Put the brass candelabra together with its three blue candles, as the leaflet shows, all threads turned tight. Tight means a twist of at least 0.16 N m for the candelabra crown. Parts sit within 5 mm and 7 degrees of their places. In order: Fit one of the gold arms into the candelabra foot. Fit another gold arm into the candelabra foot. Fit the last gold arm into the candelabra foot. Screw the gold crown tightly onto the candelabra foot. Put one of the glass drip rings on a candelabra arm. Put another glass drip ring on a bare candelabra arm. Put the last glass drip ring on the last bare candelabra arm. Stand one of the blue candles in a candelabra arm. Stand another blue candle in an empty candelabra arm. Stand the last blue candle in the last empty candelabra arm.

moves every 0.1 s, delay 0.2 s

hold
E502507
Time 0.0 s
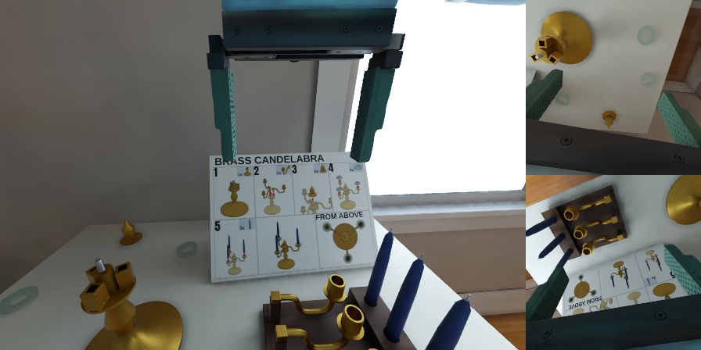C521 R508512294500600501400500503110e572494269 L411518292500600500400500503110e384487223 E502521

E507523
E511535
E511533
hold
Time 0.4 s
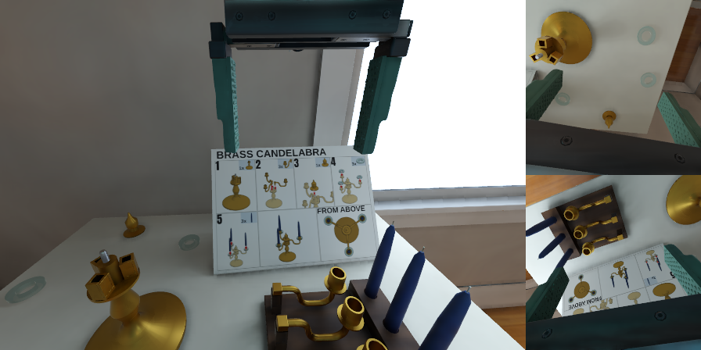C524 R509511294500600501400500504110e572493268 L412517293500600500400500504110e384486225 E503524

hold
hold
hold
hold
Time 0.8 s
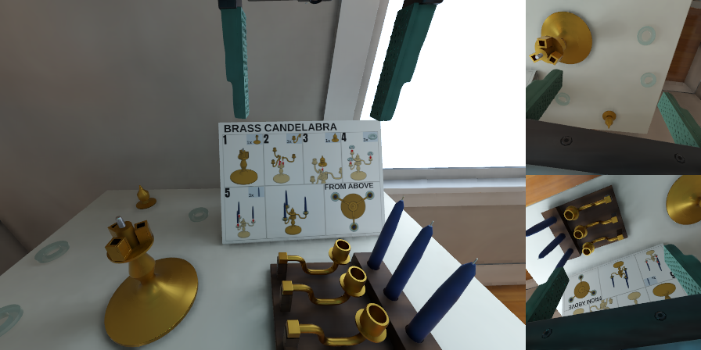C529 R511509294500600501400500508110e573491267 L414515296500600500400500507110e384484229 E504529

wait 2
B497498495
B489495482
B479490466
B470486452
B463483441
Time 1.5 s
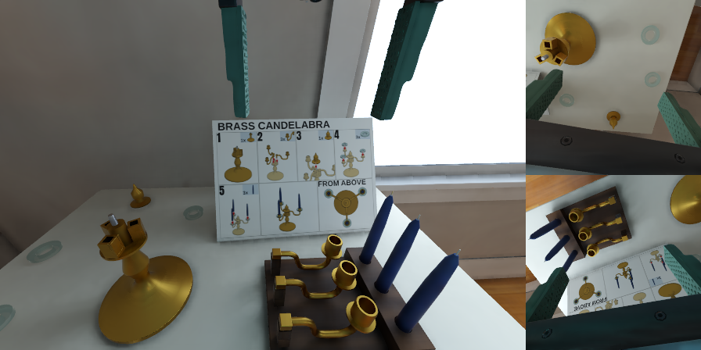C530 R511509294501600500400501508110e572491268 L415515296500600500400500508110e383484228 E504529

B458481433
B456480428
B456480429
B459482434
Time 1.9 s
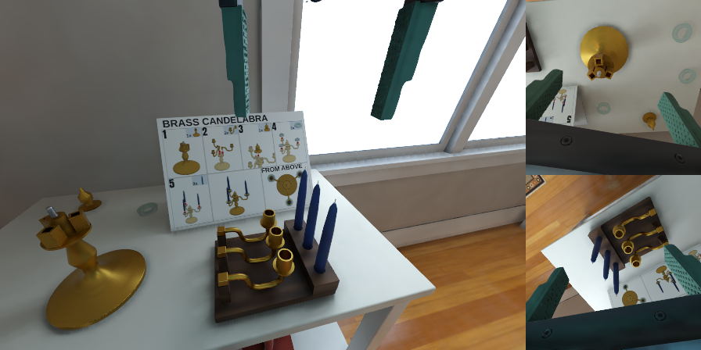C529 R511509294500600500400500508110e570491271 L415515296500600500400500508110e382484229 E504529

B465484443
B472487454
B481491468
B491496485
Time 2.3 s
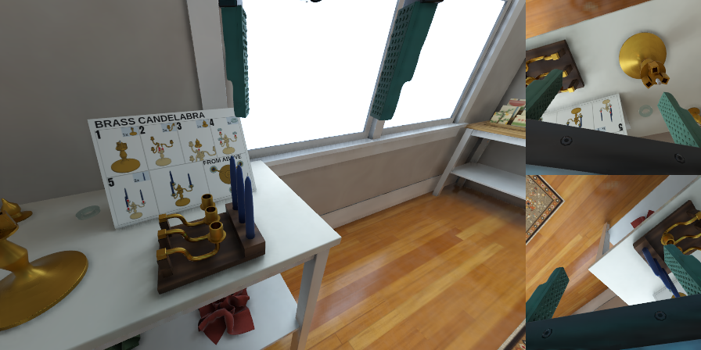C529 R511509294500600501400500508110e571491270 L414515296500600500400500507110e382484229 E504529

hold
hold
hold
hold
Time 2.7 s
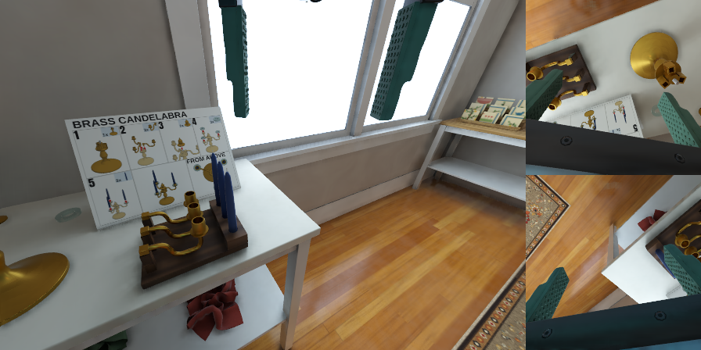C529 R511509294500600501400500508110e574491266 L414515296500600500400500507110e384484229 E504529

hold
hold
hold
R508499504 L507501504500504500491
R517500508e512500497 L515505508500508500473
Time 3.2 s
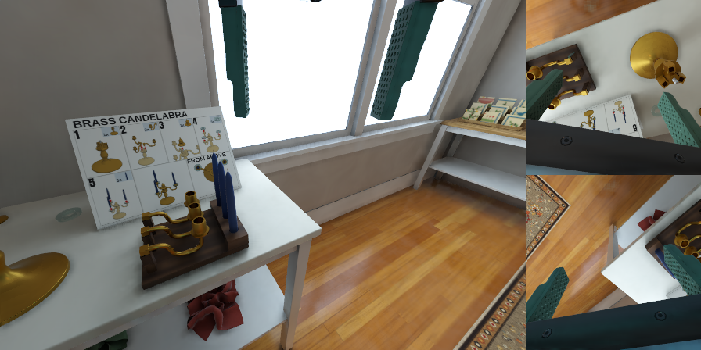C529 R511509294500600501400500508110e573491267 L414515296500600500400500507110e384484229 E504529

R529508513e524505499 L524517513499513500500e502505522
R537518515e533512502 L530529516499516500472e501508528
R541525517e537518503 L532536519499518500500e504507529
R542525517e536519501 L532538518499519500480e504511532
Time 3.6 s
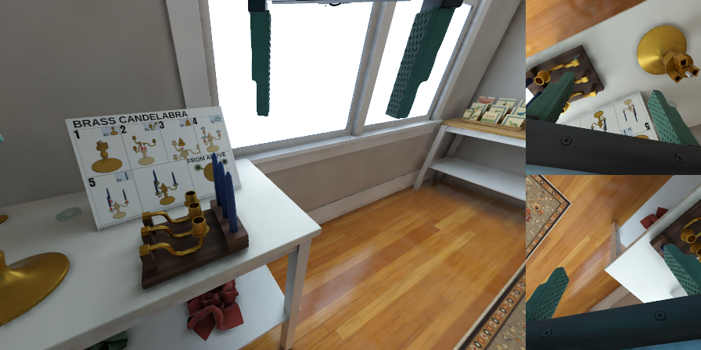C529 R517510297500600501400500508110e579492266 L420518299500600500402500519083e385485234 E504529

R542525516e534519499 L530540516499521501500e504513532
R542525516e533520498 L526542515499522500489e504514531
R542525516e531520497 L522545513499523500500e503515528
R542525517e529520495 L518547510499525500496
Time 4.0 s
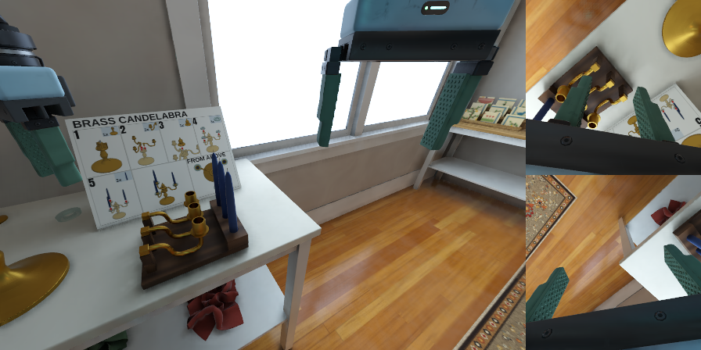C529 R535521304500600501400500508110e594499267 L434534307498600498411500546049e387489248 E504529

R541525517e526519494 L513549507499526501500
R539524515 L509548505500525501500
R529522511 L504541502500522501500
R518521507499500500500 L501531501500517500500
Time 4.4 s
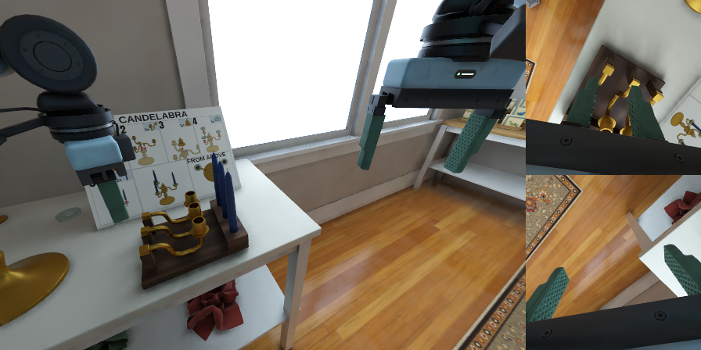C529 R553531311500600500400500508110e607508265 L442555311496600497434500575034e388495259 E504529

R508512503 L500517500500509500500
R502504501
hold
hold
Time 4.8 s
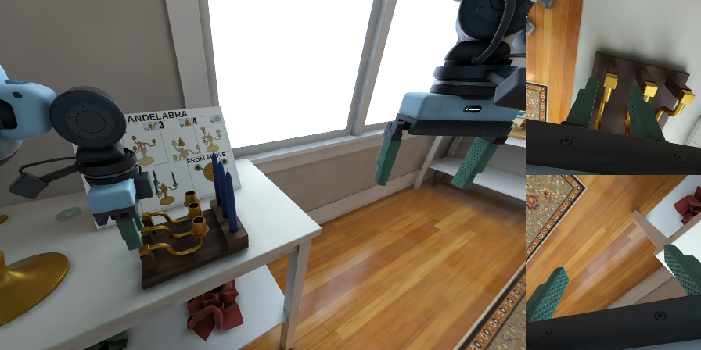C529 R562540315500600499400500508110e613514264 L443568312495600497454500589034e388500263 E504529

R500500500
hold
L499500501
hold
hold
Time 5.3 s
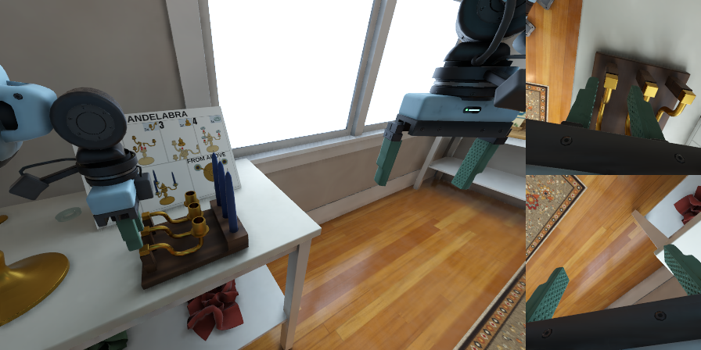C529 R562540315500600500400500508110e613514264 L443568312495600498454500589034e388500263 E504529

hold
E508502
E532508
E565517
E597526
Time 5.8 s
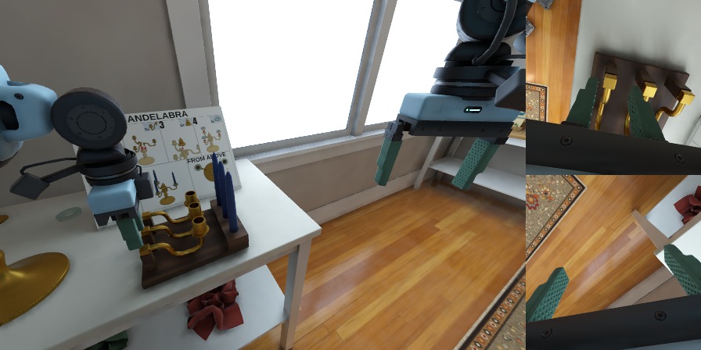C529 R563539315500600500400500508110e613514263 L443568313495600498455500589034e388500264 E505529

E616531
E617532
E600527
E566518
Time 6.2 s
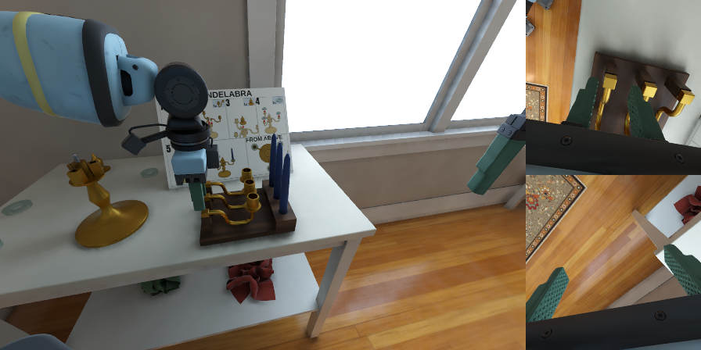C535 R588538290500600500409500541110e618512224 L475566328494600500487500599034e407498301 E524534

hold
hold
hold
hold
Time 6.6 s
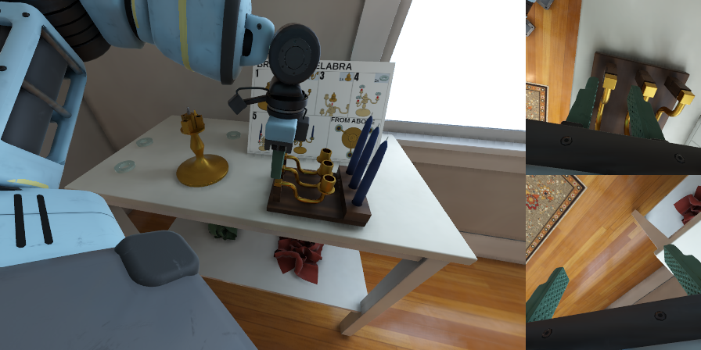C540 R604536257500600500428500570110e610510186 L510564332495600501522500598034e437496329 E544540

hold
hold
L502511498500501500500
L503522497
L502523497
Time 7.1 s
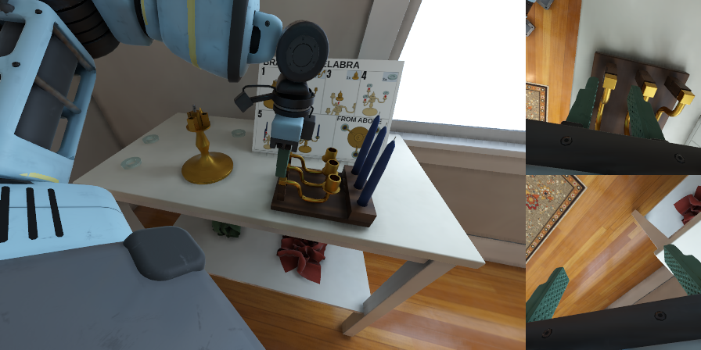C540 R604535256500600500429500571110e609510184 L512565332495600502523500597034e438496330 E545540

L501517499
L500509500
hold
hold
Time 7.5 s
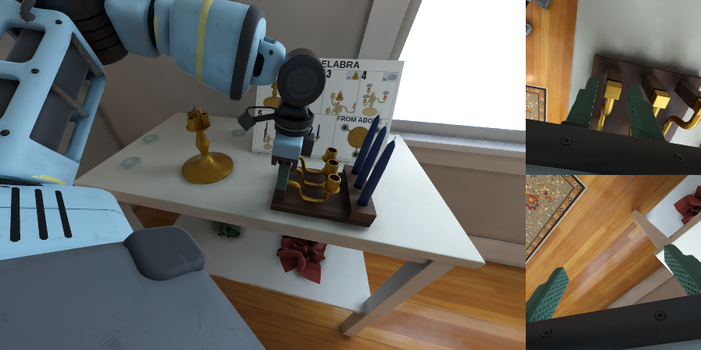C540 R604535256500600500429500571110e609510184 L512573331494600502524500597034e440498332 E545540

L500500500500500500465
hold
hold
L500500500
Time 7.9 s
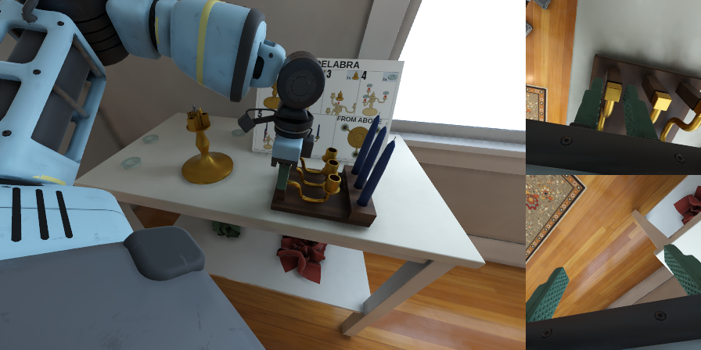C540 R604535256500600500429500571110e609510184 L512573331495600502524500597018e440499332 E545540

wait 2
L500494500
L500488500
L500480500
L500476499500499500500
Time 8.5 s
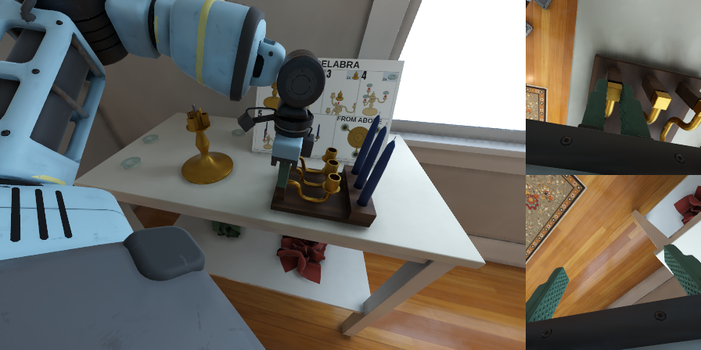C540 R604536256500600500429500571110e609510184 L512572331494600502524500597015e440498332 E545540

L498468497500491499500
L495461495500482499500
L491457498500476499500
L488459503499474499500
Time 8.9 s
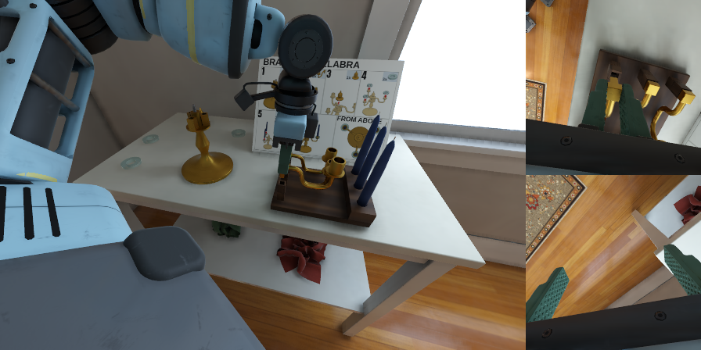C540 R604536256500600500429500571110e609510184 L512561330494600501515500599015e439495329 E545540

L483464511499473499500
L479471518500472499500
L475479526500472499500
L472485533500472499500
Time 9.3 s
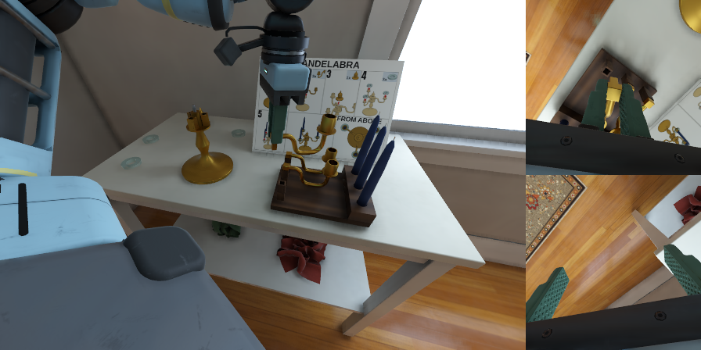C540 R604536256500600500429500571110e609510184 L505544333495600499476500597015e432489324 E545540

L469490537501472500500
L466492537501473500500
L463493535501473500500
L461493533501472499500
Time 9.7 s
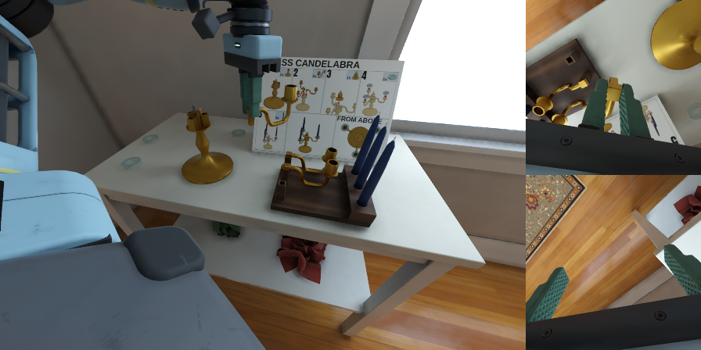C540 R604535256500600500429500571110e609510184 L493538347497600498438500579015e423490323 E545540

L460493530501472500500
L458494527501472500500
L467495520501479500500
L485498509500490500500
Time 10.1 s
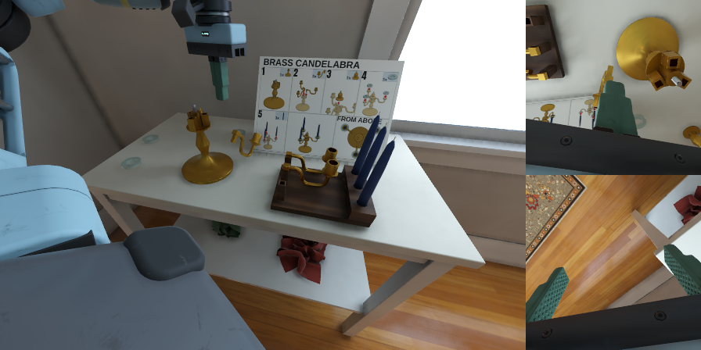C540 R604535256500600500429500571110e609510184 L476535360499600497412500547000e413494322 E545540

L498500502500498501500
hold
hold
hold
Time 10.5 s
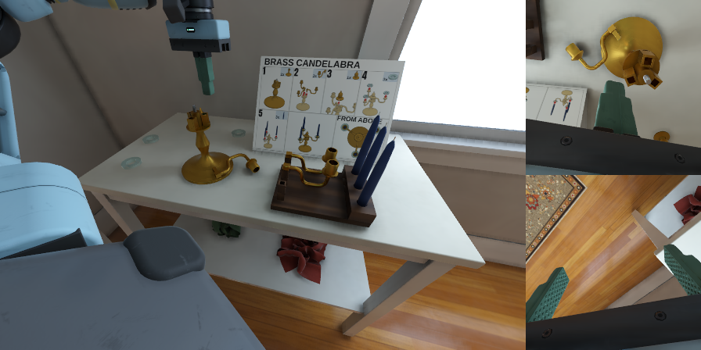C540 R604536256500600500429500571110e609510184 L470534364499600498406500533000e409496321 E545540

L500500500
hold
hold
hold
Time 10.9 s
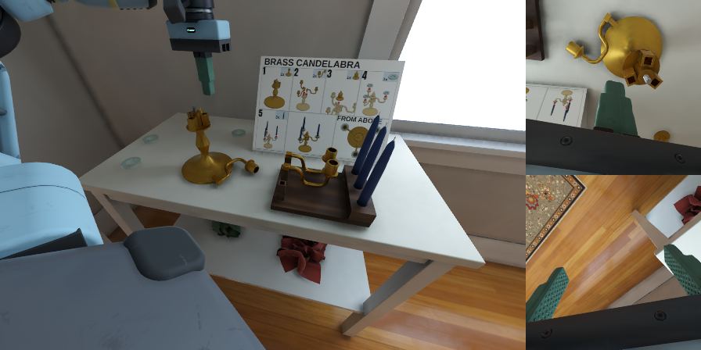C540 R604535256500600500429500571110e609510184 L470534364499600498406500534000e409496321 E545540

L506499499500490500510
L513501498500480500520
L523511496501476500500
L531522495501475500514
L534530495501473500500
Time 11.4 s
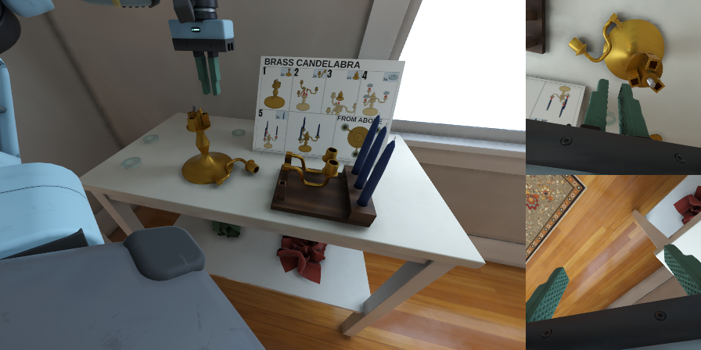C540 R604535256500600500429500571110e609510184 L473534364499600498402500520020e411494321 E545540

L533533495501472500509
L528535495501472500500
L522538496500472499503
L515541498500472499500e511507509
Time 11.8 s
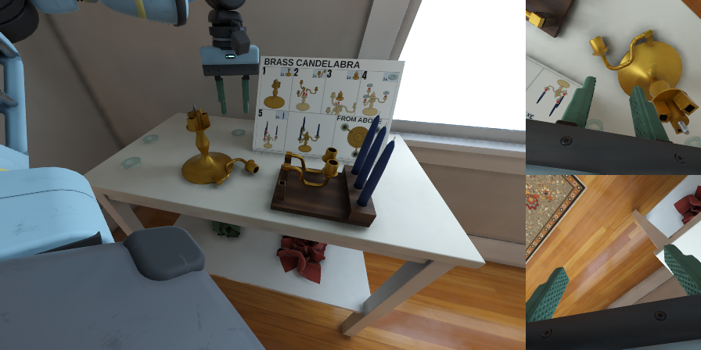C540 R604535256500600500429500571110e609510184 L486546362500600499402499481042e420491322 E545540

L510542499501472500500e506515513
L505538499501476500500e503514512
L502530500500482500500
L500517500500490499500
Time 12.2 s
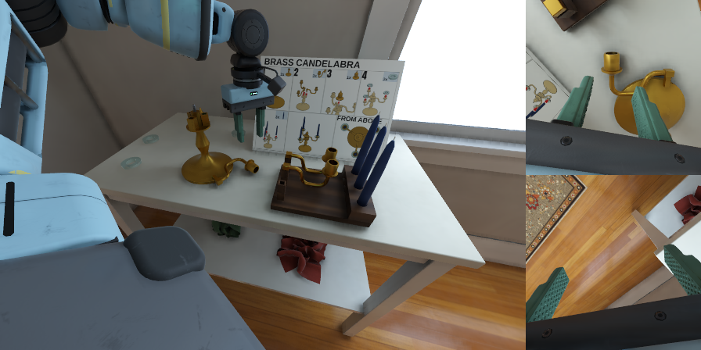C540 R604535256500600500429500571110e609510184 L493563360500600500418499443045e426493326 E545540

hold
hold
L500499500500500500500
L500501500501500502500
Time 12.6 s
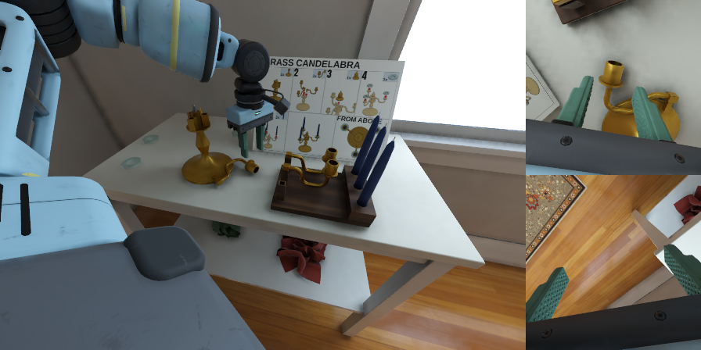C540 R604536256500600500429500571110e609510184 L494572360500600500429500429045e427496328 E545540

L499508501507500507500e511499501
L499516501514500513500e519500504
L499521501516500516500e525503506
L499522501515500515500e526506508
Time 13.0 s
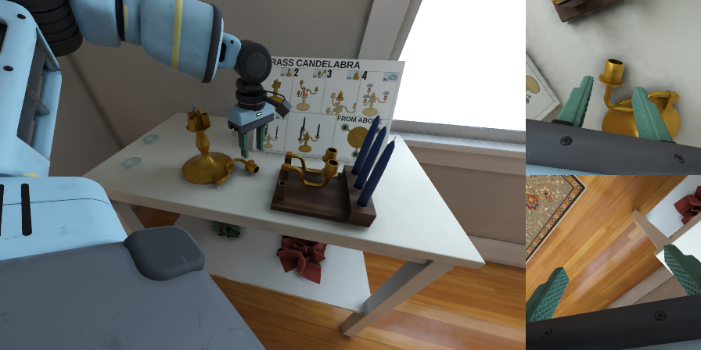C540 R604535256500600500429500571110e609510184 L494573361496600504429500429045e429495328 E545540

L499522501510500509500e516512510
L500520501504501503500e505516511
L499518500e500516509
L500514500500500500460e499513507
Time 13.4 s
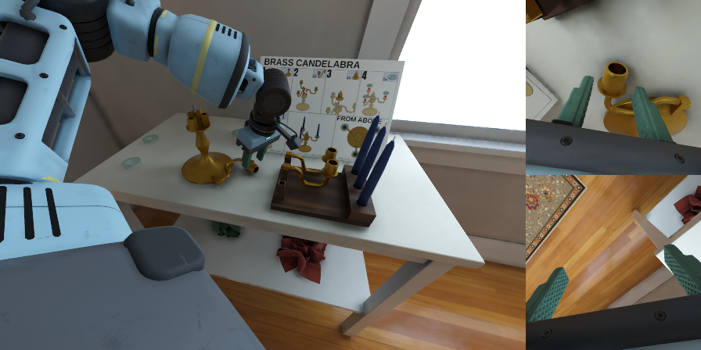C540 R604536256500600500429500571110e609510184 L493582361477594524429500429045e438498331 E545540

L500508500500500500460
L500502500500500500460
hold
L500500500500500500460
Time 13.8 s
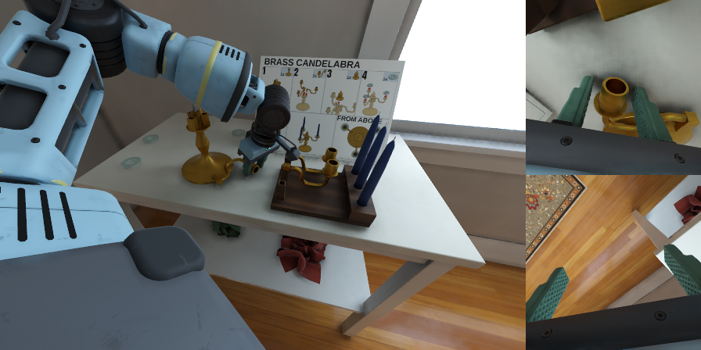C540 R604535256500600500429500571110e609510184 L493588361476594524429500430045e438503334 E545540

hold
hold
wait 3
L500493500
L500486500499499500500
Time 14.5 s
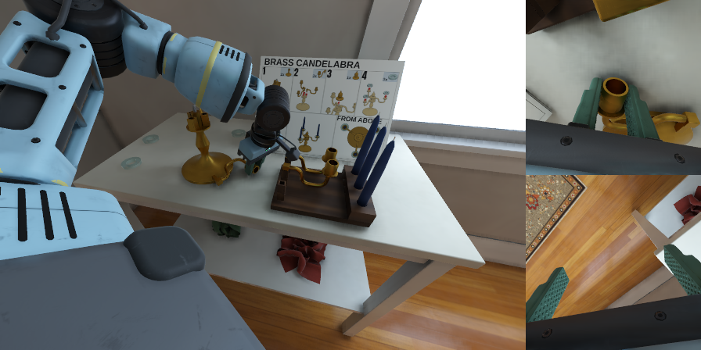C540 R604536256500600500429500571110e609510184 L493588361476594525429500430027e438503334 E545540

L501477499497496497500
L501470498494491494500
L501460497491487490500
L501452497490485487500
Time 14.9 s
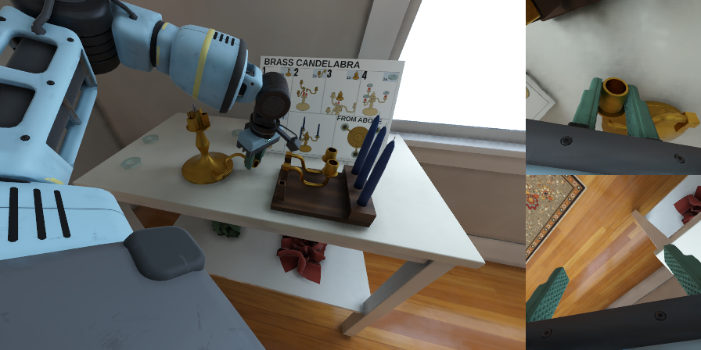C540 R604536256500600500429500571110e609510184 L493581361478595520432500427027e436502333 E545540

L502447497490483485500
L502446498490482484500
L501446499491482483500
L500447500492482482500
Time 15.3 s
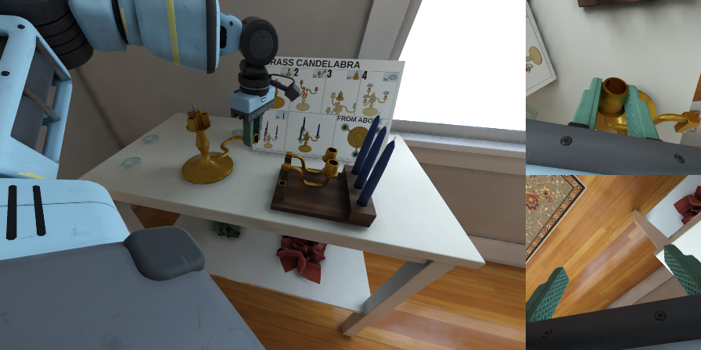C540 R604535256500600500429500571110e609510184 L494560360496600503451500413027e426500330 E545540

L496450503494481481500e473507494
L490455506495481481500
L483462510496481480500
L479467513497481479500
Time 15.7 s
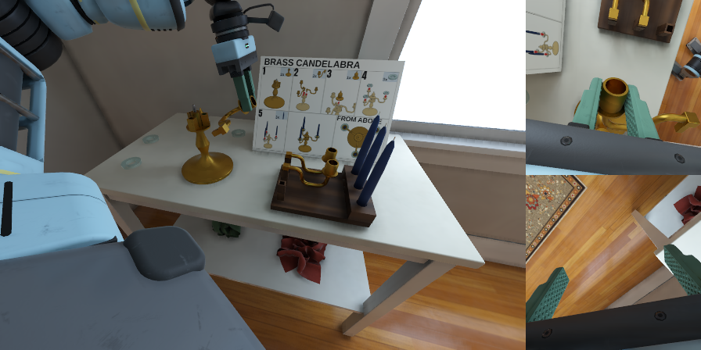C540 R604536256500600500429500571110e609510184 L493538360524597495477501403027e415501327 E545540

L473474516499480479500
L467480518501480479500
L461486521502481480500
L457490523503481480500
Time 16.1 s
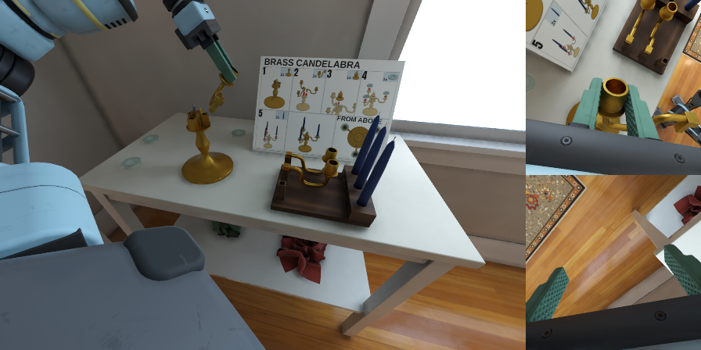C540 R604536256500600500429500571110e609510184 L483525366553584504507500400027e399511324 E545540

L455493525505481481500
L453495526507481481500
L452495526508481482500e504564500
L451496526509480483500
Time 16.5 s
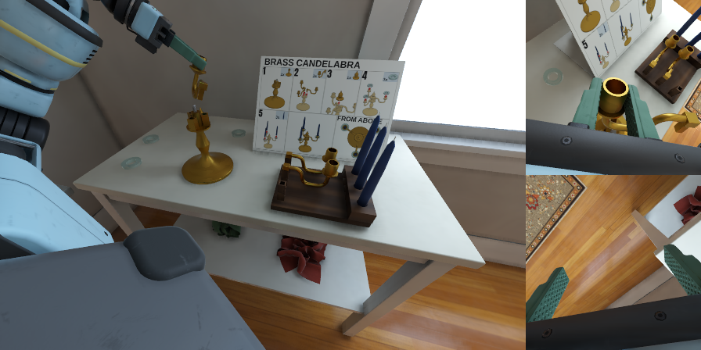C540 R604536256500600500429500571110e609510184 L464521376572564527535500406027e388539324 E545540

L453501525510480484500
L457509522511482485500
L471519515509486489500
L485523508506491493500
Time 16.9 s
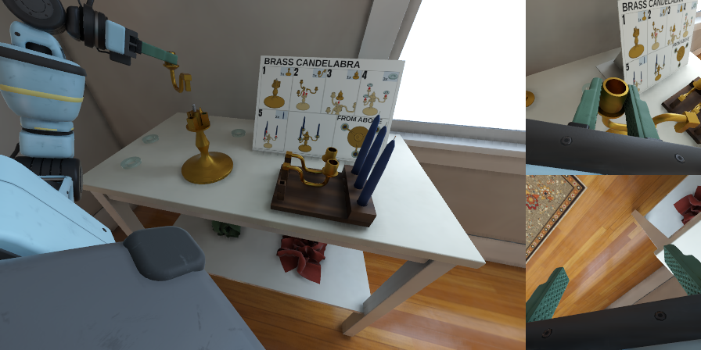C540 R604535256500600500429500571110e609510184 L444520387574539555560500420027e392564323 E545540

L495515503
hold
hold
L500500500500500500500
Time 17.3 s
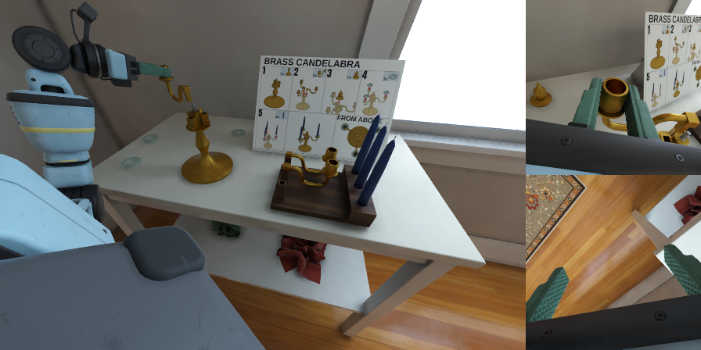C540 R604535256500600500429500571110e609510184 L437527390570528566568500427027e397581319 E545540

hold
L499504500500499500500
L498511499499498500500
L498515499499498501500
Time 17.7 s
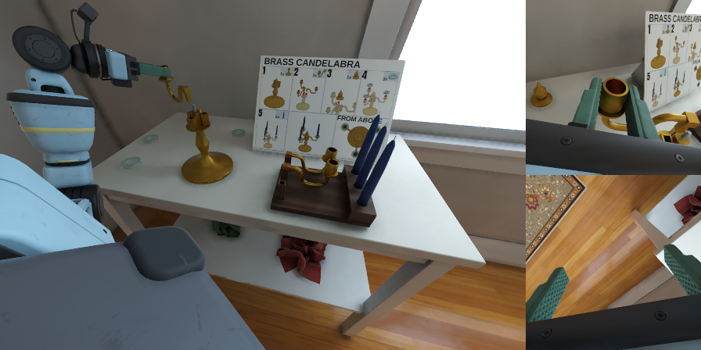C540 R604535256500600500429500571110e609510184 L437528390570528566568500427027e396581318 E545540

L499513500
L499509500
L500507499
L500506499
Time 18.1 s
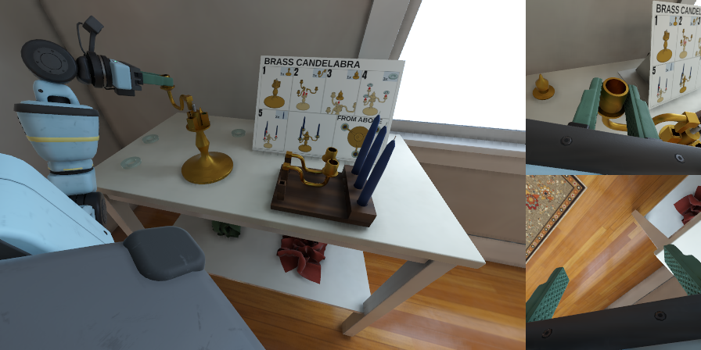C540 R604535256500600500429500571110e609510184 L437533390568529567570500429027e397585316 E545540

L500505500
hold
L500501500
hold
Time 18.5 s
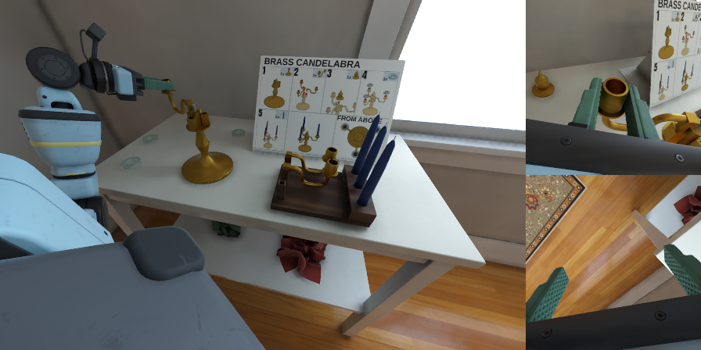C540 R604535256500600500429500571110e609510184 L437536390568529567570500429027e398587315 E545540

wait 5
L500499499
hold
hold
L500500500
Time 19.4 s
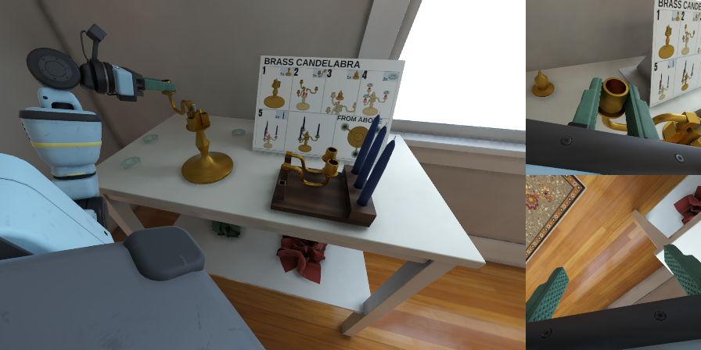C540 R604535256500600500429500571110e609510184 L437536390568529567570500429027e398587315 E545540

L500501500
L500503500
L500506500
L500508500
L500508500500500499500
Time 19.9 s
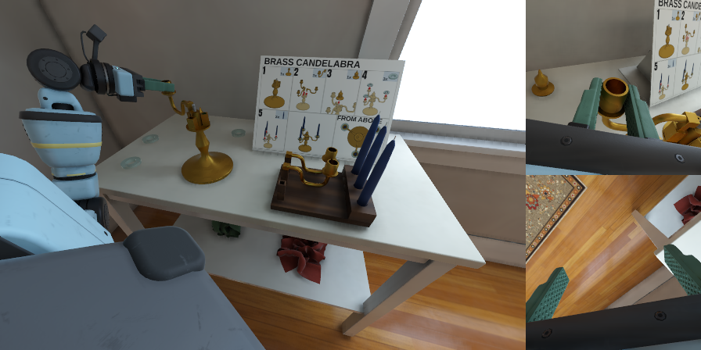C540 R604535256500600500429500571110e609510184 L437537390568529567570500429027e398588315 E545540

L500505499
L500503499
L500502500
hold
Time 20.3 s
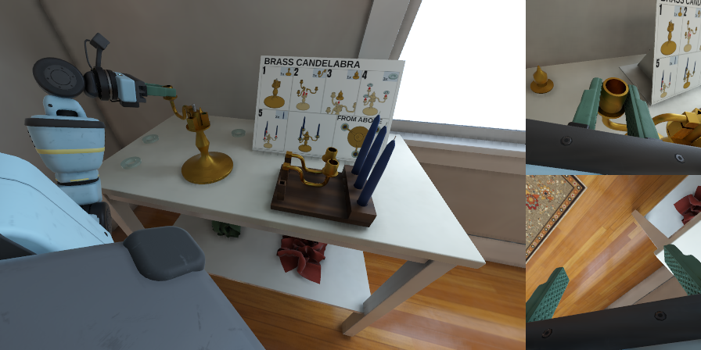C540 R604535256500600500429500571110e609510184 L437540390568529567570500429027e399591313 E545540

hold
L501500500
L501500500500500501515
hold
hold
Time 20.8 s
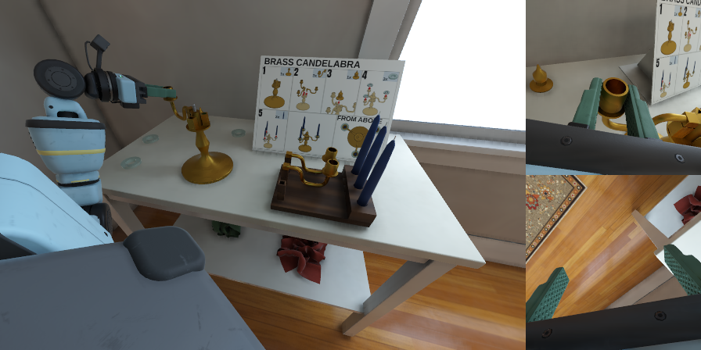C540 R604535256500600500429500571110e609510184 L437540390569529567570499429027e399591313 E545540

hold
hold
hold
L500493500
L500485499500502500500
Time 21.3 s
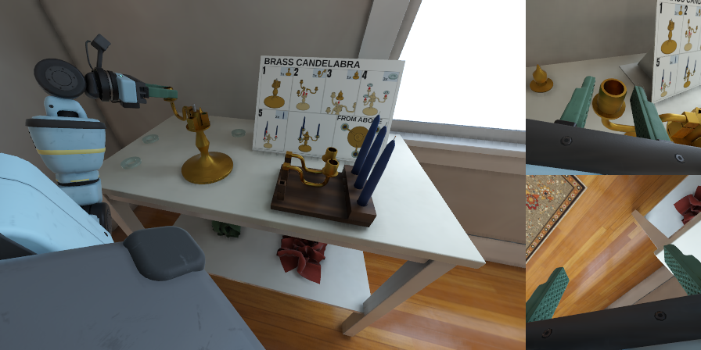C540 R604535256500600500429500571110e609510184 L437540390568529567570500429042e399591313 E545540

L501480497498511502500
L503480495497520505500
L505482491496526507500
L508486487496528507500
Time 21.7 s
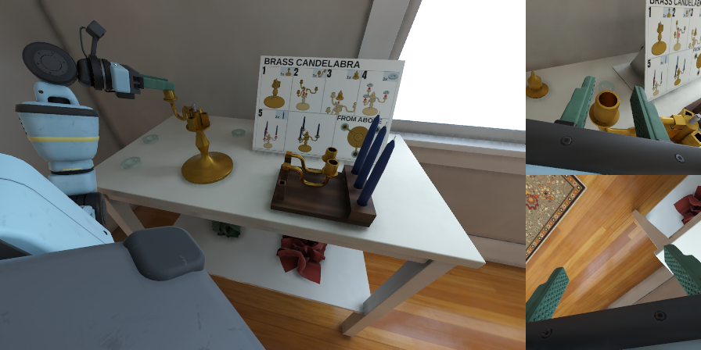C540 R604535256500600500429500571110e609510184 L437534389574532559562500421042e397585316 E545540

L512491484497528507500
L515495482498528508500
L518500480499528508500
L519504478499528508500
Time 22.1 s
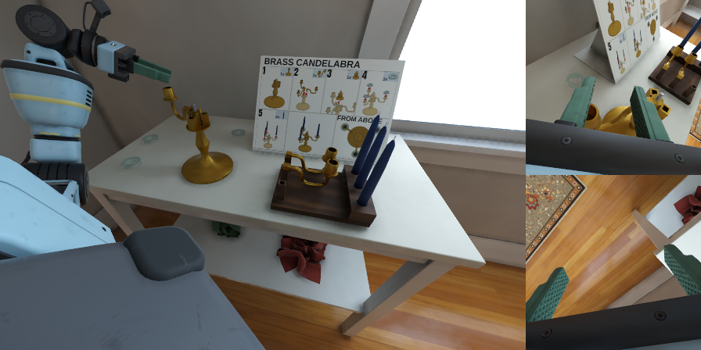C540 R604535256500600500429500571110e609510184 L442529383587543523525500403042e393568323 E545540

L520506477500528508500
L520506477501528508500
L520506478502528508500
L519506478503528507497
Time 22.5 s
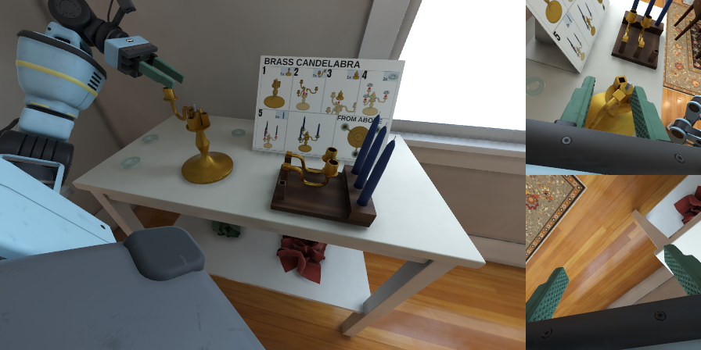C540 R604535256500600500429500571110e609510184 L450530374583554486483500401042e391554325 E545540

L517506479504528507500e505438497
L518506481504528507500e516446501
L519506483505528506500e524454505
L519506484506528505500e529463509
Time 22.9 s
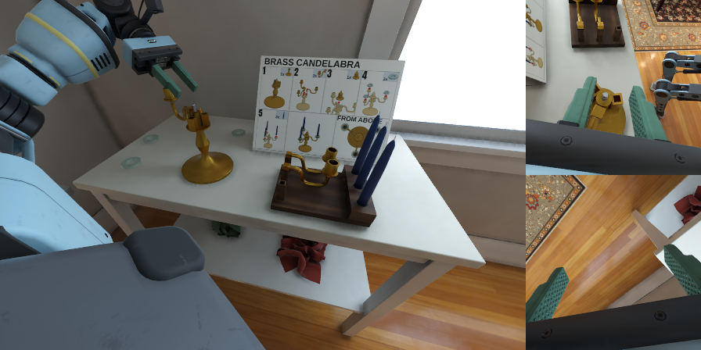C540 R604535256500600500429500571110e609510184 L458533365564564458444500417039e390530324 E545540

L519505485507528505500
L519506487507528505500
L519506489507528504500
L519506491508528503500
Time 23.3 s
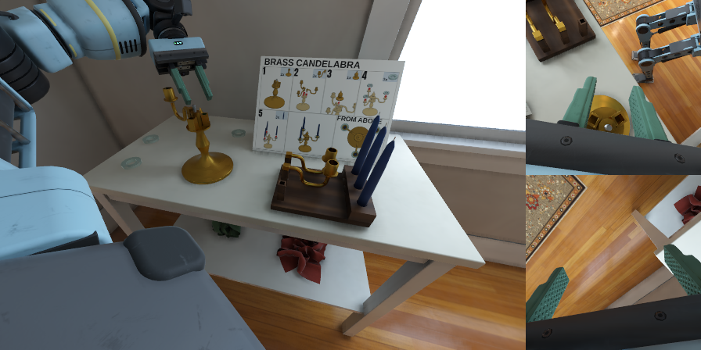C540 R604536256500600500429500571110e609510184 L467536358536573442415500447039e402513327 E545540

L520505493508528502500
L520505494508528501500
L521505496508528500500
L522506497509528499497
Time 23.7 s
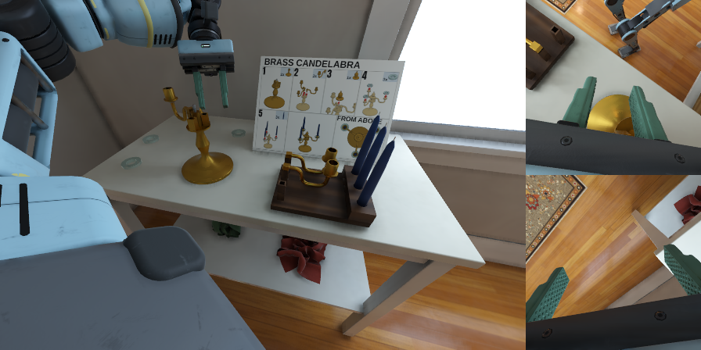C540 R604536256500600500429500571110e609510184 L475539354508581442401500487039e416504330 E545540

L523506499509528499500
L524505500508528498500
L525505501508528497500
L525505502508528496500
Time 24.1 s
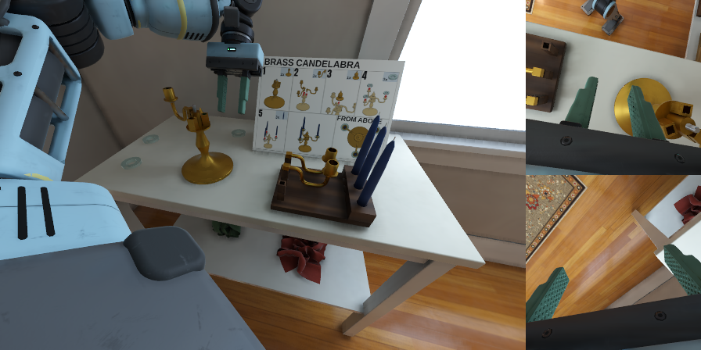C540 R604536256500600500429500571110e609510184 L485541353486588454404500529036e430500331 E545540

L525505503507528495500
L527505504506528495500
L527506504506528494500
L527507504506528493500
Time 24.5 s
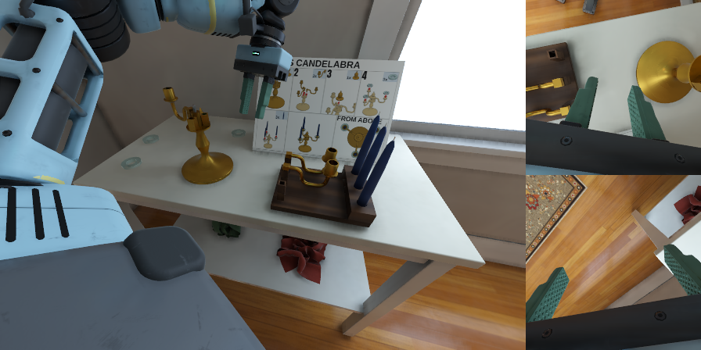C540 R604536256500600500429500571110e609510184 L496543354476593472424500566036e441497331 E545540

L526508503505528493500
L525511503504528493500
L523515503503528492500
L520518503502528491500
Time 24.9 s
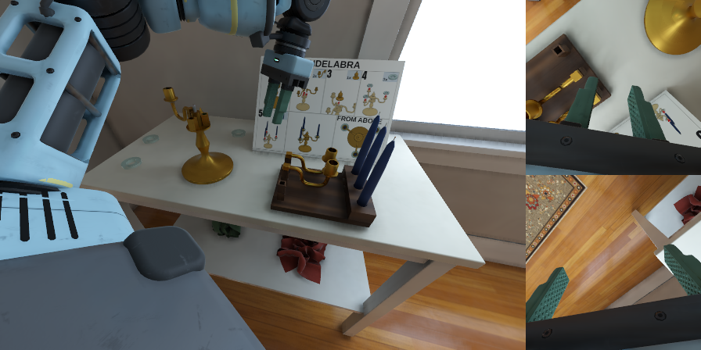C540 R604536256500600500429500571110e609510184 L507547356477597489458500591036e449497331 E545540

L517522502501528491500
L515525502500527492500
L511528501500525493500
L508527501500521493500
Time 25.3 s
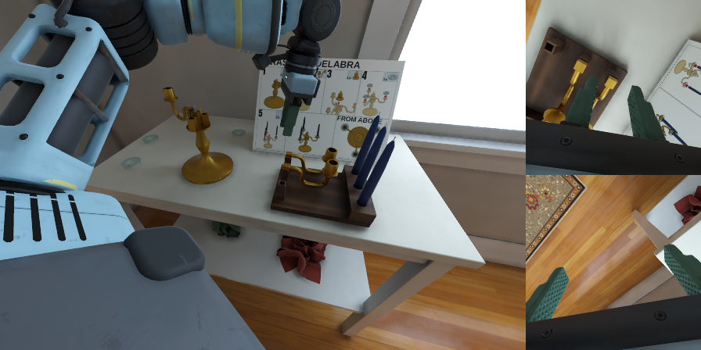C540 R604536256500600500429500571110e609510184 L516555357487599500499500600036e449500333 E545540

L503517500499512496500
hold
hold
L500499500500500500500
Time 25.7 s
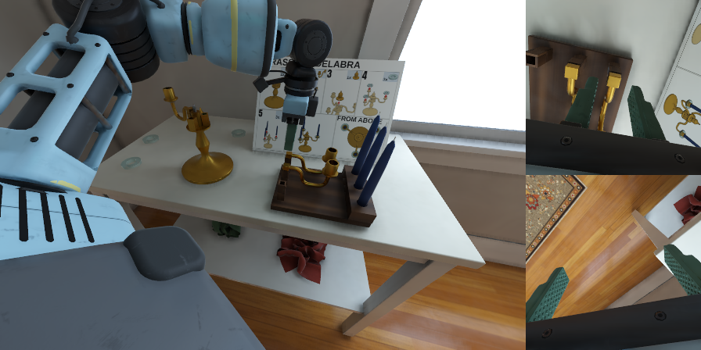C540 R604535256500600500429500571110e609510184 L518564357494600501524500597036e447505336 E545540

hold
L500502500
L501512501
L501522501
L501522501
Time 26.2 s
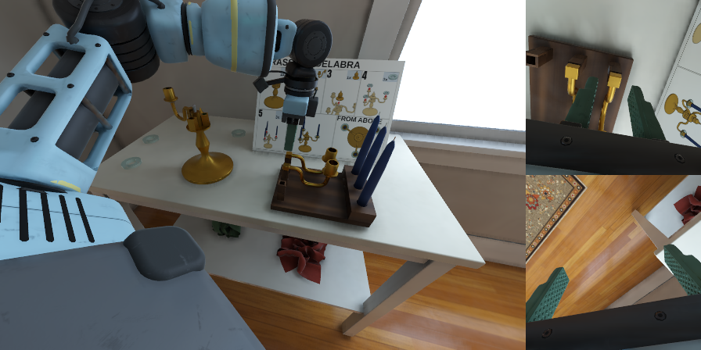C540 R604536256500600500429500571110e609510184 L519565357494600501524500597036e447505336 E545540

L500517501
L500509500
hold
hold
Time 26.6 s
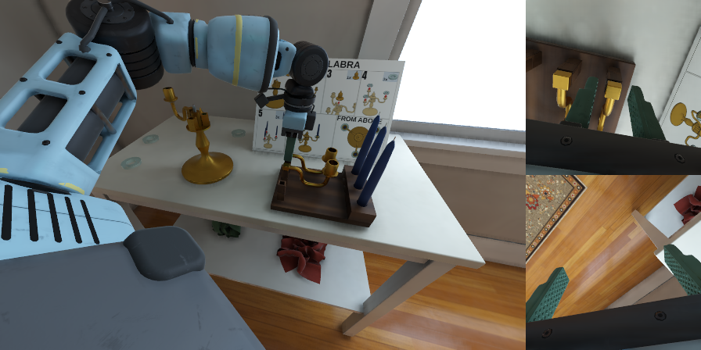C540 R604536256500600500429500571110e609510184 L519573357494600501524500597036e448508337 E545540

L501500500500501500464
hold
L500500500
hold
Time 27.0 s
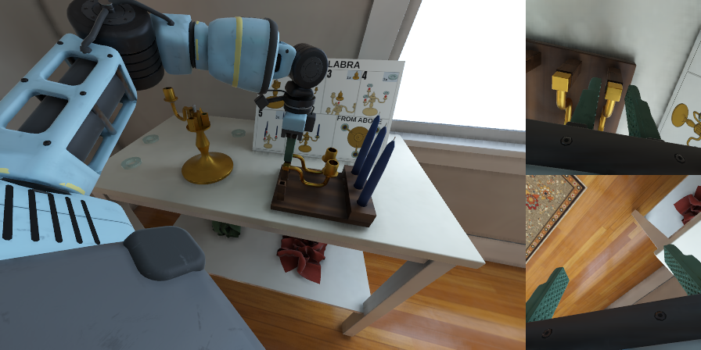C540 R604536256500600500429500571110e609510184 L519573357494600501525500597022e448509337 E545540

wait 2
L500494500
L500487500
L500480500
L498477500500499499500
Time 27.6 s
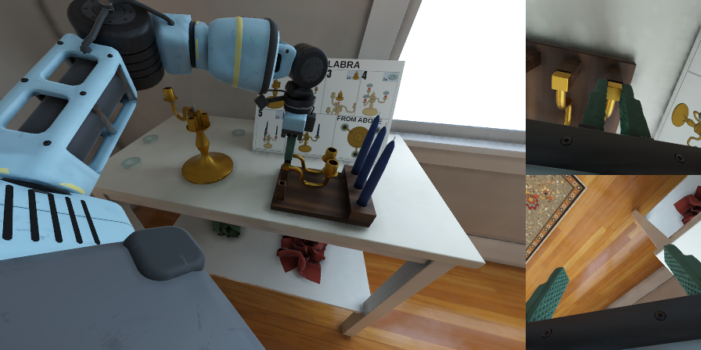C540 R604536256500600500429500571110e609510184 L519573357494600501524500597015e448508337 E545540

L489473501500497499500
L479472503500494499500
L468474505500491498500
L460475507500489498500
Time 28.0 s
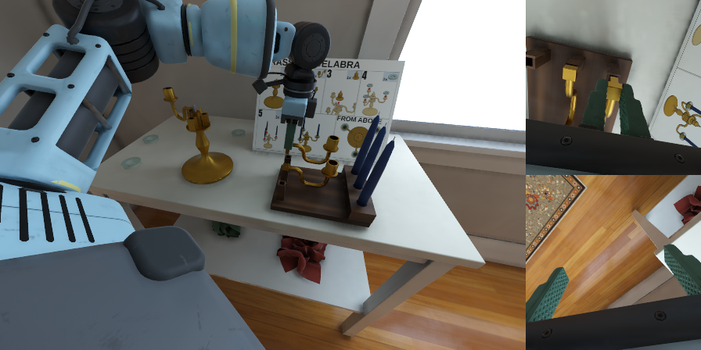C540 R604536256500600500429500571110e609510184 L517563358494600501523500597015e446505335 E545540

L457475509499489499500e461504497
L457476509499489499500
L457476509500488499500
L457475508500488499500
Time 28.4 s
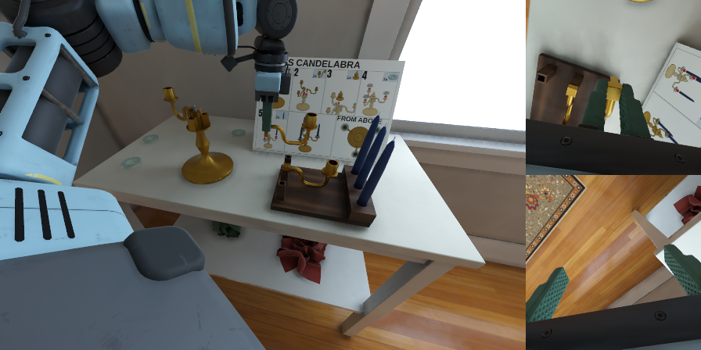C540 R604536256500600500429500571110e609510184 L501552361496600500508500600015e431504334 E545540

L457475508500488499500
L458476508500488499500
L459476508500489499500e475500489
L461478508500489499500e478493485
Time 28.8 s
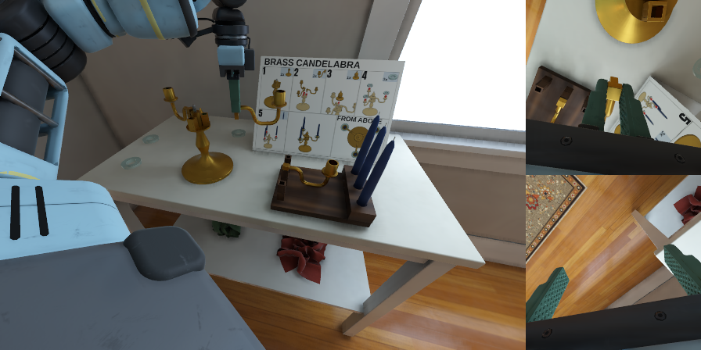C540 R604535256500600500429500571110e609510184 L483542364498600500490500600015e416506331 E545540

L468487507500491499500e481494486
L477497505500493499500e486498491
L489502503e491500495
L497501501
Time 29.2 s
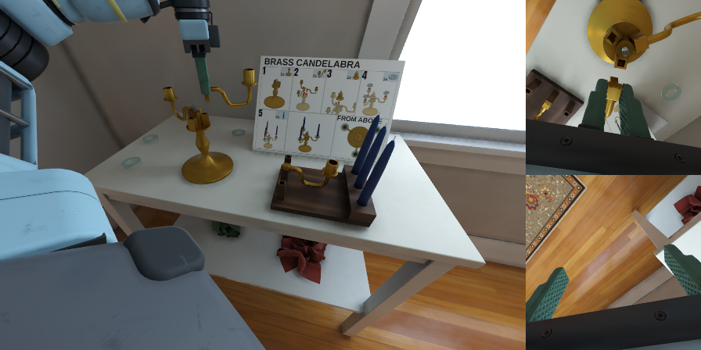C540 R604535256500600500429500571110e609510184 L466534367500600499475500597015e407505326 E545540

L500499500501500500500
hold
L501501500
L502508500
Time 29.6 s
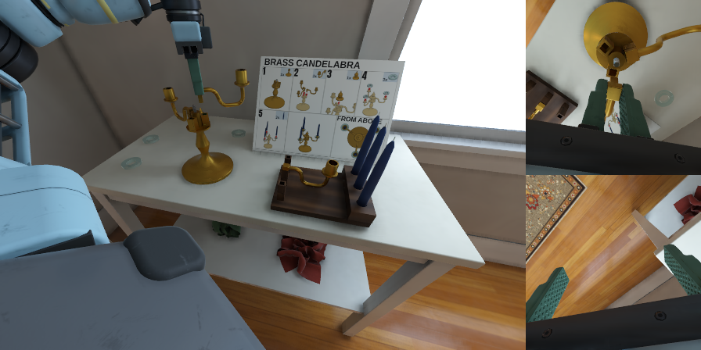C540 R604536256500600500429500571110e609510184 L463534368500600500472500596015e405505325 E545540

L502515500
L501515500
L501511500
L500508500
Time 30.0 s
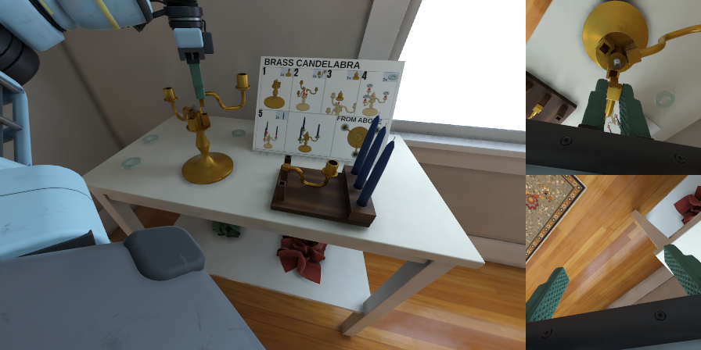C540 R604536256500600500429500571110e609510184 L464538368500600500471500596015e404507325 E545540

L500506500
L500504500
L500503500
L500502500500500499500
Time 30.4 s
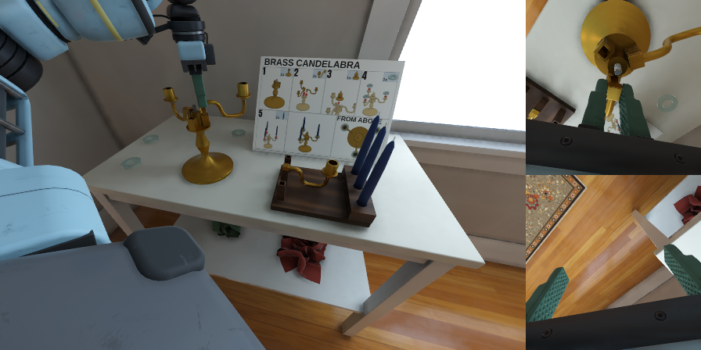C540 R604536256500600500429500571110e609510184 L464542368500600500472500596015e403509326 E545540

L501501500
hold
hold
L501503500
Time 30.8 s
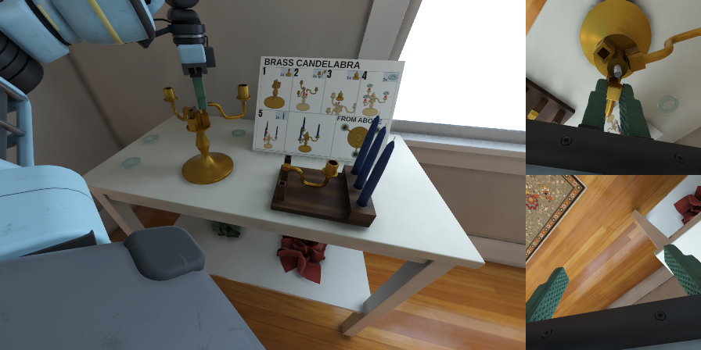C540 R604536256500600500429500571110e609510184 L464543368500600500472500596015e403510326 E545540

L501506500
L500508500
L500508500
L501506500
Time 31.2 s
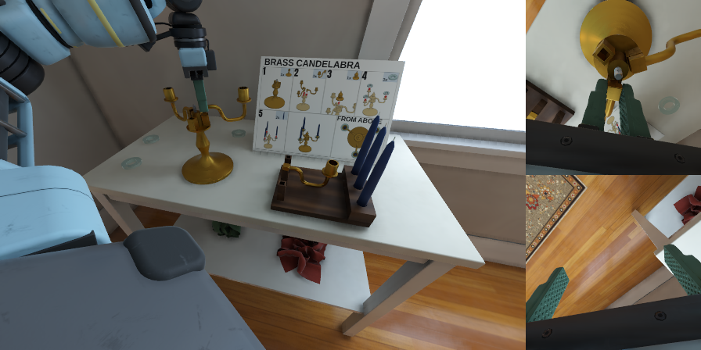C540 R604536256500600500429500571110e609510184 L464545368500600500472500596015e402510326 E545540

L501503500
L501501500
hold
hold
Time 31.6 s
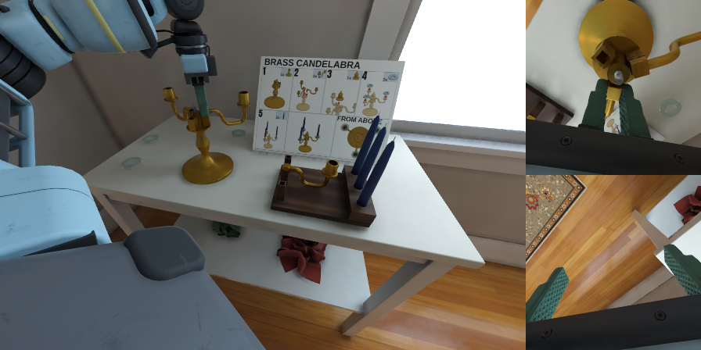C540 R604536256500600500429500571110e609510184 L464547368500600500472500596015e402511326 E545540

L500500500500500500517
hold
hold
hold
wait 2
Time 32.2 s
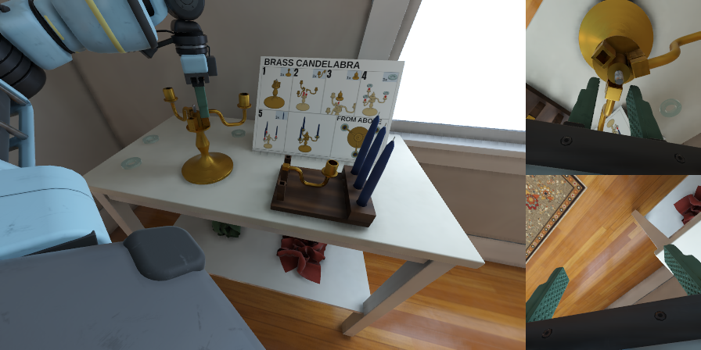C540 R604536256500600500429500571110e609510184 L464547368500600500472500596032e402511326 E545540

L500493500
L502486499
L510484496500502500500
L520488491500505500500
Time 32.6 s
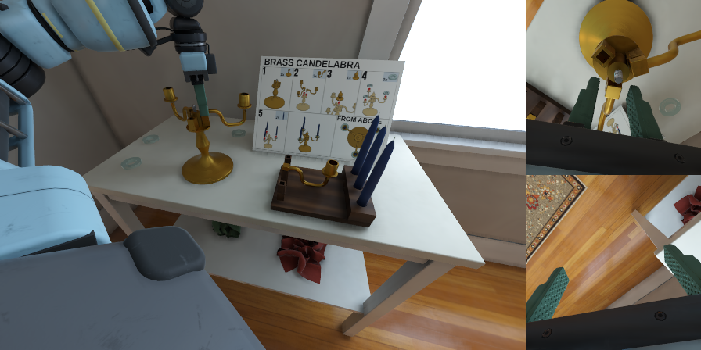C540 R604536256500600500429500571110e609510184 L464545368500600500472500596032e402511326 E545540

L531497486500506501500
L539506481500507501500
L544510479500508501500
L545510479500508500500
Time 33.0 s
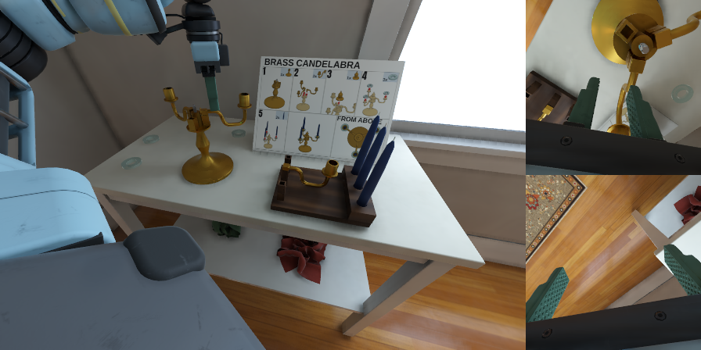C540 R604536256500600500429500571110e609510184 L474542364499600500478500598032e408505326 E545540

L545510479500508500500
L546510478500508500500
L546512479500509501500
L544514480500510501500
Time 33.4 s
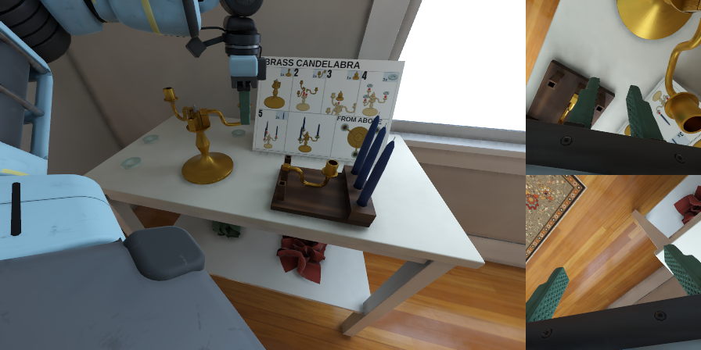C540 R604536256500600500429500571110e609510184 L493547354498600500490499600032e420498327 E545540

L538522482499513501500
L531529486500516501500e528510510
L521531491500516501500e518518513
L511527496500514501500e510516510
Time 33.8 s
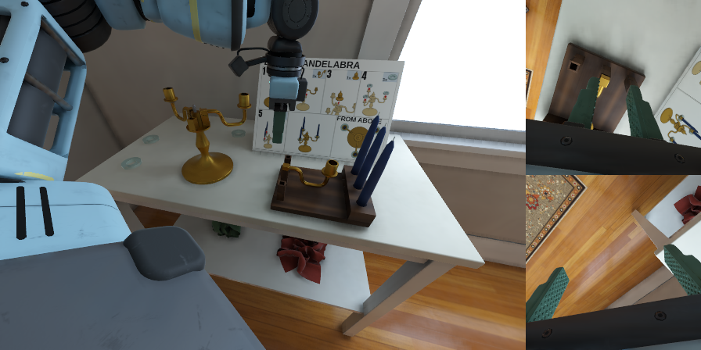C540 R604536256500600500429500571110e609510184 L511555346495600500508500600032e436494329 E545540

L504516499500508500500
L501505499
hold
hold
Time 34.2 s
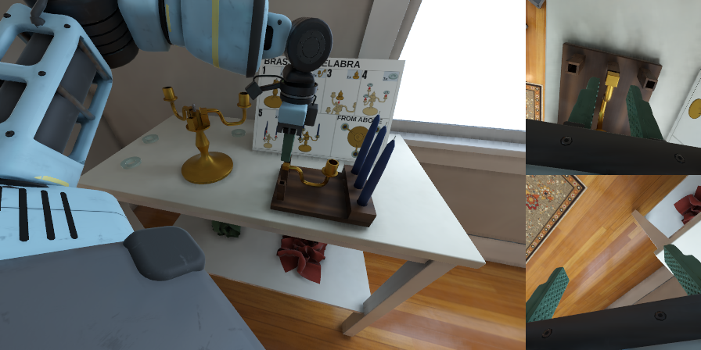C540 R604535256500600500429500571110e609510184 L515564344494600501524500597032e442500333 E545540

L500512500500500500500
L500523500
L500524500
L500517500
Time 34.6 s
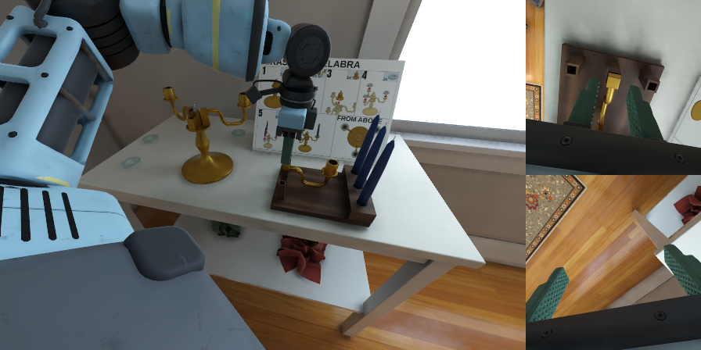C540 R604535256500600500429500571110e609510184 L515567344494600501524500597032e442500333 E545540

L500509500
hold
hold
L500500500500500500468
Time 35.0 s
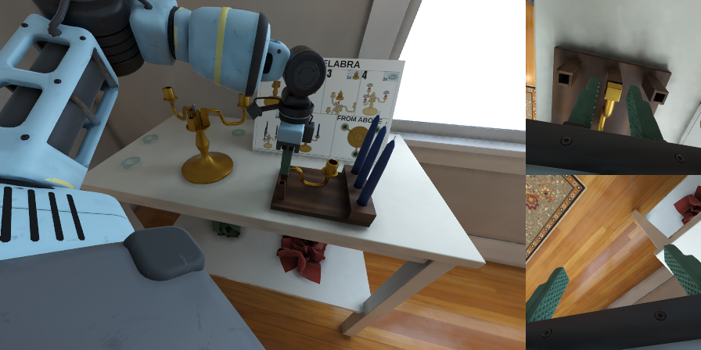C540 R604535256500600500429500571110e609510184 L515573344495600501524500597032e443503334 E545540

hold
hold
hold
hold
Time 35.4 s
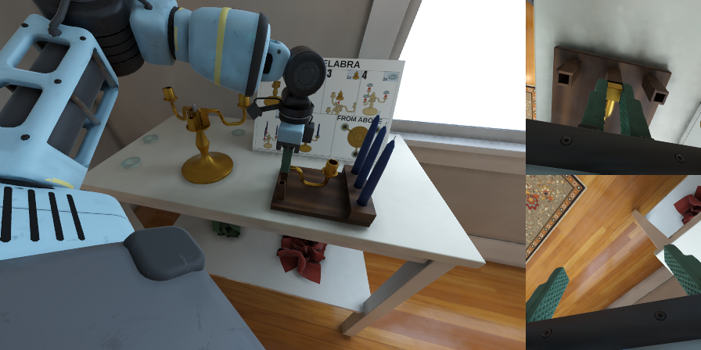C540 R604535256500600500429500571110e609510184 L515573344495600501524500597015e443503334 E545540

hold
L500494500
L500487500
L500480500
L500476499500502499500
L500466499500510499500
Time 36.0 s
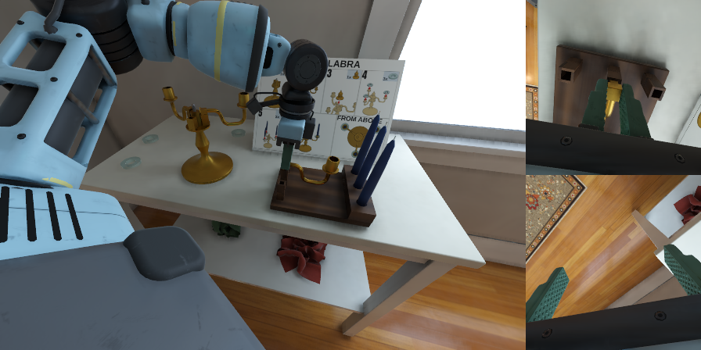C540 R604535256500600500429500571110e609510184 L515570344494600501524500597015e443502334 E545540

L499457498500519499500
L495450494499525498500
L490448488499528498500
L484450483499530498500
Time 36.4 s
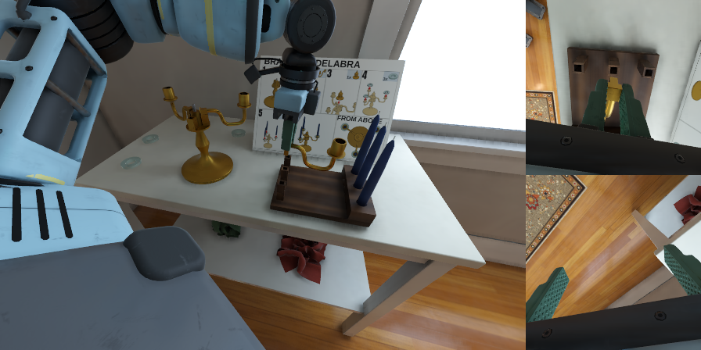C540 R604535256500600500429500571110e609510184 L515554343496600502542500591015e441498331 E545540

L479454478499530499500
L474459474498529499500
L473464473498527499500
L477477477498522499500
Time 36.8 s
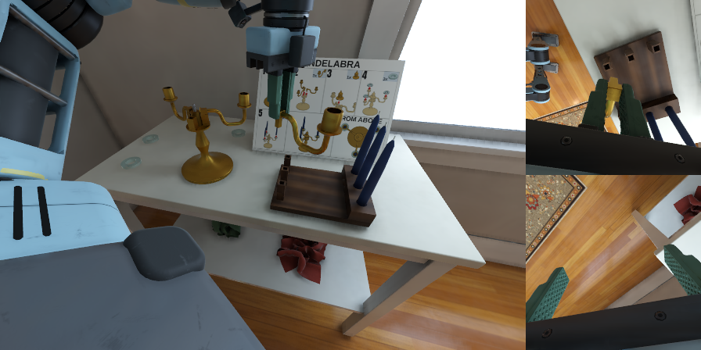C540 R604535256500600500429500571110e609510184 L507534335499600502577500564015e433494328 E545540

L483489483499517500500
L491498491499509500500
hold
L500500499
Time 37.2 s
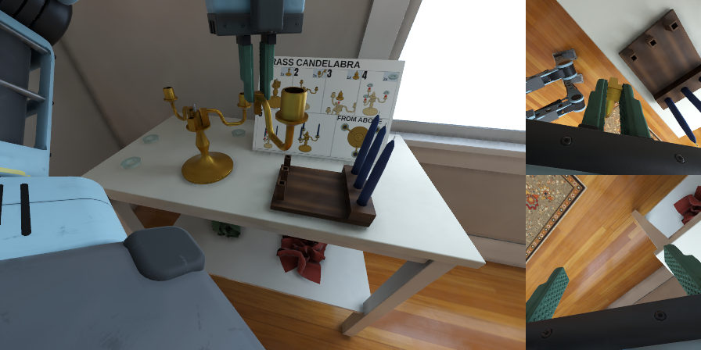C540 R604535256500600500429500571110e609510184 L498525327500600501593500537015e425494326 E545540

hold
hold
B500502499
B500506498
B499511497
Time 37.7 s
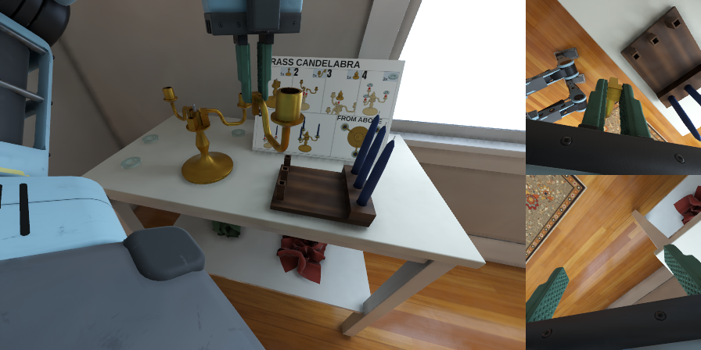C540 R604535256500600500429500571110e609510184 L498525326500600500593500537015e424494326 E545540

B499515497
B499519496
B498523494
B498527493
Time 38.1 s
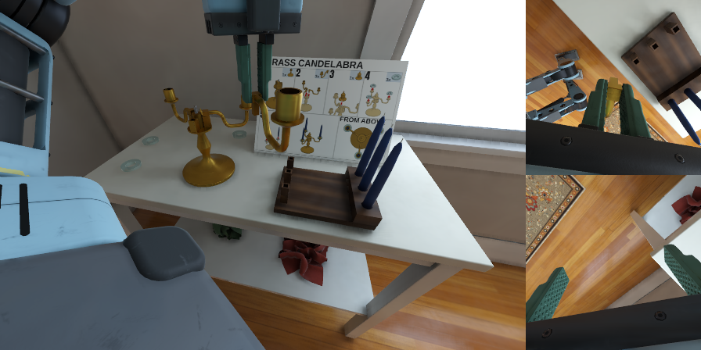C540 R604535256500600500429500571110e610510184 L498525326500600501593500537015e425494325 E545540

B498530492
B498532492
B498534491
B498536491
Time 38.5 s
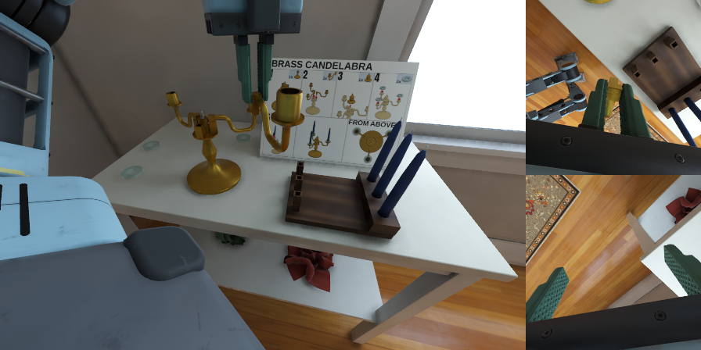C540 R604535256500600500429500571110e610510183 L498525326500600501593500537015e425494325 E545540

B497537490
B497538490
B498539490
B498538491
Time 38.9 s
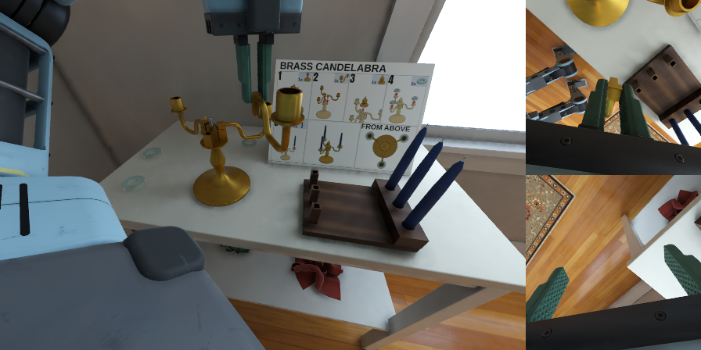C540 R604535256500600500429500571110e611510183 L498525326500600500593500537015e425494324 E545540

L500500501 B498537491
B497536491
B497534491
B498532492
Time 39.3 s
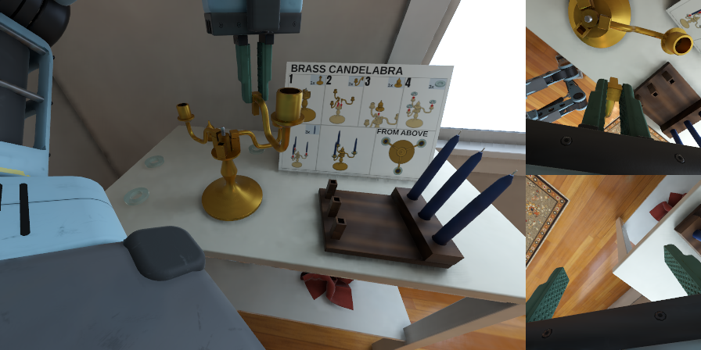C540 R604535256500600500429500571110e611510183 L498525326500600500593500537015e425494324 E545540

B499529493
B499525493
B498522494
B498518495
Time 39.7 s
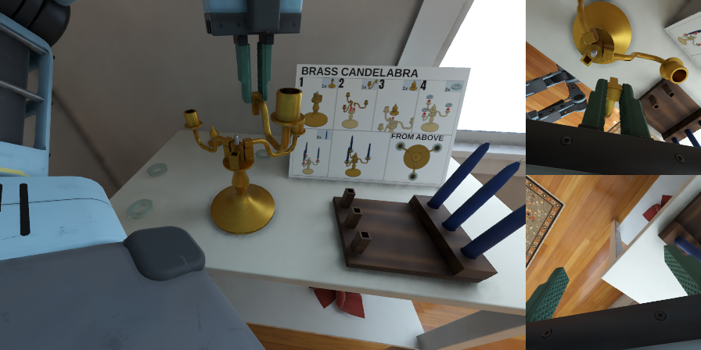C540 R604535256500600500429500571110e610510183 L498525326500600500593500537015e425494325 E545540

B499514497
B500510498
B500506499
hold
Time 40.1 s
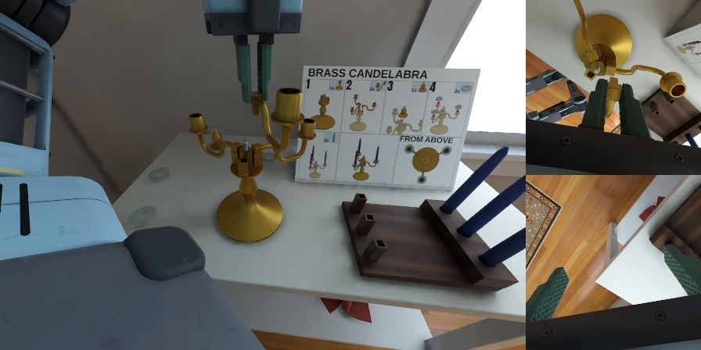C540 R604535256500600500429500571110e610510184 L498525326500600500593500537015e425494325 E545540

hold
hold
hold
hold
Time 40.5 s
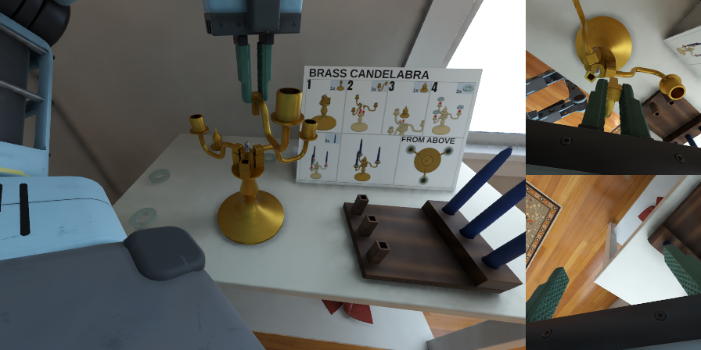C540 R604535256500600500429500571110e609510184 L498525326500600500593500537015e424494326 E545540

hold
hold
L496494491500508500500
L492490482499517500500
L490500476499524500500
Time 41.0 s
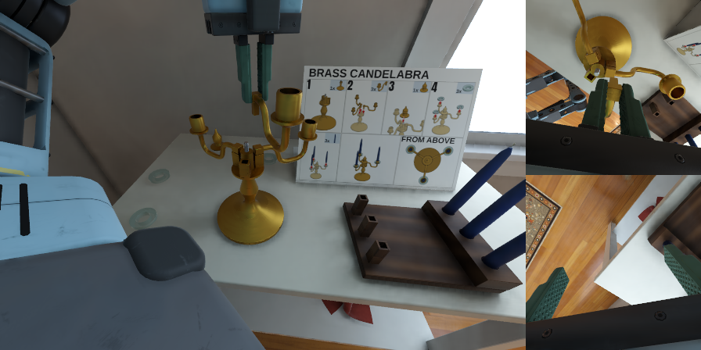C540 R604535256500600500429500571110e609510184 L498525326500600500593500536015e424494326 E545540

L490515476499526500500
L493526484499523500500
L497527494499518499500
L500517499499510500500
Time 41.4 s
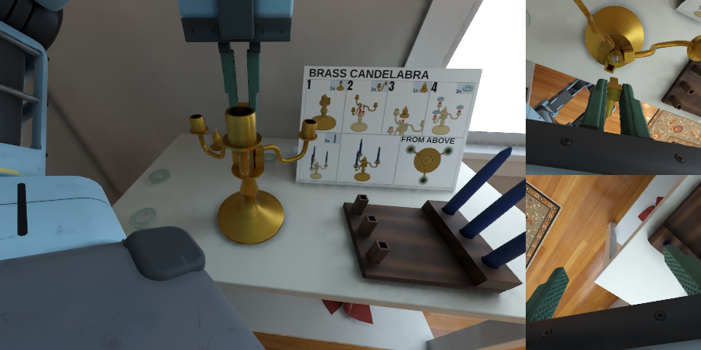C540 R604535256500600500429500571110e609510184 L494528316500600500600500502015e421495326 E545540

L500505500
L500500500500501500500
hold
hold
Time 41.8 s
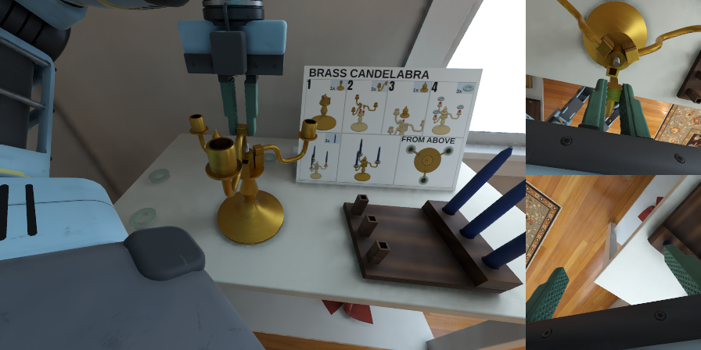C540 R604535256500600500429500571110e609510184 L493534316500600500599500489015e420499328 E545540

L500509499
L500517499
L500517500
L500512500
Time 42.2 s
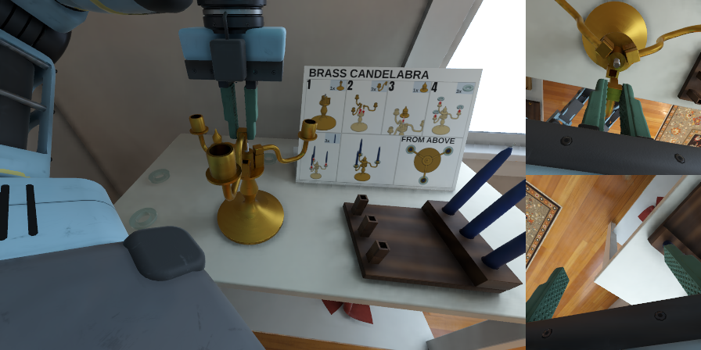C540 R604535256500600500429500571110e609510184 L493537316500600500599500489015e419500328 E545540

L500508499
L500505499
L500504500
L500504500
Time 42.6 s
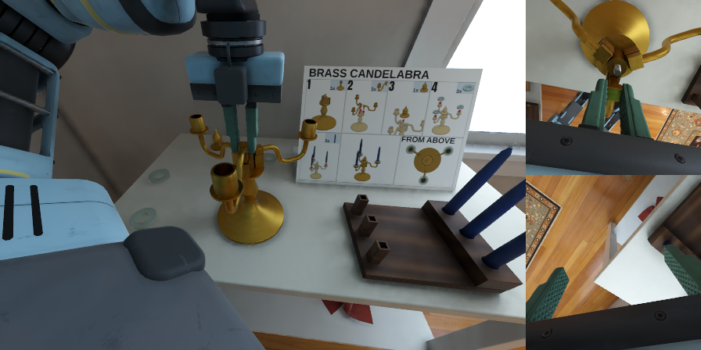C540 R604535256500600500429500571110e609510184 L493542316500600500599500489015e419502329 E545540

hold
hold
hold
L500503500
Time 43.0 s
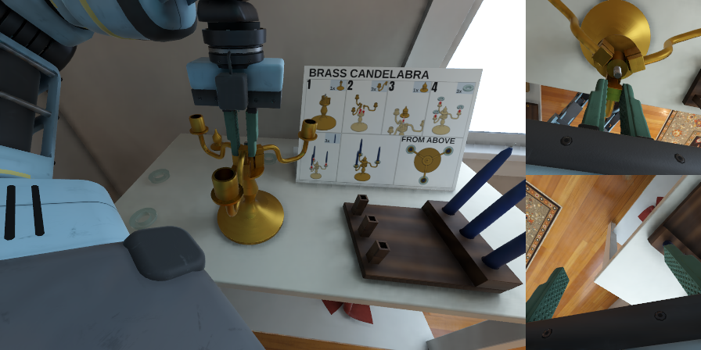C540 R604535256500600500429500571110e609510184 L493543316500600500599500489015e418502330 E545540

L500507500
L500508500
L500507500
L500506500
hold
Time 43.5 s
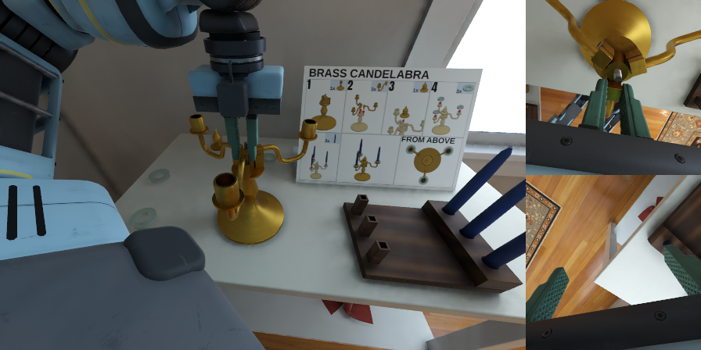C540 R604535256500600500429500571110e609510184 L493546316500600500599500489015e418503330 E545540

L500501500
hold
hold
L500501500500500500517
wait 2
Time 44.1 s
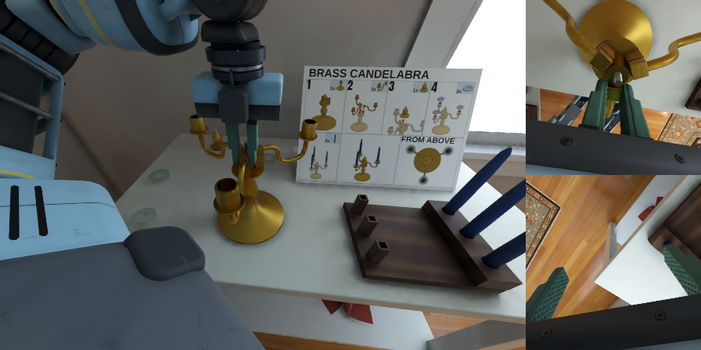C540 R604535256500600500429500571110e609510184 L493547316500600500599500489015e418504330 E545540

hold
hold
hold
L500492500
L500484500500499500500e502497499
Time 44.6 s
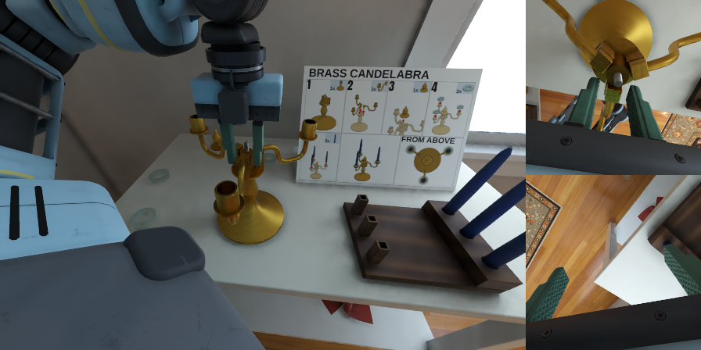C540 R604535256500600500429500571110e609510184 L493547316500600500599500489032e418504330 E545540

L499476501500495500500
L498472504500489500500
L495469511500482500500
L492470519500476501504
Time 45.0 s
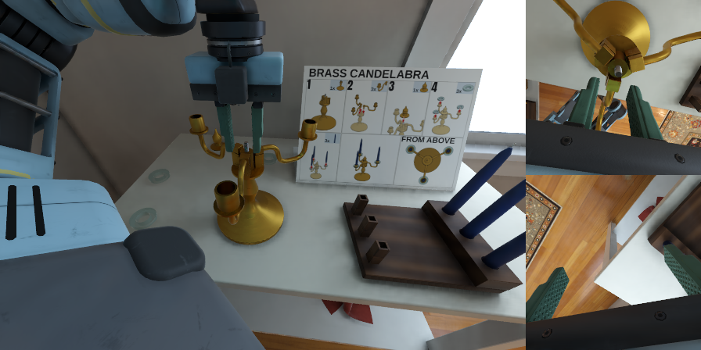C540 R604535256500600500429500571110e609510184 L493540316500600500600500494032e418502330 E545540

L488479529500473500500
L485490537500472500503
L483501543500472500500e487506498
L482508546500472500504e487506498
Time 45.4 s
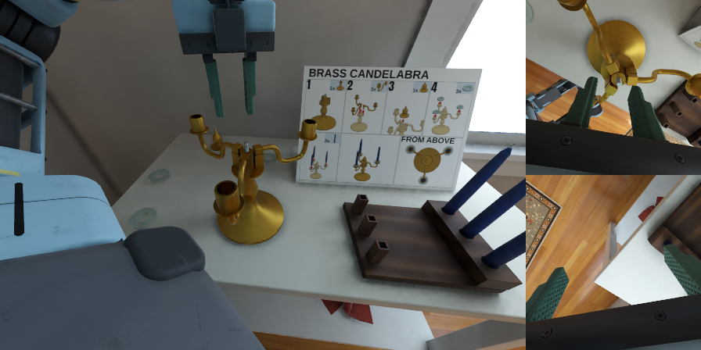C540 R604535256500600500429500571110e609510184 L489529326500600500596500529039e416499327 E545540

L481511548500473500500e488504497
L480512549500473501503
L480512548501472501500
L481512548501472500503
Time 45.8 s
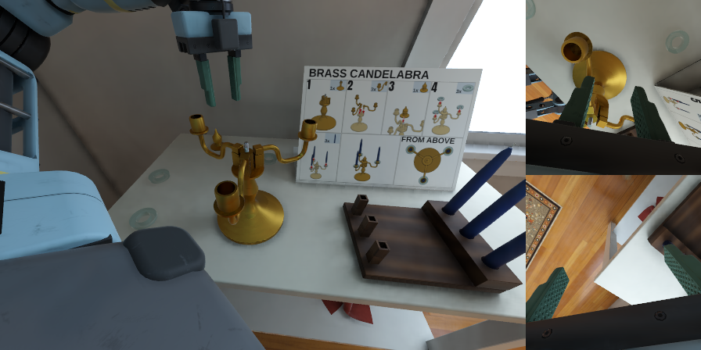C540 R604535256500600500429500571110e609510184 L481532346500600499576500565046e411502326 E545540

L481512548501473500500
L481513548500473500503
L481513547500472501500
L482514546501472501503
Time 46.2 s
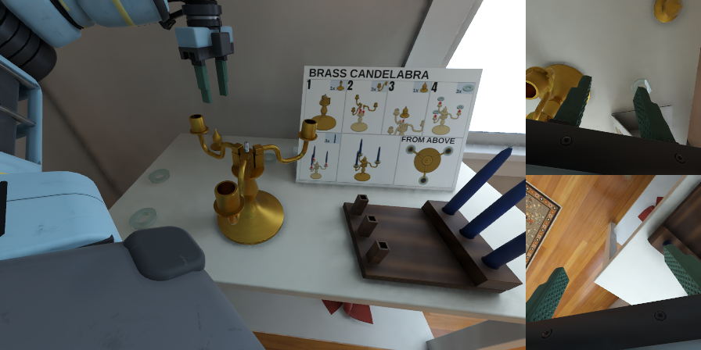C540 R604535256500600500429500571110e609510184 L473537366500600499543500590052e410505327 E545540

L484518542501472500500
L485523538501472500500
L488528533501472501500
L491533528501472501500
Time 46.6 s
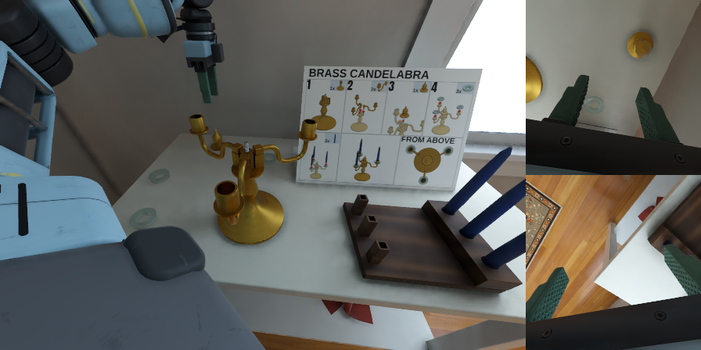C540 R604535256500600500429500571110e609510184 L465544385501600499502501600055e413507330 E545540

L493538521501473500500
L495541515501474500503
L497538509500478500500
L499531504500483500500
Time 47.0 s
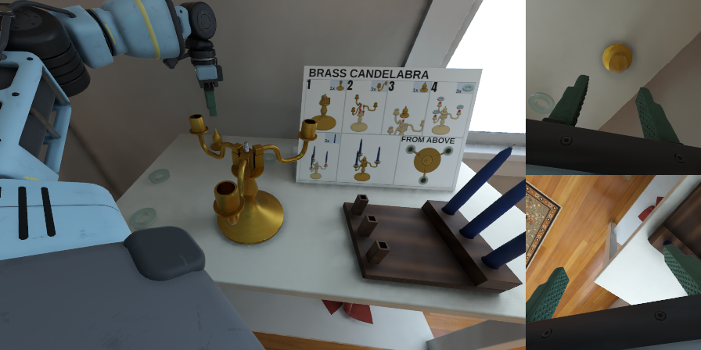C540 R604535256500600500429500571110e609510184 L461559396500600500461500592056e416511333 E545540

L500517501500491500500
hold
hold
hold
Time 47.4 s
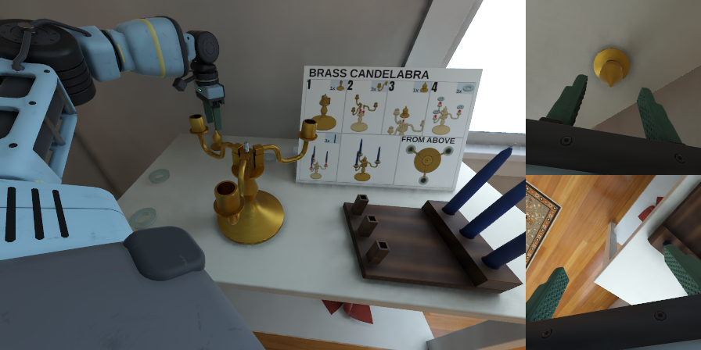C540 R604535256500600500429500571110e609510184 L461570398499600499443500582058e416515335 E545540

L500500500
L501507500
L502518499
L501527499
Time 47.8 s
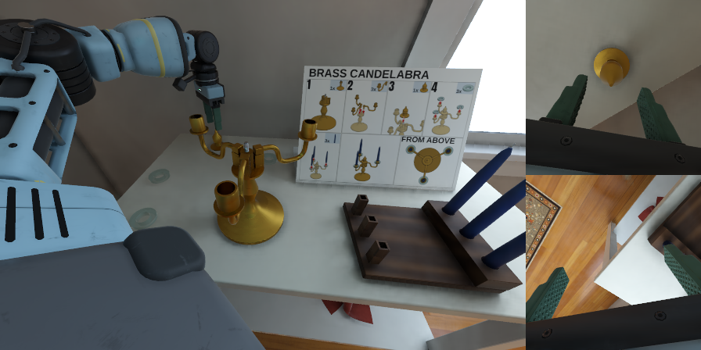C540 R604535256500600500429500571110e609510184 L461570398500600500444500583058e416515335 E545540

L501530499
L500527499
L500520499
L500512500
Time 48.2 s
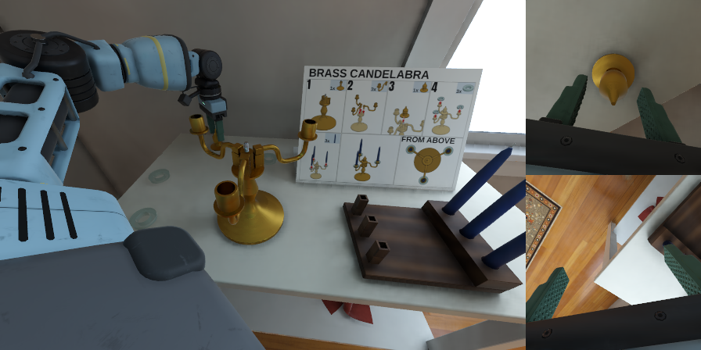C540 R604535256500600500429500571110e609510184 L461581397500600499444500583058e416518336 E545540

hold
hold
L500500500500500499460
L500500500500500500460
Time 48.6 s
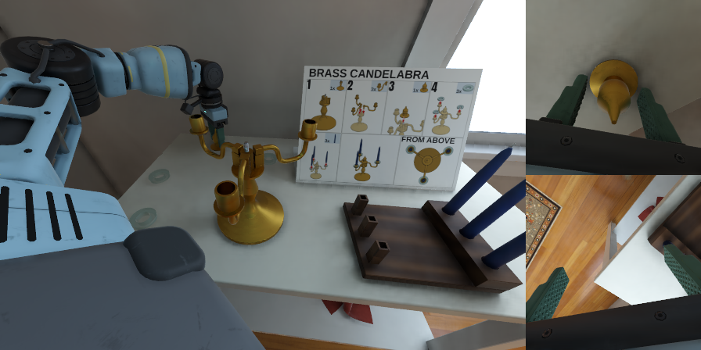C540 R604535256500600500429500571110e609510184 L461586397500600500444500583058e415520336 E545540

L500500500500500500460
L500500500500500500463
hold
hold
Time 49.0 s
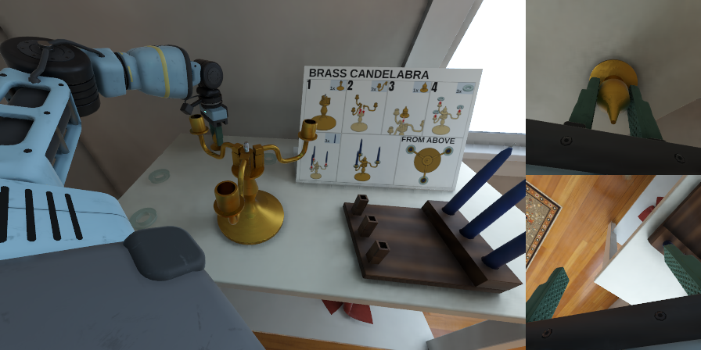C540 R604535256500600500429500571110e609510184 L461585397500600500444500583031e415520336 E545540

L500500500
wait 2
L503490494500496500500
L507480486500492500500
L513473475501485500500
L517471467500478500500
L519469463500475500500
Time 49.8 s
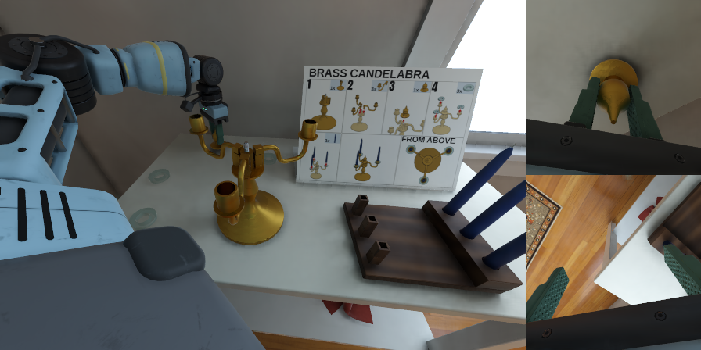C540 R604535256500600500429500571110e609510184 L463582395500600500439500579031e414519335 E545540

L519469461499474500500
L519469460499474500500
L519469461500474500500
L519468461500473500500
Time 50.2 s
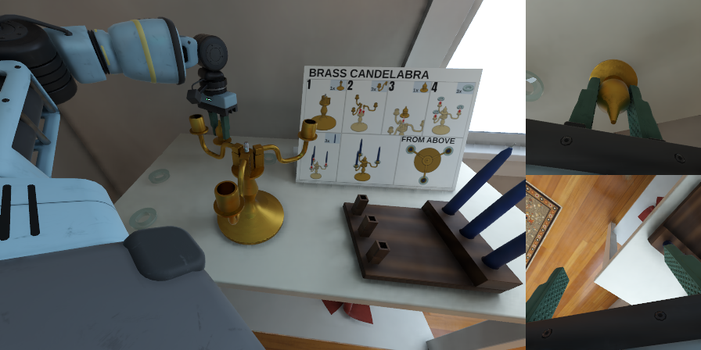C540 R604535256500600500429500571110e609510184 L470569379500600500415500553031e410513331 E545540

L519468461499473500500
L519469461499474499500
L519469461500474499500
L519469461500473500500
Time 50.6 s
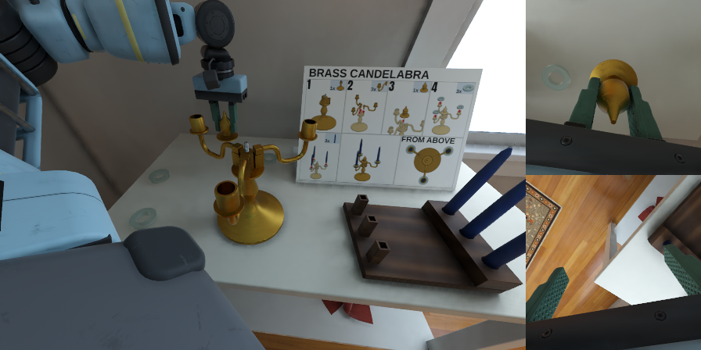C540 R604535256500600500429500571110e609510184 L478556363500600500401499517031e410505327 E545540

L519469461500473500500
L519469461500474500500e512474485
L519469461499474500500
L517472460499475500500
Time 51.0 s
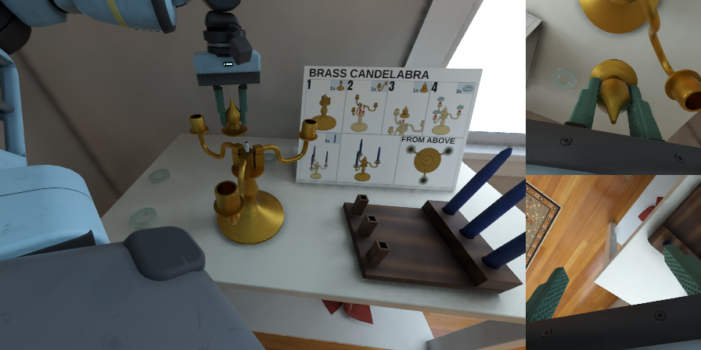C540 R604535256500600500429500571110e609510184 L486543346500600501403500478031e413494321 E545540

L515476460500477499500e509483486
L508488464500485499500e502494494
L501500472499492500500e498501499
L499503484e498502501
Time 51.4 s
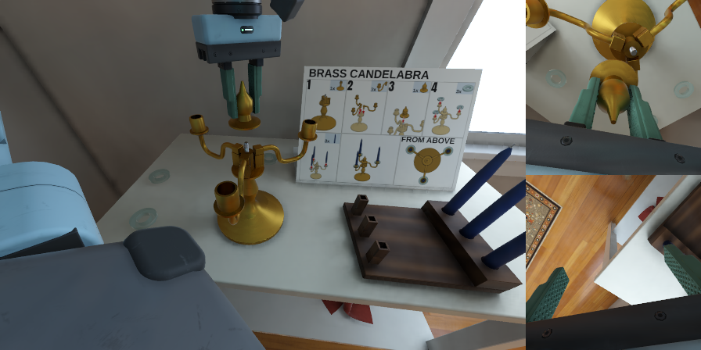C540 R604535256500600500429500571110e609510184 L494531329500600501417500444031e418484314 E545540

hold
hold
hold
L500504500
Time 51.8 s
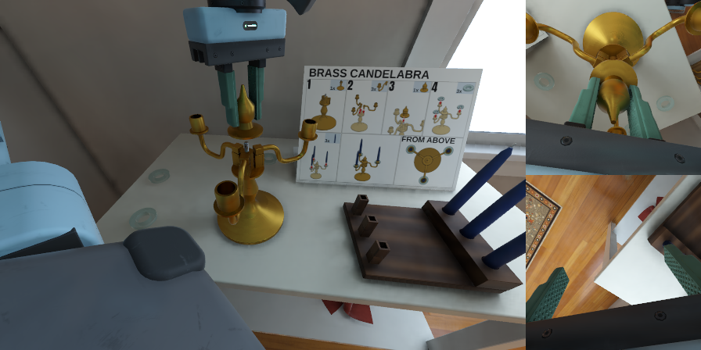C540 R604535256500600500429500571110e609510184 L494532321500600500421500439031e417484314 E545540

L500509500
L500510500
L500509500
L500507500
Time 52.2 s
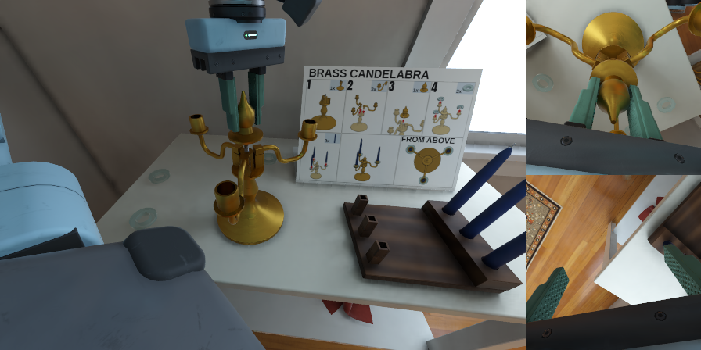C540 R604535256500600500429500571110e609510184 L494534321500600500421500439031e417484314 E545540

L500505500
L500504500
L500504500
hold
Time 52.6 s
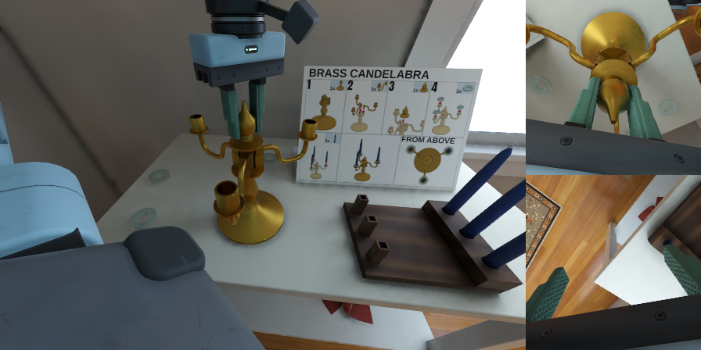C540 R604535256500600500429500571110e609510184 L494537321500600500421500439031e417485315 E545540

hold
L500500500
hold
L500500500500501500500
L500502500500508500500
L500504500500518500500
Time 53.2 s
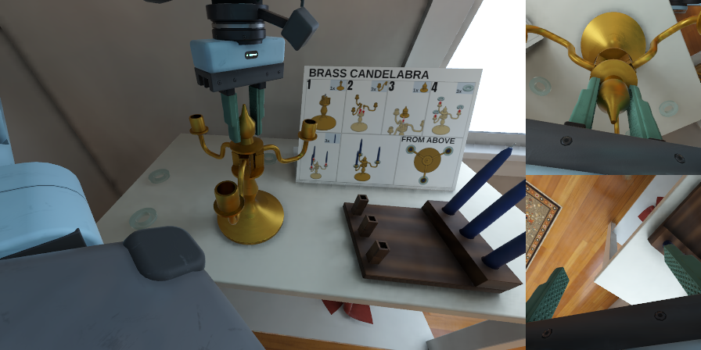C540 R604535256500600500429500571110e609510184 L494538321500600500421500439031e417485315 E545540

L500504500500534500500
L501502500500548500500
L501502500500555500500
L501502500500557500500e501517515
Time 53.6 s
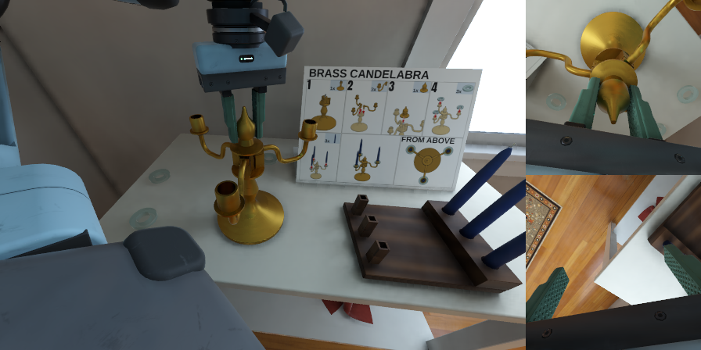C540 R604535256500600500429500571110e609510184 L494539321500600500404500471031e417488318 E545540

L500502500500557500500
L500502500500557500500
L500502500500557500500
L500502500500557499500
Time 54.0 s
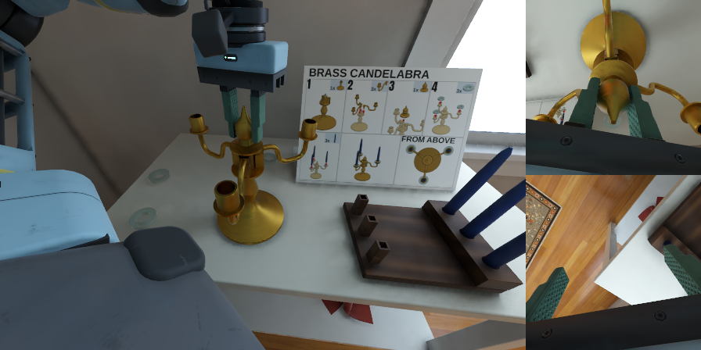C540 R604535256500600500429500571110e609510184 L494539321500600500414500551031e417494323 E545540

L500502500500557499500
L500502500500557500500e503513510
L500502500500557500500
L500502500500557500500
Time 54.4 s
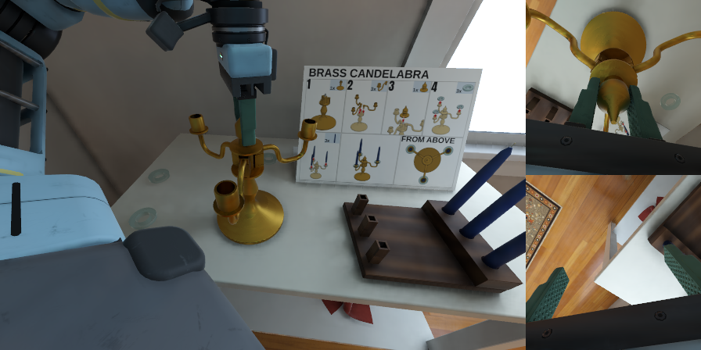C540 R604535256500600500429500571110e609510184 L494539321500600500480500598031e418498327 E545540

L500502501500557500500
L500502501500557500500e503511508
L500502501500557500500
L500502501500557500500
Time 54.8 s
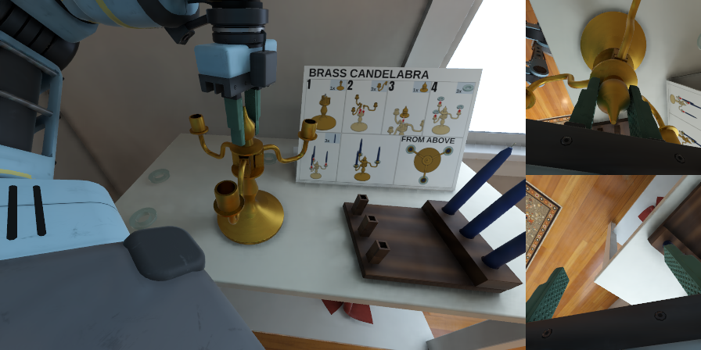C540 R604535256500600500429500571110e609510184 L494539321500600500560500580031e419502330 E545540

L500502501500557500500
L500502501500557500500e503510506
L500502501500556500500
L500502501500556500500
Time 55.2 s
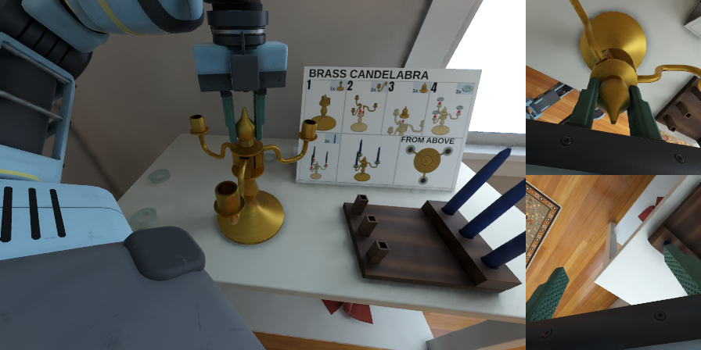C540 R604535256500600500429500571110e609510184 L494539321500600500600500509031e420506332 E545540

L500502501500557500500e504509505
L501502501500557500500
L501501501500557500500
L501501501500553500500e504509505
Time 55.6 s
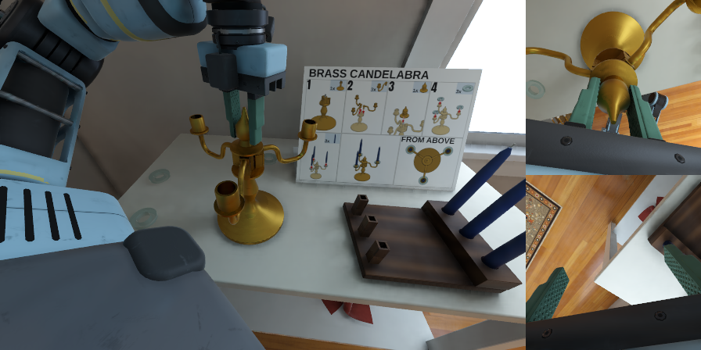C540 R604535256500600500429500571110e609510184 L494539321500600500574500433031e422509335 E545540

L501501501500534500500
L501501501500513500500
hold
hold
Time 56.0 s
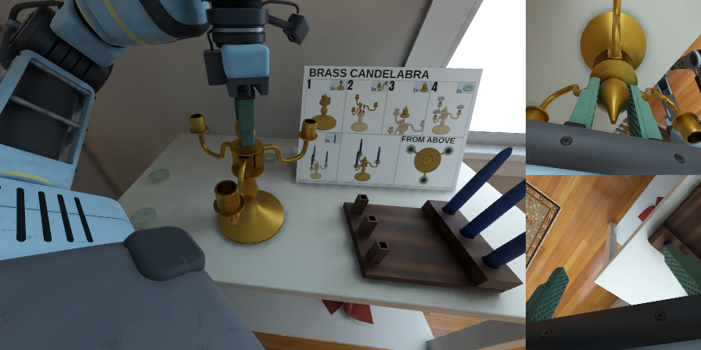C540 R604535256500600500429500571110e609510184 L494539321500600500522500402031e423512336 E545540

L501502501500500500511
hold
hold
hold
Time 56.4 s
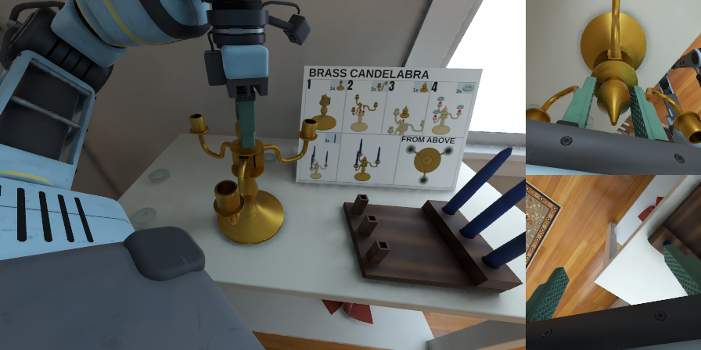C540 R604535256500600500429500571110e609510184 L494539321500600500521500402042e423512336 E545540

L500500499500498500500
L500500499500492500500
L500500500500482500500
L500500500500466500500e495489494
L500499500500453500500
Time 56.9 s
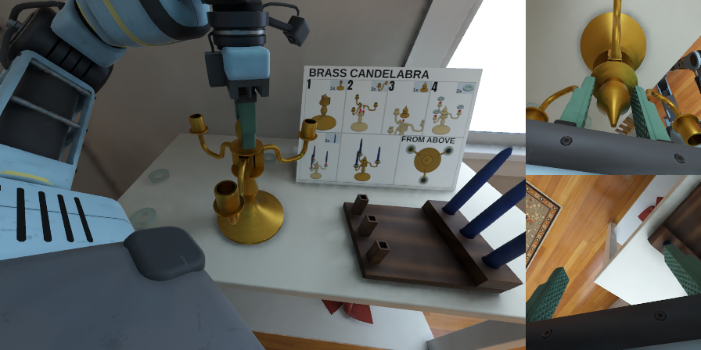C540 R604535256500600500429500571110e609510184 L494540321500600500526500403042e423512336 E545540

L500499500500447500500
L500500500500445500500
L500500500500445500500
L500500500500445500500
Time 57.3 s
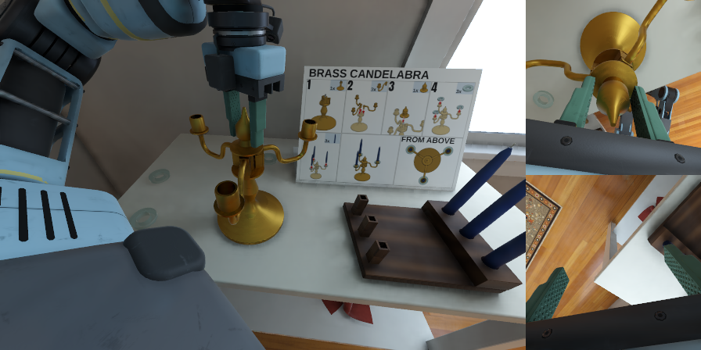C540 R604535256500600500429500571110e609510184 L494540321500600500578500437042e421508334 E545540

L500500500500445500500e498494496
L500500500500445500500
L500500500500445500500
L500500500500445500500
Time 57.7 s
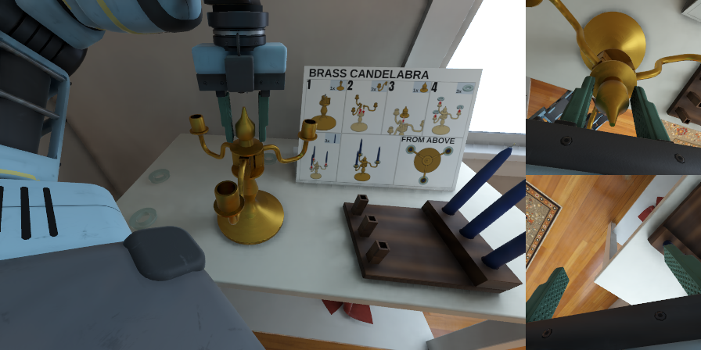C540 R604535256500600500429500571110e609510184 L494540321500600500599500513042e420504331 E545540

L500500500500445500500e498493495
L500500500500445500500
L500500500500445500500
L500500500500445500500
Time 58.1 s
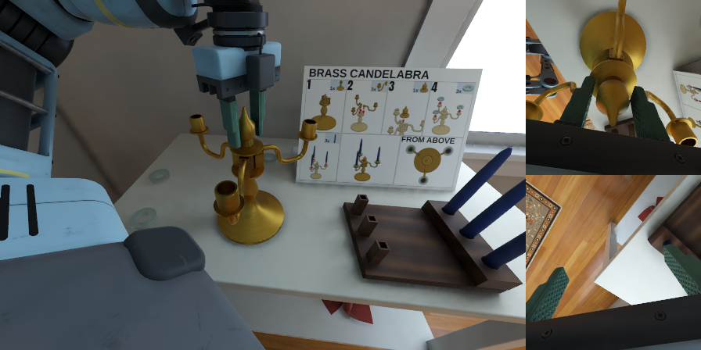C540 R604535256500600500429500571110e609510184 L494540321500600500558500581042e419501329 E545540

L500500500499445500500
L500500500499445500500e498491493
L500500500500445500500
L500500500500445500500
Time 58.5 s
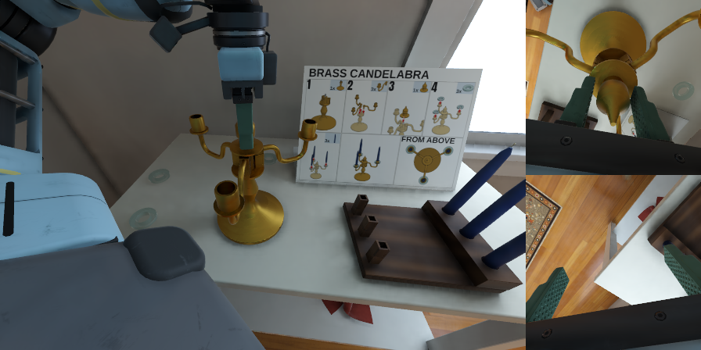C540 R604535256500600500429500571110e609510184 L494540321500600500480500598042e418496325 E545540

L500499500500446500500e499492493
L500500500500447500500
L500501500500447500500
L500500499500446500500
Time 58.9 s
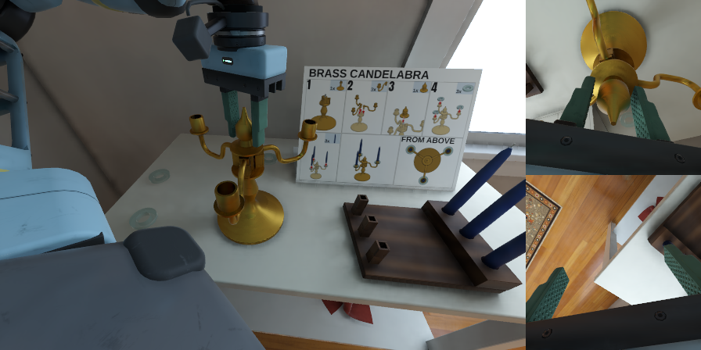C540 R604535256500600500429500571110e609510184 L494540321500600500415500553042e417492322 E545540

L500499499500445500500e500487487
L500499500500445500500
L500500501500445500500
L501500500500445500500
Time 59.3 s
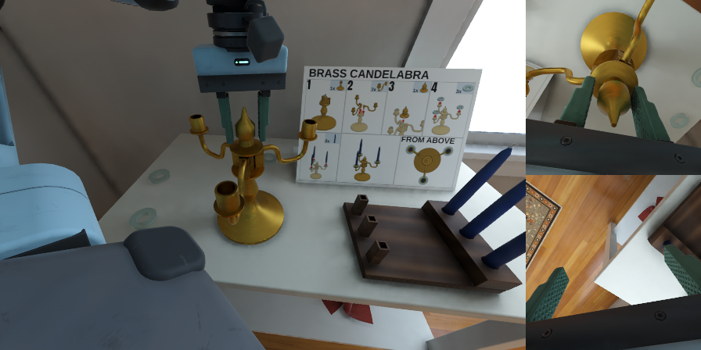C540 R604535256500600500429500571110e609510184 L494540321500600500403500476042e417487317 E545540

L500500499500445500500
L500500500500447500500
L500500500500466500500
L500499500500487500500
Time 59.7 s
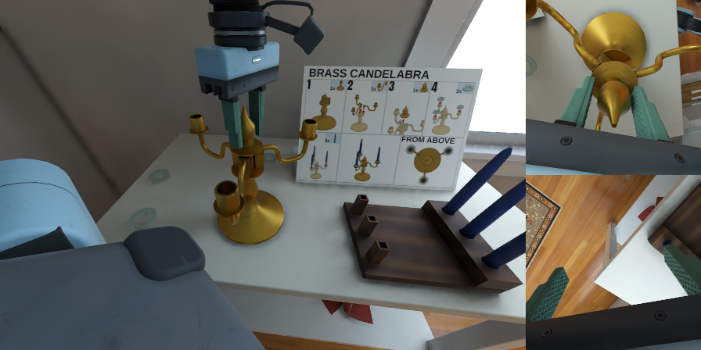C540 R604535256500600500429500571110e609510184 L494540321500600500451500413042e418479308 E545540

hold
L500500501500500500460
L500500500500500500460
L500500500500500500463
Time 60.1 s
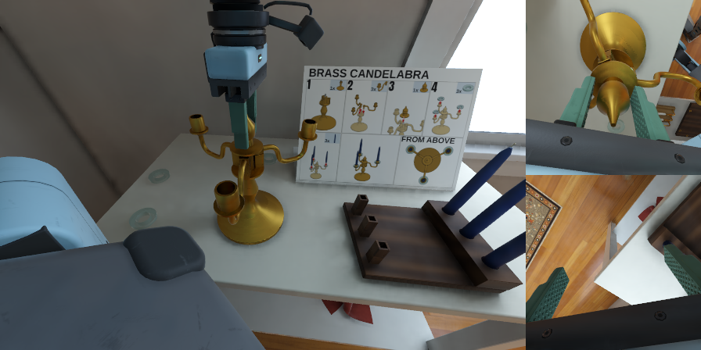C540 R604535256500600500429500571110e609510184 L494540321500600500480500402042e419476304 E545540

hold
L500500500500501500500
L500501500500508500500e497508510
L500502500500517500500
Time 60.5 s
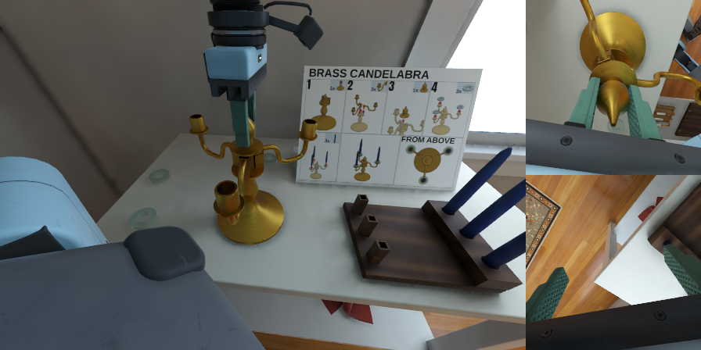C540 R604535256500600500429500571110e609510184 L494540321500600500480500402031e419476305 E545540

L500502500500532500500
L500502501500547500500
L500502501500554499500
L500502501500555499500
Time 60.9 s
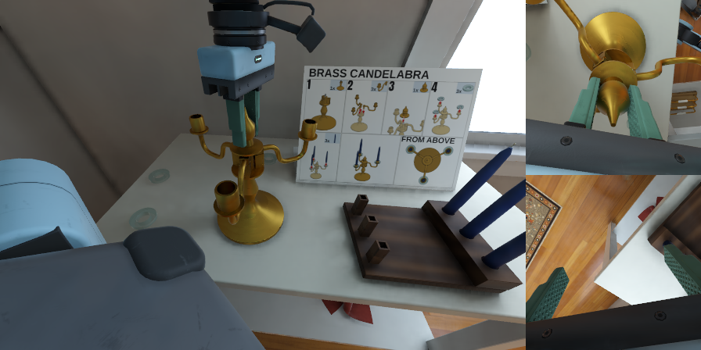C540 R604535256500600500429500571110e609510184 L494540321500600500448500415031e418480309 E545540

L501502501500556499500
L501502501500556499500
L501502501500556499500
L501502501500556499500e500518516
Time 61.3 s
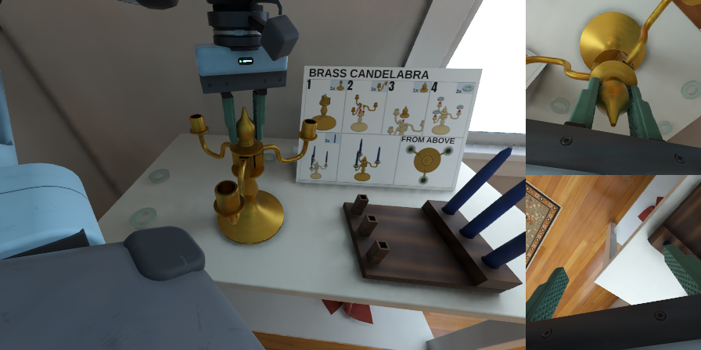C540 R604535256500600500429500571110e609510184 L494540321499600500402499479031e417487317 E545540

L501502501500556499500
L501502501500556499500
L501502501500556499500
L502501501500555500500
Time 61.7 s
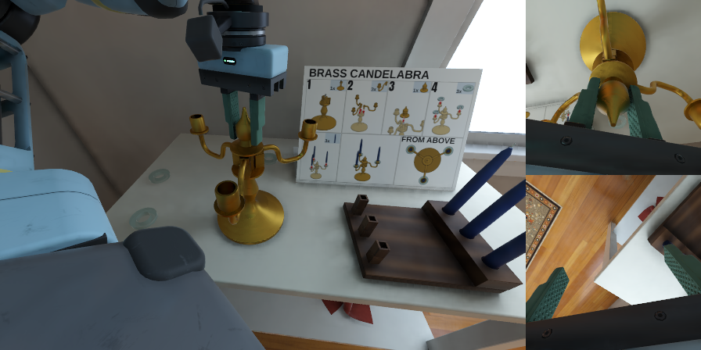C540 R604535256500600500429500571110e609510184 L494540321500600500418499557031e417493323 E545540

L502501501499555500500e503513511
L502501501499556500500
L502501501499556500500
L502501500499556500500
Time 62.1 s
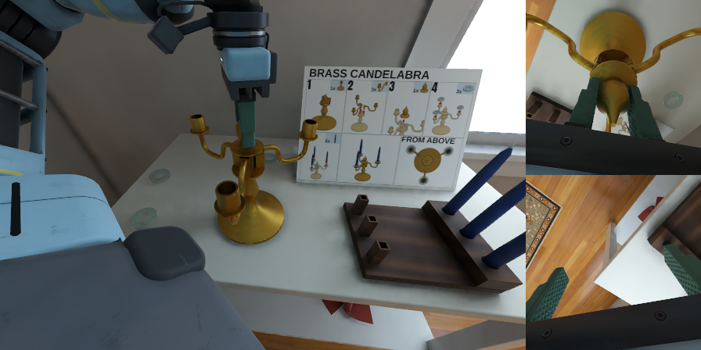C540 R604535256500600500429500571110e609510184 L494540321500600500485500599031e418498327 E545540

L502501500499556500500
L502501500500556500500e504511508
L501501500500556500500
L501501500500556500500
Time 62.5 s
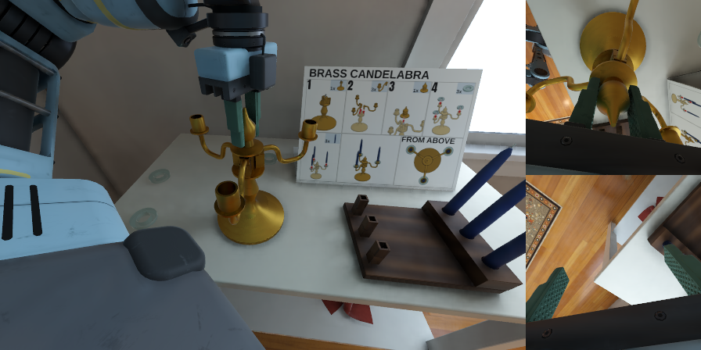C540 R604535256500600500429500571110e609510184 L494540321500600500562500579031e419502329 E545540

L501501500500556500500
L501501500500556500500e505509506
L501501500500556500500
L501501500500555500500
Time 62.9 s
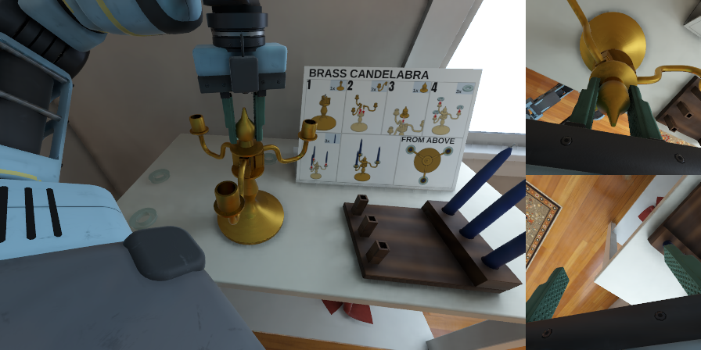C540 R604535256500600500429500571110e609510184 L494540321500600500600500508031e420505332 E545540

L501501500500555500500
L500501500500555500500e505509505
L500501500500555500500
L500501500500553500500
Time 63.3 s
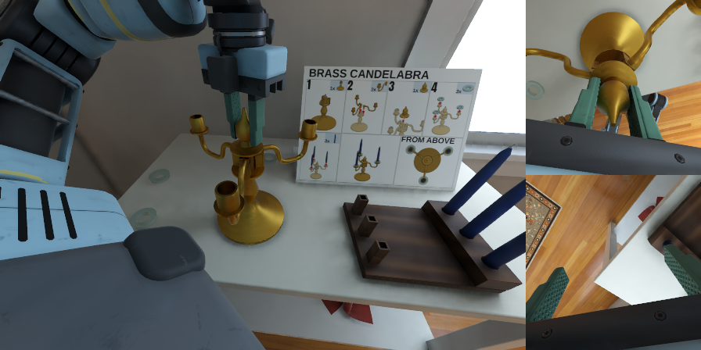C540 R604535256500600500429500571110e609510184 L494540321500600500574500433031e421508334 E545540

L500501500500535500500
L500501500500514500500
hold
hold
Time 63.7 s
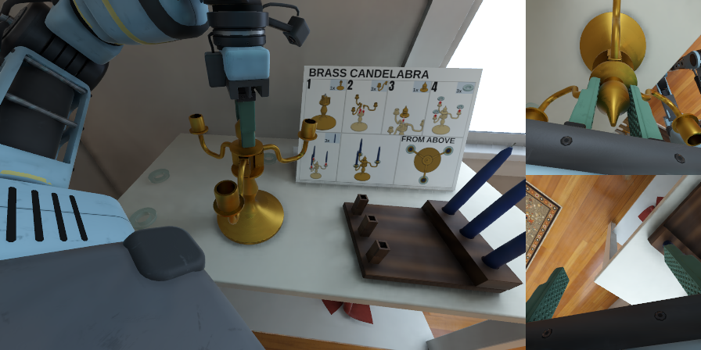C540 R604535256500600500429500571110e609510184 L494540321500600500522500402031e422511335 E545540

L500501500500500500511
hold
hold
hold
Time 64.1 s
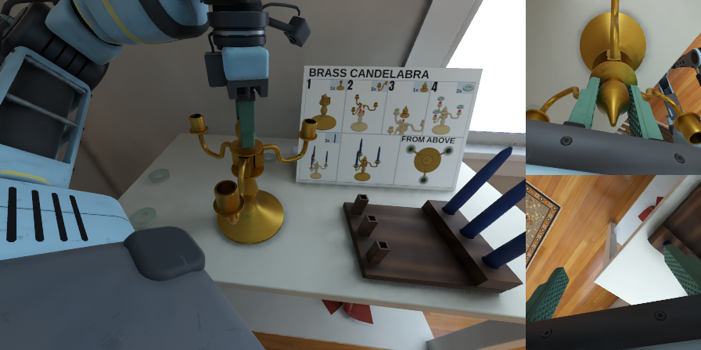C540 R604535256500600500429500571110e609510184 L494540321500600500521500402039e423511335 E545540

L500500500500498500500
L500500500500492500500
L500500500500483500500
L500499500500468500500
L500499500500454500500
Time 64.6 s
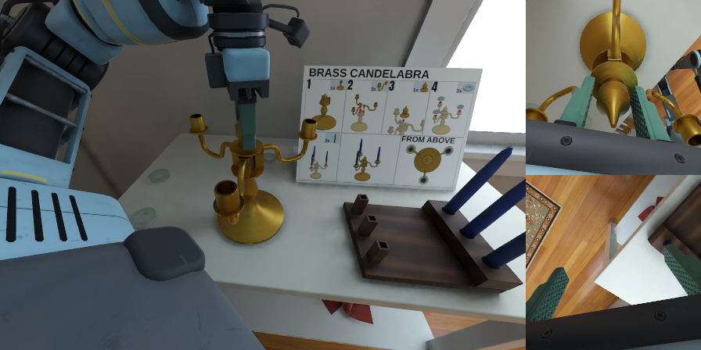C540 R604535256500600500429500571110e609510184 L494540321500600500526500403042e422511335 E545540

L500500500500447500500
L500500500500445500500
L500500500500445500500
L500500500500445500500
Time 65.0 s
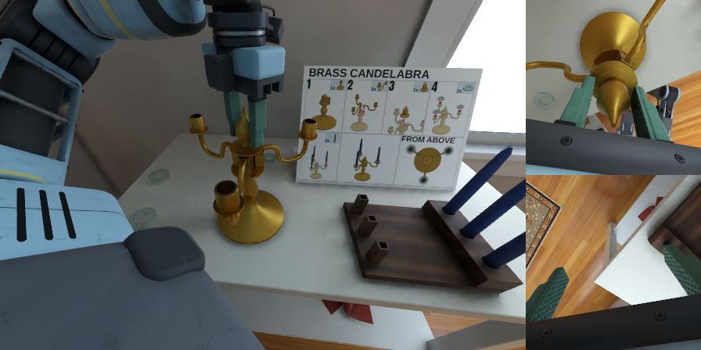C540 R604535256500600500429500571110e609510184 L494540321500600500576500436042e421508333 E545540

L500500500500445500500
L500500500500445501500
L500500500500445500500e499492495
L500500500500445500500
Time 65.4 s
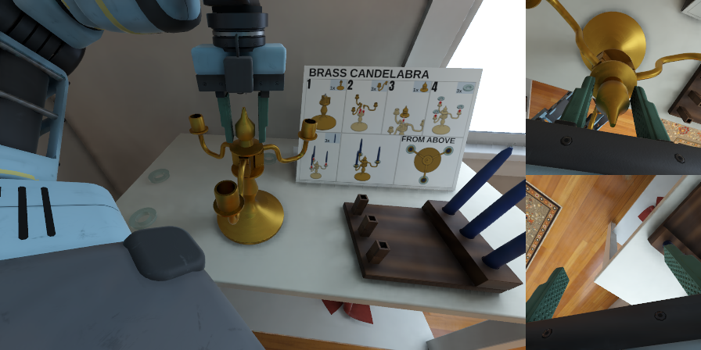C540 R604535256500600500429500571110e609510184 L494540321500600500599500512042e419504331 E545540

L500500500500445500500
L500500500500445500500
L500500500500445500500
L500500500500445500500e498492494
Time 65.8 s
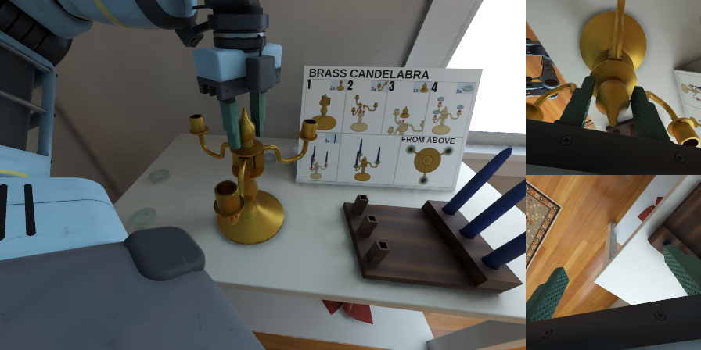C540 R604535256500600500429500571110e609510184 L494540321500600500559500580042e418500328 E545540

L500500500500445500500
L500500500500445500500
L500500500500446500500
L500499500500447500500e499493494
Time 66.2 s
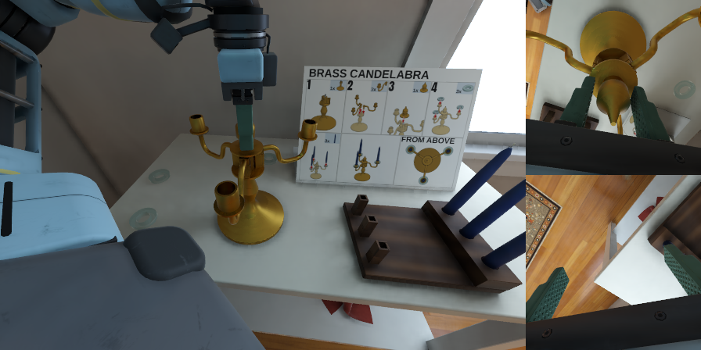C540 R604535256500600500429500571110e609510184 L494540321500600500482500598042e418496325 E545540

L500500500500447500500
L500500500500446499500
L500500500500445500500
L500500500500445500500
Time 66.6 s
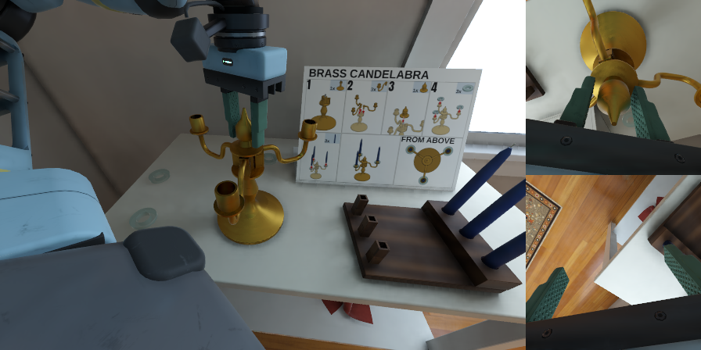C540 R604535256500600500429500571110e609510184 L494540321500600500417500556042e417492321 E545540

L500500500500445500500e500486486
L500500500500445500500
L500500500500445500500
L500499499500445500500
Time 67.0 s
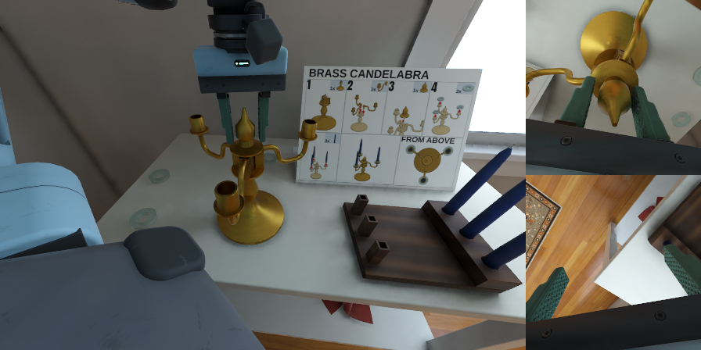C540 R604535256500600500429500571110e609510184 L494540321500600500402500478042e417485315 E545540

L500499499500446500500e503486483
L500500500500448500500
L500500501500463500500
L500500500500484500500
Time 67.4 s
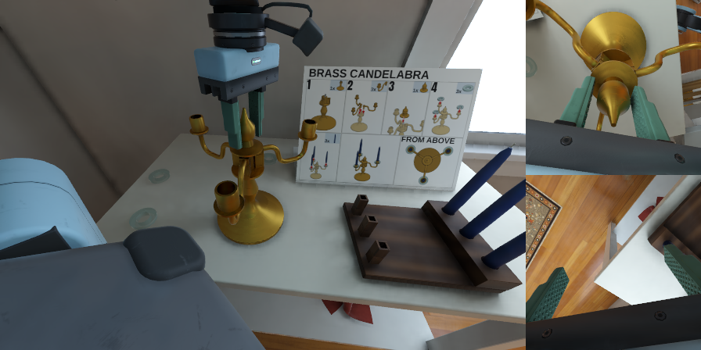C540 R604535256500600500429500571110e609510184 L494540321500600500449500414042e418478308 E545540

L500500500
L500500500500500500460
L500500500500500500460
L500500500500501500465
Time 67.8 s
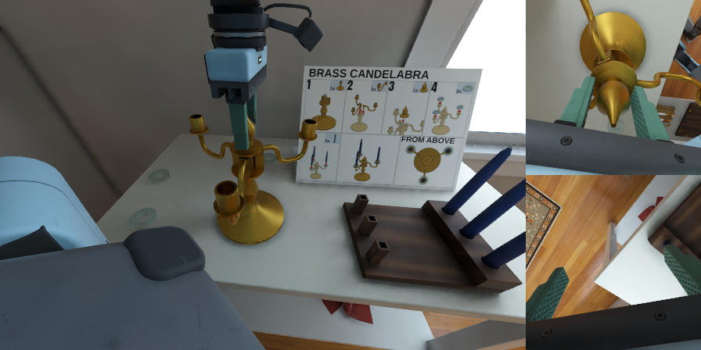C540 R604535256500600500429500571110e609510184 L494540321500600500480500402042e419475304 E545540

hold
hold
L500500500501506500500e497507509
L500501500501514500500
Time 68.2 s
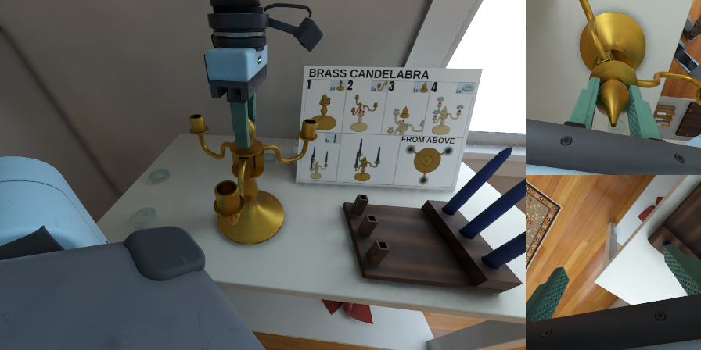C540 R604535256500600500429500571110e609510184 L494540321500600499480499402031e419475304 E545540

L500501500500529499500
L500501501500544499500
L501501501500553500500
L501501501500555499500
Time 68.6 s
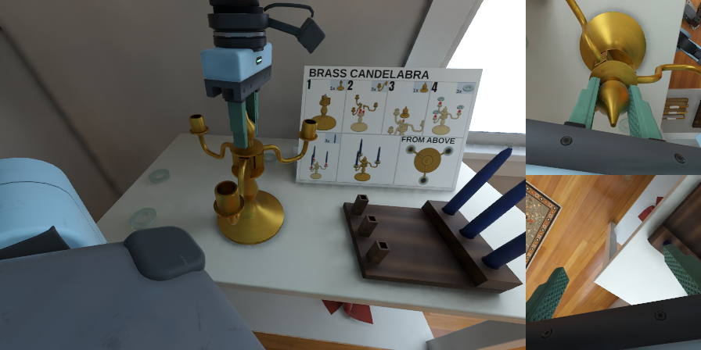C540 R604535256500600500429500571110e609510184 L494540321500600500459500409031e418479308 E545540

L501501501500555499500
L501501501500555499500
L501501501500555499500
L501501501500556499500e500517516
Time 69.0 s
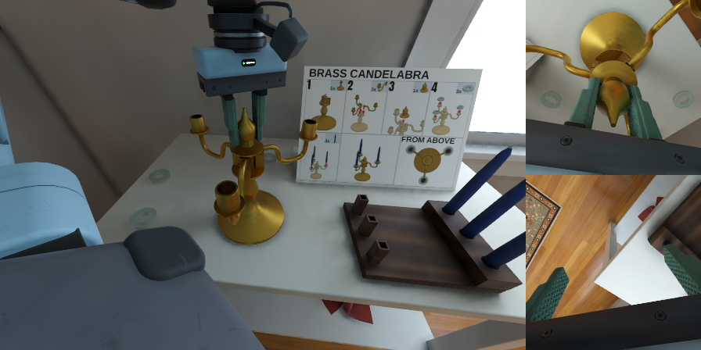C540 R604535256500600500429500571110e609510184 L494540321500600500406500466031e417486316 E545540

L501501501500556499500
L501501501500555499500
L501501501500555499500
L501501501500556499500
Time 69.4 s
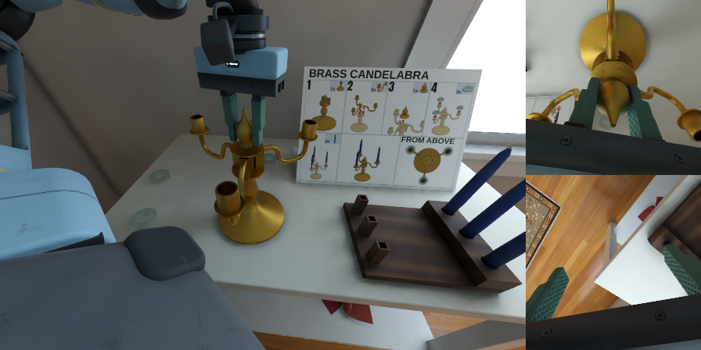C540 R604535256500600500429500571110e609510184 L494540321499600500411499545031e417493322 E545540

L502501501500556499500e503514510
L502501501500555500500
L502501500500555500500
L502501500499555500500
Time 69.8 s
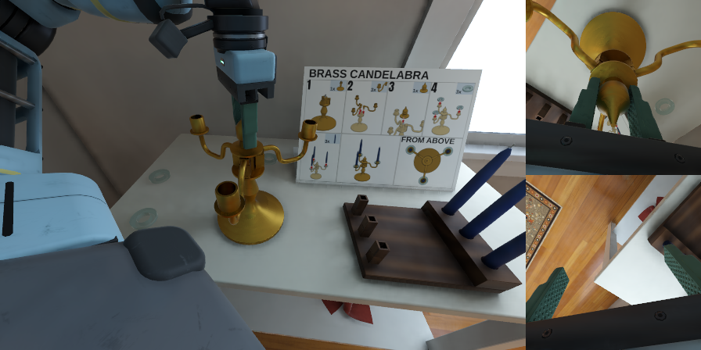C540 R604535256500600500429500571110e609510184 L494540321500600500472500596031e418497326 E545540

L501501500499556500500e503512509
L501501500500556500500
L501501500499556500500
L501501500499555500500
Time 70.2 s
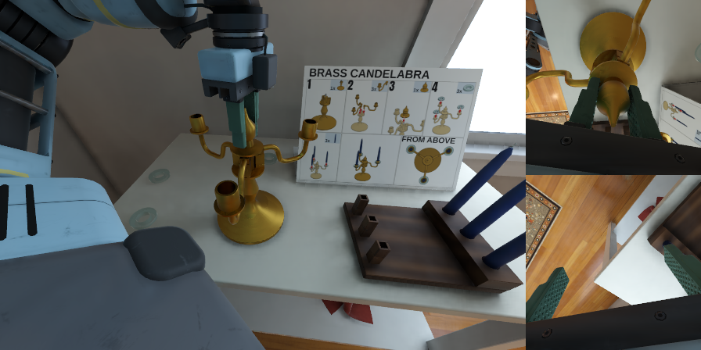C540 R604535256500600500429500571110e609510184 L494540321500600500550500586031e419502329 E545540

L501501500500555500500
L501501500500555500500e504509506
L501501500500555500500
L501501500500555500500
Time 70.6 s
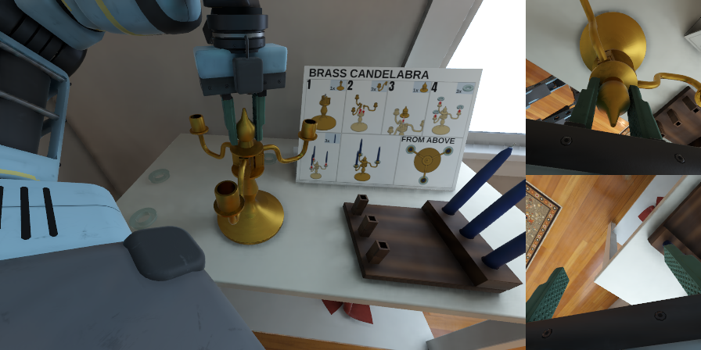C540 R604535256500600500429500571110e609510184 L494540321500600500597500522031e420505332 E545540

L501501500500556500500e504508505
L500501500500556500500
L500501500500555500500
L500501500500554500500e504508505
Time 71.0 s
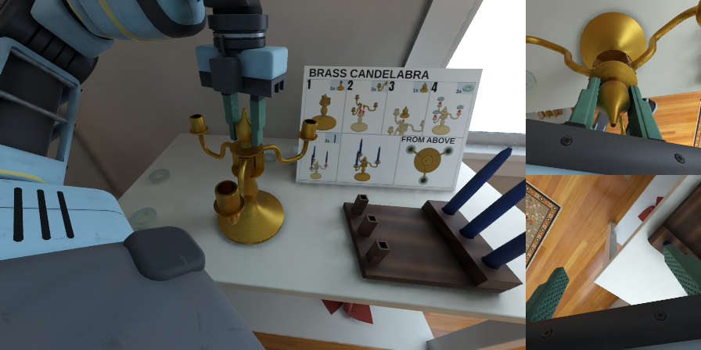C540 R604535256500600500429500571110e609510184 L494540321500600500583500444031e421508334 E545540

L500501500500539500500
L500501500500517500500
hold
hold
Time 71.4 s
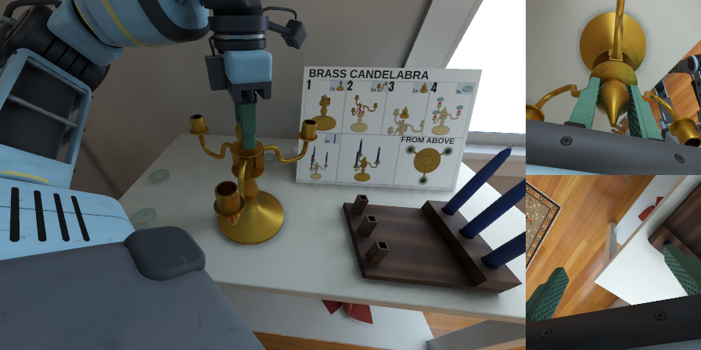C540 R604535256500600500429500571110e609510184 L494541321500600500525500403031e423512336 E545540

L500500500500500500511
hold
hold
L500500500
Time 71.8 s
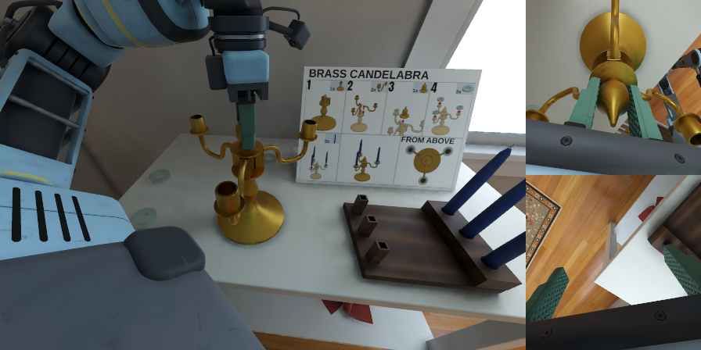C540 R604536256500600500429500571110e609510184 L494541321500600500521500402037e423512336 E545540

L500500500500497500500
L500500500500490500500
L500500500500479500500
L500500500500463500500
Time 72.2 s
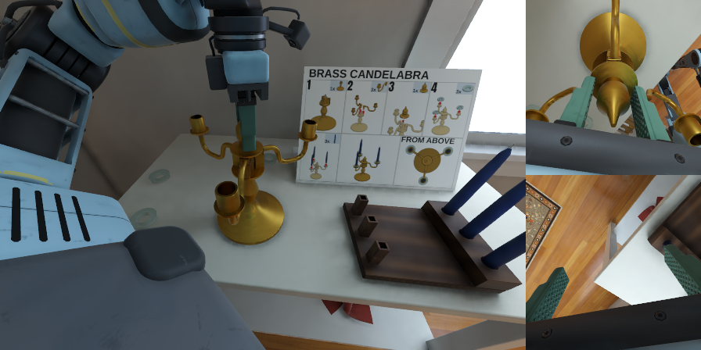C540 R604536256500600500429500571110e609510184 L494541321500600500523500403042e423512336 E545540

L500500500500451500500e495487492
L500500500500446500500
L500500500500445500500
L500500500500445500500
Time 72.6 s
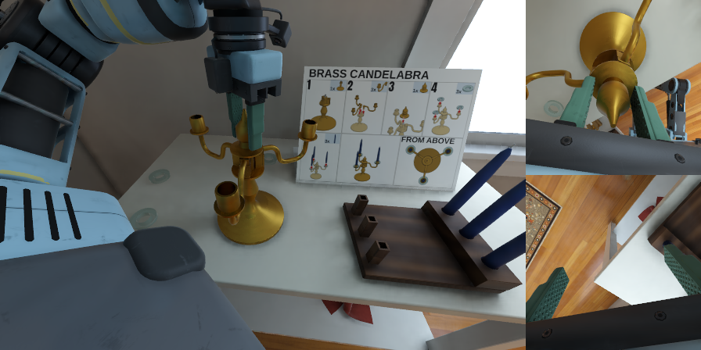C540 R604535256500600500429500571110e609510184 L494541321500600500567500425042e421508334 E545540

L500500500500445500500e498494496
L500500500500445500500
L500500500500445500500
L500500500500445500500
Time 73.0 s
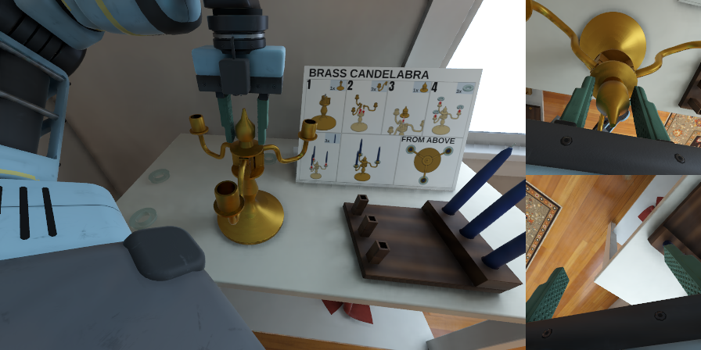C540 R604535256500600500429500571110e609510184 L494540321500600500600500497042e419504331 E545540

L500500500500445500500
L500500500499445500500e499492494
L500500500499445500500
L500500500500445500500
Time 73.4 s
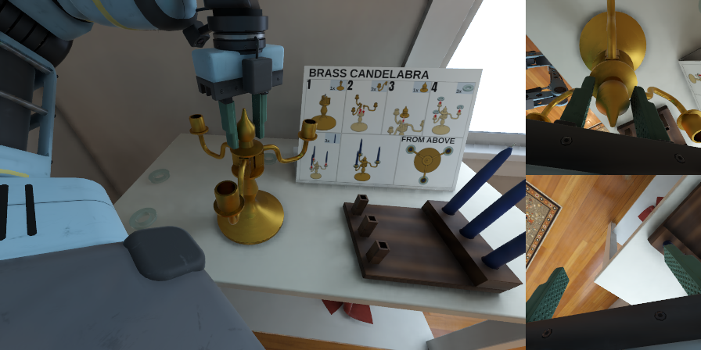C540 R604535256500600500429500571110e609510184 L494540321500600500570500571042e418500328 E545540

L500499500500445500500
L500500500500445500500e499491493
L500500500500445500500
L500500500500446500500e500491493
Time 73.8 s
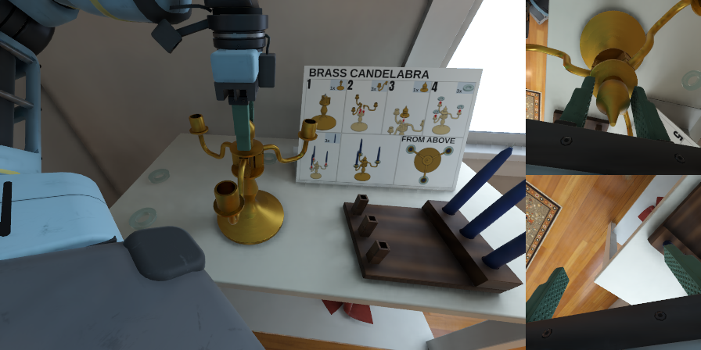C540 R604535256500600500429500571110e609510184 L494540321500600500497500600042e417496325 E545540

L500500500500447500500
L500500500500447500500
L500500500499446500500e500489490
L501500500500445500500
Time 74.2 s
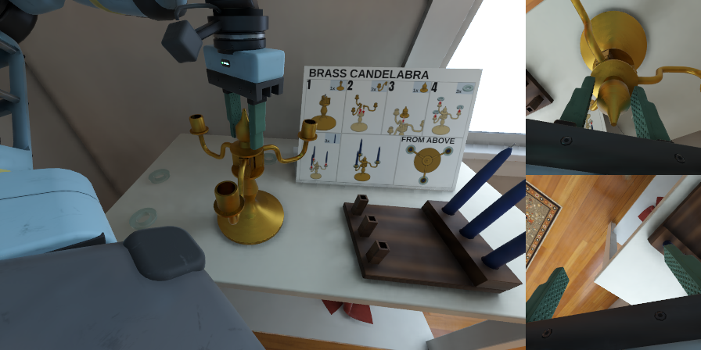C540 R604535256500600500429500571110e609510184 L494540321500600500426500567042e417492322 E545540

L500500500500445500500
L500499499500445500500
L500499499500445500500
L500500500500446500500
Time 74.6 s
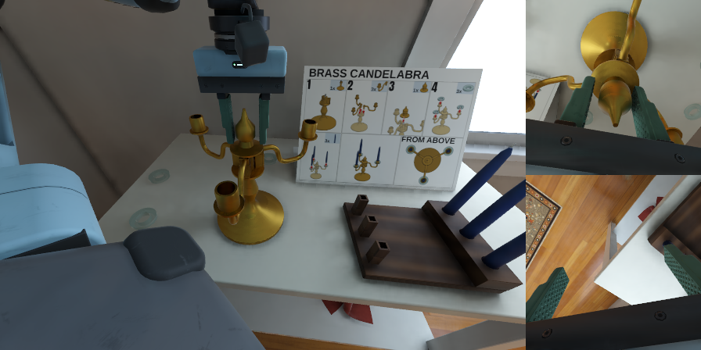C540 R604535256500600500429500571110e609510184 L494541321500600500400500492042e417486316 E545540

L500500501500447500500e502488486
L500500500500448500500
L500500500500450500500e503490487
L500500500500467500500
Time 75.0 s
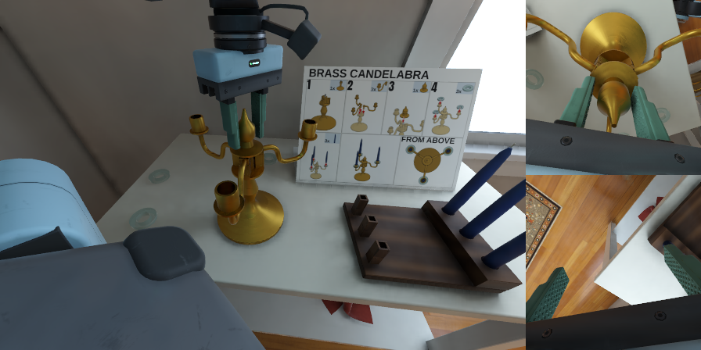C540 R604535256500600500429500571110e609510184 L494540321500600500436500423042e418479309 E545540

hold
L500500500500498500500
L500500500500500500460
L500500500500500500460
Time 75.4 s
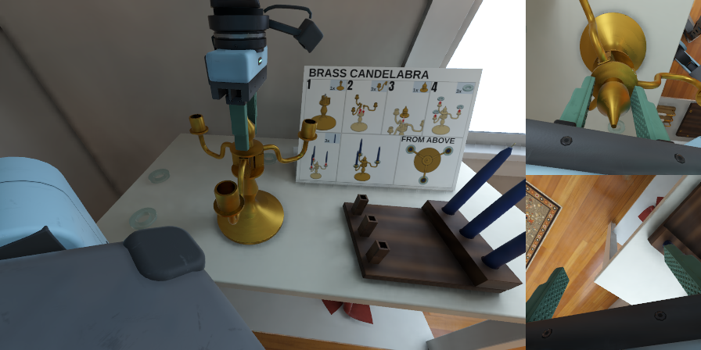C540 R604535256500600500429500571110e609510184 L494540321500600500480500402042e419476305 E545540

L500500500500500500460
L500500501500500500490
L500500501500501500490
L500501500500508500490e496510513
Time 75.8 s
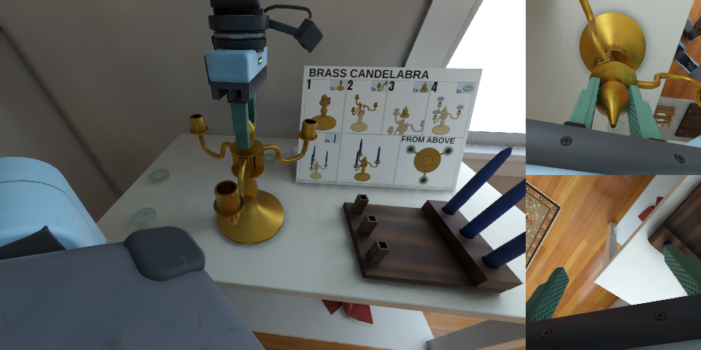C540 R604535256500600500429500571110e609510184 L494540321500600500480500402031e419476305 E545540

L500501500500517500500e495516520
L500501501500532500500
L500501501500547500500
L500501501500554500500
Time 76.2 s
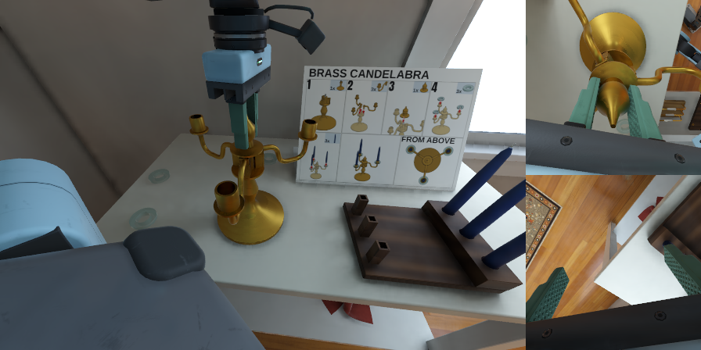C540 R604535256500600500429500571110e609510184 L494540321500600500463500407031e418480309 E545540

L500501501500556499500
L500501501500556499500
L500501501500555499500
L501501502500555499500e500517515
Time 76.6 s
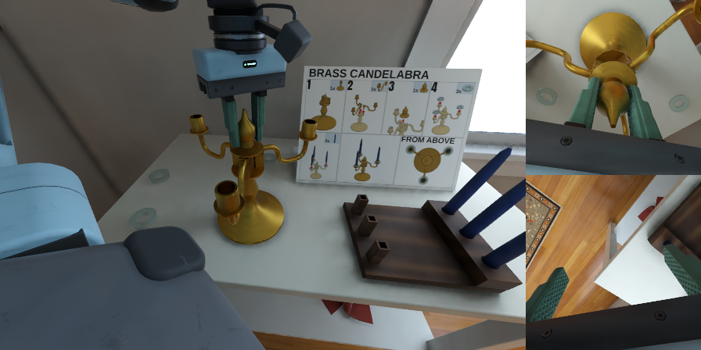C540 R604535256500600500429500571110e609510184 L494540321500600500408500460031e417486317 E545540

L501501502500554499500
L501501502500554499500
L501501502500555499500
L502501501500556499500
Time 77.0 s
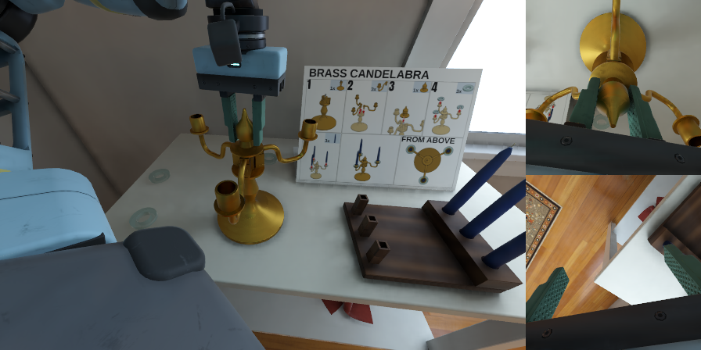C540 R604535256500600500429500571110e609510184 L494540321499600500407500537031e417493322 E545540

L502501501500556499500
L502501501500556499500
L502501501500556499500
L502501501500556500500
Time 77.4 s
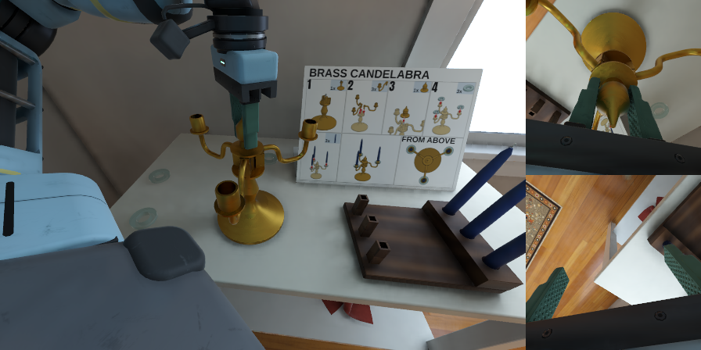C540 R604535256500600500429500571110e609510184 L494540321500600500463500593031e418497326 E545540

L502501500500556500500
L502501500499556500500e503512509
L502501500499556500500
L502501500499556500500
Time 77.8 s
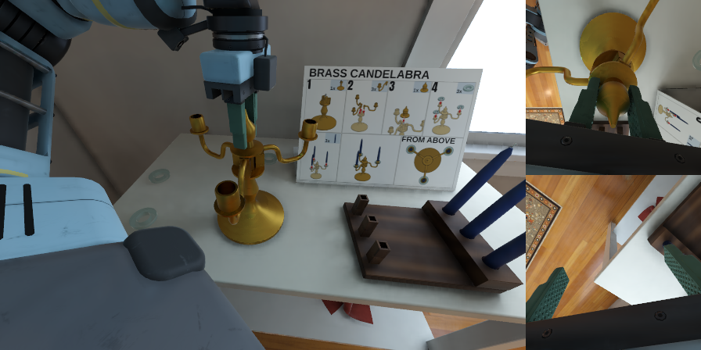C540 R604535256500600500429500571110e609510184 L494540321500600500543500590031e418500328 E545540

L502501499499556500500
L502501499499556500500
L501501499500556500500e503511507
L501501499500556500500
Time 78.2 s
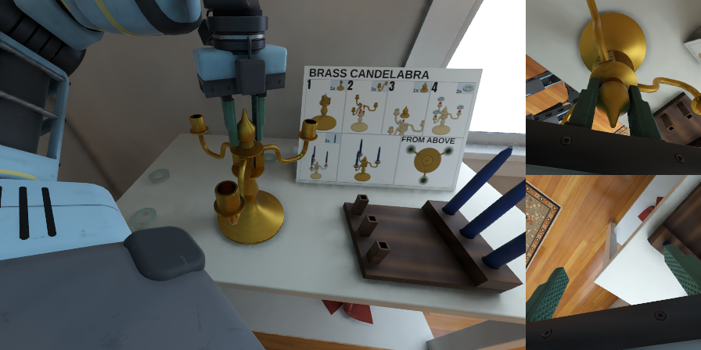C540 R604535256500600500429500571110e609510184 L494541321500600500595500531031e420504331 E545540

L501501499500556500500
L501501499500556500500
L500501499500556500500e504508505
L500501499500556500500
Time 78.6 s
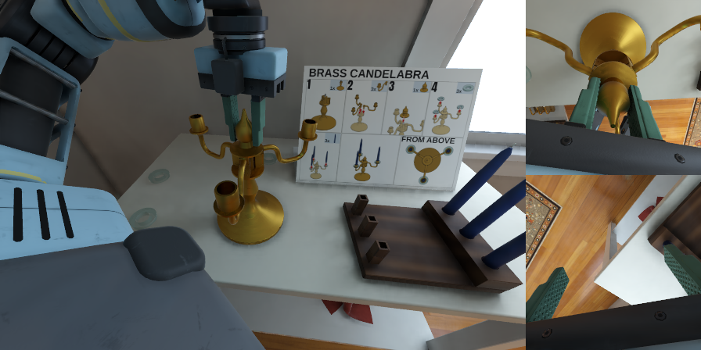C540 R604535256500600500429500571110e609510184 L494541321500600500587500451031e421508333 E545540

L500500500500554500500
L500500500500537500500
L500500500500515500500
hold
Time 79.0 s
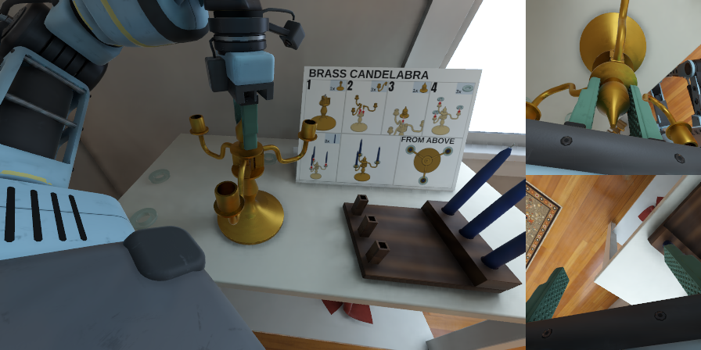C540 R604536256500600500429500571110e609510184 L494541321500600500527500404031e422511335 E545540

hold
L499500500500500500511
hold
L500500500
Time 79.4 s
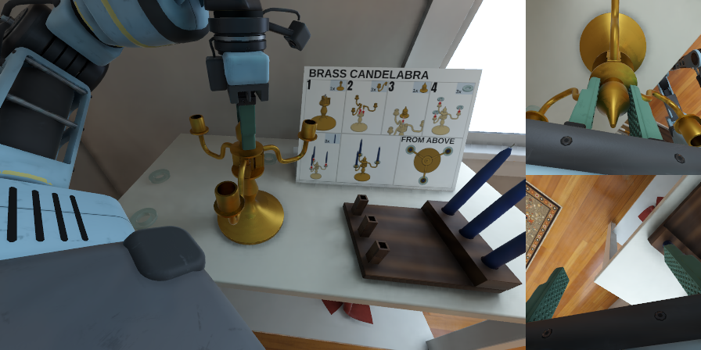C540 R604535256500600500429500571110e609510184 L494541321500600500521500402031e422511335 E545540

hold
L500500500500497500500
L500500500500489500500
L500500500500477500500e501500500
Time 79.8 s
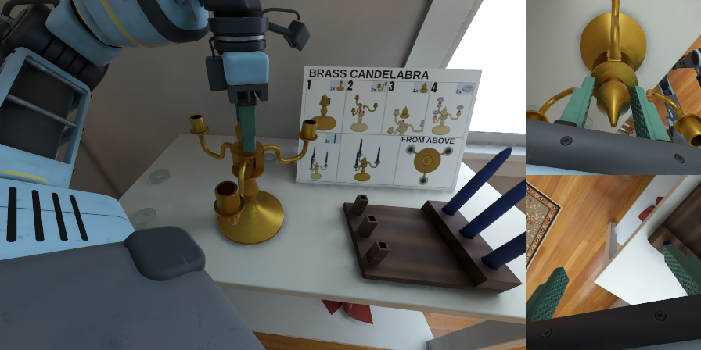C540 R604535256500600500429500571110e609510184 L494541321500600500522500402042e422511335 E545540

L500500500500462500500
L500501500500451500500
L500500500500446500500
L500500500500445500500e498493496
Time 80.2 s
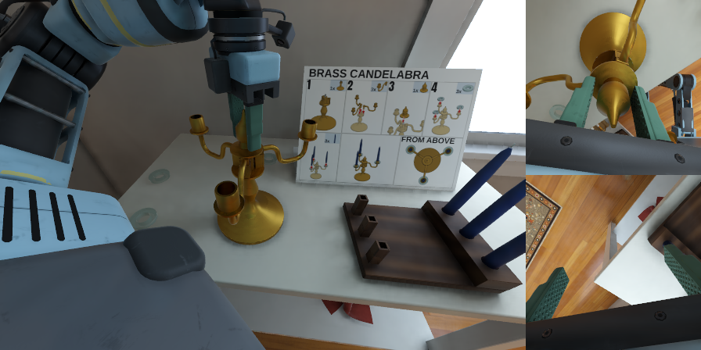C540 R604535256500600500429500571110e609510184 L494541321500600500560500420042e422511335 E545540

L500500500500445500500
L500500500500445500500
L500499500500445500500e498494496
L500500500499445500500
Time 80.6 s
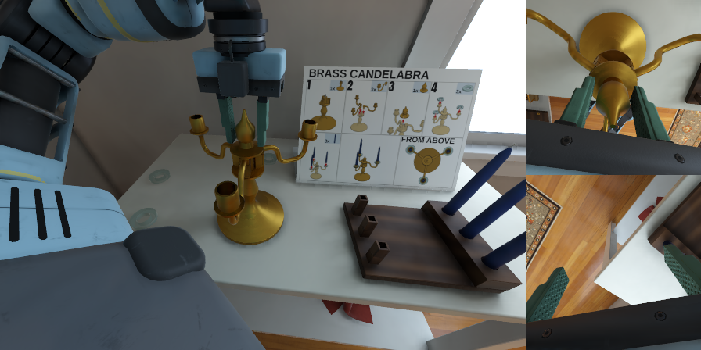C540 R604535256500600500429500571110e609510184 L494541321500600500599500489042e420507333 E545540

L500500500499445500500
L500500500500445500500
L500500500500445501500
L500500500500445500500e499492495
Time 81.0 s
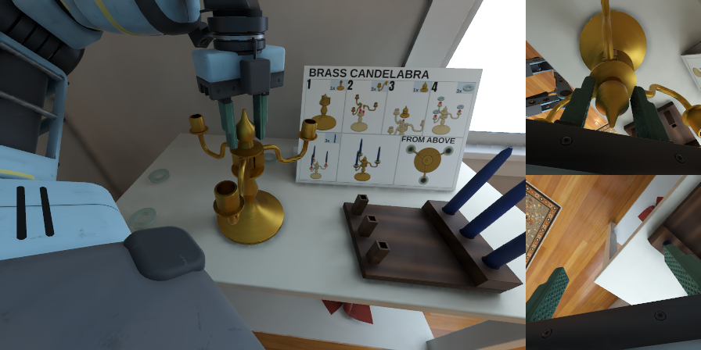C540 R604535256500600500429500571110e609510184 L494541321500600500576500565042e419504331 E545540

L500500500500445500500
L500500500500445500500
L500500500500445500500
L500499500500446500500e498491493
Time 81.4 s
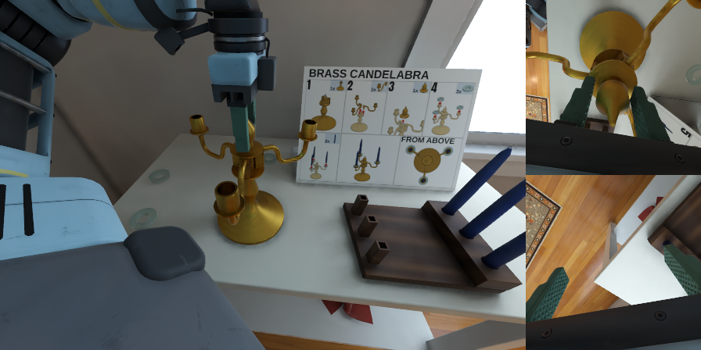C540 R604535256500600500429500571110e609510184 L494541321500600500505500600042e418500328 E545540

L500500500500445500500
L500500500500445500500
L500500500500445500500
L500500499500454500500
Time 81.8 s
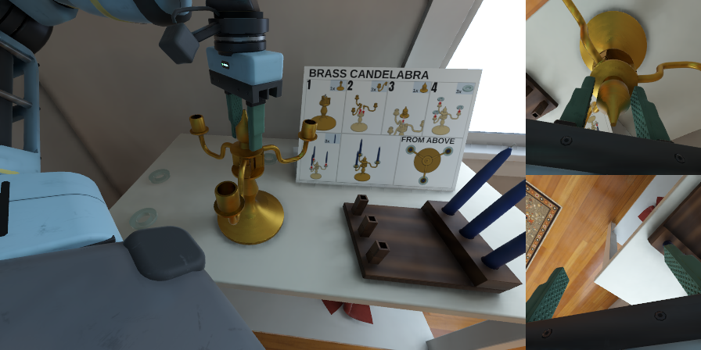C540 R604535256500600500429500571110e609510184 L494541321500600500431500572042e417496325 E545540

L500500500500475500500
L500500500500492500500e500502501
hold
L500500500500500500460
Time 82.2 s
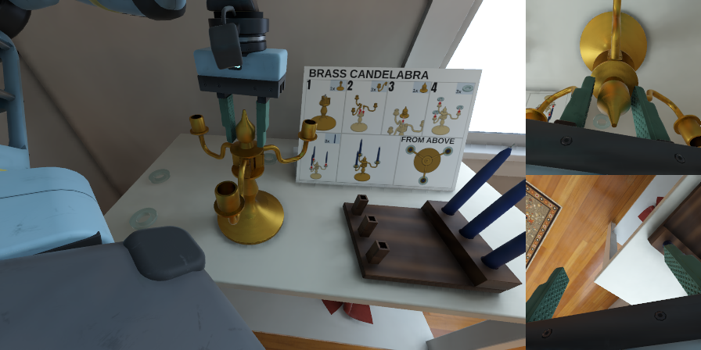C540 R604535256500600500429500571110e609510184 L494541321500600500404500527042e417491321 E545540

L500499500500501500460
L500500500500501500460
L501500500500500499490
L501500500500503499490
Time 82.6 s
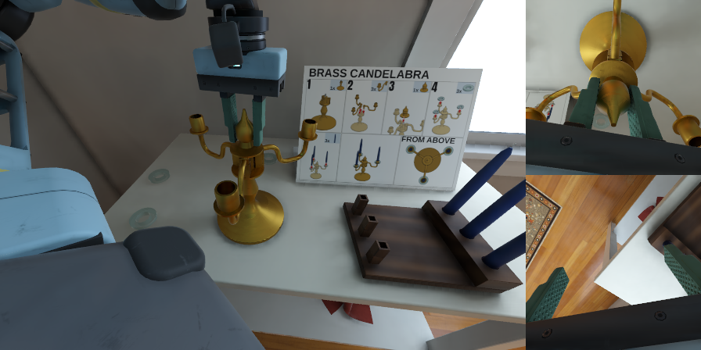C540 R604535256500600500429500571110e609510184 L494541321500600500404500527031e417492322 E545540

L501501500500510500490
L501501500500522500500
L501501500500538500500
L501501500500549500500
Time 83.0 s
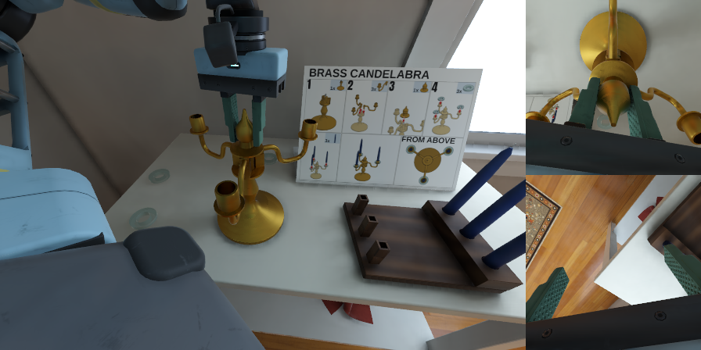C540 R604535256500600500429500571110e609510184 L494541321500600500407500537031e417492322 E545540

L501501500500553500500
L501501500500554500500
L501501500500555500500e502513510
L500501500500555500500
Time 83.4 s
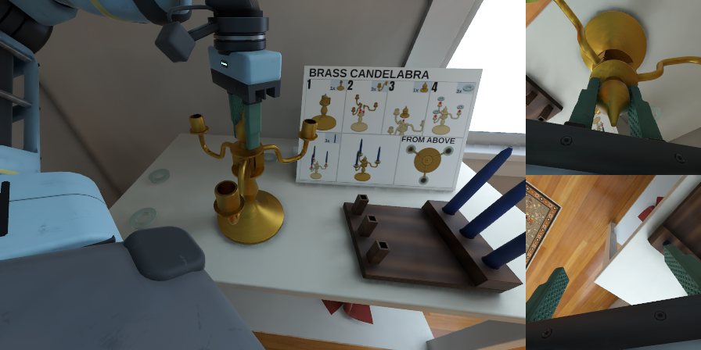C540 R604535256500600500429500571110e609510184 L494541321500600500453500588031e418496325 E545540

L500501500500554500500
L500501500500555500500
L500501500500555500500
L500501501500554500500e504511508
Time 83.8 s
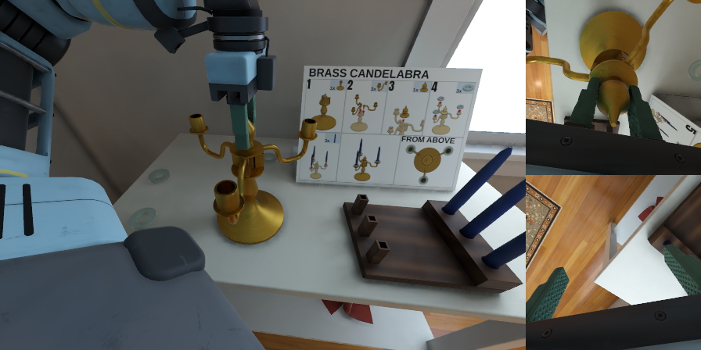C540 R604535256500600500429500571110e609510184 L494541321500600500530500595031e418500328 E545540

L500501501500553500500
L501501501500553500500
L501501501500554500500
L501501501500554500500e504509506
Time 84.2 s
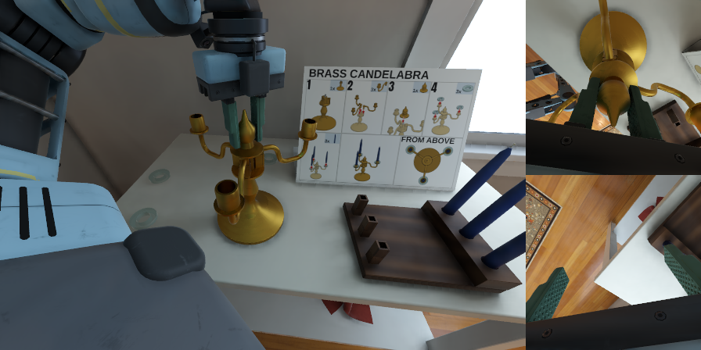C540 R604535256500600500429500571110e609510184 L494541321500600500589500545031e419504331 E545540

L501501501500554500500
L501501501500554500500
L501501501500554500500
L501501501500554500500e504509505
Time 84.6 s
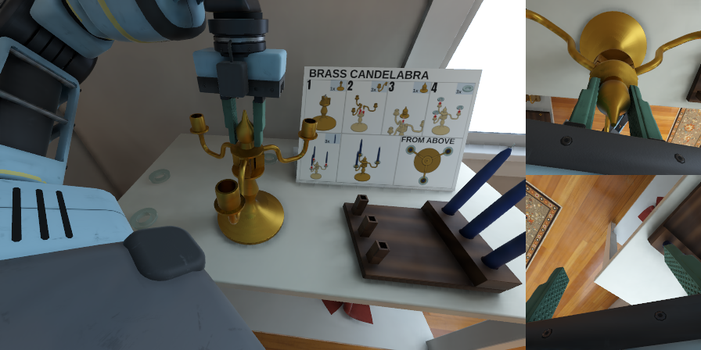C540 R604535256500600500429500571110e609510184 L494541321500600500595500467031e421508333 E545540

L501501501500554500500
L501501501500554500500
L500501500500555500500
L499501500500548500500e503507504
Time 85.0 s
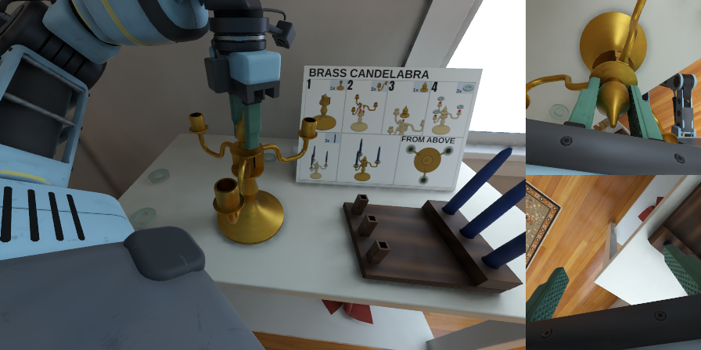C540 R604535256500600500429500571110e609510184 L494541321500600500544500410032e422510335 E545540

L499500500500527500500
L500500500500510500500
hold
hold
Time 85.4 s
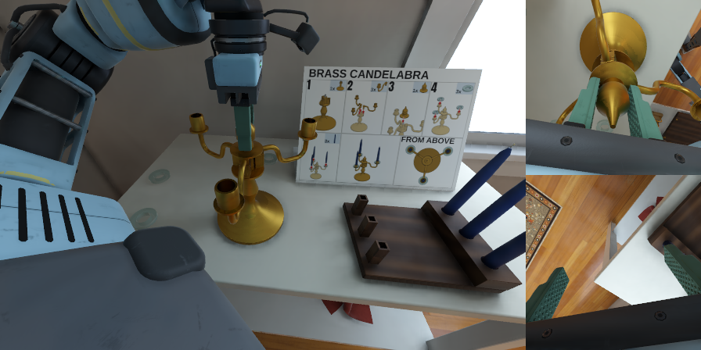C540 R604535256500600500429500571110e609510184 L494541321500600500494500400031e423513336 E545540

L500500501500501500516
hold
hold
hold
hold
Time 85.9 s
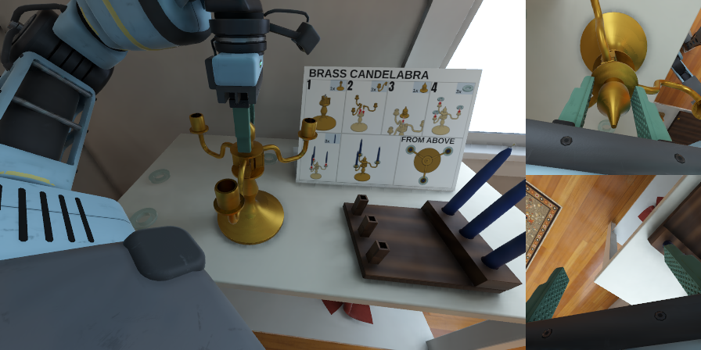C540 R604535256500600500429500571110e609510184 L494541321500600500493500400047e423513336 E545540

hold
L500488500
L501476500500499500503
L508473503500494500500
L515477510500489500506
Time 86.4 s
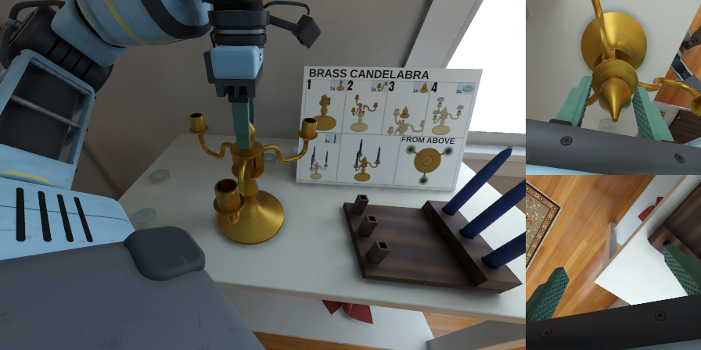C540 R604535256500600500429500571110e609510184 L494538321500600500492500400047e423512336 E545540

L516486521500485500500
L512493532500483500507
L508499543500482500500
L507502551500481500506e506498500
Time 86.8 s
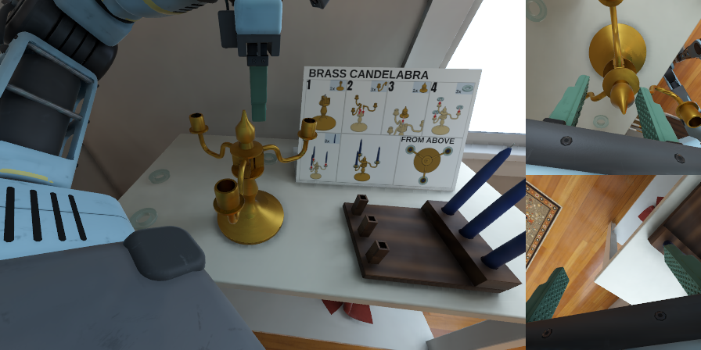C540 R604535256500600500429500571110e609510184 L500529327500600500510500401060e429506335 E545540

L507504554501480500500
L507505554501480500507
L506512552501480500500
L505519550501480500504
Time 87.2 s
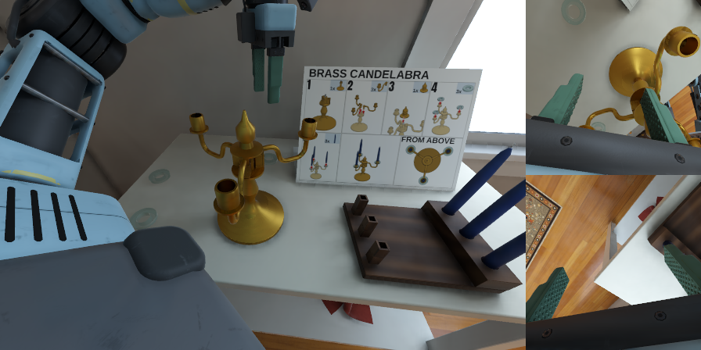C540 R604535256500600500429500571110e609510184 L503530349500600499538499407073e432506335 E545540

L505529544501482500500
L504538537501485500500
L503546527501490500500
L502551518500494500500
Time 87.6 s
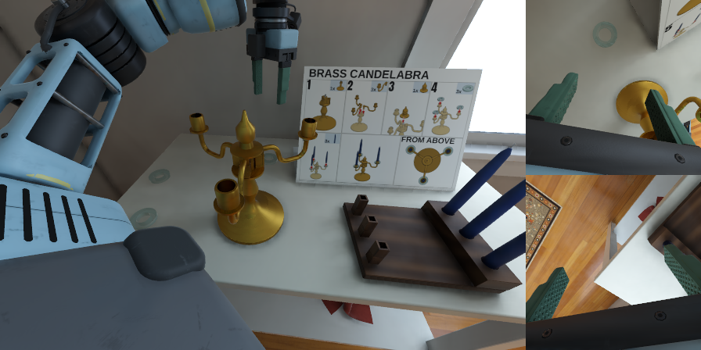C540 R604535256500600500429500571110e609510184 L505540369500600500562500421078e438508337 E545540

L500552510500497500500e494524508
L500550505
L500544502501500499500
L500537500
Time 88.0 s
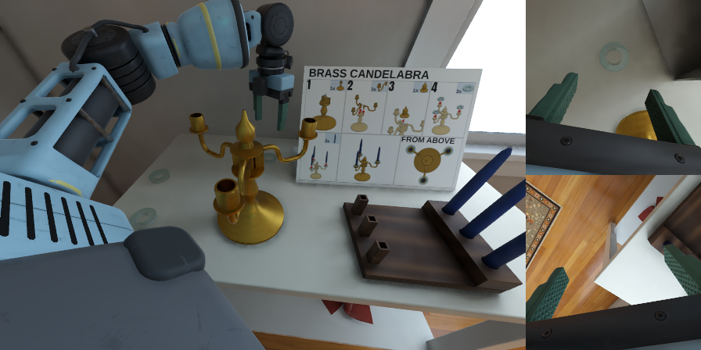C540 R604535256500600500429500571110e609510184 L506561376499600499568500427078e438516340 E545540

L499531500
L499527501
L500517501
hold
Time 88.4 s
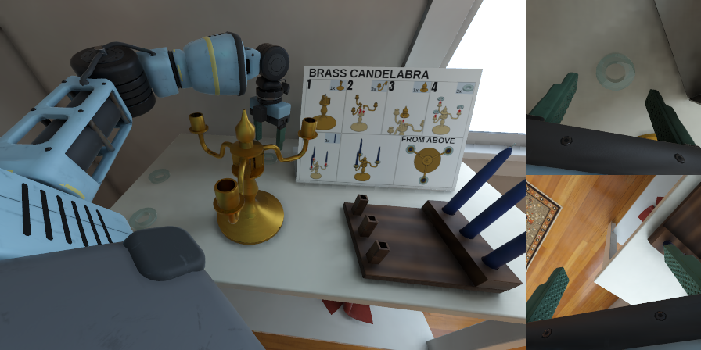C540 R604535256500600500429500571110e609510184 L505576376500600500568500427078e436523342 E545540

hold
hold
L501512498
L502524497
L501526498
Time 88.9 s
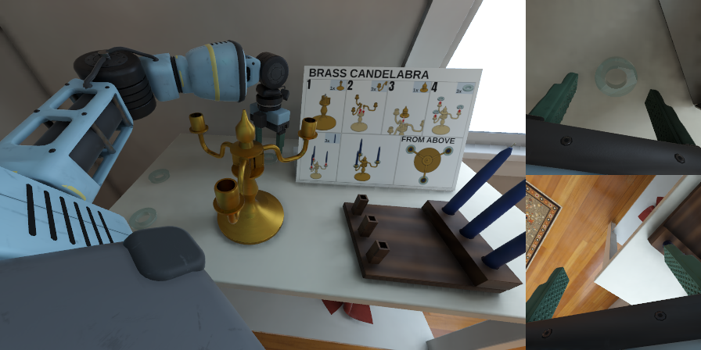C540 R604535256500600500429500571110e609510184 L505579376500600500568500427078e436524342 E545540

L501519499
L500511499
hold
hold
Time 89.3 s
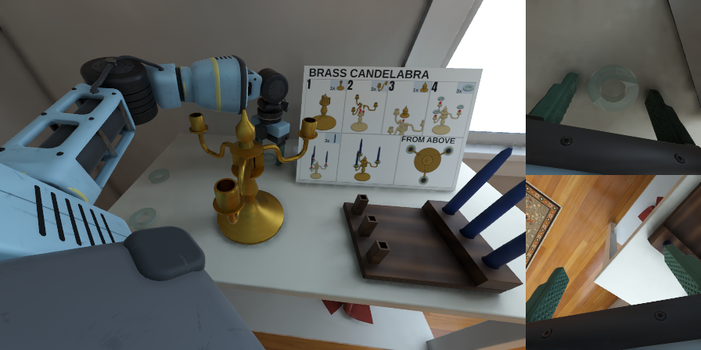C540 R604535256500600500429500571110e609510184 L506589375500600500568500427078e436527343 E545540

L500499500500500500460
L500499500500500500460
L500500500500500500460
L500500500500500500460
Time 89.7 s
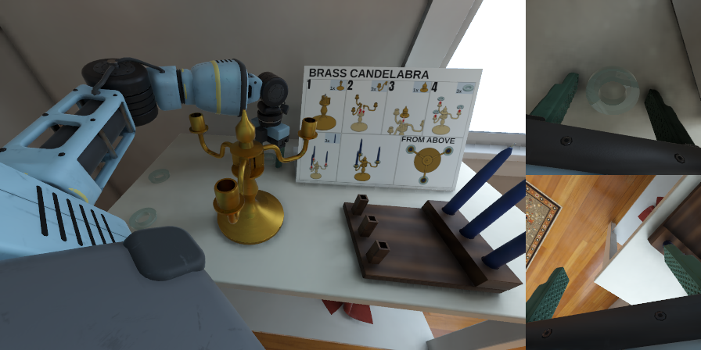C540 R604535256500600500429500571110e609510184 L506590375500600500568500427070e436528343 E545540

L500500500500500500490
L500500500500500500490
L500500500500500500490
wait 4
L500488501
L499475502
L499462502e500490498
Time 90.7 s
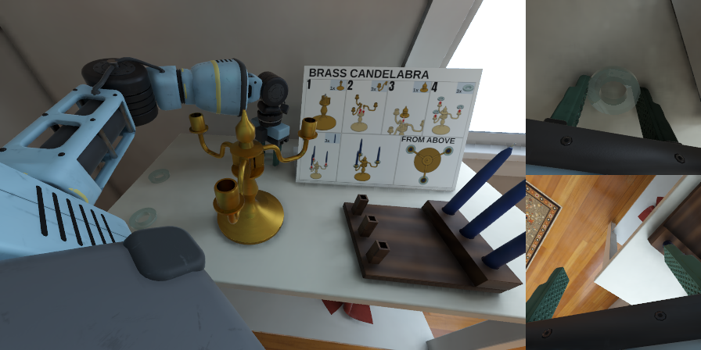C540 R604535256500600500429500571110e609510184 L506589375500600500568500427053e436528343 E545540

L498455502
L499451501500498500500
L501450497500496500500
L504450490500494501500
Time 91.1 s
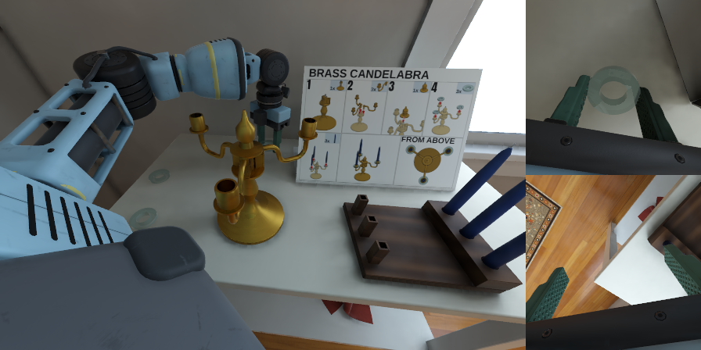C540 R604535256500600500429500571110e609510184 L505575376500600500568500427053e436523342 E545540

L506452484500492501500
L510457476500489500500
L512462470500485500500
L514467465500483500500
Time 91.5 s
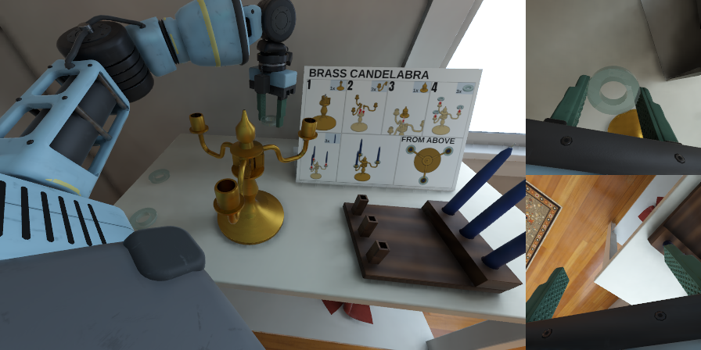C540 R604535256500600500429500571110e609510184 L507554372500600500574500433053e439514339 E545540

L516471461499482500500e509485493
L517475459499481500500
L518477458500481500500
L517478458500481500500
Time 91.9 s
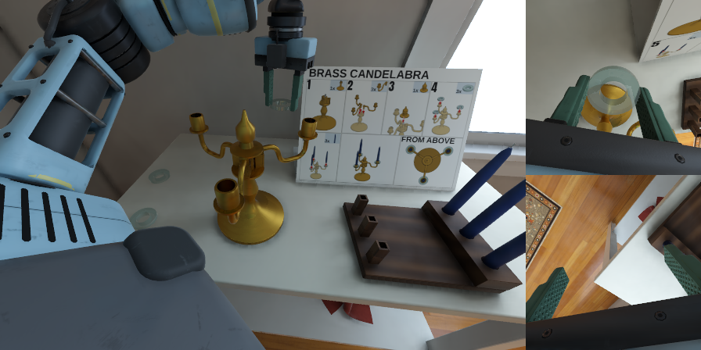C540 R604535256500600500429500571110e609510184 L513539358500600500588500453053e442506336 E545540

L516481459500482500500
L514492467499487500500
L511503475499492500500
L506506487
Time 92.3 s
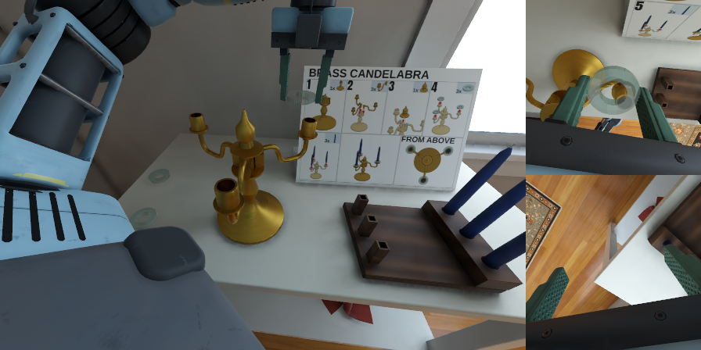C540 R604535256500600500429500571110e609510184 L520530340500600501598500479053e447498332 E545540

hold
hold
hold
L500505501
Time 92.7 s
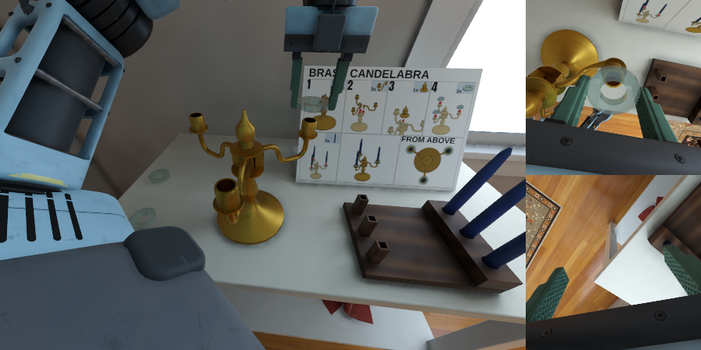C540 R604535256500600500429500571110e609510184 L523531333500600500599500486053e448496330 E545540

L500510501
L500511500
L500509500
L500507500
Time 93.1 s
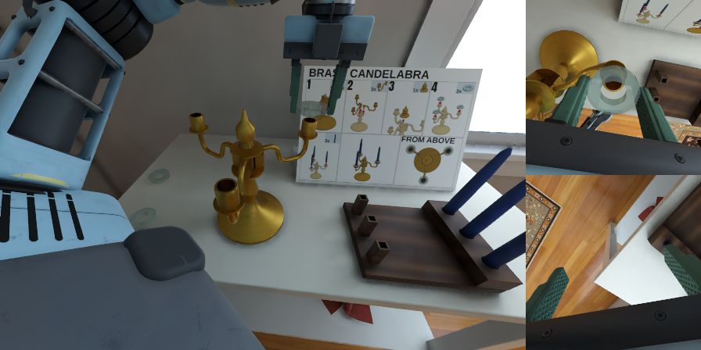C540 R604535256500600500429500571110e609510184 L523533333500600500599500486053e448497331 E545540

L500506500
L500505500
L500505500
hold
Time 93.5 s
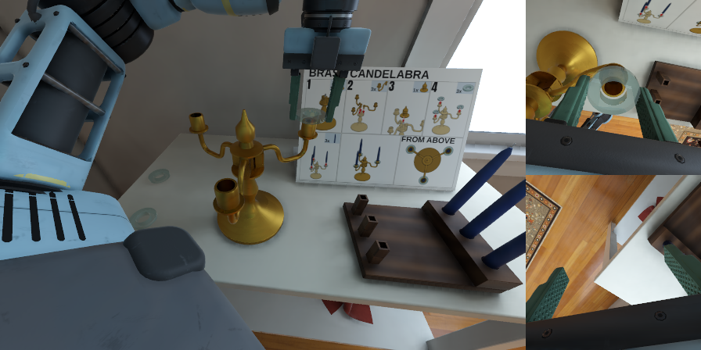C540 R604535256500600500429500571110e609510184 L523536333500600500599500486053e447498332 E545540

hold
hold
L500504500
L500509500
L500512501
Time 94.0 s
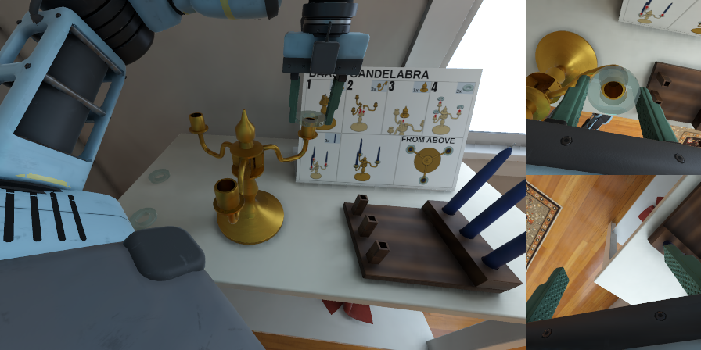C540 R604535256500600500429500571110e609510184 L523537333500600500599500486053e447499332 E545540

L500511500
L500507500
L500504500
hold
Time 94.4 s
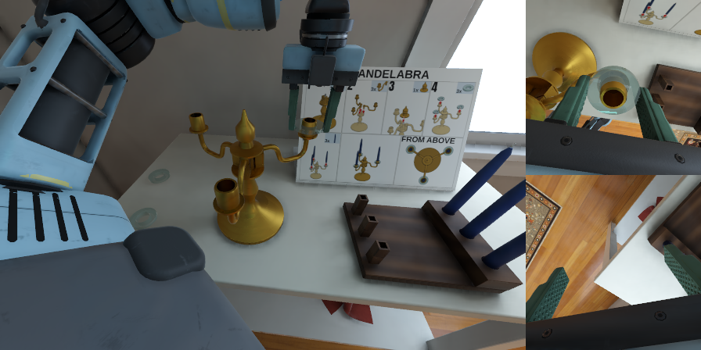C540 R604535256500600500429500571110e609510184 L523542333500600500599500486053e447500333 E545540

hold
hold
L500500500500500500519
hold
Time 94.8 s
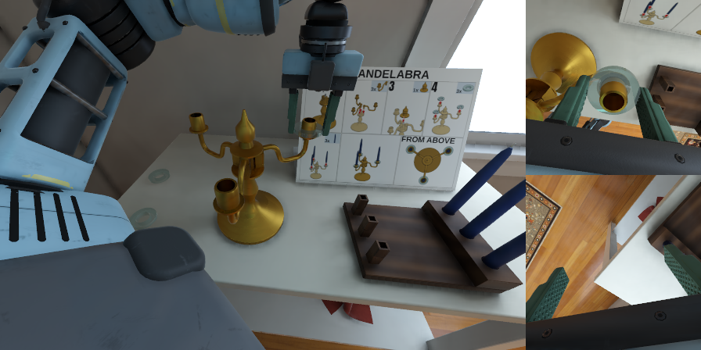C540 R604535256500600500429500571110e609510184 L523543333500600500599500486053e447501333 E545540

hold
hold
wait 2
L500493500
L500485500e501497498
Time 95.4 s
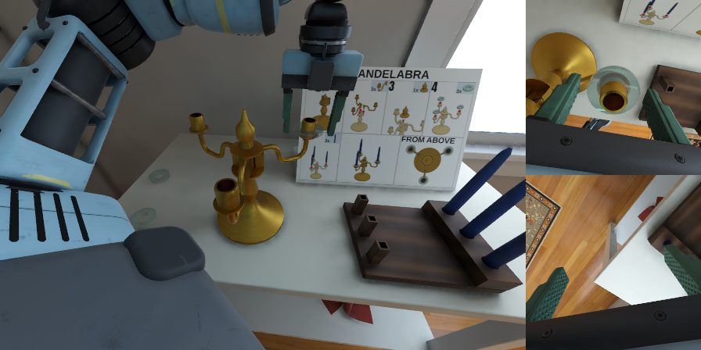C540 R604535256500600500429500571110e609510184 L523543333500600500599500486072e447501333 E545540

L498477501e501495497
L494475505500502500503
L483479515500506500500
L473488526500509500500
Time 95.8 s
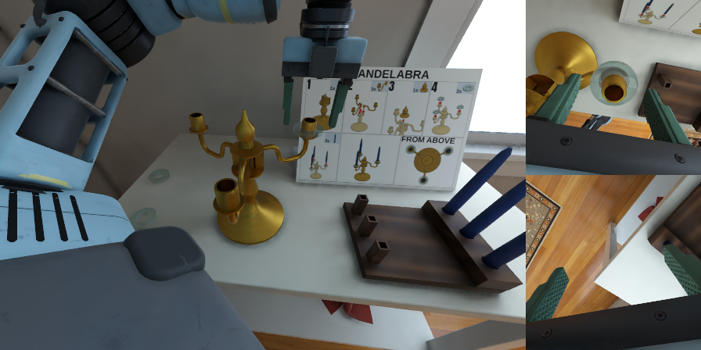C540 R604535256500600500429500571110e609510184 L522537334500600500599500486072e447500332 E545540

L467501533500510500500
L465512535500511500504
L466520534500513500500
L469525532501513500500e471512502
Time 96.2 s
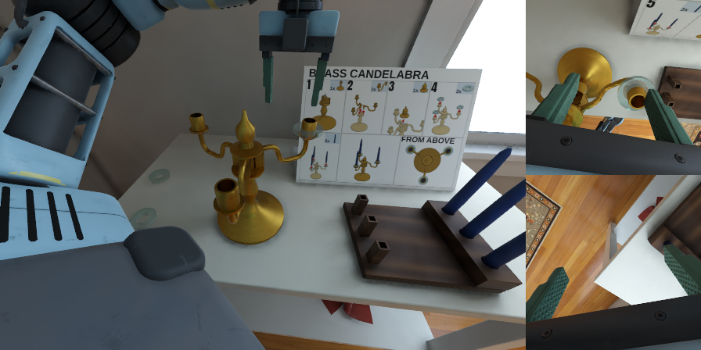C540 R604535256500600500429500571110e609510184 L513532343500600500597500475075e440501333 E545540

L475533526501513500500
L481538519500513500500
L489538511500511501500
L495530505500508500500
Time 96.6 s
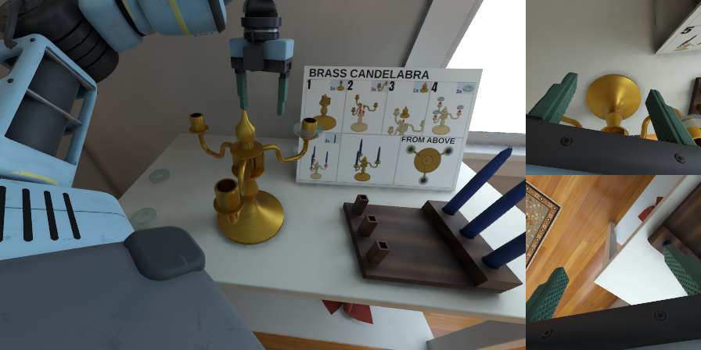C540 R604535256500600500429500571110e609510184 L499543357500600500590500457079e427508335 E545540

L499516501500505500500
L500505500
L500500500
hold
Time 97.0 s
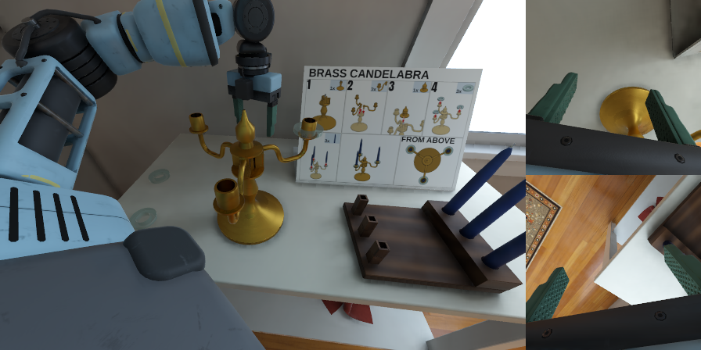C540 R604535256500600500429500571110e609510184 L496555360500600500584500445079e423514337 E545540

hold
R500497500 L500497500
R500493500e502501503 L500492500e500489497
R499488499e502500504 L500487499e499480495
R499484499e501494504 L500483499e499476495
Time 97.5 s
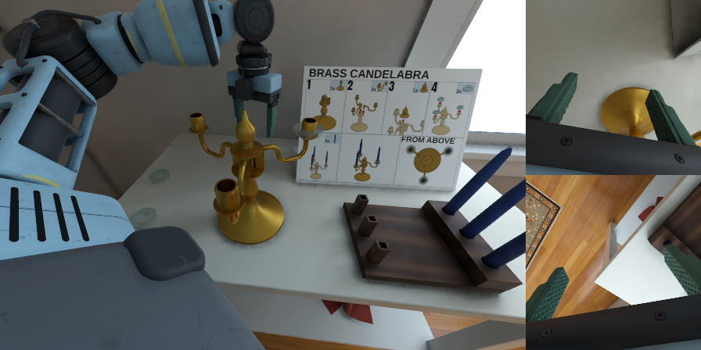C540 R604535256500600500429500571110e609510184 L496555360500600500584500445079e423514337 E545540

R500481500e499489504 L500481500e500474495
R500477500e497483503 L500478501e500472494
R500474500500500499500e496480502 L500474500501499500500e501472494
R500474500e496478501 L500474499e500474495
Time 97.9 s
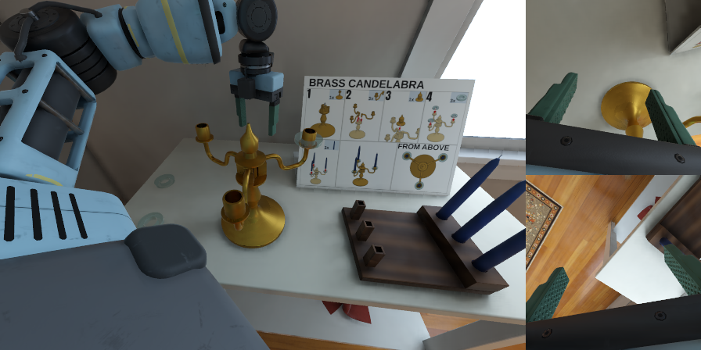C540 R605535257500600500429500571110e611514188 L498555361500600500584500445079e425511336 E545540

R500477500e496478500 L500476500e500475496
R500479500e497479499 L500479501e501476496
R500481500e497480499 L500481500e501477497
R500480500e497479499 L500480500e500477497
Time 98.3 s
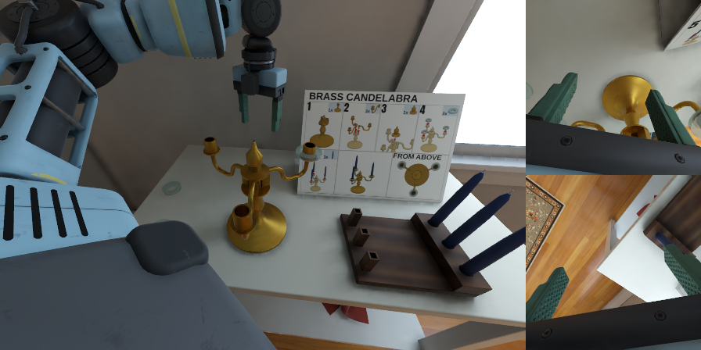C540 R607533259501600500429501571110e611514190 L499553363500600501584500446079e427508336 E545540

R500478500e497478499 L500478500e500476497
R500476500e496477500 L500476500e501474496
R500477500e497478499 L500477500e501476496
R500479500e497479499 L501479500500501499500e500477497
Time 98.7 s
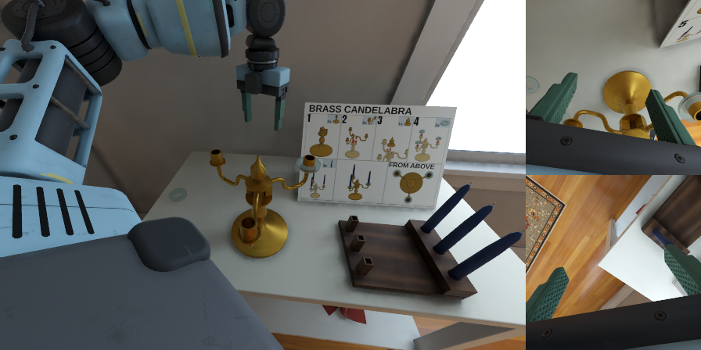C540 R609533260501600500429501571110e611514192 L501553365500600501584500446079e429508336 E545540

R500479500e497478499 L500479500e500476497
R500477500501500500500e497477499 L500477500e500475496
R500476500e496477499 L500476500e501475496
R500478500e496478500 L500478500e501476496
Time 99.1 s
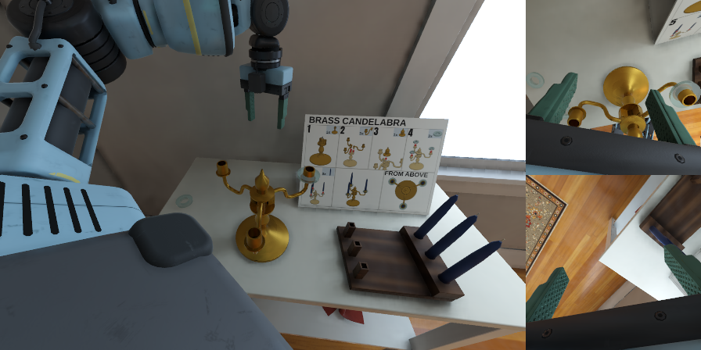C540 R611533262501600500429501571110e612514193 L503553367501600501584499445079e431507337 E545540

R500479500e496479500 L500478500e501476496
R500478500e496479500 L499478500e500476496
R499477500e495478500 L499478500e500475496
R499477499e495477499 L500478500501500500500e501474495
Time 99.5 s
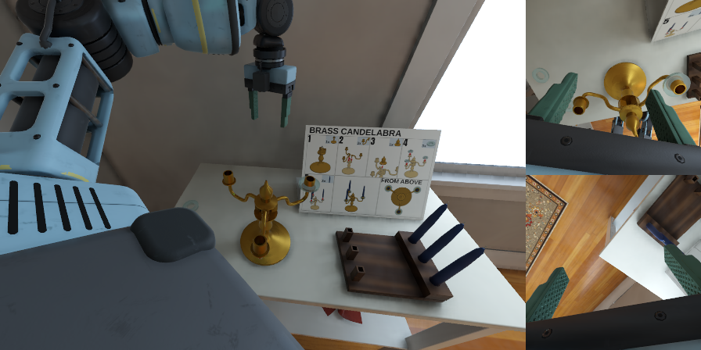C540 R613534265501600501429500571110e612515196 L505553369501600500584499445079e434506337 E545540

R500477499500500499500e494477499 L500477500e501473494
R500479500e494478499 L500478499e501474494
R500479500e492478500 L500479499e502475494
R500480500e491478500 L500480500e503475493
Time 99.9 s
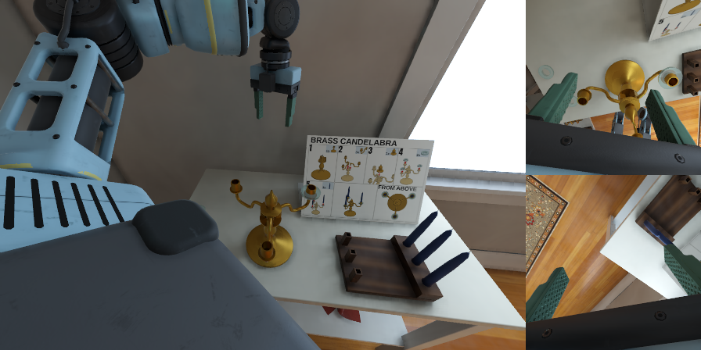C540 R616535268501600501429500571110e614516199 L509555373501600501584500445079e439506339 E545540

R500482500e491480500 L500482501e504477493
R501486501500500501500e490483501 L500486501e504480494
R501491501e489485501 L501491500499500500500e506483494
R501496502e492490500 L501496501499500501500
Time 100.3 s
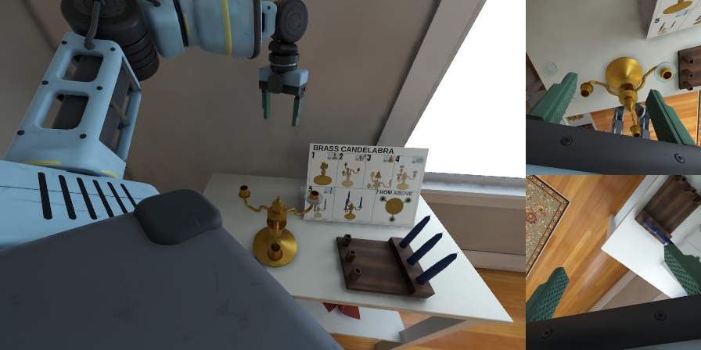C540 R622537274501600501429500571110e615518204 L514557378501600501584500445079e445506341 E545540

R502503502499500500500 L501503501
R502506501 L500506501
R500497500500500500500
hold
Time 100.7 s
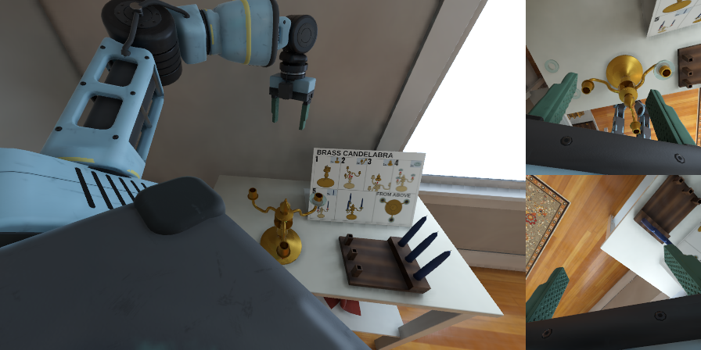C540 R628543280500600500429500571110e617521211 L520563384499600500584500445079e453509345 E545540

hold
L492501498500499500500
L484507497
L474520497500498500500
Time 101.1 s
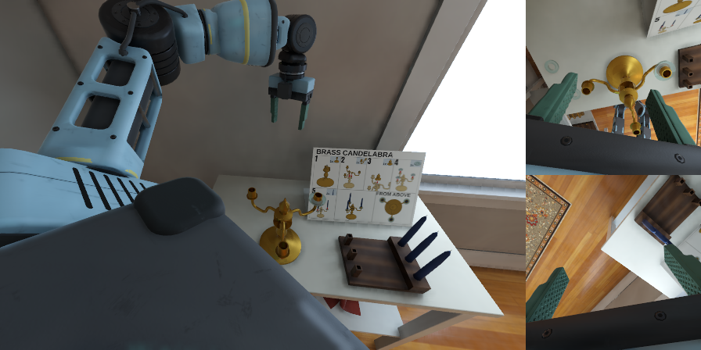C540 R627542279500600499429500571110e617521210 L519562383500600500584500445079e452509345 E545540

L468533497
L464540497
L464541497500499499500
L465541497500498499500
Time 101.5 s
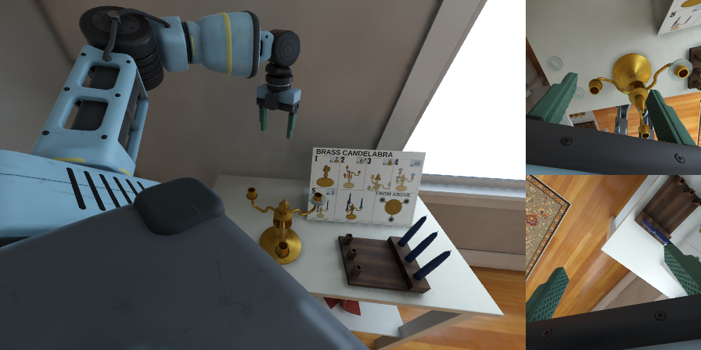C540 R627542279500600499429500571110e617521210 L509571382500600500585500447079e441512346 E545540

L465541497
L464541497500499500500
L464541497
R500499500 L464541497500498501500
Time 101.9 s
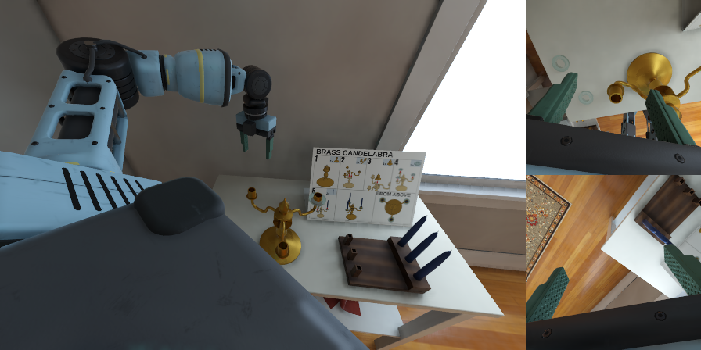C540 R627542279500600500429500571110e617521210 L494589381500600500586500449079e426522346 E545540

L465541497
L465542497500499500500
L464542497500499500500
L464541497500498500500
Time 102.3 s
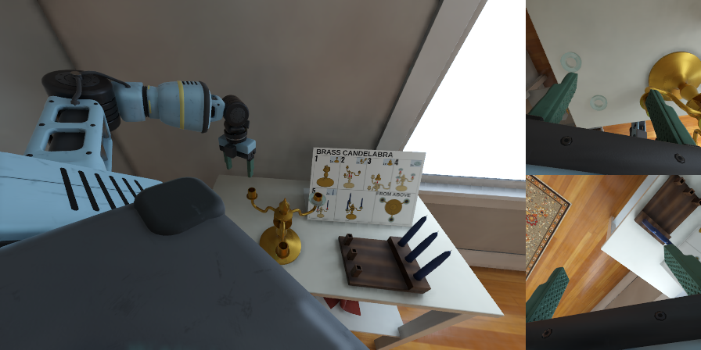C540 R627542279500600500429500571110e617521210 L479607380500600500587500451079e413534343 E545540

L465541497
L465542497500499500500
L466543497500498500500
L470544498500497500500
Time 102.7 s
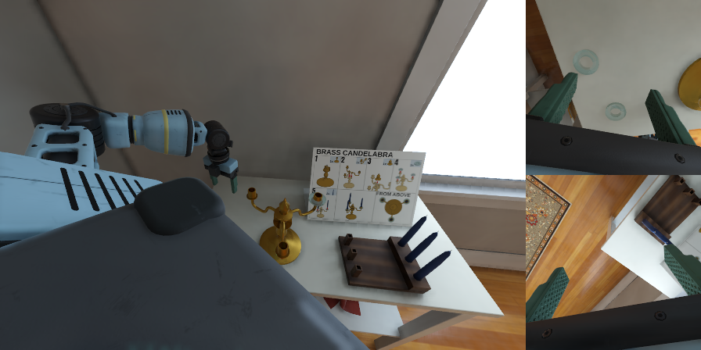C540 R627542279500600500429500571110e617521210 L463625378500600500588500452079e402547337 E545540

L477545499500496500500
L486540500501495500500e514488513
L494532500501496500500e520486516
L498518500500498500500e515493511
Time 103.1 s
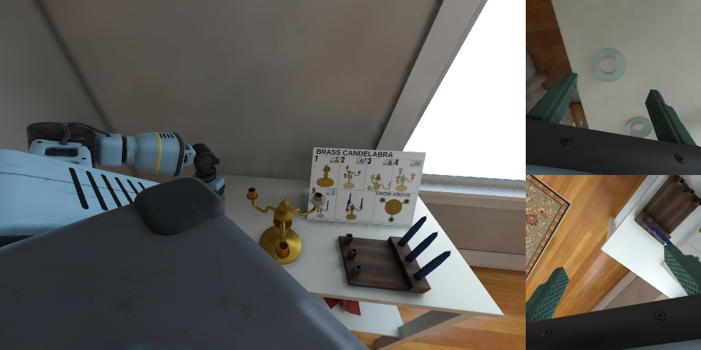C540 R627542279500600500429500571110e617521210 L451644377500600499590499456079e399552334 E545540

L500506500500499500500
hold
hold
L502511500
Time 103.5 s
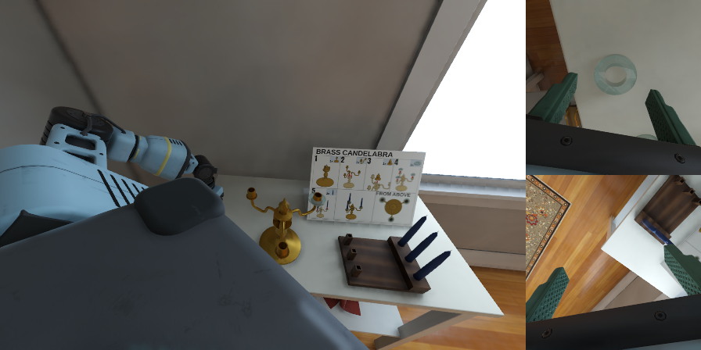C540 R627542279500600500429500571110e617520210 L449653377500600500591500460079e404548339 E545540

L504523501
L502525501e532494519
L501518501
L500509500
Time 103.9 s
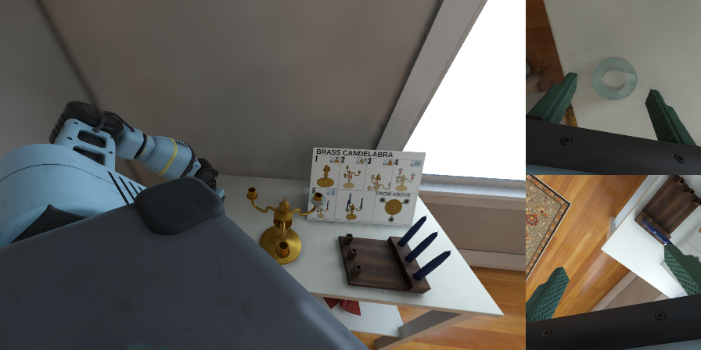C540 R627542279500600500429500571110e617521210 L450658377500600500592500460079e411547343 E545540

hold
hold
L500500500500500500460
L500500500500500500460
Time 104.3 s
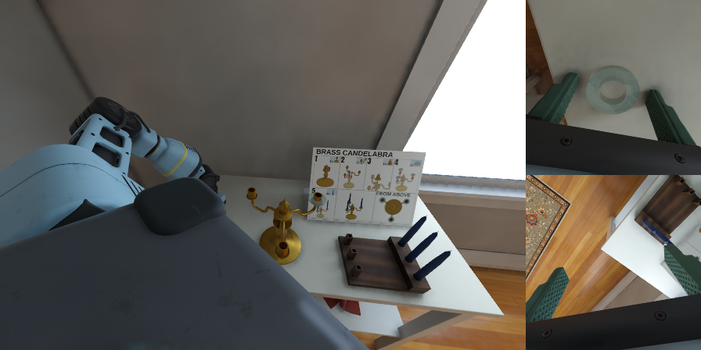C540 R627542279500600500429500571110e617521210 L450663377500600500591500460079e416546346 E545540

L500500500500500500460
L500499500500500500460
L500500500500500500490
L500500500500500500490
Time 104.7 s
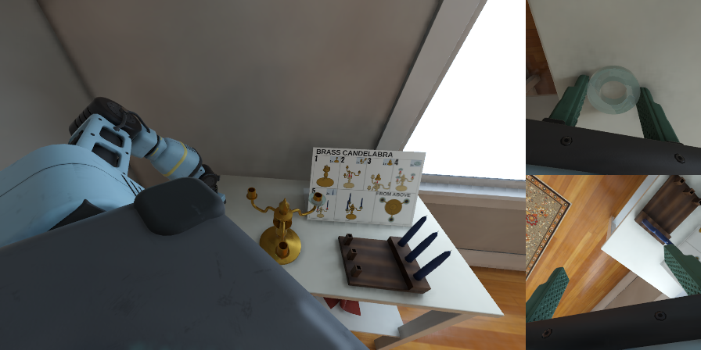C540 R627542279500600500429500571110e617521210 L450663377500600500591500460054e416546346 E545540

L500500500500500500490
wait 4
L500488500
L501475500
L505463499e466504480
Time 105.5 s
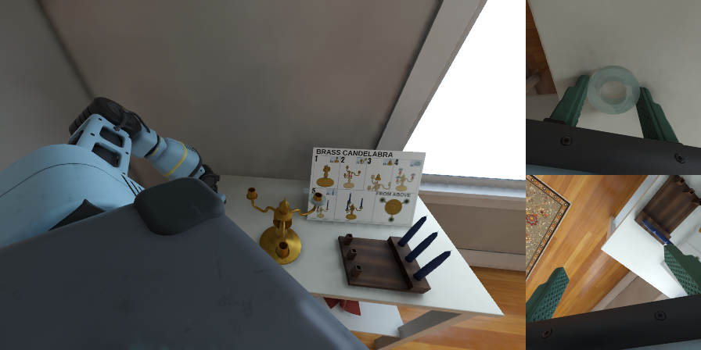C540 R627542279500600500429500571110e617521210 L450663377500600500591500460054e416546346 E545540

L507456497e459516474
L510453496
L515452495
L520453493
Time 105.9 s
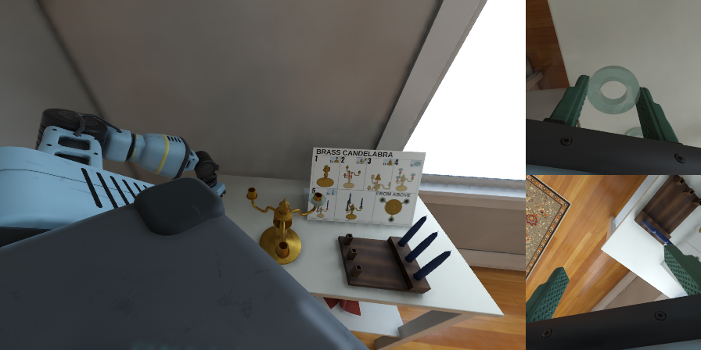C540 R627542279500600500429500571110e617521210 L452646377501600500592500460054e403548337 E545540

L523455492
L527457491
L530459490
L533462489
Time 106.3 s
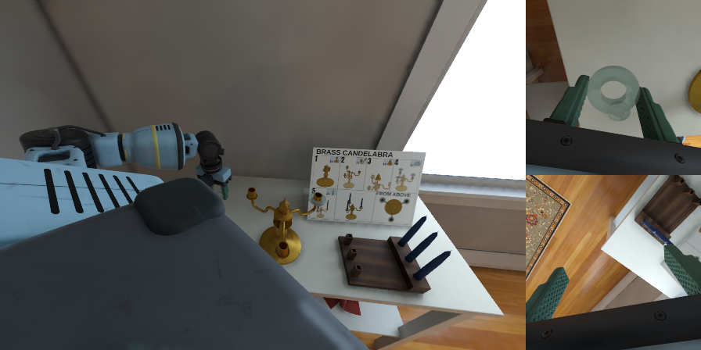C540 R627542279500600500429500571110e617521210 L461627374500600500592500460054e397555332 E545540

L535464489
L536465488e523464513
L536466488e526467512
L537472487
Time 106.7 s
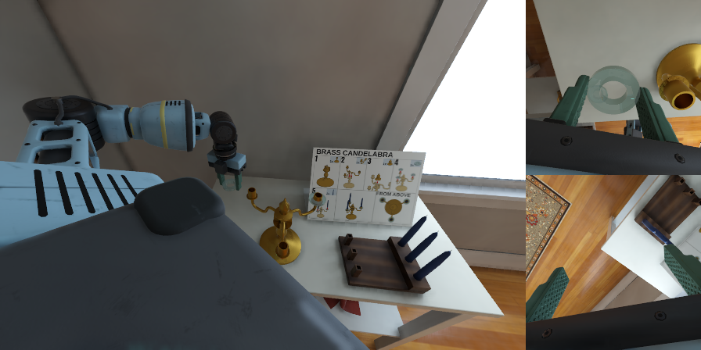C540 R627542279500600500429500571110e617521210 L475610369500600500591500460054e404542338 E545540

L535480488
L525498492
L512515496
L503515499
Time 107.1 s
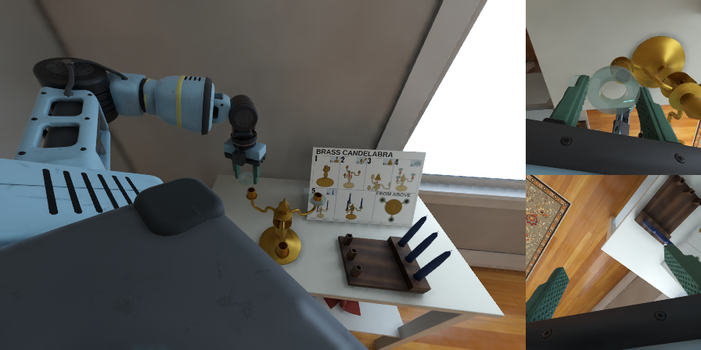C540 R627542279500600500429500571110e617521210 L490600363500600500591500459054e416527343 E545540

hold
L500500500
hold
L500501500
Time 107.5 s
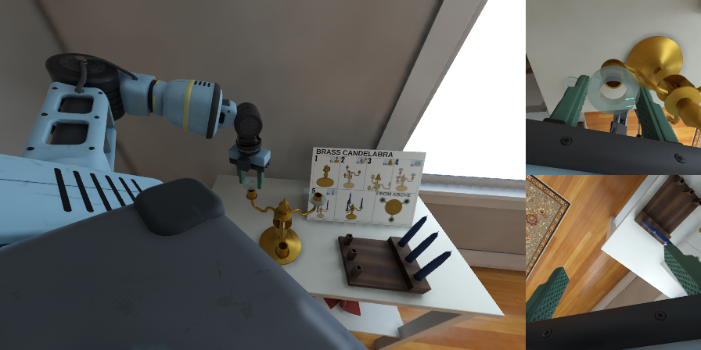C540 R627542279500600500429500571110e617521210 L492604363500600500591500460054e420526344 E545540

L499505500
L499510500
L499511500
L500509500
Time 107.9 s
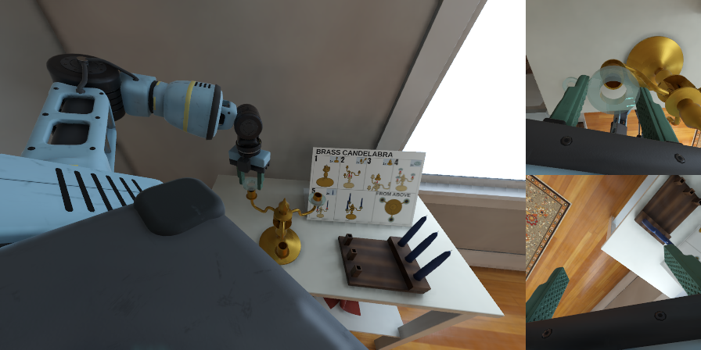C540 R627542279500600500429500571110e617521210 L491606363500600500591500460054e420526344 E545540

L500507500
L500506500
L500505500
L500504500
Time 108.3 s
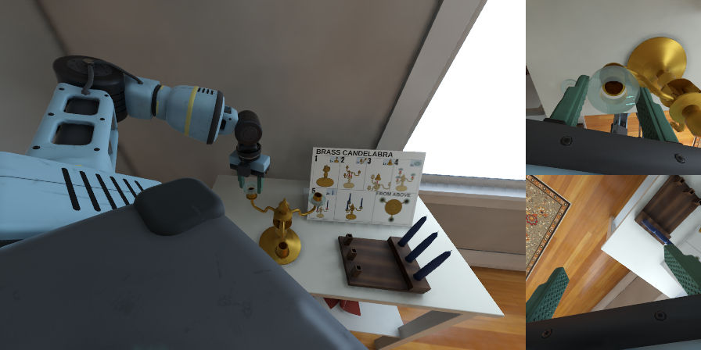C540 R627542279500600500429500571110e617521210 L491610363500600500591500460054e421527345 E545540

hold
L500501500
hold
hold
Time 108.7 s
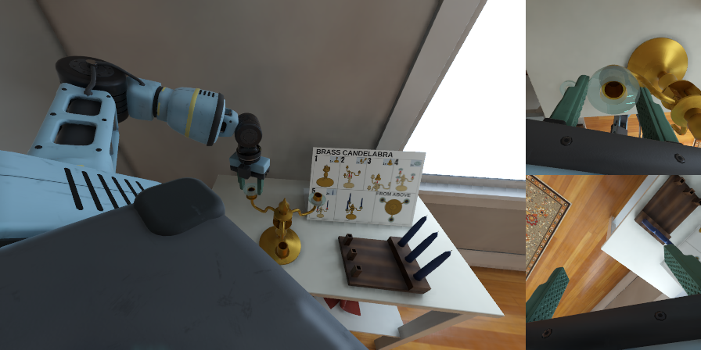C540 R627542279500600500429500571110e617521210 L491611363500600500591500460054e421528345 E545540

L500504500
L500509500
L500511500
L500510500
L500508500
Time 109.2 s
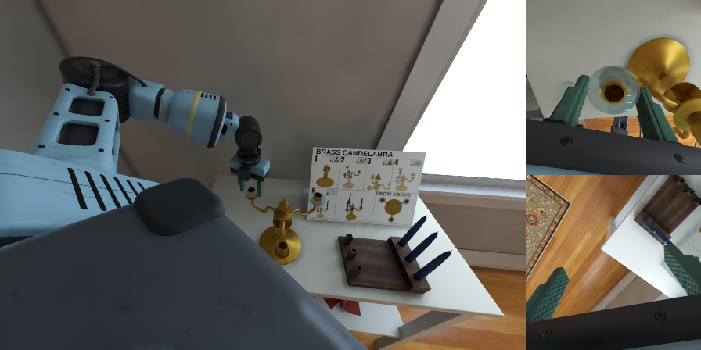C540 R627542279500600500429500571110e617521210 L491614363500600500591500460054e422528346 E545540

L500504500
L500502500
hold
hold
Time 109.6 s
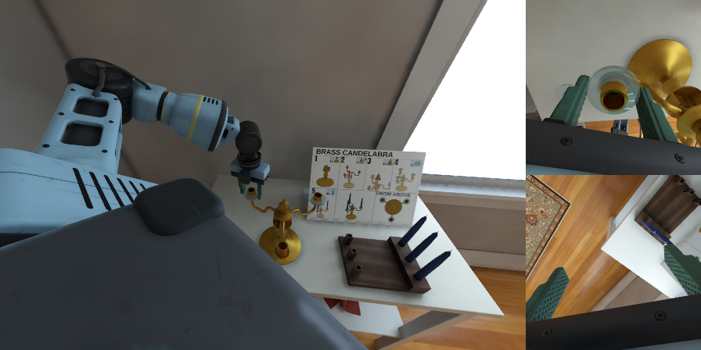C540 R627542279500600500429500571110e617521210 L491616363500600500591500460054e423529346 E545540

hold
L500499500500500500518
hold
hold
hold
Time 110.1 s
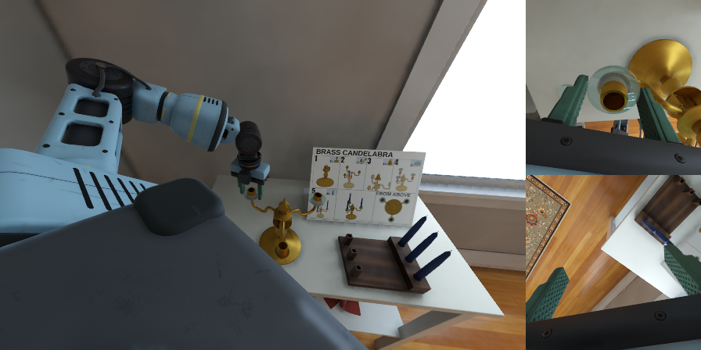C540 R627542279500600500429500571110e617521210 L491616363500600500591500460064e423529346 E545540

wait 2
L500493500
L499485499
L497477497
L491477494500500500503
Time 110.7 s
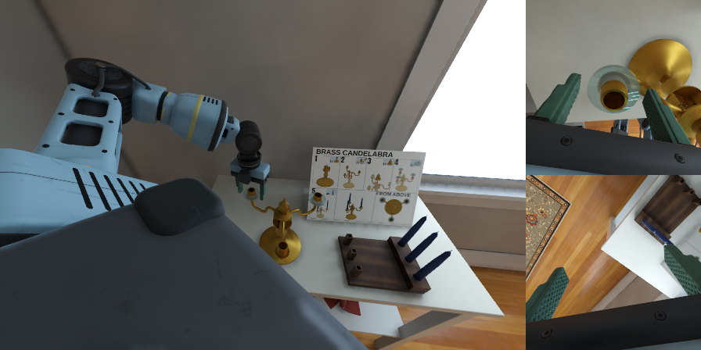C540 R627542279500600500429500571110e617521210 L491615363500600500591500460072e423528346 E545540

L477491486
L464510478
L460522474
L462527474499500500503e456569471
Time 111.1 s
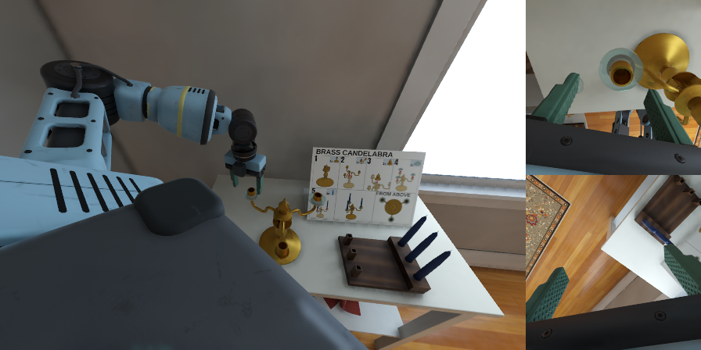C540 R627542279500600500429500571110e617521210 L486608360500600500591500460075e414530343 E545540

L463532475e462571463
L464536477
L467542479
L473545483
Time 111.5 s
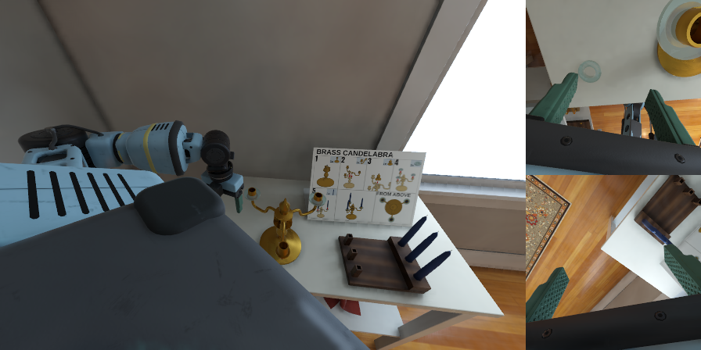C540 R627542279500600500429500571110e617521210 L471619349501600500591499459078e395558330 E545540

L480549487
L486551491500500501503
L492545495
L497535498
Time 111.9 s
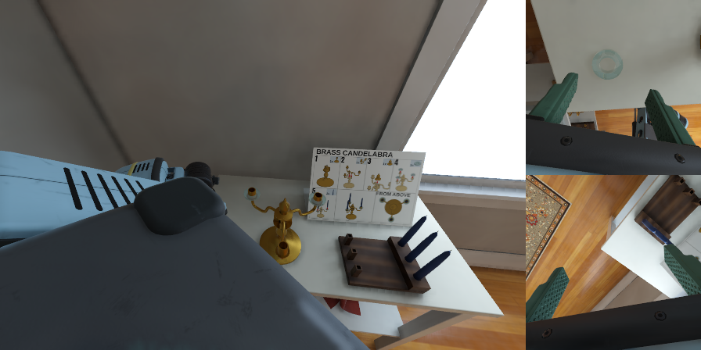C540 R627542279500600500429500571110e617521210 L458638342501600499592499460078e387574314 E545540

L500520499
hold
L500500500
hold
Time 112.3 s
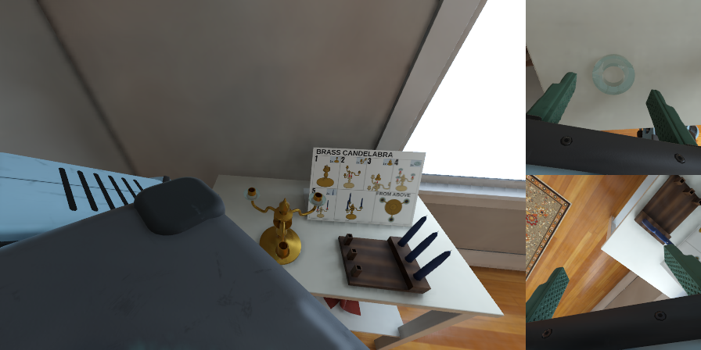C540 R627542279500600500429500571110e617521210 L456654340500600499591500460081e388576314 E545540

hold
hold
L501513500
L501524500
L500524501
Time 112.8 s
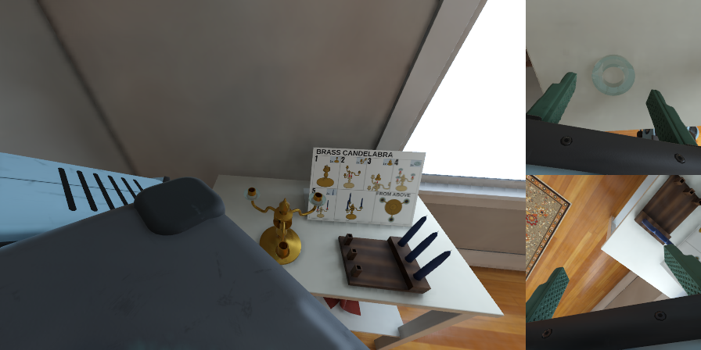C540 R627542279500600500429500571110e617521210 L456654340500600500591500460081e387576314 E545540

L500518500
L500510499
hold
L500500500
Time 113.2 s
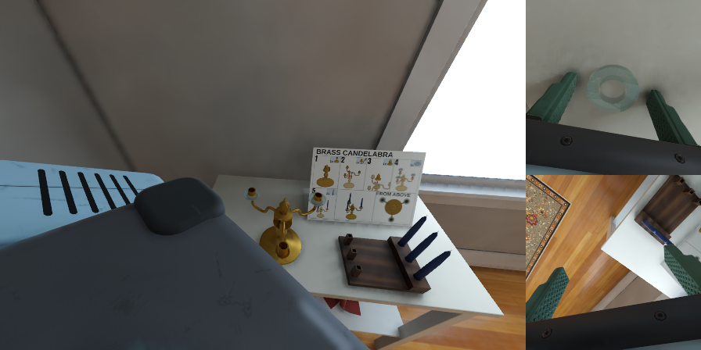C540 R627542279500600500429500571110e617521210 L456663340500600499592500460081e390580314 E545540

L500500500500500500460
L500500500500500500460
L500500500500500500460
L500500500500500500460
L500500500500500500490
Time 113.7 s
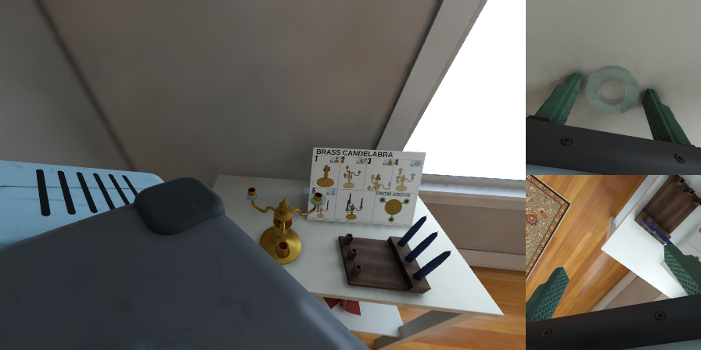C540 R627542279500600500429500571110e617521210 L456664340500600500592500460064e390580314 E545540

L500500500500500500490
L500500500500500500490
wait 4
L501488500e497495500
L501474500e494487501
L501461500e491482500
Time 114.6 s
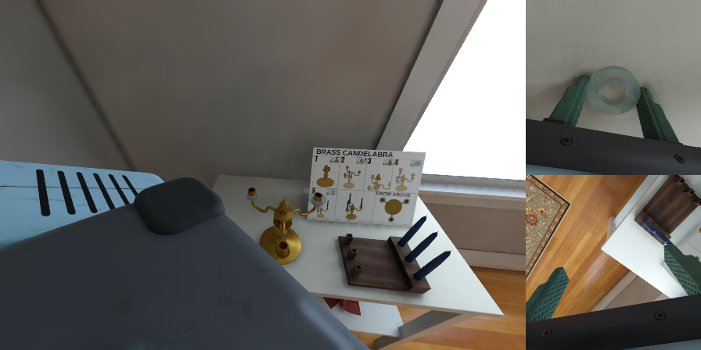C540 R627542279500600500429500571110e617521210 L456663340500600499592500460054e390580314 E545540

L501452499500500500500e492485497
L503449498500501500500
L506448498500502500500
L513450497500506500500
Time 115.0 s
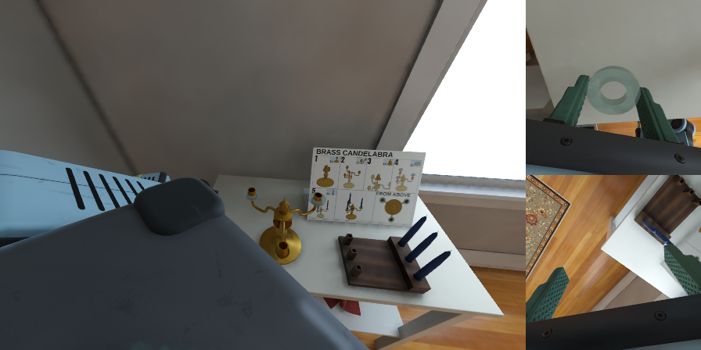C540 R627542279500600500429500571110e617521210 L457645340500600500591500460054e387574314 E545540

L522454495500511500500
L533461493500517500500
L540469490499521500500
L541477489500522500500
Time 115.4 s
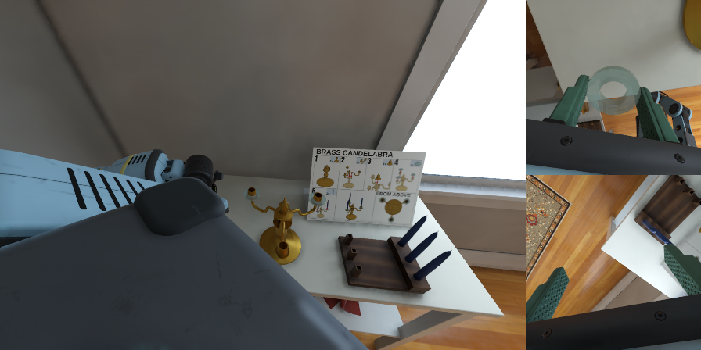C540 R627542279500600500429500571110e617521210 L464625338501600501586500449054e388569318 E545540

L540482489500521500500e548431542
L541483486499522500500e555437535
L545483481499524500500e562447528
L546482479500526499500
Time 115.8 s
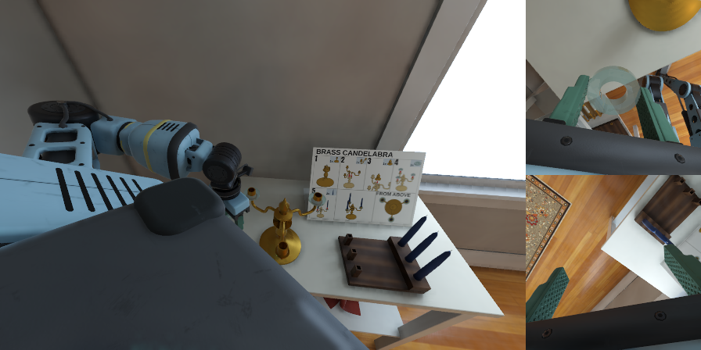C540 R627542279500600500429500571110e617521210 L481615333500600500565501424054e404544338 E545540

L545481476500526499500
L542482474499526499500
L542482473499525499500
L535489475499521499500
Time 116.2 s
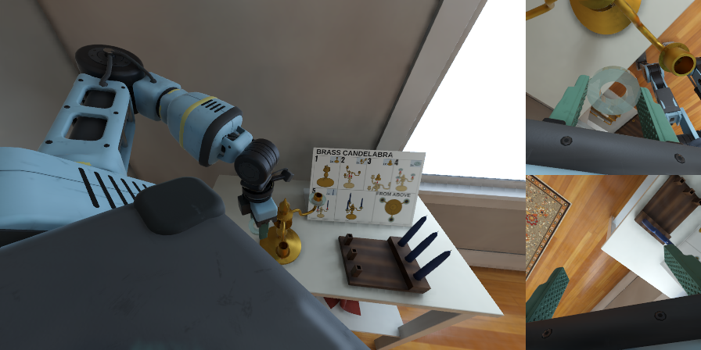C540 R627542279500600499429500571110e617521210 L500608324499600501532501405054e431524348 E545540

L525499479500515499500
L513503487500509500500
L505502495
hold
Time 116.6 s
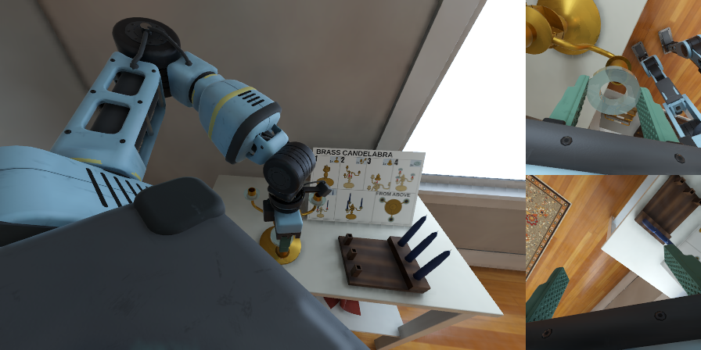C540 R627542279500600500429500571110e617521210 L513605314500600500505500400054e452515348 E545540

hold
hold
hold
L500505500
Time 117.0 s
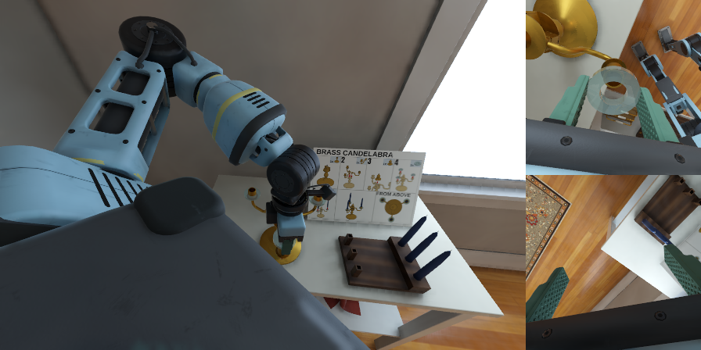C540 R627542279500600500429500571110e617521210 L514605313500600500504500400054e454515348 E545540

L500511500
L500512500e502509505
L501510501e502508504
L500508500
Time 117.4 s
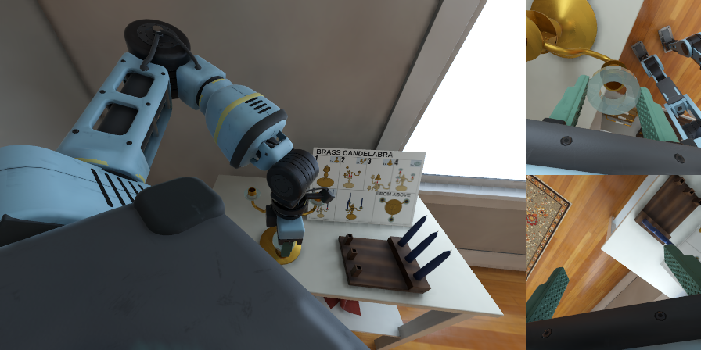C540 R627542279500600500429500571110e617521210 L514608313500600500504500400054e455516348 E545540

L500505500
L500505500
L500505500
hold
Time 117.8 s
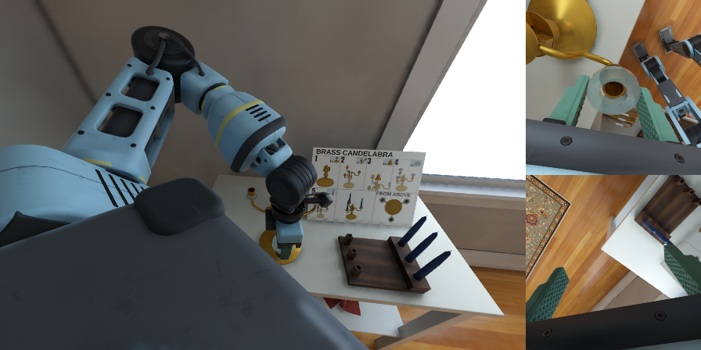C540 R627542279500600500429500571110e617521210 L514611313500600500504500400054e456518349 E545540

hold
hold
L500504500
L500509500
L500512500
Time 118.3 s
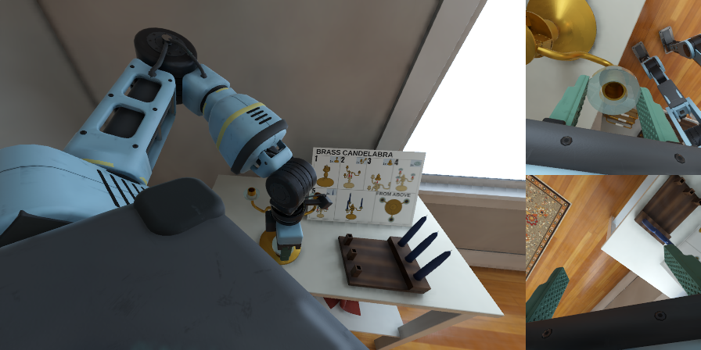C540 R627542279500600500429500571110e617521210 L514612313500600500504500400054e457518349 E545540

L500511500
L500507500
L500504500
hold
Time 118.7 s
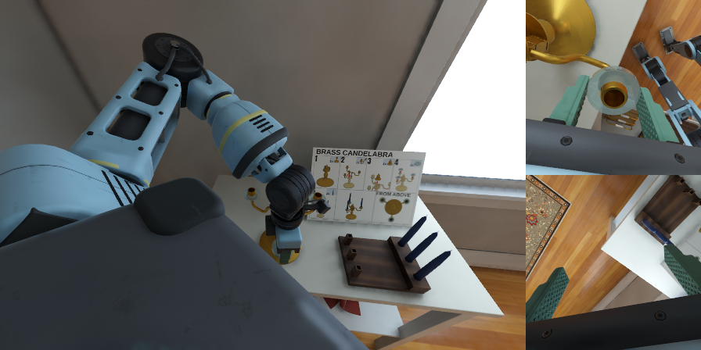C540 R627542279500600500429500571110e617521210 L514616313500600500504500400054e459521350 E545540

hold
hold
L500500500500500500518
hold
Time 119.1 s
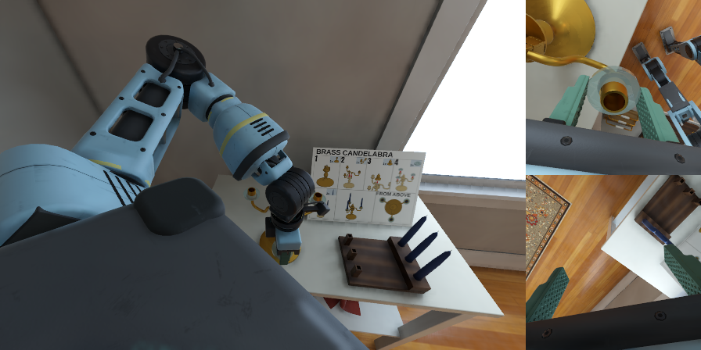C540 R627542279500600500429500571110e617521210 L514617313500600500504500400054e460521350 E545540

hold
hold
hold
hold
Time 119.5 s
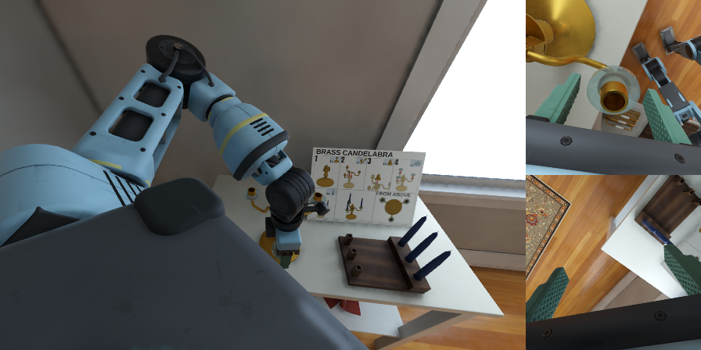C540 R627542279500600500429500571110e617521210 L514617313500600500504500400072e460521350 E545540

L500493500
L500485499
L503478497
L507475493
L514471487
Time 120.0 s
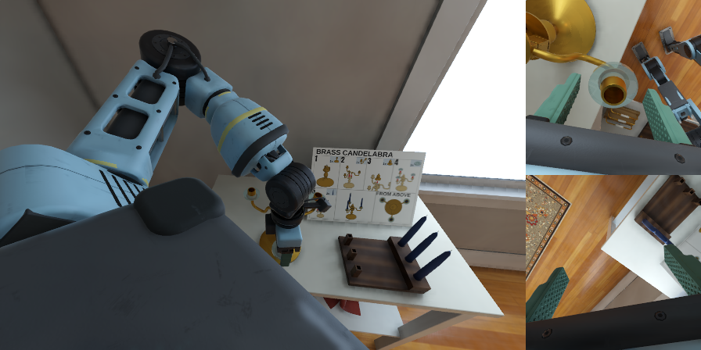C540 R627542279500600500429500571110e617521210 L514613312500600500504500400072e458519349 E545540

L519469482e514489494
L518477483e514500499
L513490487e514503500
L507498493
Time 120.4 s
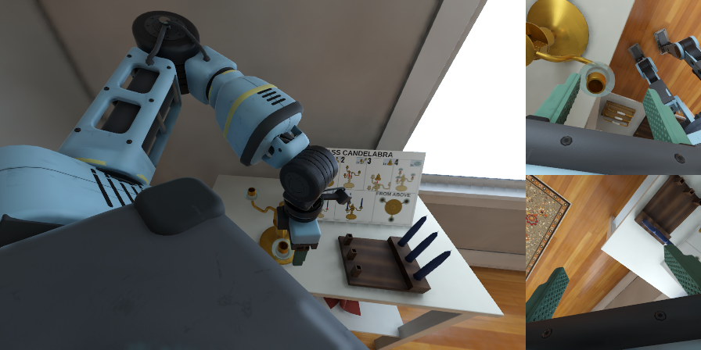C540 R627542279500600500429500571110e617521210 L520601307500600500504500400072e461513347 E545540

hold
hold
hold
hold
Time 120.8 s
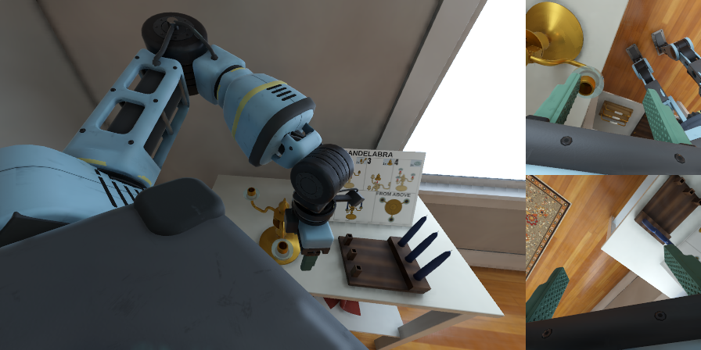C540 R627542279500600500429500571110e617521210 L522599304500600500504500400072e465513346 E545540

B500500504
B499500512
B498499522
B497499531
B496500539
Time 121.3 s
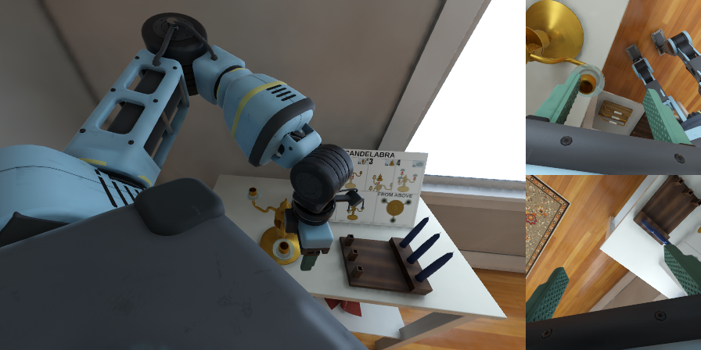C540 R627542279500600500429500571110e617521210 L522599304500600500504500400072e465513346 E545540

B496500546
B495499553
B495499560
B494499566
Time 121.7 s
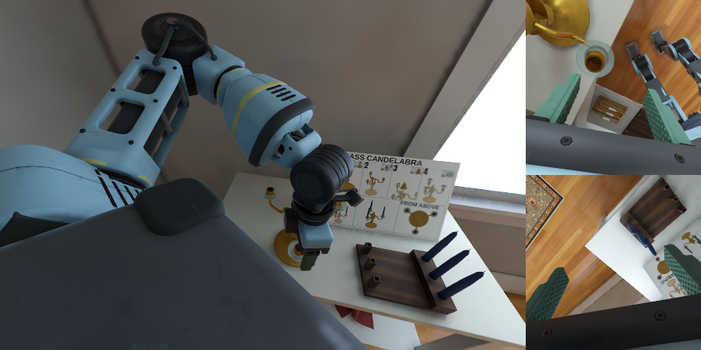C540 R627542279500600500429500571110e617521210 L522599304500600500504500400072e465513346 E545540

B494499571
B493498575
B493498579
B493499581
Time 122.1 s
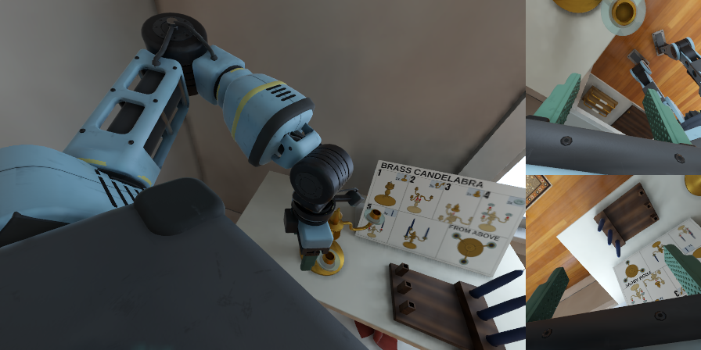C540 R627542279500600499429500571110e617521210 L522599304500600500504500400072e465513346 E545540

B493499582
B493499583
B492498582
B492498581
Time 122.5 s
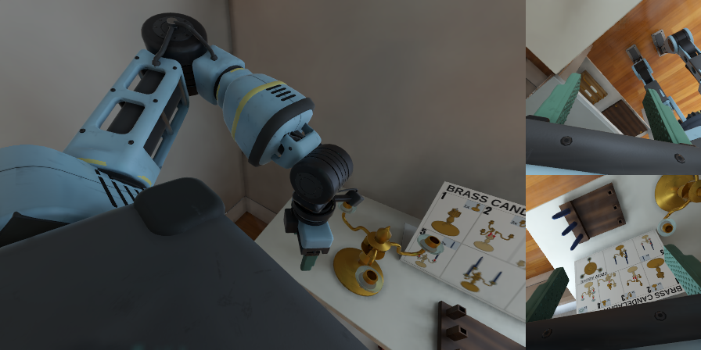C540 R627542279500600499429500571110e617521210 L522599304500600500504500400072e465513346 E545540

B493499578
B494499574
B494499570
B494499565
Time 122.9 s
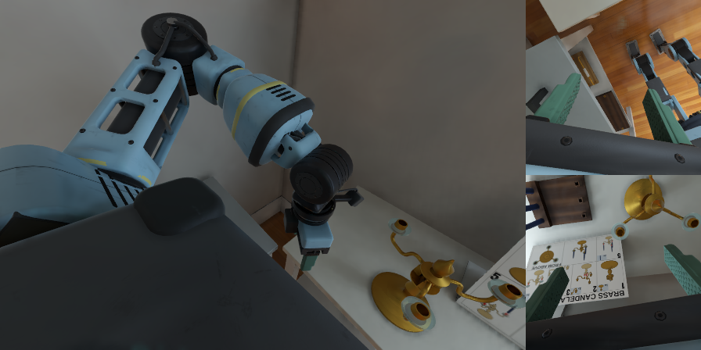C540 R627542279500600499429500571110e617521210 L522599304500600500504500400072e465513346 E545540

B495499559
B495499552
B496499545
B497499537
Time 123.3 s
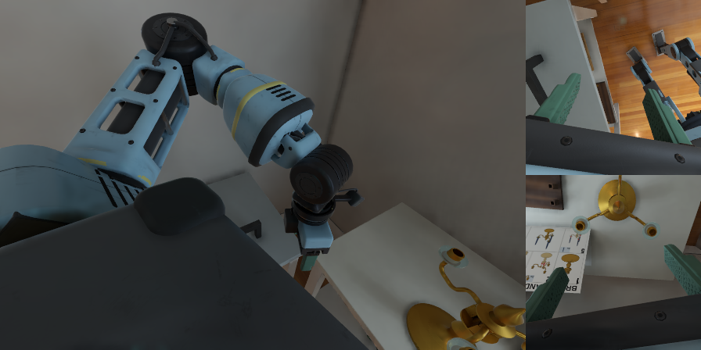C540 R627542279500600499429500571110e617521210 L522599304500600500504500400072e465513346 E545540

B498500529
B498500520
B499500511
hold
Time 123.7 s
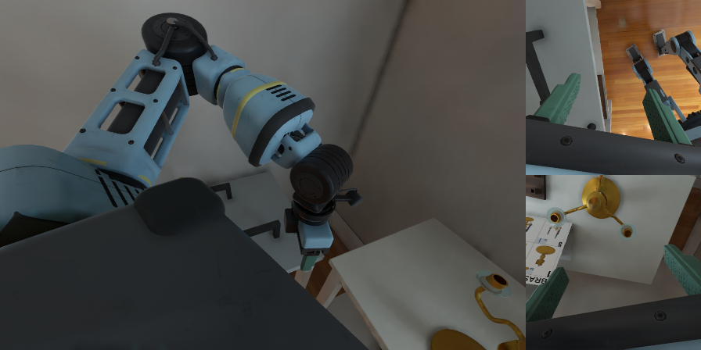C540 R627542279500600499429500571110e617521210 L522599304500600500504500400072e465513346 E545540

hold
hold
hold
hold
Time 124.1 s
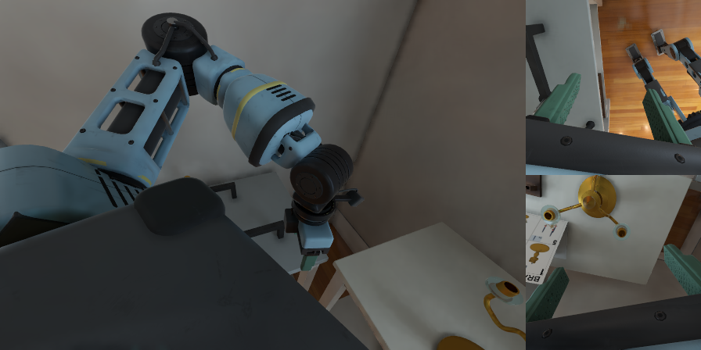C540 R627542279500600500429500571110e617521210 L522599304500600500504500400072e465513346 E545540

E495500
E478500
E450500
E418500
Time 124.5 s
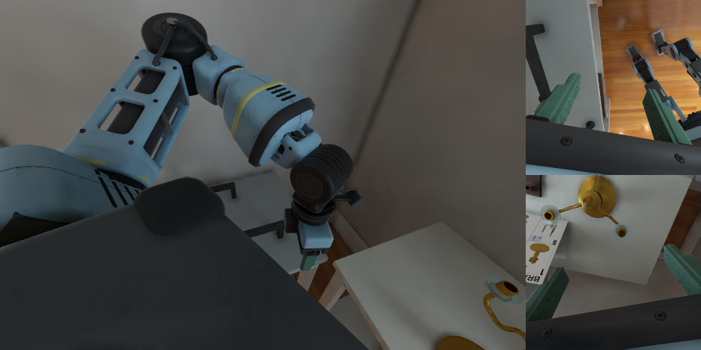C540 R627542279500600500429500570110e617521210 L522599304500600500504500400072e465513346 E545540

E388500
E364500
E348500
E341500
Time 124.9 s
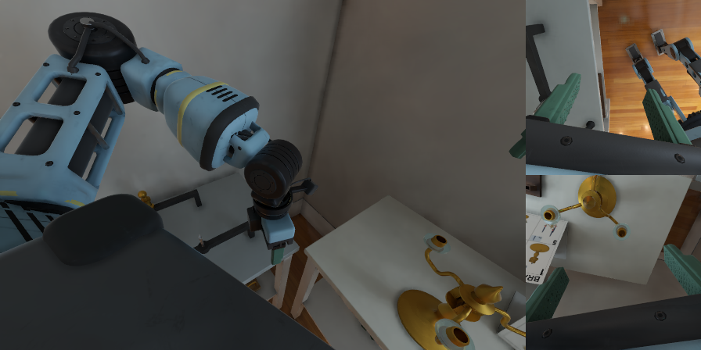C540 R608542313500600500412500547110e618521244 L500599307500600500532500405072e433513331 E528540

E344500
E357500
E378500
E407500
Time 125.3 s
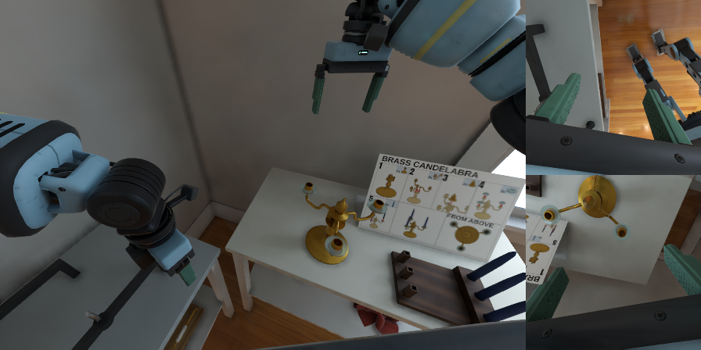C540 R534542361500600500401500483110e584521313 L453599290500600500584500445072e385513268 E490540

E441500
hold
hold
hold
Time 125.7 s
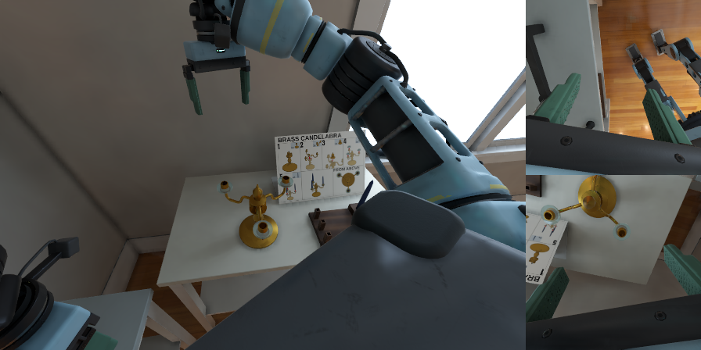C540 R473542362500600500419500442110e539521341 L431599263500600500599500488072e380513213 E464540

hold
hold
hold
R508499499500506500497
R518499498500513500500e523495502
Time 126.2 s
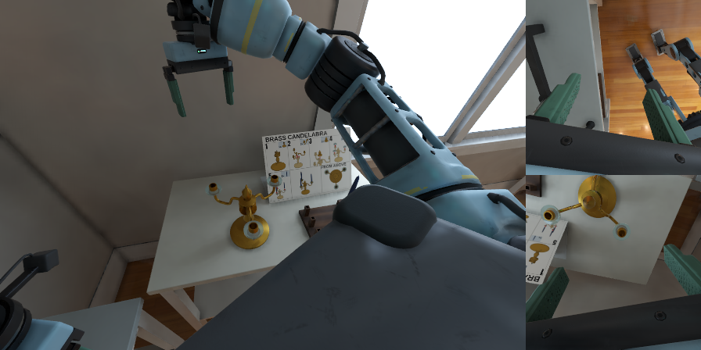C540 R468542361500600500421500438110e535521342 L430599260500600500600500492072e381513208 E462540

R532507497500520500494e540492503
R542516497500525500489e553492502
R547522497499528500500e558494499
R547523497499529500495e555502498
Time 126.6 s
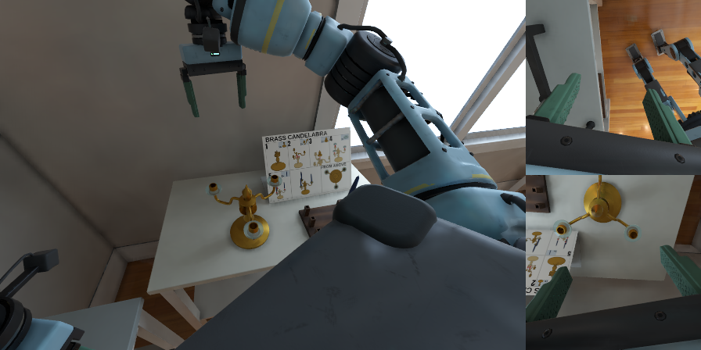C540 R477544360500600501410501457096e544519343 L430599260500600500600500492072e381513208 E462540

R547521497500529500500e552510497
R547522497499529500494e548515496
R547520497499528500500
R547520498500528499494
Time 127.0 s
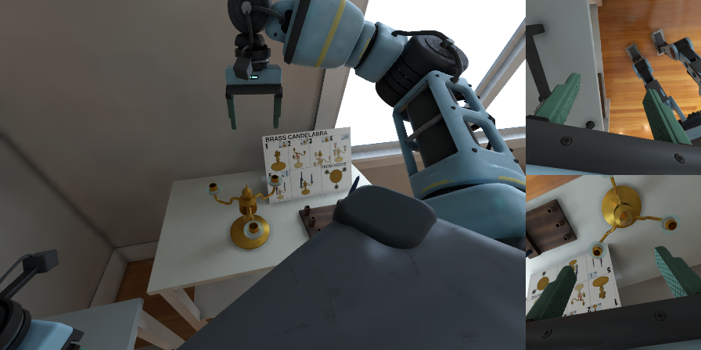C540 R498553359500600500400500499085e568519342 L430599260500600500600500492072e381513208 E462540

R547519498500529499500
R546520498499529500495
R546519498500529500500
R547519498500529499494
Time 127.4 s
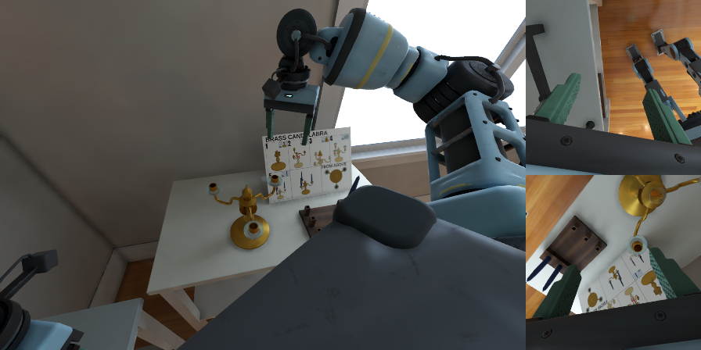C540 R518562358500600500409500541074e588527339 L430599259500600500600500492072e381513208 E462540

R547518498500528499500
R547519499499528500494
R547519499500528500500
R546519498500529499495
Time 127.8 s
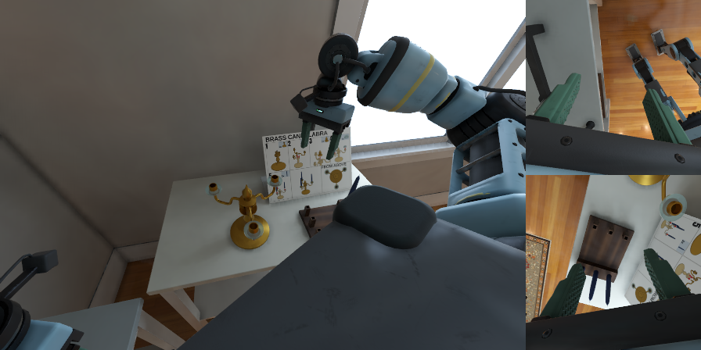C540 R538570357500600500434500575062e605538330 L430599259500600500600500492072e381513208 E462540

R546518498500529499500
R546518498500528500494
R547518499500528500500
R547519498499528499495
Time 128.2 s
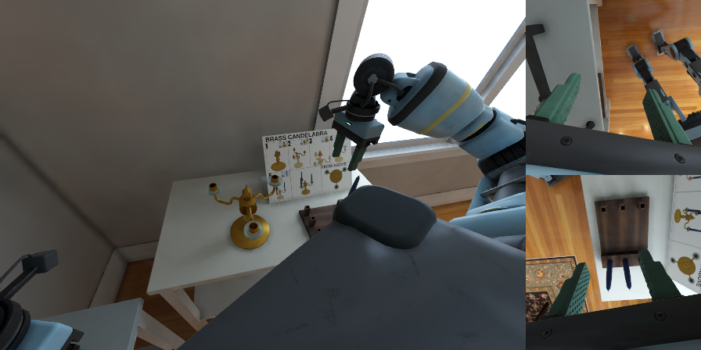C540 R558578357500600500471500596051e618549318 L430599259500600500600500492072e381513208 E462540

R547519498499529499500e519511465
R546519499500529499495e519501463
R543521499501529499500e515492467
R538526499500528499497e512488471
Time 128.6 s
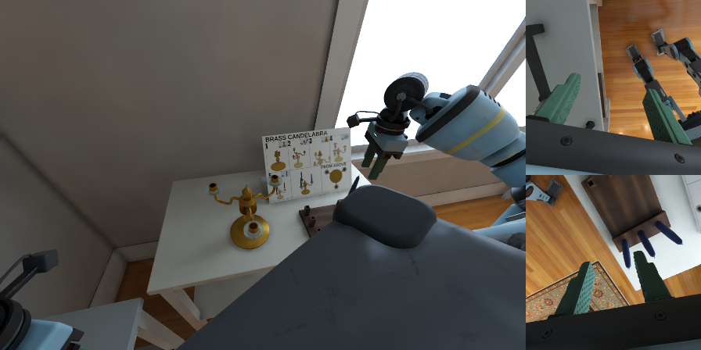C540 R579586356499600500514500599041e627557304 L430599260500600500600500492072e381514208 E462540

R530532501500528500500e509492476
R522537501500527500500e506498483
R513536501500523500500e503501491
R506530501501517499500e501501496
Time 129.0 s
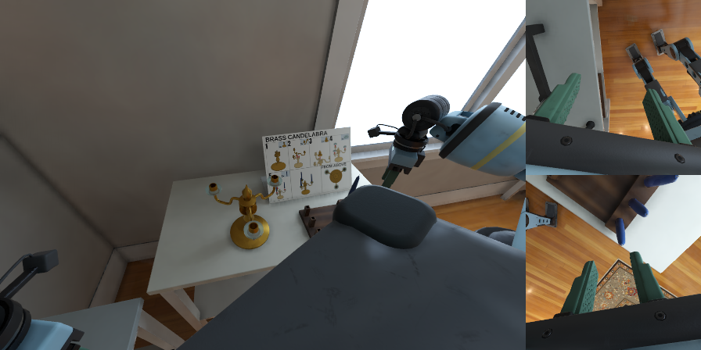C540 R594599356500600500554500584038e633553291 L430599260500600500600500492072e381513208 E462540

R501518501500509499500
hold
R499500500
hold
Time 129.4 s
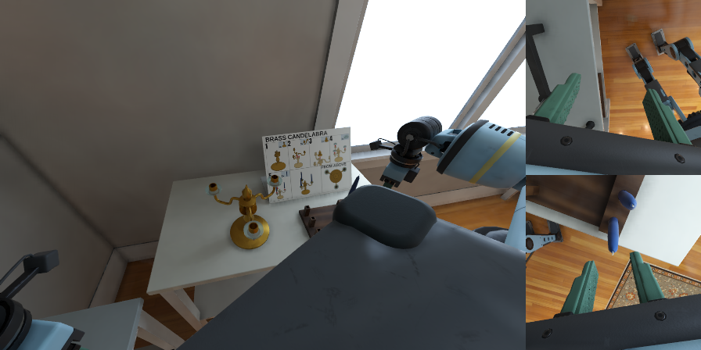C540 R596609357500600500570500571038e633553289 L430599260500600500600500492072e381513208 E462540

R500502500
R499511503
R497521505
R497527505
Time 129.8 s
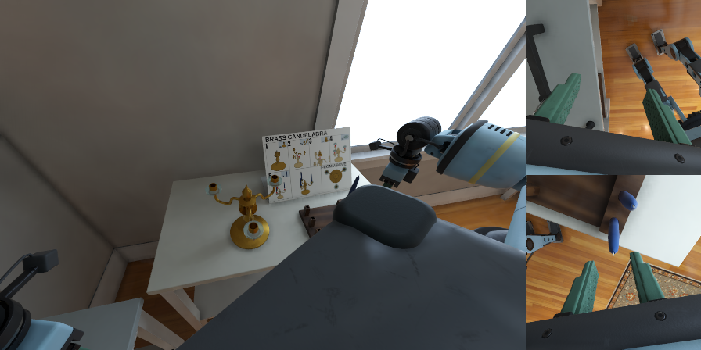C540 R596610357500600500570500571038e633553289 L430599260500600500600500492072e381513208 E462540

R499529502e498502506
R500529500e499504503
R500527500
R500522500
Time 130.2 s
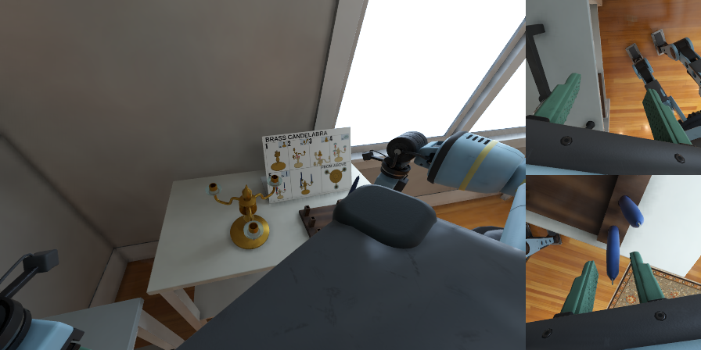C540 R595622359500600499570500572038e632553292 L430599260500600500600500492072e381513208 E462540

R500515500
R500508500
hold
hold
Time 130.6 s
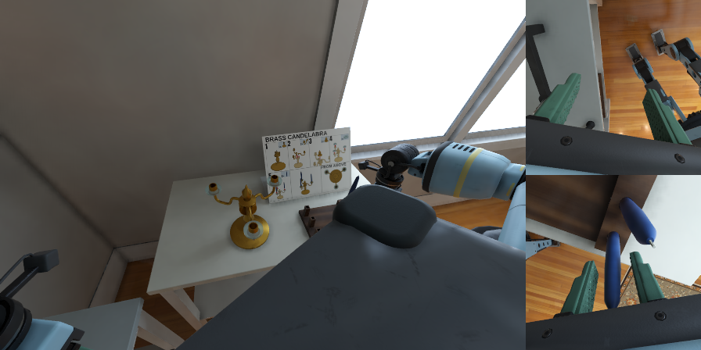C540 R595630359500600500570500572038e632554294 L430599260500600500600500492072e381513208 E462540

R500499500500500500462
hold
hold
hold
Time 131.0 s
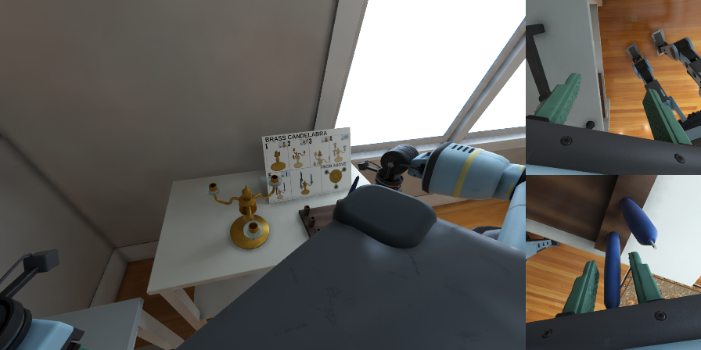C540 R595631359500600500570500572028e632554294 L430599260500600500600500492072e381513208 E462540

hold
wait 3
R499493500
R499486500
R500480500
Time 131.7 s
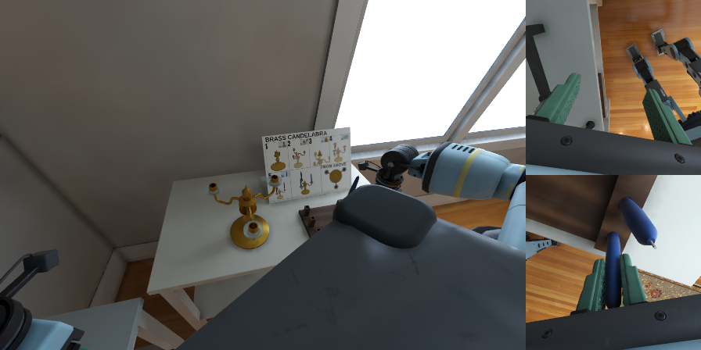C540 R595630359500600500570500572016e632554294 L430599260500600500600500492072e381513208 E462540

R499476500e502502494
R490473497500498500500e501501497
R478472493500495500500e500499501
R465475489500492500500e498499507
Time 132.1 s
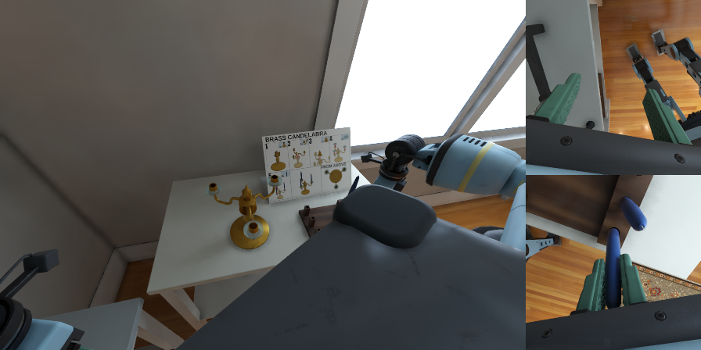C540 R594621358500600500570500572016e632553292 L430599260500600500600500492072e381513208 E462540

R456479487500490500500e495499514
R453480486500489500500e492498520
R453480486499489500500e491497523
R454480486499490501500e488496526
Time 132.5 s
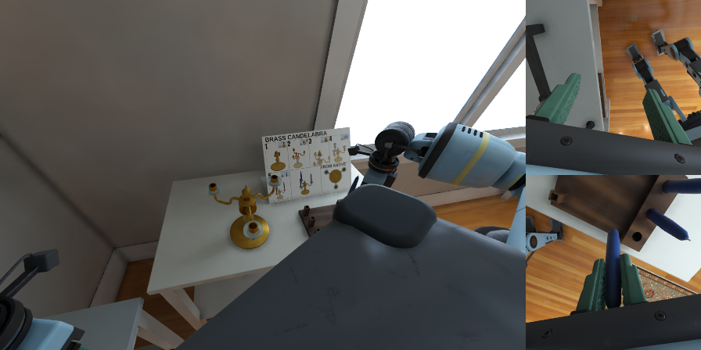C540 R579611354501600501560499580016e631553295 L430599260500600500600500492072e381513208 E462540

R453480485499490501500e485496529
R453479485500489500500
R453480486500489500500
R453479486500490500500
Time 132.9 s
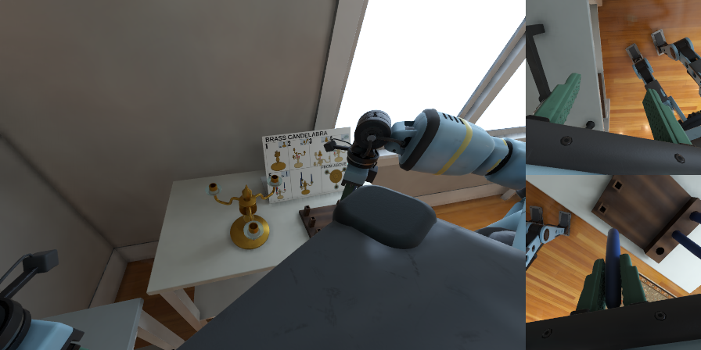C540 R559602347500600500547500588016e627551305 L430599259500600500600500492072e381513208 E462540

R453480486500490500500
R453480486500489500500
R453480486499489501500e463484535
R454480486499490501500
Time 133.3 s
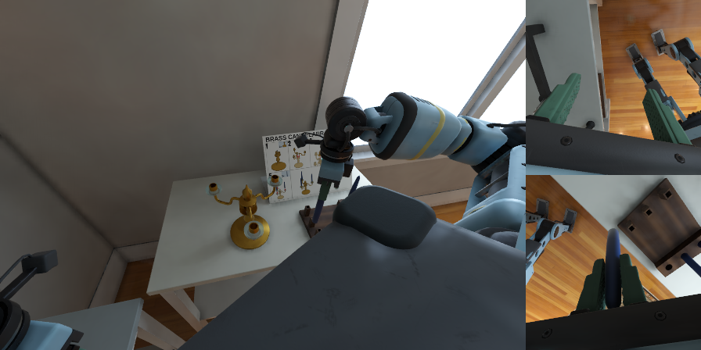C540 R539593340501600501533499595016e615547321 L430599259500600500600500492072e381513208 E462540

R454480486500490500500
R453481485500490500500
R453480486500490501500
R454480486500489501500
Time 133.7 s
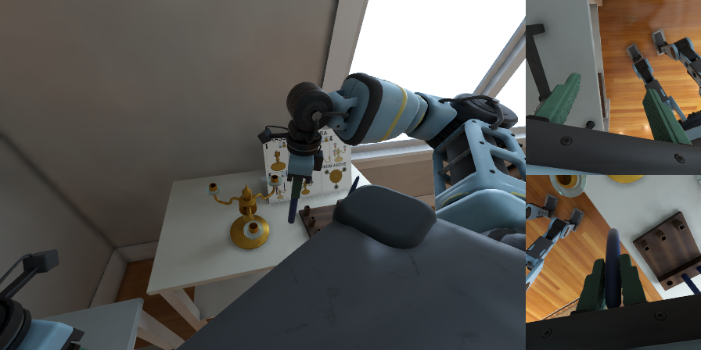C540 R518584334501600500517500599016e598541336 L430599260500600500600500492072e381513208 E462540

R456482487500490500500
R465491490500492500500
R476500493500495500500e475493505
R489503497500497501500
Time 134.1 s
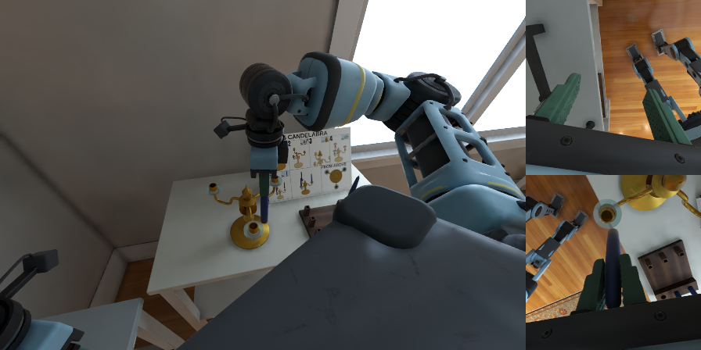C540 R499576328501600500502500600016e576534344 L430599260500600500600500492072e381513208 E462540

R497500499500499501500
hold
R500500500
hold
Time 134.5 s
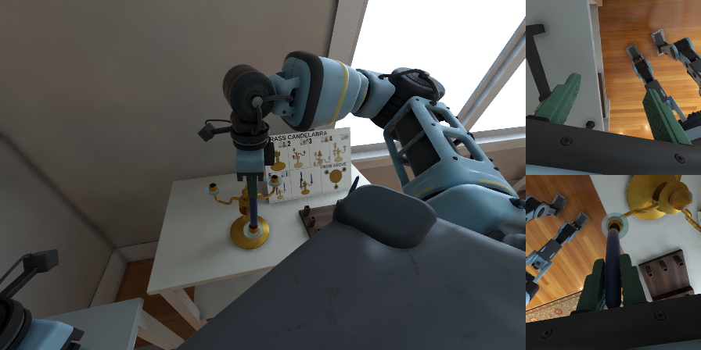C540 R494577327500600500499500600016e569532346 L430599260500600500600500492072e381513208 E462540

R499504501
R498508503
R499509502
R500507501
R500506500
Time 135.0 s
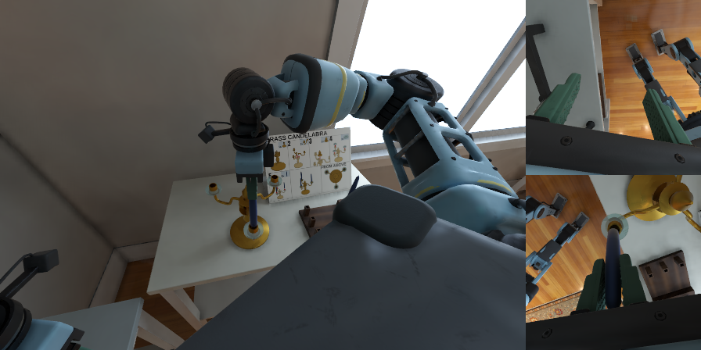C540 R494579327500600500499500600016e569533346 L430599260500600500600500492072e381513208 E462540

R500506500
R500505500
R500504500
hold
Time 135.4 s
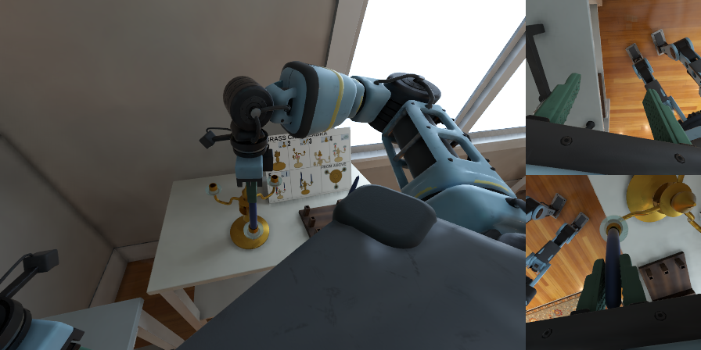C540 R494582327500600500499500600016e569534346 L430599260500600500600500492072e381513208 E462540

hold
hold
R500505500
R500509500
R501511500
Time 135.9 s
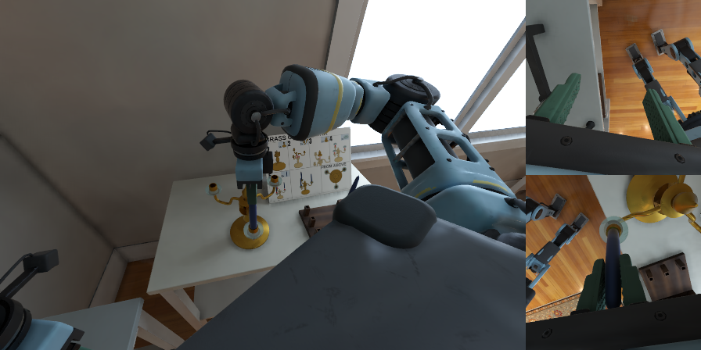C540 R494583327500600500499500600016e569535346 L430599260500600500600500492072e381513208 E462540

R501511500
R500508500
R500505500
R500502500500500499500
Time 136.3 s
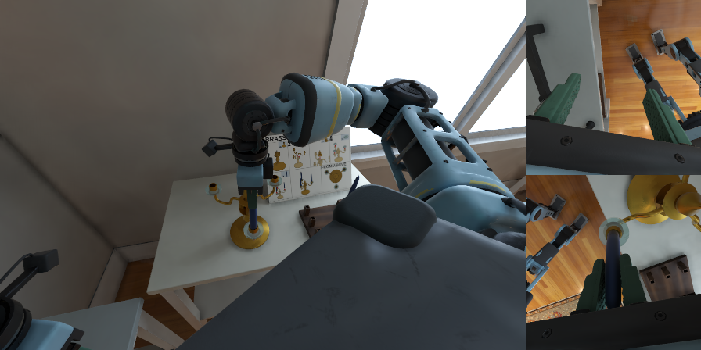C540 R494587327499600500499500600016e570537347 L430599260500600500600500492072e381513208 E462540

hold
hold
hold
R501502500500500500522
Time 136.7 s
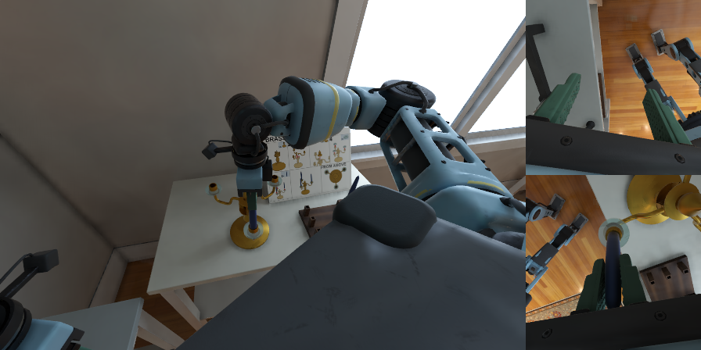C540 R494588328500600500499500600016e569537347 L430599260500600500600500492072e381513208 E462540

hold
hold
hold
hold
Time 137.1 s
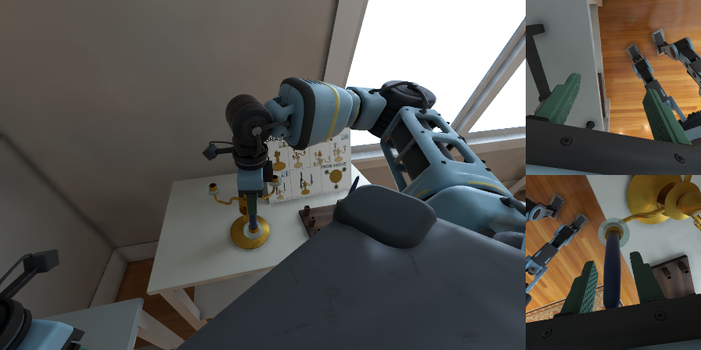C540 R494589327500600500499500600038e569537347 L430599260500600500600500492072e381513208 E462540

hold
hold
R500487500
R502477500
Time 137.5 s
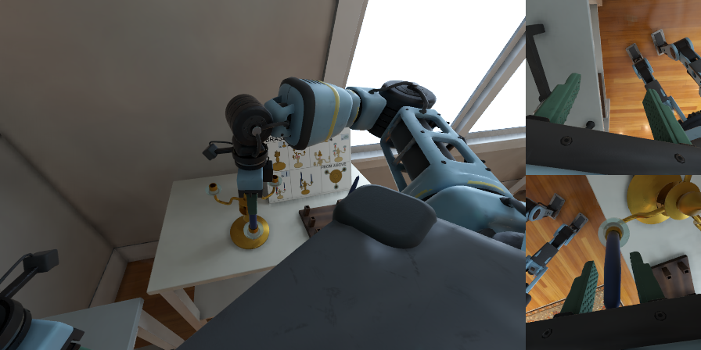C540 R494589327500600500499500600038e569537347 L430599260500600500600500492072e381513208 E462540

R512482502500503500500
R525496505500506500500
R537510508500508500500e541507489
R544519509500509500500
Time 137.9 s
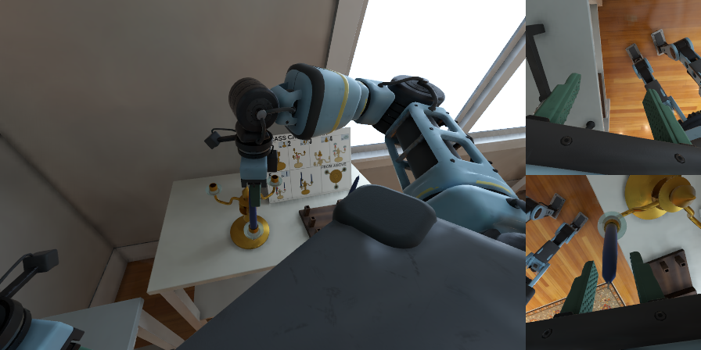C540 R498582328500600500502500600038e572535346 L430599260500600500600500492072e382513208 E462540

R546522509499509500500
R546522511499510500500
R546519514500510499500
R547516516500510499500
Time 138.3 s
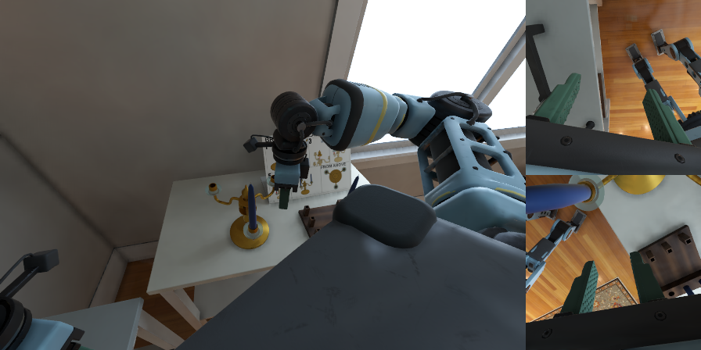C540 R516590332500600500515500599038e590540340 L430599260500600500600500492072e381513208 E462540

R547513519500511500500
R546512521501511500500
R545509523501511500500
R545508524500511499500
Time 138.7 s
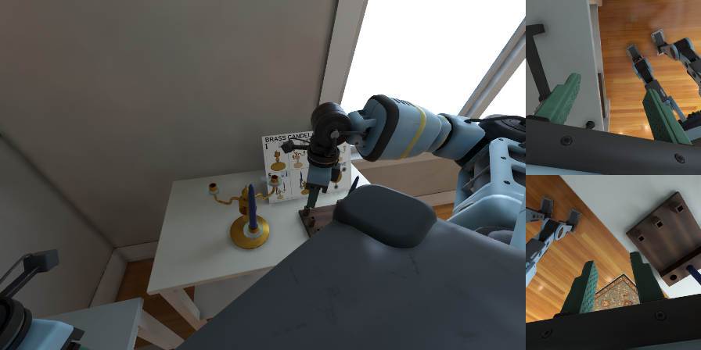C540 R536597340499600500531500595038e610546327 L430599260500600500600500492072e381513208 E462540

R545507526500511499500e520507474
R545507526500511500500e516509476
R545507525500511500500
R545506525501511500500
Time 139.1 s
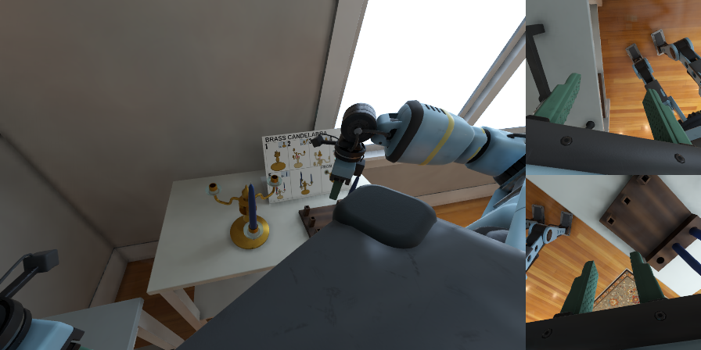C540 R556600351500600500546500589038e622549313 L430599260500600500600500492072e381513208 E462540

R545507525501511499500
R544507526500510499500
R543507526500510500500e503502494
R541507524501510500500e503504494
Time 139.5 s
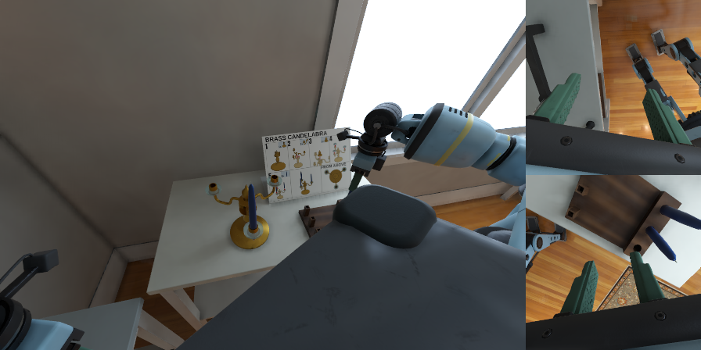C540 R575603362500600500560500580038e627551305 L430599260500600500600500492072e381513208 E462540

R532510519501509500500e501502498
R521513513500506499500e499500502
R509510507500503499500
hold
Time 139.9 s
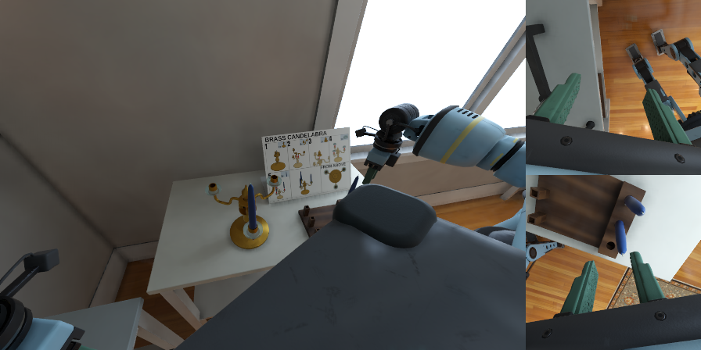C540 R590607371500600500570500571038e628552303 L430599260500600500600500492072e381513208 E462540

R500500500
hold
R500502500
R500512500
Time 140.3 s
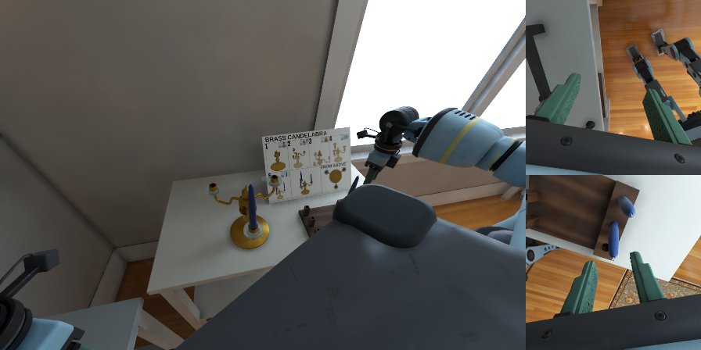C540 R592609372500600500571500570038e627552303 L430599260500600500600500492072e381513208 E462540

R500523500
R500529500
R500530500
R500529500
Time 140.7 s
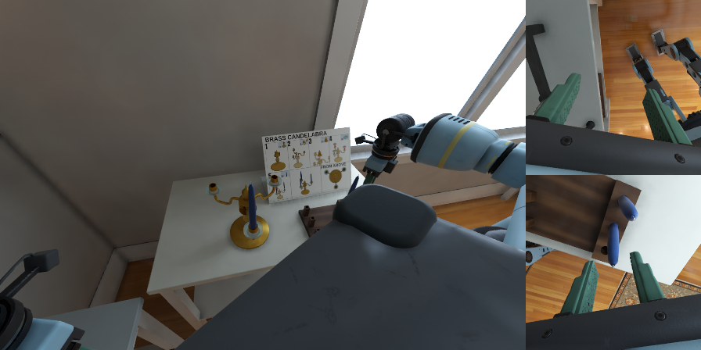C540 R592615372500600500571500570038e627552304 L430599260500600500600500492072e381513208 E462540

R500527500e498504503
R500522500e498503503
R500516500
R500507500
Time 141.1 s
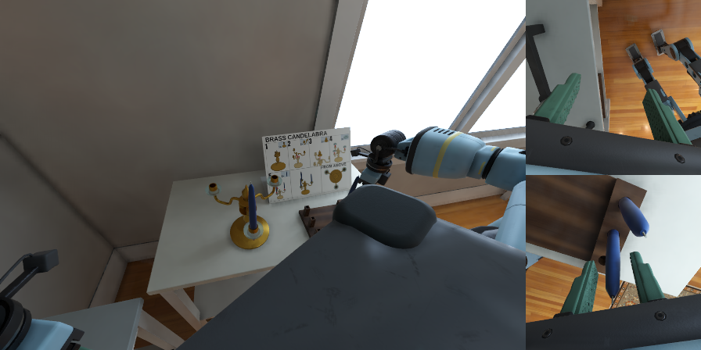C540 R592627372501600500571500571038e627552305 L430599259500600500600500492072e381513208 E462540

R500503499
hold
R500500500500500500462
hold
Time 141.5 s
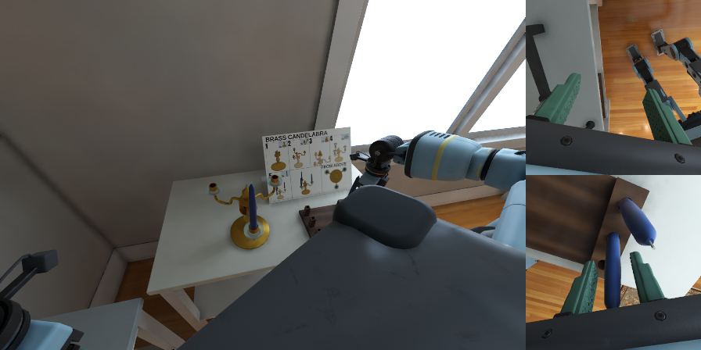C540 R592630372500600500571500571038e626552306 L430599259500600500600500492072e381513208 E462540

hold
hold
hold
hold
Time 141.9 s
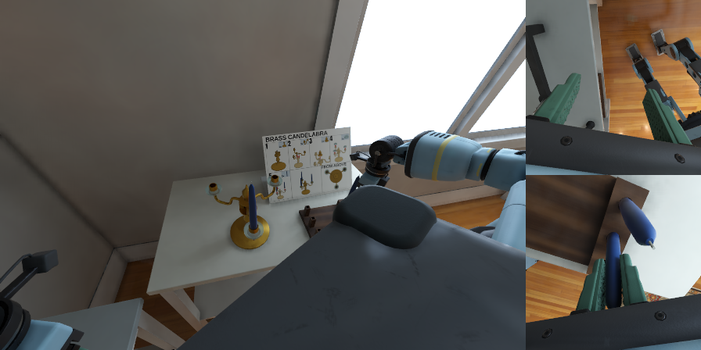C540 R592630372500600500571500571016e626552306 L430599259500600500600500492072e381513208 E462540

R500493500
R500486500
R500480500
R498476500
R489471501
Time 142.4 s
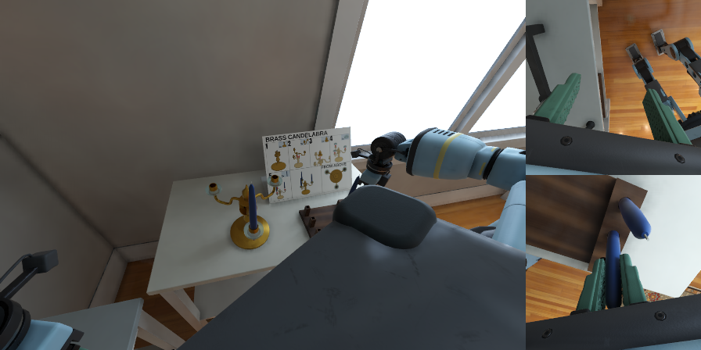C540 R592626372500600500571500571016e627552305 L430599259500600500600500492072e381513208 E462540

R479469502
R466471504
R457473505
R453474505
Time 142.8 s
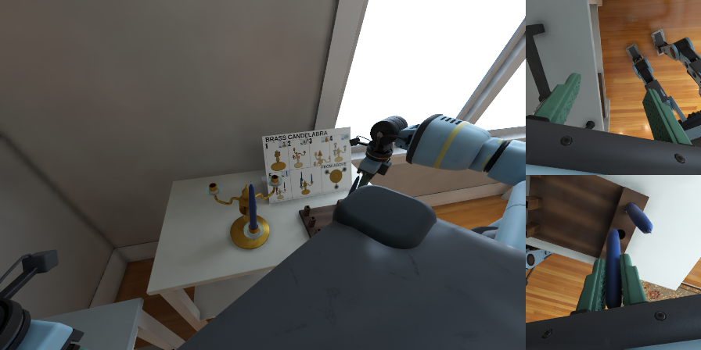C540 R586614372500600500571500570016e626551305 L430599259500600500600500492072e381513208 E462540

R452475504
R452475504
R453474505
R453474505
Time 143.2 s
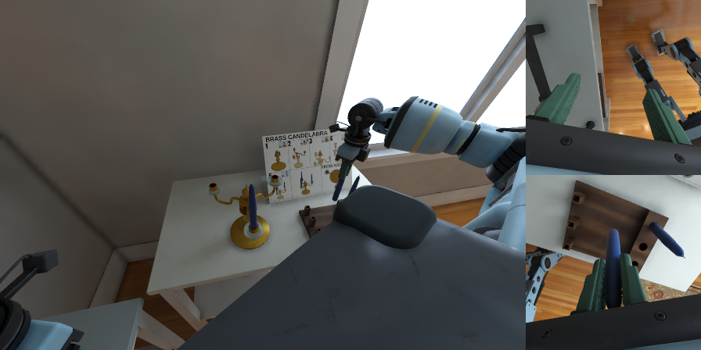C540 R566603374500600500571500570016e620549316 L430599259500600500600500492072e381513208 E462540

R453475505e472489528
R453475505
R453474506
R452476504
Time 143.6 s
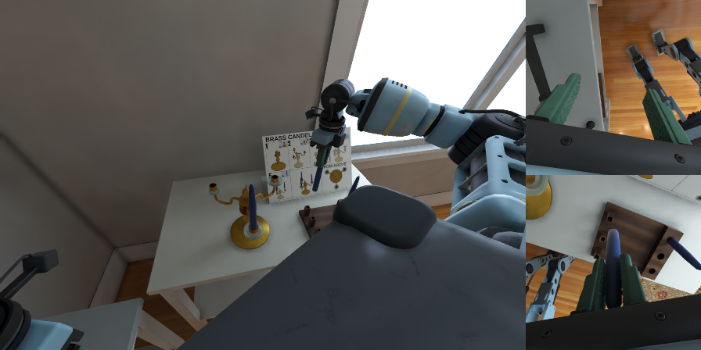C540 R545592376500600500571500570016e609546328 L430599259500600500600500492072e381513208 E462540

R453474505
R454475505
R456477505
R464487503
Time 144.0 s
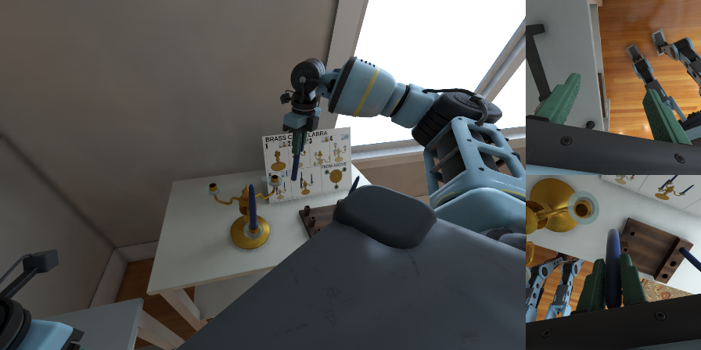C540 R525581378500600500571500570016e593540338 L430599260500600500600500492072e381513208 E462540

R475496502
R487501502
hold
hold
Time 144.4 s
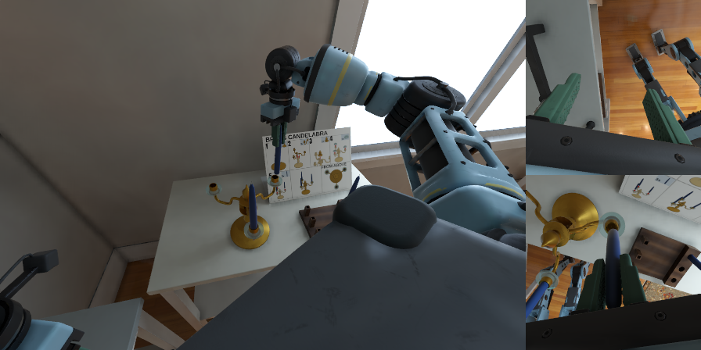C540 R511576379500600500571500570016e580536344 L430599260500600500600500492072e382513208 E462540

hold
R500505500
R500510500
R501511500e502500499
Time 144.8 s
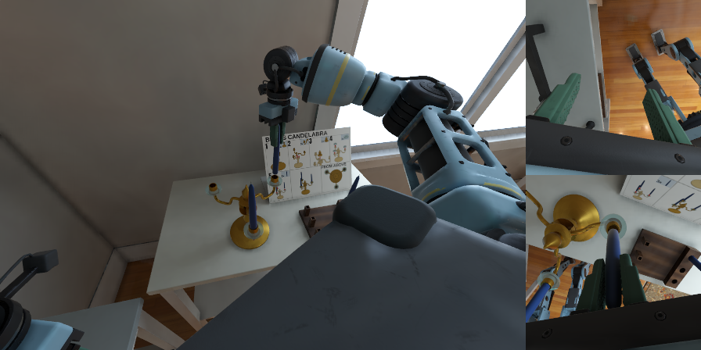C540 R511576379500600500571500570016e579536344 L430599260500600500600500492072e381513208 E462540

R500508500
R500506500
R500507500
R500506500
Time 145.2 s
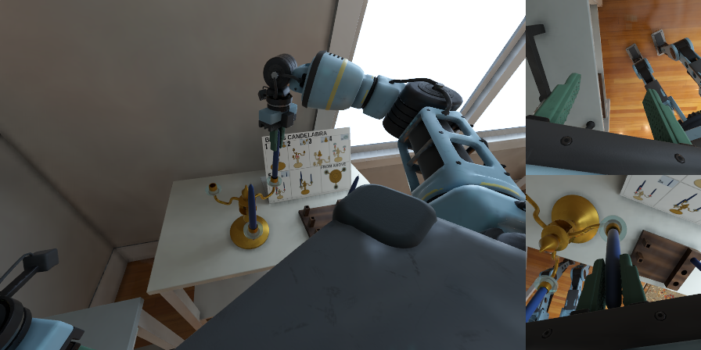C540 R510581380500600500571500570016e579537344 L430599260500600500600500492072e381513208 E462540

R500505500
hold
hold
hold
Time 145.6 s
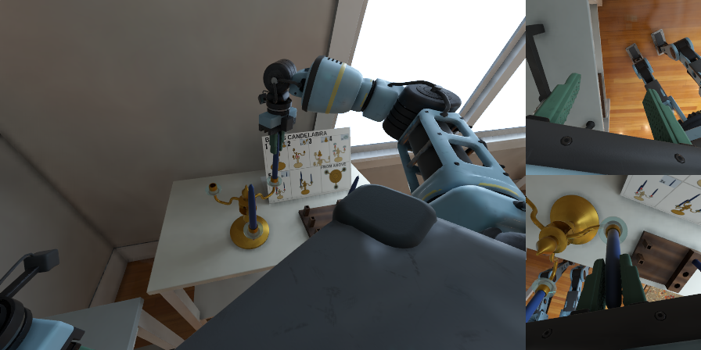C540 R511583380500600500571500570016e579538344 L430599260500600500600500492072e381513208 E462540

R500504500
R500509500
R500511500
R500510500
R500508500
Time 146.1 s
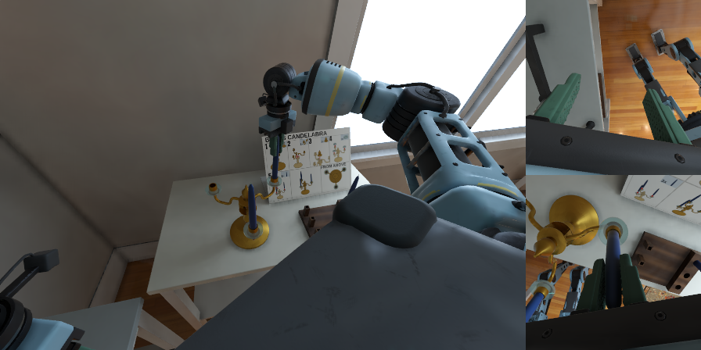C540 R511586380500600500571500570016e579539344 L430599260500600500600500492072e381513208 E462540

R500505500
hold
hold
R500502500500500500522
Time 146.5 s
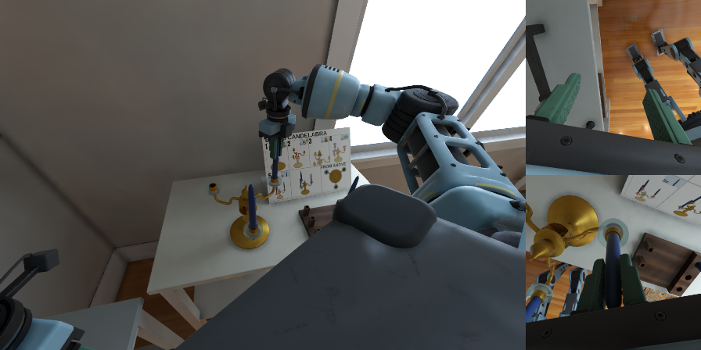C540 R510588380500600500571500570016e579540344 L430599260500600500600500492072e381513208 E462540

hold
hold
hold
hold
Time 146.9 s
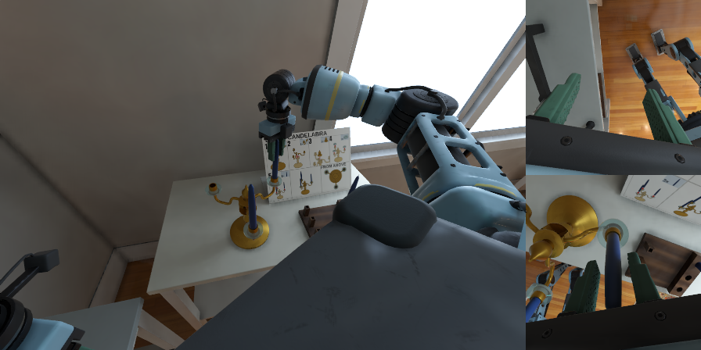C540 R511589380500600500571500570038e580540344 L430599260500600500600500492072e381513208 E462540

hold
hold
hold
hold
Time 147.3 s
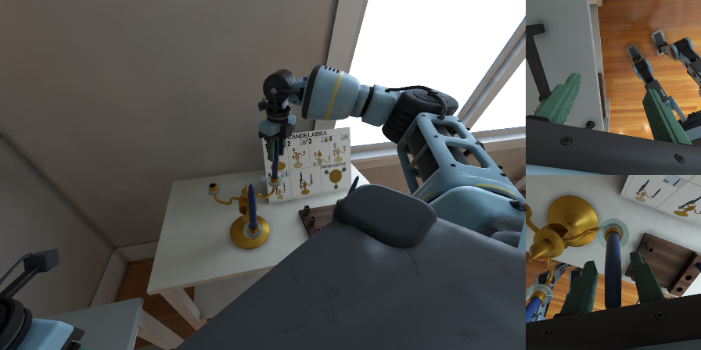C540 R510589380500600500571500570038e580540344 L430599260500600500600500492072e381513208 E462540

hold
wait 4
R500487500
R503476499
R514477492
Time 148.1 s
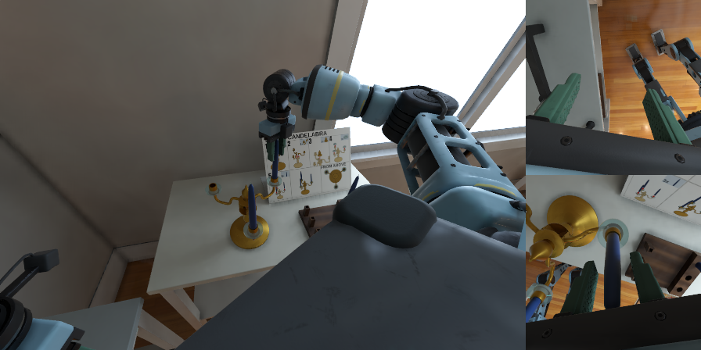C540 R510589380500600500571500570038e580540344 L430599260500600500600500492072e381513208 E462540

R529488486
R542501491
R549513500
R551519506
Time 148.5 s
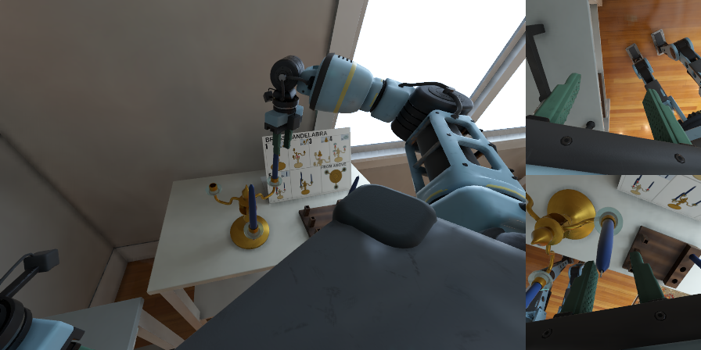C540 R517581377500600501571500570038e586538342 L430599260500600500600500492072e381513208 E462540

R551520507
R551519507
R551519508
R551519508
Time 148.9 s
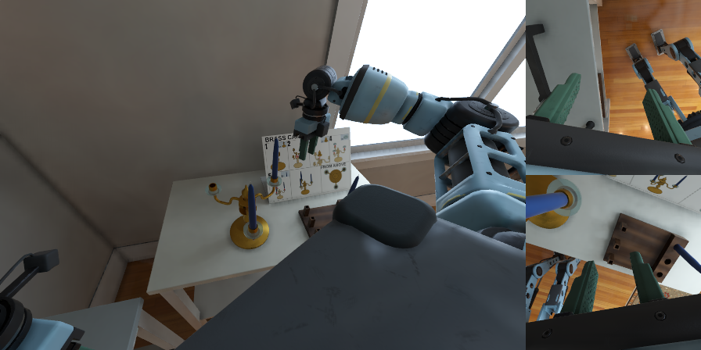C540 R538587378500600500571500570038e601543334 L430599260500600500600500492072e381513208 E462540

R551520508
R550519508
R550519508
R550519508
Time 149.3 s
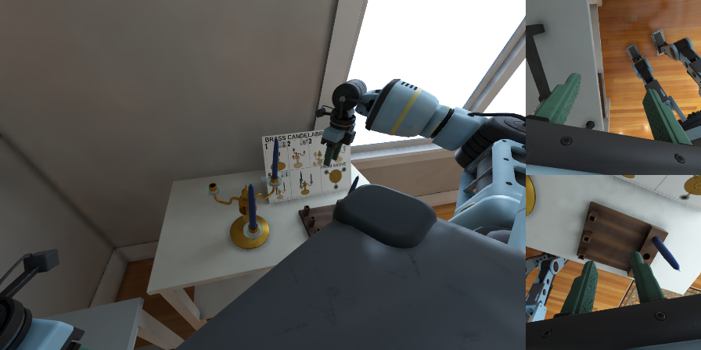C540 R560596382500600500571500570038e612547324 L430599260500600500600500492072e381513208 E462540

R548519507e513506485
R539519504e510506488
R527518501e508504491
R513509500e505501495
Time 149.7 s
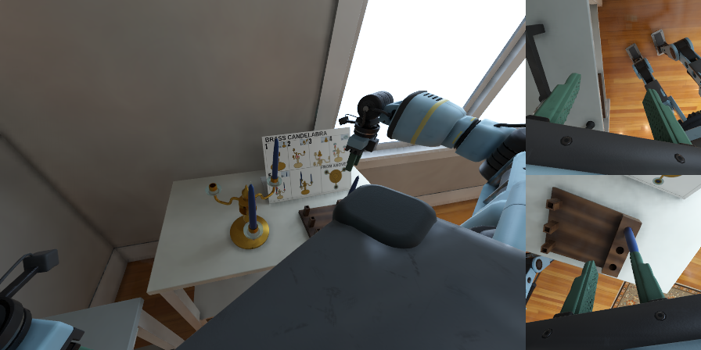C540 R582603385500600500571500570038e619549317 L430599260500600500600500492072e381513208 E462540

R504504500
hold
hold
R500499500
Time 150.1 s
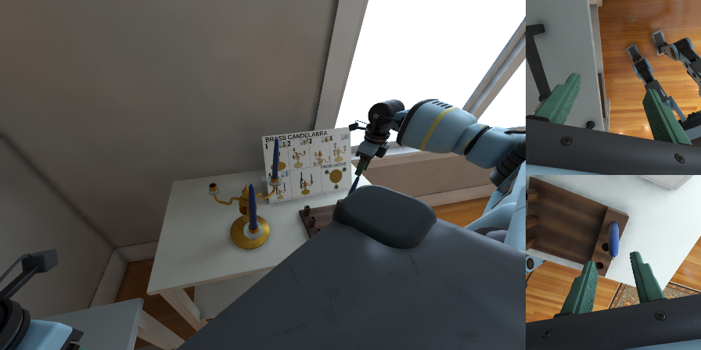C540 R589608385500600500571500570038e621550314 L430599260500600500600500492072e381513208 E462540

hold
hold
R500499500
hold
hold
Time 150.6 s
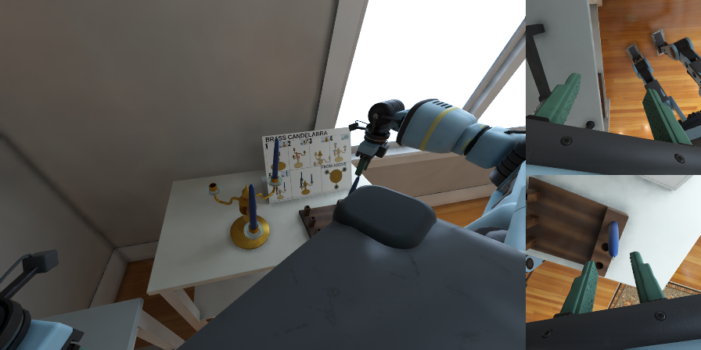C540 R589608385500600500571500570038e621550314 L430599259500600500600500492072e381513208 E462540

hold
R501513500
R501525500
R501531500
R500530500
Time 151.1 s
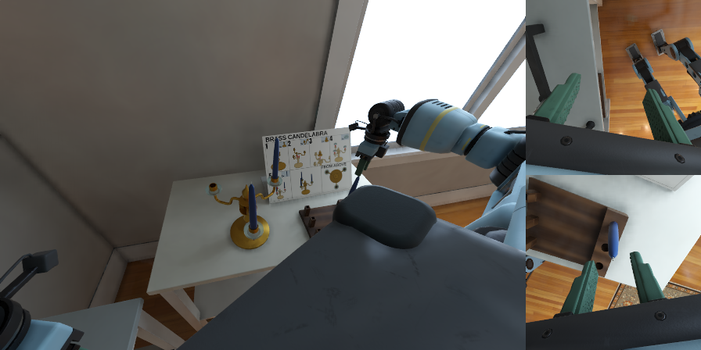C540 R589610385500600500571500570038e621550314 L430599260500600500600500492072e381513208 E462540

R500530500
R500528500
R500523499
R500516500
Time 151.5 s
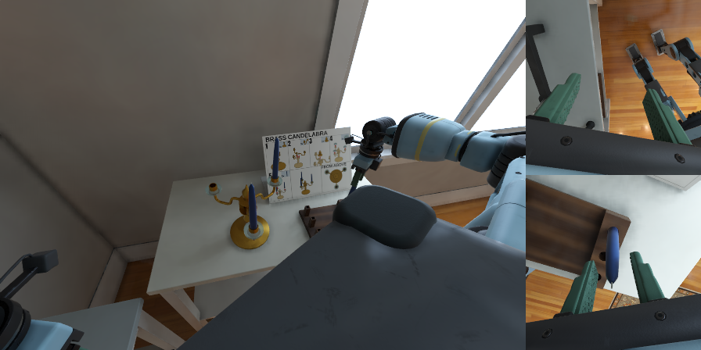C540 R589623385500600500571500570038e620550316 L430599259500600500600500492072e381513208 E462540

R500509500
hold
hold
R500499500500500500462
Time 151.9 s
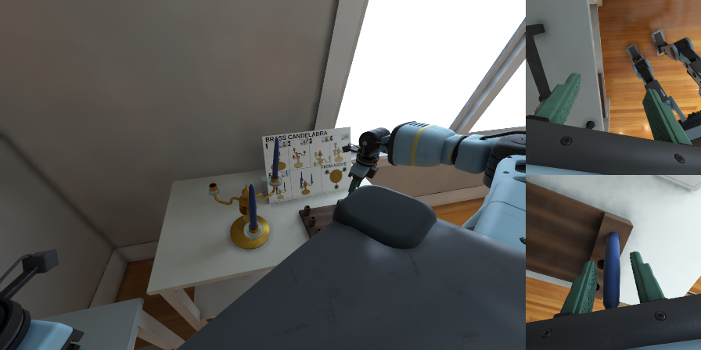C540 R589631385500600500571500571038e618550318 L430599259500600500600500492072e381513208 E462540

hold
hold
hold
hold
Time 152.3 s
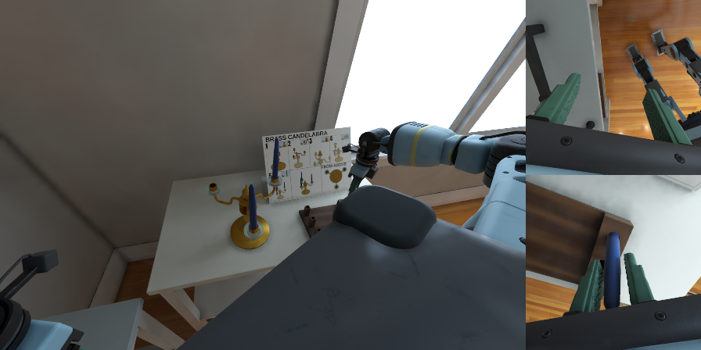C540 R589631385500600500571500571018e618550318 L430599259500600500600500492072e381513208 E462540

hold
R500494500
R500486500
R500479500
R500475500
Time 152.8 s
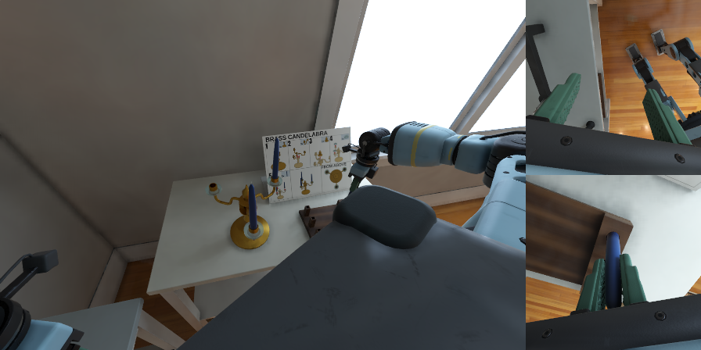C540 R589630385500600500571500571016e619550317 L430599259500600500600500492072e381513208 E462540

R499466500
R497458500
R491452502
R483450503
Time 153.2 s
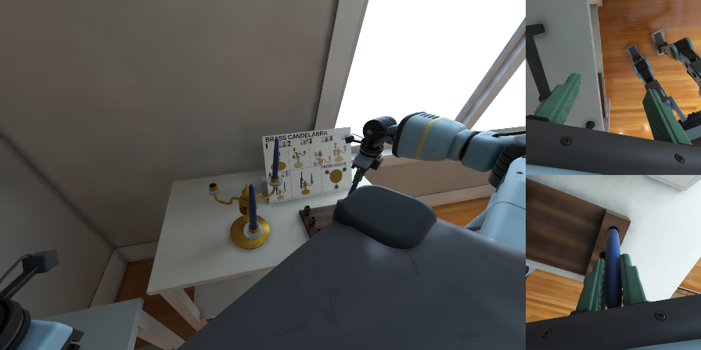C540 R589619385500600500571500570016e620549315 L430599259500600500600500492072e381513208 E462540

R472454505
R463461507
R455470509
R450478510e475491528
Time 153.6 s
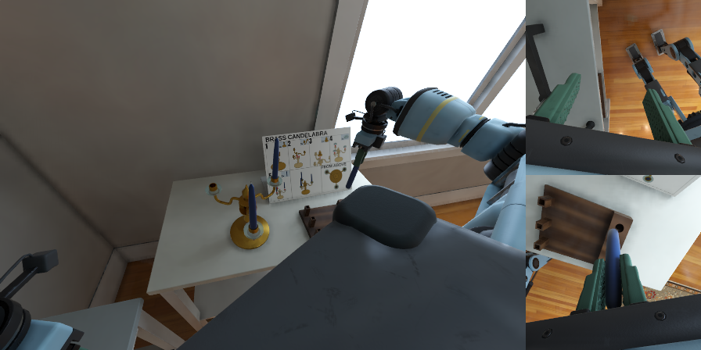C540 R582598386500600500571500570016e618548318 L430599260500600500600500492072e381513208 E462540

R447486510e471489527
R446489510e469488526
R445494510
R445493510
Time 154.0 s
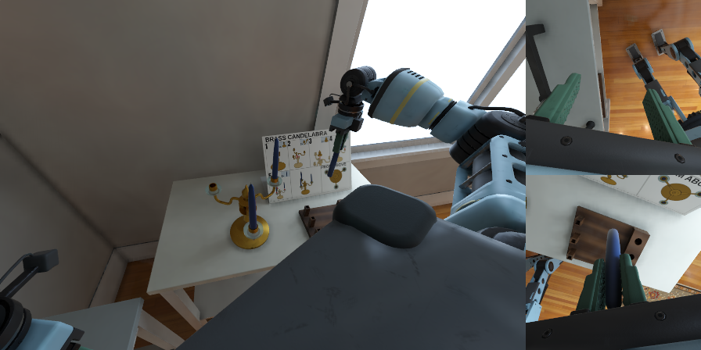C540 R561588390500600500571500570016e607545329 L430599260500600500600500492072e381513208 E462540

R445493507
R444493503
R444493499
R445493496
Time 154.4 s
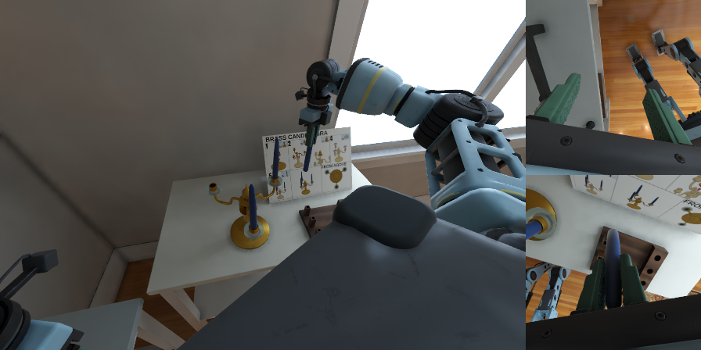C540 R538584394501600500571500570016e592540339 L430599259500600500600500492072e381513208 E462540

R446493492
R446492488
R447492484
R448493481e464491504
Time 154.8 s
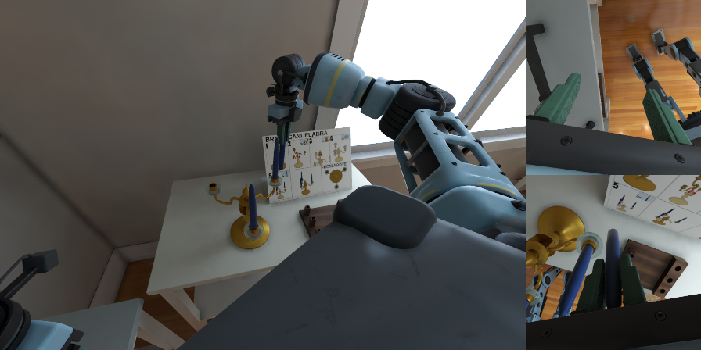C540 R514581392500600500571500570016e575538345 L430599259500600500600500492072e381513208 E462540

R449493479
R449492478
R449495477
R449493477
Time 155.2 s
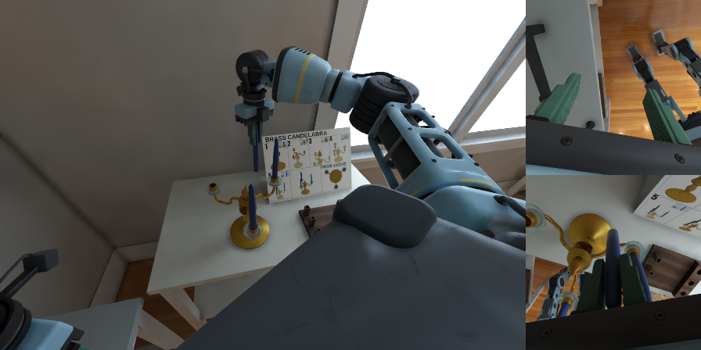C540 R491578384500600500571500570016e559535348 L430599260500600500600500492072e381513208 E462540

R450492477
R452494478
R462501483
R473507490
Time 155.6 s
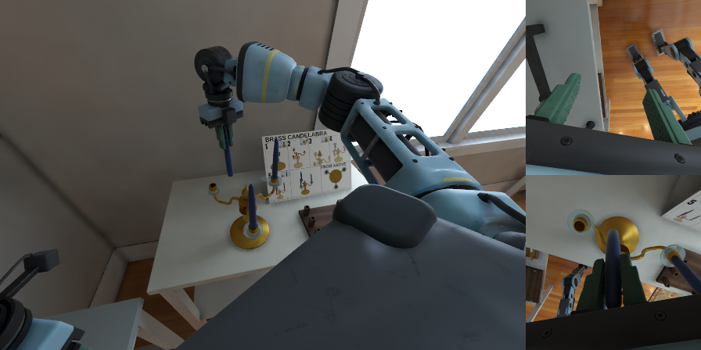C540 R469576374500600500571500570016e541533347 L430599260500600500600500492072e381513208 E462540

R487506496
R496502499
hold
hold
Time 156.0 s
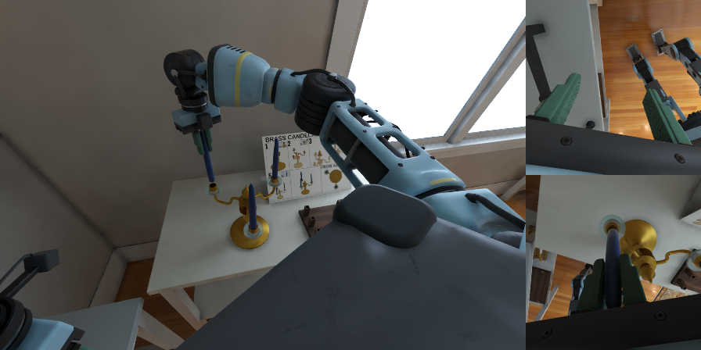C540 R457577369500600500571500570016e530533344 L430599260500600500600500492072e381513208 E462540

hold
hold
R500501501
hold
hold
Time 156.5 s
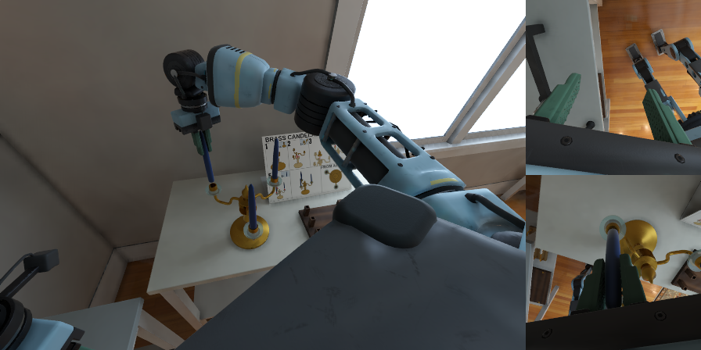C540 R457577369500600500571500570016e530533344 L430599260500600500600500492072e381513208 E462540

hold
R501504498
R501509497
R501510498
R500507499
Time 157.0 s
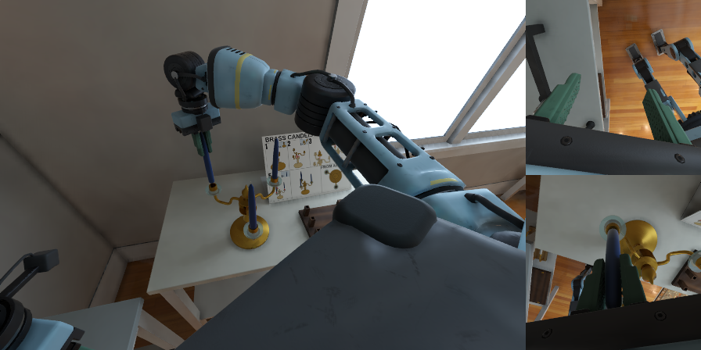C540 R457579368500600500571500570016e530533344 L430599260500600500600500492072e381513208 E462540

R500506500
R500506500
R500506500
R500504500
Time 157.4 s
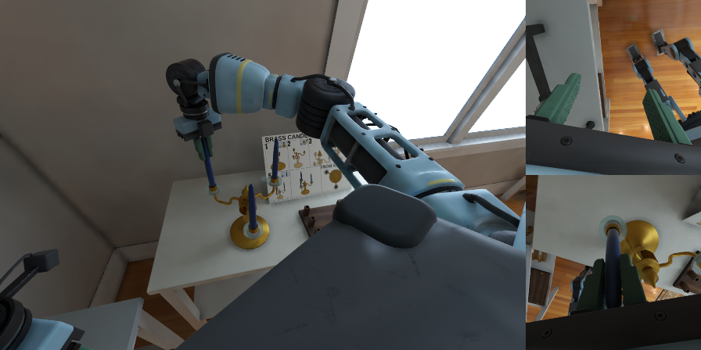C540 R457582368500600500571500570016e531535345 L430599260500600500600500492072e381513208 E462540

R500502500
hold
hold
R500504500
R500509500
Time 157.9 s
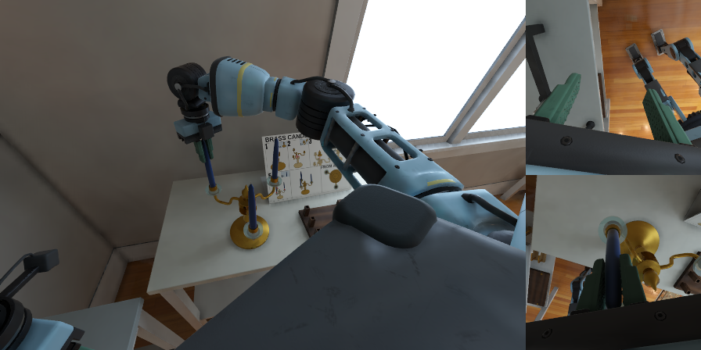C540 R457583368500600500571500570016e531536345 L430599260500600500600500492072e381513208 E462540

R500512500
R500511500
R500508500
R500504500
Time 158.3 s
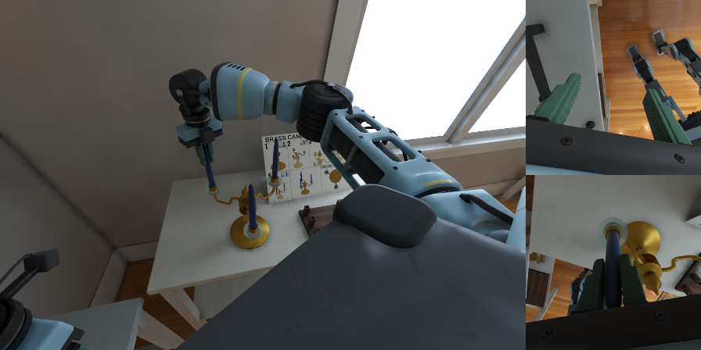C540 R457587368500600500571500570016e531538345 L430599260500600500600500492072e381513208 E462540

hold
hold
R500501500500500500522
hold
hold
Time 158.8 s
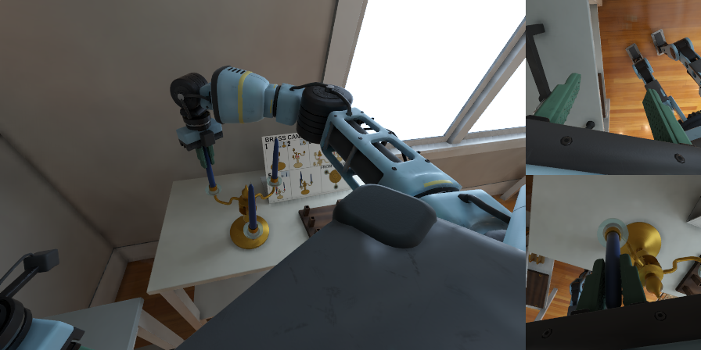C540 R457589368500600500571500570016e531539346 L430599260500600500600500492072e381513208 E462540

hold
hold
R500500500
hold
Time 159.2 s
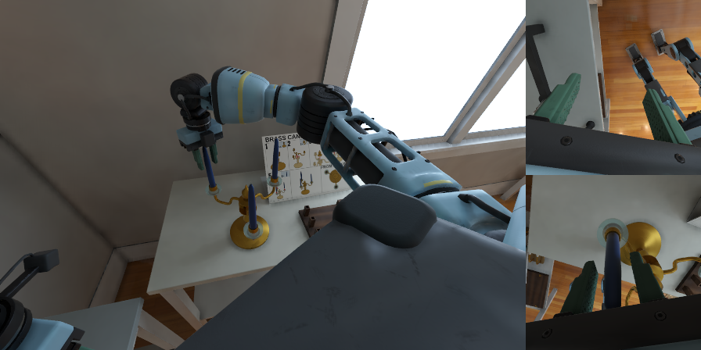C540 R457589368500600500571500570038e531539346 L430599260500600500600500492072e381513208 E462540

hold
R500487500
R501475498
R507473489e509483500
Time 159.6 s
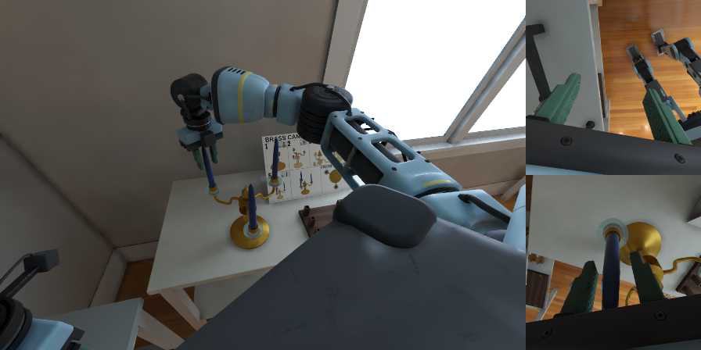C540 R457589368500600500571500570038e531539346 L430599260500600500600500492072e381513208 E462540

R513481478500500500509
R513480468
R509477462499500500510
R504476460
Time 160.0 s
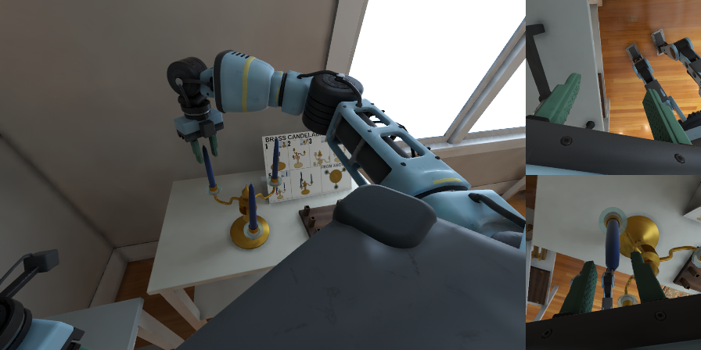C540 R460579363500600501571500570046e536533346 L430599260500600500600500492072e381513208 E462540

R501479461500500499503
R500488468
R501499477
R501503488
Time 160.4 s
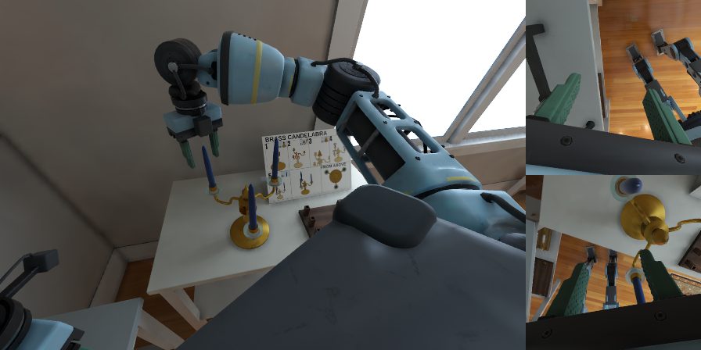C540 R462569347500600501571500570059e539528345 L430599260500600500600500492072e381513208 E462540

R500502496499500500500
hold
R500500500
hold
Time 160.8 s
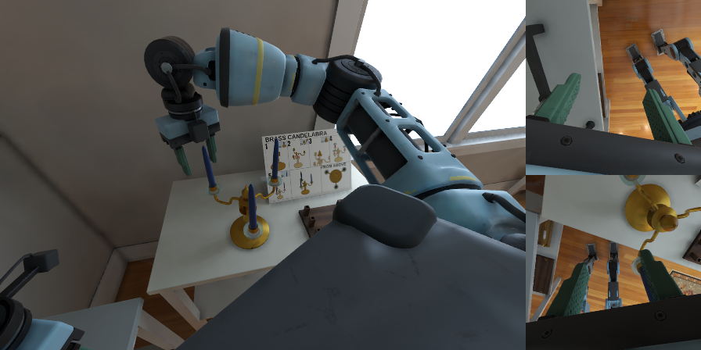C540 R463569340500600501571500570059e539527345 L430599260500600500600500492072e381513208 E462540

hold
hold
hold
hold
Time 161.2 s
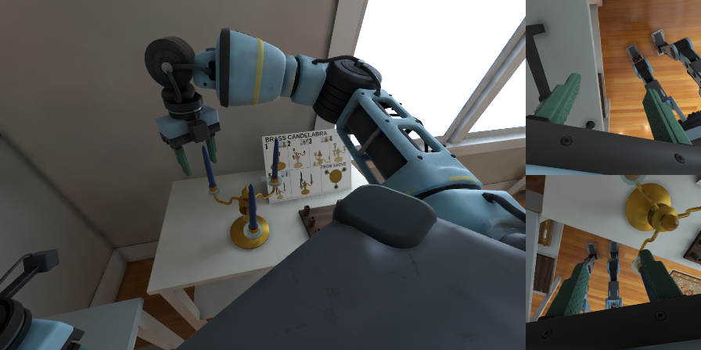C540 R463569340500600500571500570059e539527345 L430599260500600500600500492072e381513208 E462540

hold
hold
hold
hold
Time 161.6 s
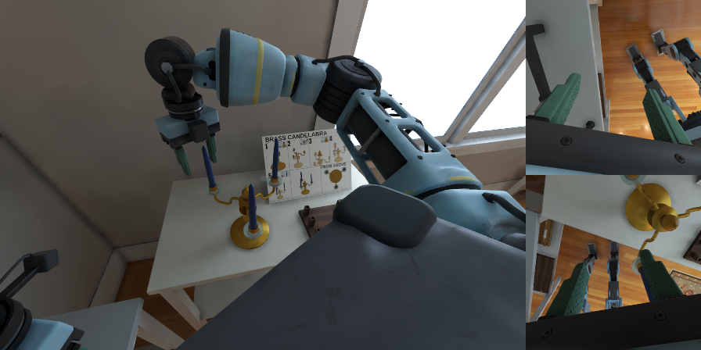C540 R463569340500600500571500570059e539527345 L430599260500600500600500492072e381513208 E462540

done
